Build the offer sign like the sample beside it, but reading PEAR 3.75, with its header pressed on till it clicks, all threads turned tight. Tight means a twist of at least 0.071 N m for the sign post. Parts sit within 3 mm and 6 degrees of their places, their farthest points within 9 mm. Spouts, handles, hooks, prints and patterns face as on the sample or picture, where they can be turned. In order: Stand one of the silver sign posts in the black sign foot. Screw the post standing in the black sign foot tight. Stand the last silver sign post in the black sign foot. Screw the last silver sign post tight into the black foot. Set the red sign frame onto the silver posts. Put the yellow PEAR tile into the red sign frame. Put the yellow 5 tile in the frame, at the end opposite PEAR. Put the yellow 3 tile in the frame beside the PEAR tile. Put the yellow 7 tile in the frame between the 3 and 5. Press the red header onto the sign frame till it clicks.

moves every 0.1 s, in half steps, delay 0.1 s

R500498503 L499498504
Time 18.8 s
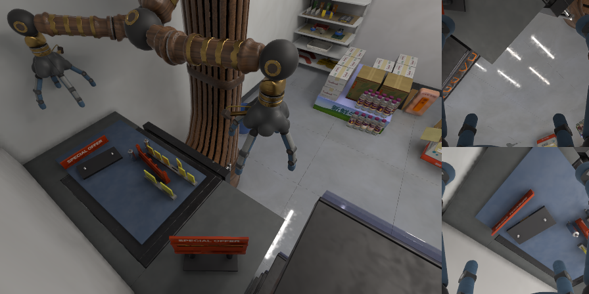C549 R333636446500600500578500437195t500390679i609500679m500609679r391500679e430573485 L531624359500600500423500563196t500610679i610500679m500390679r390500679e445559417

B500503504
R499500504 B501510514
B503520527
B504531540
B504539551
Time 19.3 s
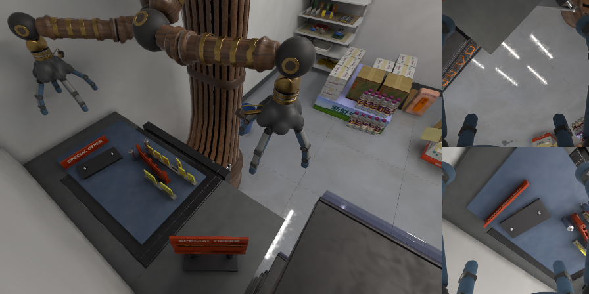C549 R344636431501600500582499443195t500390679i609500679m500609679r391500679e440573476 L549623360501600500418501557196t500610679i610500679m500390679r390500679e460559410

B504545559
B504549564
B504551567
B504549566
B504546563
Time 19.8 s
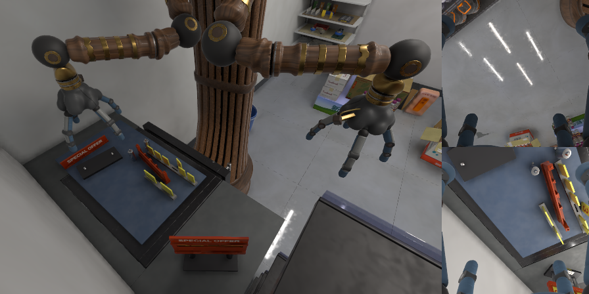C549 R397636385500600500594501465195t500390679i609500679m500609679r391500679e476573453 L613625365500600500406500535196t500610679i610500679m500390679r390500679e512559393

B504542557
B503535548
B503527536
B502517524
B501507511
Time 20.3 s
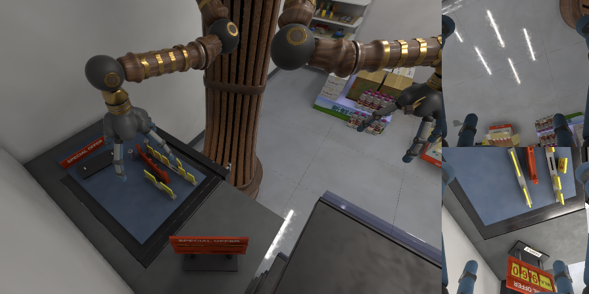C549 R436636363499600500598501481195t500390679i609500679m500609679r391500679e503573442 L652625379499600500402499520196t500610679i610500679m500390679r390500679e547559390

hold
hold
hold
hold
hold
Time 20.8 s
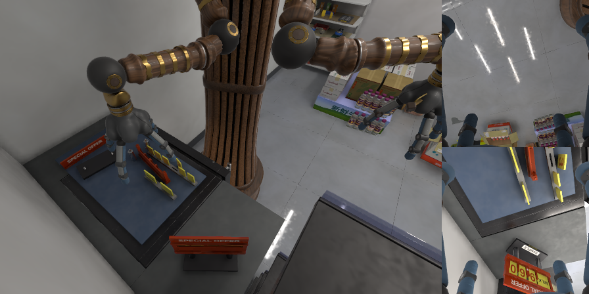C549 R434636363500600500598500481195t500390679i609500679m500609679r391500679e503573442 L650624380500600500402500519196t500610679i610500679m500390679r390500679e548559390

hold
hold
hold
hold
R491500508500510500500t500502500i498500500m500498500r502500500 L495496504
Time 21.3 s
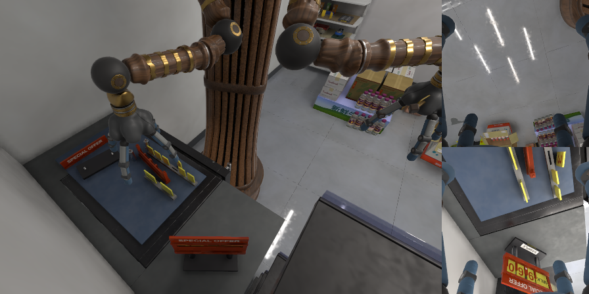C549 R436636363500600500598500481195t500390679i609500679m500609679r391500679e503573442 L652624380500600500402500519196t500610679i610500679m500390679r390500679e548559390

R488498516500524500500t500508500i492500500m500492500r508500500
R481498526500544500500t500512500i488500500m500488500r512500500
R471498536500564500500t500510500i489500500m500489500r511500500e515478483
R464498543500576500500t500507500i489500500m500489500r511500500e518470476
R459498546500582500500t500505500i489500500m500489500r511500500e515468473
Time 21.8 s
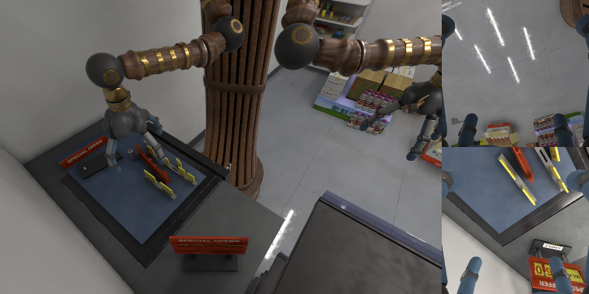C549 R429636370500600500578500438170t500404679i594500679m500594679r406500679e507569440 L652625380500600500402500519196t500610679i610500679m500390679r390500679e548559390

R456500547500586500500t500505500i489500500m500489500r511500500e510466470
R455500549500586500500t500506500i489500500m500489500r511500500e508464466
R457498548502584501500t500508500i489500500m500489500r511500500e503464465
R459498549502584501500t500509500i489500500m500489500r511500500e500464463
R457498548500586500500t500509500i489500500m500489500r511500500
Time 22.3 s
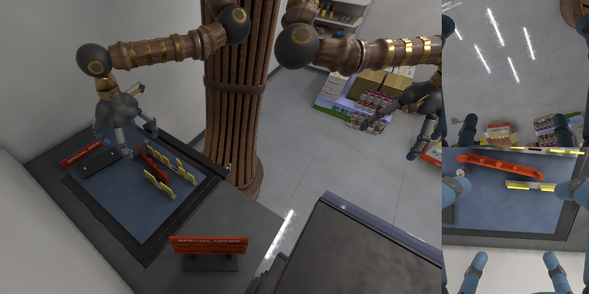C549 R418636383500600500506500400142t500415679i577500679m500577679r423500679e510559432 L652624380500600500402500519196t500610679i610500679m500390679r390500679e548559390

R459500549500586500500t500509500i489500500m500489500r511500500
R457498548502586501500t500509500i488500500m500488500r512500500
R457498548503584500500t500509500i488500500m500488500r512500500e481458454
R457500548501584498500t500509500i488500500m500488500r512500500e477456451
R459500546500586500500t500511500i487500500m500487500r513500500e473462455
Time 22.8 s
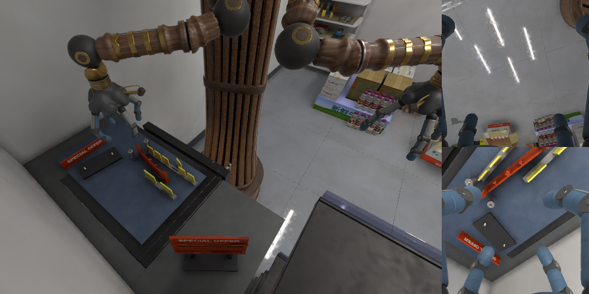C549 R406636395501600499430500428109t500430679i559500679m500559679r441500679e506549420 L652624380500600500402500519196t500610679i610500679m500390679r390500679e548559390

R457498548502586501500t500512500i487500500m500487500r513500500e469464458
R457500548502584501500t500512500i487500500m500487500r513500500e463462456
R459510546502582501500t500513500i487500500m500487500r513500500e458468459
R464522543502576501500t500513499i487500499m500487499r513500499e458478466
R471542533500558500500t500513499i487500499m500487499r513500499
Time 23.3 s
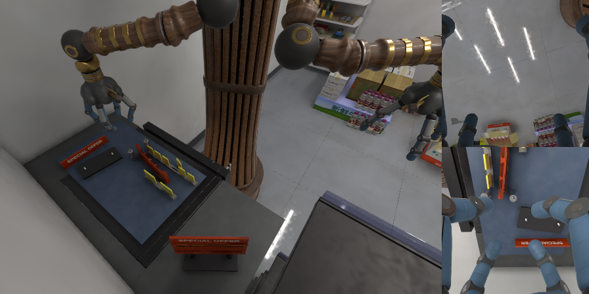C549 R395638407500600500400500500069t500450679i539500679m500539679r461500679e495540409 L652624380500600500402500519196t500610679i610500679m500390679r390500679e548559390

R481564523500538500500t500513500i494500500m500494500r506500500
R491578513500518500500t500511500i495500500m500495500r505500500
R495586506t500508500i499500500m500499500r501500500
R498588503499500502500t500506497i487500495m500486495r514500495
R499586504t500501500i499500500m500499500r501500500e483538517
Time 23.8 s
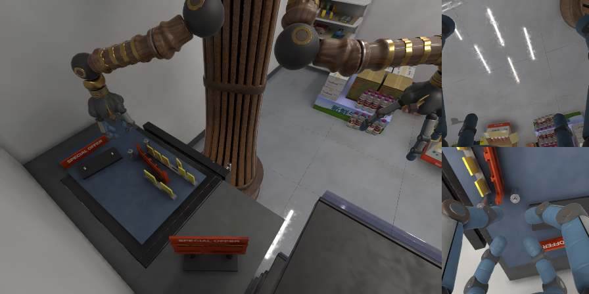C549 R393660410500600500402500518042t500467678i529500678m500529678r471500678e488549411 L652624380500600500402500519196t500610679i610500679m500390679r390500679e549559390

R500582503t500503499i496500498m500496498r504500498e479534515
R499572502t500512495i485500492m500485492r515500492
R498552503t500502501i504500501m500504501r496500501
R498530503t500502499i497500499m500497499r503500499
R500512503t500495503i511500505m500512505r488500505
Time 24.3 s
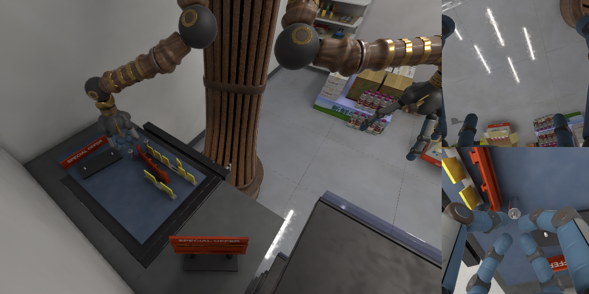C549 R393677410500600500402500518031t500472677i524500676m500523676r477500676e484556414 L652624380500600500402500519196t500610679i610500679m500390679r390500679e549559390

Rt500497502
Ri507500503m500507503r493500503
hold
R498500503
R498506503
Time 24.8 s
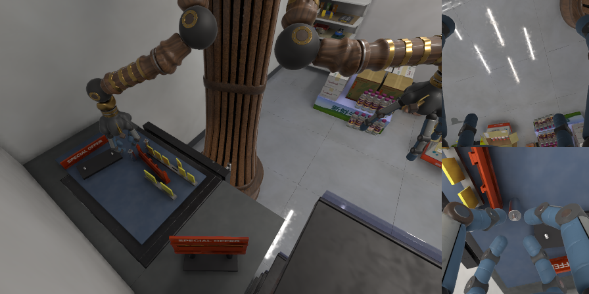C549 R393678410500600500402500518041t500469679i530500679m500531679r470500679e484557414 L652625380500600500402500519196t500610679i610500679m500390679r390500679e549559390

R499514504
R500528503
R500538503
R500542503
R498540503
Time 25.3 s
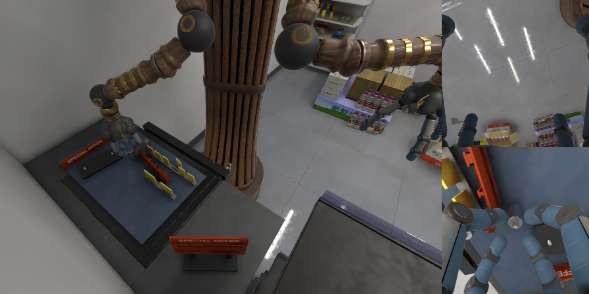C549 R393686410500600500402500518042t500469679i530500679m500531679r469500679e481561417 L652624380500600500402500519196t500610679i610500679m500390679r390500679e549559390

R498530503
R499518502
R500508503
hold
hold
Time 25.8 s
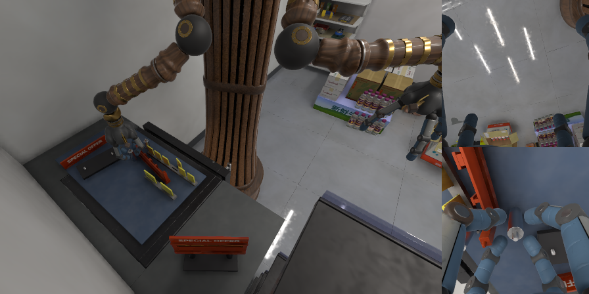C549 R393691410500600500402500518042t500469679i530500679m500531679r469500679e480563418 L652624380500600500402500519196t500610679i610500679m500390679r390500679e549559390

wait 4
R498498503
hold
hold
hold
Rt500506500i495500500m500495500r505500500
Rt500511500i489500500m500489500r511500500
Rt500509500i491500500m500491500r509500500
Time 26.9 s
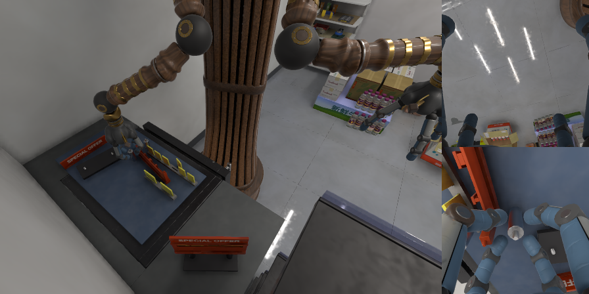C549 R393691411500600500402500518031t500475679i526500679m500526679r474500679e480563418 L652624380500600500402500519196t500610679i610500679m500390679r390500679e549559390

R498500503t500508496i488500494m500487494r513500494
Rt500502500i498500500m500498500r502500500
Rt500505498i492500497m500492497r507500497
Rt500517491i476500486m500476486r524500486
Rt500527481i462500471m500462471r538500471
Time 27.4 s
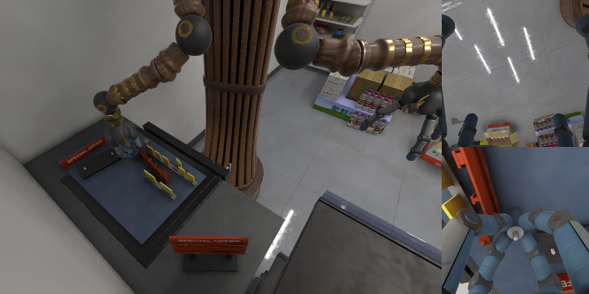C549 R393691411500600500402500518018t500481678i519500678m500519678r481500678e480563418 L652624380500600500402500519196t500610679i610500679m500390679r390500679e549559390

R499494502t500527480i462500470m500461470r538500470
R500484503t500526482i463500472m500463472r537500472
R498466503500496500500t500527482i462500471m500461470r538500471e507482488
R494450501500492500500t500527481i461500470m500460469r539500470
R485448497500478500500
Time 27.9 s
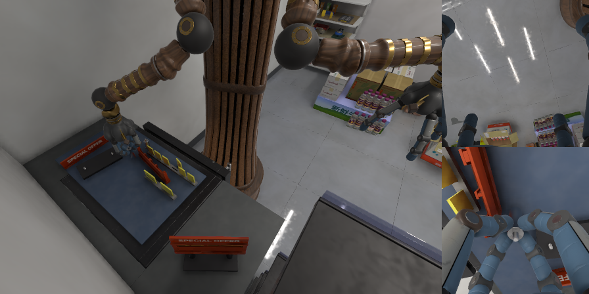C549 R393684410500600500401500515016t500482677i518500677m500518677r482500677e482560416 L652624380500600500402500519196t500610679i610500679m500390679r390500679e549559390

R475460494500456500500
R462476492500434500500
R451490489500416500500e471552536
R445500487500406500500e459558542
R445502487500402500500e454558546
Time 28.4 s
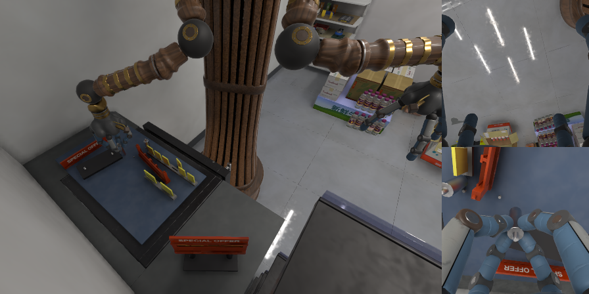C549 R382678407500600500413500451016t500482677i518500677m500518677r482500677e478570424 L652624380500600500402500519196t500610679i610500679m500390679r390500679e548559390

R445500487498402499500e449556547
R446498485498402499500e442552545
R445500487497402500500e439544542
R446500485497402500500e437536538
R446498485497402500500e435530532
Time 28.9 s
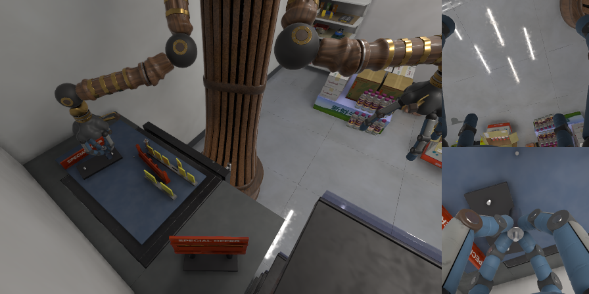C549 R367678402500600501490501401016t500482677i518500677m500518677r482500677e463583436 L652624380500600500402500519196t500610679i610500679m500390679r390500679e549559390

R445498484497402500500e434522526
R443500486497404500500e433514518
R445500484497404500500e433506510
R445498484497402500500e435500507
R445496484497402500500e436494503
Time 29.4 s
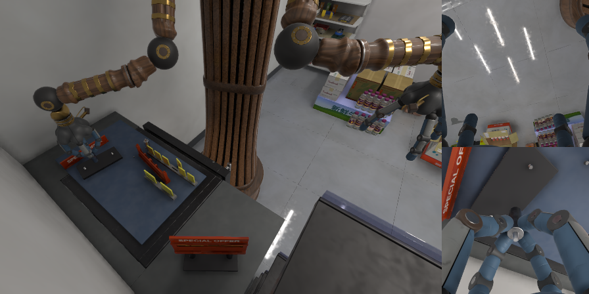C549 R353678397501600501575500433016t500482677i518500677m500518677r482500677e444587441 L652624380500600500402500519196t500610679i610500679m500390679r390500679e549559390

R448496487497408500500e440492498
R452496487496416502500e446490495
R461496489496434502500
R475496494497458500500
R487496498497476500500
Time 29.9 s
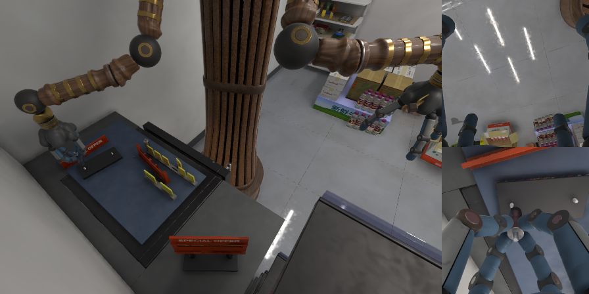C549 R341678394501600501600499497016t500482677i518500677m500518677r482500677e431585441 L651624380500600500402500519196t500610679i610500679m500390679r390500679e549559390

hold
hold
Ri461499469m501460468
hold
hold
hold
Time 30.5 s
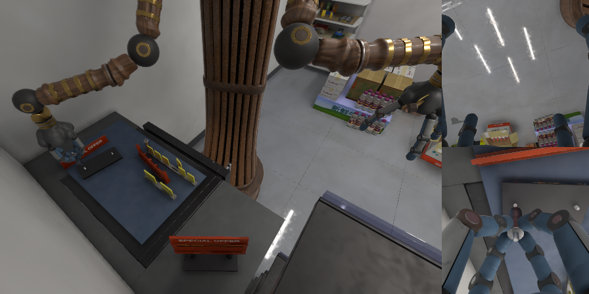C549 R341678394501600500600499501016t500482677i518500677m500518677r482500677e431585441 L651624380500600500402500519196t500610679i610500679m500390679r390500679e549559390

R502496501
hold
R503498502
hold
R502498501
hold
R502502501
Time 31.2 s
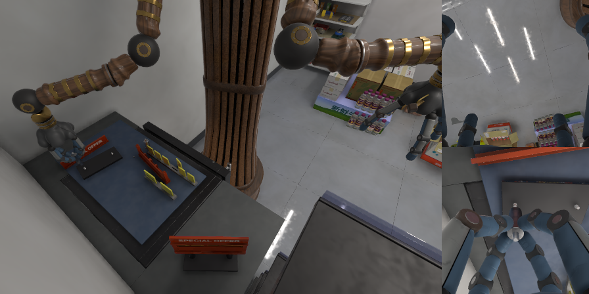C549 R341678394501600500600499501016t500482677i518500677m500518677r482500677e431585441 L651624380500600500402500519196t500610679i610500679m500390679r390500679e549559390

R502510501
R502520501
R502524501
R502520501
R500512503
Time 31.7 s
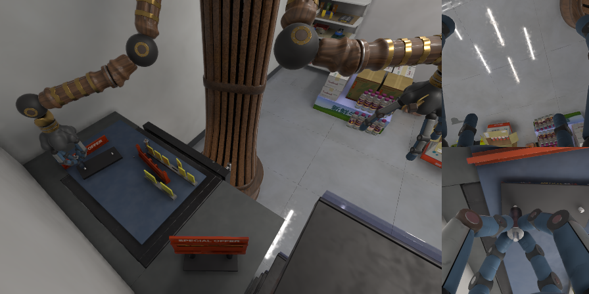C549 R341683393501600500600499501016t500482677i518500677m500518677r482500677e429585442 L651624380500600500402500519196t500610679i610500679m500390679r390500679e549559390

R500508503
R500506503
R502506501
R502508501
R502506501
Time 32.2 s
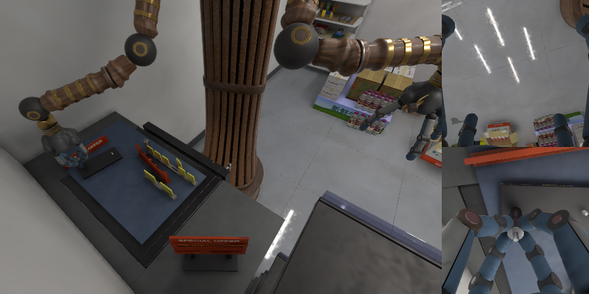C549 R341686393501600500600499501016t500482677i518500677m500518677r482500677e428585442 L651624380500600500402500519196t500610679i610500679m500390679r390500679e549559390

R500504503499500502500
hold
R502500501
hold
hold
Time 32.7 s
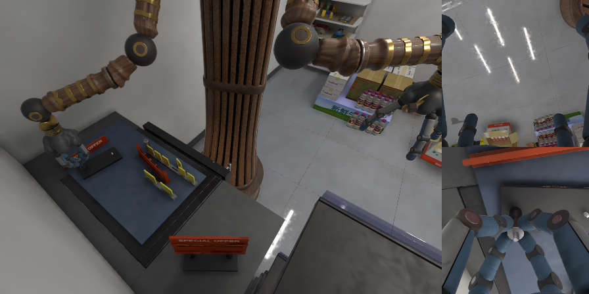C549 R341687393500600500600500501016t500482677i518500677m500518677r482500677e428585442 L652624380500600500402500519196t500610679i610500679m500390679r390500679e549559390

R500500500500544500500e497486480
R500500500500588500500
R500500500500602500500
R498500499500604500500e496478468
R498500499500604500500
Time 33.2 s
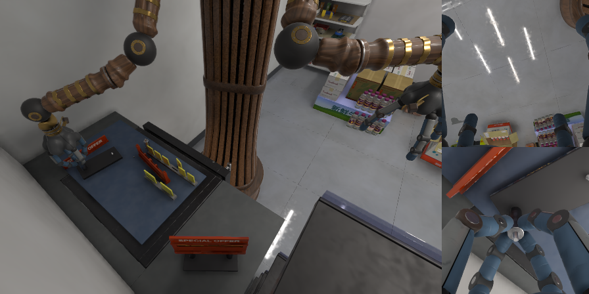C549 R341687393500600500576500435016t500482677i518500677m500518677r483500677e429582437 L652624380500600500402500519196t500610679i610500679m500390679r390500679e549559390

R496500499500604500500
R496500499500604500500e491476471
R496500499500604500500
R494500501500604500500
R494500501500604500500e492476474
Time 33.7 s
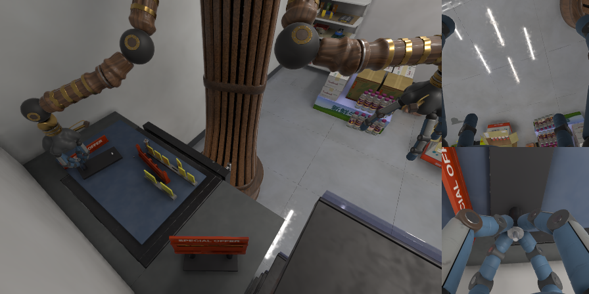C549 R341687394500600500487500401016t500482677i518500677m501518677r483500677e430577431 L652624380500600500402500519196t500610679i610500679m500390679r390500679e549559390

R493500502500604500500
R495500504500604500500
R495500504502604501500e491476476
R495500504502602501500
R496500505499600502500
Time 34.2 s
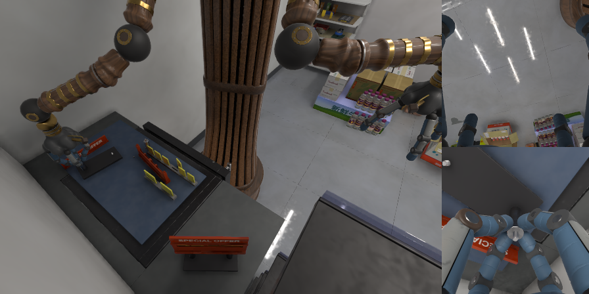C549 R341687394500600500410500455016t500482677i518499677m500518677r482500677e429571424 L652625380500600500402500519196t500610679i610500679m500390679r390500679e549559390

R495500506499600502500e490476480
R495500506500600500500e484472481
R497500508500600500500e485478484
R497500508502600501500e489480485
R500500507502598501500e489482485
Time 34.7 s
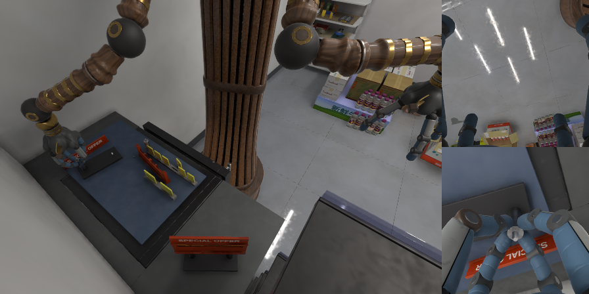C549 R341687394500600500412500547016t500482677i518499677m500518677r482500677e428565419 L652624380500600500402500519196t500610679i610500679m500390679r390500679e549559390

R500500507500598500500
R500500507500600500500
R500500507502600501500
R501500506502598501500e484480488
R502500507500598500500
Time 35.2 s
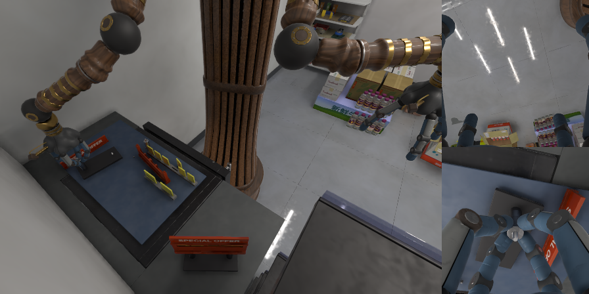C549 R341687394500600500485500599016t500482677i518499677m500518677r482500677e426560415 L652624380500600500402500519196t500610679i610500679m500390679r390500679e549559390

R501500506500600500500
R502500504501598498500e480478490
R502500504501594498500
R503500502500592500500e483486493
R503500502500594500500
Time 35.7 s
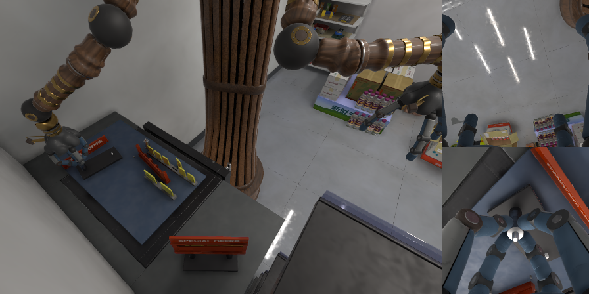C549 R341687394500600500570501571016t500482677i518499677m500518677r482500677e423554412 L651624380500600500402500519196t500610679i610500679m500390679r390500679e549559390

R502500501501588498500
R502500501501552498500
R503500502500516500500e492498501
R503500502500502500500
hold
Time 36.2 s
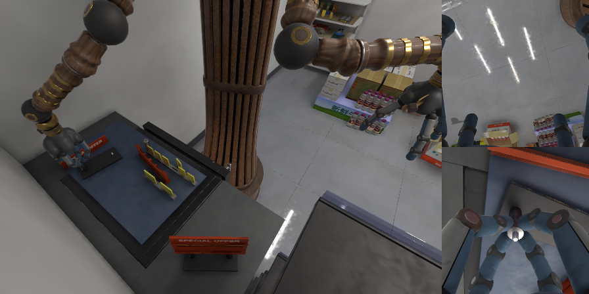C549 R341687394500600500593500536016t500482677i518500677m500518677r482500677e422552411 L651624380500600500402500519196t500610679i610500679m500390679r390500679e549559390

hold
Rt500522486i469500478m500469478r530500479
R503500502500496500500t500508496i488500494m500488494r511500494
R503500502500494500500t500499500i501500500m500501500r499500500
R503500502500494500500t500499500
R502502501500490500500t500499499i501500499m500501499r499500499
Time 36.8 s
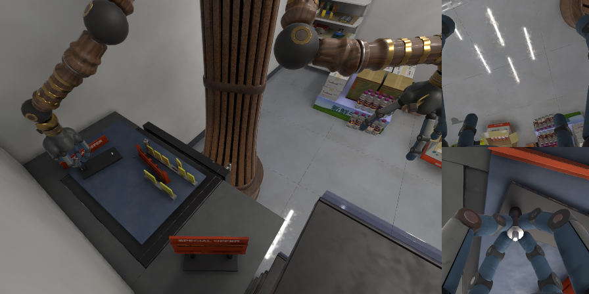C549 R341687394500600500592500538020t500480678i520499678m500520678r480499677e422552411 L652624380500600500402500519196t500610679i610500679m500390679r390500679e549559390

R502502501500482500500t500499499i501500499m500502499r499500499
R500500503498450499500t500498500i502500500m500502500r498500500e513538522
R500500503498418499500t500498500m500502500e525558533
R502500504500404500500t500499500e523558537
R503498502500400500500
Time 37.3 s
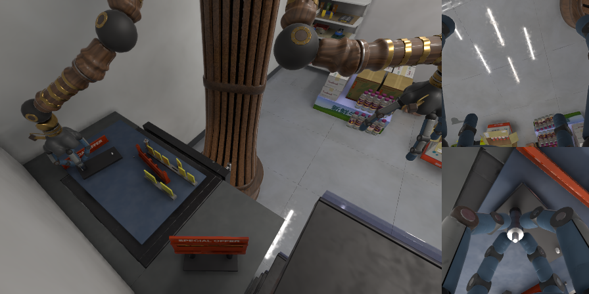C549 R341687394500600500559500581025t500477677i522500677m500522677r478499677e427562417 L651624380500600500402500519196t500610679i610500679m500390679r390500679e549559390

R503498502498400499500t500499501i501500501m500502501r498500501
R500498500498402499500t500498501i502500501m500503501r497501501
R499500502499404502500t500498501i502500501m500502501
R500500503497404500500t500498501i502500501m500502501r497500501
R499498504498402499500i502500501r498500501e497516518
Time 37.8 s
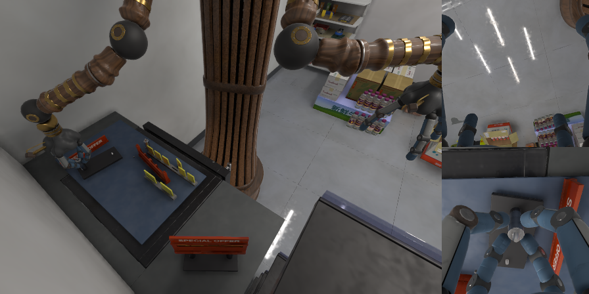C549 R341688393500600500468500595030t500475678i524500678m500525678r476500678e430569422 L651624380500600500402500519196t500610679i610500679m500390679r390500679e549559390

R499498504500402500500
R500498503500402500500
R500498503498404499500e496516519
R499498502498402499500
R500500503500400500500
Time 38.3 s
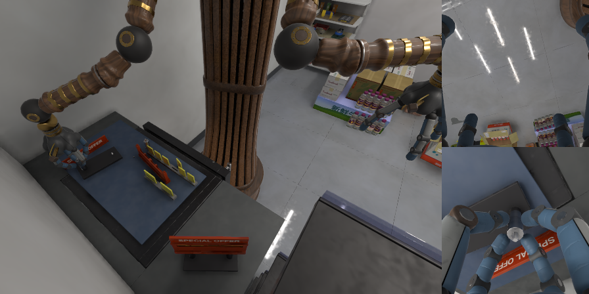C549 R341687393500600501405500530031t500475679i525500679m500525678r474500679e430575428 L652624380500600500402500519196t500610679i610500679m500390679r390500679e549559390

R500500503499398502500e495516521
R500498503498398499500t500499500
R500498503498398499500
R501500506500398500500
R500498503500398500500e491512518
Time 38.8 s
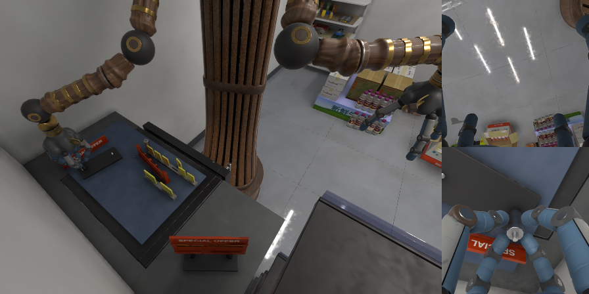C549 R341687394500600501422500437032t500474679i525500679m500525678r474500679e430580435 L651624380500600500402500519196t500610679i610500679m500390679r390500679e549559390

R499498502498398499500
R500498503498398499500
R500498503498398499500e490510517
R500498503499398502500
R500498503499398502500
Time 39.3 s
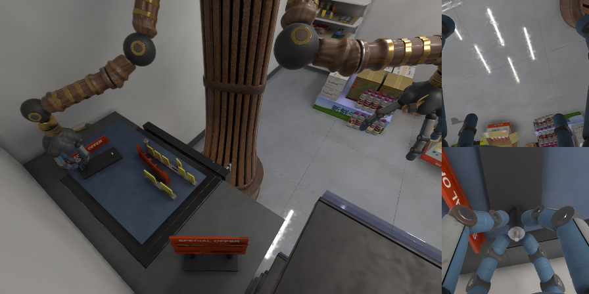C549 R341687393500600500510500400032t500474679i525500679m500525678r474500679e428584441 L651624380500600500402500519196t500610679i610500679m500390679r390500679e549559390

R500500503500400500500
R499498502498402499500e483500510
R500498503498402499500
R500498503500402500500
R500500503500402500500
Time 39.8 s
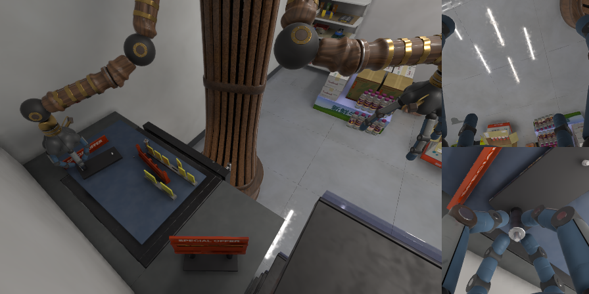C549 R341687394500600500587500451032t500474679i525500679m500525678r474500679e425587446 L651624380500600500402500519196t500610679i610500679m500390679r390500679e549559390

R500498503498402499500
R499498504498414499500e490500507
R500498503499450502500
R502498501499484502500
R502498501
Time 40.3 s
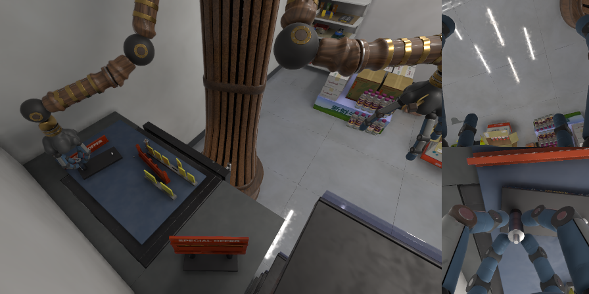C549 R341688394500600500600500510032t500474679i525500679m500525678r474500679e424588449 L651624380500600500402500519196t500610679i610500679m500390679r390500679e549559390

hold
Rt500503500i496500500m500498501r503500500
R500498503500502500500t500505500i495500500m500496501r505500500
R500498503500504500500t500505500i494500500m500495500r505500500
R500498503500506500500t500505500i494500500m500494500r505500500
R502498501500514500500t500505500i494500500m500499499r505500500
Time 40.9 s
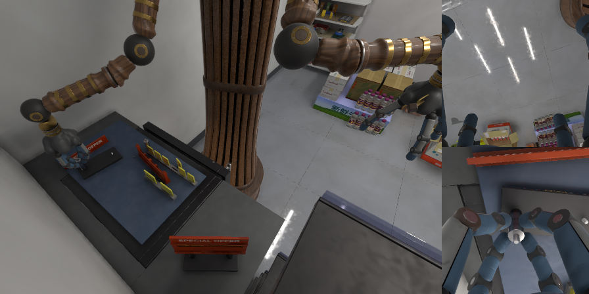C549 R341688394500600500600500507023t500480679i520500679m500522680r479500679e424588449 L651624380500600500402500519196t500610679i610500679m500390679r390500679e549559390

R502498501500548500500t500505500i494500500r500500499
R500498503500582500500t500503500i499501499
R500500503500596500500t500502498i493501496m499491497r507500497e505488476
R500500500500598500500t500504497i490500494m499487495r512500496
R501498498500598500500r510500496
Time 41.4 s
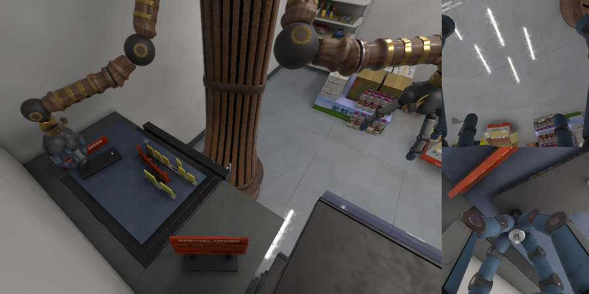C549 R341688394501600500579500439019t500483678i519499680m501522680r481500679e426586446 L651624380500600500402500519196t500610679i610500679m500390679r390500679e549559390

R500498500500598500500i490501495m498490496
R499498502500598500500r507501497e505484474
R499498502500598500500
R498498499502600501500i489502495
R497498500502600501500
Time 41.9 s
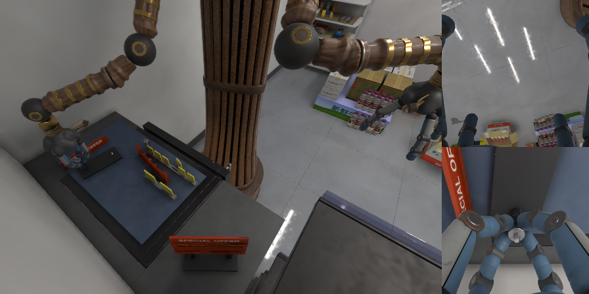C549 R341688394500600500497500400019t500482679i519498680m502521680r481499679e428584440 L652624380500600500402500519196t500610679i610500679m500390679r390500679e549559390

R497498500500598500500e500480470
R497500500500598500500
R497500500502598501500
R496498502502598501500e497478473
R496500502499598502500
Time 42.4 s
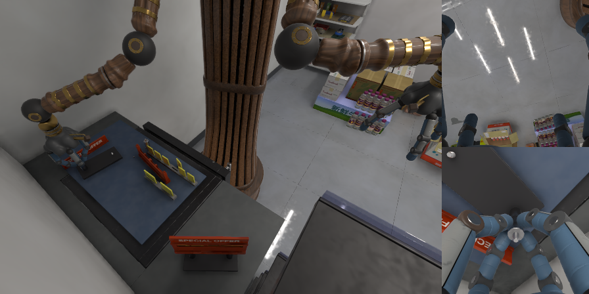C549 R341688394500600500417500444019t500482679i519498680m501520679r481498679e430580434 L652624380500600500402500519196t500610679i610500679m500390679r390500679e549559390

R496500502499598502500
R495498504502598501500e492476474
R495500504502598501500
R495500504500598500500
R495500504500600500500i489504494r507504496e488476476
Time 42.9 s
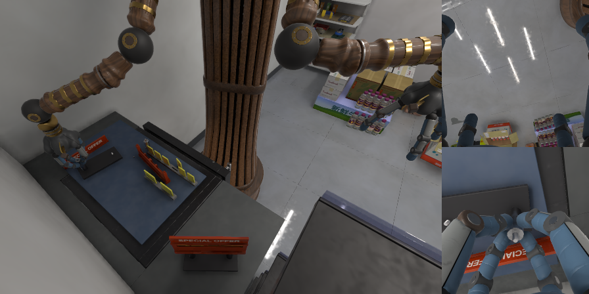C549 R341688393500600500406500535019t500481679i518498680m501520679r481498679e430575428 L652624380500600500402500519196t500610679i610500679m500390679r390500679e549559390

R496500505500600500500
R496500505502598501500
R496498505502598501500e489476482
R498498506502598501500
R498500506500598500500
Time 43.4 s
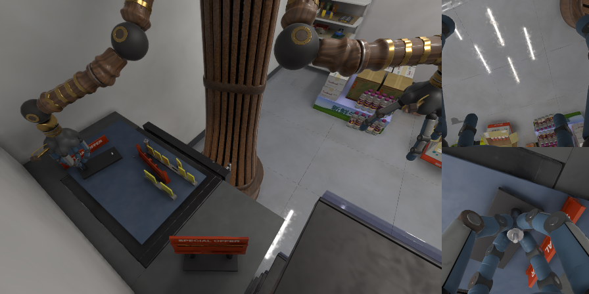C549 R341688393500600500474500597019t500482679i518499679m500520680r480498679e429569422 L652624380500600500402500519196t500610679i610500679m500390679r390500679e549559390

R498498506500598500500
R498498506502598501500e486478482
R499500504502598501500
R499500504500598500500e482474484
R501498506500600500500e470452470
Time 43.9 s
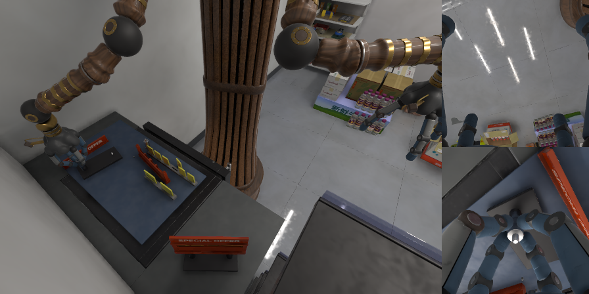C549 R341688393500600500563500578019t500482679i518499679m500521680r480499679e426563417 L652624380500600500402500519196t500610679i610500679m500390679r390500679e549559390

R501500506500602500500e453430463
R500500503503572500500i490502495m500492496r509504496e458446476
R502498501503528500500
hold
hold
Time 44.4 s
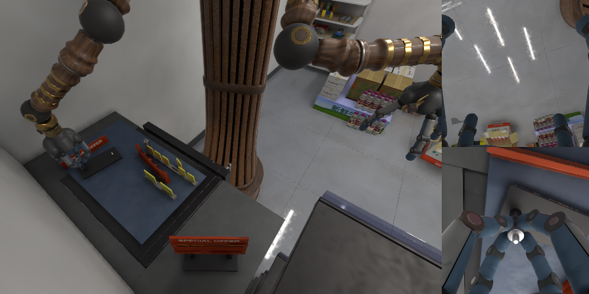C549 R340688394500600500593500536019t500483679i518499679m500521680r480499679e420552411 L651624380500600500402500519196t500610679i610500679m500390679r390500679e549559390

Ri491501495m500492496r507503497
R502498501500496500500t500502499i496501498m500496499r503502499
Rt500499500i501500500m500501500r499500500
R500498503500496500500
R502500504500492500500t500498500i501500500m500502500r498500500
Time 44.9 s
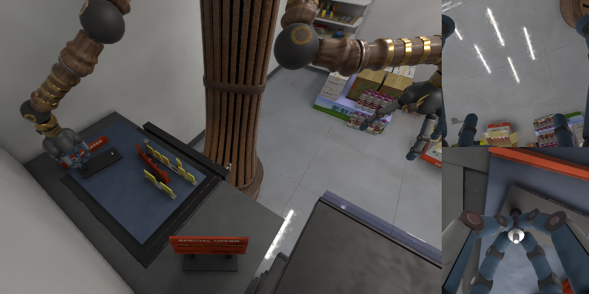C549 R340688394500600500592499538022t500481679i519499680m500523680r479499679e420552411 L651624380500600500402500519196t500610679i610500679m500390679r390500679e549559390

R502500504500482500500t500498500i502500500m500502500r498500500
R500498503500448500500t500496500i504500500m500504500r496501500e520538520
R500498503499414502500t500494500i507500499m500504499r495501499e536566536
R503500502497402500500i505501499m500502499r497501500
R503498502498400499500r499500500
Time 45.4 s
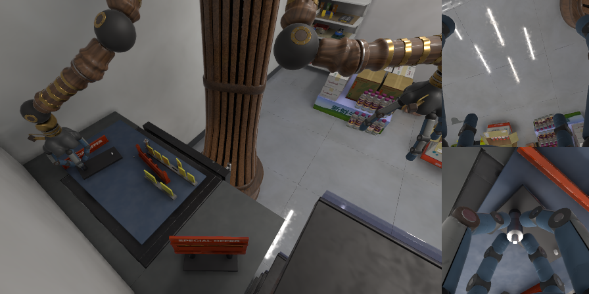C549 R340688394500600501557499582032t500475679i525499679m500527679r474500679e425561416 L651624380500600500402500519196t500610679i610500679m500390679r390500679e549559390

R500498503500402500500
R500500503499402502500
R500500503498402499500
R500498503498404499500
R500498503498404499500
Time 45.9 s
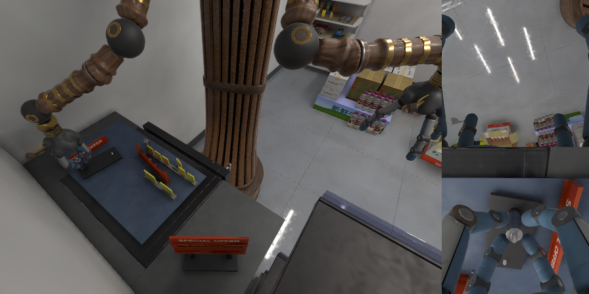C549 R341688394500600501467500594033t500474679i526500679m500526679r474500679e428568421 L651624380500600500402500519196t500610679i610500679m500390679r390500679e549559390

R500498503500402500500e501518516
R500498503499402502500
R500498503497402500500
R500498503498402499500e494514518
R500500503500404500500
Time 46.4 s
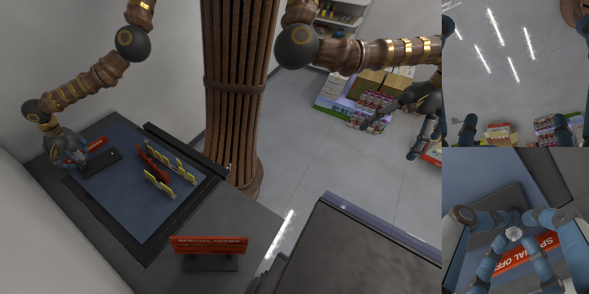C549 R341688394500600500404500528033t500474679i526500679m500526679r474500679e430573426 L652624380500600500402500519196t500610679i610500679m500390679r390500679e549559390

R500500503500402500500
R502500504500400500500
R500498503498398499500e491512518
R500498503498398499500
R500498503500398500500
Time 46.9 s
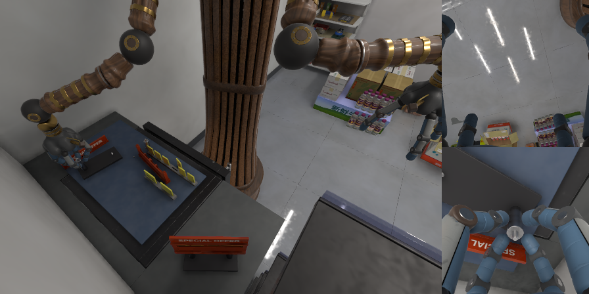C549 R340688394500600500422500437033t500474679i526500679m500526679r474500679e430579433 L651624380500600500402500519196t500610679i610500679m500390679r390500679e549559390

R500498503500398500500
R500498503498398499500e490510517
R500500503498398499500
R500498503500398500500
R500498503499398502500e490508517
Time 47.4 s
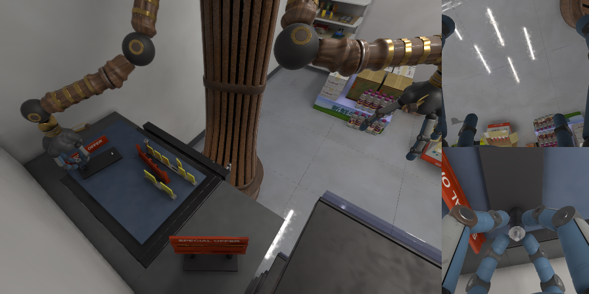C549 R340688394500600501510500401033t500474679i526500679m500526679r474500679e428583439 L651624380500600500402500519196t500610679i610500679m500390679r390500679e549559390

R500498503497398500500
R502498501498398499500
R502500504500400500500
R500498503500402500500e489506512
R500498503498402499500
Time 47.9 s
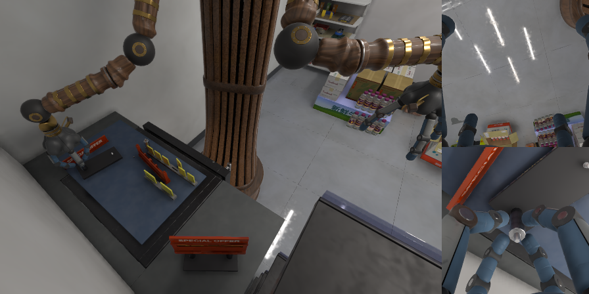C549 R341688394500600501588500452033t500474679i526500679m500526679r474500679e426586445 L651624380500600500402500519196t500610679i610500679m500390679r390500679e549559390

R500498500497402500500
R500498503499416502500
R502498504500454500500
R502498504498486499500
hold
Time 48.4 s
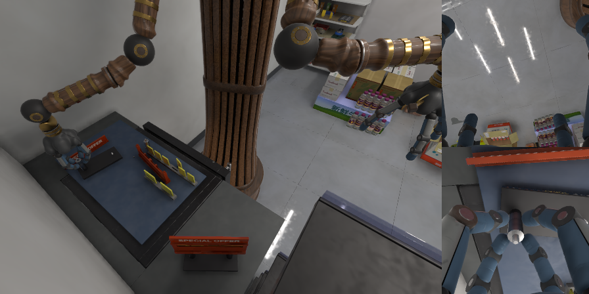C549 R341688394500600500600500510033t500474679i526500679m500526679r474500679e424588449 L651624380500600500402500519196t500610679i610500679m500390679r390500679e549559390

hold
R500498500500504500500t500504500i496500500m500496500r504500500
Rt500505500i495500500m500495500r505500500
R502498501500504500500t500505500i495500500m500495500r506500500
R502498504500512500500t500505500i495500500m500494500r506500500
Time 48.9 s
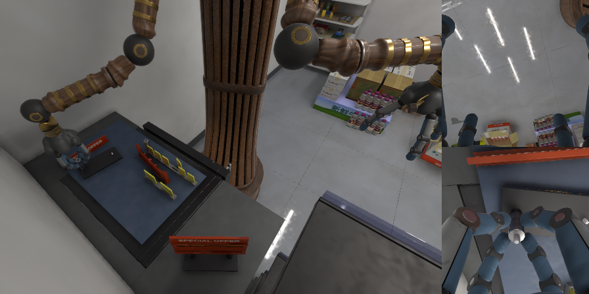C549 R341688394501600500600499507024t500479679i522500679m500523679r478500679e424588448 L651624380500600500402500519196t500610679i610500679m500390679r390500679e549559390

R500498503500546500500t500505500i495500500m500500499r506500500e503490482
R500498503500580500500t500505500i494500500r501500499
R502498501502596501500t500501499i498500499m499496498r504500498
R502500501502598501500t500503498i493500496m499490497r508499496
R502500501500598500500t500505497i491500495m500487496r511499495e503482472
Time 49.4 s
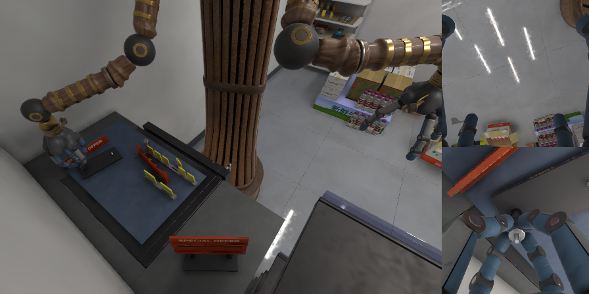C549 R341688394500600500580500440020t500482679i519500680m500522679r481500679e426586445 L651624380500600500402500519196t500610679i610500679m500390679r390500679e549559390

R499498502500598500500i491501495m500490496r509500496
R499498502500598500500
R499498502500598500500m499491496
R499498502500598500500m498491496e501482471
R499498502502598501500i490503495
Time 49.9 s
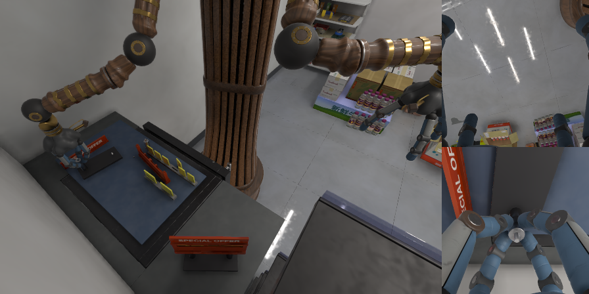C549 R341688394501600499499499400019t500482679i520499680m501521680r482500679e429583439 L652624380500600500402500519196t500610679i610500679m500390679r390500679e549559390

R498498499502598501500
R497498500500598500500
R497498500500598500500e496478472
R497498500502598501500
R497498500502600501500
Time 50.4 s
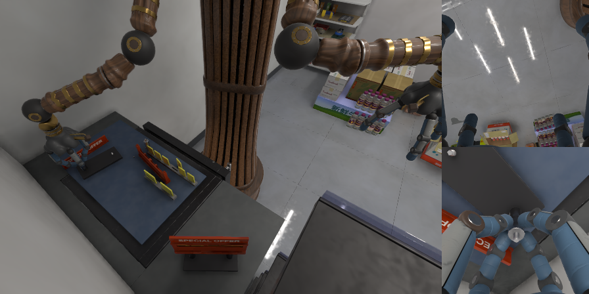C549 R341688394500600500418500443019t500482679i520499679m501520679r481499679e430578432 L652624380500600500402500519196t500610679i610500679m500390679r390500679e549559390

R496498502500600500500e492476474
R496500502500598500500
R496498502502598501500
R496498502502598501500e492476477
R495500504499598502500
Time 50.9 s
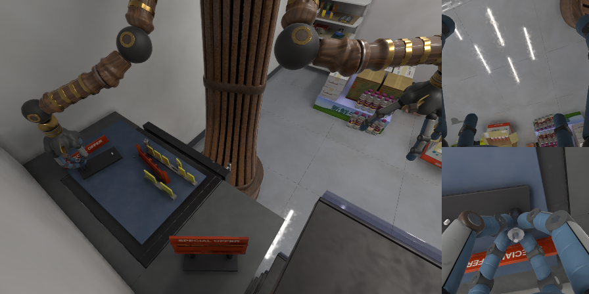C549 R341688393500600500406500533019t500482679i519499679m500520679r481499680e430573426 L652624380500600500402500519196t500610679i610500679m500390679r390500679e549559390

R495500504499598502500m500492496r508501496
R495498504502598501500e484476481
R496500505502598501500
R496500505500598500500
R496498505500598500500e485478484
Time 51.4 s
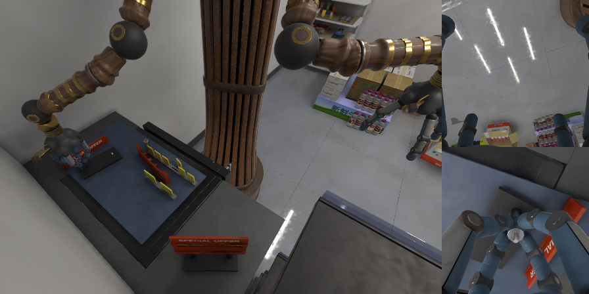C549 R341688393500600500472500596019t500482679i519499679m500520679r481499680e428568421 L652624380500600500402500519196t500610679i610500679m500390679r390500679e549559390

R496498505502598501500
R496500505502600501500
R498500506500600500500
R498498506500598500500e477470481
R498500506502596501500t500506496m502492496e464444468
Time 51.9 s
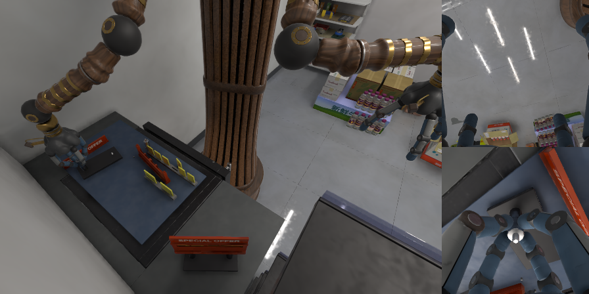C549 R341688393500600500562500579019t500482679i519499679m500521679r480499680e425561416 L652624380500600500402500519196t500610679i610500679m500390679r390500679e549559390

R499500504502594501500e460444470
R500498503500576500500e467464484
R500498503501538498500
hold
hold
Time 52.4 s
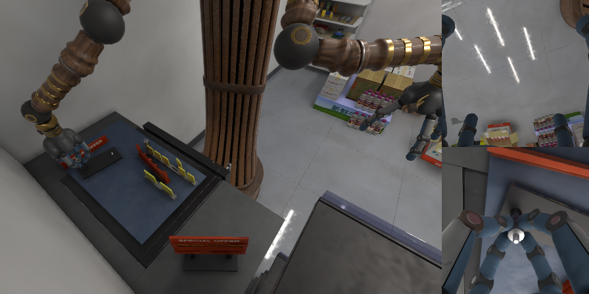C549 R341688394501600500593499536019t500482678i519500679m500521679r481499680e419552412 L651624380500600500402500519196t500610679i610500679m500390679r390500679e549559390

hold
Rt500503498i495501497m501496498r504501498
R500498503499498502500t500501500i499500500m500499500r501500500
R500498503499496502500t500499500i501500500m500501500r499500500
R500498503500494500500t500498500i501500500m500501500r498500500
R500500503500492500500t500498499i502500499m500502499r498500499
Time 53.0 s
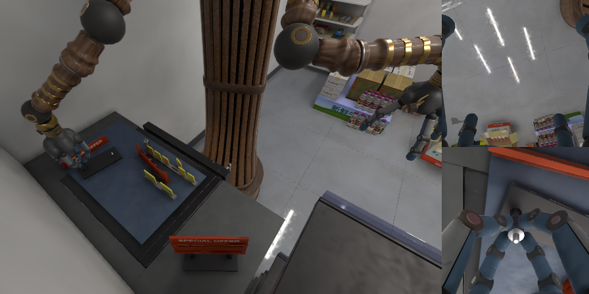C549 R341688394500600500592500538022t500481679i520500680m500522680r479499680e420552412 L652624380500600500402500519196t500610679i610500679m500390679r390500679e549559390

R500500503500482500500t500497500i503500500m500503500r497500500
R500498503500448500500t500495500i506500500m500505500r494501500e519536519
R500498503500416500500m500503500r496501500e534566538
R502498504500402500500t500497500e531566542
R503498502497400500500e520550537
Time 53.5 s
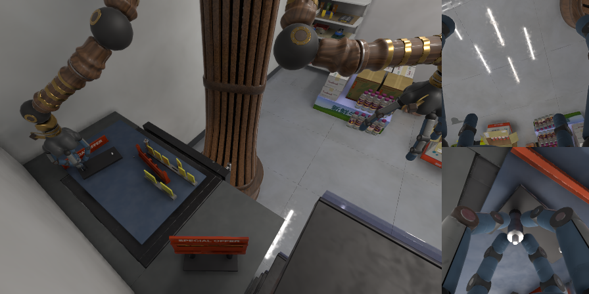C549 R340688394500600501565499576032t500475678i525500679m500527679r474500680e426563418 L651624380500600500402500519196t500610679i610500679m500390679r390500679e549559390

R503500502497402500500m500499500
R502500501500402500500
R502498501500402500500
R500500503498404499500
R500500503498404499500e497516518
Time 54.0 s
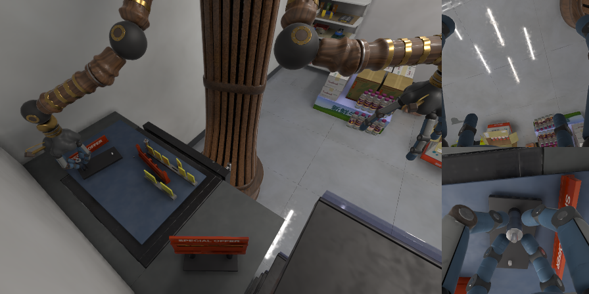C549 R341688394500600501475499597032t500474678i526500679m500526679r474500680e429571424 L651624380500600500402500519196t500610679i610500679m500390679r390500679e549559390

R500498503498402499500
R502498504498402499500
R500498503497404500500e497514518
R500498503499402502500
R500498503500400500500
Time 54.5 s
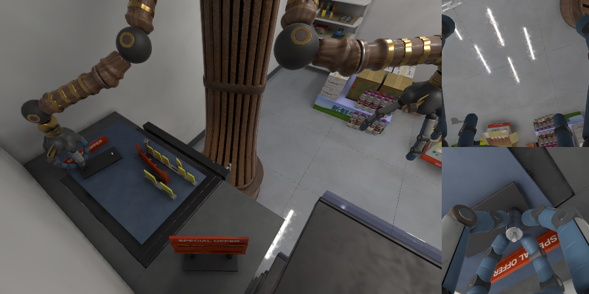C549 R340688394500600500407500538032t500474678i526500679m500526679r474500680e430576429 L651624380500600500402500519196t500610679i610500679m500390679r390500679e549559390

R502500504500398500500
R500498503498398499500e491512518
R500498503498398499500
R500500503500398500500
R500500503500398500500
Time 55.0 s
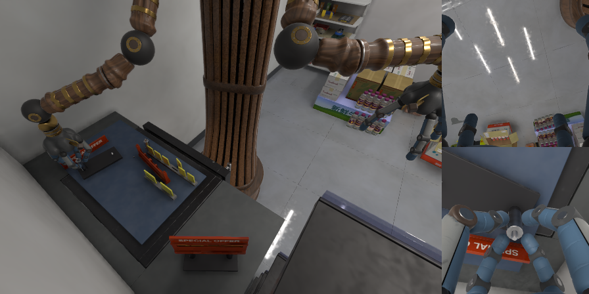C549 R341688394500600500417500444032t500474678i526500679m500526679r474500680e429581436 L651624380500600500402500519196t500610679i610500679m500390679r390500679e549559390

R500498503498398499500e488508516
R500498503498398499500
R500498503500398500500
R500498503500398500500
R500498503498398499500e489506515
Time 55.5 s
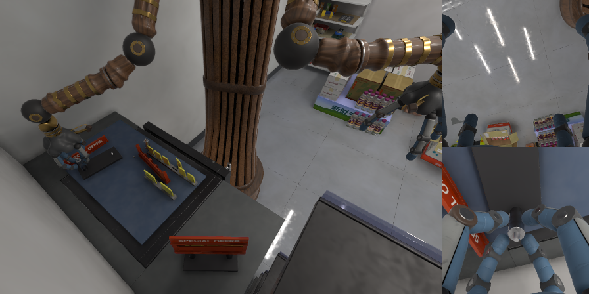C549 R340688394500600500502500400032t500474678i526500679m500526679r474500680e427585443 L651624380500600500402500519196t500610679i610500679m500390679r390500679e549559390

R500498503498398499500
R500498503499400502500
R500500503499402502500
R500498503498404499500e487500508
R500498503498404499500
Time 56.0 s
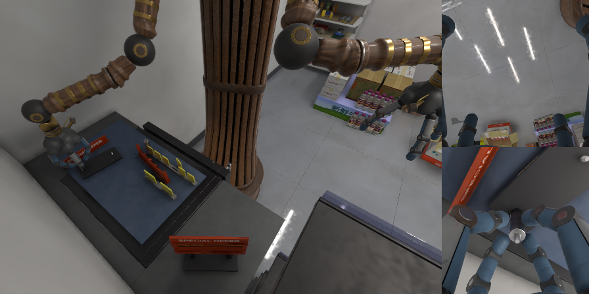C549 R340688394500600500583500445032t500474678i526500679m500526679r474500680e425587447 L651624380500600500402500519196t500610679i610500679m500390679r390500679e549559390

R502498501500404500500
R503498502500416500500
R502498501497452500500
R500498503
R500498503500500500500
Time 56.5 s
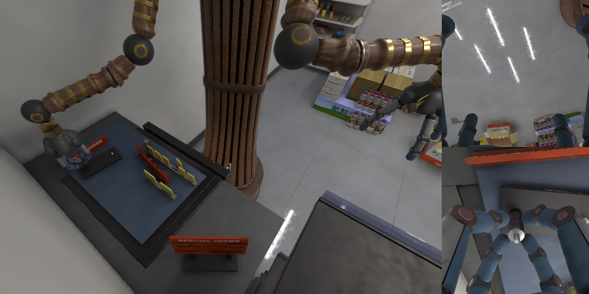C549 R341688394500600500600500509032t500474678i526500679m500526679r474500680e423589451 L651624380500600500402500519196t500610679i610500679m500390679r390500679e549559390

R500498503
hold
Rt500503501i496500500m500495500r505500500
R500498503500502500500t500504501i495500500m500494500r506500500
R500498503500504500500t500505500i494500499m500494499r507500499
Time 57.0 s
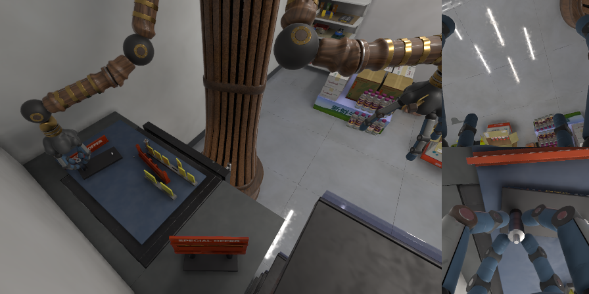C549 R340688394500600500600500509028t500476679i525500679m500524680r476500680e423588450 L651624380500600500402500519196t500610679i610500679m500390679r390500679e549559390

R502498501500504500500t500506499i494500499m500499499r507500499
R502498501500516500500t500506500i495500500r502500499
R500498503500554500500t500505500i496500500
R500498503499586502500t500501499i497501498m500495498r505500497e505490479
R502498501499598502500t500503497i493501496m500490496r511499495
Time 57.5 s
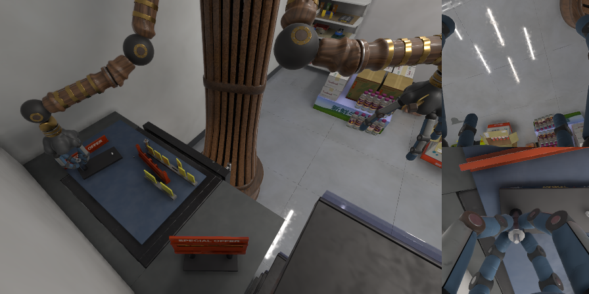C549 R340688394500600500598500479021t500483680i519499679m500524679r479501680e424588449 L651624380500600500402500519196t500610679i610500679m500390679r390500679e549559390

R503498500500598500500t500503497i493501496m499489495
R502498501500598500500i493503496m497491496
R499498502500600500500m495492496r508498496e503486472
R500498500500600500500i493506496m493492496
R500496500500600500500i494509497m491492496r508494496
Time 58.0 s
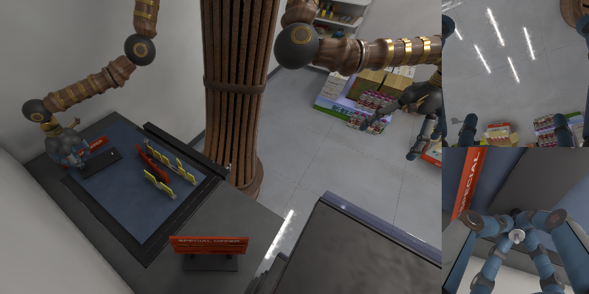C549 R341689394500600499540499408019t500483678i519494678m505521679r482503678e427586444 L652624380500600500402500519196t500610679i610500679m500390679r390500679e549559390

R500496500500600500500r508494496
R500498500500600500500e500480470
R500498497500600500500m495491496r506496497
R500498497500600500500i493511497r505498498
R500496497500600500500m498490496r504499499
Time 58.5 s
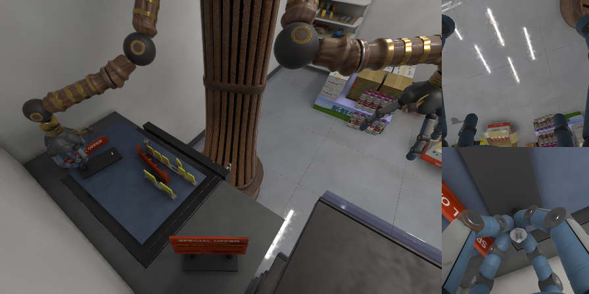C549 R341689394500600499448500414019t500483678i519492678m499521679r484498678e429582438 L652624380500600500402500519196t500610679i610500679m500390679r390500679e548559390

R498496496500600500500i493513497m499491496r503499499e498478469
R497498498500600500500
R497498498502600501500
R496498499502600501500m496492496r506497497
R496498502500600500500e493476472
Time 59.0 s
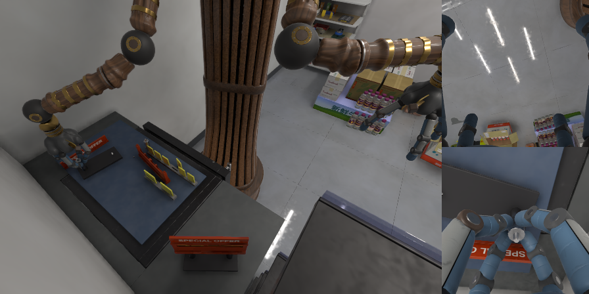C549 R341689394500600500400500492019t500481679i519496679m502520679r481501679e429578432 L652624380500600500402500519196t500610679i610500679m500390679r390500679e549559390

R496498502500600500500m495494497
R498498503502602501500
R498498503502602501500t501506497m496496498
R499498502499600502500e491474476
R499498502499600502500i493504496m498497499r508494496
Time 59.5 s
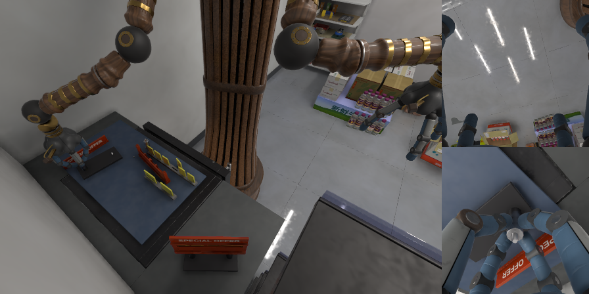C549 R341689394500600500437500577019t500480679i519500679m499519678r481502679e429572425 L652624380500600500402500519196t500610679i610500679m500390679r390500679e549559390

R499496502502600501500
R499496502502592501500
R498498503500558500500i494503497m499497498r507495496
Rt501507497i493502497m499496498r508494496
Rr509494496
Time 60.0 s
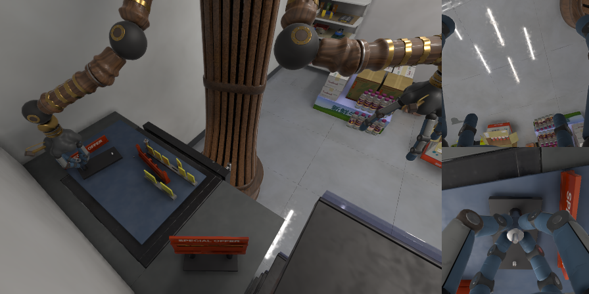C549 R341689394500600500504500600019t500481679i519500678m500520679r480502679e428568422 L652624380500600500402500519196t500610679i610500679m500390679r390500679e549559390

hold
R498498503500508500500
R498498503500544500500
R498498503500580500500e488480486
R499498504500596500500
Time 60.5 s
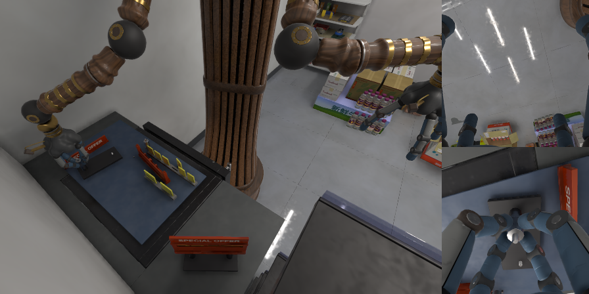C549 R341689393500600500527500596019t500482679i519499678m502520679r480501680e427566420 L652624380500600500402500519196t500610679i610500679m500390679r390500679e549559390

R499498504502600501500t501505497i494504497m496496498r509495495
R499498504502600501500t500504498i496504498r507497496
R499498504500594500500e484480488
R500498503500560500500
Rr509496496
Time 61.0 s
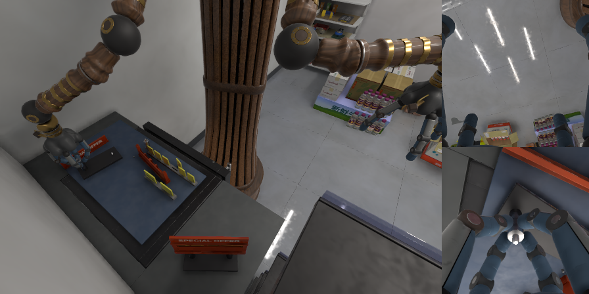C549 R340689394500600500592500540019t500482679i518499678m502521679r479501680e425562417 L652624380500600500402500519196t500610679i610500679m500390679r390500679e549559390

hold
R500498503500500500500t500504497i494503497m495494497r510495495
Rt500504498i495503498m496495498r508496496
Rt500501499i498501499m499498499r503498498
R500498503500498500500t500499500i501500500m500501500r499500500
Rt500499500m500501500r499500500
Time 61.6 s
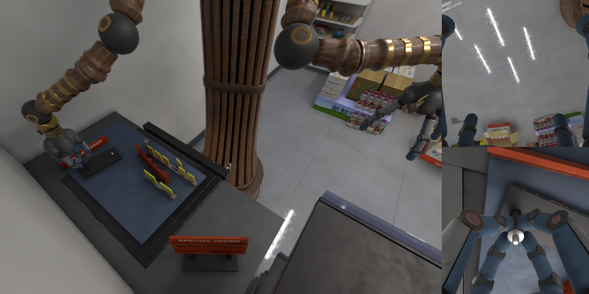C549 R340689394500600500593500537021t500481678i519499678m502522679r479501680e425562417 L652624380500600500402500519196t500610679i610500679m500390679r390500679e549559390

R502498501500496500500t500498500i502500500m500502500r498500500
R502498501500492500500t500497500i503500500m500503500r498500500
R502498501500484500500t500494500i506500500m500505500r495500500
R500498503500456500500m499503499r496499499
R502498504500424500500
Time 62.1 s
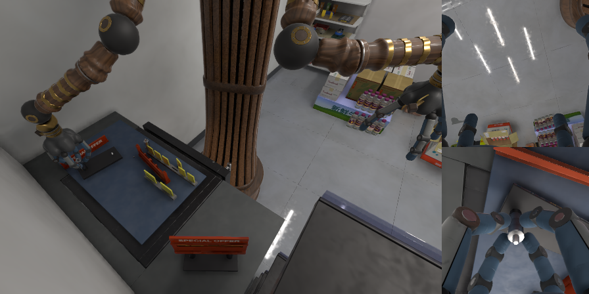C549 R340689394500600501584499554031t500475678i524499678m501526679r474501680e426563418 L651624380500600500402500519196t500610679i610500679m500390679r390500679e549559390

R502498504500408500500i502501500m499500500r499499499e503516512
R502498501497404500500r500499500
R500498503498404499500
R500498503500408500500
R500498503500442500500e497506508
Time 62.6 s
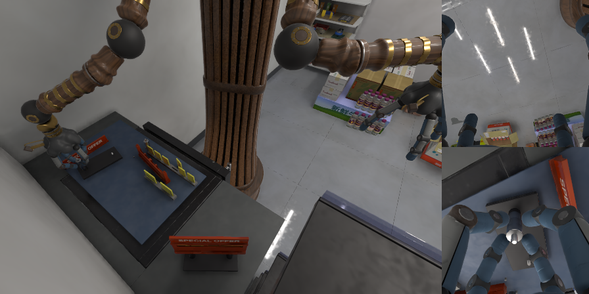C549 R341688394500600501510499599032t500475678i526500678m501526679r473500679e428568422 L651624380500600500402500519196t500610679i610500679m500390679r390500679e549559390

R500498503499480502500
hold
hold
R500498503498502499500t500501501i499500501m499498500r503500500
R500498503498504499500t500504501i496500501m499495500r506500500
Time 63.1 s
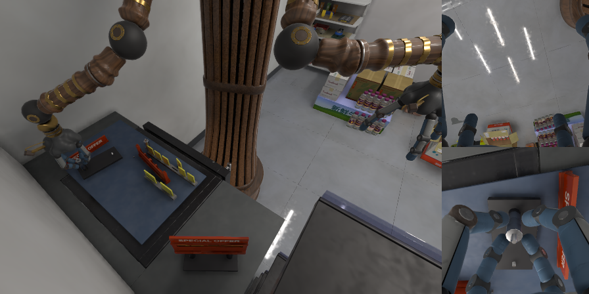C549 R340688394500600500502500600032t500475679i526500679m500526679r474500679e428568422 L652624380500600500402500519196t500610679i610500679m500390679r390500679e549559390

R500498503500506500500t500505500m500495500
R502498501500512500500t500506500i494500500m500495500r506500500
R502498501500542500500t500506500i494500500m500495500r501500500
R500500503500574500500t500501500i494500500m500494500r500500499
R500500503500588500500i493500499m500499499
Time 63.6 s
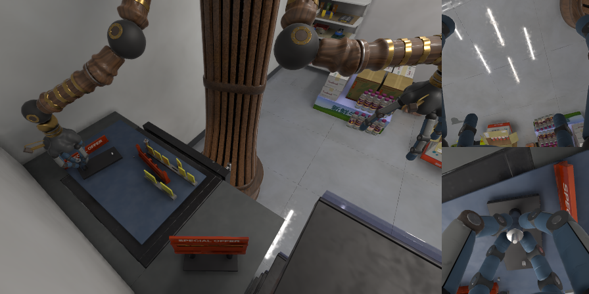C549 R341688394500600500534500594020t500481680i519500680m501521680r478501680e428567420 L652624380500600500402500519196t500610679i610500679m500390679r390500679e549559390

R500500503500584500500t500503498i497500498m499497498r504499498
R502498501500552500500t500507497i494501496m498493496r508499497e485484489
Rt500510496i491502494m497488494r513499494
Rt500510495i488502493m496485493r515498493
Ri488503494
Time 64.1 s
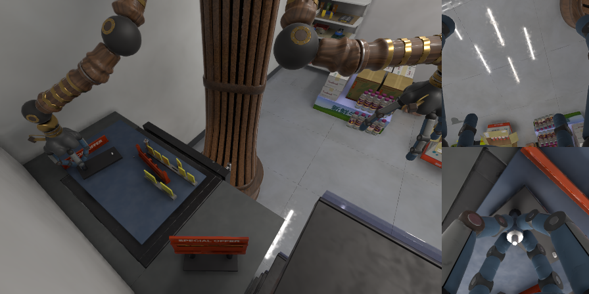C549 R340689394500600500568500573017t500483679i517499679m503520679r479502679e426564418 L651624380500600500402500519196t500610679i610500679m500390679r390500679e549559390

R502496501500500500500t500507497i491502496m496489495r510498495
R502496501500502500500t500502499i497501498m499497498r503499498
Rt500499500i501500500m500501500r499500500
R502496501500504500500t500499500i501500500m500501500r499500500
R502494501t500498500i502500500m500502500r498500500
R502486504500500500500t500498499i502500499m499502499r498500499
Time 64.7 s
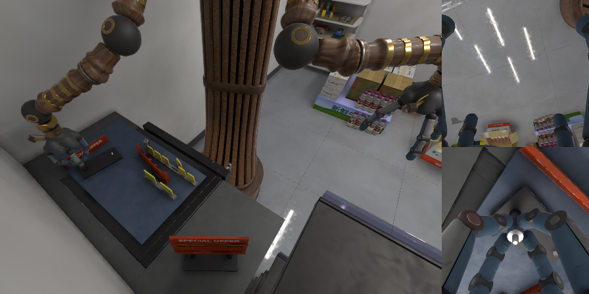C549 R340688394500600500570500572022t500480680i519498679m504522680r477502679e426564418 L651624380500600500402500519196t500610679i610500679m500390679r390500679e549559390

R502476504500494500500t500494499i506500499m499505499r495499499
R505456504500490500500t500494500i507501500m498505500r496499500
R510440507500484500500m498503500r498499500
R522446514500466500500m498501500r500499500
R535462520500444500500i501501500
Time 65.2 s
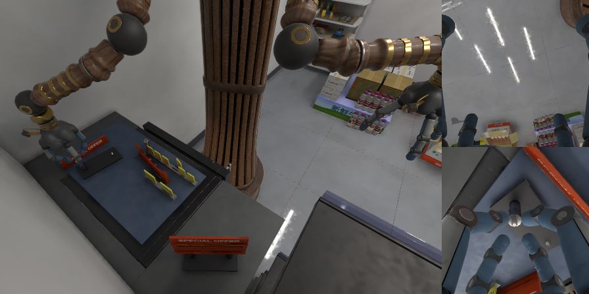C549 R343677395500600500557500582033t500474679i526499679m501526679r473501679e435562414 L651624380500600500402500519196t500610679i610500679m500390679r390500679e549559390

R547480527501426498500m499500500
R554494532501414498500e562534523
R556500531500408500500e565542533
R558502533500406500500e566548546
R560502534501402498500e563552556
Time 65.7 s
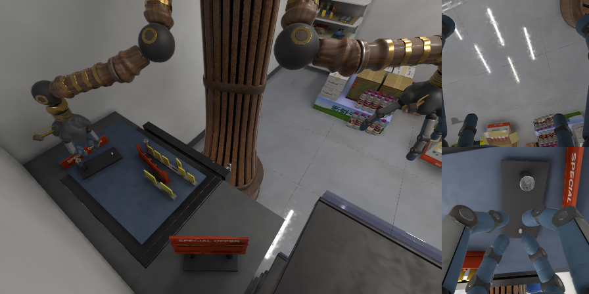C549 R357674402499600500480500598033t500474679i526500679m500526679r473501679e455572422 L652624380500600500402500519196t500610679i610500679m500390679r390500679e549559390

R560500534501400498500
R560500534501400498500
R560502537501400498500
R558504535500404497500
R554502532500412497500
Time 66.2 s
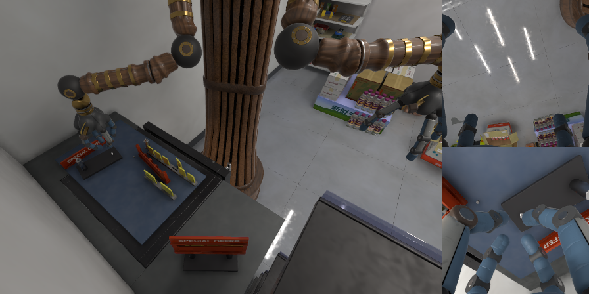C549 R374674411499600500408499540033t500474679i526500679m500526679r473501679e472588445 L652624380500600500402500519196t500610679i610500679m500390679r390500679e549559390

R550502529500418497500
R547502527501420498500e526522559
R547502527502422497500e530510540
R547502527502424497500e523512549
R544502528501426498500
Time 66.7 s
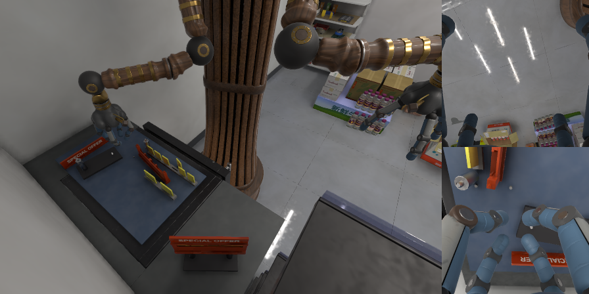C549 R387674417499600500406499465033t500474679i526500679m500526679r473501679e481594464 L652624380500600500402500519196t500610679i610500679m500390679r390500679e548559390

R544502528501426498500
R546502529501424498500
R547500527501422498500
R547502527502420497500
R547506527502420497500e518506553
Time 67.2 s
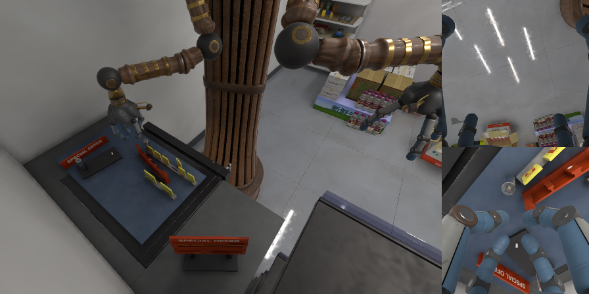C549 R400674424499600500455499410033t500474679i526500679m500526679r473501679e489596480 L652624380500600500402500519196t500610679i610500679m500390679r390500679e548559390

R539510524501432498500e519500539
R527514517501454498500e521494508
R513514509501476498500e513494492
R504510505e503498492
R498502503500498500500
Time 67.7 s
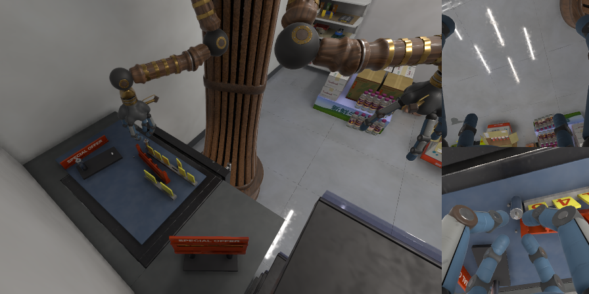C549 R407677428500600500492500400033t500474679i526500679m500526679r473501679e494595484 L652625380500600500402500519196t500610679i610500679m500390679r390500679e548559390

hold
hold
R500506503e500498493
R503514502e505496484
R502528501e505494476
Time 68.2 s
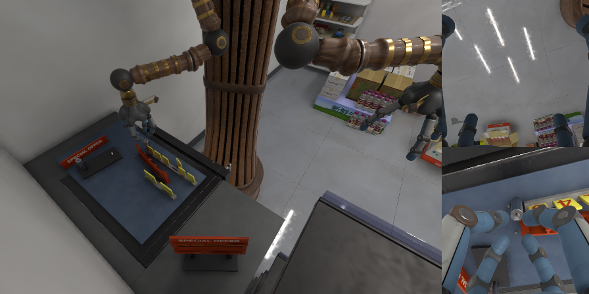C549 R407679428500600500493500400033t500474679i526500679m500526679r473501679e495594482 L652624380500600500402500519196t500610679i610500679m500390679r390500679e549559390

R502538501e500496483
R502544501
R500542503500498500500
R498530503
R498518503
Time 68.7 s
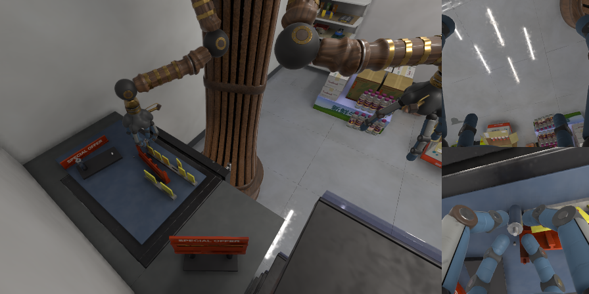C549 R408689427500600500494500400033t500474679i526500679m500526679r473501679e494594480 L652624380500600500402500519196t500610679i610500679m500390679r390500679e548559390

hold
hold
hold
hold
hold
hold
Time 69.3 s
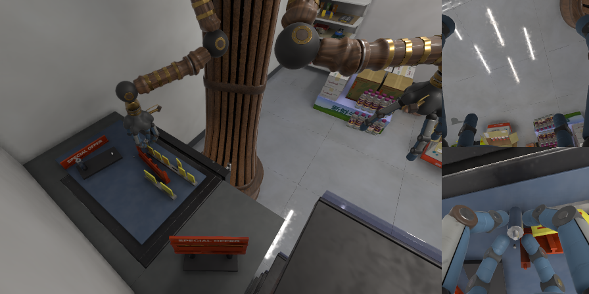C549 R408690427500600500494500400033t500474679i526500679m500526679r473501679e494594480 L652624380500600500402500519196t500610679i610500679m500390679r390500679e549559390

R498500503
R495502504
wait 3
R500498503
R503498502
hold
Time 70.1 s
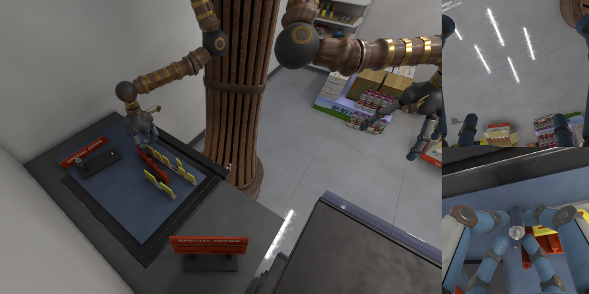C549 R408690428500600500494500400033t500474679i526500679m500526679r473501679e494594480 L652624380500600500402500519196t500610679i610500679m500390679r390500679e549559390

hold
hold
Rt500506500i495500500m500495500r504499500
hold
Rt500506500i495500500m500494500r505500500
Rt500504500i495500500m500495500r505500500
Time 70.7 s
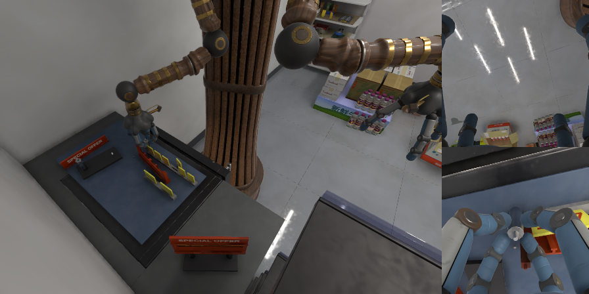C549 R408690428500600500494500400022t500480679i522500679m500522679r477500679e494594480 L652624380500600500402500519196t500610679i610500679m500390679r390500679e548559390

Rr505500500
Rt500505497i494500497m500492496r506500497
Rt500513492i484500490m500482489r516500490
Rt500514491i482500488m500480487r517500488
R498494503t500512493i485500491m500483490r514500491
R499484502t500514491i481500488m500479487r518500489
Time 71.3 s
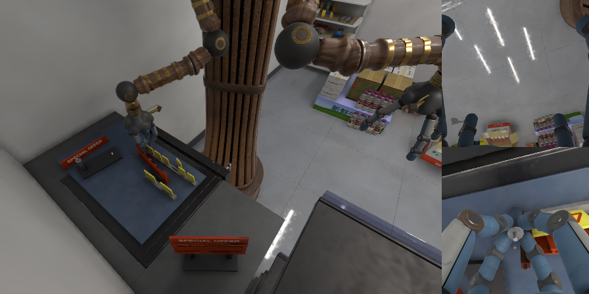C549 R408690428500600500494500400017t500482678i518500678m500519678r481500677e494594480 L652624380500600500402500519196t500610679i610500679m500390679r390500679e548559390

R497468500500498500500t500519488i474500483m500472482r525500484
R494446501500494500500t500521487i472500481m500469479r527500482
R483430500500480500500t500523486i470500479m500467477r530500480
R468424496500458500500i469500479e467516511
R452434492498436499500e443524510
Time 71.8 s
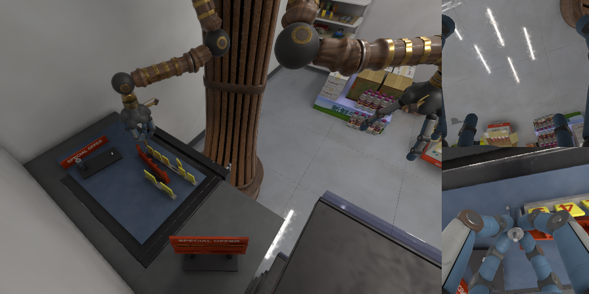C549 R405677427499600500505500400016t500483678i518500677m500519678r481500677e493595482 L652625380500600500402500519196t500610679i610500679m500390679r390500679e548559390

R439454488500420497500
R431472486501410498500i470499480r529500481
R429488488500408500500
R432498488498408499500t500522486i471499480m500468478r528500481e399520523
R435500487498408499500
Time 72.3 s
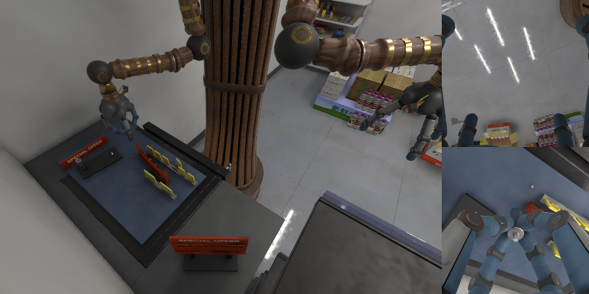C549 R389668423500600500576500435016t500483678i518500677m500519678r481500677e467603489 L651624380500600500402500519196t500610679i610500679m500390679r390500679e549559390

R435502487498408499500i472500481r528500482
R433508486498408499500
R432518488497410500500
R438534487497418500500
R450542491497432500500e411490524
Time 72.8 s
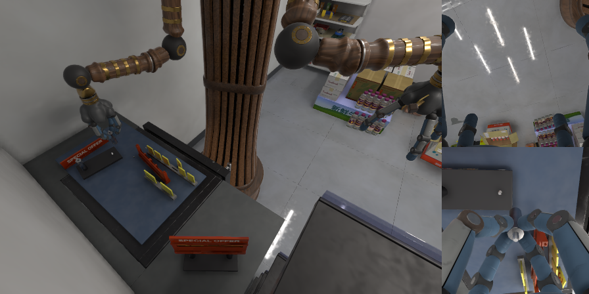C549 R371671418500600501599499516016t500483678i518500677m500519678r481500677e439603494 L652624380500600500402500519196t500610679i610500679m500390679r390500679e549559390

R468534496497454500500
R482520501497474500500
R494508501
hold
R503498502
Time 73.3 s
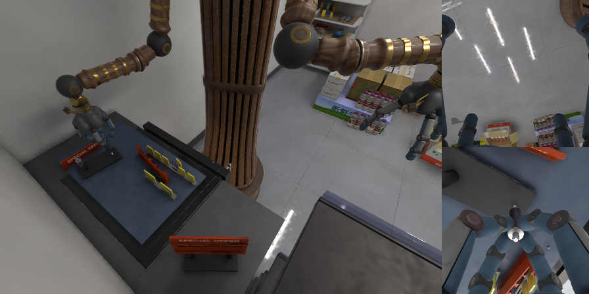C549 R364678417500600500589499546016t500483678i518500677m500519678r481500677e430602497 L651624380500600500402500519196t500610679i610500679m500390679r390500679e549559390

hold
hold
hold
R503498502
hold
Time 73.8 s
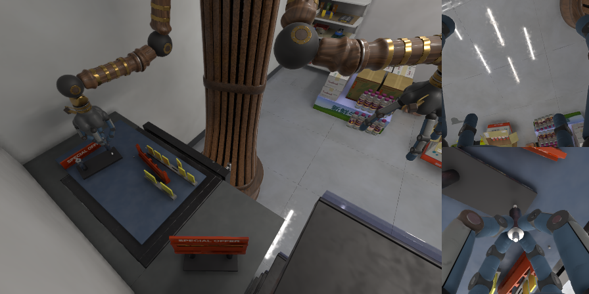C549 R364678417500600500589500546016t500483678i518500677m500519678r481500677e431602497 L651624380500600500402500519196t500610679i610500679m500390679r390500679e549559390

Rr527499483
hold
hold
R500504503
R500510503500498500500
R500518500
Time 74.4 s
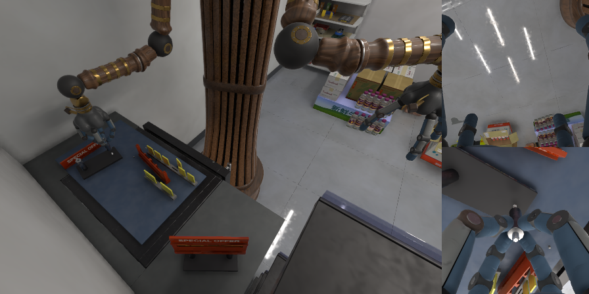C549 R365679417500600500589500546016t500483678i518500677m500519678r481500677e431602497 L651624380500600500402500519196t500610679i610500679m500390679r390500679e549559390

R500524500
R500520503
R500512503i473499482
R500508503
R500506503
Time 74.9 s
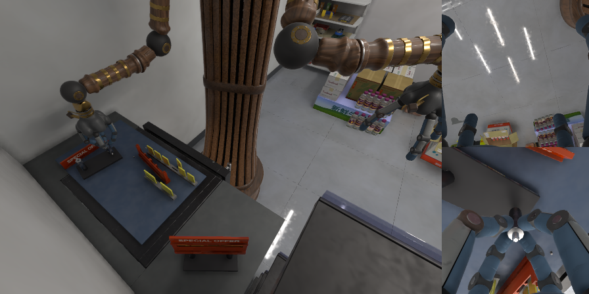C549 R364684417500600500589500546016t500483678i518500677m500519678r481500677e429602498 L651624380500600500402500519196t500610679i610500679m500390679r390500679e549559390

R503506502
R503508502
R502510504
R500512503
R502514501
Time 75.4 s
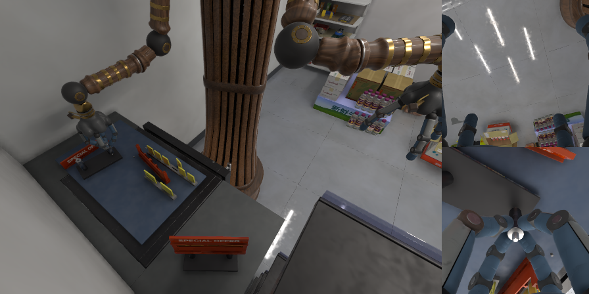C549 R364685417500600500589500546016t500483678i518500677m500519678r481500677e429602498 L652624380500600500402500519196t500610679i610500679m500390679r390500679e548559390

hold
Ri470500479r529500480
hold
R503512502
R503506502
R503498502t500523485i469500478m500467477r530500479e504502495
R503482502
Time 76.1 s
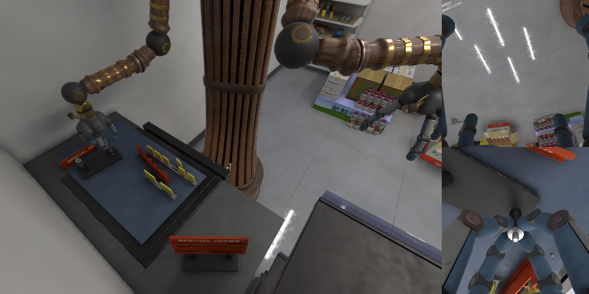C549 R364685417500600500589500546016t500483678i518500677m500519678r482500677e429602497 L652624380500600500402500519196t500610679i610500679m500390679r390500679e548559390

R503468502
R499468504
R502478504
R502488504
R500496503
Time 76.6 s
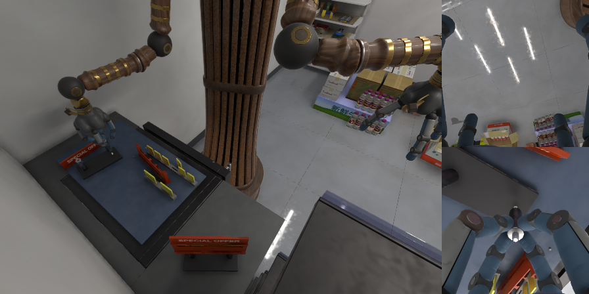C549 R364679417500600500589500546016t500483678i518500677m500519678r482500677e431602498 L652624380500600500402500519196t500610679i610500679m500390679r390500679e549559390

hold
hold
R500502503
R500508503
R502516501
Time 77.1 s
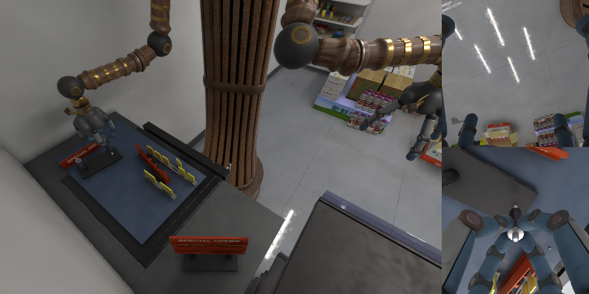C549 R364680417500600500589500546016t500483678i518500677m500519678r482500677e430602498 L651624380500600500402500519196t500610679i610500679m500390679r390500679e549559390

R502520501499500502500
R500516503
R500510503
R500508503
R500508503
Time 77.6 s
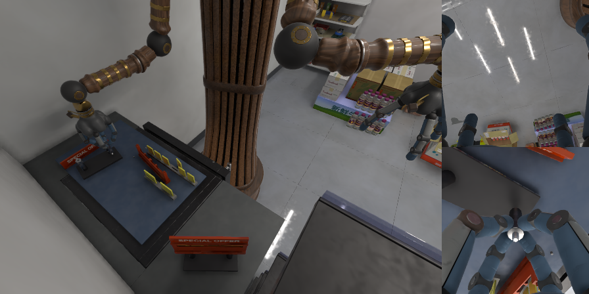C549 R364684416500600500589500546016t500483678i518500677m500519678r482500677e430602498 L651624380500600500402500519196t500610679i610500679m500390679r390500679e549559390

R500508503
R500508503
R502510504e496500495
R503512502e498500493
R503514502
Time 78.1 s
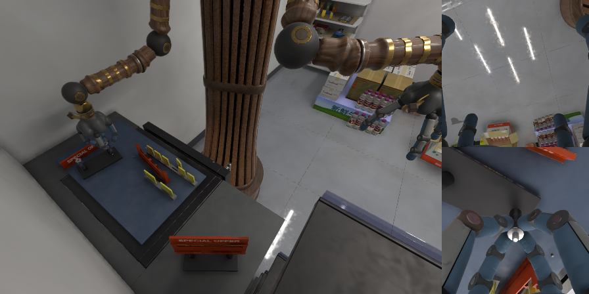C549 R364685417500600500589500546016t500483678i518500677m500519677r482500676e429602497 L652624380500600500402500519196t500610679i610500679m500390679r390500679e549559390

hold
hold
R502506501i468500477m500466476r531500478
R502498501
R500482503
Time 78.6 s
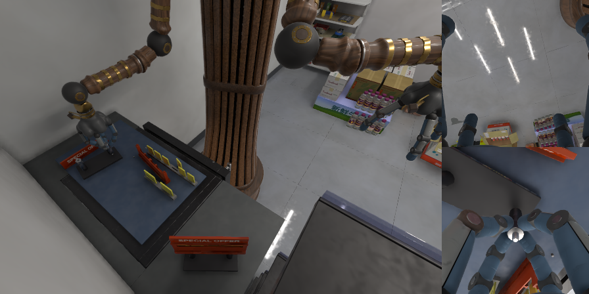C549 R364685416500600500589500546016t500483678i518500677m500519677r482500677e430602497 L652625380500600500402500519196t500610679i610500679m500390679r390500679e548559390

R501468506
R502468504t500524485
R503478502
R503488502
hold
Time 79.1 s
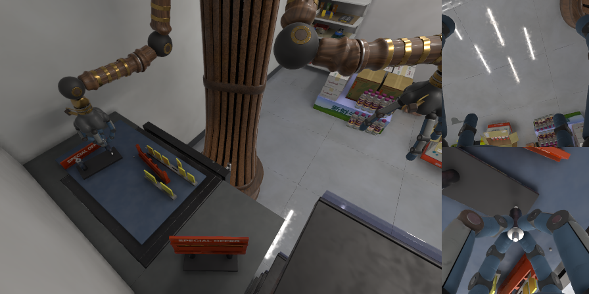C549 R364679416499600500589501546016t500483678i518500677m500519677r482500677e431602498 L652624380500600500402500519196t500610679i610500679m500390679r390500679e549559390

Rt500523485i469500478m500467477r530500479
hold
hold
R500502503
R500508503
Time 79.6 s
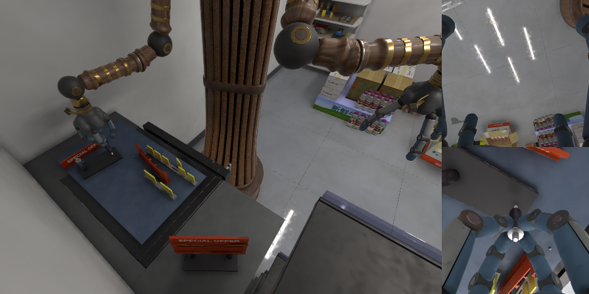C549 R364679416500600500589500546016t500483678i518500677m500519678r482500677e430602498 L651624380500600500402500519196t500610679i610500679m500390679r390500679e549559390

R502514504500498500500
R501518506
R499516504
R500512503e498500496
R500508503
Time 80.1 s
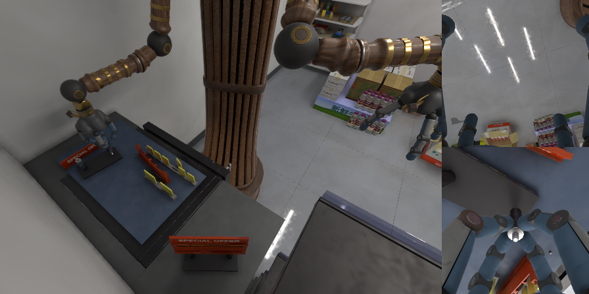C549 R364684417500600500588500547016t500483678i518500677m500519678r482500677e430602497 L651624380500600500402500519196t500610679i610500679m500390679r390500679e549559390

R502506501
R502506501
R500508503
R500510503
R502512504
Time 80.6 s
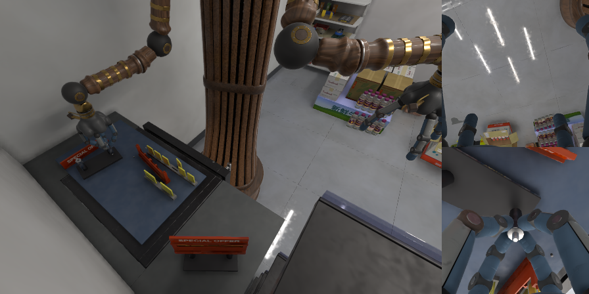C549 R364685417500600500588500547016t500483678i518500677m500519677r482500676e429602497 L652624380500600500402500519196t500610679i610500679m500390679r390500679e549559390

hold
hold
R502512501
hold
hold
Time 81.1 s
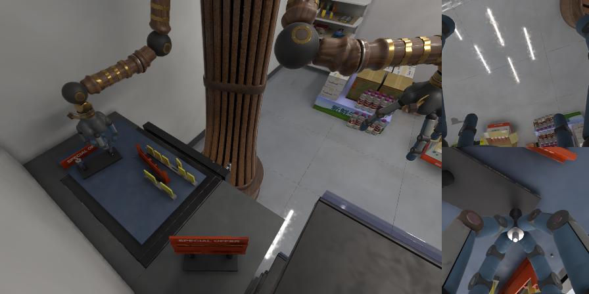C549 R364685416500600500588500547016t500483678i518500677m500519677r482500676e429602497 L652624380500600500402500519196t500610679i610500679m500390679r390500679e548559390

R502506504
R502498504
R500482503
R500468503
R502468504
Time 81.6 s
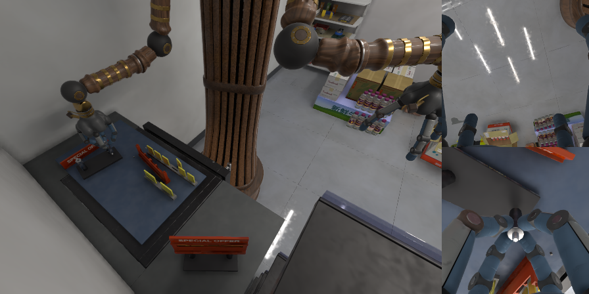C549 R364682416500600500588500547016t500483678i518500677m500519678r482500677e430602498 L651624380500600500402500519196t500610679i610500679m500390679r390500679e548559390

R502478504
R502488501
R502496501
hold
hold
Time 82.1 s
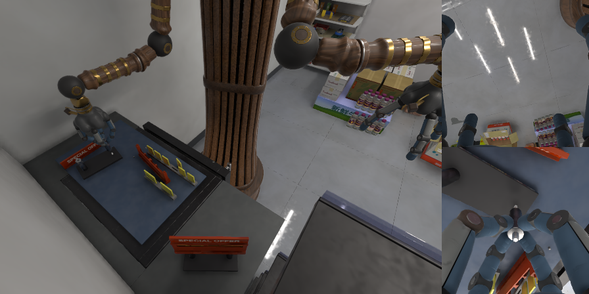C549 R364679416500600500588500547016t500483678i518500677m500519678r482500677e430602498 L652624380500600500402500519196t500610679i610500679m500390679r390500679e549559390

R500502503
R500508503
R502516504
R502520504e502500494
R500516503499500502500e501500496
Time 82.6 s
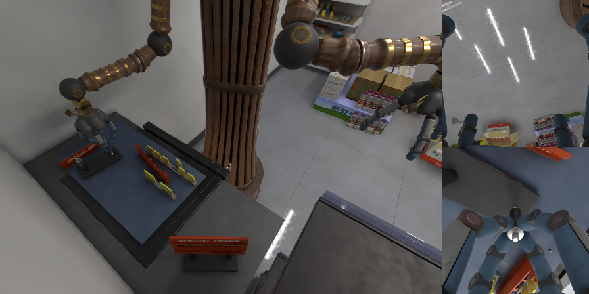C549 R364682417500600500588500547016t500483678i518500677m500519678r482500677e431602497 L651624380500600500402500519196t500610679i610500679m500390679r390500679e549559390

R502510501e496498499
R500508503e493498500
R503508502
R502508501
R500508503
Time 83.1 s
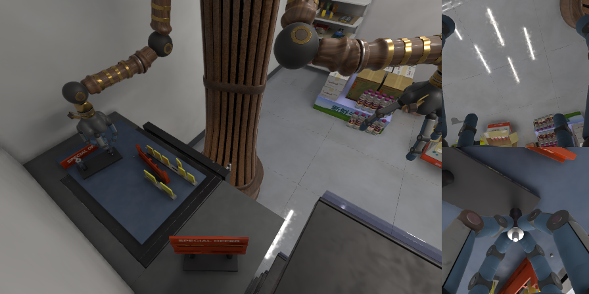C549 R364685417499600500588501547016t500483678i518500677m500519677r482500676e431602497 L652624380500600500402500519196t500610679i610500679m500390679r390500679e549559390

R500510503
R502512501
R502514501
hold
hold
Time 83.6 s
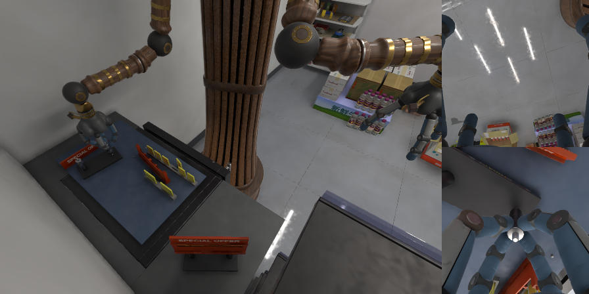C549 R364685417499600499588501547016t500483678i518500677m500519677r482500676e430602497 L652624380500600500402500519196t500610679i610500679m500390679r390500679e548559390

R503506502
R503498502
R500482503
R500468503
R502468504
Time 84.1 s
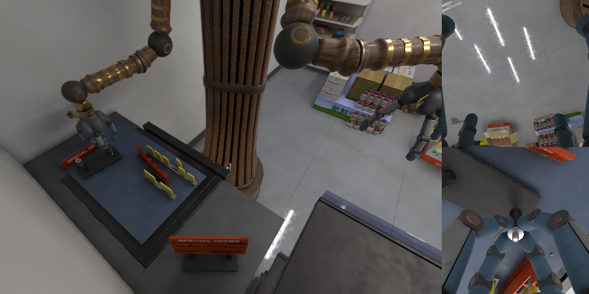C549 R364682416499600500588501547016t500483678i518500677m500519677r482500677e431602497 L651624380500600500402500519196t500610679i610500679m500390679r390500679e548559390

R502478504
R502488504
hold
hold
hold
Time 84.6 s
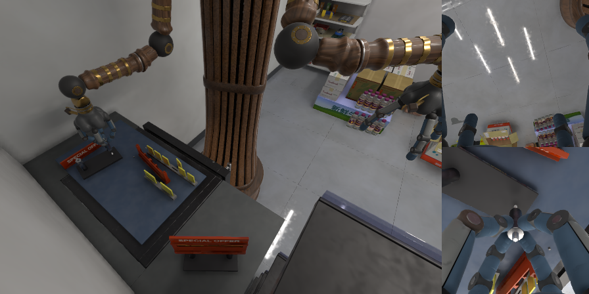C549 R365679417499600500588501547016t500483678i518500677m500519677r482500677e432602498 L652624380500600500402500519196t500610679i610500679m500390679r390500679e549559390

R502502501
R502506501
R503514502e494498495
R503520502500498500500e495498496
R503516502e492500497
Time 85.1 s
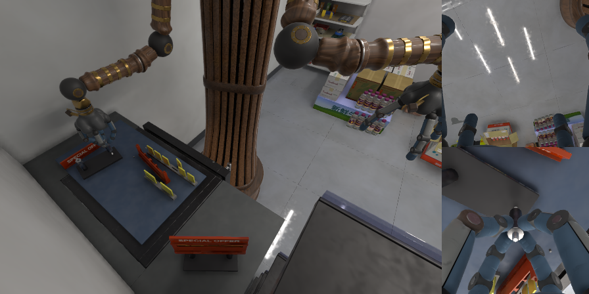C549 R365682416499600500588501548016t500483678i518500677m500519677r482500677e431602497 L651624380500600500402500519196t500610679i610500679m500390679r390500679e549559390

R500510503
hold
hold
hold
R500502503
R502506504
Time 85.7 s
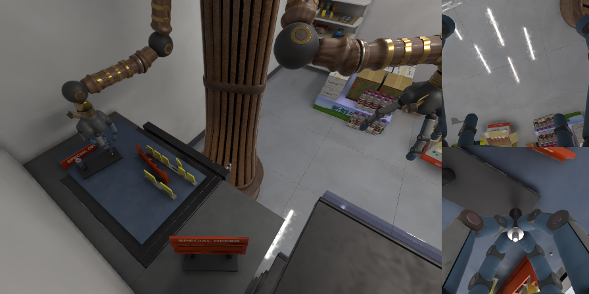C549 R365684416499600500588501548016t500483678i518500677m500519677r482500677e431602497 L651624380500600500402500519196t500610679i610500679m500390679r390500679e549559390

R502508504
R502508501
R500508503
R500506503
hold
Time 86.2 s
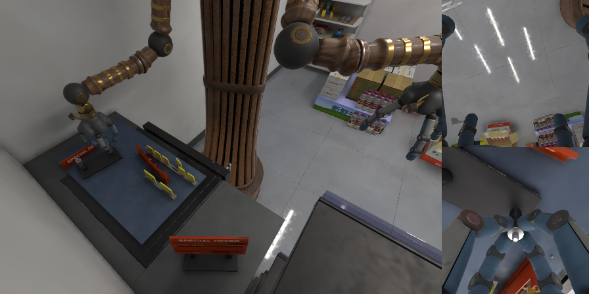C549 R365687417499600500588501548016t500483678i518500677m500519677r482500677e431602497 L651624380500600500402500519196t500610679i610500679m500390679r390500679e549559390

R502500501
hold
hold
R500498503500542500500
R499498502500584500500e497498490
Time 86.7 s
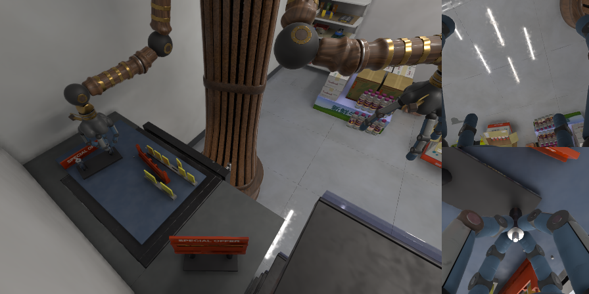C549 R365687416499600500593501536016t500483678i518500677m500519678r482500677e431602497 L652624380500600500402500519196t500610679i610500679m500390679r390500679e549559390

R500498500500594500500
R498498499500592500500
R497498500500594500500
R497498500499596502500e499500492
R496498499499596502500
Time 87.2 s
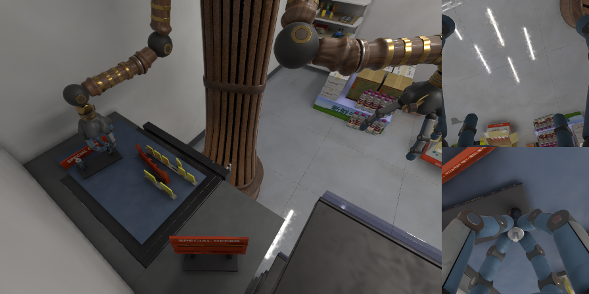C549 R365687417499600501586501448016t500483678i518500677m501519678r482500676e432602495 L652624380500600500402500519196t500610679i610500679m500390679r390500679e548559390

R496498499499598502500
R494498501497596500500e495500494
R493498500497592500500
R493498500500588500500
R492498501500588500500
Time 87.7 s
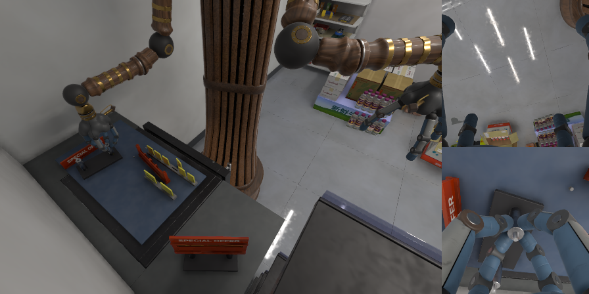C549 R365687417501600501513501401016t500483678i518500677m501519678r482500676e432602494 L652624380500600500402500519196t500610679i610500679m500390679r390500679e549559390

R492498501499592502500
R492498504499594502500
R492498504499590502500
R492498504499586502500
R492498504499586502500
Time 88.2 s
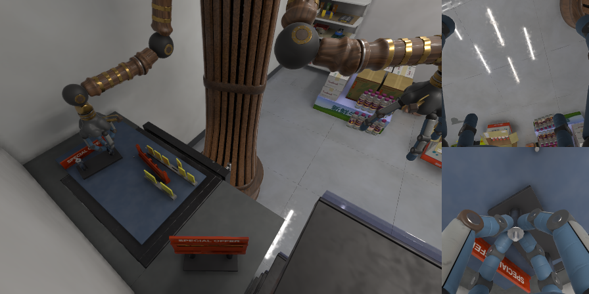C549 R365687417501600500433501426016t500483678i518500677m501519677r482500676e433602494 L652624380500600500402500519196t500610679i610500679m500390679r390500679e549559390

R491498506500586503500
R492498507502588501500
R492498507500592500500
R492498507499594502500
R494498508500592503500
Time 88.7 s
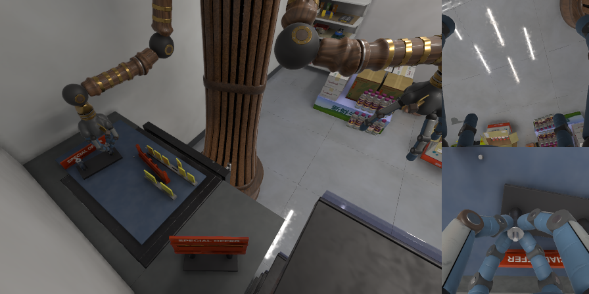C549 R365687416501600500400501502016t500482678i518500677m501518677r482500677e434603494 L652624380500600500402500519196t500610679i610500679m500390679r390500679e549559390

R494498508502588501500
R494498508500586500500
R497498508500586500500
R497498508502586501500e492498504
R497498508502588501500i468501478m498467477e492498504
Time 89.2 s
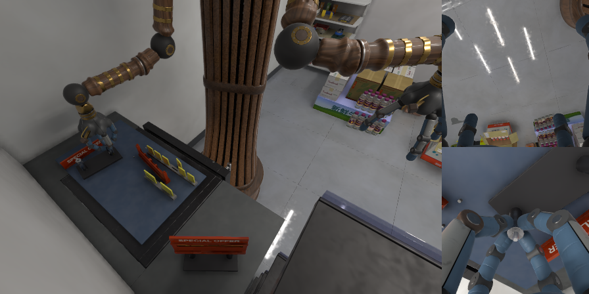C549 R365687416501600499435501576016t500482678i518500677m501518677r482500677e434603494 L652624380500600500402500519196t500610679i610500679m500390679r390500679e549559390

R498498509502592501500
R500498507502590501500
R500498507500588500500
R500498507500588500500
R501498506501590498500
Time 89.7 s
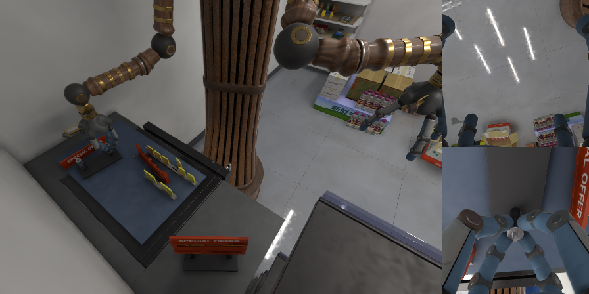C549 R365687416500600499515501599016t500482678i518500677m500518677r482500677e435603494 L651624380500600500402500519196t500610679i610500679m500390679r390500679e548559390

R501498506501582498500
R501498506502548501500
R501498506502516501500
hold
hold
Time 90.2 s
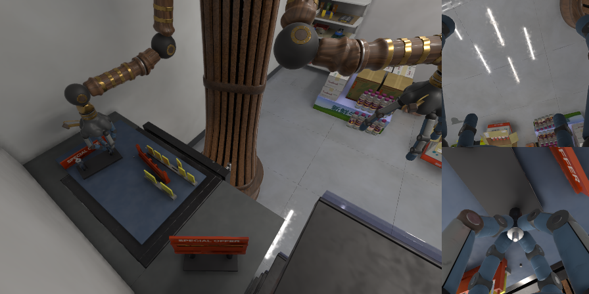C549 R365687416499600499552501585016t500482678i518500677m500519678r482500677e435603494 L651624380500600500402500519196t500610679i610500679m500390679r390500679e548559390

Rt500517490i477501486m500475485r523500486
R501500506501496498500t500505497i493500496m500492496r507500496
R501500506501494498500t500499500i501500500m500501500r499500500
R501500506500494500500t500499500i501500500m500501500r499500500
R500500503500492500500t500499500i501500500m500502500r499500500
R500500503500482500500t500499499i502500499m500502499r498501499
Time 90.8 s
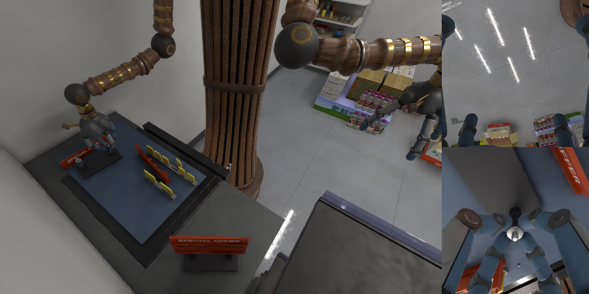C549 R365687417499600499548501588021t500480679i520500678m500521678r479499677e435603494 L652624380500600500402500519196t500610679i610500679m500390679r390500679e549559390

R499500504500452500500t500497499i503500499m500503499r497501499
R500500503500422500500r497501500
R500498503500406500500i501500500r499500500
R500498503500404500500t500498500i501500501m500502501r500500501
R500498503500404500500t500498501i502500502r499500502
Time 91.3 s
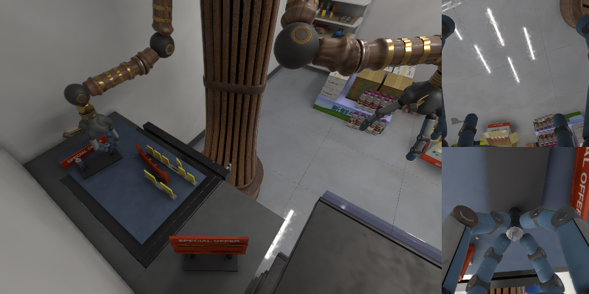C549 R365687417499600499480500598028t500476678i523500677m500524677r476500677e433603496 L651624380500600500402500519196t500610679i610500679m500390679r390500679e549559390

R500500503500402500500t500498501m500502501e480498507
R500500503501402498500i502500501r498500501
R500498503501404498500m500501501e477496508
R499498502498402499500m500501501
R499498502498400499500
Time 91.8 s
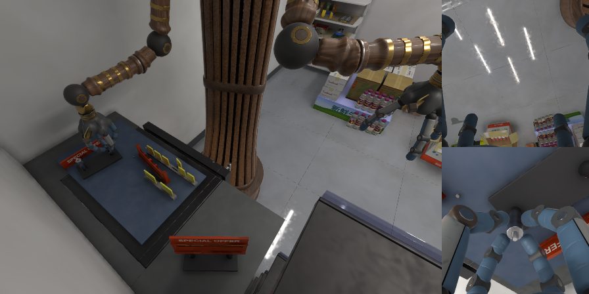C549 R365687416500600500409500541032t500475679i526500679m500526679r474500679e429602498 L651624380500600500402500519196t500610679i610500679m500390679r390500679e549559390

R499498504500398500500e467492515
R502500504500398500500
R500500503500398500500
R500498503500398500500
R500498503498400499500
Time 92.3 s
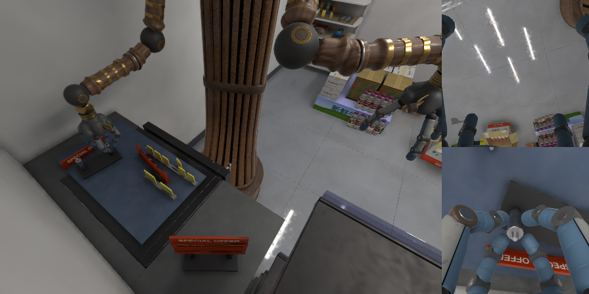C549 R365687417499600500415500447032t500475679i526500679m500526679r474500679e418599505 L652624380500600500402500519196t500610679i610500679m500390679r390500679e549559390

R500498503500400497500e435476524
R499498502501398498500
R500498500498398499500
R500498503498398499500
R500498503498398499500
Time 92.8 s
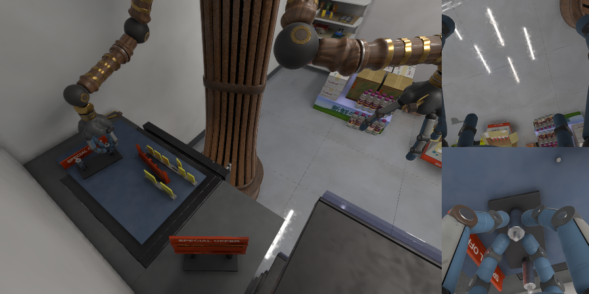C549 R365688417499600500498500400032t500475679i526500679m500526679r474500679e399591512 L651624380500600500402500519196t500610679i610500679m500390679r390500679e549559390

R500496500498398499500
R500496500498400499500
R502498501498400499500
R502498501501398498500
R502496501501398498500
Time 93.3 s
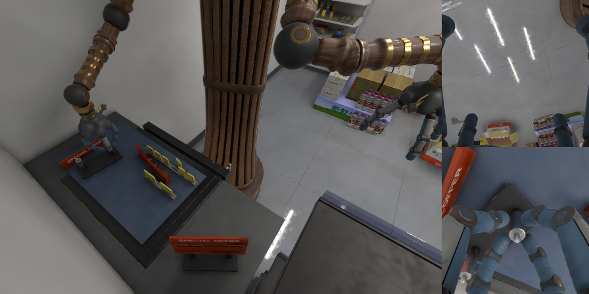C549 R365688417500600500582501442032t500474679i526500679m500526679r474500679e380578512 L651624380500600500402500519196t500610679i610500679m500390679r390500679e549559390

R500496500498398499500
R500498503498422499500
R500498503498464499500
R503498502
hold
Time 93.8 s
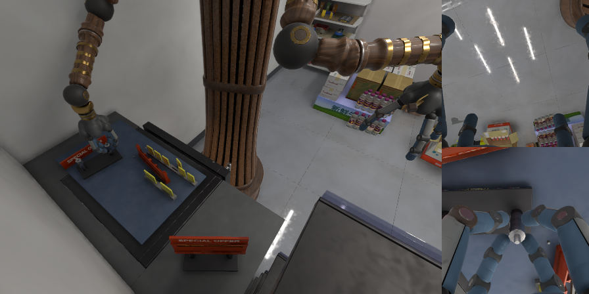C549 R364688417500600500600500495032t500474679i526500679m500526679r474500679e371569510 L651624380500600500402500519196t500610679i610500679m500390679r390500679e549559390

hold
hold
hold
R503496500
hold
hold
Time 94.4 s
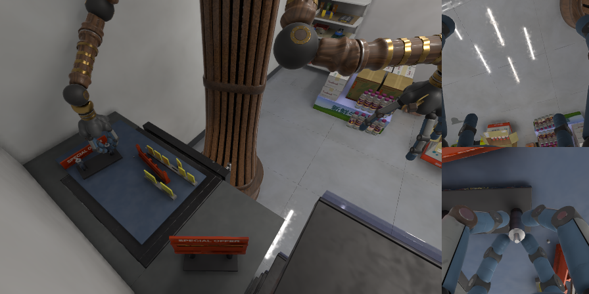C549 R365687417500600500600500494032t500474679i526500679m500526679r474500679e371570510 L651624380500600500402500519196t500610679i610500679m500390679r390500679e549559390

hold
R502498501500502500500t500505500i495500500m500495500r505500500
R502498501500504500500
R503498502500504500500t500505500i495500500m500494500r505500500
R503498502500512500500t500505500i495500500m500497500r505500500
R502498501500546500500t500505500i494500500m500499499r505500500
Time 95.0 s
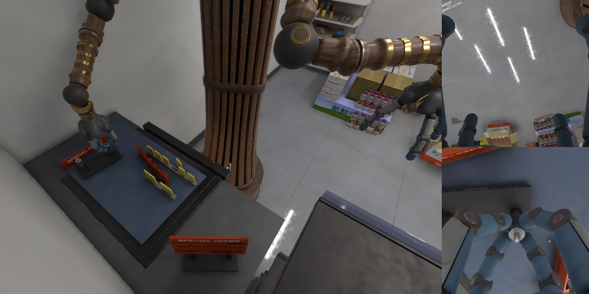C549 R365687417500600500599500489021t500481679i521499679m500522680r480500679e372570510 L651624380500600500402500519196t500610679i610500679m500390679r390500679e549559390

R502500501500584500500t500505500i499501499m500500499r506500500
R502500501500600500500t500502499i495501498m500495498r503500499
R503500502502604501500t500504497i490501495m500489496r507500496
R503500502502604501500i488501494m499488495r507499495e571554498
R502500501499604502500t500505497i489501495m500490496
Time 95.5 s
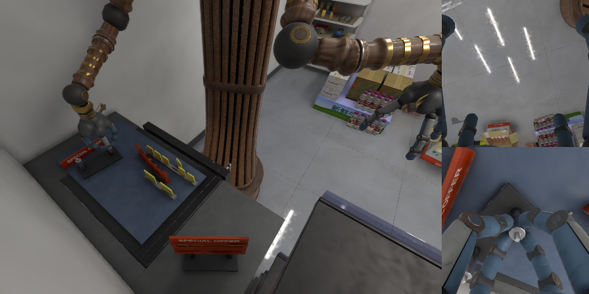C549 R365687417501600500553500415019t500482679i520499680m500521679r482500679e388583513 L651624380500600500402500519196t500610679i610500679m500390679r390500679e548559390

R502500501499604502500i490502495m500492496r507500496
R500500500502604501500
R500500500502604501500
R500500500500604503500
R500500500500604503500
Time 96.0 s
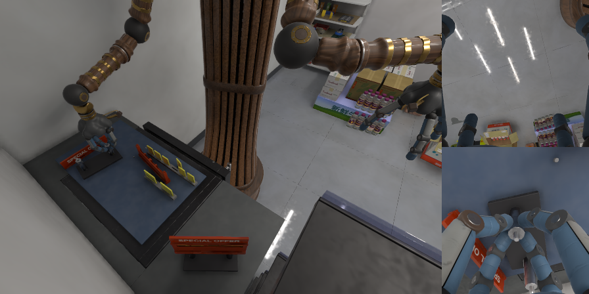C549 R365687417501600500457500410019t500481679i520498680m500520679r482499679e408595510 L651624380500600500402500519196t500610679i610500679m500390679r390500679e548559390

R500500500500602503500
R500500500500602503500
R497500500499604502500
R497500500499604502500
R497500500502604501500m501494497r507502496
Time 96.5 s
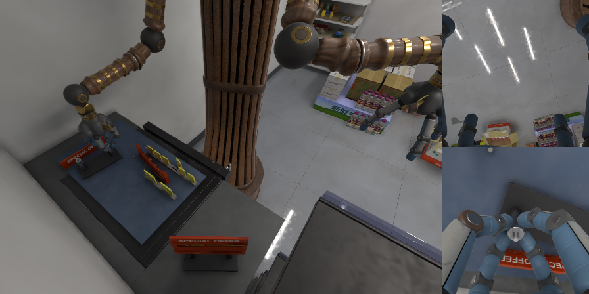C549 R365688417501600500401501486019t500481679i520498679m499520679r481499679e424601502 L652624380500600500402500519196t500610679i610500679m500390679r390500679e548559390

R497500500502602501500
R497500500500598503500e525506479
R496500502500598503500
R498500503500598503500
R498500503499598502500
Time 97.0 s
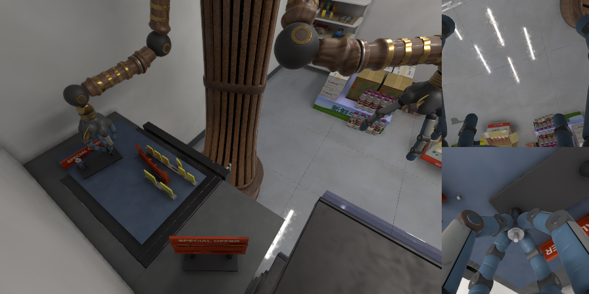C549 R365688416500600500432500573019t500482679i519499679m499520679r481499679e430602497 L652624380500600500402500519196t500610679i610500679m500390679r390500679e549559390

R498500503499598502500
R498500503500598500500t500506497m503493497r508501496e502498491
R496500505500596500500
R498500503502594501500
R498500503502594501500
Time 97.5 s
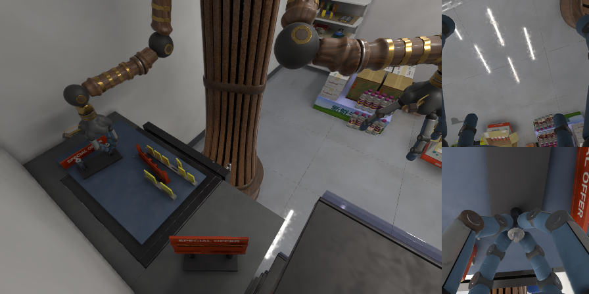C549 R365688416500600500517500599019t500482679i519499679m500520679r481499679e432602495 L652624380500600500402500519196t500610679i610500679m500390679r390500679e549559390

R496500505500578500500
R499500504500542500500
R499500504
hold
hold
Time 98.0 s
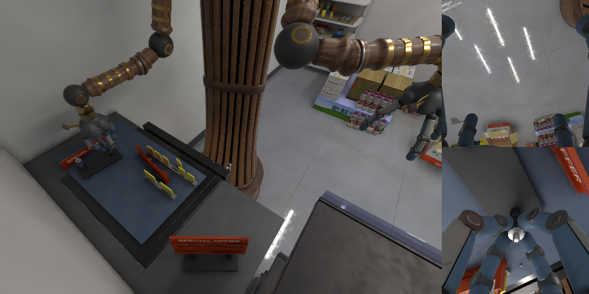C549 R365688416500600500552500586019t500482679i519499679m500520679r481499679e432602495 L652624380500600500402500519196t500610679i610500679m500390679r390500679e549559390

Rt500504498i495501497m502496498r505501498
R499500504500496500500t500501500i499500500m500499500r501500500
Rt500499500i501500500m500501500r499500500
R499500504500496500500t500498500i501500500m500502500r498500500
R499500504500490500500t500498500i502500500m500502500
R498500503500480500500t500498500i503500500m500503500r497500500
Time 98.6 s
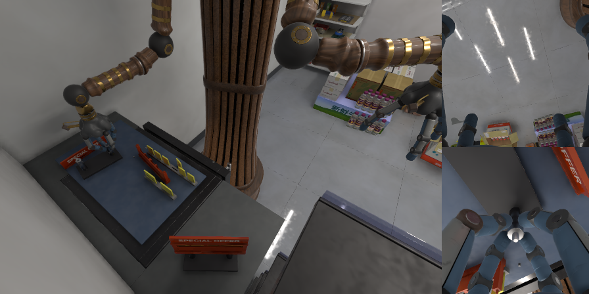C549 R365688417500600500548500588023t500479679i521498679m499522679r479499679e432602495 L652624380500600500402500519196t500610679i610500679m500390679r390500679e549559390

R499498502500452500500t500494500i506501500m500505500r494501500
R500498503500422500500i504501499m501503499r494501499
R500498503500406500500t500497500r497501500
R502498501500402500500i501501500
R500498503500400500500r501500500e486498509
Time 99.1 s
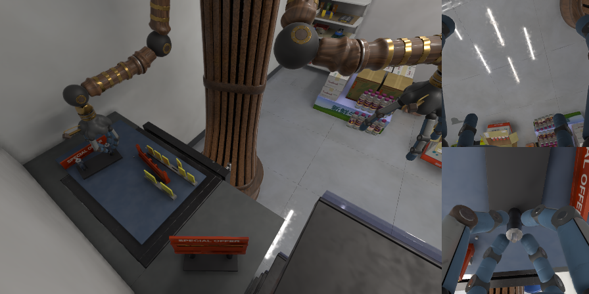C549 R365688416500600501478499598032t500474679i526499679m500526678r473500679e429602497 L651624380500600500402500519196t500610679i610500679m500390679r390500679e549559390

R500498503498400499500
R503498502498400499500
R500498503500398500500
R500498503500398500500e460490520
R500498503498398499500
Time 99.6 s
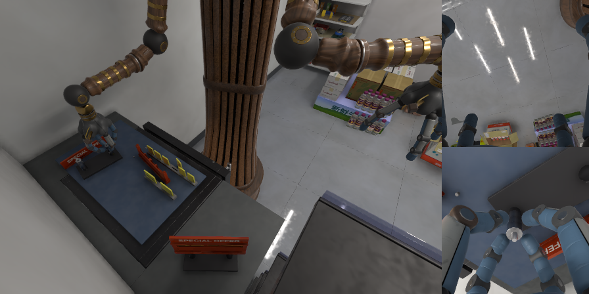C549 R365688416499600501407499536032t500474679i526500679m500526678r474500679e423601502 L652624380500600500402500519196t500610679i610500679m500390679r390500679e549559390

R500498503498396499500
R499498504500396500500
R500498503501396498500
R499498502500396497500
R499498502500396497500
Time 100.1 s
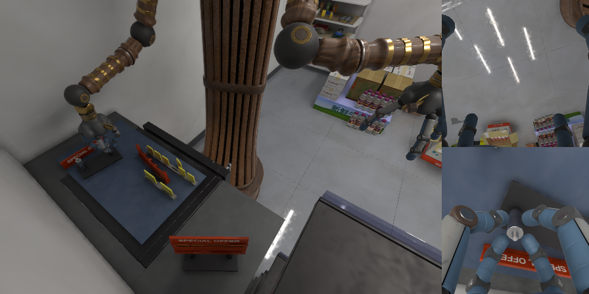C549 R365688417499600500419500441032t500474679i526500679m500526678r474500679e406594510 L651624380500600500402500519196t500610679i610500679m500390679r390500679e549559390

R502498501498396499500
R503496500498396499500
R500496500498398499500
R500496500500402497500
R502496501501410498500e454468491
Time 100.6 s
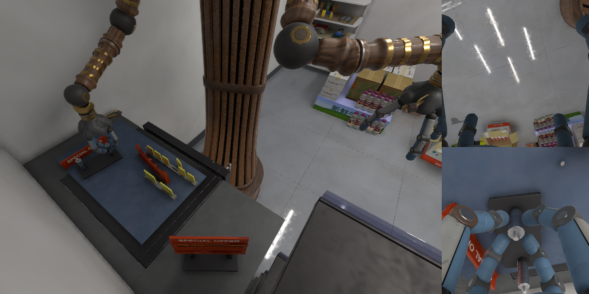C549 R365688417500600500505500400032t500474679i526500679m500526678r474500679e386582513 L651624380500600500402500519196t500610679i610500679m500390679r390500679e549559390

R502498501500414500500
R503498502498408499500
R500496503498410499500
R502496501500446500500
R502498501500484500500
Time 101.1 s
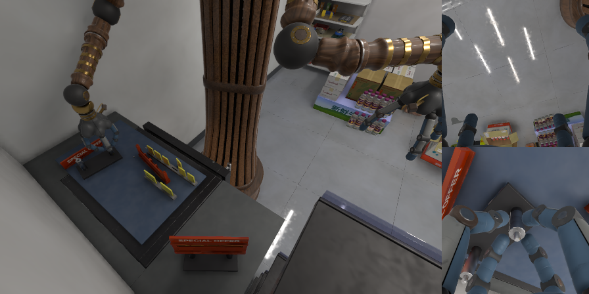C549 R364688417499600500572500431032t500474679i526500679m500526678r474500679e375573511 L651624380500600500402500519196t500610679i610500679m500390679r390500679e549559390

hold
hold
R503496502500502500500t500504500i496500500m500498501r503500500
R503498502500504500500t500506500i495500500m500496501r505500500
R502498501500506500500t500506500i494500500m500495500r505500500
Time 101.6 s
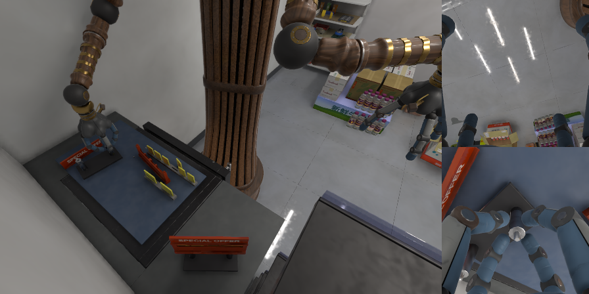C549 R365688417500600500572500430027t500477679i524500679m500525679r476500679e375573511 L651624380500600500402500519196t500610679i610500679m500390679r390500679e549559390

R502498501500512500500t500506500i494500500m500494500r505500500
R502498501500548500500t500506500i499500500m500494500r505500500
R502498501500586500500t500501499m500499499r505500500
R502500501500602500500r506500500
R502500501500606500500t500505498i495500498m499495498r502500499
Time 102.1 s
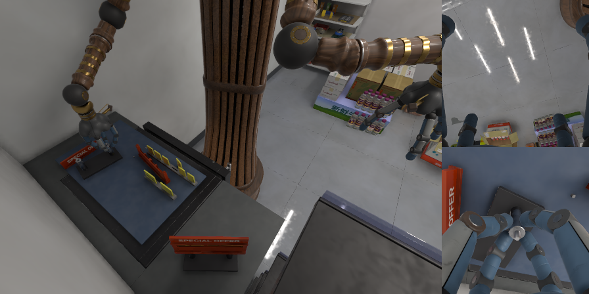C549 R365687417501600500524500403021t500480680i523499680m501521679r482500680e385581513 L651624380500600500402500519196t500610679i610500679m500390679r390500679e548559390

R502500501499606502500t500509497i490501496m499490497r505500497
R502500501500606503500t500510496i488501495m500490496r507500495
R502500501502606501500
R502500501500606500500i490501495
R500500500499608502500m501492496
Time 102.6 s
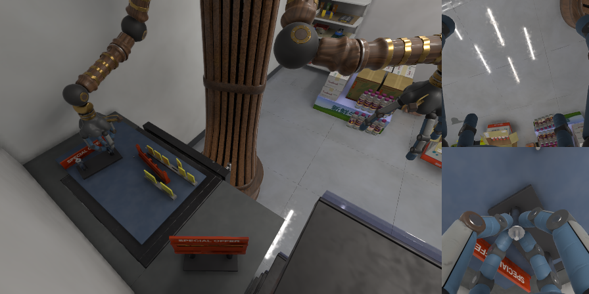C549 R365687417501600500430501428018t500481680i521499680m500519679r482499679e405593510 L651624380500600500402500519196t500610679i610500679m500390679r390500679e548559390

R500500500500608503500
R500500500500606503500
R498500499500606503500
R498500499500606503500
R497500500500606503500m503492497r508501496
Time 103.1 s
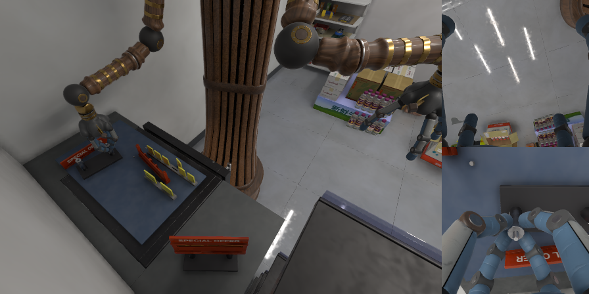C549 R365688417501600500402500522018t500481680i521499680m499519679r482499679e423601502 L652624380500600500402500519196t500610679i610500679m500390679r390500679e548559390

R497500500500604503500
R497500500500602503500
R496500502499600502500
R496500502499598502500m504491496e512502484
R496500502500596500500
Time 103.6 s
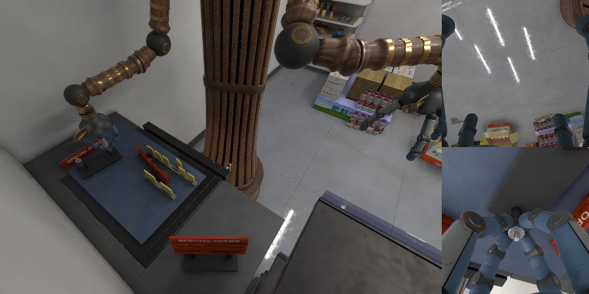C549 R365688416500600500462500593018t500482680i521500680m499520680r482500679e430602497 L652624380500600500402500519196t500610679i610500679m500390679r390500679e549559390

R496500502500596500500
R495500504500596503500
R495500504500596503500e505500489
R496500505500582500500
R496500505500544500500
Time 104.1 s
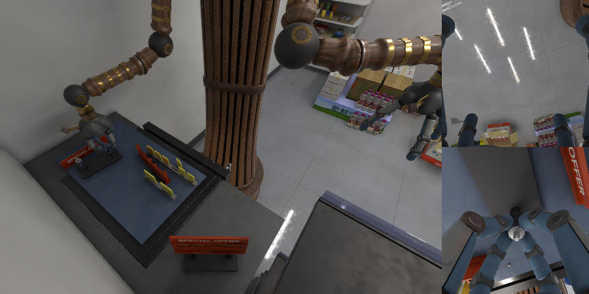C549 R365688416501600500547500588018t500482680i521500680m500520680r482500679e432602495 L652624380500600500402500519196t500610679i610500679m500390679r390500679e549559390

hold
Ri491499496m504491496
hold
Rt500505497i495500497m503494497r505500497
Rt500501500i499500500m500499500r501500500
R496500505500496500500t500499500i501500500m500501500r499500500
Rt500499500i501500500m500502500r499500500e485498507
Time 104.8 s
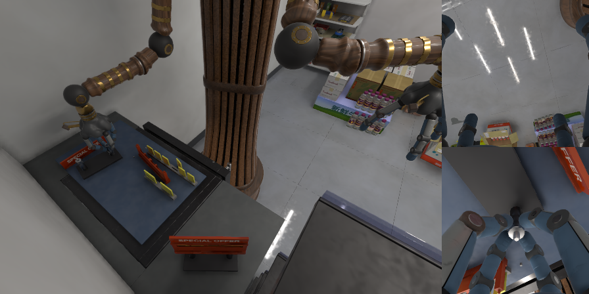C549 R365688416501600500551500586020t500481681i522499680m499520680r481500680e432602495 L652624380500600500402500519196t500610679i610500679m500390679r390500679e549559390

R496500505502494501500t500498499i502500499m501502499r498500499
R496500505500490500500t500498500i503500500m501503500r498500500
R500500503500474500500t500493499i507500500m501506500r494501499
R500498503500440500500t500494499i504500500m500504500r493501499
R500498503500414500500t500497499i501500499m500502499
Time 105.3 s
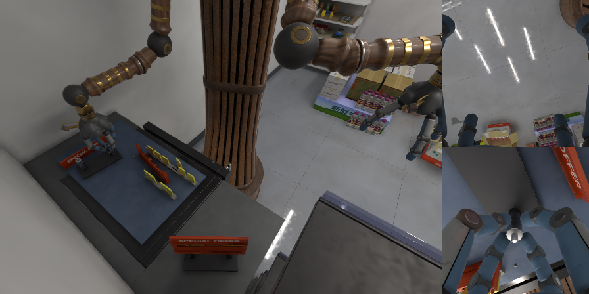C549 R365688417500600501535499594030t500475680i526499679m500525680r476500679e430602497 L651624380500600500402500519196t500610679i610500679m500390679r390500679e548559390

R502498501500404500500r499500500
R500498503498402499500e479496512
R500498503498400499500r502500500
R502498501500400500500
R500498503500400500500
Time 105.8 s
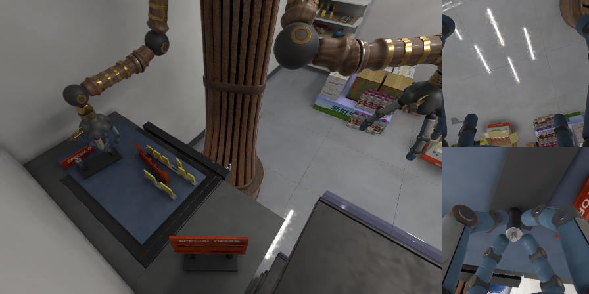C549 R365688416500600501446499584033t500474679i526499679m500526679r473500679e424601501 L651624380500600500402500519196t500610679i610500679m500390679r390500679e549559390

R500500503498400499500
R500498503498400499500e449482525
R499498504500402500500
R500498503500402500500
R500498503500400497500
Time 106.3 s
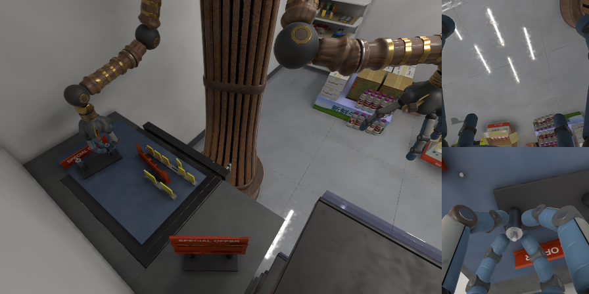C549 R365688416499600500400499504033t500474679i526499679m500526679r474500679e410596509 L651624380500600500402500519196t500610679i610500679m500390679r390500679e549559390

R502496501500400497500
R499496502500402497500
R500498500498402499500
R502498501498404499500
R502496501501410498500
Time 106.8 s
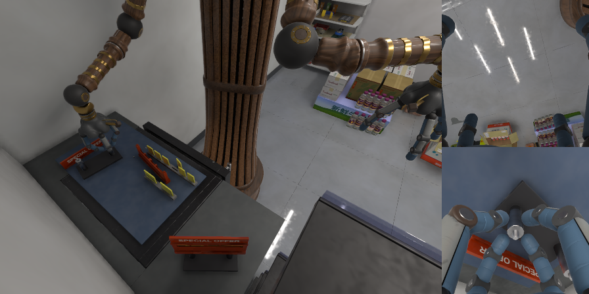C549 R365688417499600500439499420033t500474679i526499679m500526679r474500679e391585513 L651624380500600500402500519196t500610679i610500679m500390679r390500679e549559390

R500496503501416498500
R502498501498414499500e456468492
R502498501498408499500
R502496501498402499500
R500496503500402500500
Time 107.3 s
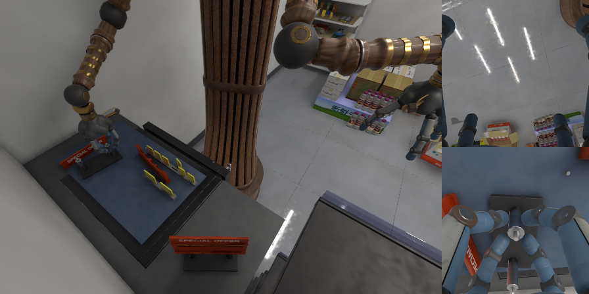C549 R365688417500600500522500402033t500474679i526499679m500526679r474500679e377574512 L651624380500600500402500519196t500610679i610500679m500390679r390500679e549559390

R500496503500432500500
R502498501501472498500
hold
hold
R503496502498504499500t500502500m500499500
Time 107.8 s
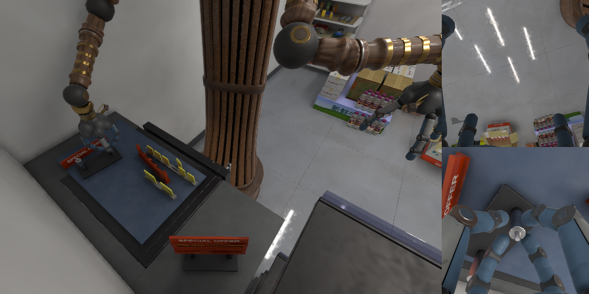C549 R365688417500600500559500419033t500474679i526499679m500526679r474500679e372570510 L651624380500600500402500519196t500610679i610500679m500390679r390500679e548559390

Rt500506500i496501500m500495500r504500500
R502498501500504500500
R502500501500512500500t500506500i495500500m500495500r505500500
R502500501499546502500t500506500i495500500m500495500r505500500
R502498501499582502500t500506500i499500500m500497500r505500500
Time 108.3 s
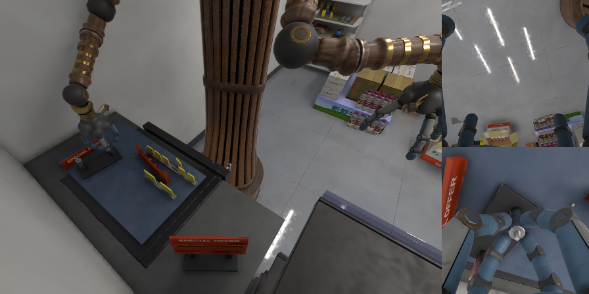C549 R365688417501600500551500414021t500481679i522500679m500521679r478500679e375573511 L651624380500600500402500519196t500610679i610500679m500390679r390500679e549559390

R502498501500600500500t500500499i500500499m500500499r505500500
R502500501500602500500i500500499r505500500
R503500500502602501500t500503498i498500499m500497499r501500500
R503498500502602501500t500508497i494501497m500493497r504500497
R502498501499602502500t500510496i491501496m500490496r507500495
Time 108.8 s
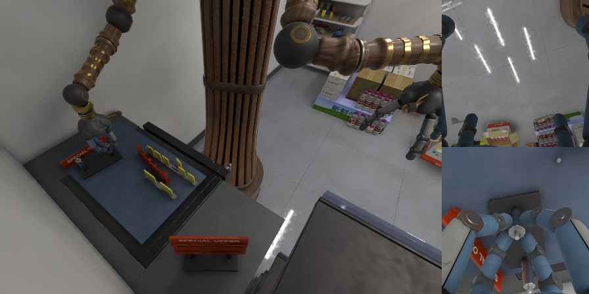C549 R365688417501600500461500408020t500480680i523499679m500520679r482500680e392586513 L651624380500600500402500519196t500610679i610500679m500390679r390500679e548559390

R503500500499602502500t500509496m500492496e567540487
R501498498500602503500
R500498500500602503500i493501497
R500498500499602502500
R498498499500602503500
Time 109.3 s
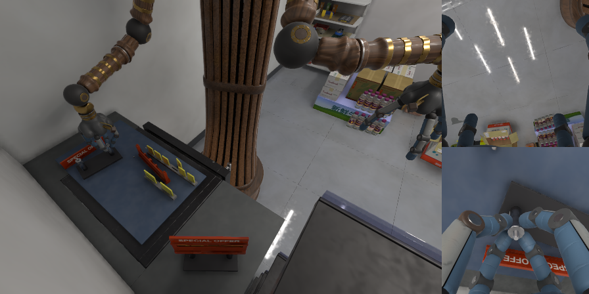C549 R365688417501600500402501481018t500481680i521500678m499519679r482499679e412596508 L651624380500600500402500519196t500610679i610500679m500390679r390500679e548559390

R498498499502602501500
R498498499500602503500i494500497m503493496r508501496
R497498500500602503500
R497498500500602503500
R496500502500602503500
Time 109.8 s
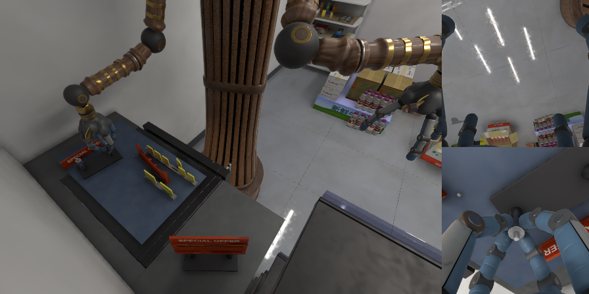C549 R365688417501600500429500570018t500482680i521500678m499520679r482500679e425601500 L652624380500600500402500519196t500610679i610500679m500390679r390500679e548559390

R494498501500602503500
R496498502500600503500m499491496r508497496
R495500504500598503500i495504498m496491496r508494496
R498498503499598502500i496506498m494491496r508491496
R498498503499596502500m492492496e508502489
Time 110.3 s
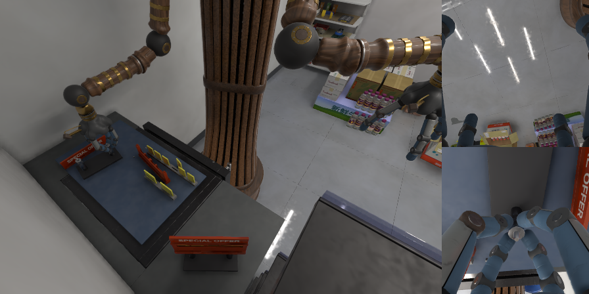C549 R365688416500600500516500599018t500482680i520497678m506519678r482505678e430602497 L652624380500600500402500519196t500610679i610500679m500390679r390500679e549559390

R498500503502564501500i497505499m491492497
R498500503502524501500
hold
hold
Rt500505498i498502499m496495498r505496498
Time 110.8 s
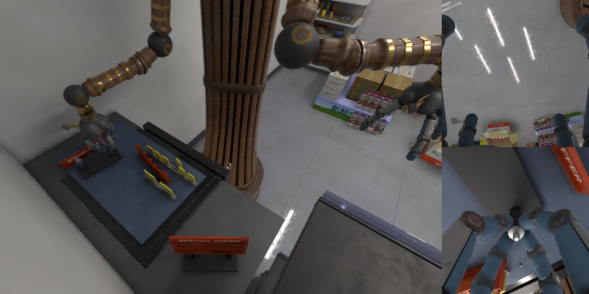C549 R365688416500600500551500586018t500482680i521500678m503520679r482502679e431602496 L652624380500600500402500519196t500610679i610500679m500390679r390500679e549559390

R496500505500498500500t500501500i499500500m500499500r501500500
R496500505500496500500t500499500i501500500m500501500r499500500
R498500503500496500500t500499500i502500500m500502500r499500500
R498500503500492500500t500498499i503500499m500502499r499500499
R499500504500482500500t500498499i503500500m500503499r498500499
R499500504500452500500t500493499i506500500m499506499r494499499
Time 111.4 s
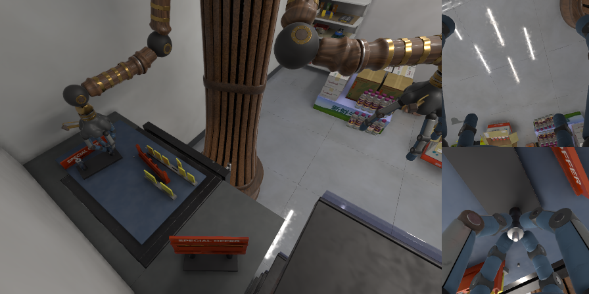C549 R365688416500600501546499589023t500479680i523500678m503522679r479503679e430602496 L652624380500600500402500519196t500610679i610500679m500390679r390500679e548559390

R500498503500420500500t500494499i504500500m498504500r494498499e490500503
R500498503500404500500t500497500i502500501r495497500
R502498501498402499500i499500501r499498501
R500498503498402499500
R500498503500400500500i499500500m499500500e478494513
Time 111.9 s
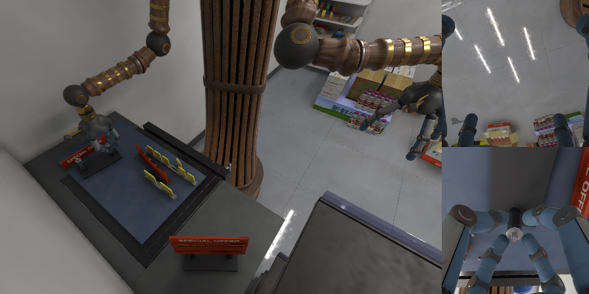C549 R365688416500600500469500595033t500474679i527500679m501526679r473500679e427602499 L651624380500600500402500519196t500610679i610500679m500390679r390500679e548559390

R500498503500400500500
R500498503498402499500
R500498503498402499500
R500498503500400500500
R500498503500400500500
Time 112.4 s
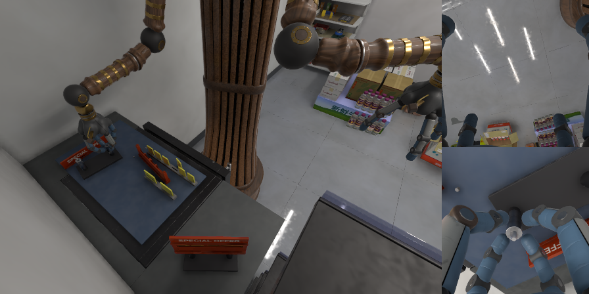C549 R365688416499600500404499529033t500474679i526500679m500526679r474500679e417599505 L652624380500600500402500519196t500610679i610500679m500390679r390500679e549559390

R500498503500402497500
R500498503500402497500
R502498501498402499500
R500496500498402499500
R500496500498400499500
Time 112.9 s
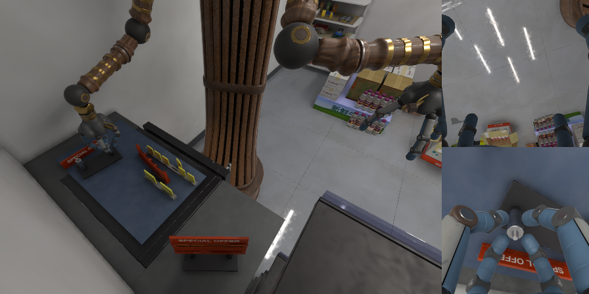C549 R365688417499600500421499439033t500474679i526500679m500526679r474500679e399590512 L651624380500600500402500519196t500610679i610500679m500390679r390500679e549559390

R502496501500400497500
R502498501501402498500
R500498503500402500500
R502496501498406499500
R502496501498440499500
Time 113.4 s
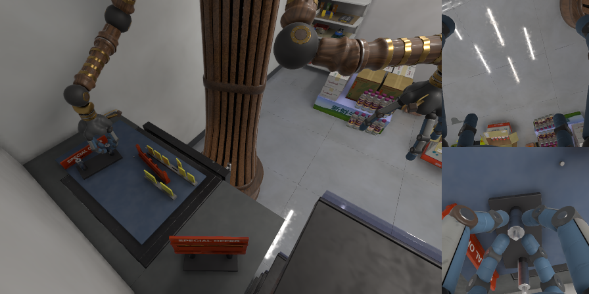C549 R365688417499600500505500400033t500474679i526500679m500526679r474500679e381578513 L651624380500600500402500519196t500610679i610500679m500390679r390500679e549559390

hold
R504498501501498498500
hold
R502498501500500500500
Rt500503500i497500500m500498501r503500500
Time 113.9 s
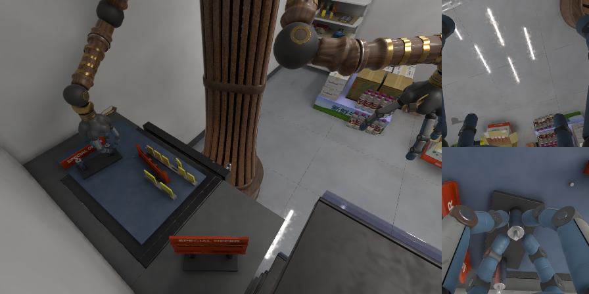C549 R365688417500600500522500403033t500474679i526500679m500526679r474500679e379577512 L651624380500600500402500519196t500610679i610500679m500390679r390500679e549559390

R500498503500502500500t500506500i494500500m500496501r505500500
R500498503500504500500t500506500m500495500r506500500
R500498503500506500500t500506499i494500499m500493499r506500499
R502498501499510502500t500506499i499500499m500493499r506500499
R502498501499540502500t500501500m500497500r505500500
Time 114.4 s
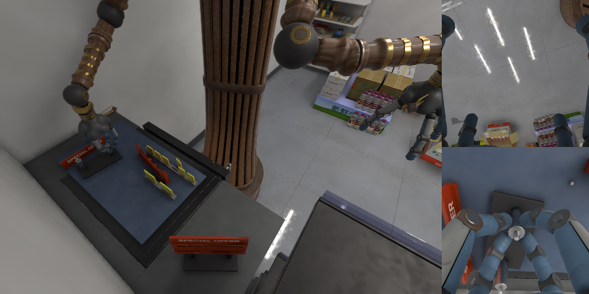C549 R365688417500600500519500402021t500481679i522500680m500521679r480500679e380577512 L651624380500600500402500519196t500610679i610500679m500390679r390500679e549559390

R502498501500578500500m500500499r502500500
R502498501500598500500t500505497i492501497m499494497r503499498
R504498501500602500500t500508496i488502495m499490495r506499496
R504498501499602502500m499491496
R503500500500602503500i490505496
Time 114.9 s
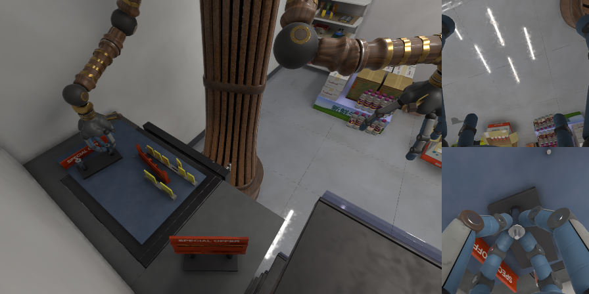C549 R365688417501600500444500417019t500481680i521497679m502519679r483502678e397589513 L651624380500600500402500519196t500610679i610500679m500390679r390500679e548559390

R501500498502602501500i492507496m496492496r505495497
R500498500500602500500i493509497m494493497r506493497
R499500502500602503500
R500500500500602503500
R502500501500602503500
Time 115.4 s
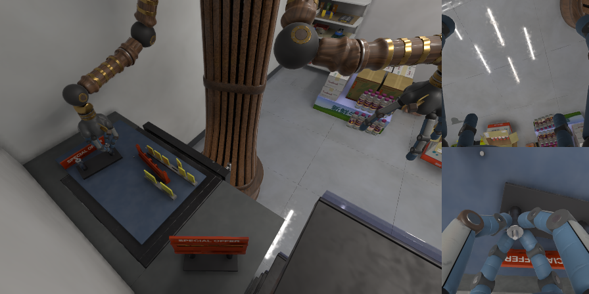C549 R365688417501600500400501499019t500480680i520500679m502518679r482502679e416598506 L652624380500600500402500519196t500610679i610500679m500390679r390500679e548559390

R502500501500602503500
R500500500500602503500i493502497m496495498
R500500500499602502500
R500500500499602502500i494501497m496495497
R500500500502602501500
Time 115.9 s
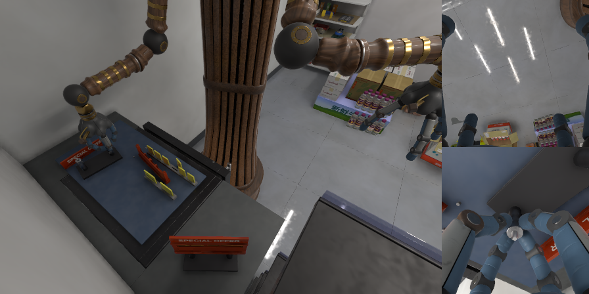C549 R365688417501600500442500581019t500480680i520501679m500519679r481503679e427602499 L652624380500600500402500519196t500610679i610500679m500390679r390500679e548559390

R499500502502600501500
R499498502500598503500i496503498r507494496
R499498502499598502500m496494497r508493496
R499500502500596500500t500506497m496494498r507494497e508500489
R498498503500568500500t500507496m496493497r507494496
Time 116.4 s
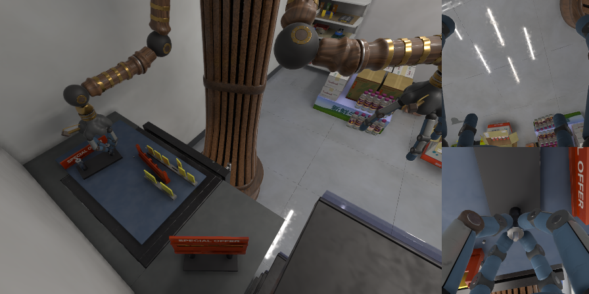C549 R365688416500600500532500595019t500481680i519500679m501520679r481503679e431602496 L652624380500600500402500519196t500610679i610500679m500390679r390500679e549559390

Rm495493497r508493496
Ri495503497m495492495r509495495
Ri495503498m495492496
Rt500506497i496503498m496493496r508496496
Rt500503499i498501500m498497499r504498499
Rt500499500i501500500m500500501r499500500
R500498503500498500500m500501500r499500500
R500500503500496500500t500498499i502500499m500502499r499500499
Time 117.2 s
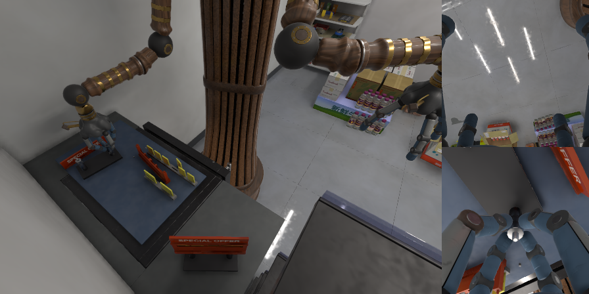C549 R365688416501600500550500586021t500480680i520500679m501521680r479502680e431602496 L652624380500600500402500519196t500610679i610500679m500390679r390500679e549559390

R500500503500492500500t500498499i503500499m500502499r498500499
R500500503500488500500t500496500i504500500m500504500r496500500
R500498503500462500500t500495500i505500501m500505500r495499500
R502498501500430500500i503500501m499503500
R500498503499414502500r499499500
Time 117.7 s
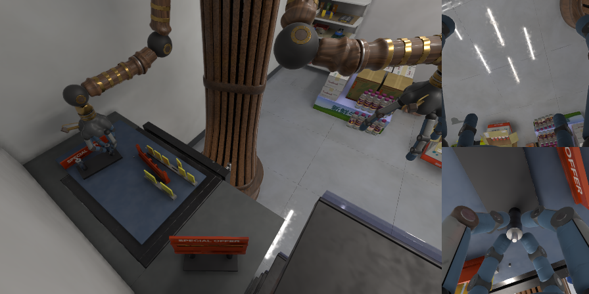C549 R365688416500600500522499598032t500474679i525500679m501526679r474501679e430602497 L651624380500600500402500519196t500610679i610500679m500390679r390500679e548559390

R500498503500410500500r500499500e487498508
R500498503500410500500
R502498501500410500500
R500498503500410500500
R500498503498408499500
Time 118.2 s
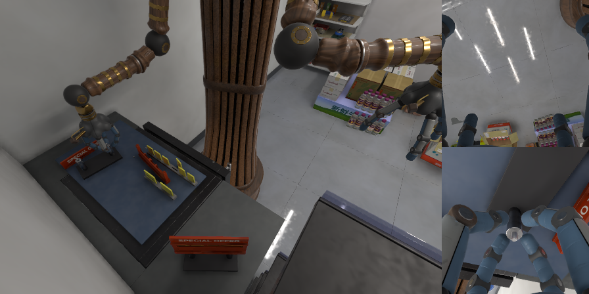C549 R365688416499600501439499579032t500474679i525500679m500526679r474500679e426602500 L652624380500600500402500519196t500610679i610500679m500390679r390500679e549559390

R499498504498408499500e465490517
R500498503500410500500
R502498501500410500500
R500498503501410498500
R500498503500438497500
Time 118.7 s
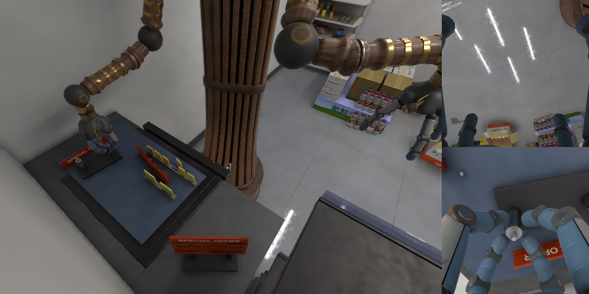C549 R365688416499600501400499504032t500474679i525500679m500526679r474500679e415598506 L652624380500600500402500519196t500610679i610500679m500390679r390500679e549559390

R500498503498476499500
hold
hold
Rt500504500i496500500m500496500r504500500
R502498504500504500500t500505500i495500500m500495500r505500500
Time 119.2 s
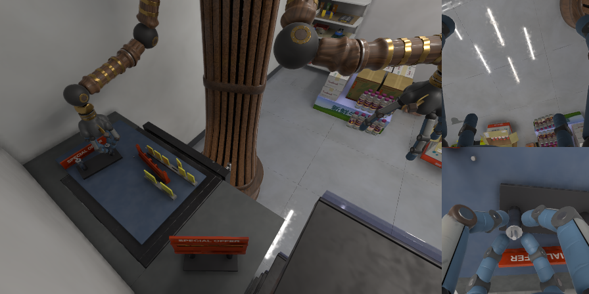C549 R365688416500600500400500493031t500475679i525500679m500525679r474500679e413597507 L651624380500600500402500519196t500610679i610500679m500390679r390500679e549559390

R500500503500506500500t500505500i495500500m500494500r506500500
R500500503500512500500t500505500i494500500m500494500r506500500
R500498503500544500500t500500499i494500500m500494500r506500500
R500498503500580500500t500499499i499500499m500494499r501500499
R502500501500596500500t500505498i494501497m500496498r505499497
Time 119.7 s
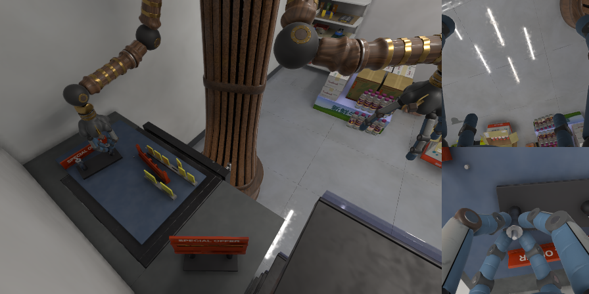C549 R364687417500600500404500527021t500477679i520499680m501518680r480501680e419599504 L651624380500600500402500519196t500610679i610500679m500390679r390500679e549559390

R503502502500590500500t500509497i491502495m499494496r509498495
R503500502500556500500i492501496m498495496r509496495
Rt500507497i493502496m496494496r509494495
R500500503500502503500t500506497i493503496m494494496r508492496
hold
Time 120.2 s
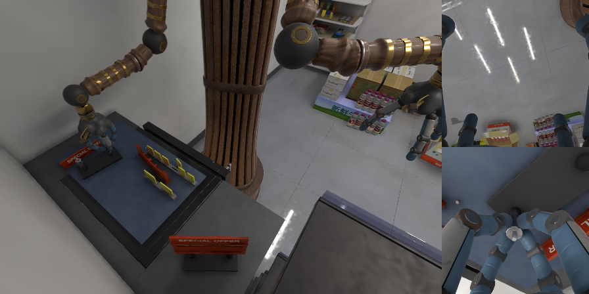C549 R365688417500600500424500565018t500479679i519498679m503518678r481504679e425601501 L651624380500600500402500519196t500610679i610500679m500390679r390500679e549559390

hold
Ri493504497m494494497
hold
hold
R500500503i493505497m494494497
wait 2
R500500503500524500500t500509496i490504495m494490496r512490494
R500500503500548500500t500509495i489504494m495490495r513490493
R500500503500556500500
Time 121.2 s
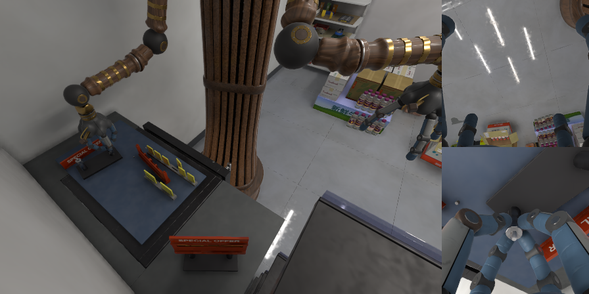C549 R365688417500600500432500574018t500479679i519499679m500517679r481504679e426601500 L652624380500600500402500519196t500610679i610500679m500390679r390500679e549559390

R502500501500552500500i489506494
R502500501500532500500
Rm493492496
Rt500510495
hold
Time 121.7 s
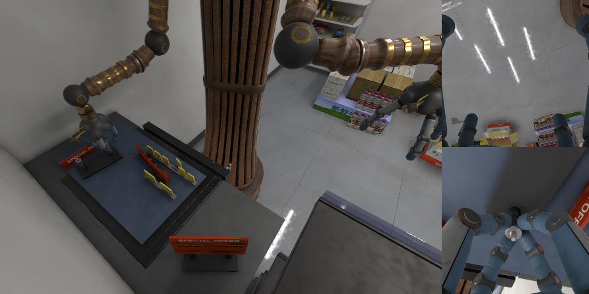C549 R365688417500600500457500590018t500479679i518500679m501517678r482506678e427602499 L652624380500600500402500519196t500610679i610500679m500390679r390500679e548559390

R502500501500502500500t500508497i492504496m496494497r509496496
R500498500500504500500t500503499i497501499m499498499r503497499
Rt500499500i501500500m501500500r499500500e502500494
R500498503499504502500t500498500i501500500m500501500r499499500
R502496501499504502500t500498499i502500499m500501499r499498499
R502488501500500500500t500498499i503500499m500502499r498498499
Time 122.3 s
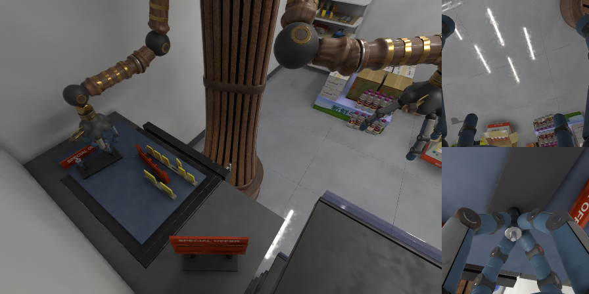C549 R365688417500600500459500591022t500477680i519499679m501519679r480507679e429602498 L651624380500600500402500519196t500610679i610500679m500390679r390500679e548559390

R503476502500494500500t500495500i507500500m500507500r494497500
R507456500500490500500t500490500i512500501m499514500r487496500
R517442497500484500500t500486500i516500501m499517501r484496501
R539450491500462500500t500488500i515500501m499515501r485497501
R562466483501440498500r491498500
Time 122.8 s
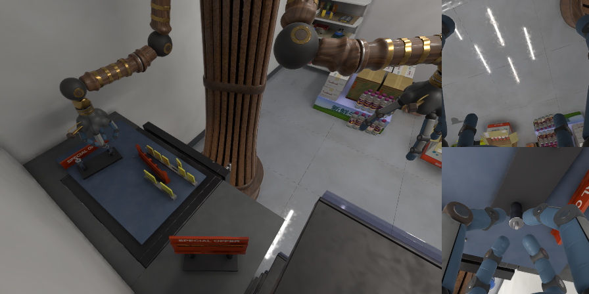C549 R367677416499600500449500586050t500464679i534499679m501534679r466502679e434603498 L651624380500600500402500519196t500610679i610500679m500390679r390500679e548559390

R574482477501430498500
R577494477500426500500
R579500476500424500500e601502450
R585500475502420501500e584498467
R588500478502418501500e562496486
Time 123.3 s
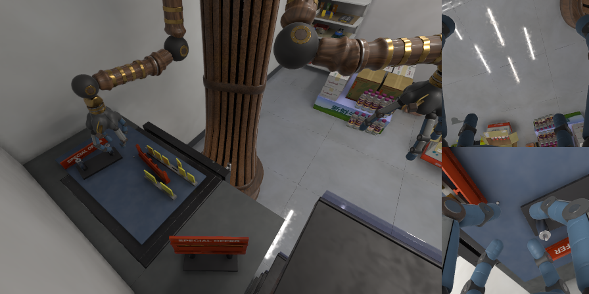C549 R387674409500600499406500533061t500459679i541499679m500540679r459501679e458604488 L652624380500600500402500519196t500610679i610500679m500390679r390500679e548559390

R589498476500412500500e546496499
R595500473500404500500e533498509
R595500473502406501500e539496501
R585500475503414500500e543492492
R564500480501436498500e534492488
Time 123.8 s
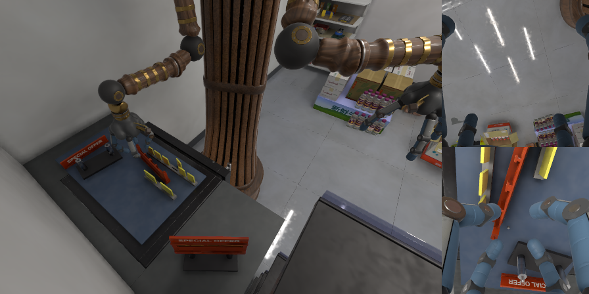C549 R413674401499600500414499450061t500459679i541499679m500540679r459500679e473602487 L652624380500600500402500519196t500610679i610500679m500390679r390500679e548559390

R539500487498460499500e516496495
R518500496500480500500
hold
hold
hold
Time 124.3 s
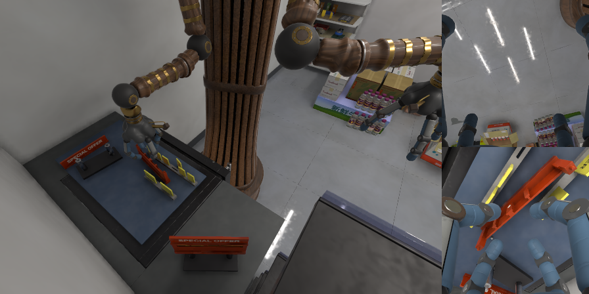C549 R420674398499600500431500428061t500459679i541499679m500540679r459500679e476601487 L652624380500600500402500519196t500610679i610500679m500390679r390500679e548559390

R499498504498500499500t500508500i510501500m500492500r491500501
R500498503t500511503i515501502m500492501r484500503
Rt500511503i519500504m500492501r481500504
Rt500514500i519500503m500492501r481500503
R498500503t500513497i519500501m500492500r481500501
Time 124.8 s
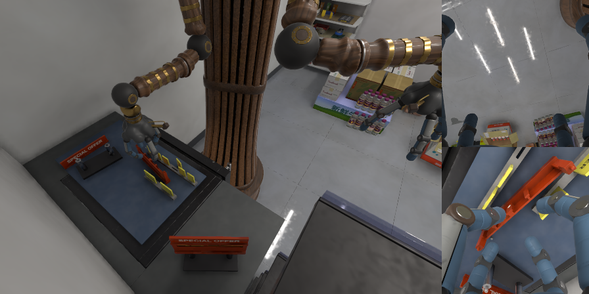C549 R421674398500600500431500428042t500471682i558500682m500532680r442500682e476601487 L652625380500600500402500519196t500610679i610500679m500390679r390500679e549559390

Ri520500500m500492500r480500500
Ri520500499m500490498r480500499
Ri520500498m500491498r480500498
Rt500501500i520500497r480500497
Ri519500496r481500496
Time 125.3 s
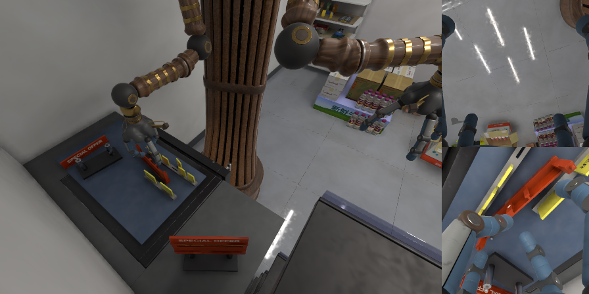C549 R420674398500600500431500428017t500482679i589500682m500519679r411500682e476601487 L652624380500600500402500519196t500610679i610500679m500390679r390500679e549559390

Ri519500495r481500495
Ri519500493r481500493
Ri519500492r481500492
Ri518500491r482500491
R498500503i518500490r482500490
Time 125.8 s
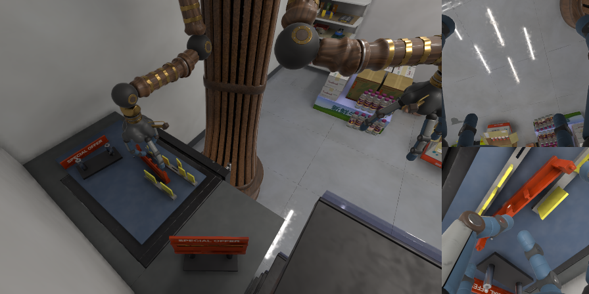C549 R420674398500600500431500428015t500483679i619500673m500517679r381500673e476601487 L652624380500600500402500519196t500610679i610500679m500390679r390500679e549559390

R496500505i516500490r485500491
Ri512500493r489500494
Ri508500495r493500496
Rr495500497
hold
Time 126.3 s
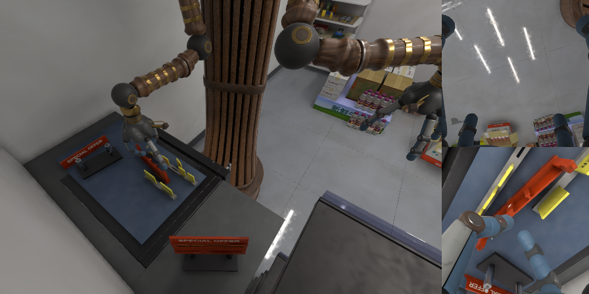C549 R420674398500600500431500428015t500483679i639500661m500517679r361500661e476601487 L652624380500600500402500519196t500610679i610500679m500390679r390500679e549559390

R500502503
R502510501
R502522501
R502534501
R500544503
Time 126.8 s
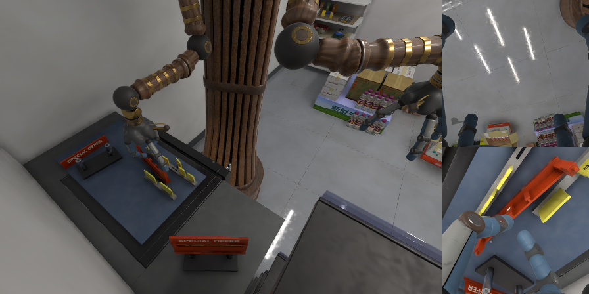C549 R421679398500600500430500428015t500483679i639500661m500517679r360500661e475601487 L652624380500600500402500519196t500610679i610500679m500390679r390500679e549559390

R499546502
R499538502
R499526504
R499514504
hold
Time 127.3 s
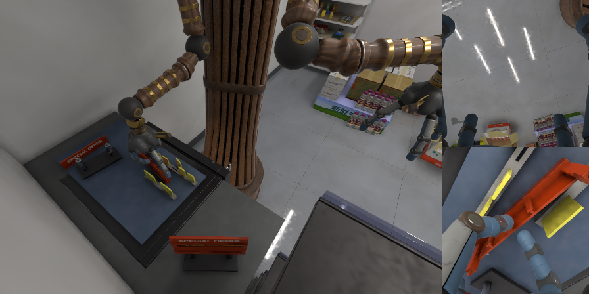C549 R421689398500600500430500428015t500483679i639500661m500517679r360500661e474601486 L652624380500600500402500519196t500610679i610500679m500390679r390500679e549559390

hold
hold
Ri487500509r510500507
Rr514500510
Ri487500509r514500509
Ri487500508r513500508
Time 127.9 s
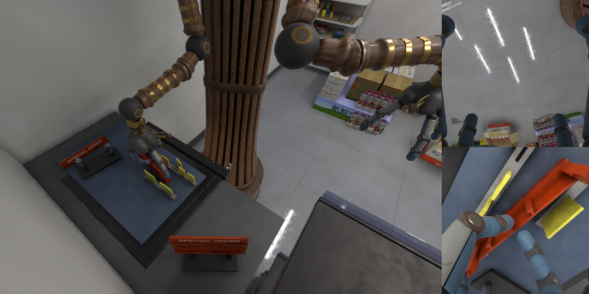C549 R421689398500600500431500428015t500483679i627500670m500517679r372500669e474601486 L652624380500600500402500519196t500610679i610500679m500390679r390500679e549559390

Ri489500506r512500507
Ri486500507r513499507
Ri486500507r514499507
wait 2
R498492503e486502502
R498478503
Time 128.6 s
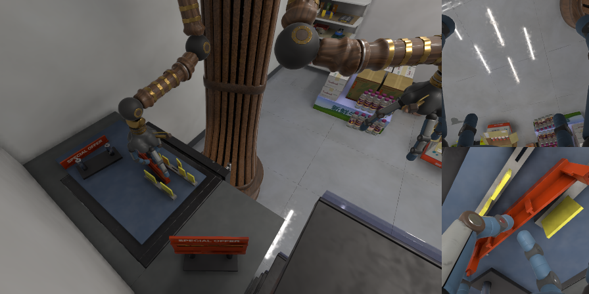C549 R421688398500600500431500428015t500483679i624500672m500517679r375500671e474601487 L652624380500600500402500519196t500610679i610500679m500390679r390500679e549559390

R495456504500496500500
R489438505500492500500
R468420506500480500500e475506497
R446414510500466500500e440512503
R426424513501456498500
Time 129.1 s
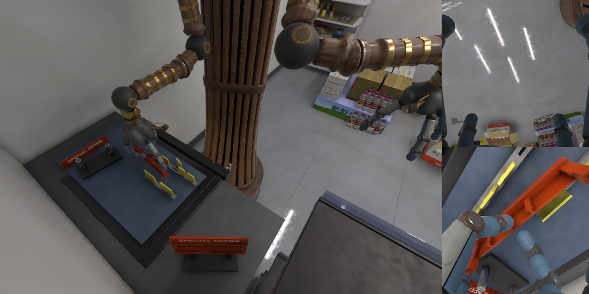C549 R416672398499600499439499420015t500483679i624500672m500517679r375499671e470602487 L652625380500600500402500519196t500610679i610500679m500390679r390500679e549559390

R416438513501448498500
R411452514500446500500
R412468515498446499500
R414480516500446497500
R405488517500440500500
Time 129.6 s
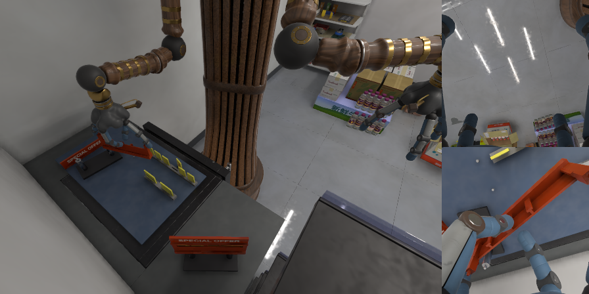C549 R393659400500600500485500401015t500483679i624500672m500517679r375499671e435603495 L651624380500600500402500519196t500610679i610500679m500390679r390500679e549559390

R397494516498434499500e367470526
R389498516498430499500e374462519
R389498516498430499500e381456517
R398496514498438499500e397454512
R413496513497446500500
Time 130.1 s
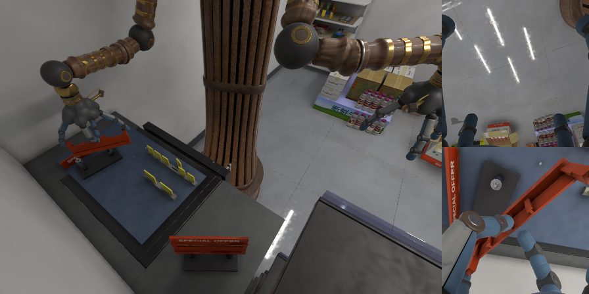C549 R365658404500600501548500412015t500483679i624500672m500517679r375499671e402593501 L651624380500600500402500519196t500610679i610500679m500390679r390500679e549559390

R439496509497460500500
R465496507499476502500
R488496503499490502500
R499496502
hold
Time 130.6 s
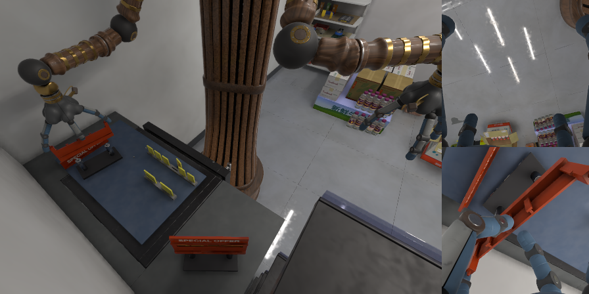C549 R352658405501600500569499428015t500483679i624500672m500517679r375499671e393588502 L651624380500600500402500519196t500610679i610500679m500390679r390500679e549559390

hold
hold
hold
R503496502
R506496502
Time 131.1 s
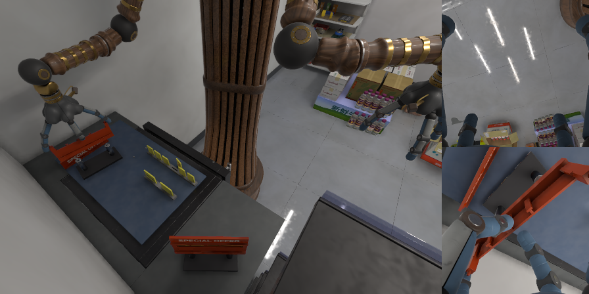C549 R352658405500600500569499428015t500483679i624500672m500517679r375499671e394588502 L651624380500600500402500519196t500610679i610500679m500390679r390500679e549559390

hold
hold
hold
R504502501
R506508502
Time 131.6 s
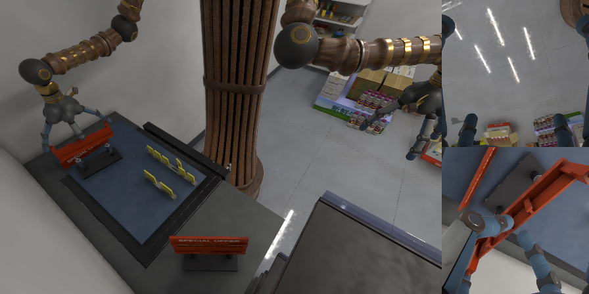C549 R353658405500600500569500428015t500483679i624500672m500517679r375499671e394588502 L651624380500600500402500519196t500610679i610500679m500390679r390500679e549559390

R506516502498500499500
R506522502
R506518502
R503510502
R500508503
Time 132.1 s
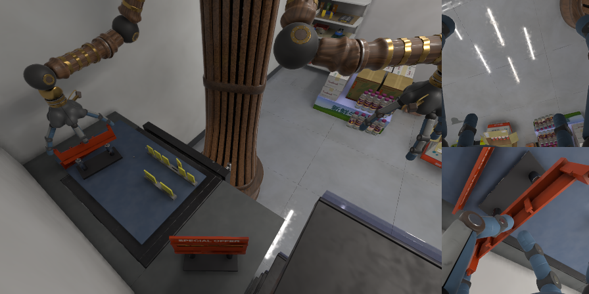C549 R354663405501600499569499428015t500483679i624500672m500517679r375499671e395589502 L651624380500600500402500519196t500610679i610500679m500390679r390500679e549559390

R500508503
R502508501e504504491
R503508502
R503508502
R503510502
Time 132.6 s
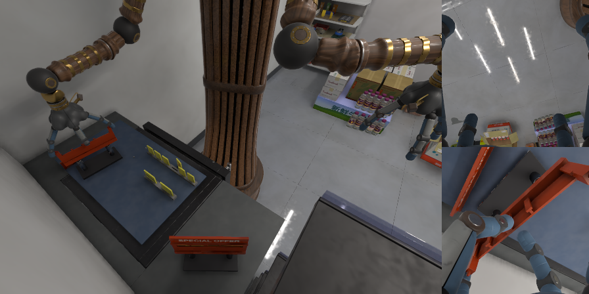C549 R353666405501600499569499428015t500483679i624500672m500517679r375499671e396589501 L651624380500600500402500519196t500610679i610500679m500390679r390500679e549559390

R503510502
R502510504
R502508504
hold
R503504502
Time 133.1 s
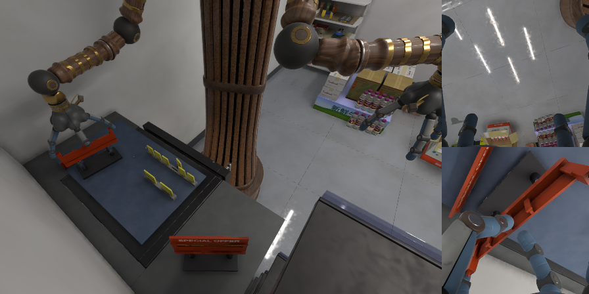C549 R354668405501600499569499428015t500483679i624500672m500517679r375499671e396590501 L651624380500600500402500519196t500610679i610500679m500390679r390500679e549559390

hold
Rt500495500i509500494m500505500r491500494
Ri514500491r486500491
Ri516500489r484500489
R500500503i511500491r490500492
Ri505500496r497500497
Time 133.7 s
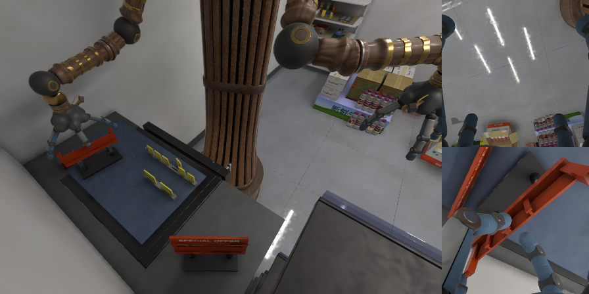C549 R354669405501600499569499428024t500478679i638500663m500522679r360499662e396590501 L651624380500600500402500519196t500610679i610500679m500390679r390500679e549559390

Ri501500499
hold
Rr501501500
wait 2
R502488501
R503476502
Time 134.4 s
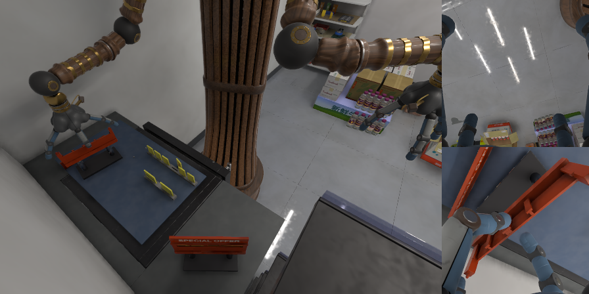C549 R354668405501600499569499428024t500478679i641500660m500522679r361500661e396590501 L651624380500600500402500519196t500610679i610500679m500390679r390500679e549559390

R511462505500504500500
R523454509500512500500
R548464515501524498500e541520505
R573478519501536498500e570534502
R591490517501546498500e594542497
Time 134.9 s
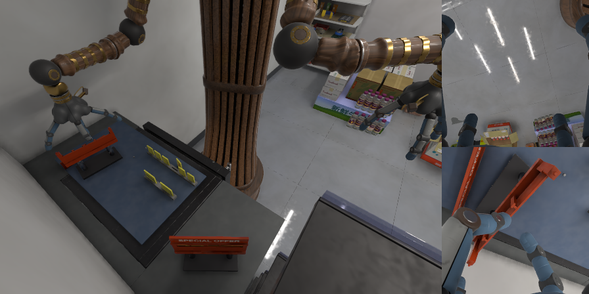C549 R363659408501600498555498417024t500478679i641500660m500522679r361500661e406594504 L651624380500600500402500519196t500610679i610500679m500390679r390500679e549559390

R603498516504552498500e611544490
R607502506504554498500e613536481
R606502494504558498500e585522485
R605508478502560497500e566512481
R604522462502560497500e565510468
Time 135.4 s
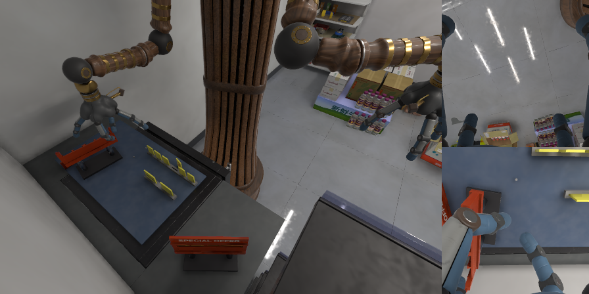C549 R391659406502600499505498400024t500478679i641500660m500522679r361500661e433603501 L652624380500600500402500519196t500610679i610500679m500390679r390500679e549559390

R600538444502560497500
R595554431501558496500
R590562425500554497500
R579560426498548499500
R563550435498540499500
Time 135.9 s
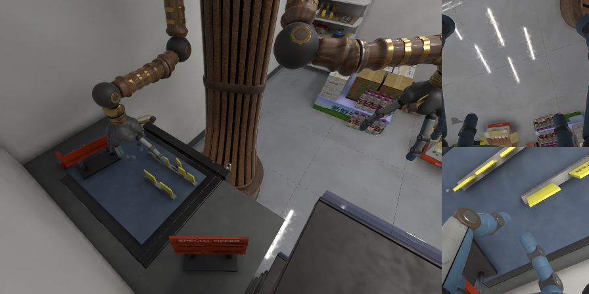C549 R416674387504600498453500412024t500478679i641500660m500522679r361500661e459603483 L652624380500600500402500519196t500610679i610500679m500390679r390500679e548559390

R541534454498528499500
R522518474499516502500
R506506492
hold
hold
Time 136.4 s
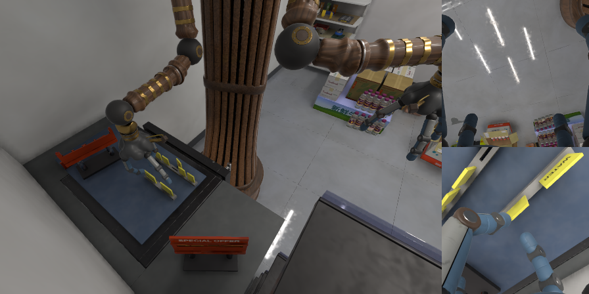C549 R423679380504600497441500419024t500478679i641500660m500522679r361500661e466601475 L652624380500600500402500519196t500610679i610500679m500390679r390500679e548559390

hold
hold
hold
R498500503
R496500505
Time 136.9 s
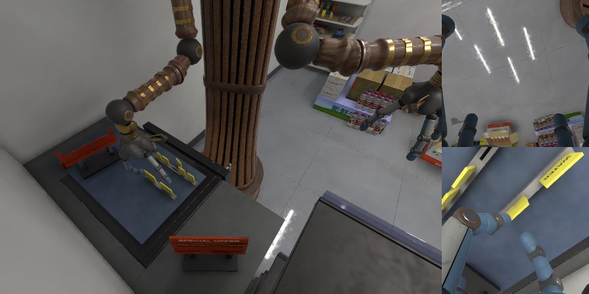C549 R422679380504600497441500419024t500478679i641500660m500522679r361500661e466601475 L652625380500600500402500519196t500610679i610500679m500390679r390500679e549559390

R496500505
hold
hold
hold
Re523492479
Re541486468
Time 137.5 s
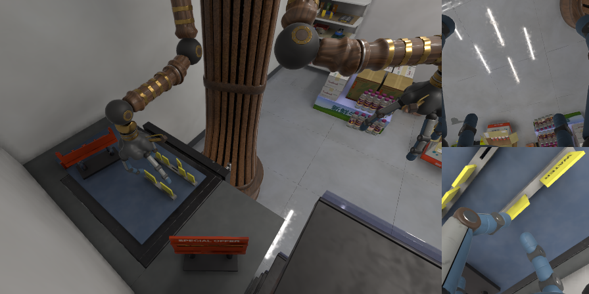C549 R422679380504600497441500419024t500478679i641500660m500522679r361500661e468600475 L652624380500600500402500519196t500610679i610500679m500390679r390500679e549559390

Re549482464
Re548480461
R500498503500500500500e547478460
Re545474456
Re543472455
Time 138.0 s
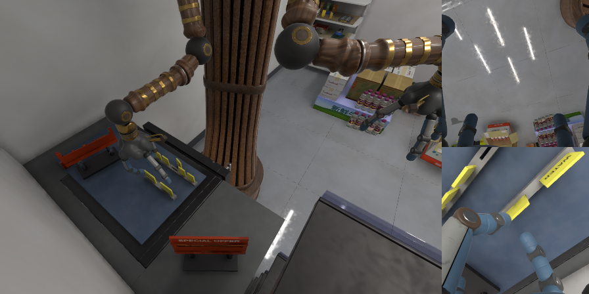C549 R422679380504600497441500419024t500478679i641500660m500522679r361500661e481595466 L652625380500600500402500519196t500610679i610500679m500390679r390500679e549559390

Re541470454
Re540468452
Re535466452
Re531464451
Re529462450
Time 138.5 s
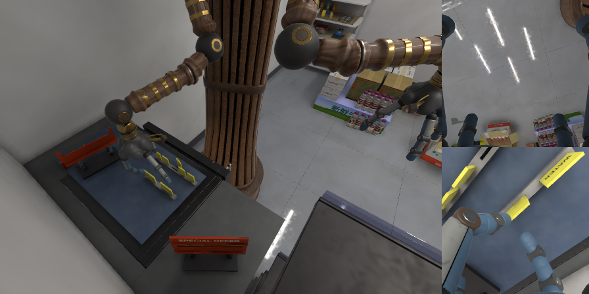C549 R422679380504600496441500419024t500478679i641500660m500522679r361500661e492586454 L652624380500600500402500519196t500610679i610500679m500390679r390500679e548559390

Re528460448
Re523458448
R500498503e521456448
Re516456447
Re512454447
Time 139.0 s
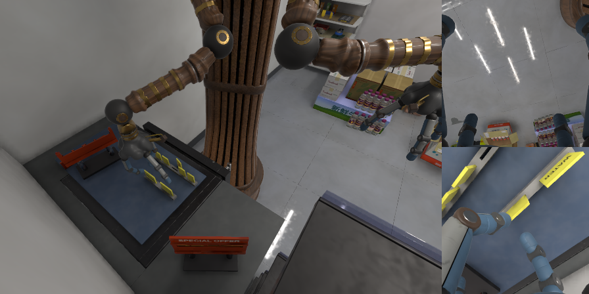C549 R422679380504600497441500419024t500478679i641500660m500522679r361500661e499575441 L652624380500600500402500519196t500610679i610500679m500390679r390500679e548559390

Re507454446
Re503452448
Re501452448
Re497466463
hold
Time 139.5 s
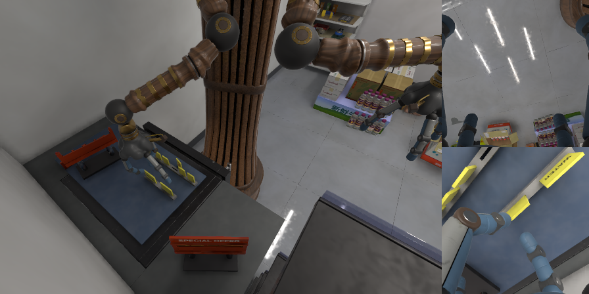C549 R422679380504600496441500419024t500478679i641500660m500522679r361500661e501563429 L652625380500600500402500519196t500610679i610500679m500390679r390500679e548559390

hold
hold
R500506503
R500514500
R499526502
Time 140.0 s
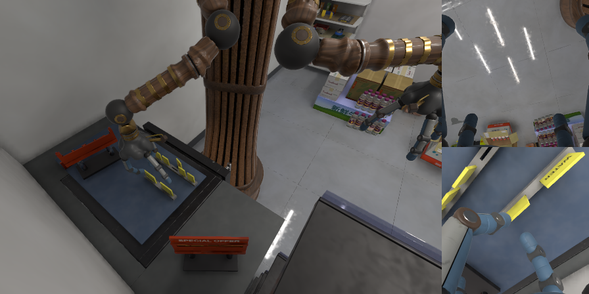C549 R422680380504600497441500419024t500478679i641500660m500522679r361500661e500563429 L652624380500600500402500519196t500610679i610500679m500390679r390500679e548559390

R499538502
R499544502
R499540502e475512497
R500528503
R499516504
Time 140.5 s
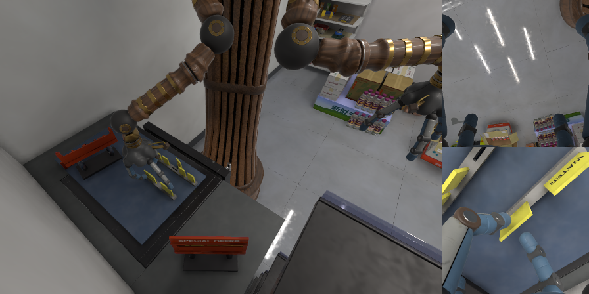C549 R422691380504600497441500419024t500478679i641500660m500522679r361500661e496567429 L652624380500600500402500519196t500610679i610500679m500390679r390500679e548559390

R499508504
hold
R499498502
hold
hold
hold
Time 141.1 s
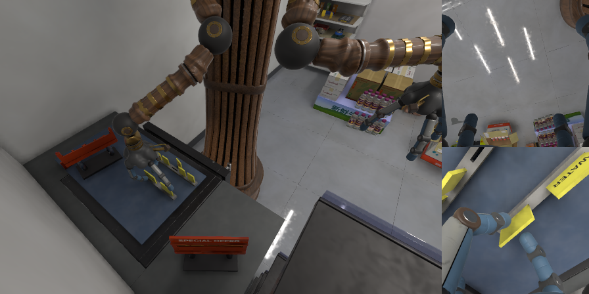C549 R422692380504600497441500419024t500478679i641500660m500522679r361500661e495568430 L652624380500600500402500519196t500610679i610500679m500390679r390500679e548559390

Rt500504500m500497500
hold
Rt500504500m500497500
Rt500504500m500497500
Rt500505500m500497500
Rm500497500
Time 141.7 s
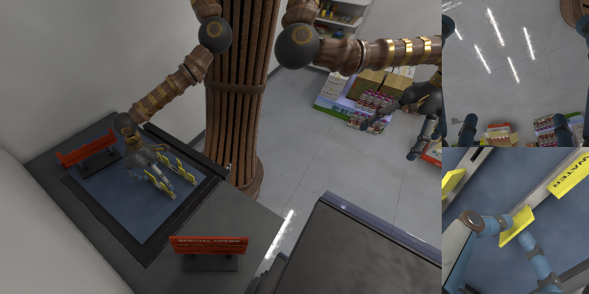C549 R422692380504600497441500419015t500484679i641500660m500518679r361500661e495568430 L652624380500600500402500519196t500610679i610500679m500390679r390500679e548559390

Rt500504500m500497500
Rt500504500m500497500
Rm500497500
Rm500497500
Rm500497500
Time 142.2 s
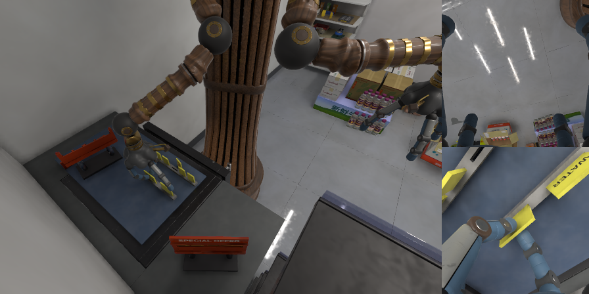C549 R422692380504600497441500419005t500490679i641500660m500514679r361500661e495568430 L652624380500600500402500519196t500610679i610500679m500390679r390500679e548559390

Rm500497500
Rm500497500
Rt500501499m500497499
R498490503m499497499
R498476503t500502498m499496499
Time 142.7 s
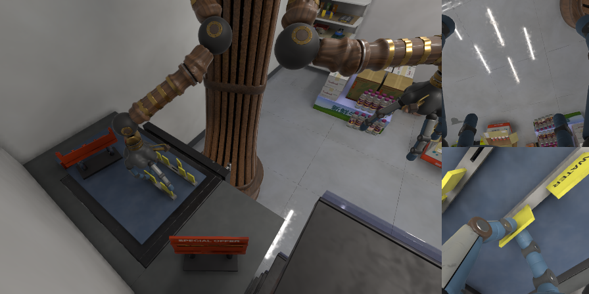C549 R422692380504600497441500419002t500489679i641500660m500512680r361500661e496567430 L652624380500600500402500519196t500610679i610500679m500390679r390500679e548559390

R496456505501502498500
R491438508501508498500t500503498m499496498
R474422518500522500500t500504499e517462473
R455412531500538500500e508454462
R432410545500556500500e492448450
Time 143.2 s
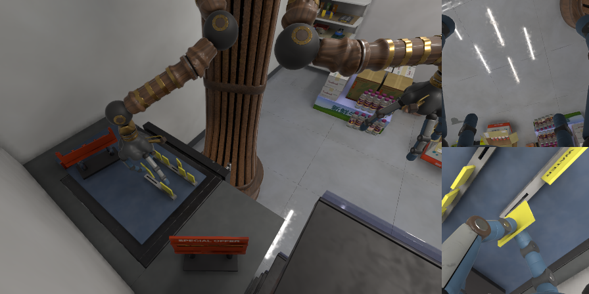C549 R419676382504600496432500427001t500490679i641500660m499511680r361500661e501559425 L652625380500600500402500519196t500610679i610500679m500390679r390500679e548559390

R417410556501572498500
R408412561501578498500
R406416565503580500500
R404430566503582500500e435444437
R406446565502582501500e422448440
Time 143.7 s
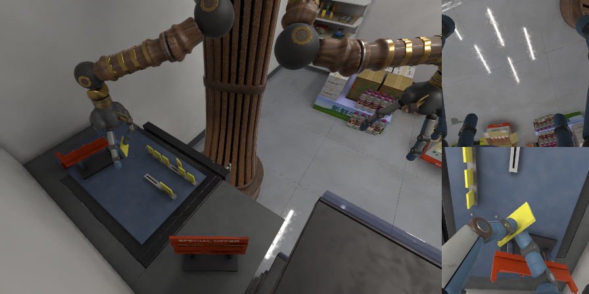C549 R395652397501600494401500489001t500490679i641500660m499511680r361500661e490544408 L652624380500600500402500519196t500610679i610500679m500390679r390500679e548559390

R407468563502582501500
R409484563502580501500
R416494557502572501500
R428498551500560500500
R448500537500542500500e441486486
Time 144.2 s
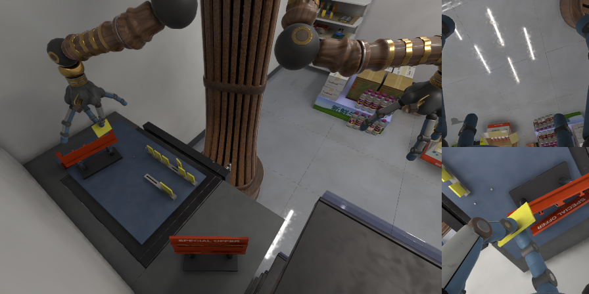C549 R371646414497600496419500559001t500490679i641500660m499511680r361500661e466536398 L652624380500600500402500519196t500610679i610500679m500390679r390500679e549559390

R469500522502526501500e464488491
R487498511502512501500
hold
hold
hold
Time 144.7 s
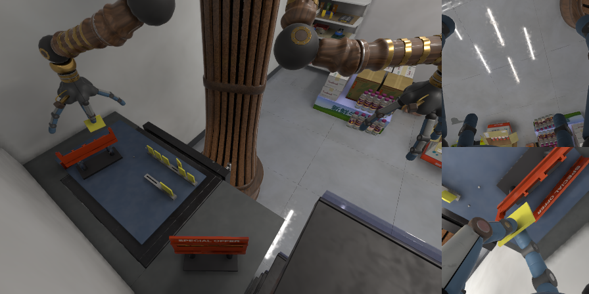C549 R365646418497600497431500572001t500490679i641500660m499511680r361500661e460535397 L652624380500600500402500519196t500610679i610500679m500390679r390500679e549559390

R498504499503496502500
R498508496508492503500
R499510494509492502500
R499516494509492502500
R500526497
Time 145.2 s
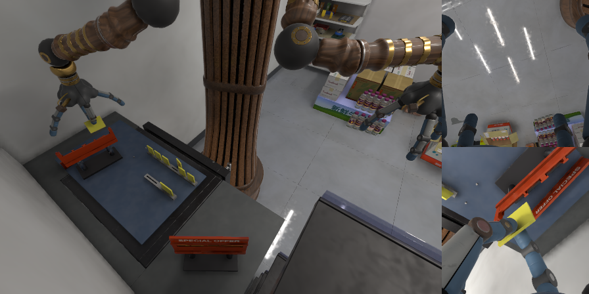C549 R365648416495600502428495569001t500490679i641500660m499511680r361500661e463537398 L652624380500600500402500519196t500610679i610500679m500390679r390500679e549559390

R499534502
R499534504
R499528504
R500514503
R499504502
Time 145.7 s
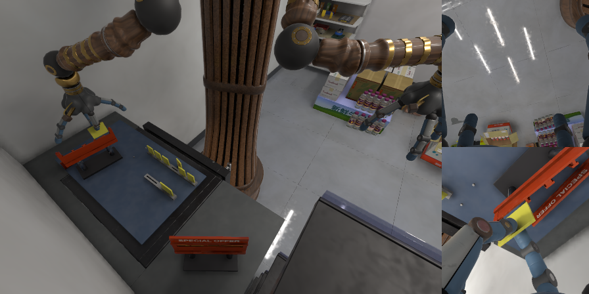C549 R365656416495600504427493568001t500490679i641500660m499511680r361500661e462542400 L652624380500600500402500519196t500610679i610500679m500390679r390500679e549559390

hold
hold
R501500506501500498500
R504502508
R502504507
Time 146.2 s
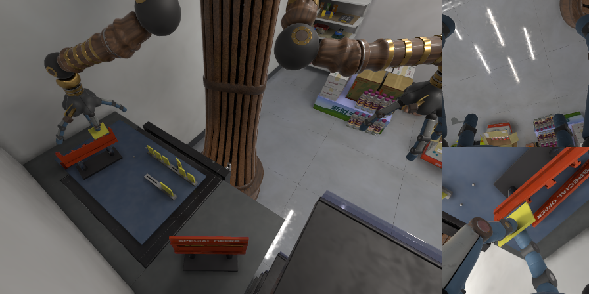C549 R365656416495600504427493568001t500490679i641500660m499511680r361500661e462542401 L652624380500600500402500519196t500610679i610500679m500390679r390500679e549559390

R499506504
R499506504
R500506503497500500500
R500508503496500502500
R501508506495500504500
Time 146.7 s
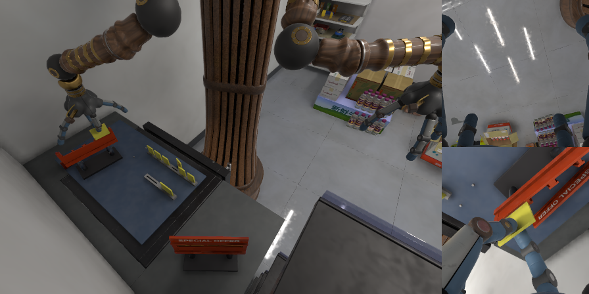C549 R365659417494600503427494568001t500490679i641500660m499511680r361500661e462543401 L652624380500600500402500519196t500610679i610500679m500390679r390500679e549559390

hold
R500500503499500502500
hold
hold
R499504502
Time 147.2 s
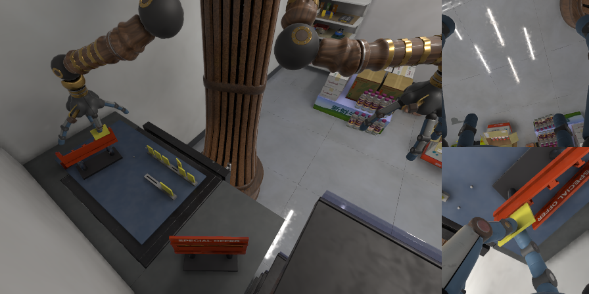C549 R366659417493600502427494568001t500490679i641500660m499511680r361500661e463544402 L652624380500600500402500519196t500610679i610500679m500390679r390500679e549559390

R499510502
R499516504e492504501
R499522504
R499526502499500502500
R500524503
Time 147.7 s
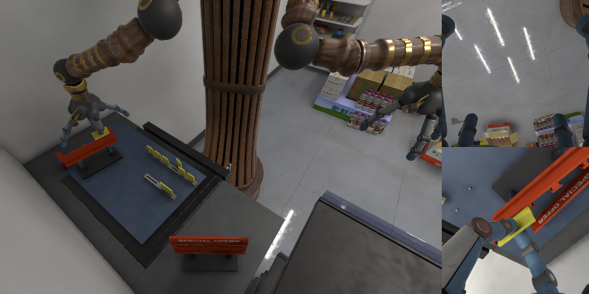C549 R366664417493600501427494568001t500490679i641500660m499511680r361500661e462546403 L652624380500600500402500519196t500610679i610500679m500390679r390500679e549559390

R500518503
R499510504
hold
Rt500500499m501498499
R499502502
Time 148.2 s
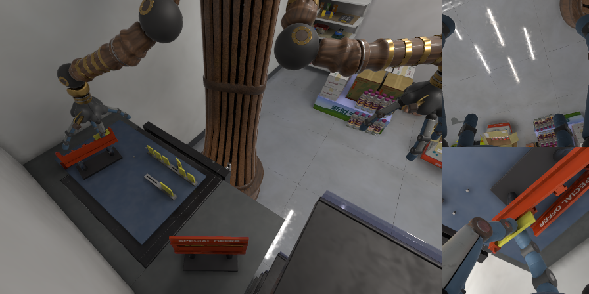C549 R366667417492600501427493568001t500490679i641500660m500511680r361500661e462548404 L652624380500600500402500519196t500610679i610500679m500390679r390500679e549559390

Rm502498498
Rt500496500m501503500
hold
Rt500495500m500503500
Rt500495500m500503500
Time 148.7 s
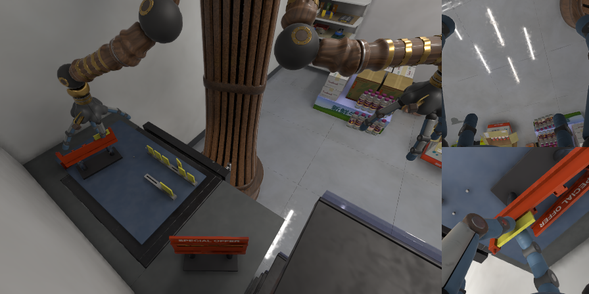C549 R366667417492600501427493568008t500485679i641500660m501513679r361500661e462548404 L652624380500600500402500519196t500610679i610500679m500390679r390500679e549559390

Rt500495500m499503500
Rt500495500m499503500
Rt500496500m500503500
Rm500503500
Rm500503500
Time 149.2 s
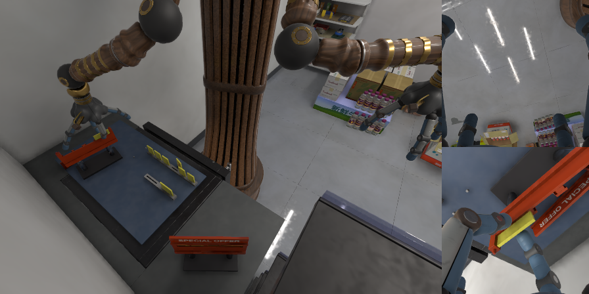C549 R366667417492600501427493568019t500478679i641500660m500518679r361500661e462548404 L652624380500600500402500519196t500610679i610500679m500390679r390500679e549559390

Rm500503500
Rm500503500
Rm500503500
hold
Rr505500504
Rr506500504
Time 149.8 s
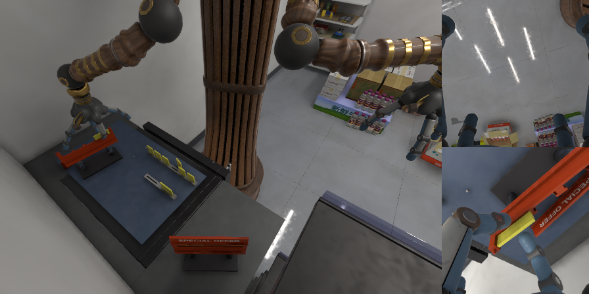C549 R366667417492600501427493568024t500478679i641500660m500522679r361500661e462548404 L652624380500600500402500519196t500610679i610500679m500390679r390500679e549559390

Rr507500505
Rr507500504
Rr507500504
Rr507500504
Rr507500504
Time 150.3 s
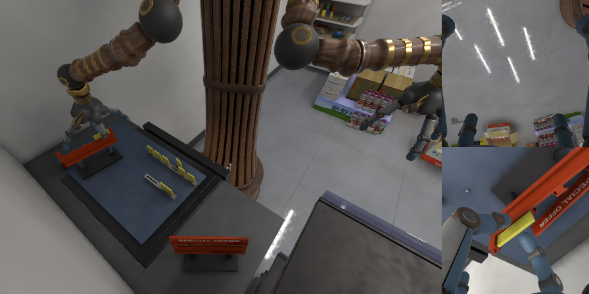C549 R366667417492600501427493568024t500478679i641500660m500522679r372500668e462548404 L652624380500600500402500519196t500610679i610500679m500390679r390500679e549559390

Rr507500504
Rr507500504
Rr507500503
Rr507500503
Rr507500503
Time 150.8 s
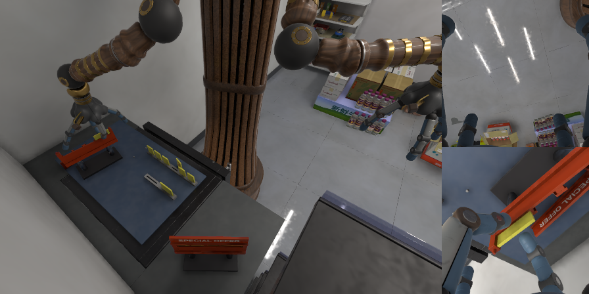C549 R366667417492600501427493568024t500478679i641500660m500522679r383500674e462548404 L652624380500600500402500519196t500610679i610500679m500390679r390500679e549559390

Rr507500503
R500498503r507500503
R500490503r506500502
R500478503r505500502
R505464504500494500500
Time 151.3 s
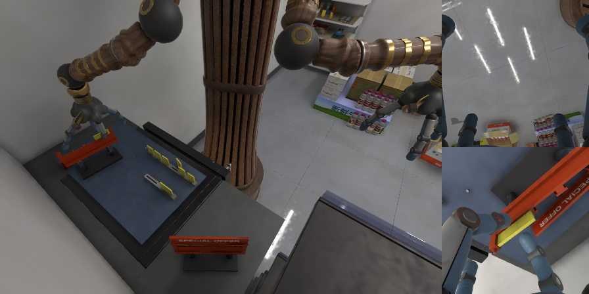C549 R366666417492600501427494568024t500478679i641500660m500522679r393500678e462547403 L652624380500600500402500519196t500610679i610500679m500390679r390500679e549559390

R515456503498484499500
R534464505498466499500
R551478505500448497500e560510517
R570492506500430497500e575526533
R582502506500416497500e588542549
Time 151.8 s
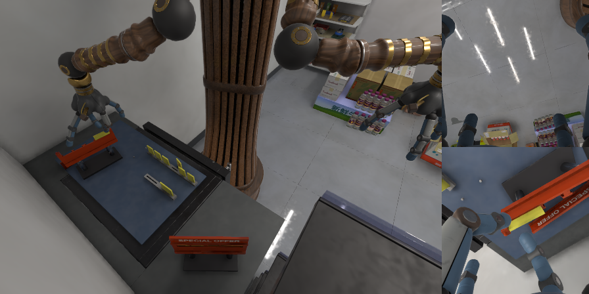C549 R375657417493600498409495541024t500478679i641500660m500522679r395500679e477548407 L652624380500600500402500519196t500610679i610500679m500390679r390500679e549559390

R588518508501410496500e589554565
R588536508501410496500e582558575
R587556507501410496500
R585568505501412496500
R576568504501420496500
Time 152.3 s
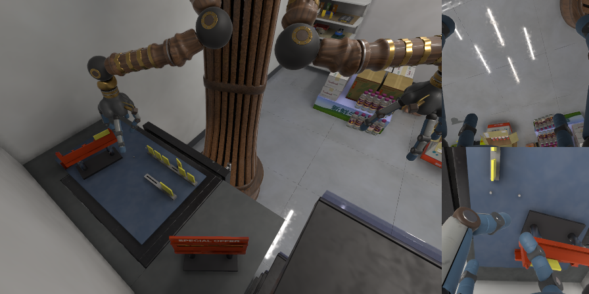C549 R400667418499600496410497457024t500478679i641500660m500522679r395500679e500565430 L652625380500600500402500519196t500610679i610500679m500390679r390500679e548559390

R565560506502432497500
R545544506502452497500
R526526505500472497500
R510512503500488497500
hold
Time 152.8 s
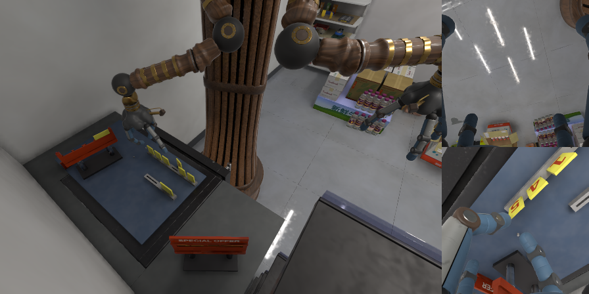C549 R414679419502600498440500420024t500478679i641500660m500522679r395500679e506572443 L652624380500600500402500519196t500610679i610500679m500390679r390500679e548559390

R499500502500500500500
R499498502
R499500502
R499506502
R499514502
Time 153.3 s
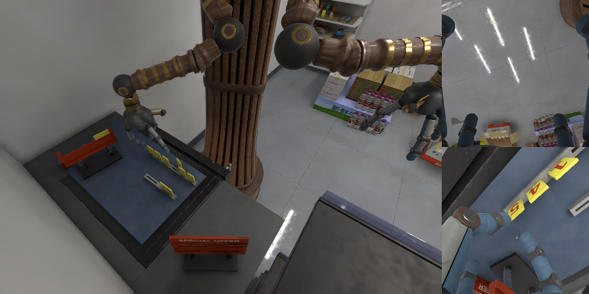C549 R414679419502600498441500419024t500478679i641500660m500522679r395500679e506572444 L652624380500600500402500519196t500610679i610500679m500390679r390500679e548559390

R500526500
R500538500
R499542502
R498540503e483510500
R498530503
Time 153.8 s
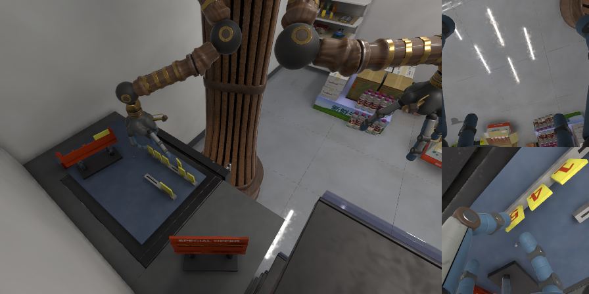C549 R414688418503600498441500420024t500478679i641500660m500522679r395500679e503575444 L652624380500600500402500519196t500610679i610500679m500390679r390500679e548559390

R500518503
R500508503
hold
hold
hold
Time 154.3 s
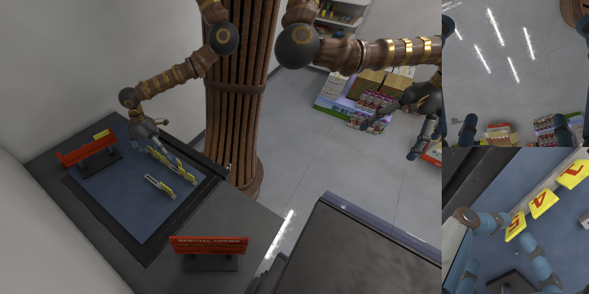C549 R414692418503600498441500420024t500478679i641500660m500522679r395500679e502576445 L652624380500600500402500519196t500610679i610500679m500390679r390500679e548559390

hold
R496500502
hold
R496498502
hold
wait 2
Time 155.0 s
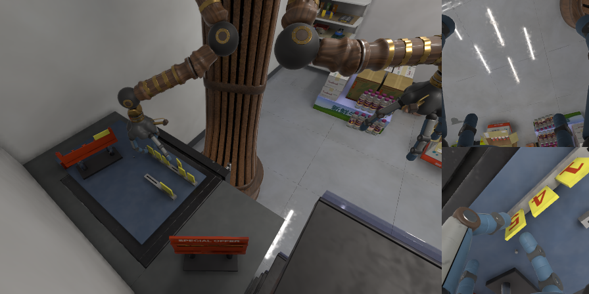C549 R414692418503600498441500420024t500478679i641500660m500522679r395500679e502576445 L652624380500600500402500519196t500610679i610500679m500390679r390500679e548559390

Rt500504500m500497500
hold
Rt500504500m500497500
Rt500504500m500497500
Rt500504500m500497500
Rt500505500m500497500
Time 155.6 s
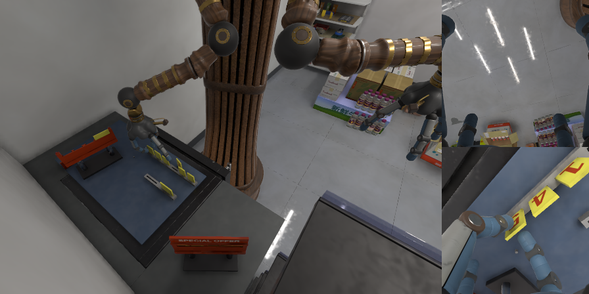C549 R414692418503600498441500420014t500485679i641500660m500518679r395500679e502576445 L652624380500600500402500519196t500610679i610500679m500390679r390500679e548559390

Rt500505500m500497500
Rt500505499m500497499
Rt500502500m500497500
Rt500501500m500497499
Rm500497499
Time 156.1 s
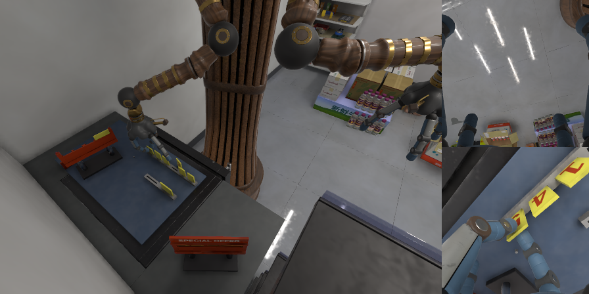C549 R414692418503600498441500420004t500490679i641500660m500514679r395500679e502576445 L652624380500600500402500519196t500610679i610500679m500390679r390500679e548559390

Rm500497499
hold
R500490503t500501500m500497499
R500476503
R499456502t500502500m500497499
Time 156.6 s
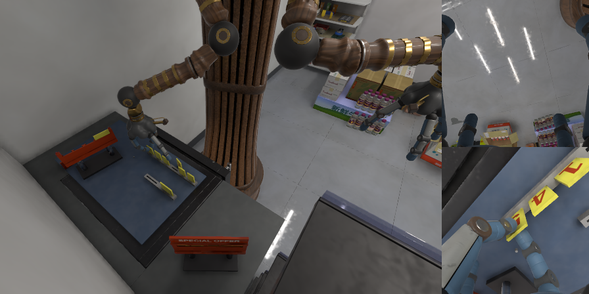C549 R414690418502600498441500420002t500490679i641500660m500512679r395500679e503575445 L652624380500600500402500519196t500610679i610500679m500390679r390500679e548559390

R499436502
R497422500
R490412500498496499500m500497499
R475408494501486498500
R452410487501476498500e473504483
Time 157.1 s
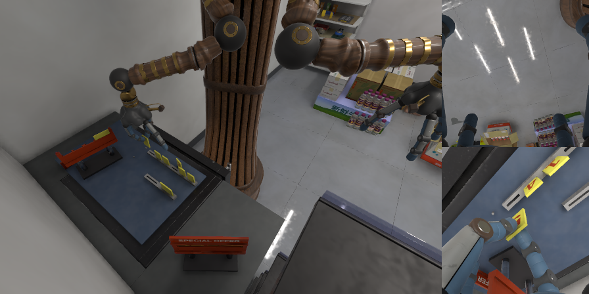C549 R412668417502600498445499417002t500490680i641500660m500512679r395500679e507571442 L652625380500600500402500519196t500610679i610500679m500390679r390500679e548559390

R425412477500464500500e441522479
R402416471500454500500
R393430466501448498500
R392448465501444498500
R395470468498446499500e385528485
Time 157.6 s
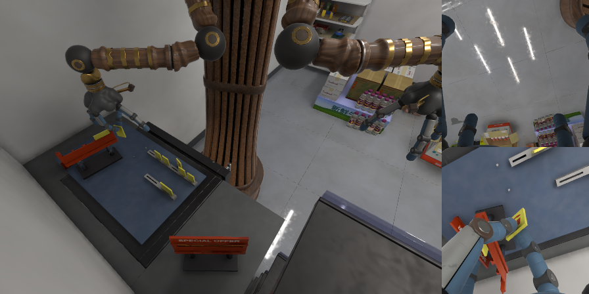C549 R387647408504600501485501401002t500490680i641500660m500512679r395500679e484580438 L652624380500600500402500519196t500610679i610500679m500390679r390500679e548559390

R398488470497448500500e391516482
R401498469497448500500e400502474
R402502471499450502500e411476449
R399500468496448502500e413456436
R394498465496446502500e404462452
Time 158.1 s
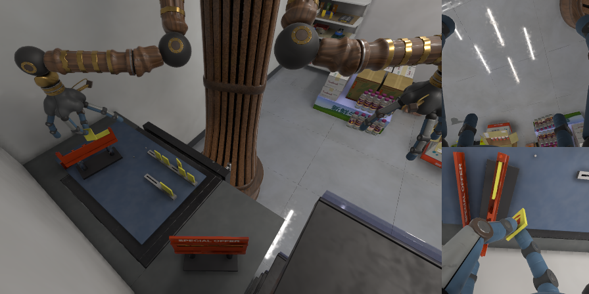C549 R360646399505600502534500406002t500490680i641500660m500512679r395500679e457577427 L652624380500600500402500519196t500610679i610500679m500390679r390500679e549559390

R398500467498448503500e400474474
R407500474499454504500e408480487
R430498481498464503500e429482492
R454500489498476503500e454488496
R476500495498488503500
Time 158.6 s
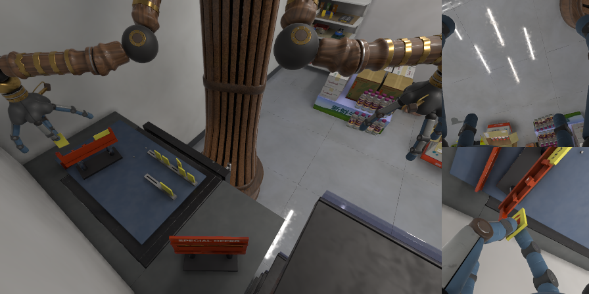C549 R338646392503600503567500426002t500490680i641500660m500512679r395500679e435571423 L651624380500600500402500519196t500610679i610500679m500390679r390500679e549559390

hold
hold
hold
hold
hold
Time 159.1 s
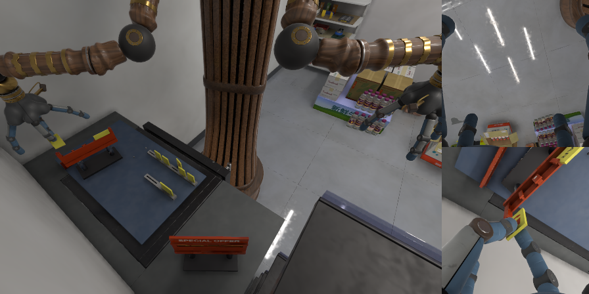C549 R337646391502600502568500427002t500490680i641500660m500512679r395500679e434571423 L652624380500600500402500519196t500610679i610500679m500390679r390500679e549559390

hold
R503498502
hold
hold
hold
R505502504500498503500
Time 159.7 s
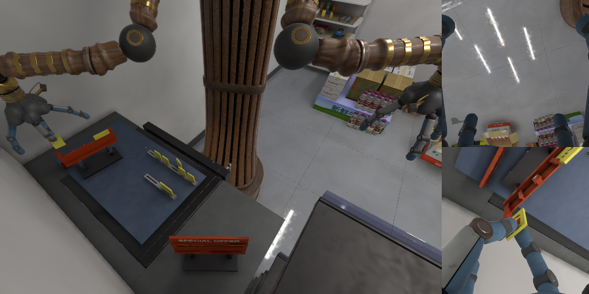C549 R338646391502600502568500427002t500490680i641500660m500512679r395500679e435571423 L652624380500600500402500519196t500610679i610500679m500390679r390500679e549559390

R508506503502496507500
R509510504501498508500
R509516504501498508500
R505524504
R500532503
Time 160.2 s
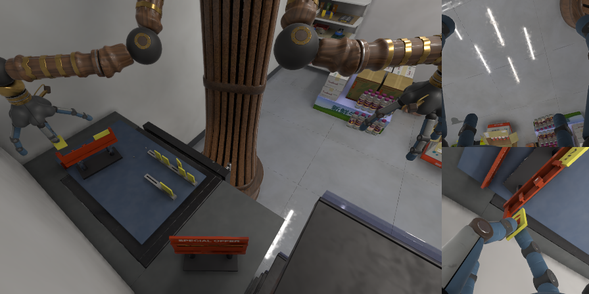C549 R339649391496600504569506428002t500490680i641500660m500512679r395500679e439575426 L652624380500600500402500519196t500610679i610500679m500390679r390500679e549559390

R499534502
R500528503
R500514503
R500504503
hold
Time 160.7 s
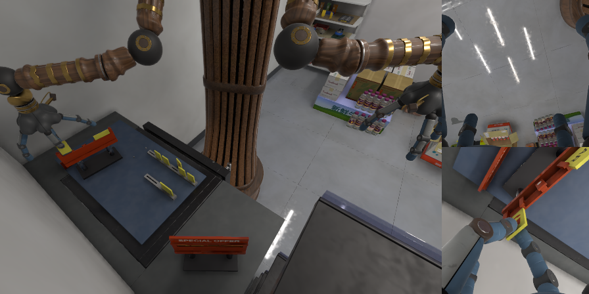C549 R339656391496600504569506428002t500490680i641500660m500512679r395500679e438576428 L651624380500600500402500519196t500610679i610500679m500390679r390500679e549559390

hold
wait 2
R498500499
R495504496500502500500
R496504499
R499504502
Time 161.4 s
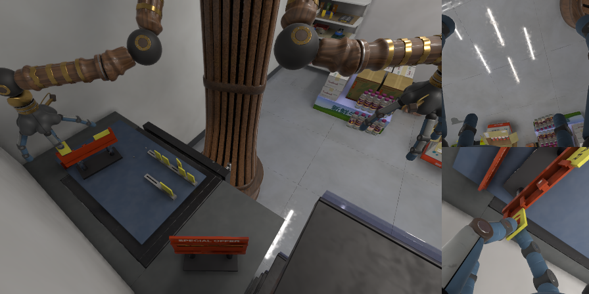C549 R338657391496600504569506428002t500490680i641500660m500512679r395500679e437576427 L652624380500600500402500519196t500610679i610500679m500390679r390500679e549559390

R502504501501500498500e494490491
R502504501
R500506500502500497500
R499508502504500495500
hold
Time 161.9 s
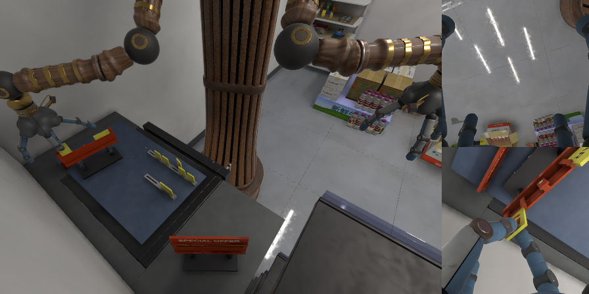C549 R338659390498600506569505428002t500490680i641500660m500512679r395500679e434574426 L652624380500600500402500519196t500610679i610500679m500390679r390500679e549559390

hold
hold
hold
hold
hold
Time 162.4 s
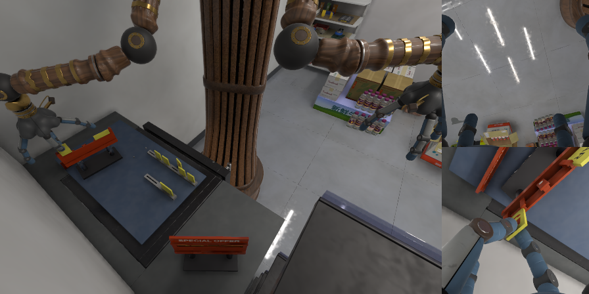C549 R338659390499600506569505428002t500490680i641500660m500512679r395500679e434574426 L651624380500600500402500519196t500610679i610500679m500390679r390500679e549559390

hold
hold
R502502501
R503508502
R502514504
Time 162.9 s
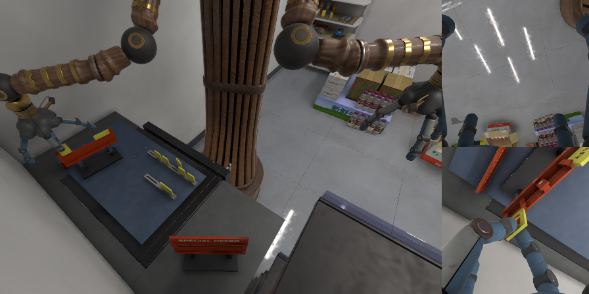C549 R338660390499600506569505428002t500490680i641500660m500512679r395500679e434574426 L651624380500600500402500519196t500610679i610500679m500390679r390500679e549559390

R500520503
R500524503
R500524503501500498500
R500518503
R502510501
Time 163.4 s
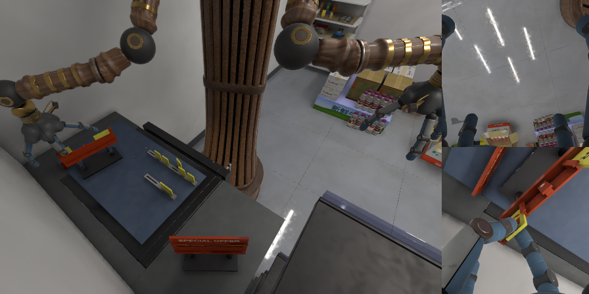C549 R338666390500600507569505428002t500490680i641500660m500511679r395500679e432575427 L651624380500600500402500519196t500610679i610500679m500390679r390500679e549559390

hold
hold
Rt500496500m500503500
hold
R500500503t500496500
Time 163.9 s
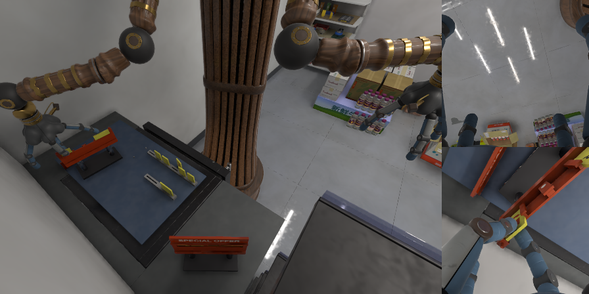C549 R338667390500600507569505428004t500488680i641500660m500512679r395500679e432575427 L652624380500600500402500519196t500610679i610500679m500390679r390500679e549559390

Rt500496500m500503500
Rt500496500m500503500
Rt500496500m500503500
Rt500496500m500503500
Rt500496500m500503500
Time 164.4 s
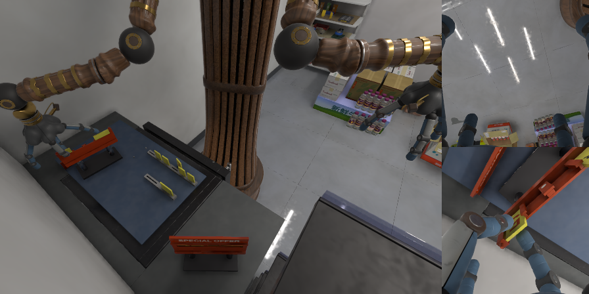C549 R338667390500600507569505428015t500482680i641500660m500516679r395500679e432575427 L651624380500600500402500519196t500610679i610500679m500390679r390500679e549559390

Rt500496500m500503500
Rt500498499m500503500
Rm500503500
Rm500503500
R500496503
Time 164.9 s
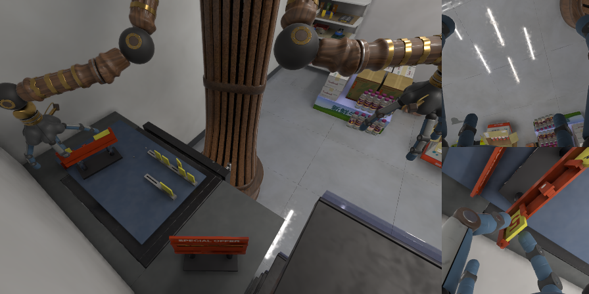C549 R338667390500600507569505428023t500478679i641500660m500520678r395500679e432575427 L651624380500600500402500519196t500610679i610500679m500390679r390500679e549559390

R500488503
R503476502
R510462503500504500500e517492487
R522454504500510500500e528492486
R548462505500520500500e548502493
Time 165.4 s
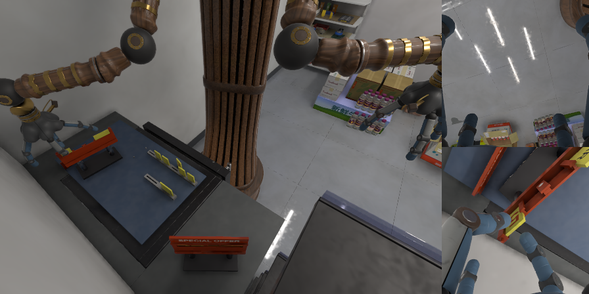C549 R340661391500600507567505426025t500478679i641500660m500522678r395500679e436574426 L651624380500600500402500519196t500610679i610500679m500390679r390500679e549559390

R574480507500530500500e566510501
R596492508500540500500e582512506
R610498509500546497500e592510510
R616500511500548497500e596506511
R616500511500548497500e598500512
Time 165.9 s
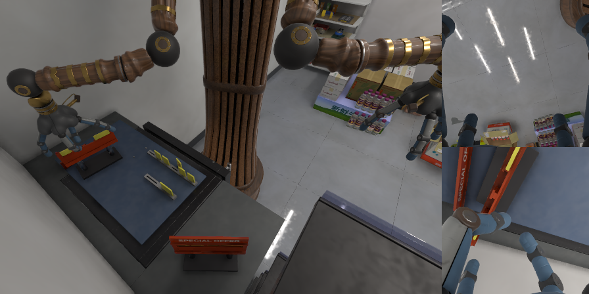C549 R363657392501600505538504408025t500478679i641500660m500522678r395500679e461578429 L652624380500600500402500519196t500610679i610500679m500390679r390500679e549559390

R616502511500548497500e599492511
R615502510500548497500e597484509
R616500508500548497500e598474508
R616500508500548497500e598466508
R615502510500548497500e598458508
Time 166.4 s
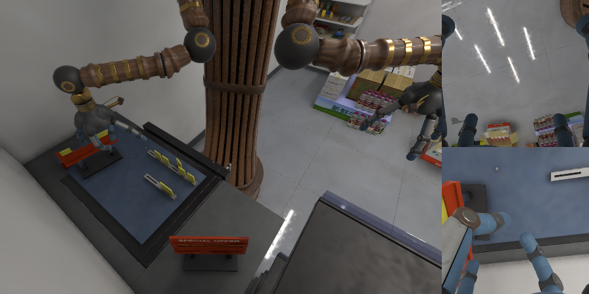C549 R395657394503600501493501400025t500478679i641500660m500522678r395500679e491574434 L652624380500600500402500519196t500610679i610500679m500390679r390500679e548559390

R616504511501548498500e596452508
R615516510501548498500e593450511
R615532510501548498500e585450515
R615550510501548498500e575452520
R612566510500548500500e563458522
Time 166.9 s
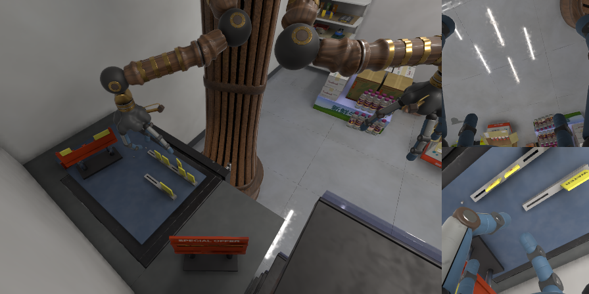C549 R427662396503600499449501414025t500478679i641500660m500522678r395500679e517560440 L652625380500600500402500519196t500610679i610500679m500390679r390500679e548559390

R602570510500544500500e551464518
R588562508500536500500e538472513
R562544506500526500500
R536526504498516499500
R515512503498506499500
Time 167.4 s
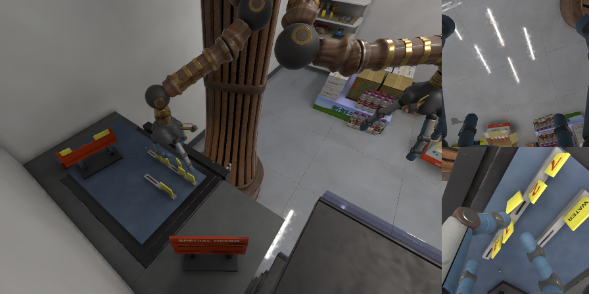C549 R450678398502600498422500437025t500478679i641500660m500522678r395500679e527554444 L652625380500600500402500519196t500610679i610500679m500390679r390500679e548559390

R503502502
R498498503500500500500
R498498503
Rr494500498
Rr492500497
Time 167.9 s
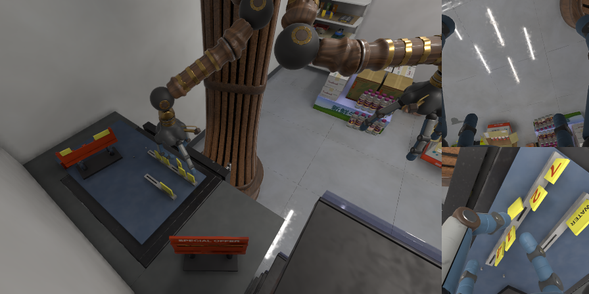C549 R452679398502600497421500438025t500478679i641500660m500522678r394500678e527554444 L652624380500600500402500519196t500610679i610500679m500390679r390500679e548559390

Rr492500497
Rr493500497
Rr493500497
Rr493500496
Rr493500496
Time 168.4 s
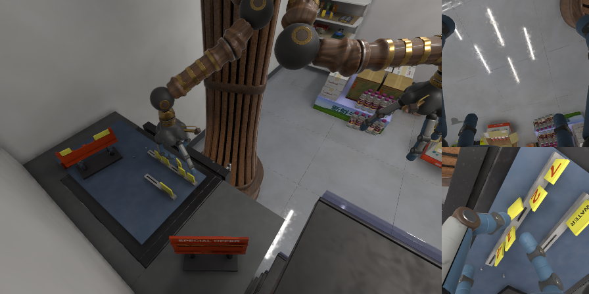C549 R452679398502600497421500438025t500478679i641500660m500522678r382500674e527554444 L652624380500600500402500519196t500610679i610500679m500390679r390500679e548559390

Rr493500496
Rr493500496
Rr493500496
Rr493500496
Rr493500496
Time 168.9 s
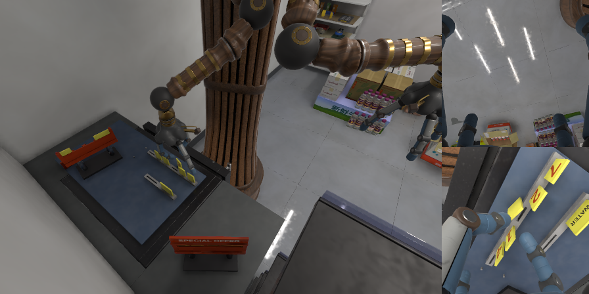C549 R452679398502600497421500438025t500478679i641500660m500522678r371500667e527554444 L652624380500600500402500519196t500610679i610500679m500390679r390500679e548559390

Rr493500495
Rr493500495
hold
R498500503
R495500504r498500499
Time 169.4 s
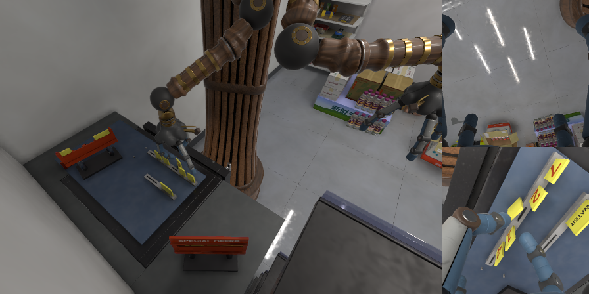C549 R452679398502600497421500438025t500478679i641500660m500522678r363500662e527554444 L652624380500600500402500519196t500610679i610500679m500390679r390500679e548559390

hold
Rr498500499
Rr498500499
hold
R500502503
R502508501500498500500
R502520501
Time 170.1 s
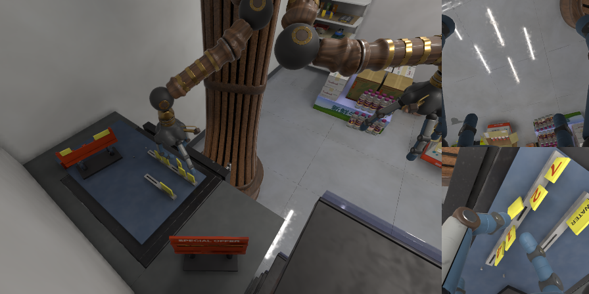C549 R451680398502600497421500438025t500478679i641500660m500522678r360500660e527554444 L652624380500600500402500519196t500610679i610500679m500390679r390500679e548559390

R502532501
R502542501
R500544503
R499536504
R498524503
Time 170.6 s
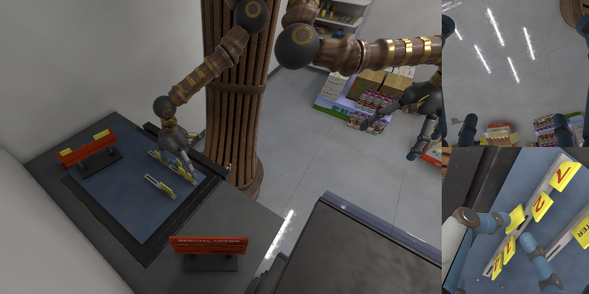C549 R452690398502600498422500438025t500478679i641500660m500522678r360500660e523560445 L652624380500600500402500519196t500610679i610500679m500390679r390500679e548559390

R499512502
hold
hold
hold
R498498503500498500500t500504500m500497500
hold
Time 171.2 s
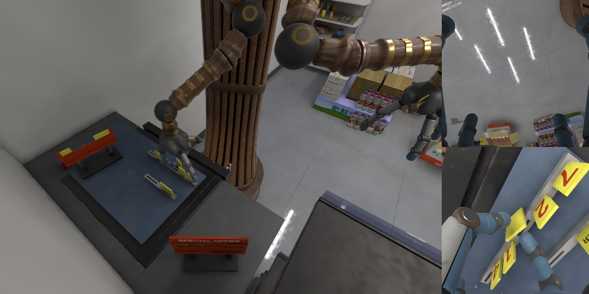C549 R452692398502600497422500437024t500478679i641500660m500522678r360500660e522561445 L652624380500600500402500519196t500610679i610500679m500390679r390500679e548559390

Rt500504500m500497500
Rt500504500m500497500
Rt500504500m500497500
Rt500505500m500497500
Rt500505500m500497500
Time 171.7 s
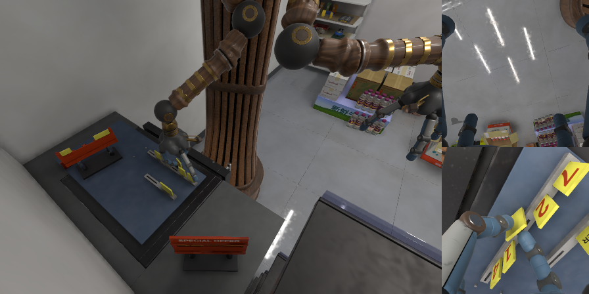C549 R452692398502600497422500437013t500485679i641500660m500517679r360500660e522561445 L652624380500600500402500519196t500610679i610500679m500390679r390500679e548559390

Rt500505500m500497500
Rt500503500m500497500
Rm500497500
Rm500497500
Rm500497500
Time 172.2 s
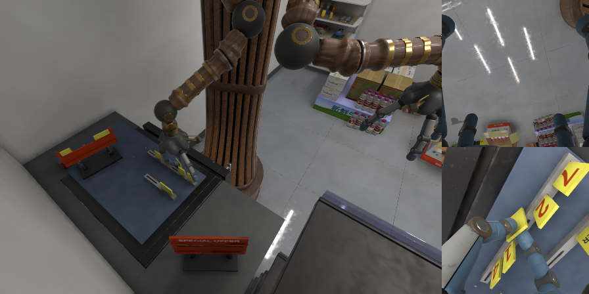C549 R452692398502600497422500437004t500490679i641500660m500513679r360500660e522561445 L652624380500600500402500519196t500610679i610500679m500390679r390500679e548559390

R499498502m500497500
R499488502t500501499m500497499
R499476502
R500454503m500497499e517474490
R498434503e524462488
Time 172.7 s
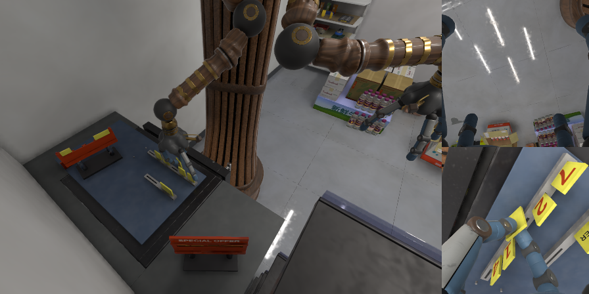C549 R452688398502600497422500437002t500489679i641500660m500511679r360500660e524558445 L652624380500600500402500519196t500610679i610500679m500390679r390500679e548559390

R495418504500502500500t500503498m500497499
R488410503500506500500m500496499
R466406505500514500500
R440408508500526500500
R412414512501538498500
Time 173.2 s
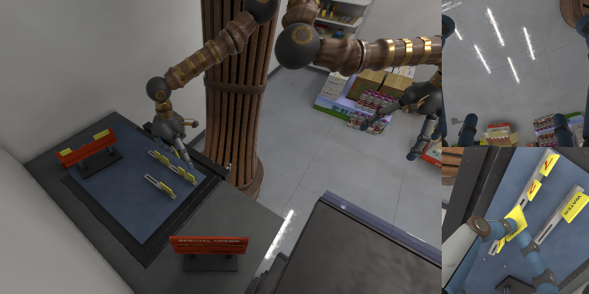C549 R447665399501600496418499443001t500490679i641500660m500511680r360500660e529546440 L652625380500600500402500519196t500610679i610500679m500390679r390500679e548559390

R393422511501546498500e448464415
R382442513502550501500e431472412
R381462514502550501500
R385480515500550500500
R385492515500550500500
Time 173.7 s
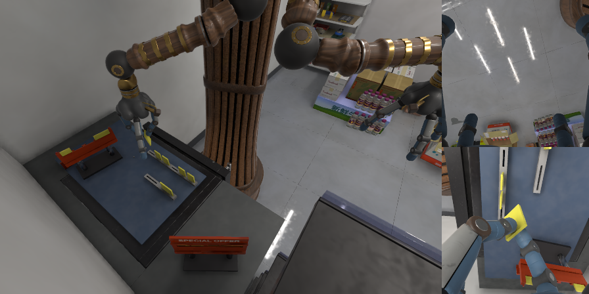C549 R418648401500600497401500485001t500489679i641500660m500511680r360500660e510540418 L652624380500600500402500519196t500610679i610500679m500390679r390500679e548559390

R385498515499550502500e397496437
R385500515499550502500
R385500515500550503500
R385498515502550501500
R386498513500550500500
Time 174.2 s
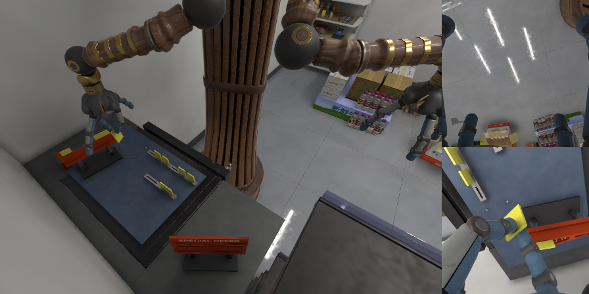C549 R386648404498600498406499533001t500489679i641500660m500511680r360500660e480540403 L652624380500600500402500519196t500610679i610500679m500390679r390500679e549559390

R386498513499548502500e387490472
R396498513500544503500e397488479
R409498513500540503500e411492489
R436500510499528502500e438498497
R462498507499516502500e464498498
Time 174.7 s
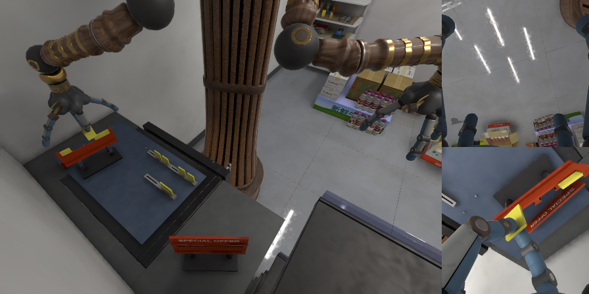C549 R358648407498600499428499569001t500489679i641500660m500511680r360500660e454537398 L651624380500600500402500519196t500610679i610500679m500390679r390500679e549559390

R486498505
R499498502
hold
R502498501499500502500
hold
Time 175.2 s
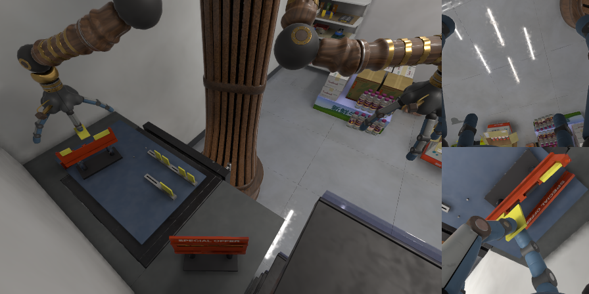C549 R355648407497600499431499572001t500489679i641500660m500511680r360500660e452537398 L652624380500600500402500519196t500610679i610500679m500390679r390500679e549559390

R500502503502500501500
R499508502508500499500
R498514499516500499500
R498526496523500499500
R499534494526498502500
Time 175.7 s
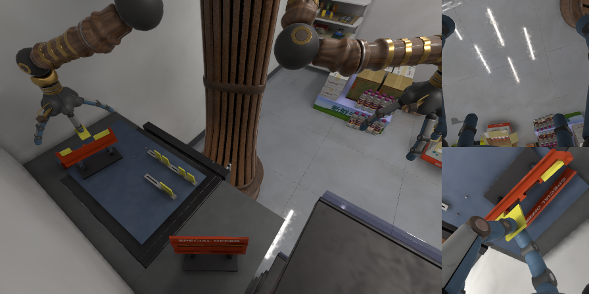C549 R355651407497600507431493572001t500489679i641500660m500511680r360500660e452540399 L652624380500600500402500519196t500610679i610500679m500390679r390500679e549559390

R498530499519498501500
R499520502
R500512503
R502510504
R502506501e493498500
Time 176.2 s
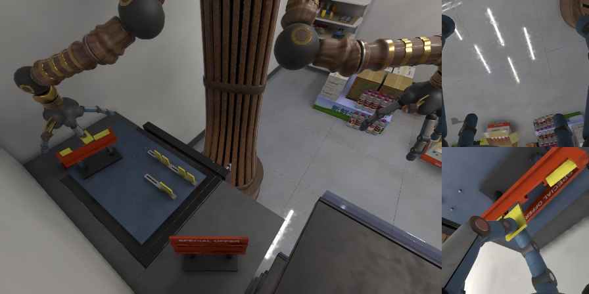C549 R354657407497598518431484570001t500489679i641500660m500511680r360500660e451545402 L652624380500600500402500519196t500610679i610500679m500390679r390500679e549559390

R501500498
R500500497
R497500498
R496498499
R497500500499500502500
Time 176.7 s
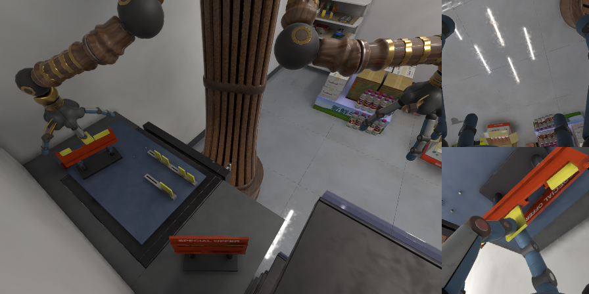C549 R354658406496598518431485570001t500490679i641500660m500511680r360500660e450544401 L652624380500600500402500519196t500610679i610500679m500390679r390500679e549559390

R502502504492500507500
R507504510489500512500
R511506513489500512500
R508506513489500512500
R504504508
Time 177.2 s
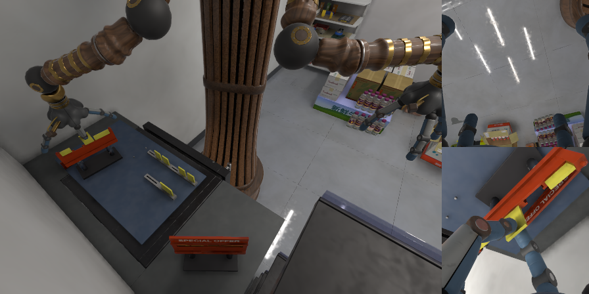C549 R355659407489599511432484571001t500490679i641500660m500511680r360500660e458545402 L652624380500600500402500519196t500610679i610500679m500390679r390500679e549559390

hold
hold
hold
hold
R499502504
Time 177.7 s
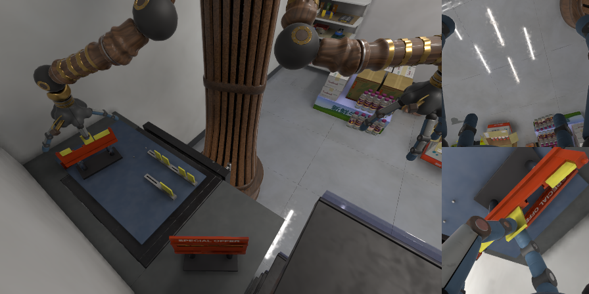C549 R355660407487599509432484572001t500490679i641500660m500511680r360500660e459546402 L652624380500600500402500519196t500610679i610500679m500390679r390500679e549559390

R500506503
R500514503
R499522504
R499524504
R499524502
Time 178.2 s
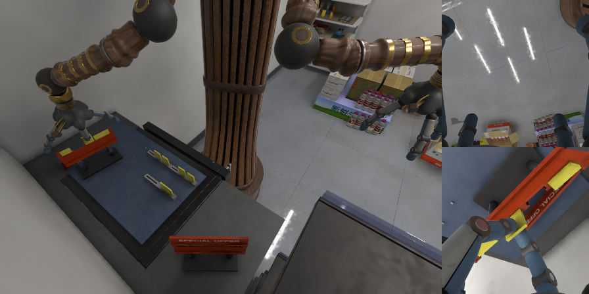C549 R356664407487599509432484572001t500490679i641500660m500511680r360500660e458548404 L652624380500600500402500519196t500610679i610500679m500390679r390500679e549559390

R499516502
R500510503
Re494498498
hold
Rt500500501m500502500
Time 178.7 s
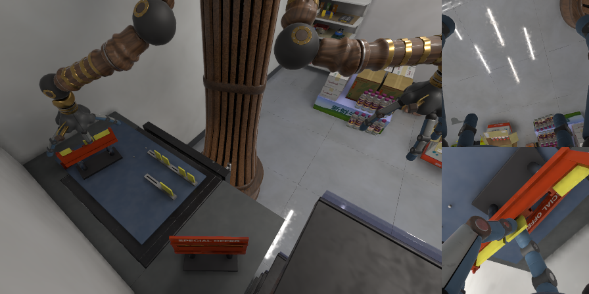C549 R356667407487599509432484572001t500490678i641500660m500511680r360500660e457549404 L652624380500600500402500519196t500610679i610500679m500390679r390500679e549559390

Rt500502500m500503500
Rt500496500
Rt500496500m500503500
Rt500496500m500503500
Rt500496500m500503500
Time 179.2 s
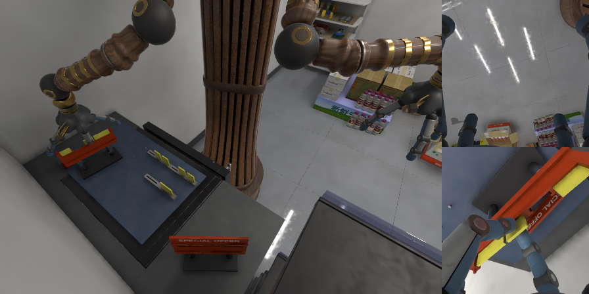C549 R356667407487599509432484572008t500487679i641500660m500514680r360500660e457549404 L652624380500600500402500519196t500610679i610500679m500390679r390500679e549559390

Rt500496500m500503500
Rt500496500m500503500
Rt500495500m500503500
Rt500495500m500503500
Rm500503500
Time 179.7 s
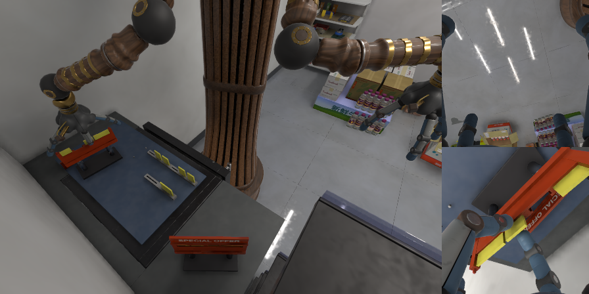C549 R356667407487599509432484572019t500480679i641500660m500518680r360500660e457549404 L652624380500600500402500519196t500610679i610500679m500390679r390500679e549559390

Rm500503500
Rm500503500
Rm500503500
Rm500501499
hold
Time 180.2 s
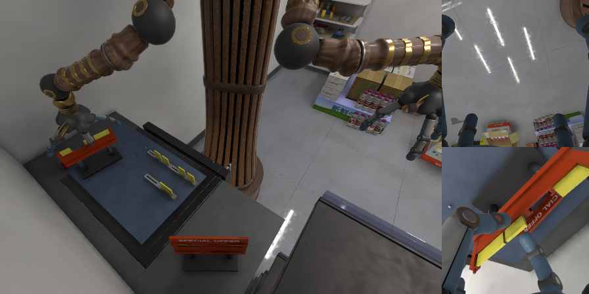C549 R356667407487599509432484572025t500478679i641500660m500523680r360500660e457549404 L652624380500600500402500519196t500610679i610500679m500390679r390500679e549559390

R499498502
R500488503
R500478503
R508464499500496500500
R522454497498490499500
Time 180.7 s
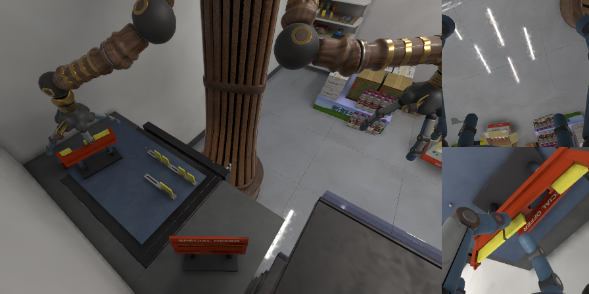C549 R356664407487599509432484572025t500478679i641500660m500522679r360500660e459547403 L652624380500600500402500519196t500610679i610500679m500390679r390500679e549559390

R546462491500480497500
R569480486500468497500e568490502
R594492480501458496500e585496513
R607498476501454496500e595500523
R609500476501452496500
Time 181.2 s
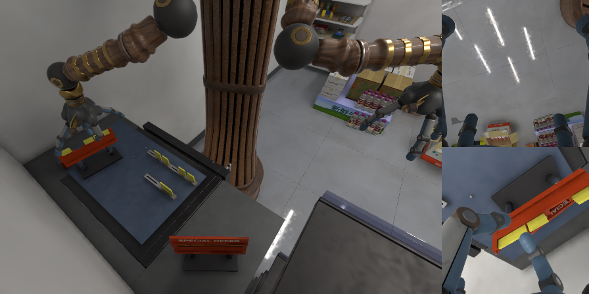C549 R374657402487599504414487549025t500478679i641500660m500522679r360500660e481544406 L652624380500600500402500519196t500610679i610500679m500390679r390500679e549559390

R609500476500450493500
R608500478503450492500
R607502476502450494500e580498539
R608502475502450494500e576494541
R608500475502450494500e572494543
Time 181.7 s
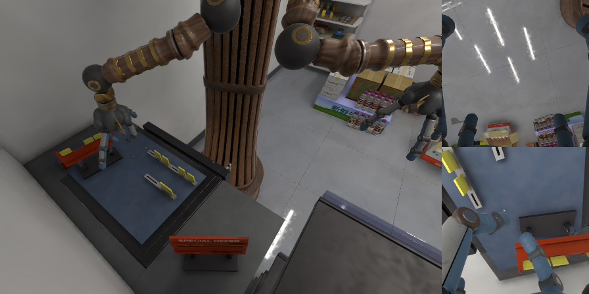C549 R405657395490600500401490503025t500478679i641500660m500522679r360500660e506545418 L652624380500600500402500519196t500610679i610500679m500390679r390500679e548559390

R608500475505450494500
R608502475505452494500
R609514473504452495500
R608530475504450495500
R607550476505450496500e533520549
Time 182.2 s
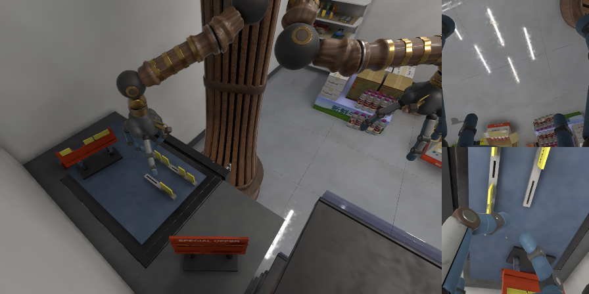C549 R436660387494600501410495456025t500478679i641500660m500522679r360500660e524546433 L652625380500600500402500519196t500610679i610500679m500390679r390500679e548559390

R605566475504452498500e520526544
R598568475502456497500e510530540
R584562480502460497500e502530531
R560546489502472497500
R536526494501484498500
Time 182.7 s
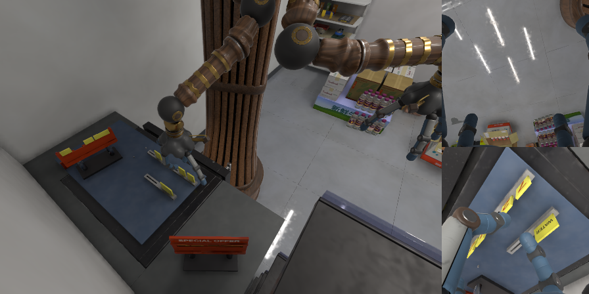C549 R463677381495600503436500423025t500478679i641500660m500522679r360500660e528553444 L652625380500600500402500519196t500610679i610500679m500390679r390500679e548559390

R514510498
R502502501498498499500
hold
hold
R499504502
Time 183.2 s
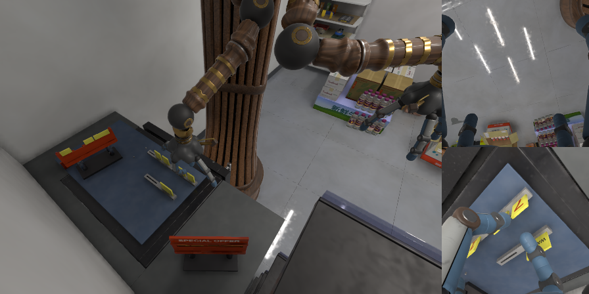C549 R466679380495600503440500420025t500478679i641500660m500522679r360500660e528554445 L652624380500600500402500519196t500610679i610500679m500390679r390500679e548559390

R502514501498500499500
R503526500
R503538500
R500542503500498500500
R498540503
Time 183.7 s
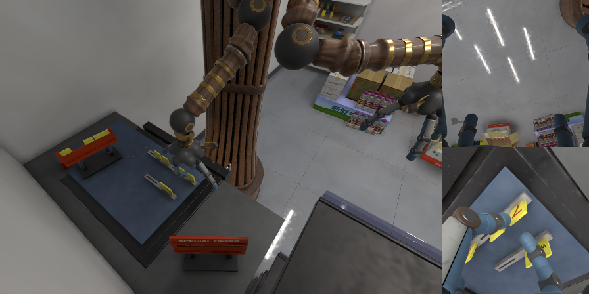C549 R467686379496600503441500420025t500478679i641500660m500522679r360500660e524558445 L652624380500600500402500519196t500610679i610500679m500390679r390500679e548559390

R498530503
R499516502
R500506503
hold
hold
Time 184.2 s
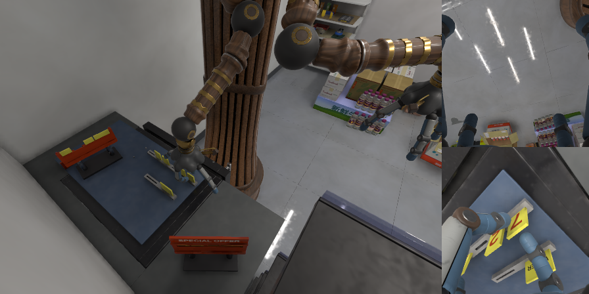C549 R467692379496600503441500419025t500478679i641500660m500522679r360500660e521561445 L652624380500600500402500519196t500610679i610500679m500390679r390500679e548559390

R498498503
Rt500504500m500497500
hold
Rt500504500m500497500
Rt500504500m500497500
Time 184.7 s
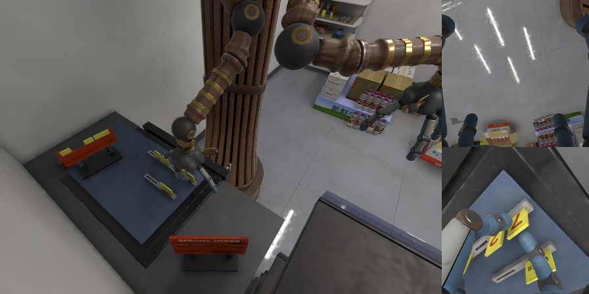C549 R467692379496600503441500419018t500482679i641500660m500520679r360500660e522561445 L652624380500600500402500519196t500610679i610500679m500390679r390500679e548559390

Rt500504500m500497500
Rt500505500m500497500
Rt500505500m500497500
Rt500505500m500497500
Rt500503500m500497500
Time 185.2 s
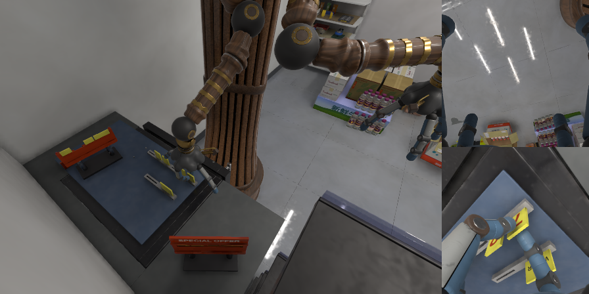C549 R467692379496600503441500419007t500489679i641500660m500516679r360500660e522561445 L652624380500600500402500519196t500610679i610500679m500390679r390500679e548559390

Rm500497500
Rm500497500
Rm500497500
Rm500497500
Rm500497499
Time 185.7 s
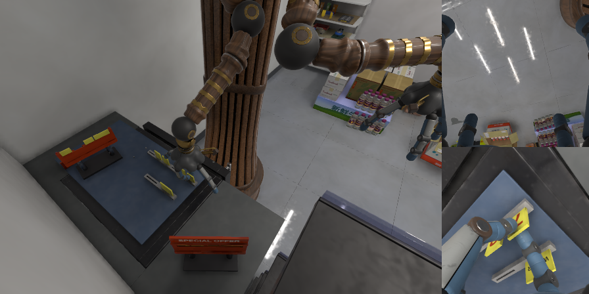C549 R467692379496600503441500419003t500490679i641500660m500512680r360500660e522561445 L652624380500600500402500519196t500610679i610500679m500390679r390500679e548559390

R499488502t500501499m500496499e502490491
R498474503m500496498
R495454504m500495498
R486434505500496500500t500502498m499495497
R465416507500488500500t500503498m499494497
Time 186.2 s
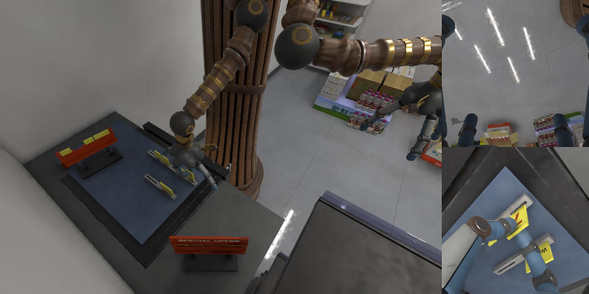C549 R466682380496600502442500418001t500489679i641500660m500510679r360500660e526556445 L652625380500600500402500519196t500610679i610500679m500390679r390500679e548559390

R439410512500482500500e511476488
R415406515500474500500e497486480
R394408519500466500500e481502479
R384414519500464500500e467514474
R380422521502462501500e455522470
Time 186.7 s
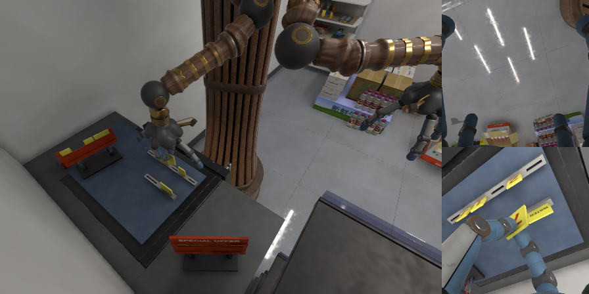C549 R443657383496600500466499406001t500489679i641500660m500510679r360500660e525554442 L652624380500600500402500519196t500610679i610500679m500390679r390500679e548559390

R380442521502462501500e442532467
R382462523502464501500
R382482523500464500500
R383494521500462500500e413548476
R383500521500462500500e409546478
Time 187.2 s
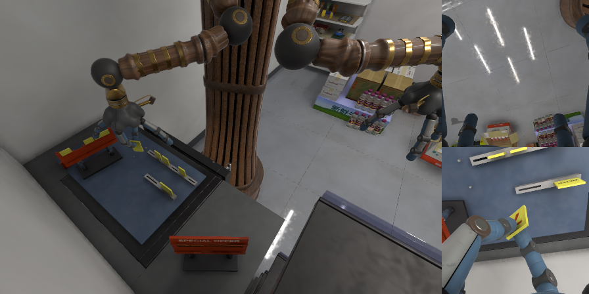C549 R411648388495600500502500400001t500489679i641500660m500510679r360500660e506565435 L652624380500600500402500519196t500610679i610500679m500390679r390500679e548559390

R385500522500464500500e406544483
R385500522499464502500e403540486
R385500522497464500500e402534488
R386500523497464500500e399530488
R385498522499464502500e398524490
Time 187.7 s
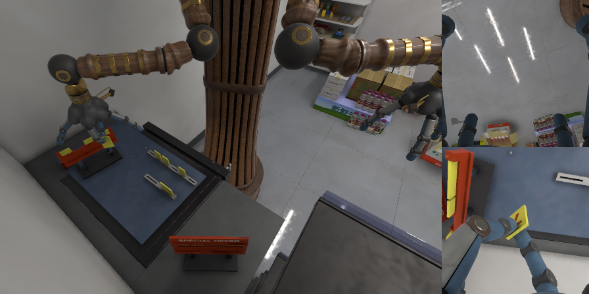C549 R379648393496600499537500407001t500489679i641500660m500510679r360500660e479576431 L652624380500600500402500519196t500610679i610500679m500390679r390500679e549559390

R386498520499464502500e397518492
R387500522497464500500e397510492
R396500520496466502500e406502493
R408498517498472503500e419498492
R436498513498480503500e442496495
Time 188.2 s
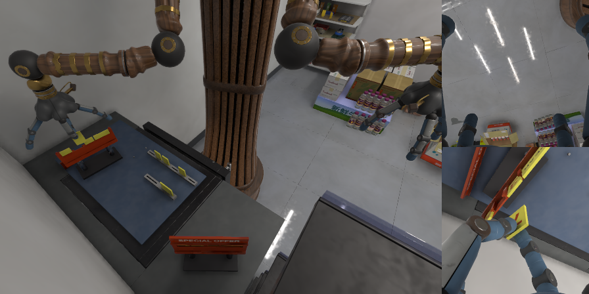C549 R350648398497600498565500424001t500489679i641500660m500510679r360500660e452578428 L651624380500600500402500519196t500610679i610500679m500390679r390500679e549559390

R462498507498488503500
R484496501
R497498500499500502500
R502498501
hold
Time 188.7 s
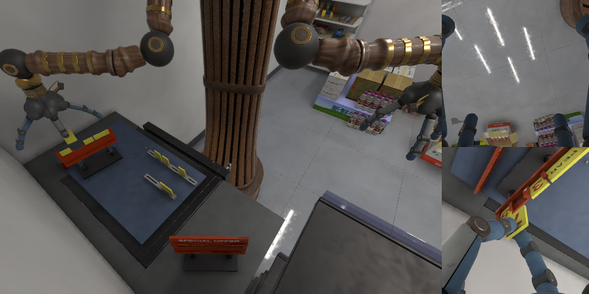C549 R345648398497600497569500428001t500489679i641500660m500510679r360500660e448578428 L652624380500600500402500519196t500610679i610500679m500390679r390500679e549559390

hold
hold
hold
R502498501
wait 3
R503506502498498503500
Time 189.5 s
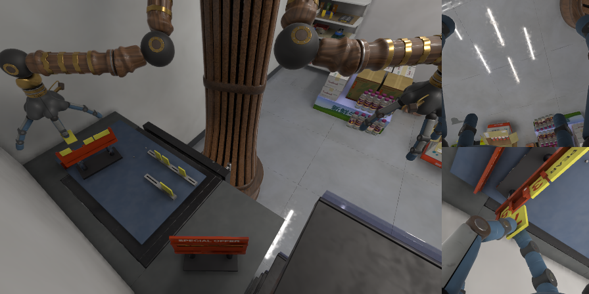C549 R345648398497600497569500427001t500489679i641500660m500510679r360500660e448578428 L652624380500600500402500519196t500610679i610500679m500390679r390500679e549559390

R505516504492496507500
R508526506490496510500
R508532509489496512500
R505528506491496508500
R502520504495498504500
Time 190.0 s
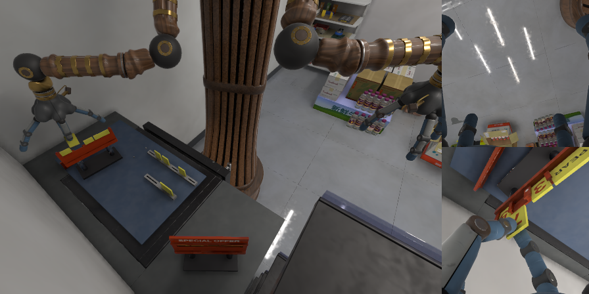C549 R346655399489599489571500430001t500489679i641500660m500510679r360500660e454584436 L652624380500600500402500519196t500610679i610500679m500390679r390500679e549559390

R502514501
R500512503e499496494
R502506501
hold
R505498504
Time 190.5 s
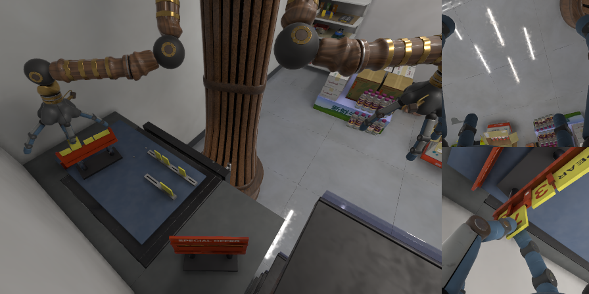C549 R347658398488599488572500430001t500489679i641500660m500510679r360500660e455584437 L651624380500600500402500519196t500610679i610500679m500390679r390500679e549559390

R505498506
R505498506
R502500504502500497500
R498502499506500492500
R492504494511500488500
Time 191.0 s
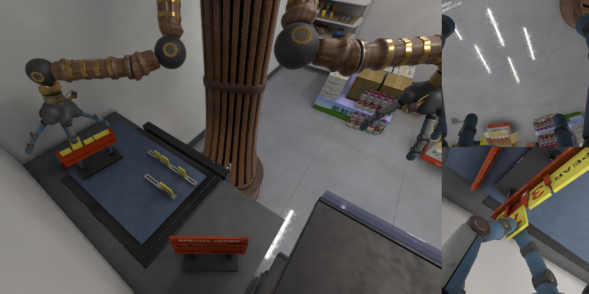C549 R348658399490599489572500430001t500489679i641500660m500510679r360500660e454583436 L652624380500600500402500519196t500610679i610500679m500390679r390500679e549559390

R489508495512500487500
R489508495510500490500
R494504501506500495500
hold
hold
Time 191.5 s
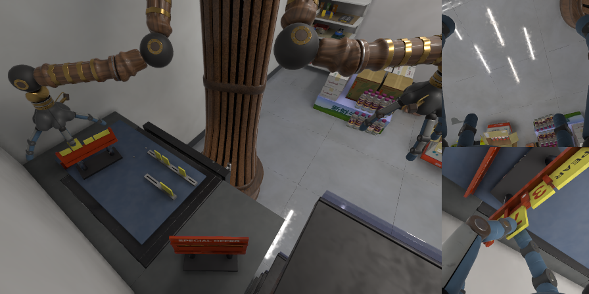C549 R346660398499600498572499430001t500489679i641500660m500510679r360500660e446580431 L651624380500600500402500519196t500610679i610500679m500390679r390500679e549559390

hold
hold
hold
R500502500
R499508502
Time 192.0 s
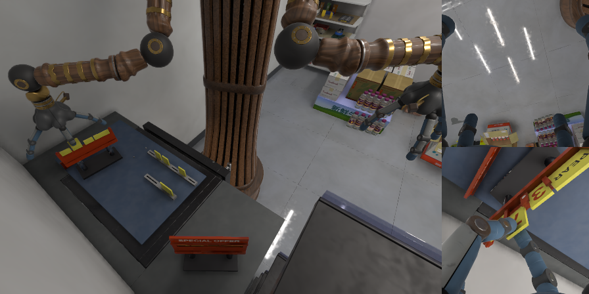C549 R346660398498600498572500430001t500489679i641500660m500510679r360500660e446580431 L652624380500600500402500519196t500610679i610500679m500390679r390500679e549559390

R499514502502500497500
R499520502505500494500
R499522502506500492500
R499522502508500493500
R499516502
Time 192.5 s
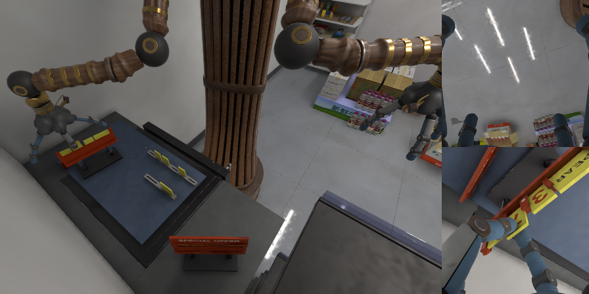C549 R346665398503600502572499430001t500489679i641500660m500510679r360500660e440578430 L652624380500600500402500519196t500610679i610500679m500390679r390500679e549559390

R500510503501500498500
hold
hold
hold
hold
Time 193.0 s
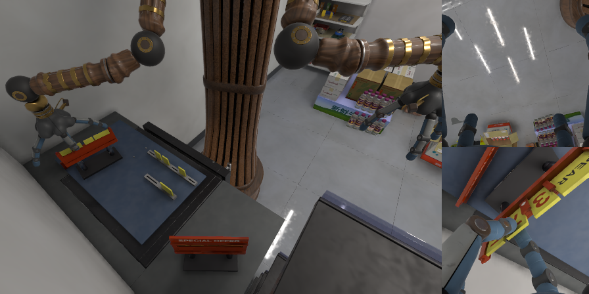C549 R346667398504600503572499430001t500489679i641500660m500510679r360500660e439578430 L652624380500600500402500519196t500610679i610500679m500390679r390500679e549559390

Rt500496500m500503500
hold
Rt500495500
Rt500495500m500503500
Rt500495500m500503500
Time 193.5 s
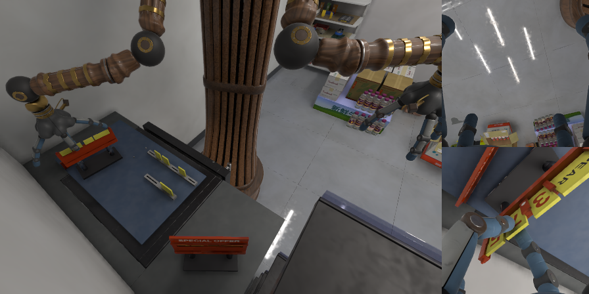C549 R346667398504600503572499430009t500483679i641500660m500512679r360500660e439578430 L651624380500600500402500519196t500610679i610500679m500390679r390500679e549559390

Rt500495500m500503500
Rt500496500m500503500
Rm500503500
Rm500503500
Rm500503500
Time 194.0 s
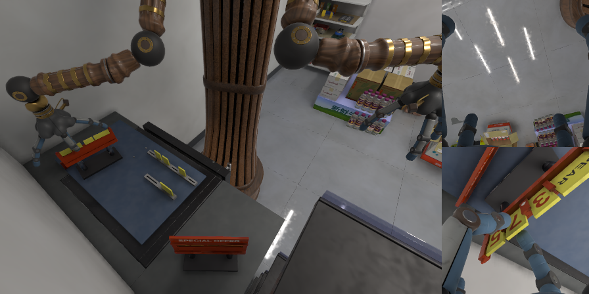C549 R346667398504600503572499430019t500478679i641500660m500517679r360500660e439578430 L652624380500600500402500519196t500610679i610500679m500390679r390500679e549559390

Rm500503500
Rm500503500
R500496503t500493500i470500517m500511500r530500517
R500488503i461500518r539500518
R502476501i464500514r537500514e502490487
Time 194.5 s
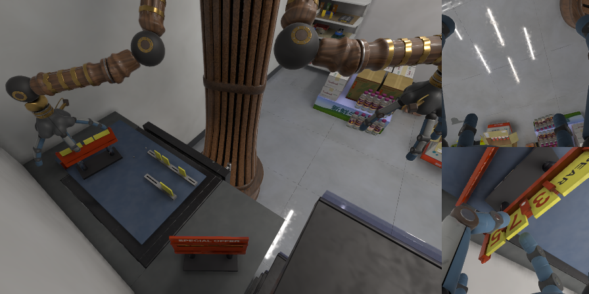C549 R346666398505600503572499430034t500472679i619500673m500526678r384500674e439578430 L651624380500600500402500519196t500610679i610500679m500390679r390500679e549559390

R500456500i476500506r522500505e506486482
R499440502t500499500i483500502r515500501e507488483
R500444503i487500500r513500500e505488486
R500456503500502500500i488500500r512500500
R499474504500506500500i488500500r512500500
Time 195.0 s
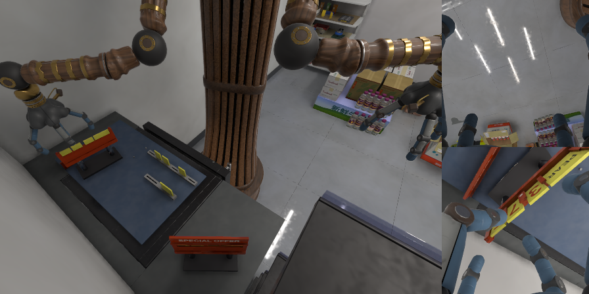C549 R346653397504600503571499430039t500470679i588500679m500529679r414500679e442576427 L652624380500600500402500519196t500610679i610500679m500390679r390500679e549559390

R495492506500514500500i487500500r513500500
R488498509500532500500i488500500r512500500
R481500513500554500500i488500500r512500500e482476477
R474500515499574502500i488500500r512500500e478468469
R469498519499588502500i488500500r512500500e476464468
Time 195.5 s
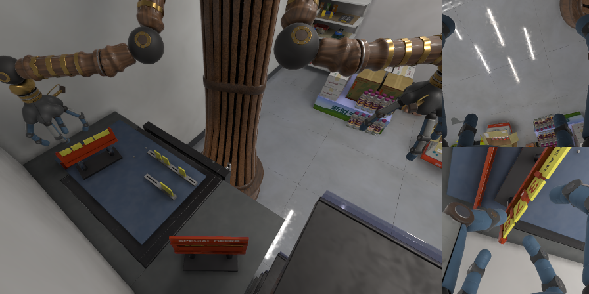C549 R341652400504600501538499407039t500470679i569500679m500529679r432500679e440571422 L652624380500600500402500519196t500610679i610500679m500390679r390500679e549559390

R467498521500594503500i488500500r512500500e472464470
R467498521500596503500i488500500r512500500e473464473
R467498521502596501500i488500500r512500500e471466476
R467498521503596502500i488500500r512500500e471466476
R467498521503596502500i488500500r512500500e469464478
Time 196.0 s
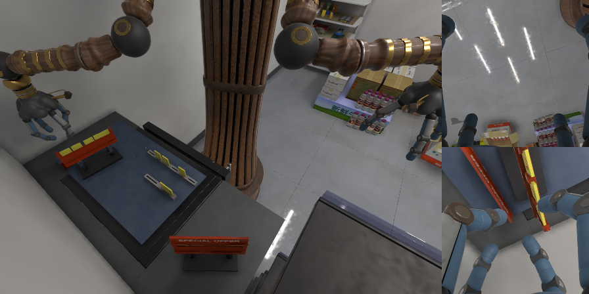C549 R332652405502600499449500414039t500470679i550500679m500529679r451500679e432562415 L651624380500600500402500519196t500610679i610500679m500390679r390500679e549559390

R467498518502594501500i488500500r512500500e466464482
R469500519503590502500i488500500r512500500e465468487
R471506519503582502500i488500500r512500500e467476491
R479522515502562501500t500503499i496500498m500496498r504500498e470488500
R487540511502540501500t500512495i485500493m500483492r515500493
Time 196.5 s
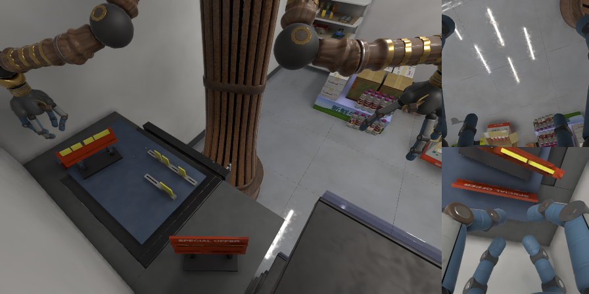C549 R324655409500600500403500476038t500471678i534500678m500529678r467500679e423554412 L651624380500600500402500519196t500610679i610500679m500390679r390500679e549559390

R494558505500520500500t500499500i496500500m500501500r503500500
R499572504499506502500t500503499i493500498m500495498r508500498
R500574503t500493503i506500504m500510505r494500504
R503566502499500502500t500498501i502500501m500503502r498500501e478520526
R503546502t500496502i502500503m500507503r496500503e483512517
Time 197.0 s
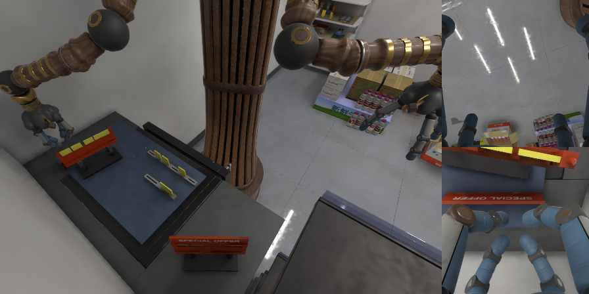C549 R323674410500600500401500486035t500472678i530500678m500526678r471500678e417560419 L651624380500600500402500519196t500610679i610500679m500390679r390500679e549559390

R502526501i500500501r499500501
R502510501
hold
hold
hold
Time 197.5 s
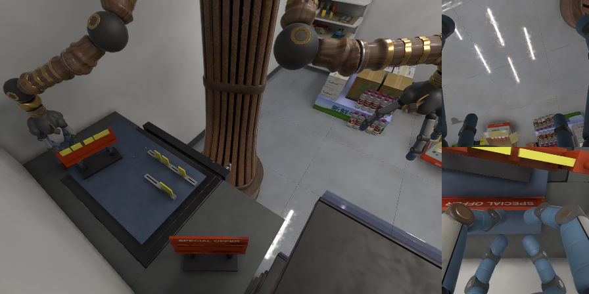C549 R323677409500600500401500486039t500471679i530500679m500530679r470500679e416562420 L651624380500600500402500519196t500610679i610500679m500390679r390500679e549559390

hold
R503498502
R503496502
hold
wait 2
R503506502
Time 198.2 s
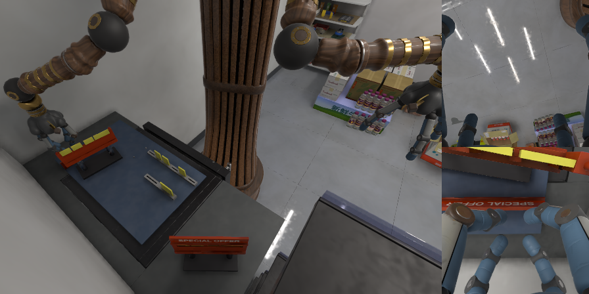C549 R323677410500600500401500486039t500471679i530500679m500530679r470500679e417562420 L651624380500600500402500519196t500610679i610500679m500390679r390500679e549559390

R503514502
R503528502
R503540502
R503550502
R503554502500500500500
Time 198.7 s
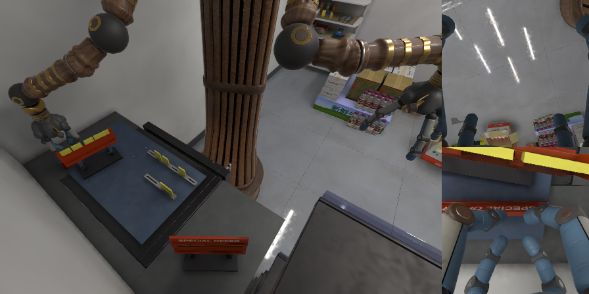C549 R323685409500600500401500486039t500471679i530500679m500530679r470500679e413565425 L651624380500600500402500519196t500610679i610500679m500390679r390500679e549559390

R503552502
R502544501e466508530
R502532504e472504522
R502516501
R503506502
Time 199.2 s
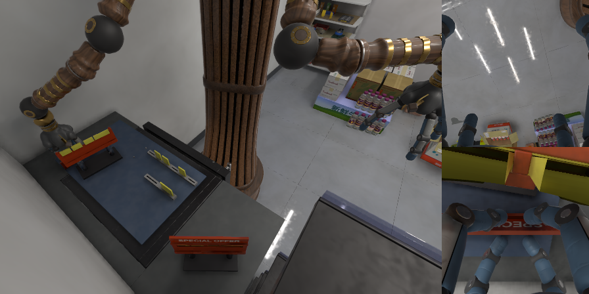C549 R324698410500600501401500486039t500471679i530500679m500530679r470500679e407568431 L651624380500600500402500519196t500610679i610500679m500390679r390500679e549559390

hold
hold
R502496501
hold
hold
Rt500505500i495500500m500495500r505500500
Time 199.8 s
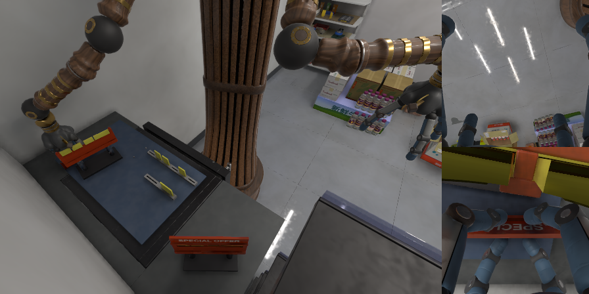C549 R324698410500600500401500486039t500471679i530500679m500530679r470500679e406568432 L651624380500600500402500519196t500610679i610500679m500390679r390500679e549559390

hold
Rt500506500i495500500m500494500r506500500
Rt500506500i495500500m500494500r506500500
Rt500506500i495500500m500494500r506500500
Rt500506500i494500500m500494500r506500500
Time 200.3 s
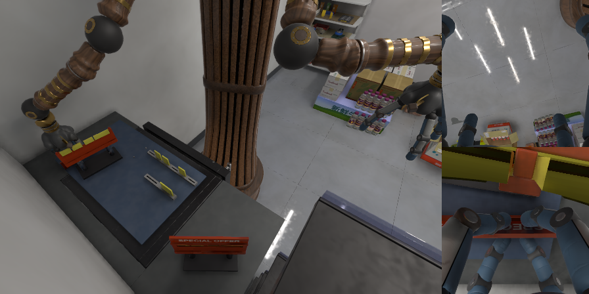C549 R324698410500600500401500486022t500480679i523500679m500522679r478500679e406568432 L651624380500600500402500519196t500610679i610500679m500390679r390500679e549559390

Rt500506500i494500500m500494500r506500500
Rt500506499i494500499m500494499r506500499
Rt500501499i494500499
Ri494500500m500499499r501499499
Rt500508496i492500495m501489494r510499494
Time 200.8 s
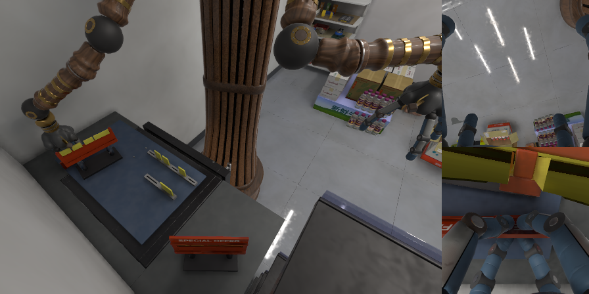C549 R324698410500600500401500486015t500483679i516499680m499518680r482501680e407568432 L651624380500600500402500519196t500610679i610500679m500390679r390500679e549559390

Rt500521488i476501483m501473482r528500482
Rt500530480i463501469m501459469r541500469
Rt500531477i460501466m501457464r544498464
R502490501t500529478m501457465r542497465
R502480501t500529479i462502468m501458466r542496466
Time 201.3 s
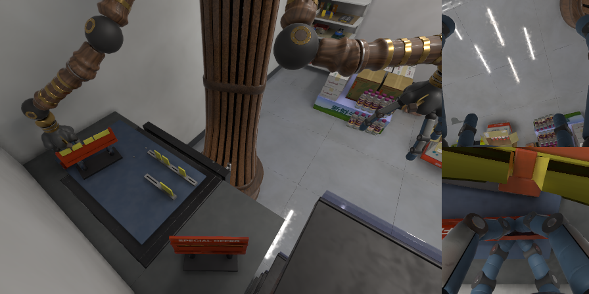C549 R323698409500600500401500486006t500488677i512498677m499514678r486503678e407568431 L651624380500600500402500519196t500610679i610500679m500390679r390500679e549559390

R503462502
R503438502
R503418502
R503408502e533468455
R502402501e528462456
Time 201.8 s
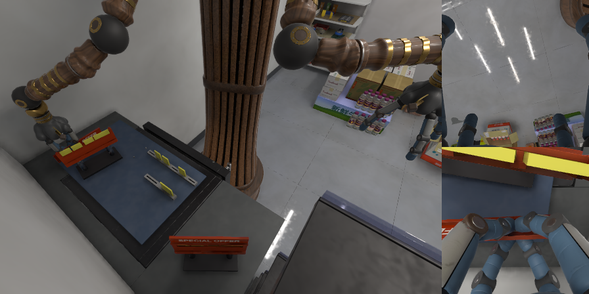C549 R324680410499600500401499486006t500488677i512498677m499514678r486503678e417563421 L651624380500600500402500519196t500610679i610500679m500390679r390500679e548559390

R502402501i462504469r542495466e524464461
R504402501e522466464
R508402499e523464465
R522410487501506498500e534464463
R545424473501512498500r542494465e549468464
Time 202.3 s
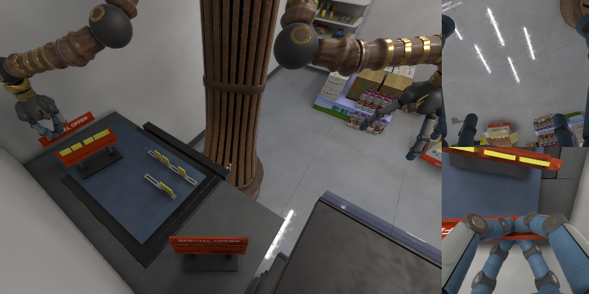C549 R326654408499600499401499487006t500488677i512499677m499514678r486503678e426553410 L651624380500600500402500519196t500610679i610500679m500390679r390500679e549559390

R564444463503516500500e565472466
R576466454503518500500e572478473
R568484458503516500500e560486482
R547494473501510498500e537490490
R524500488501506498500t499529479i462505469r542493465
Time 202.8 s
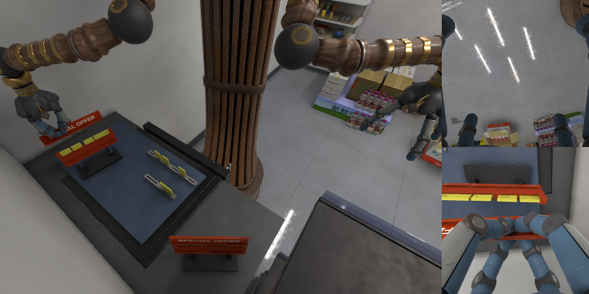C549 R343646397499600501400499501006t500488677i512499677m499514678r486502678e444548404 L652625380500600500402500519196t500610679i610500679m500390679r390500679e548559390

R506500499
R499500502
hold
hold
hold
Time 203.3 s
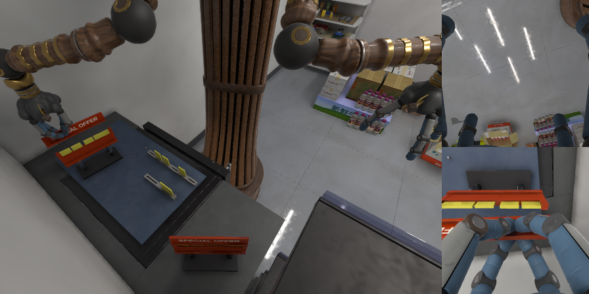C549 R344646397499600501400499502006t500488677i512499677m499514678r486502678e444548404 L651624380500600500402500519196t500610679i610500679m500390679r390500679e549559390

R502506501500502500500t499529479i462506469m502459466r542492465
R502516501501504498500
R502530501502506497500
R502538501502508497500
R500532503502506497500
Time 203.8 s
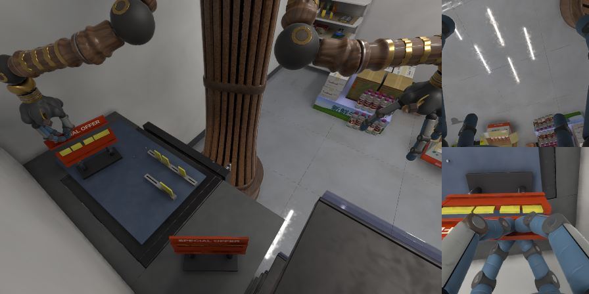C549 R344652396501600503400501507006t500488677i512499677m499514678r486502678e442550405 L652624380500600500402500519196t500610679i610500679m500390679r390500679e549559390

R499522502
R500514503t499529479i462507469r542491465
R502508504
R500506503499500502500
R500506503
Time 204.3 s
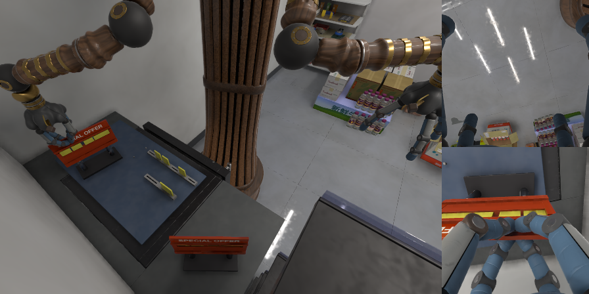C549 R344657396502600503400501508006t500488677i512499677m499514678r486502678e441552407 L652624380500600500402500519196t500610679i610500679m500390679r390500679e549559390

R500508503
R499508502t499529479i462508469r542490465
hold
Rt499529479
Rt499529479m502459467
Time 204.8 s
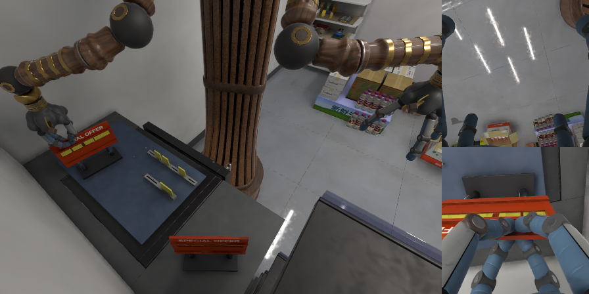C549 R344658396501600503400501508006t500488678i512499677m499514678r486502678e440553407 L652624380500600500402500519196t500610679i610500679m500390679r390500679e549559390

Rt499529479r542489464
Rt499529479
R500502503t499529479i463509469
R500506503t499529479
R500512503t498529479e490498500
R500516503t498529479
R499522502t498529479
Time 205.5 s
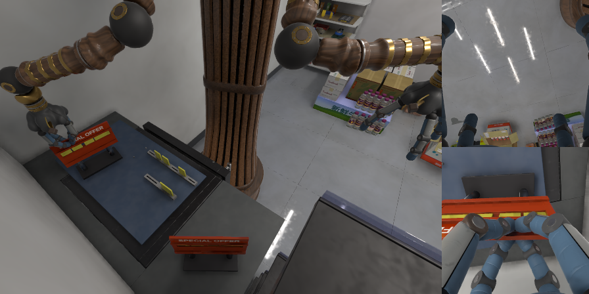C549 R344659396501600503400501508006t500488677i512499677m499514678r486502678e440552407 L652624380500600500402500519196t500610679i610500679m500390679r390500679e549559390

R499528502i462501468m501458466r542498466
R499530502
R499532502
hold
R499532504
hold
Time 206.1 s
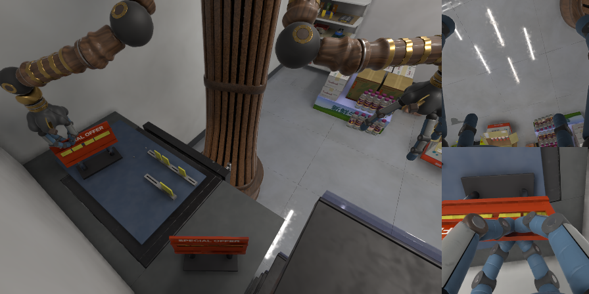C549 R344659396501600503400501508006t500488677i512498676m498514677r486503677e439553407 L652625380500600500402500519196t500610679i610500679m500390679r390500679e548559390

hold
R500528503
R499522504
R499510504
R500500503
R500494503
R500490503
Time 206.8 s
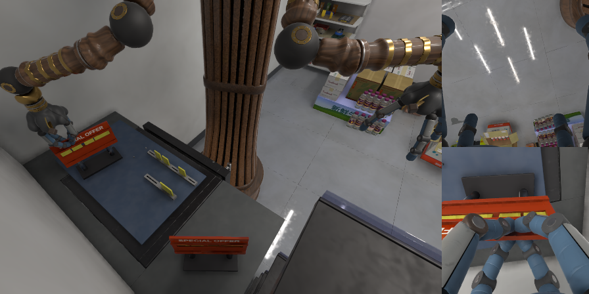C549 R344659396501600503400501508006t500488677i512498676m498514677r486503677e440553407 L651624380500600500402500519196t500610679i610500679m500390679r390500679e548559390

hold
hold
hold
R500496503
hold
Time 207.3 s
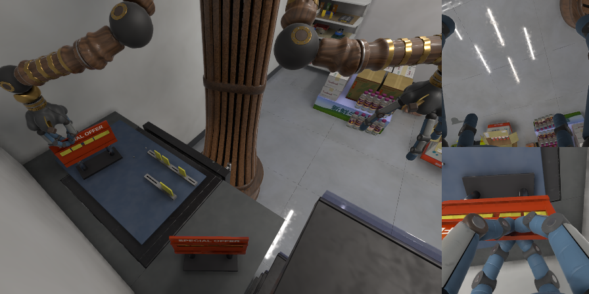C549 R344658396501600503400501508006t500488677i512498676m498514677r486503678e441552407 L652624380500600500402500519196t500610679i610500679m500390679r390500679e549559390

hold
hold
hold
R500498503
R500500503
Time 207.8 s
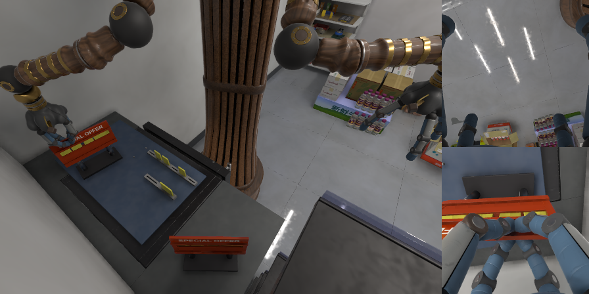C549 R344658396501600503400501508006t500488677i512498676m498514677r486503678e440552407 L651624380500600500402500519196t500610679i610500679m500390679r390500679e549559390

R500502503
R500502503
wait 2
R500500503t500523485i470502478m501467476r533497476
Rt500508495i489501493m500488493r512499493
R500498503t500499500i501500500m500501500r499500500
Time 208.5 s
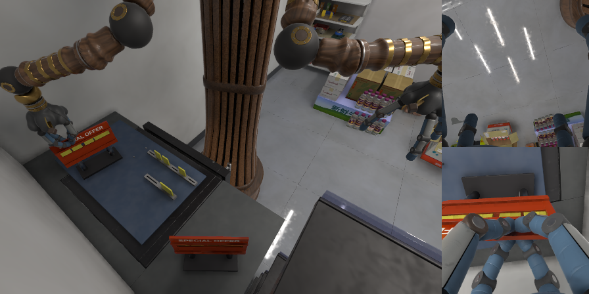C549 R344659396501600503400501508006t500488678i512498676m498514678r486503678e440553407 L652624380500600500402500519196t500610679i610500679m500390679r390500679e549559390

Rt500499500
Rt500499499i501500499m500501499r499500499
Rt500499499i501500499m500501499r499499499
Rt500494500i506501500m501505500r495499500
Rt500486500i515502501m502513500r487497500
Rt500485501i516502502m502513501r487497501
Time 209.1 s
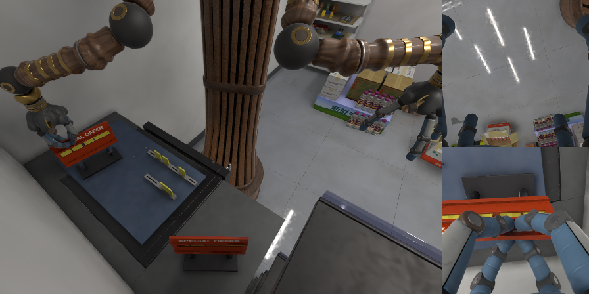C549 R344659396502600503400501508018t500481678i518498676m498519678r481503678e440553407 L651624380500600500402500519196t500610679i610500679m500390679r390500679e549559390

Rt500491501i509501502m501508501r492498501
Rt500498501
Ri500501501
hold
R500490503
R500478503
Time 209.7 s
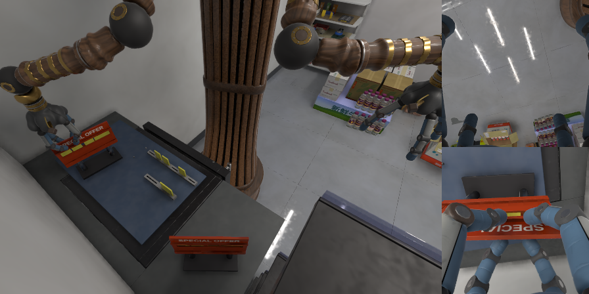C549 R344658397502600503400501508039t500470679i529500679m500529678r471500679e440553407 L652624380500600500402500519196t500610679i610500679m500390679r390500679e549559390

R502458504e505480486
R505444506e511472481
R517438517
R532444531500500500500
R549460548499500502500
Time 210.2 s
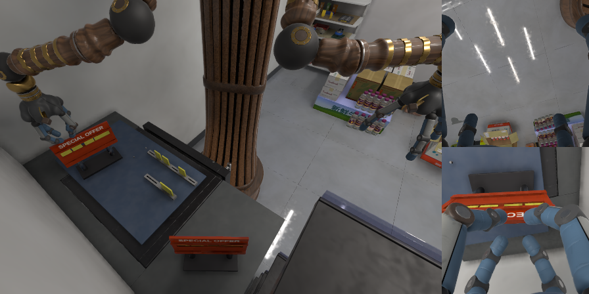C549 R346645399501600502400501508039t500470679i529500679m500529678r471500679e448547403 L651624380500600500402500519196t500610679i610500679m500390679r390500679e549559390

R561478562497500500500
R563490563497500500500e561504505
R556498559e552504506
R541502542500500500500e538504506
R524502528e522504504
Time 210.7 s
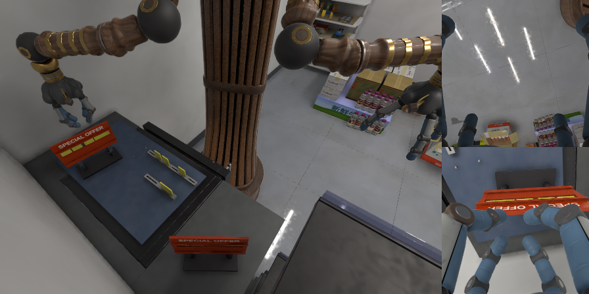C549 R362641414499600500400499508039t500470679i529500679m500529678r471500679e464549404 L652624380500600500402500519196t500610679i610500679m500390679r390500679e549559390

hold
R501502506
hold
hold
hold
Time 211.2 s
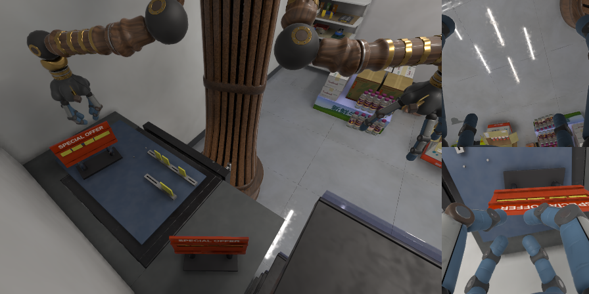C549 R364641416500600500400500508039t500470679i529500679m500529678r471500679e465549405 L652624380500600500402500519196t500610679i610500679m500390679r390500679e549559390

hold
hold
hold
hold
R498500503
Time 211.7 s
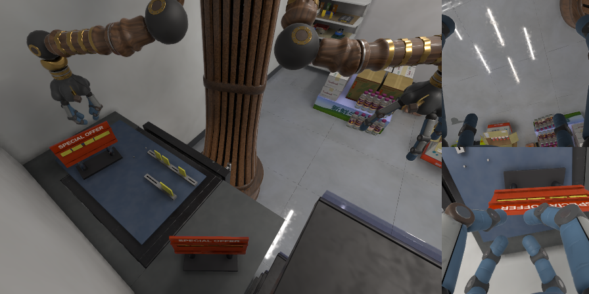C549 R364641416500600500400500508039t500470679i529500679m500529678r471500679e465549405 L652624380500600500402500519196t500610679i610500679m500390679r390500679e549559390

hold
hold
hold
hold
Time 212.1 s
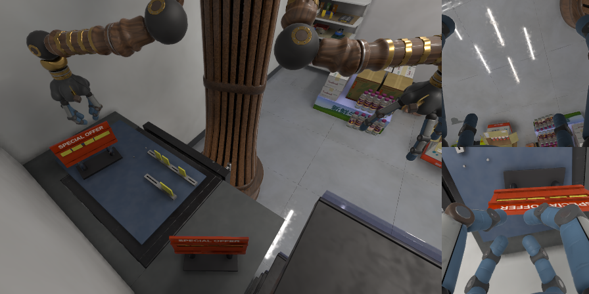C549 R364641416500600500400500508039t500470679i529500679m500529678r471500679e465549405 L652624380500600500402500519196t500610679i610500679m500390679r390500679e549559390

hold
hold
R499500502
done
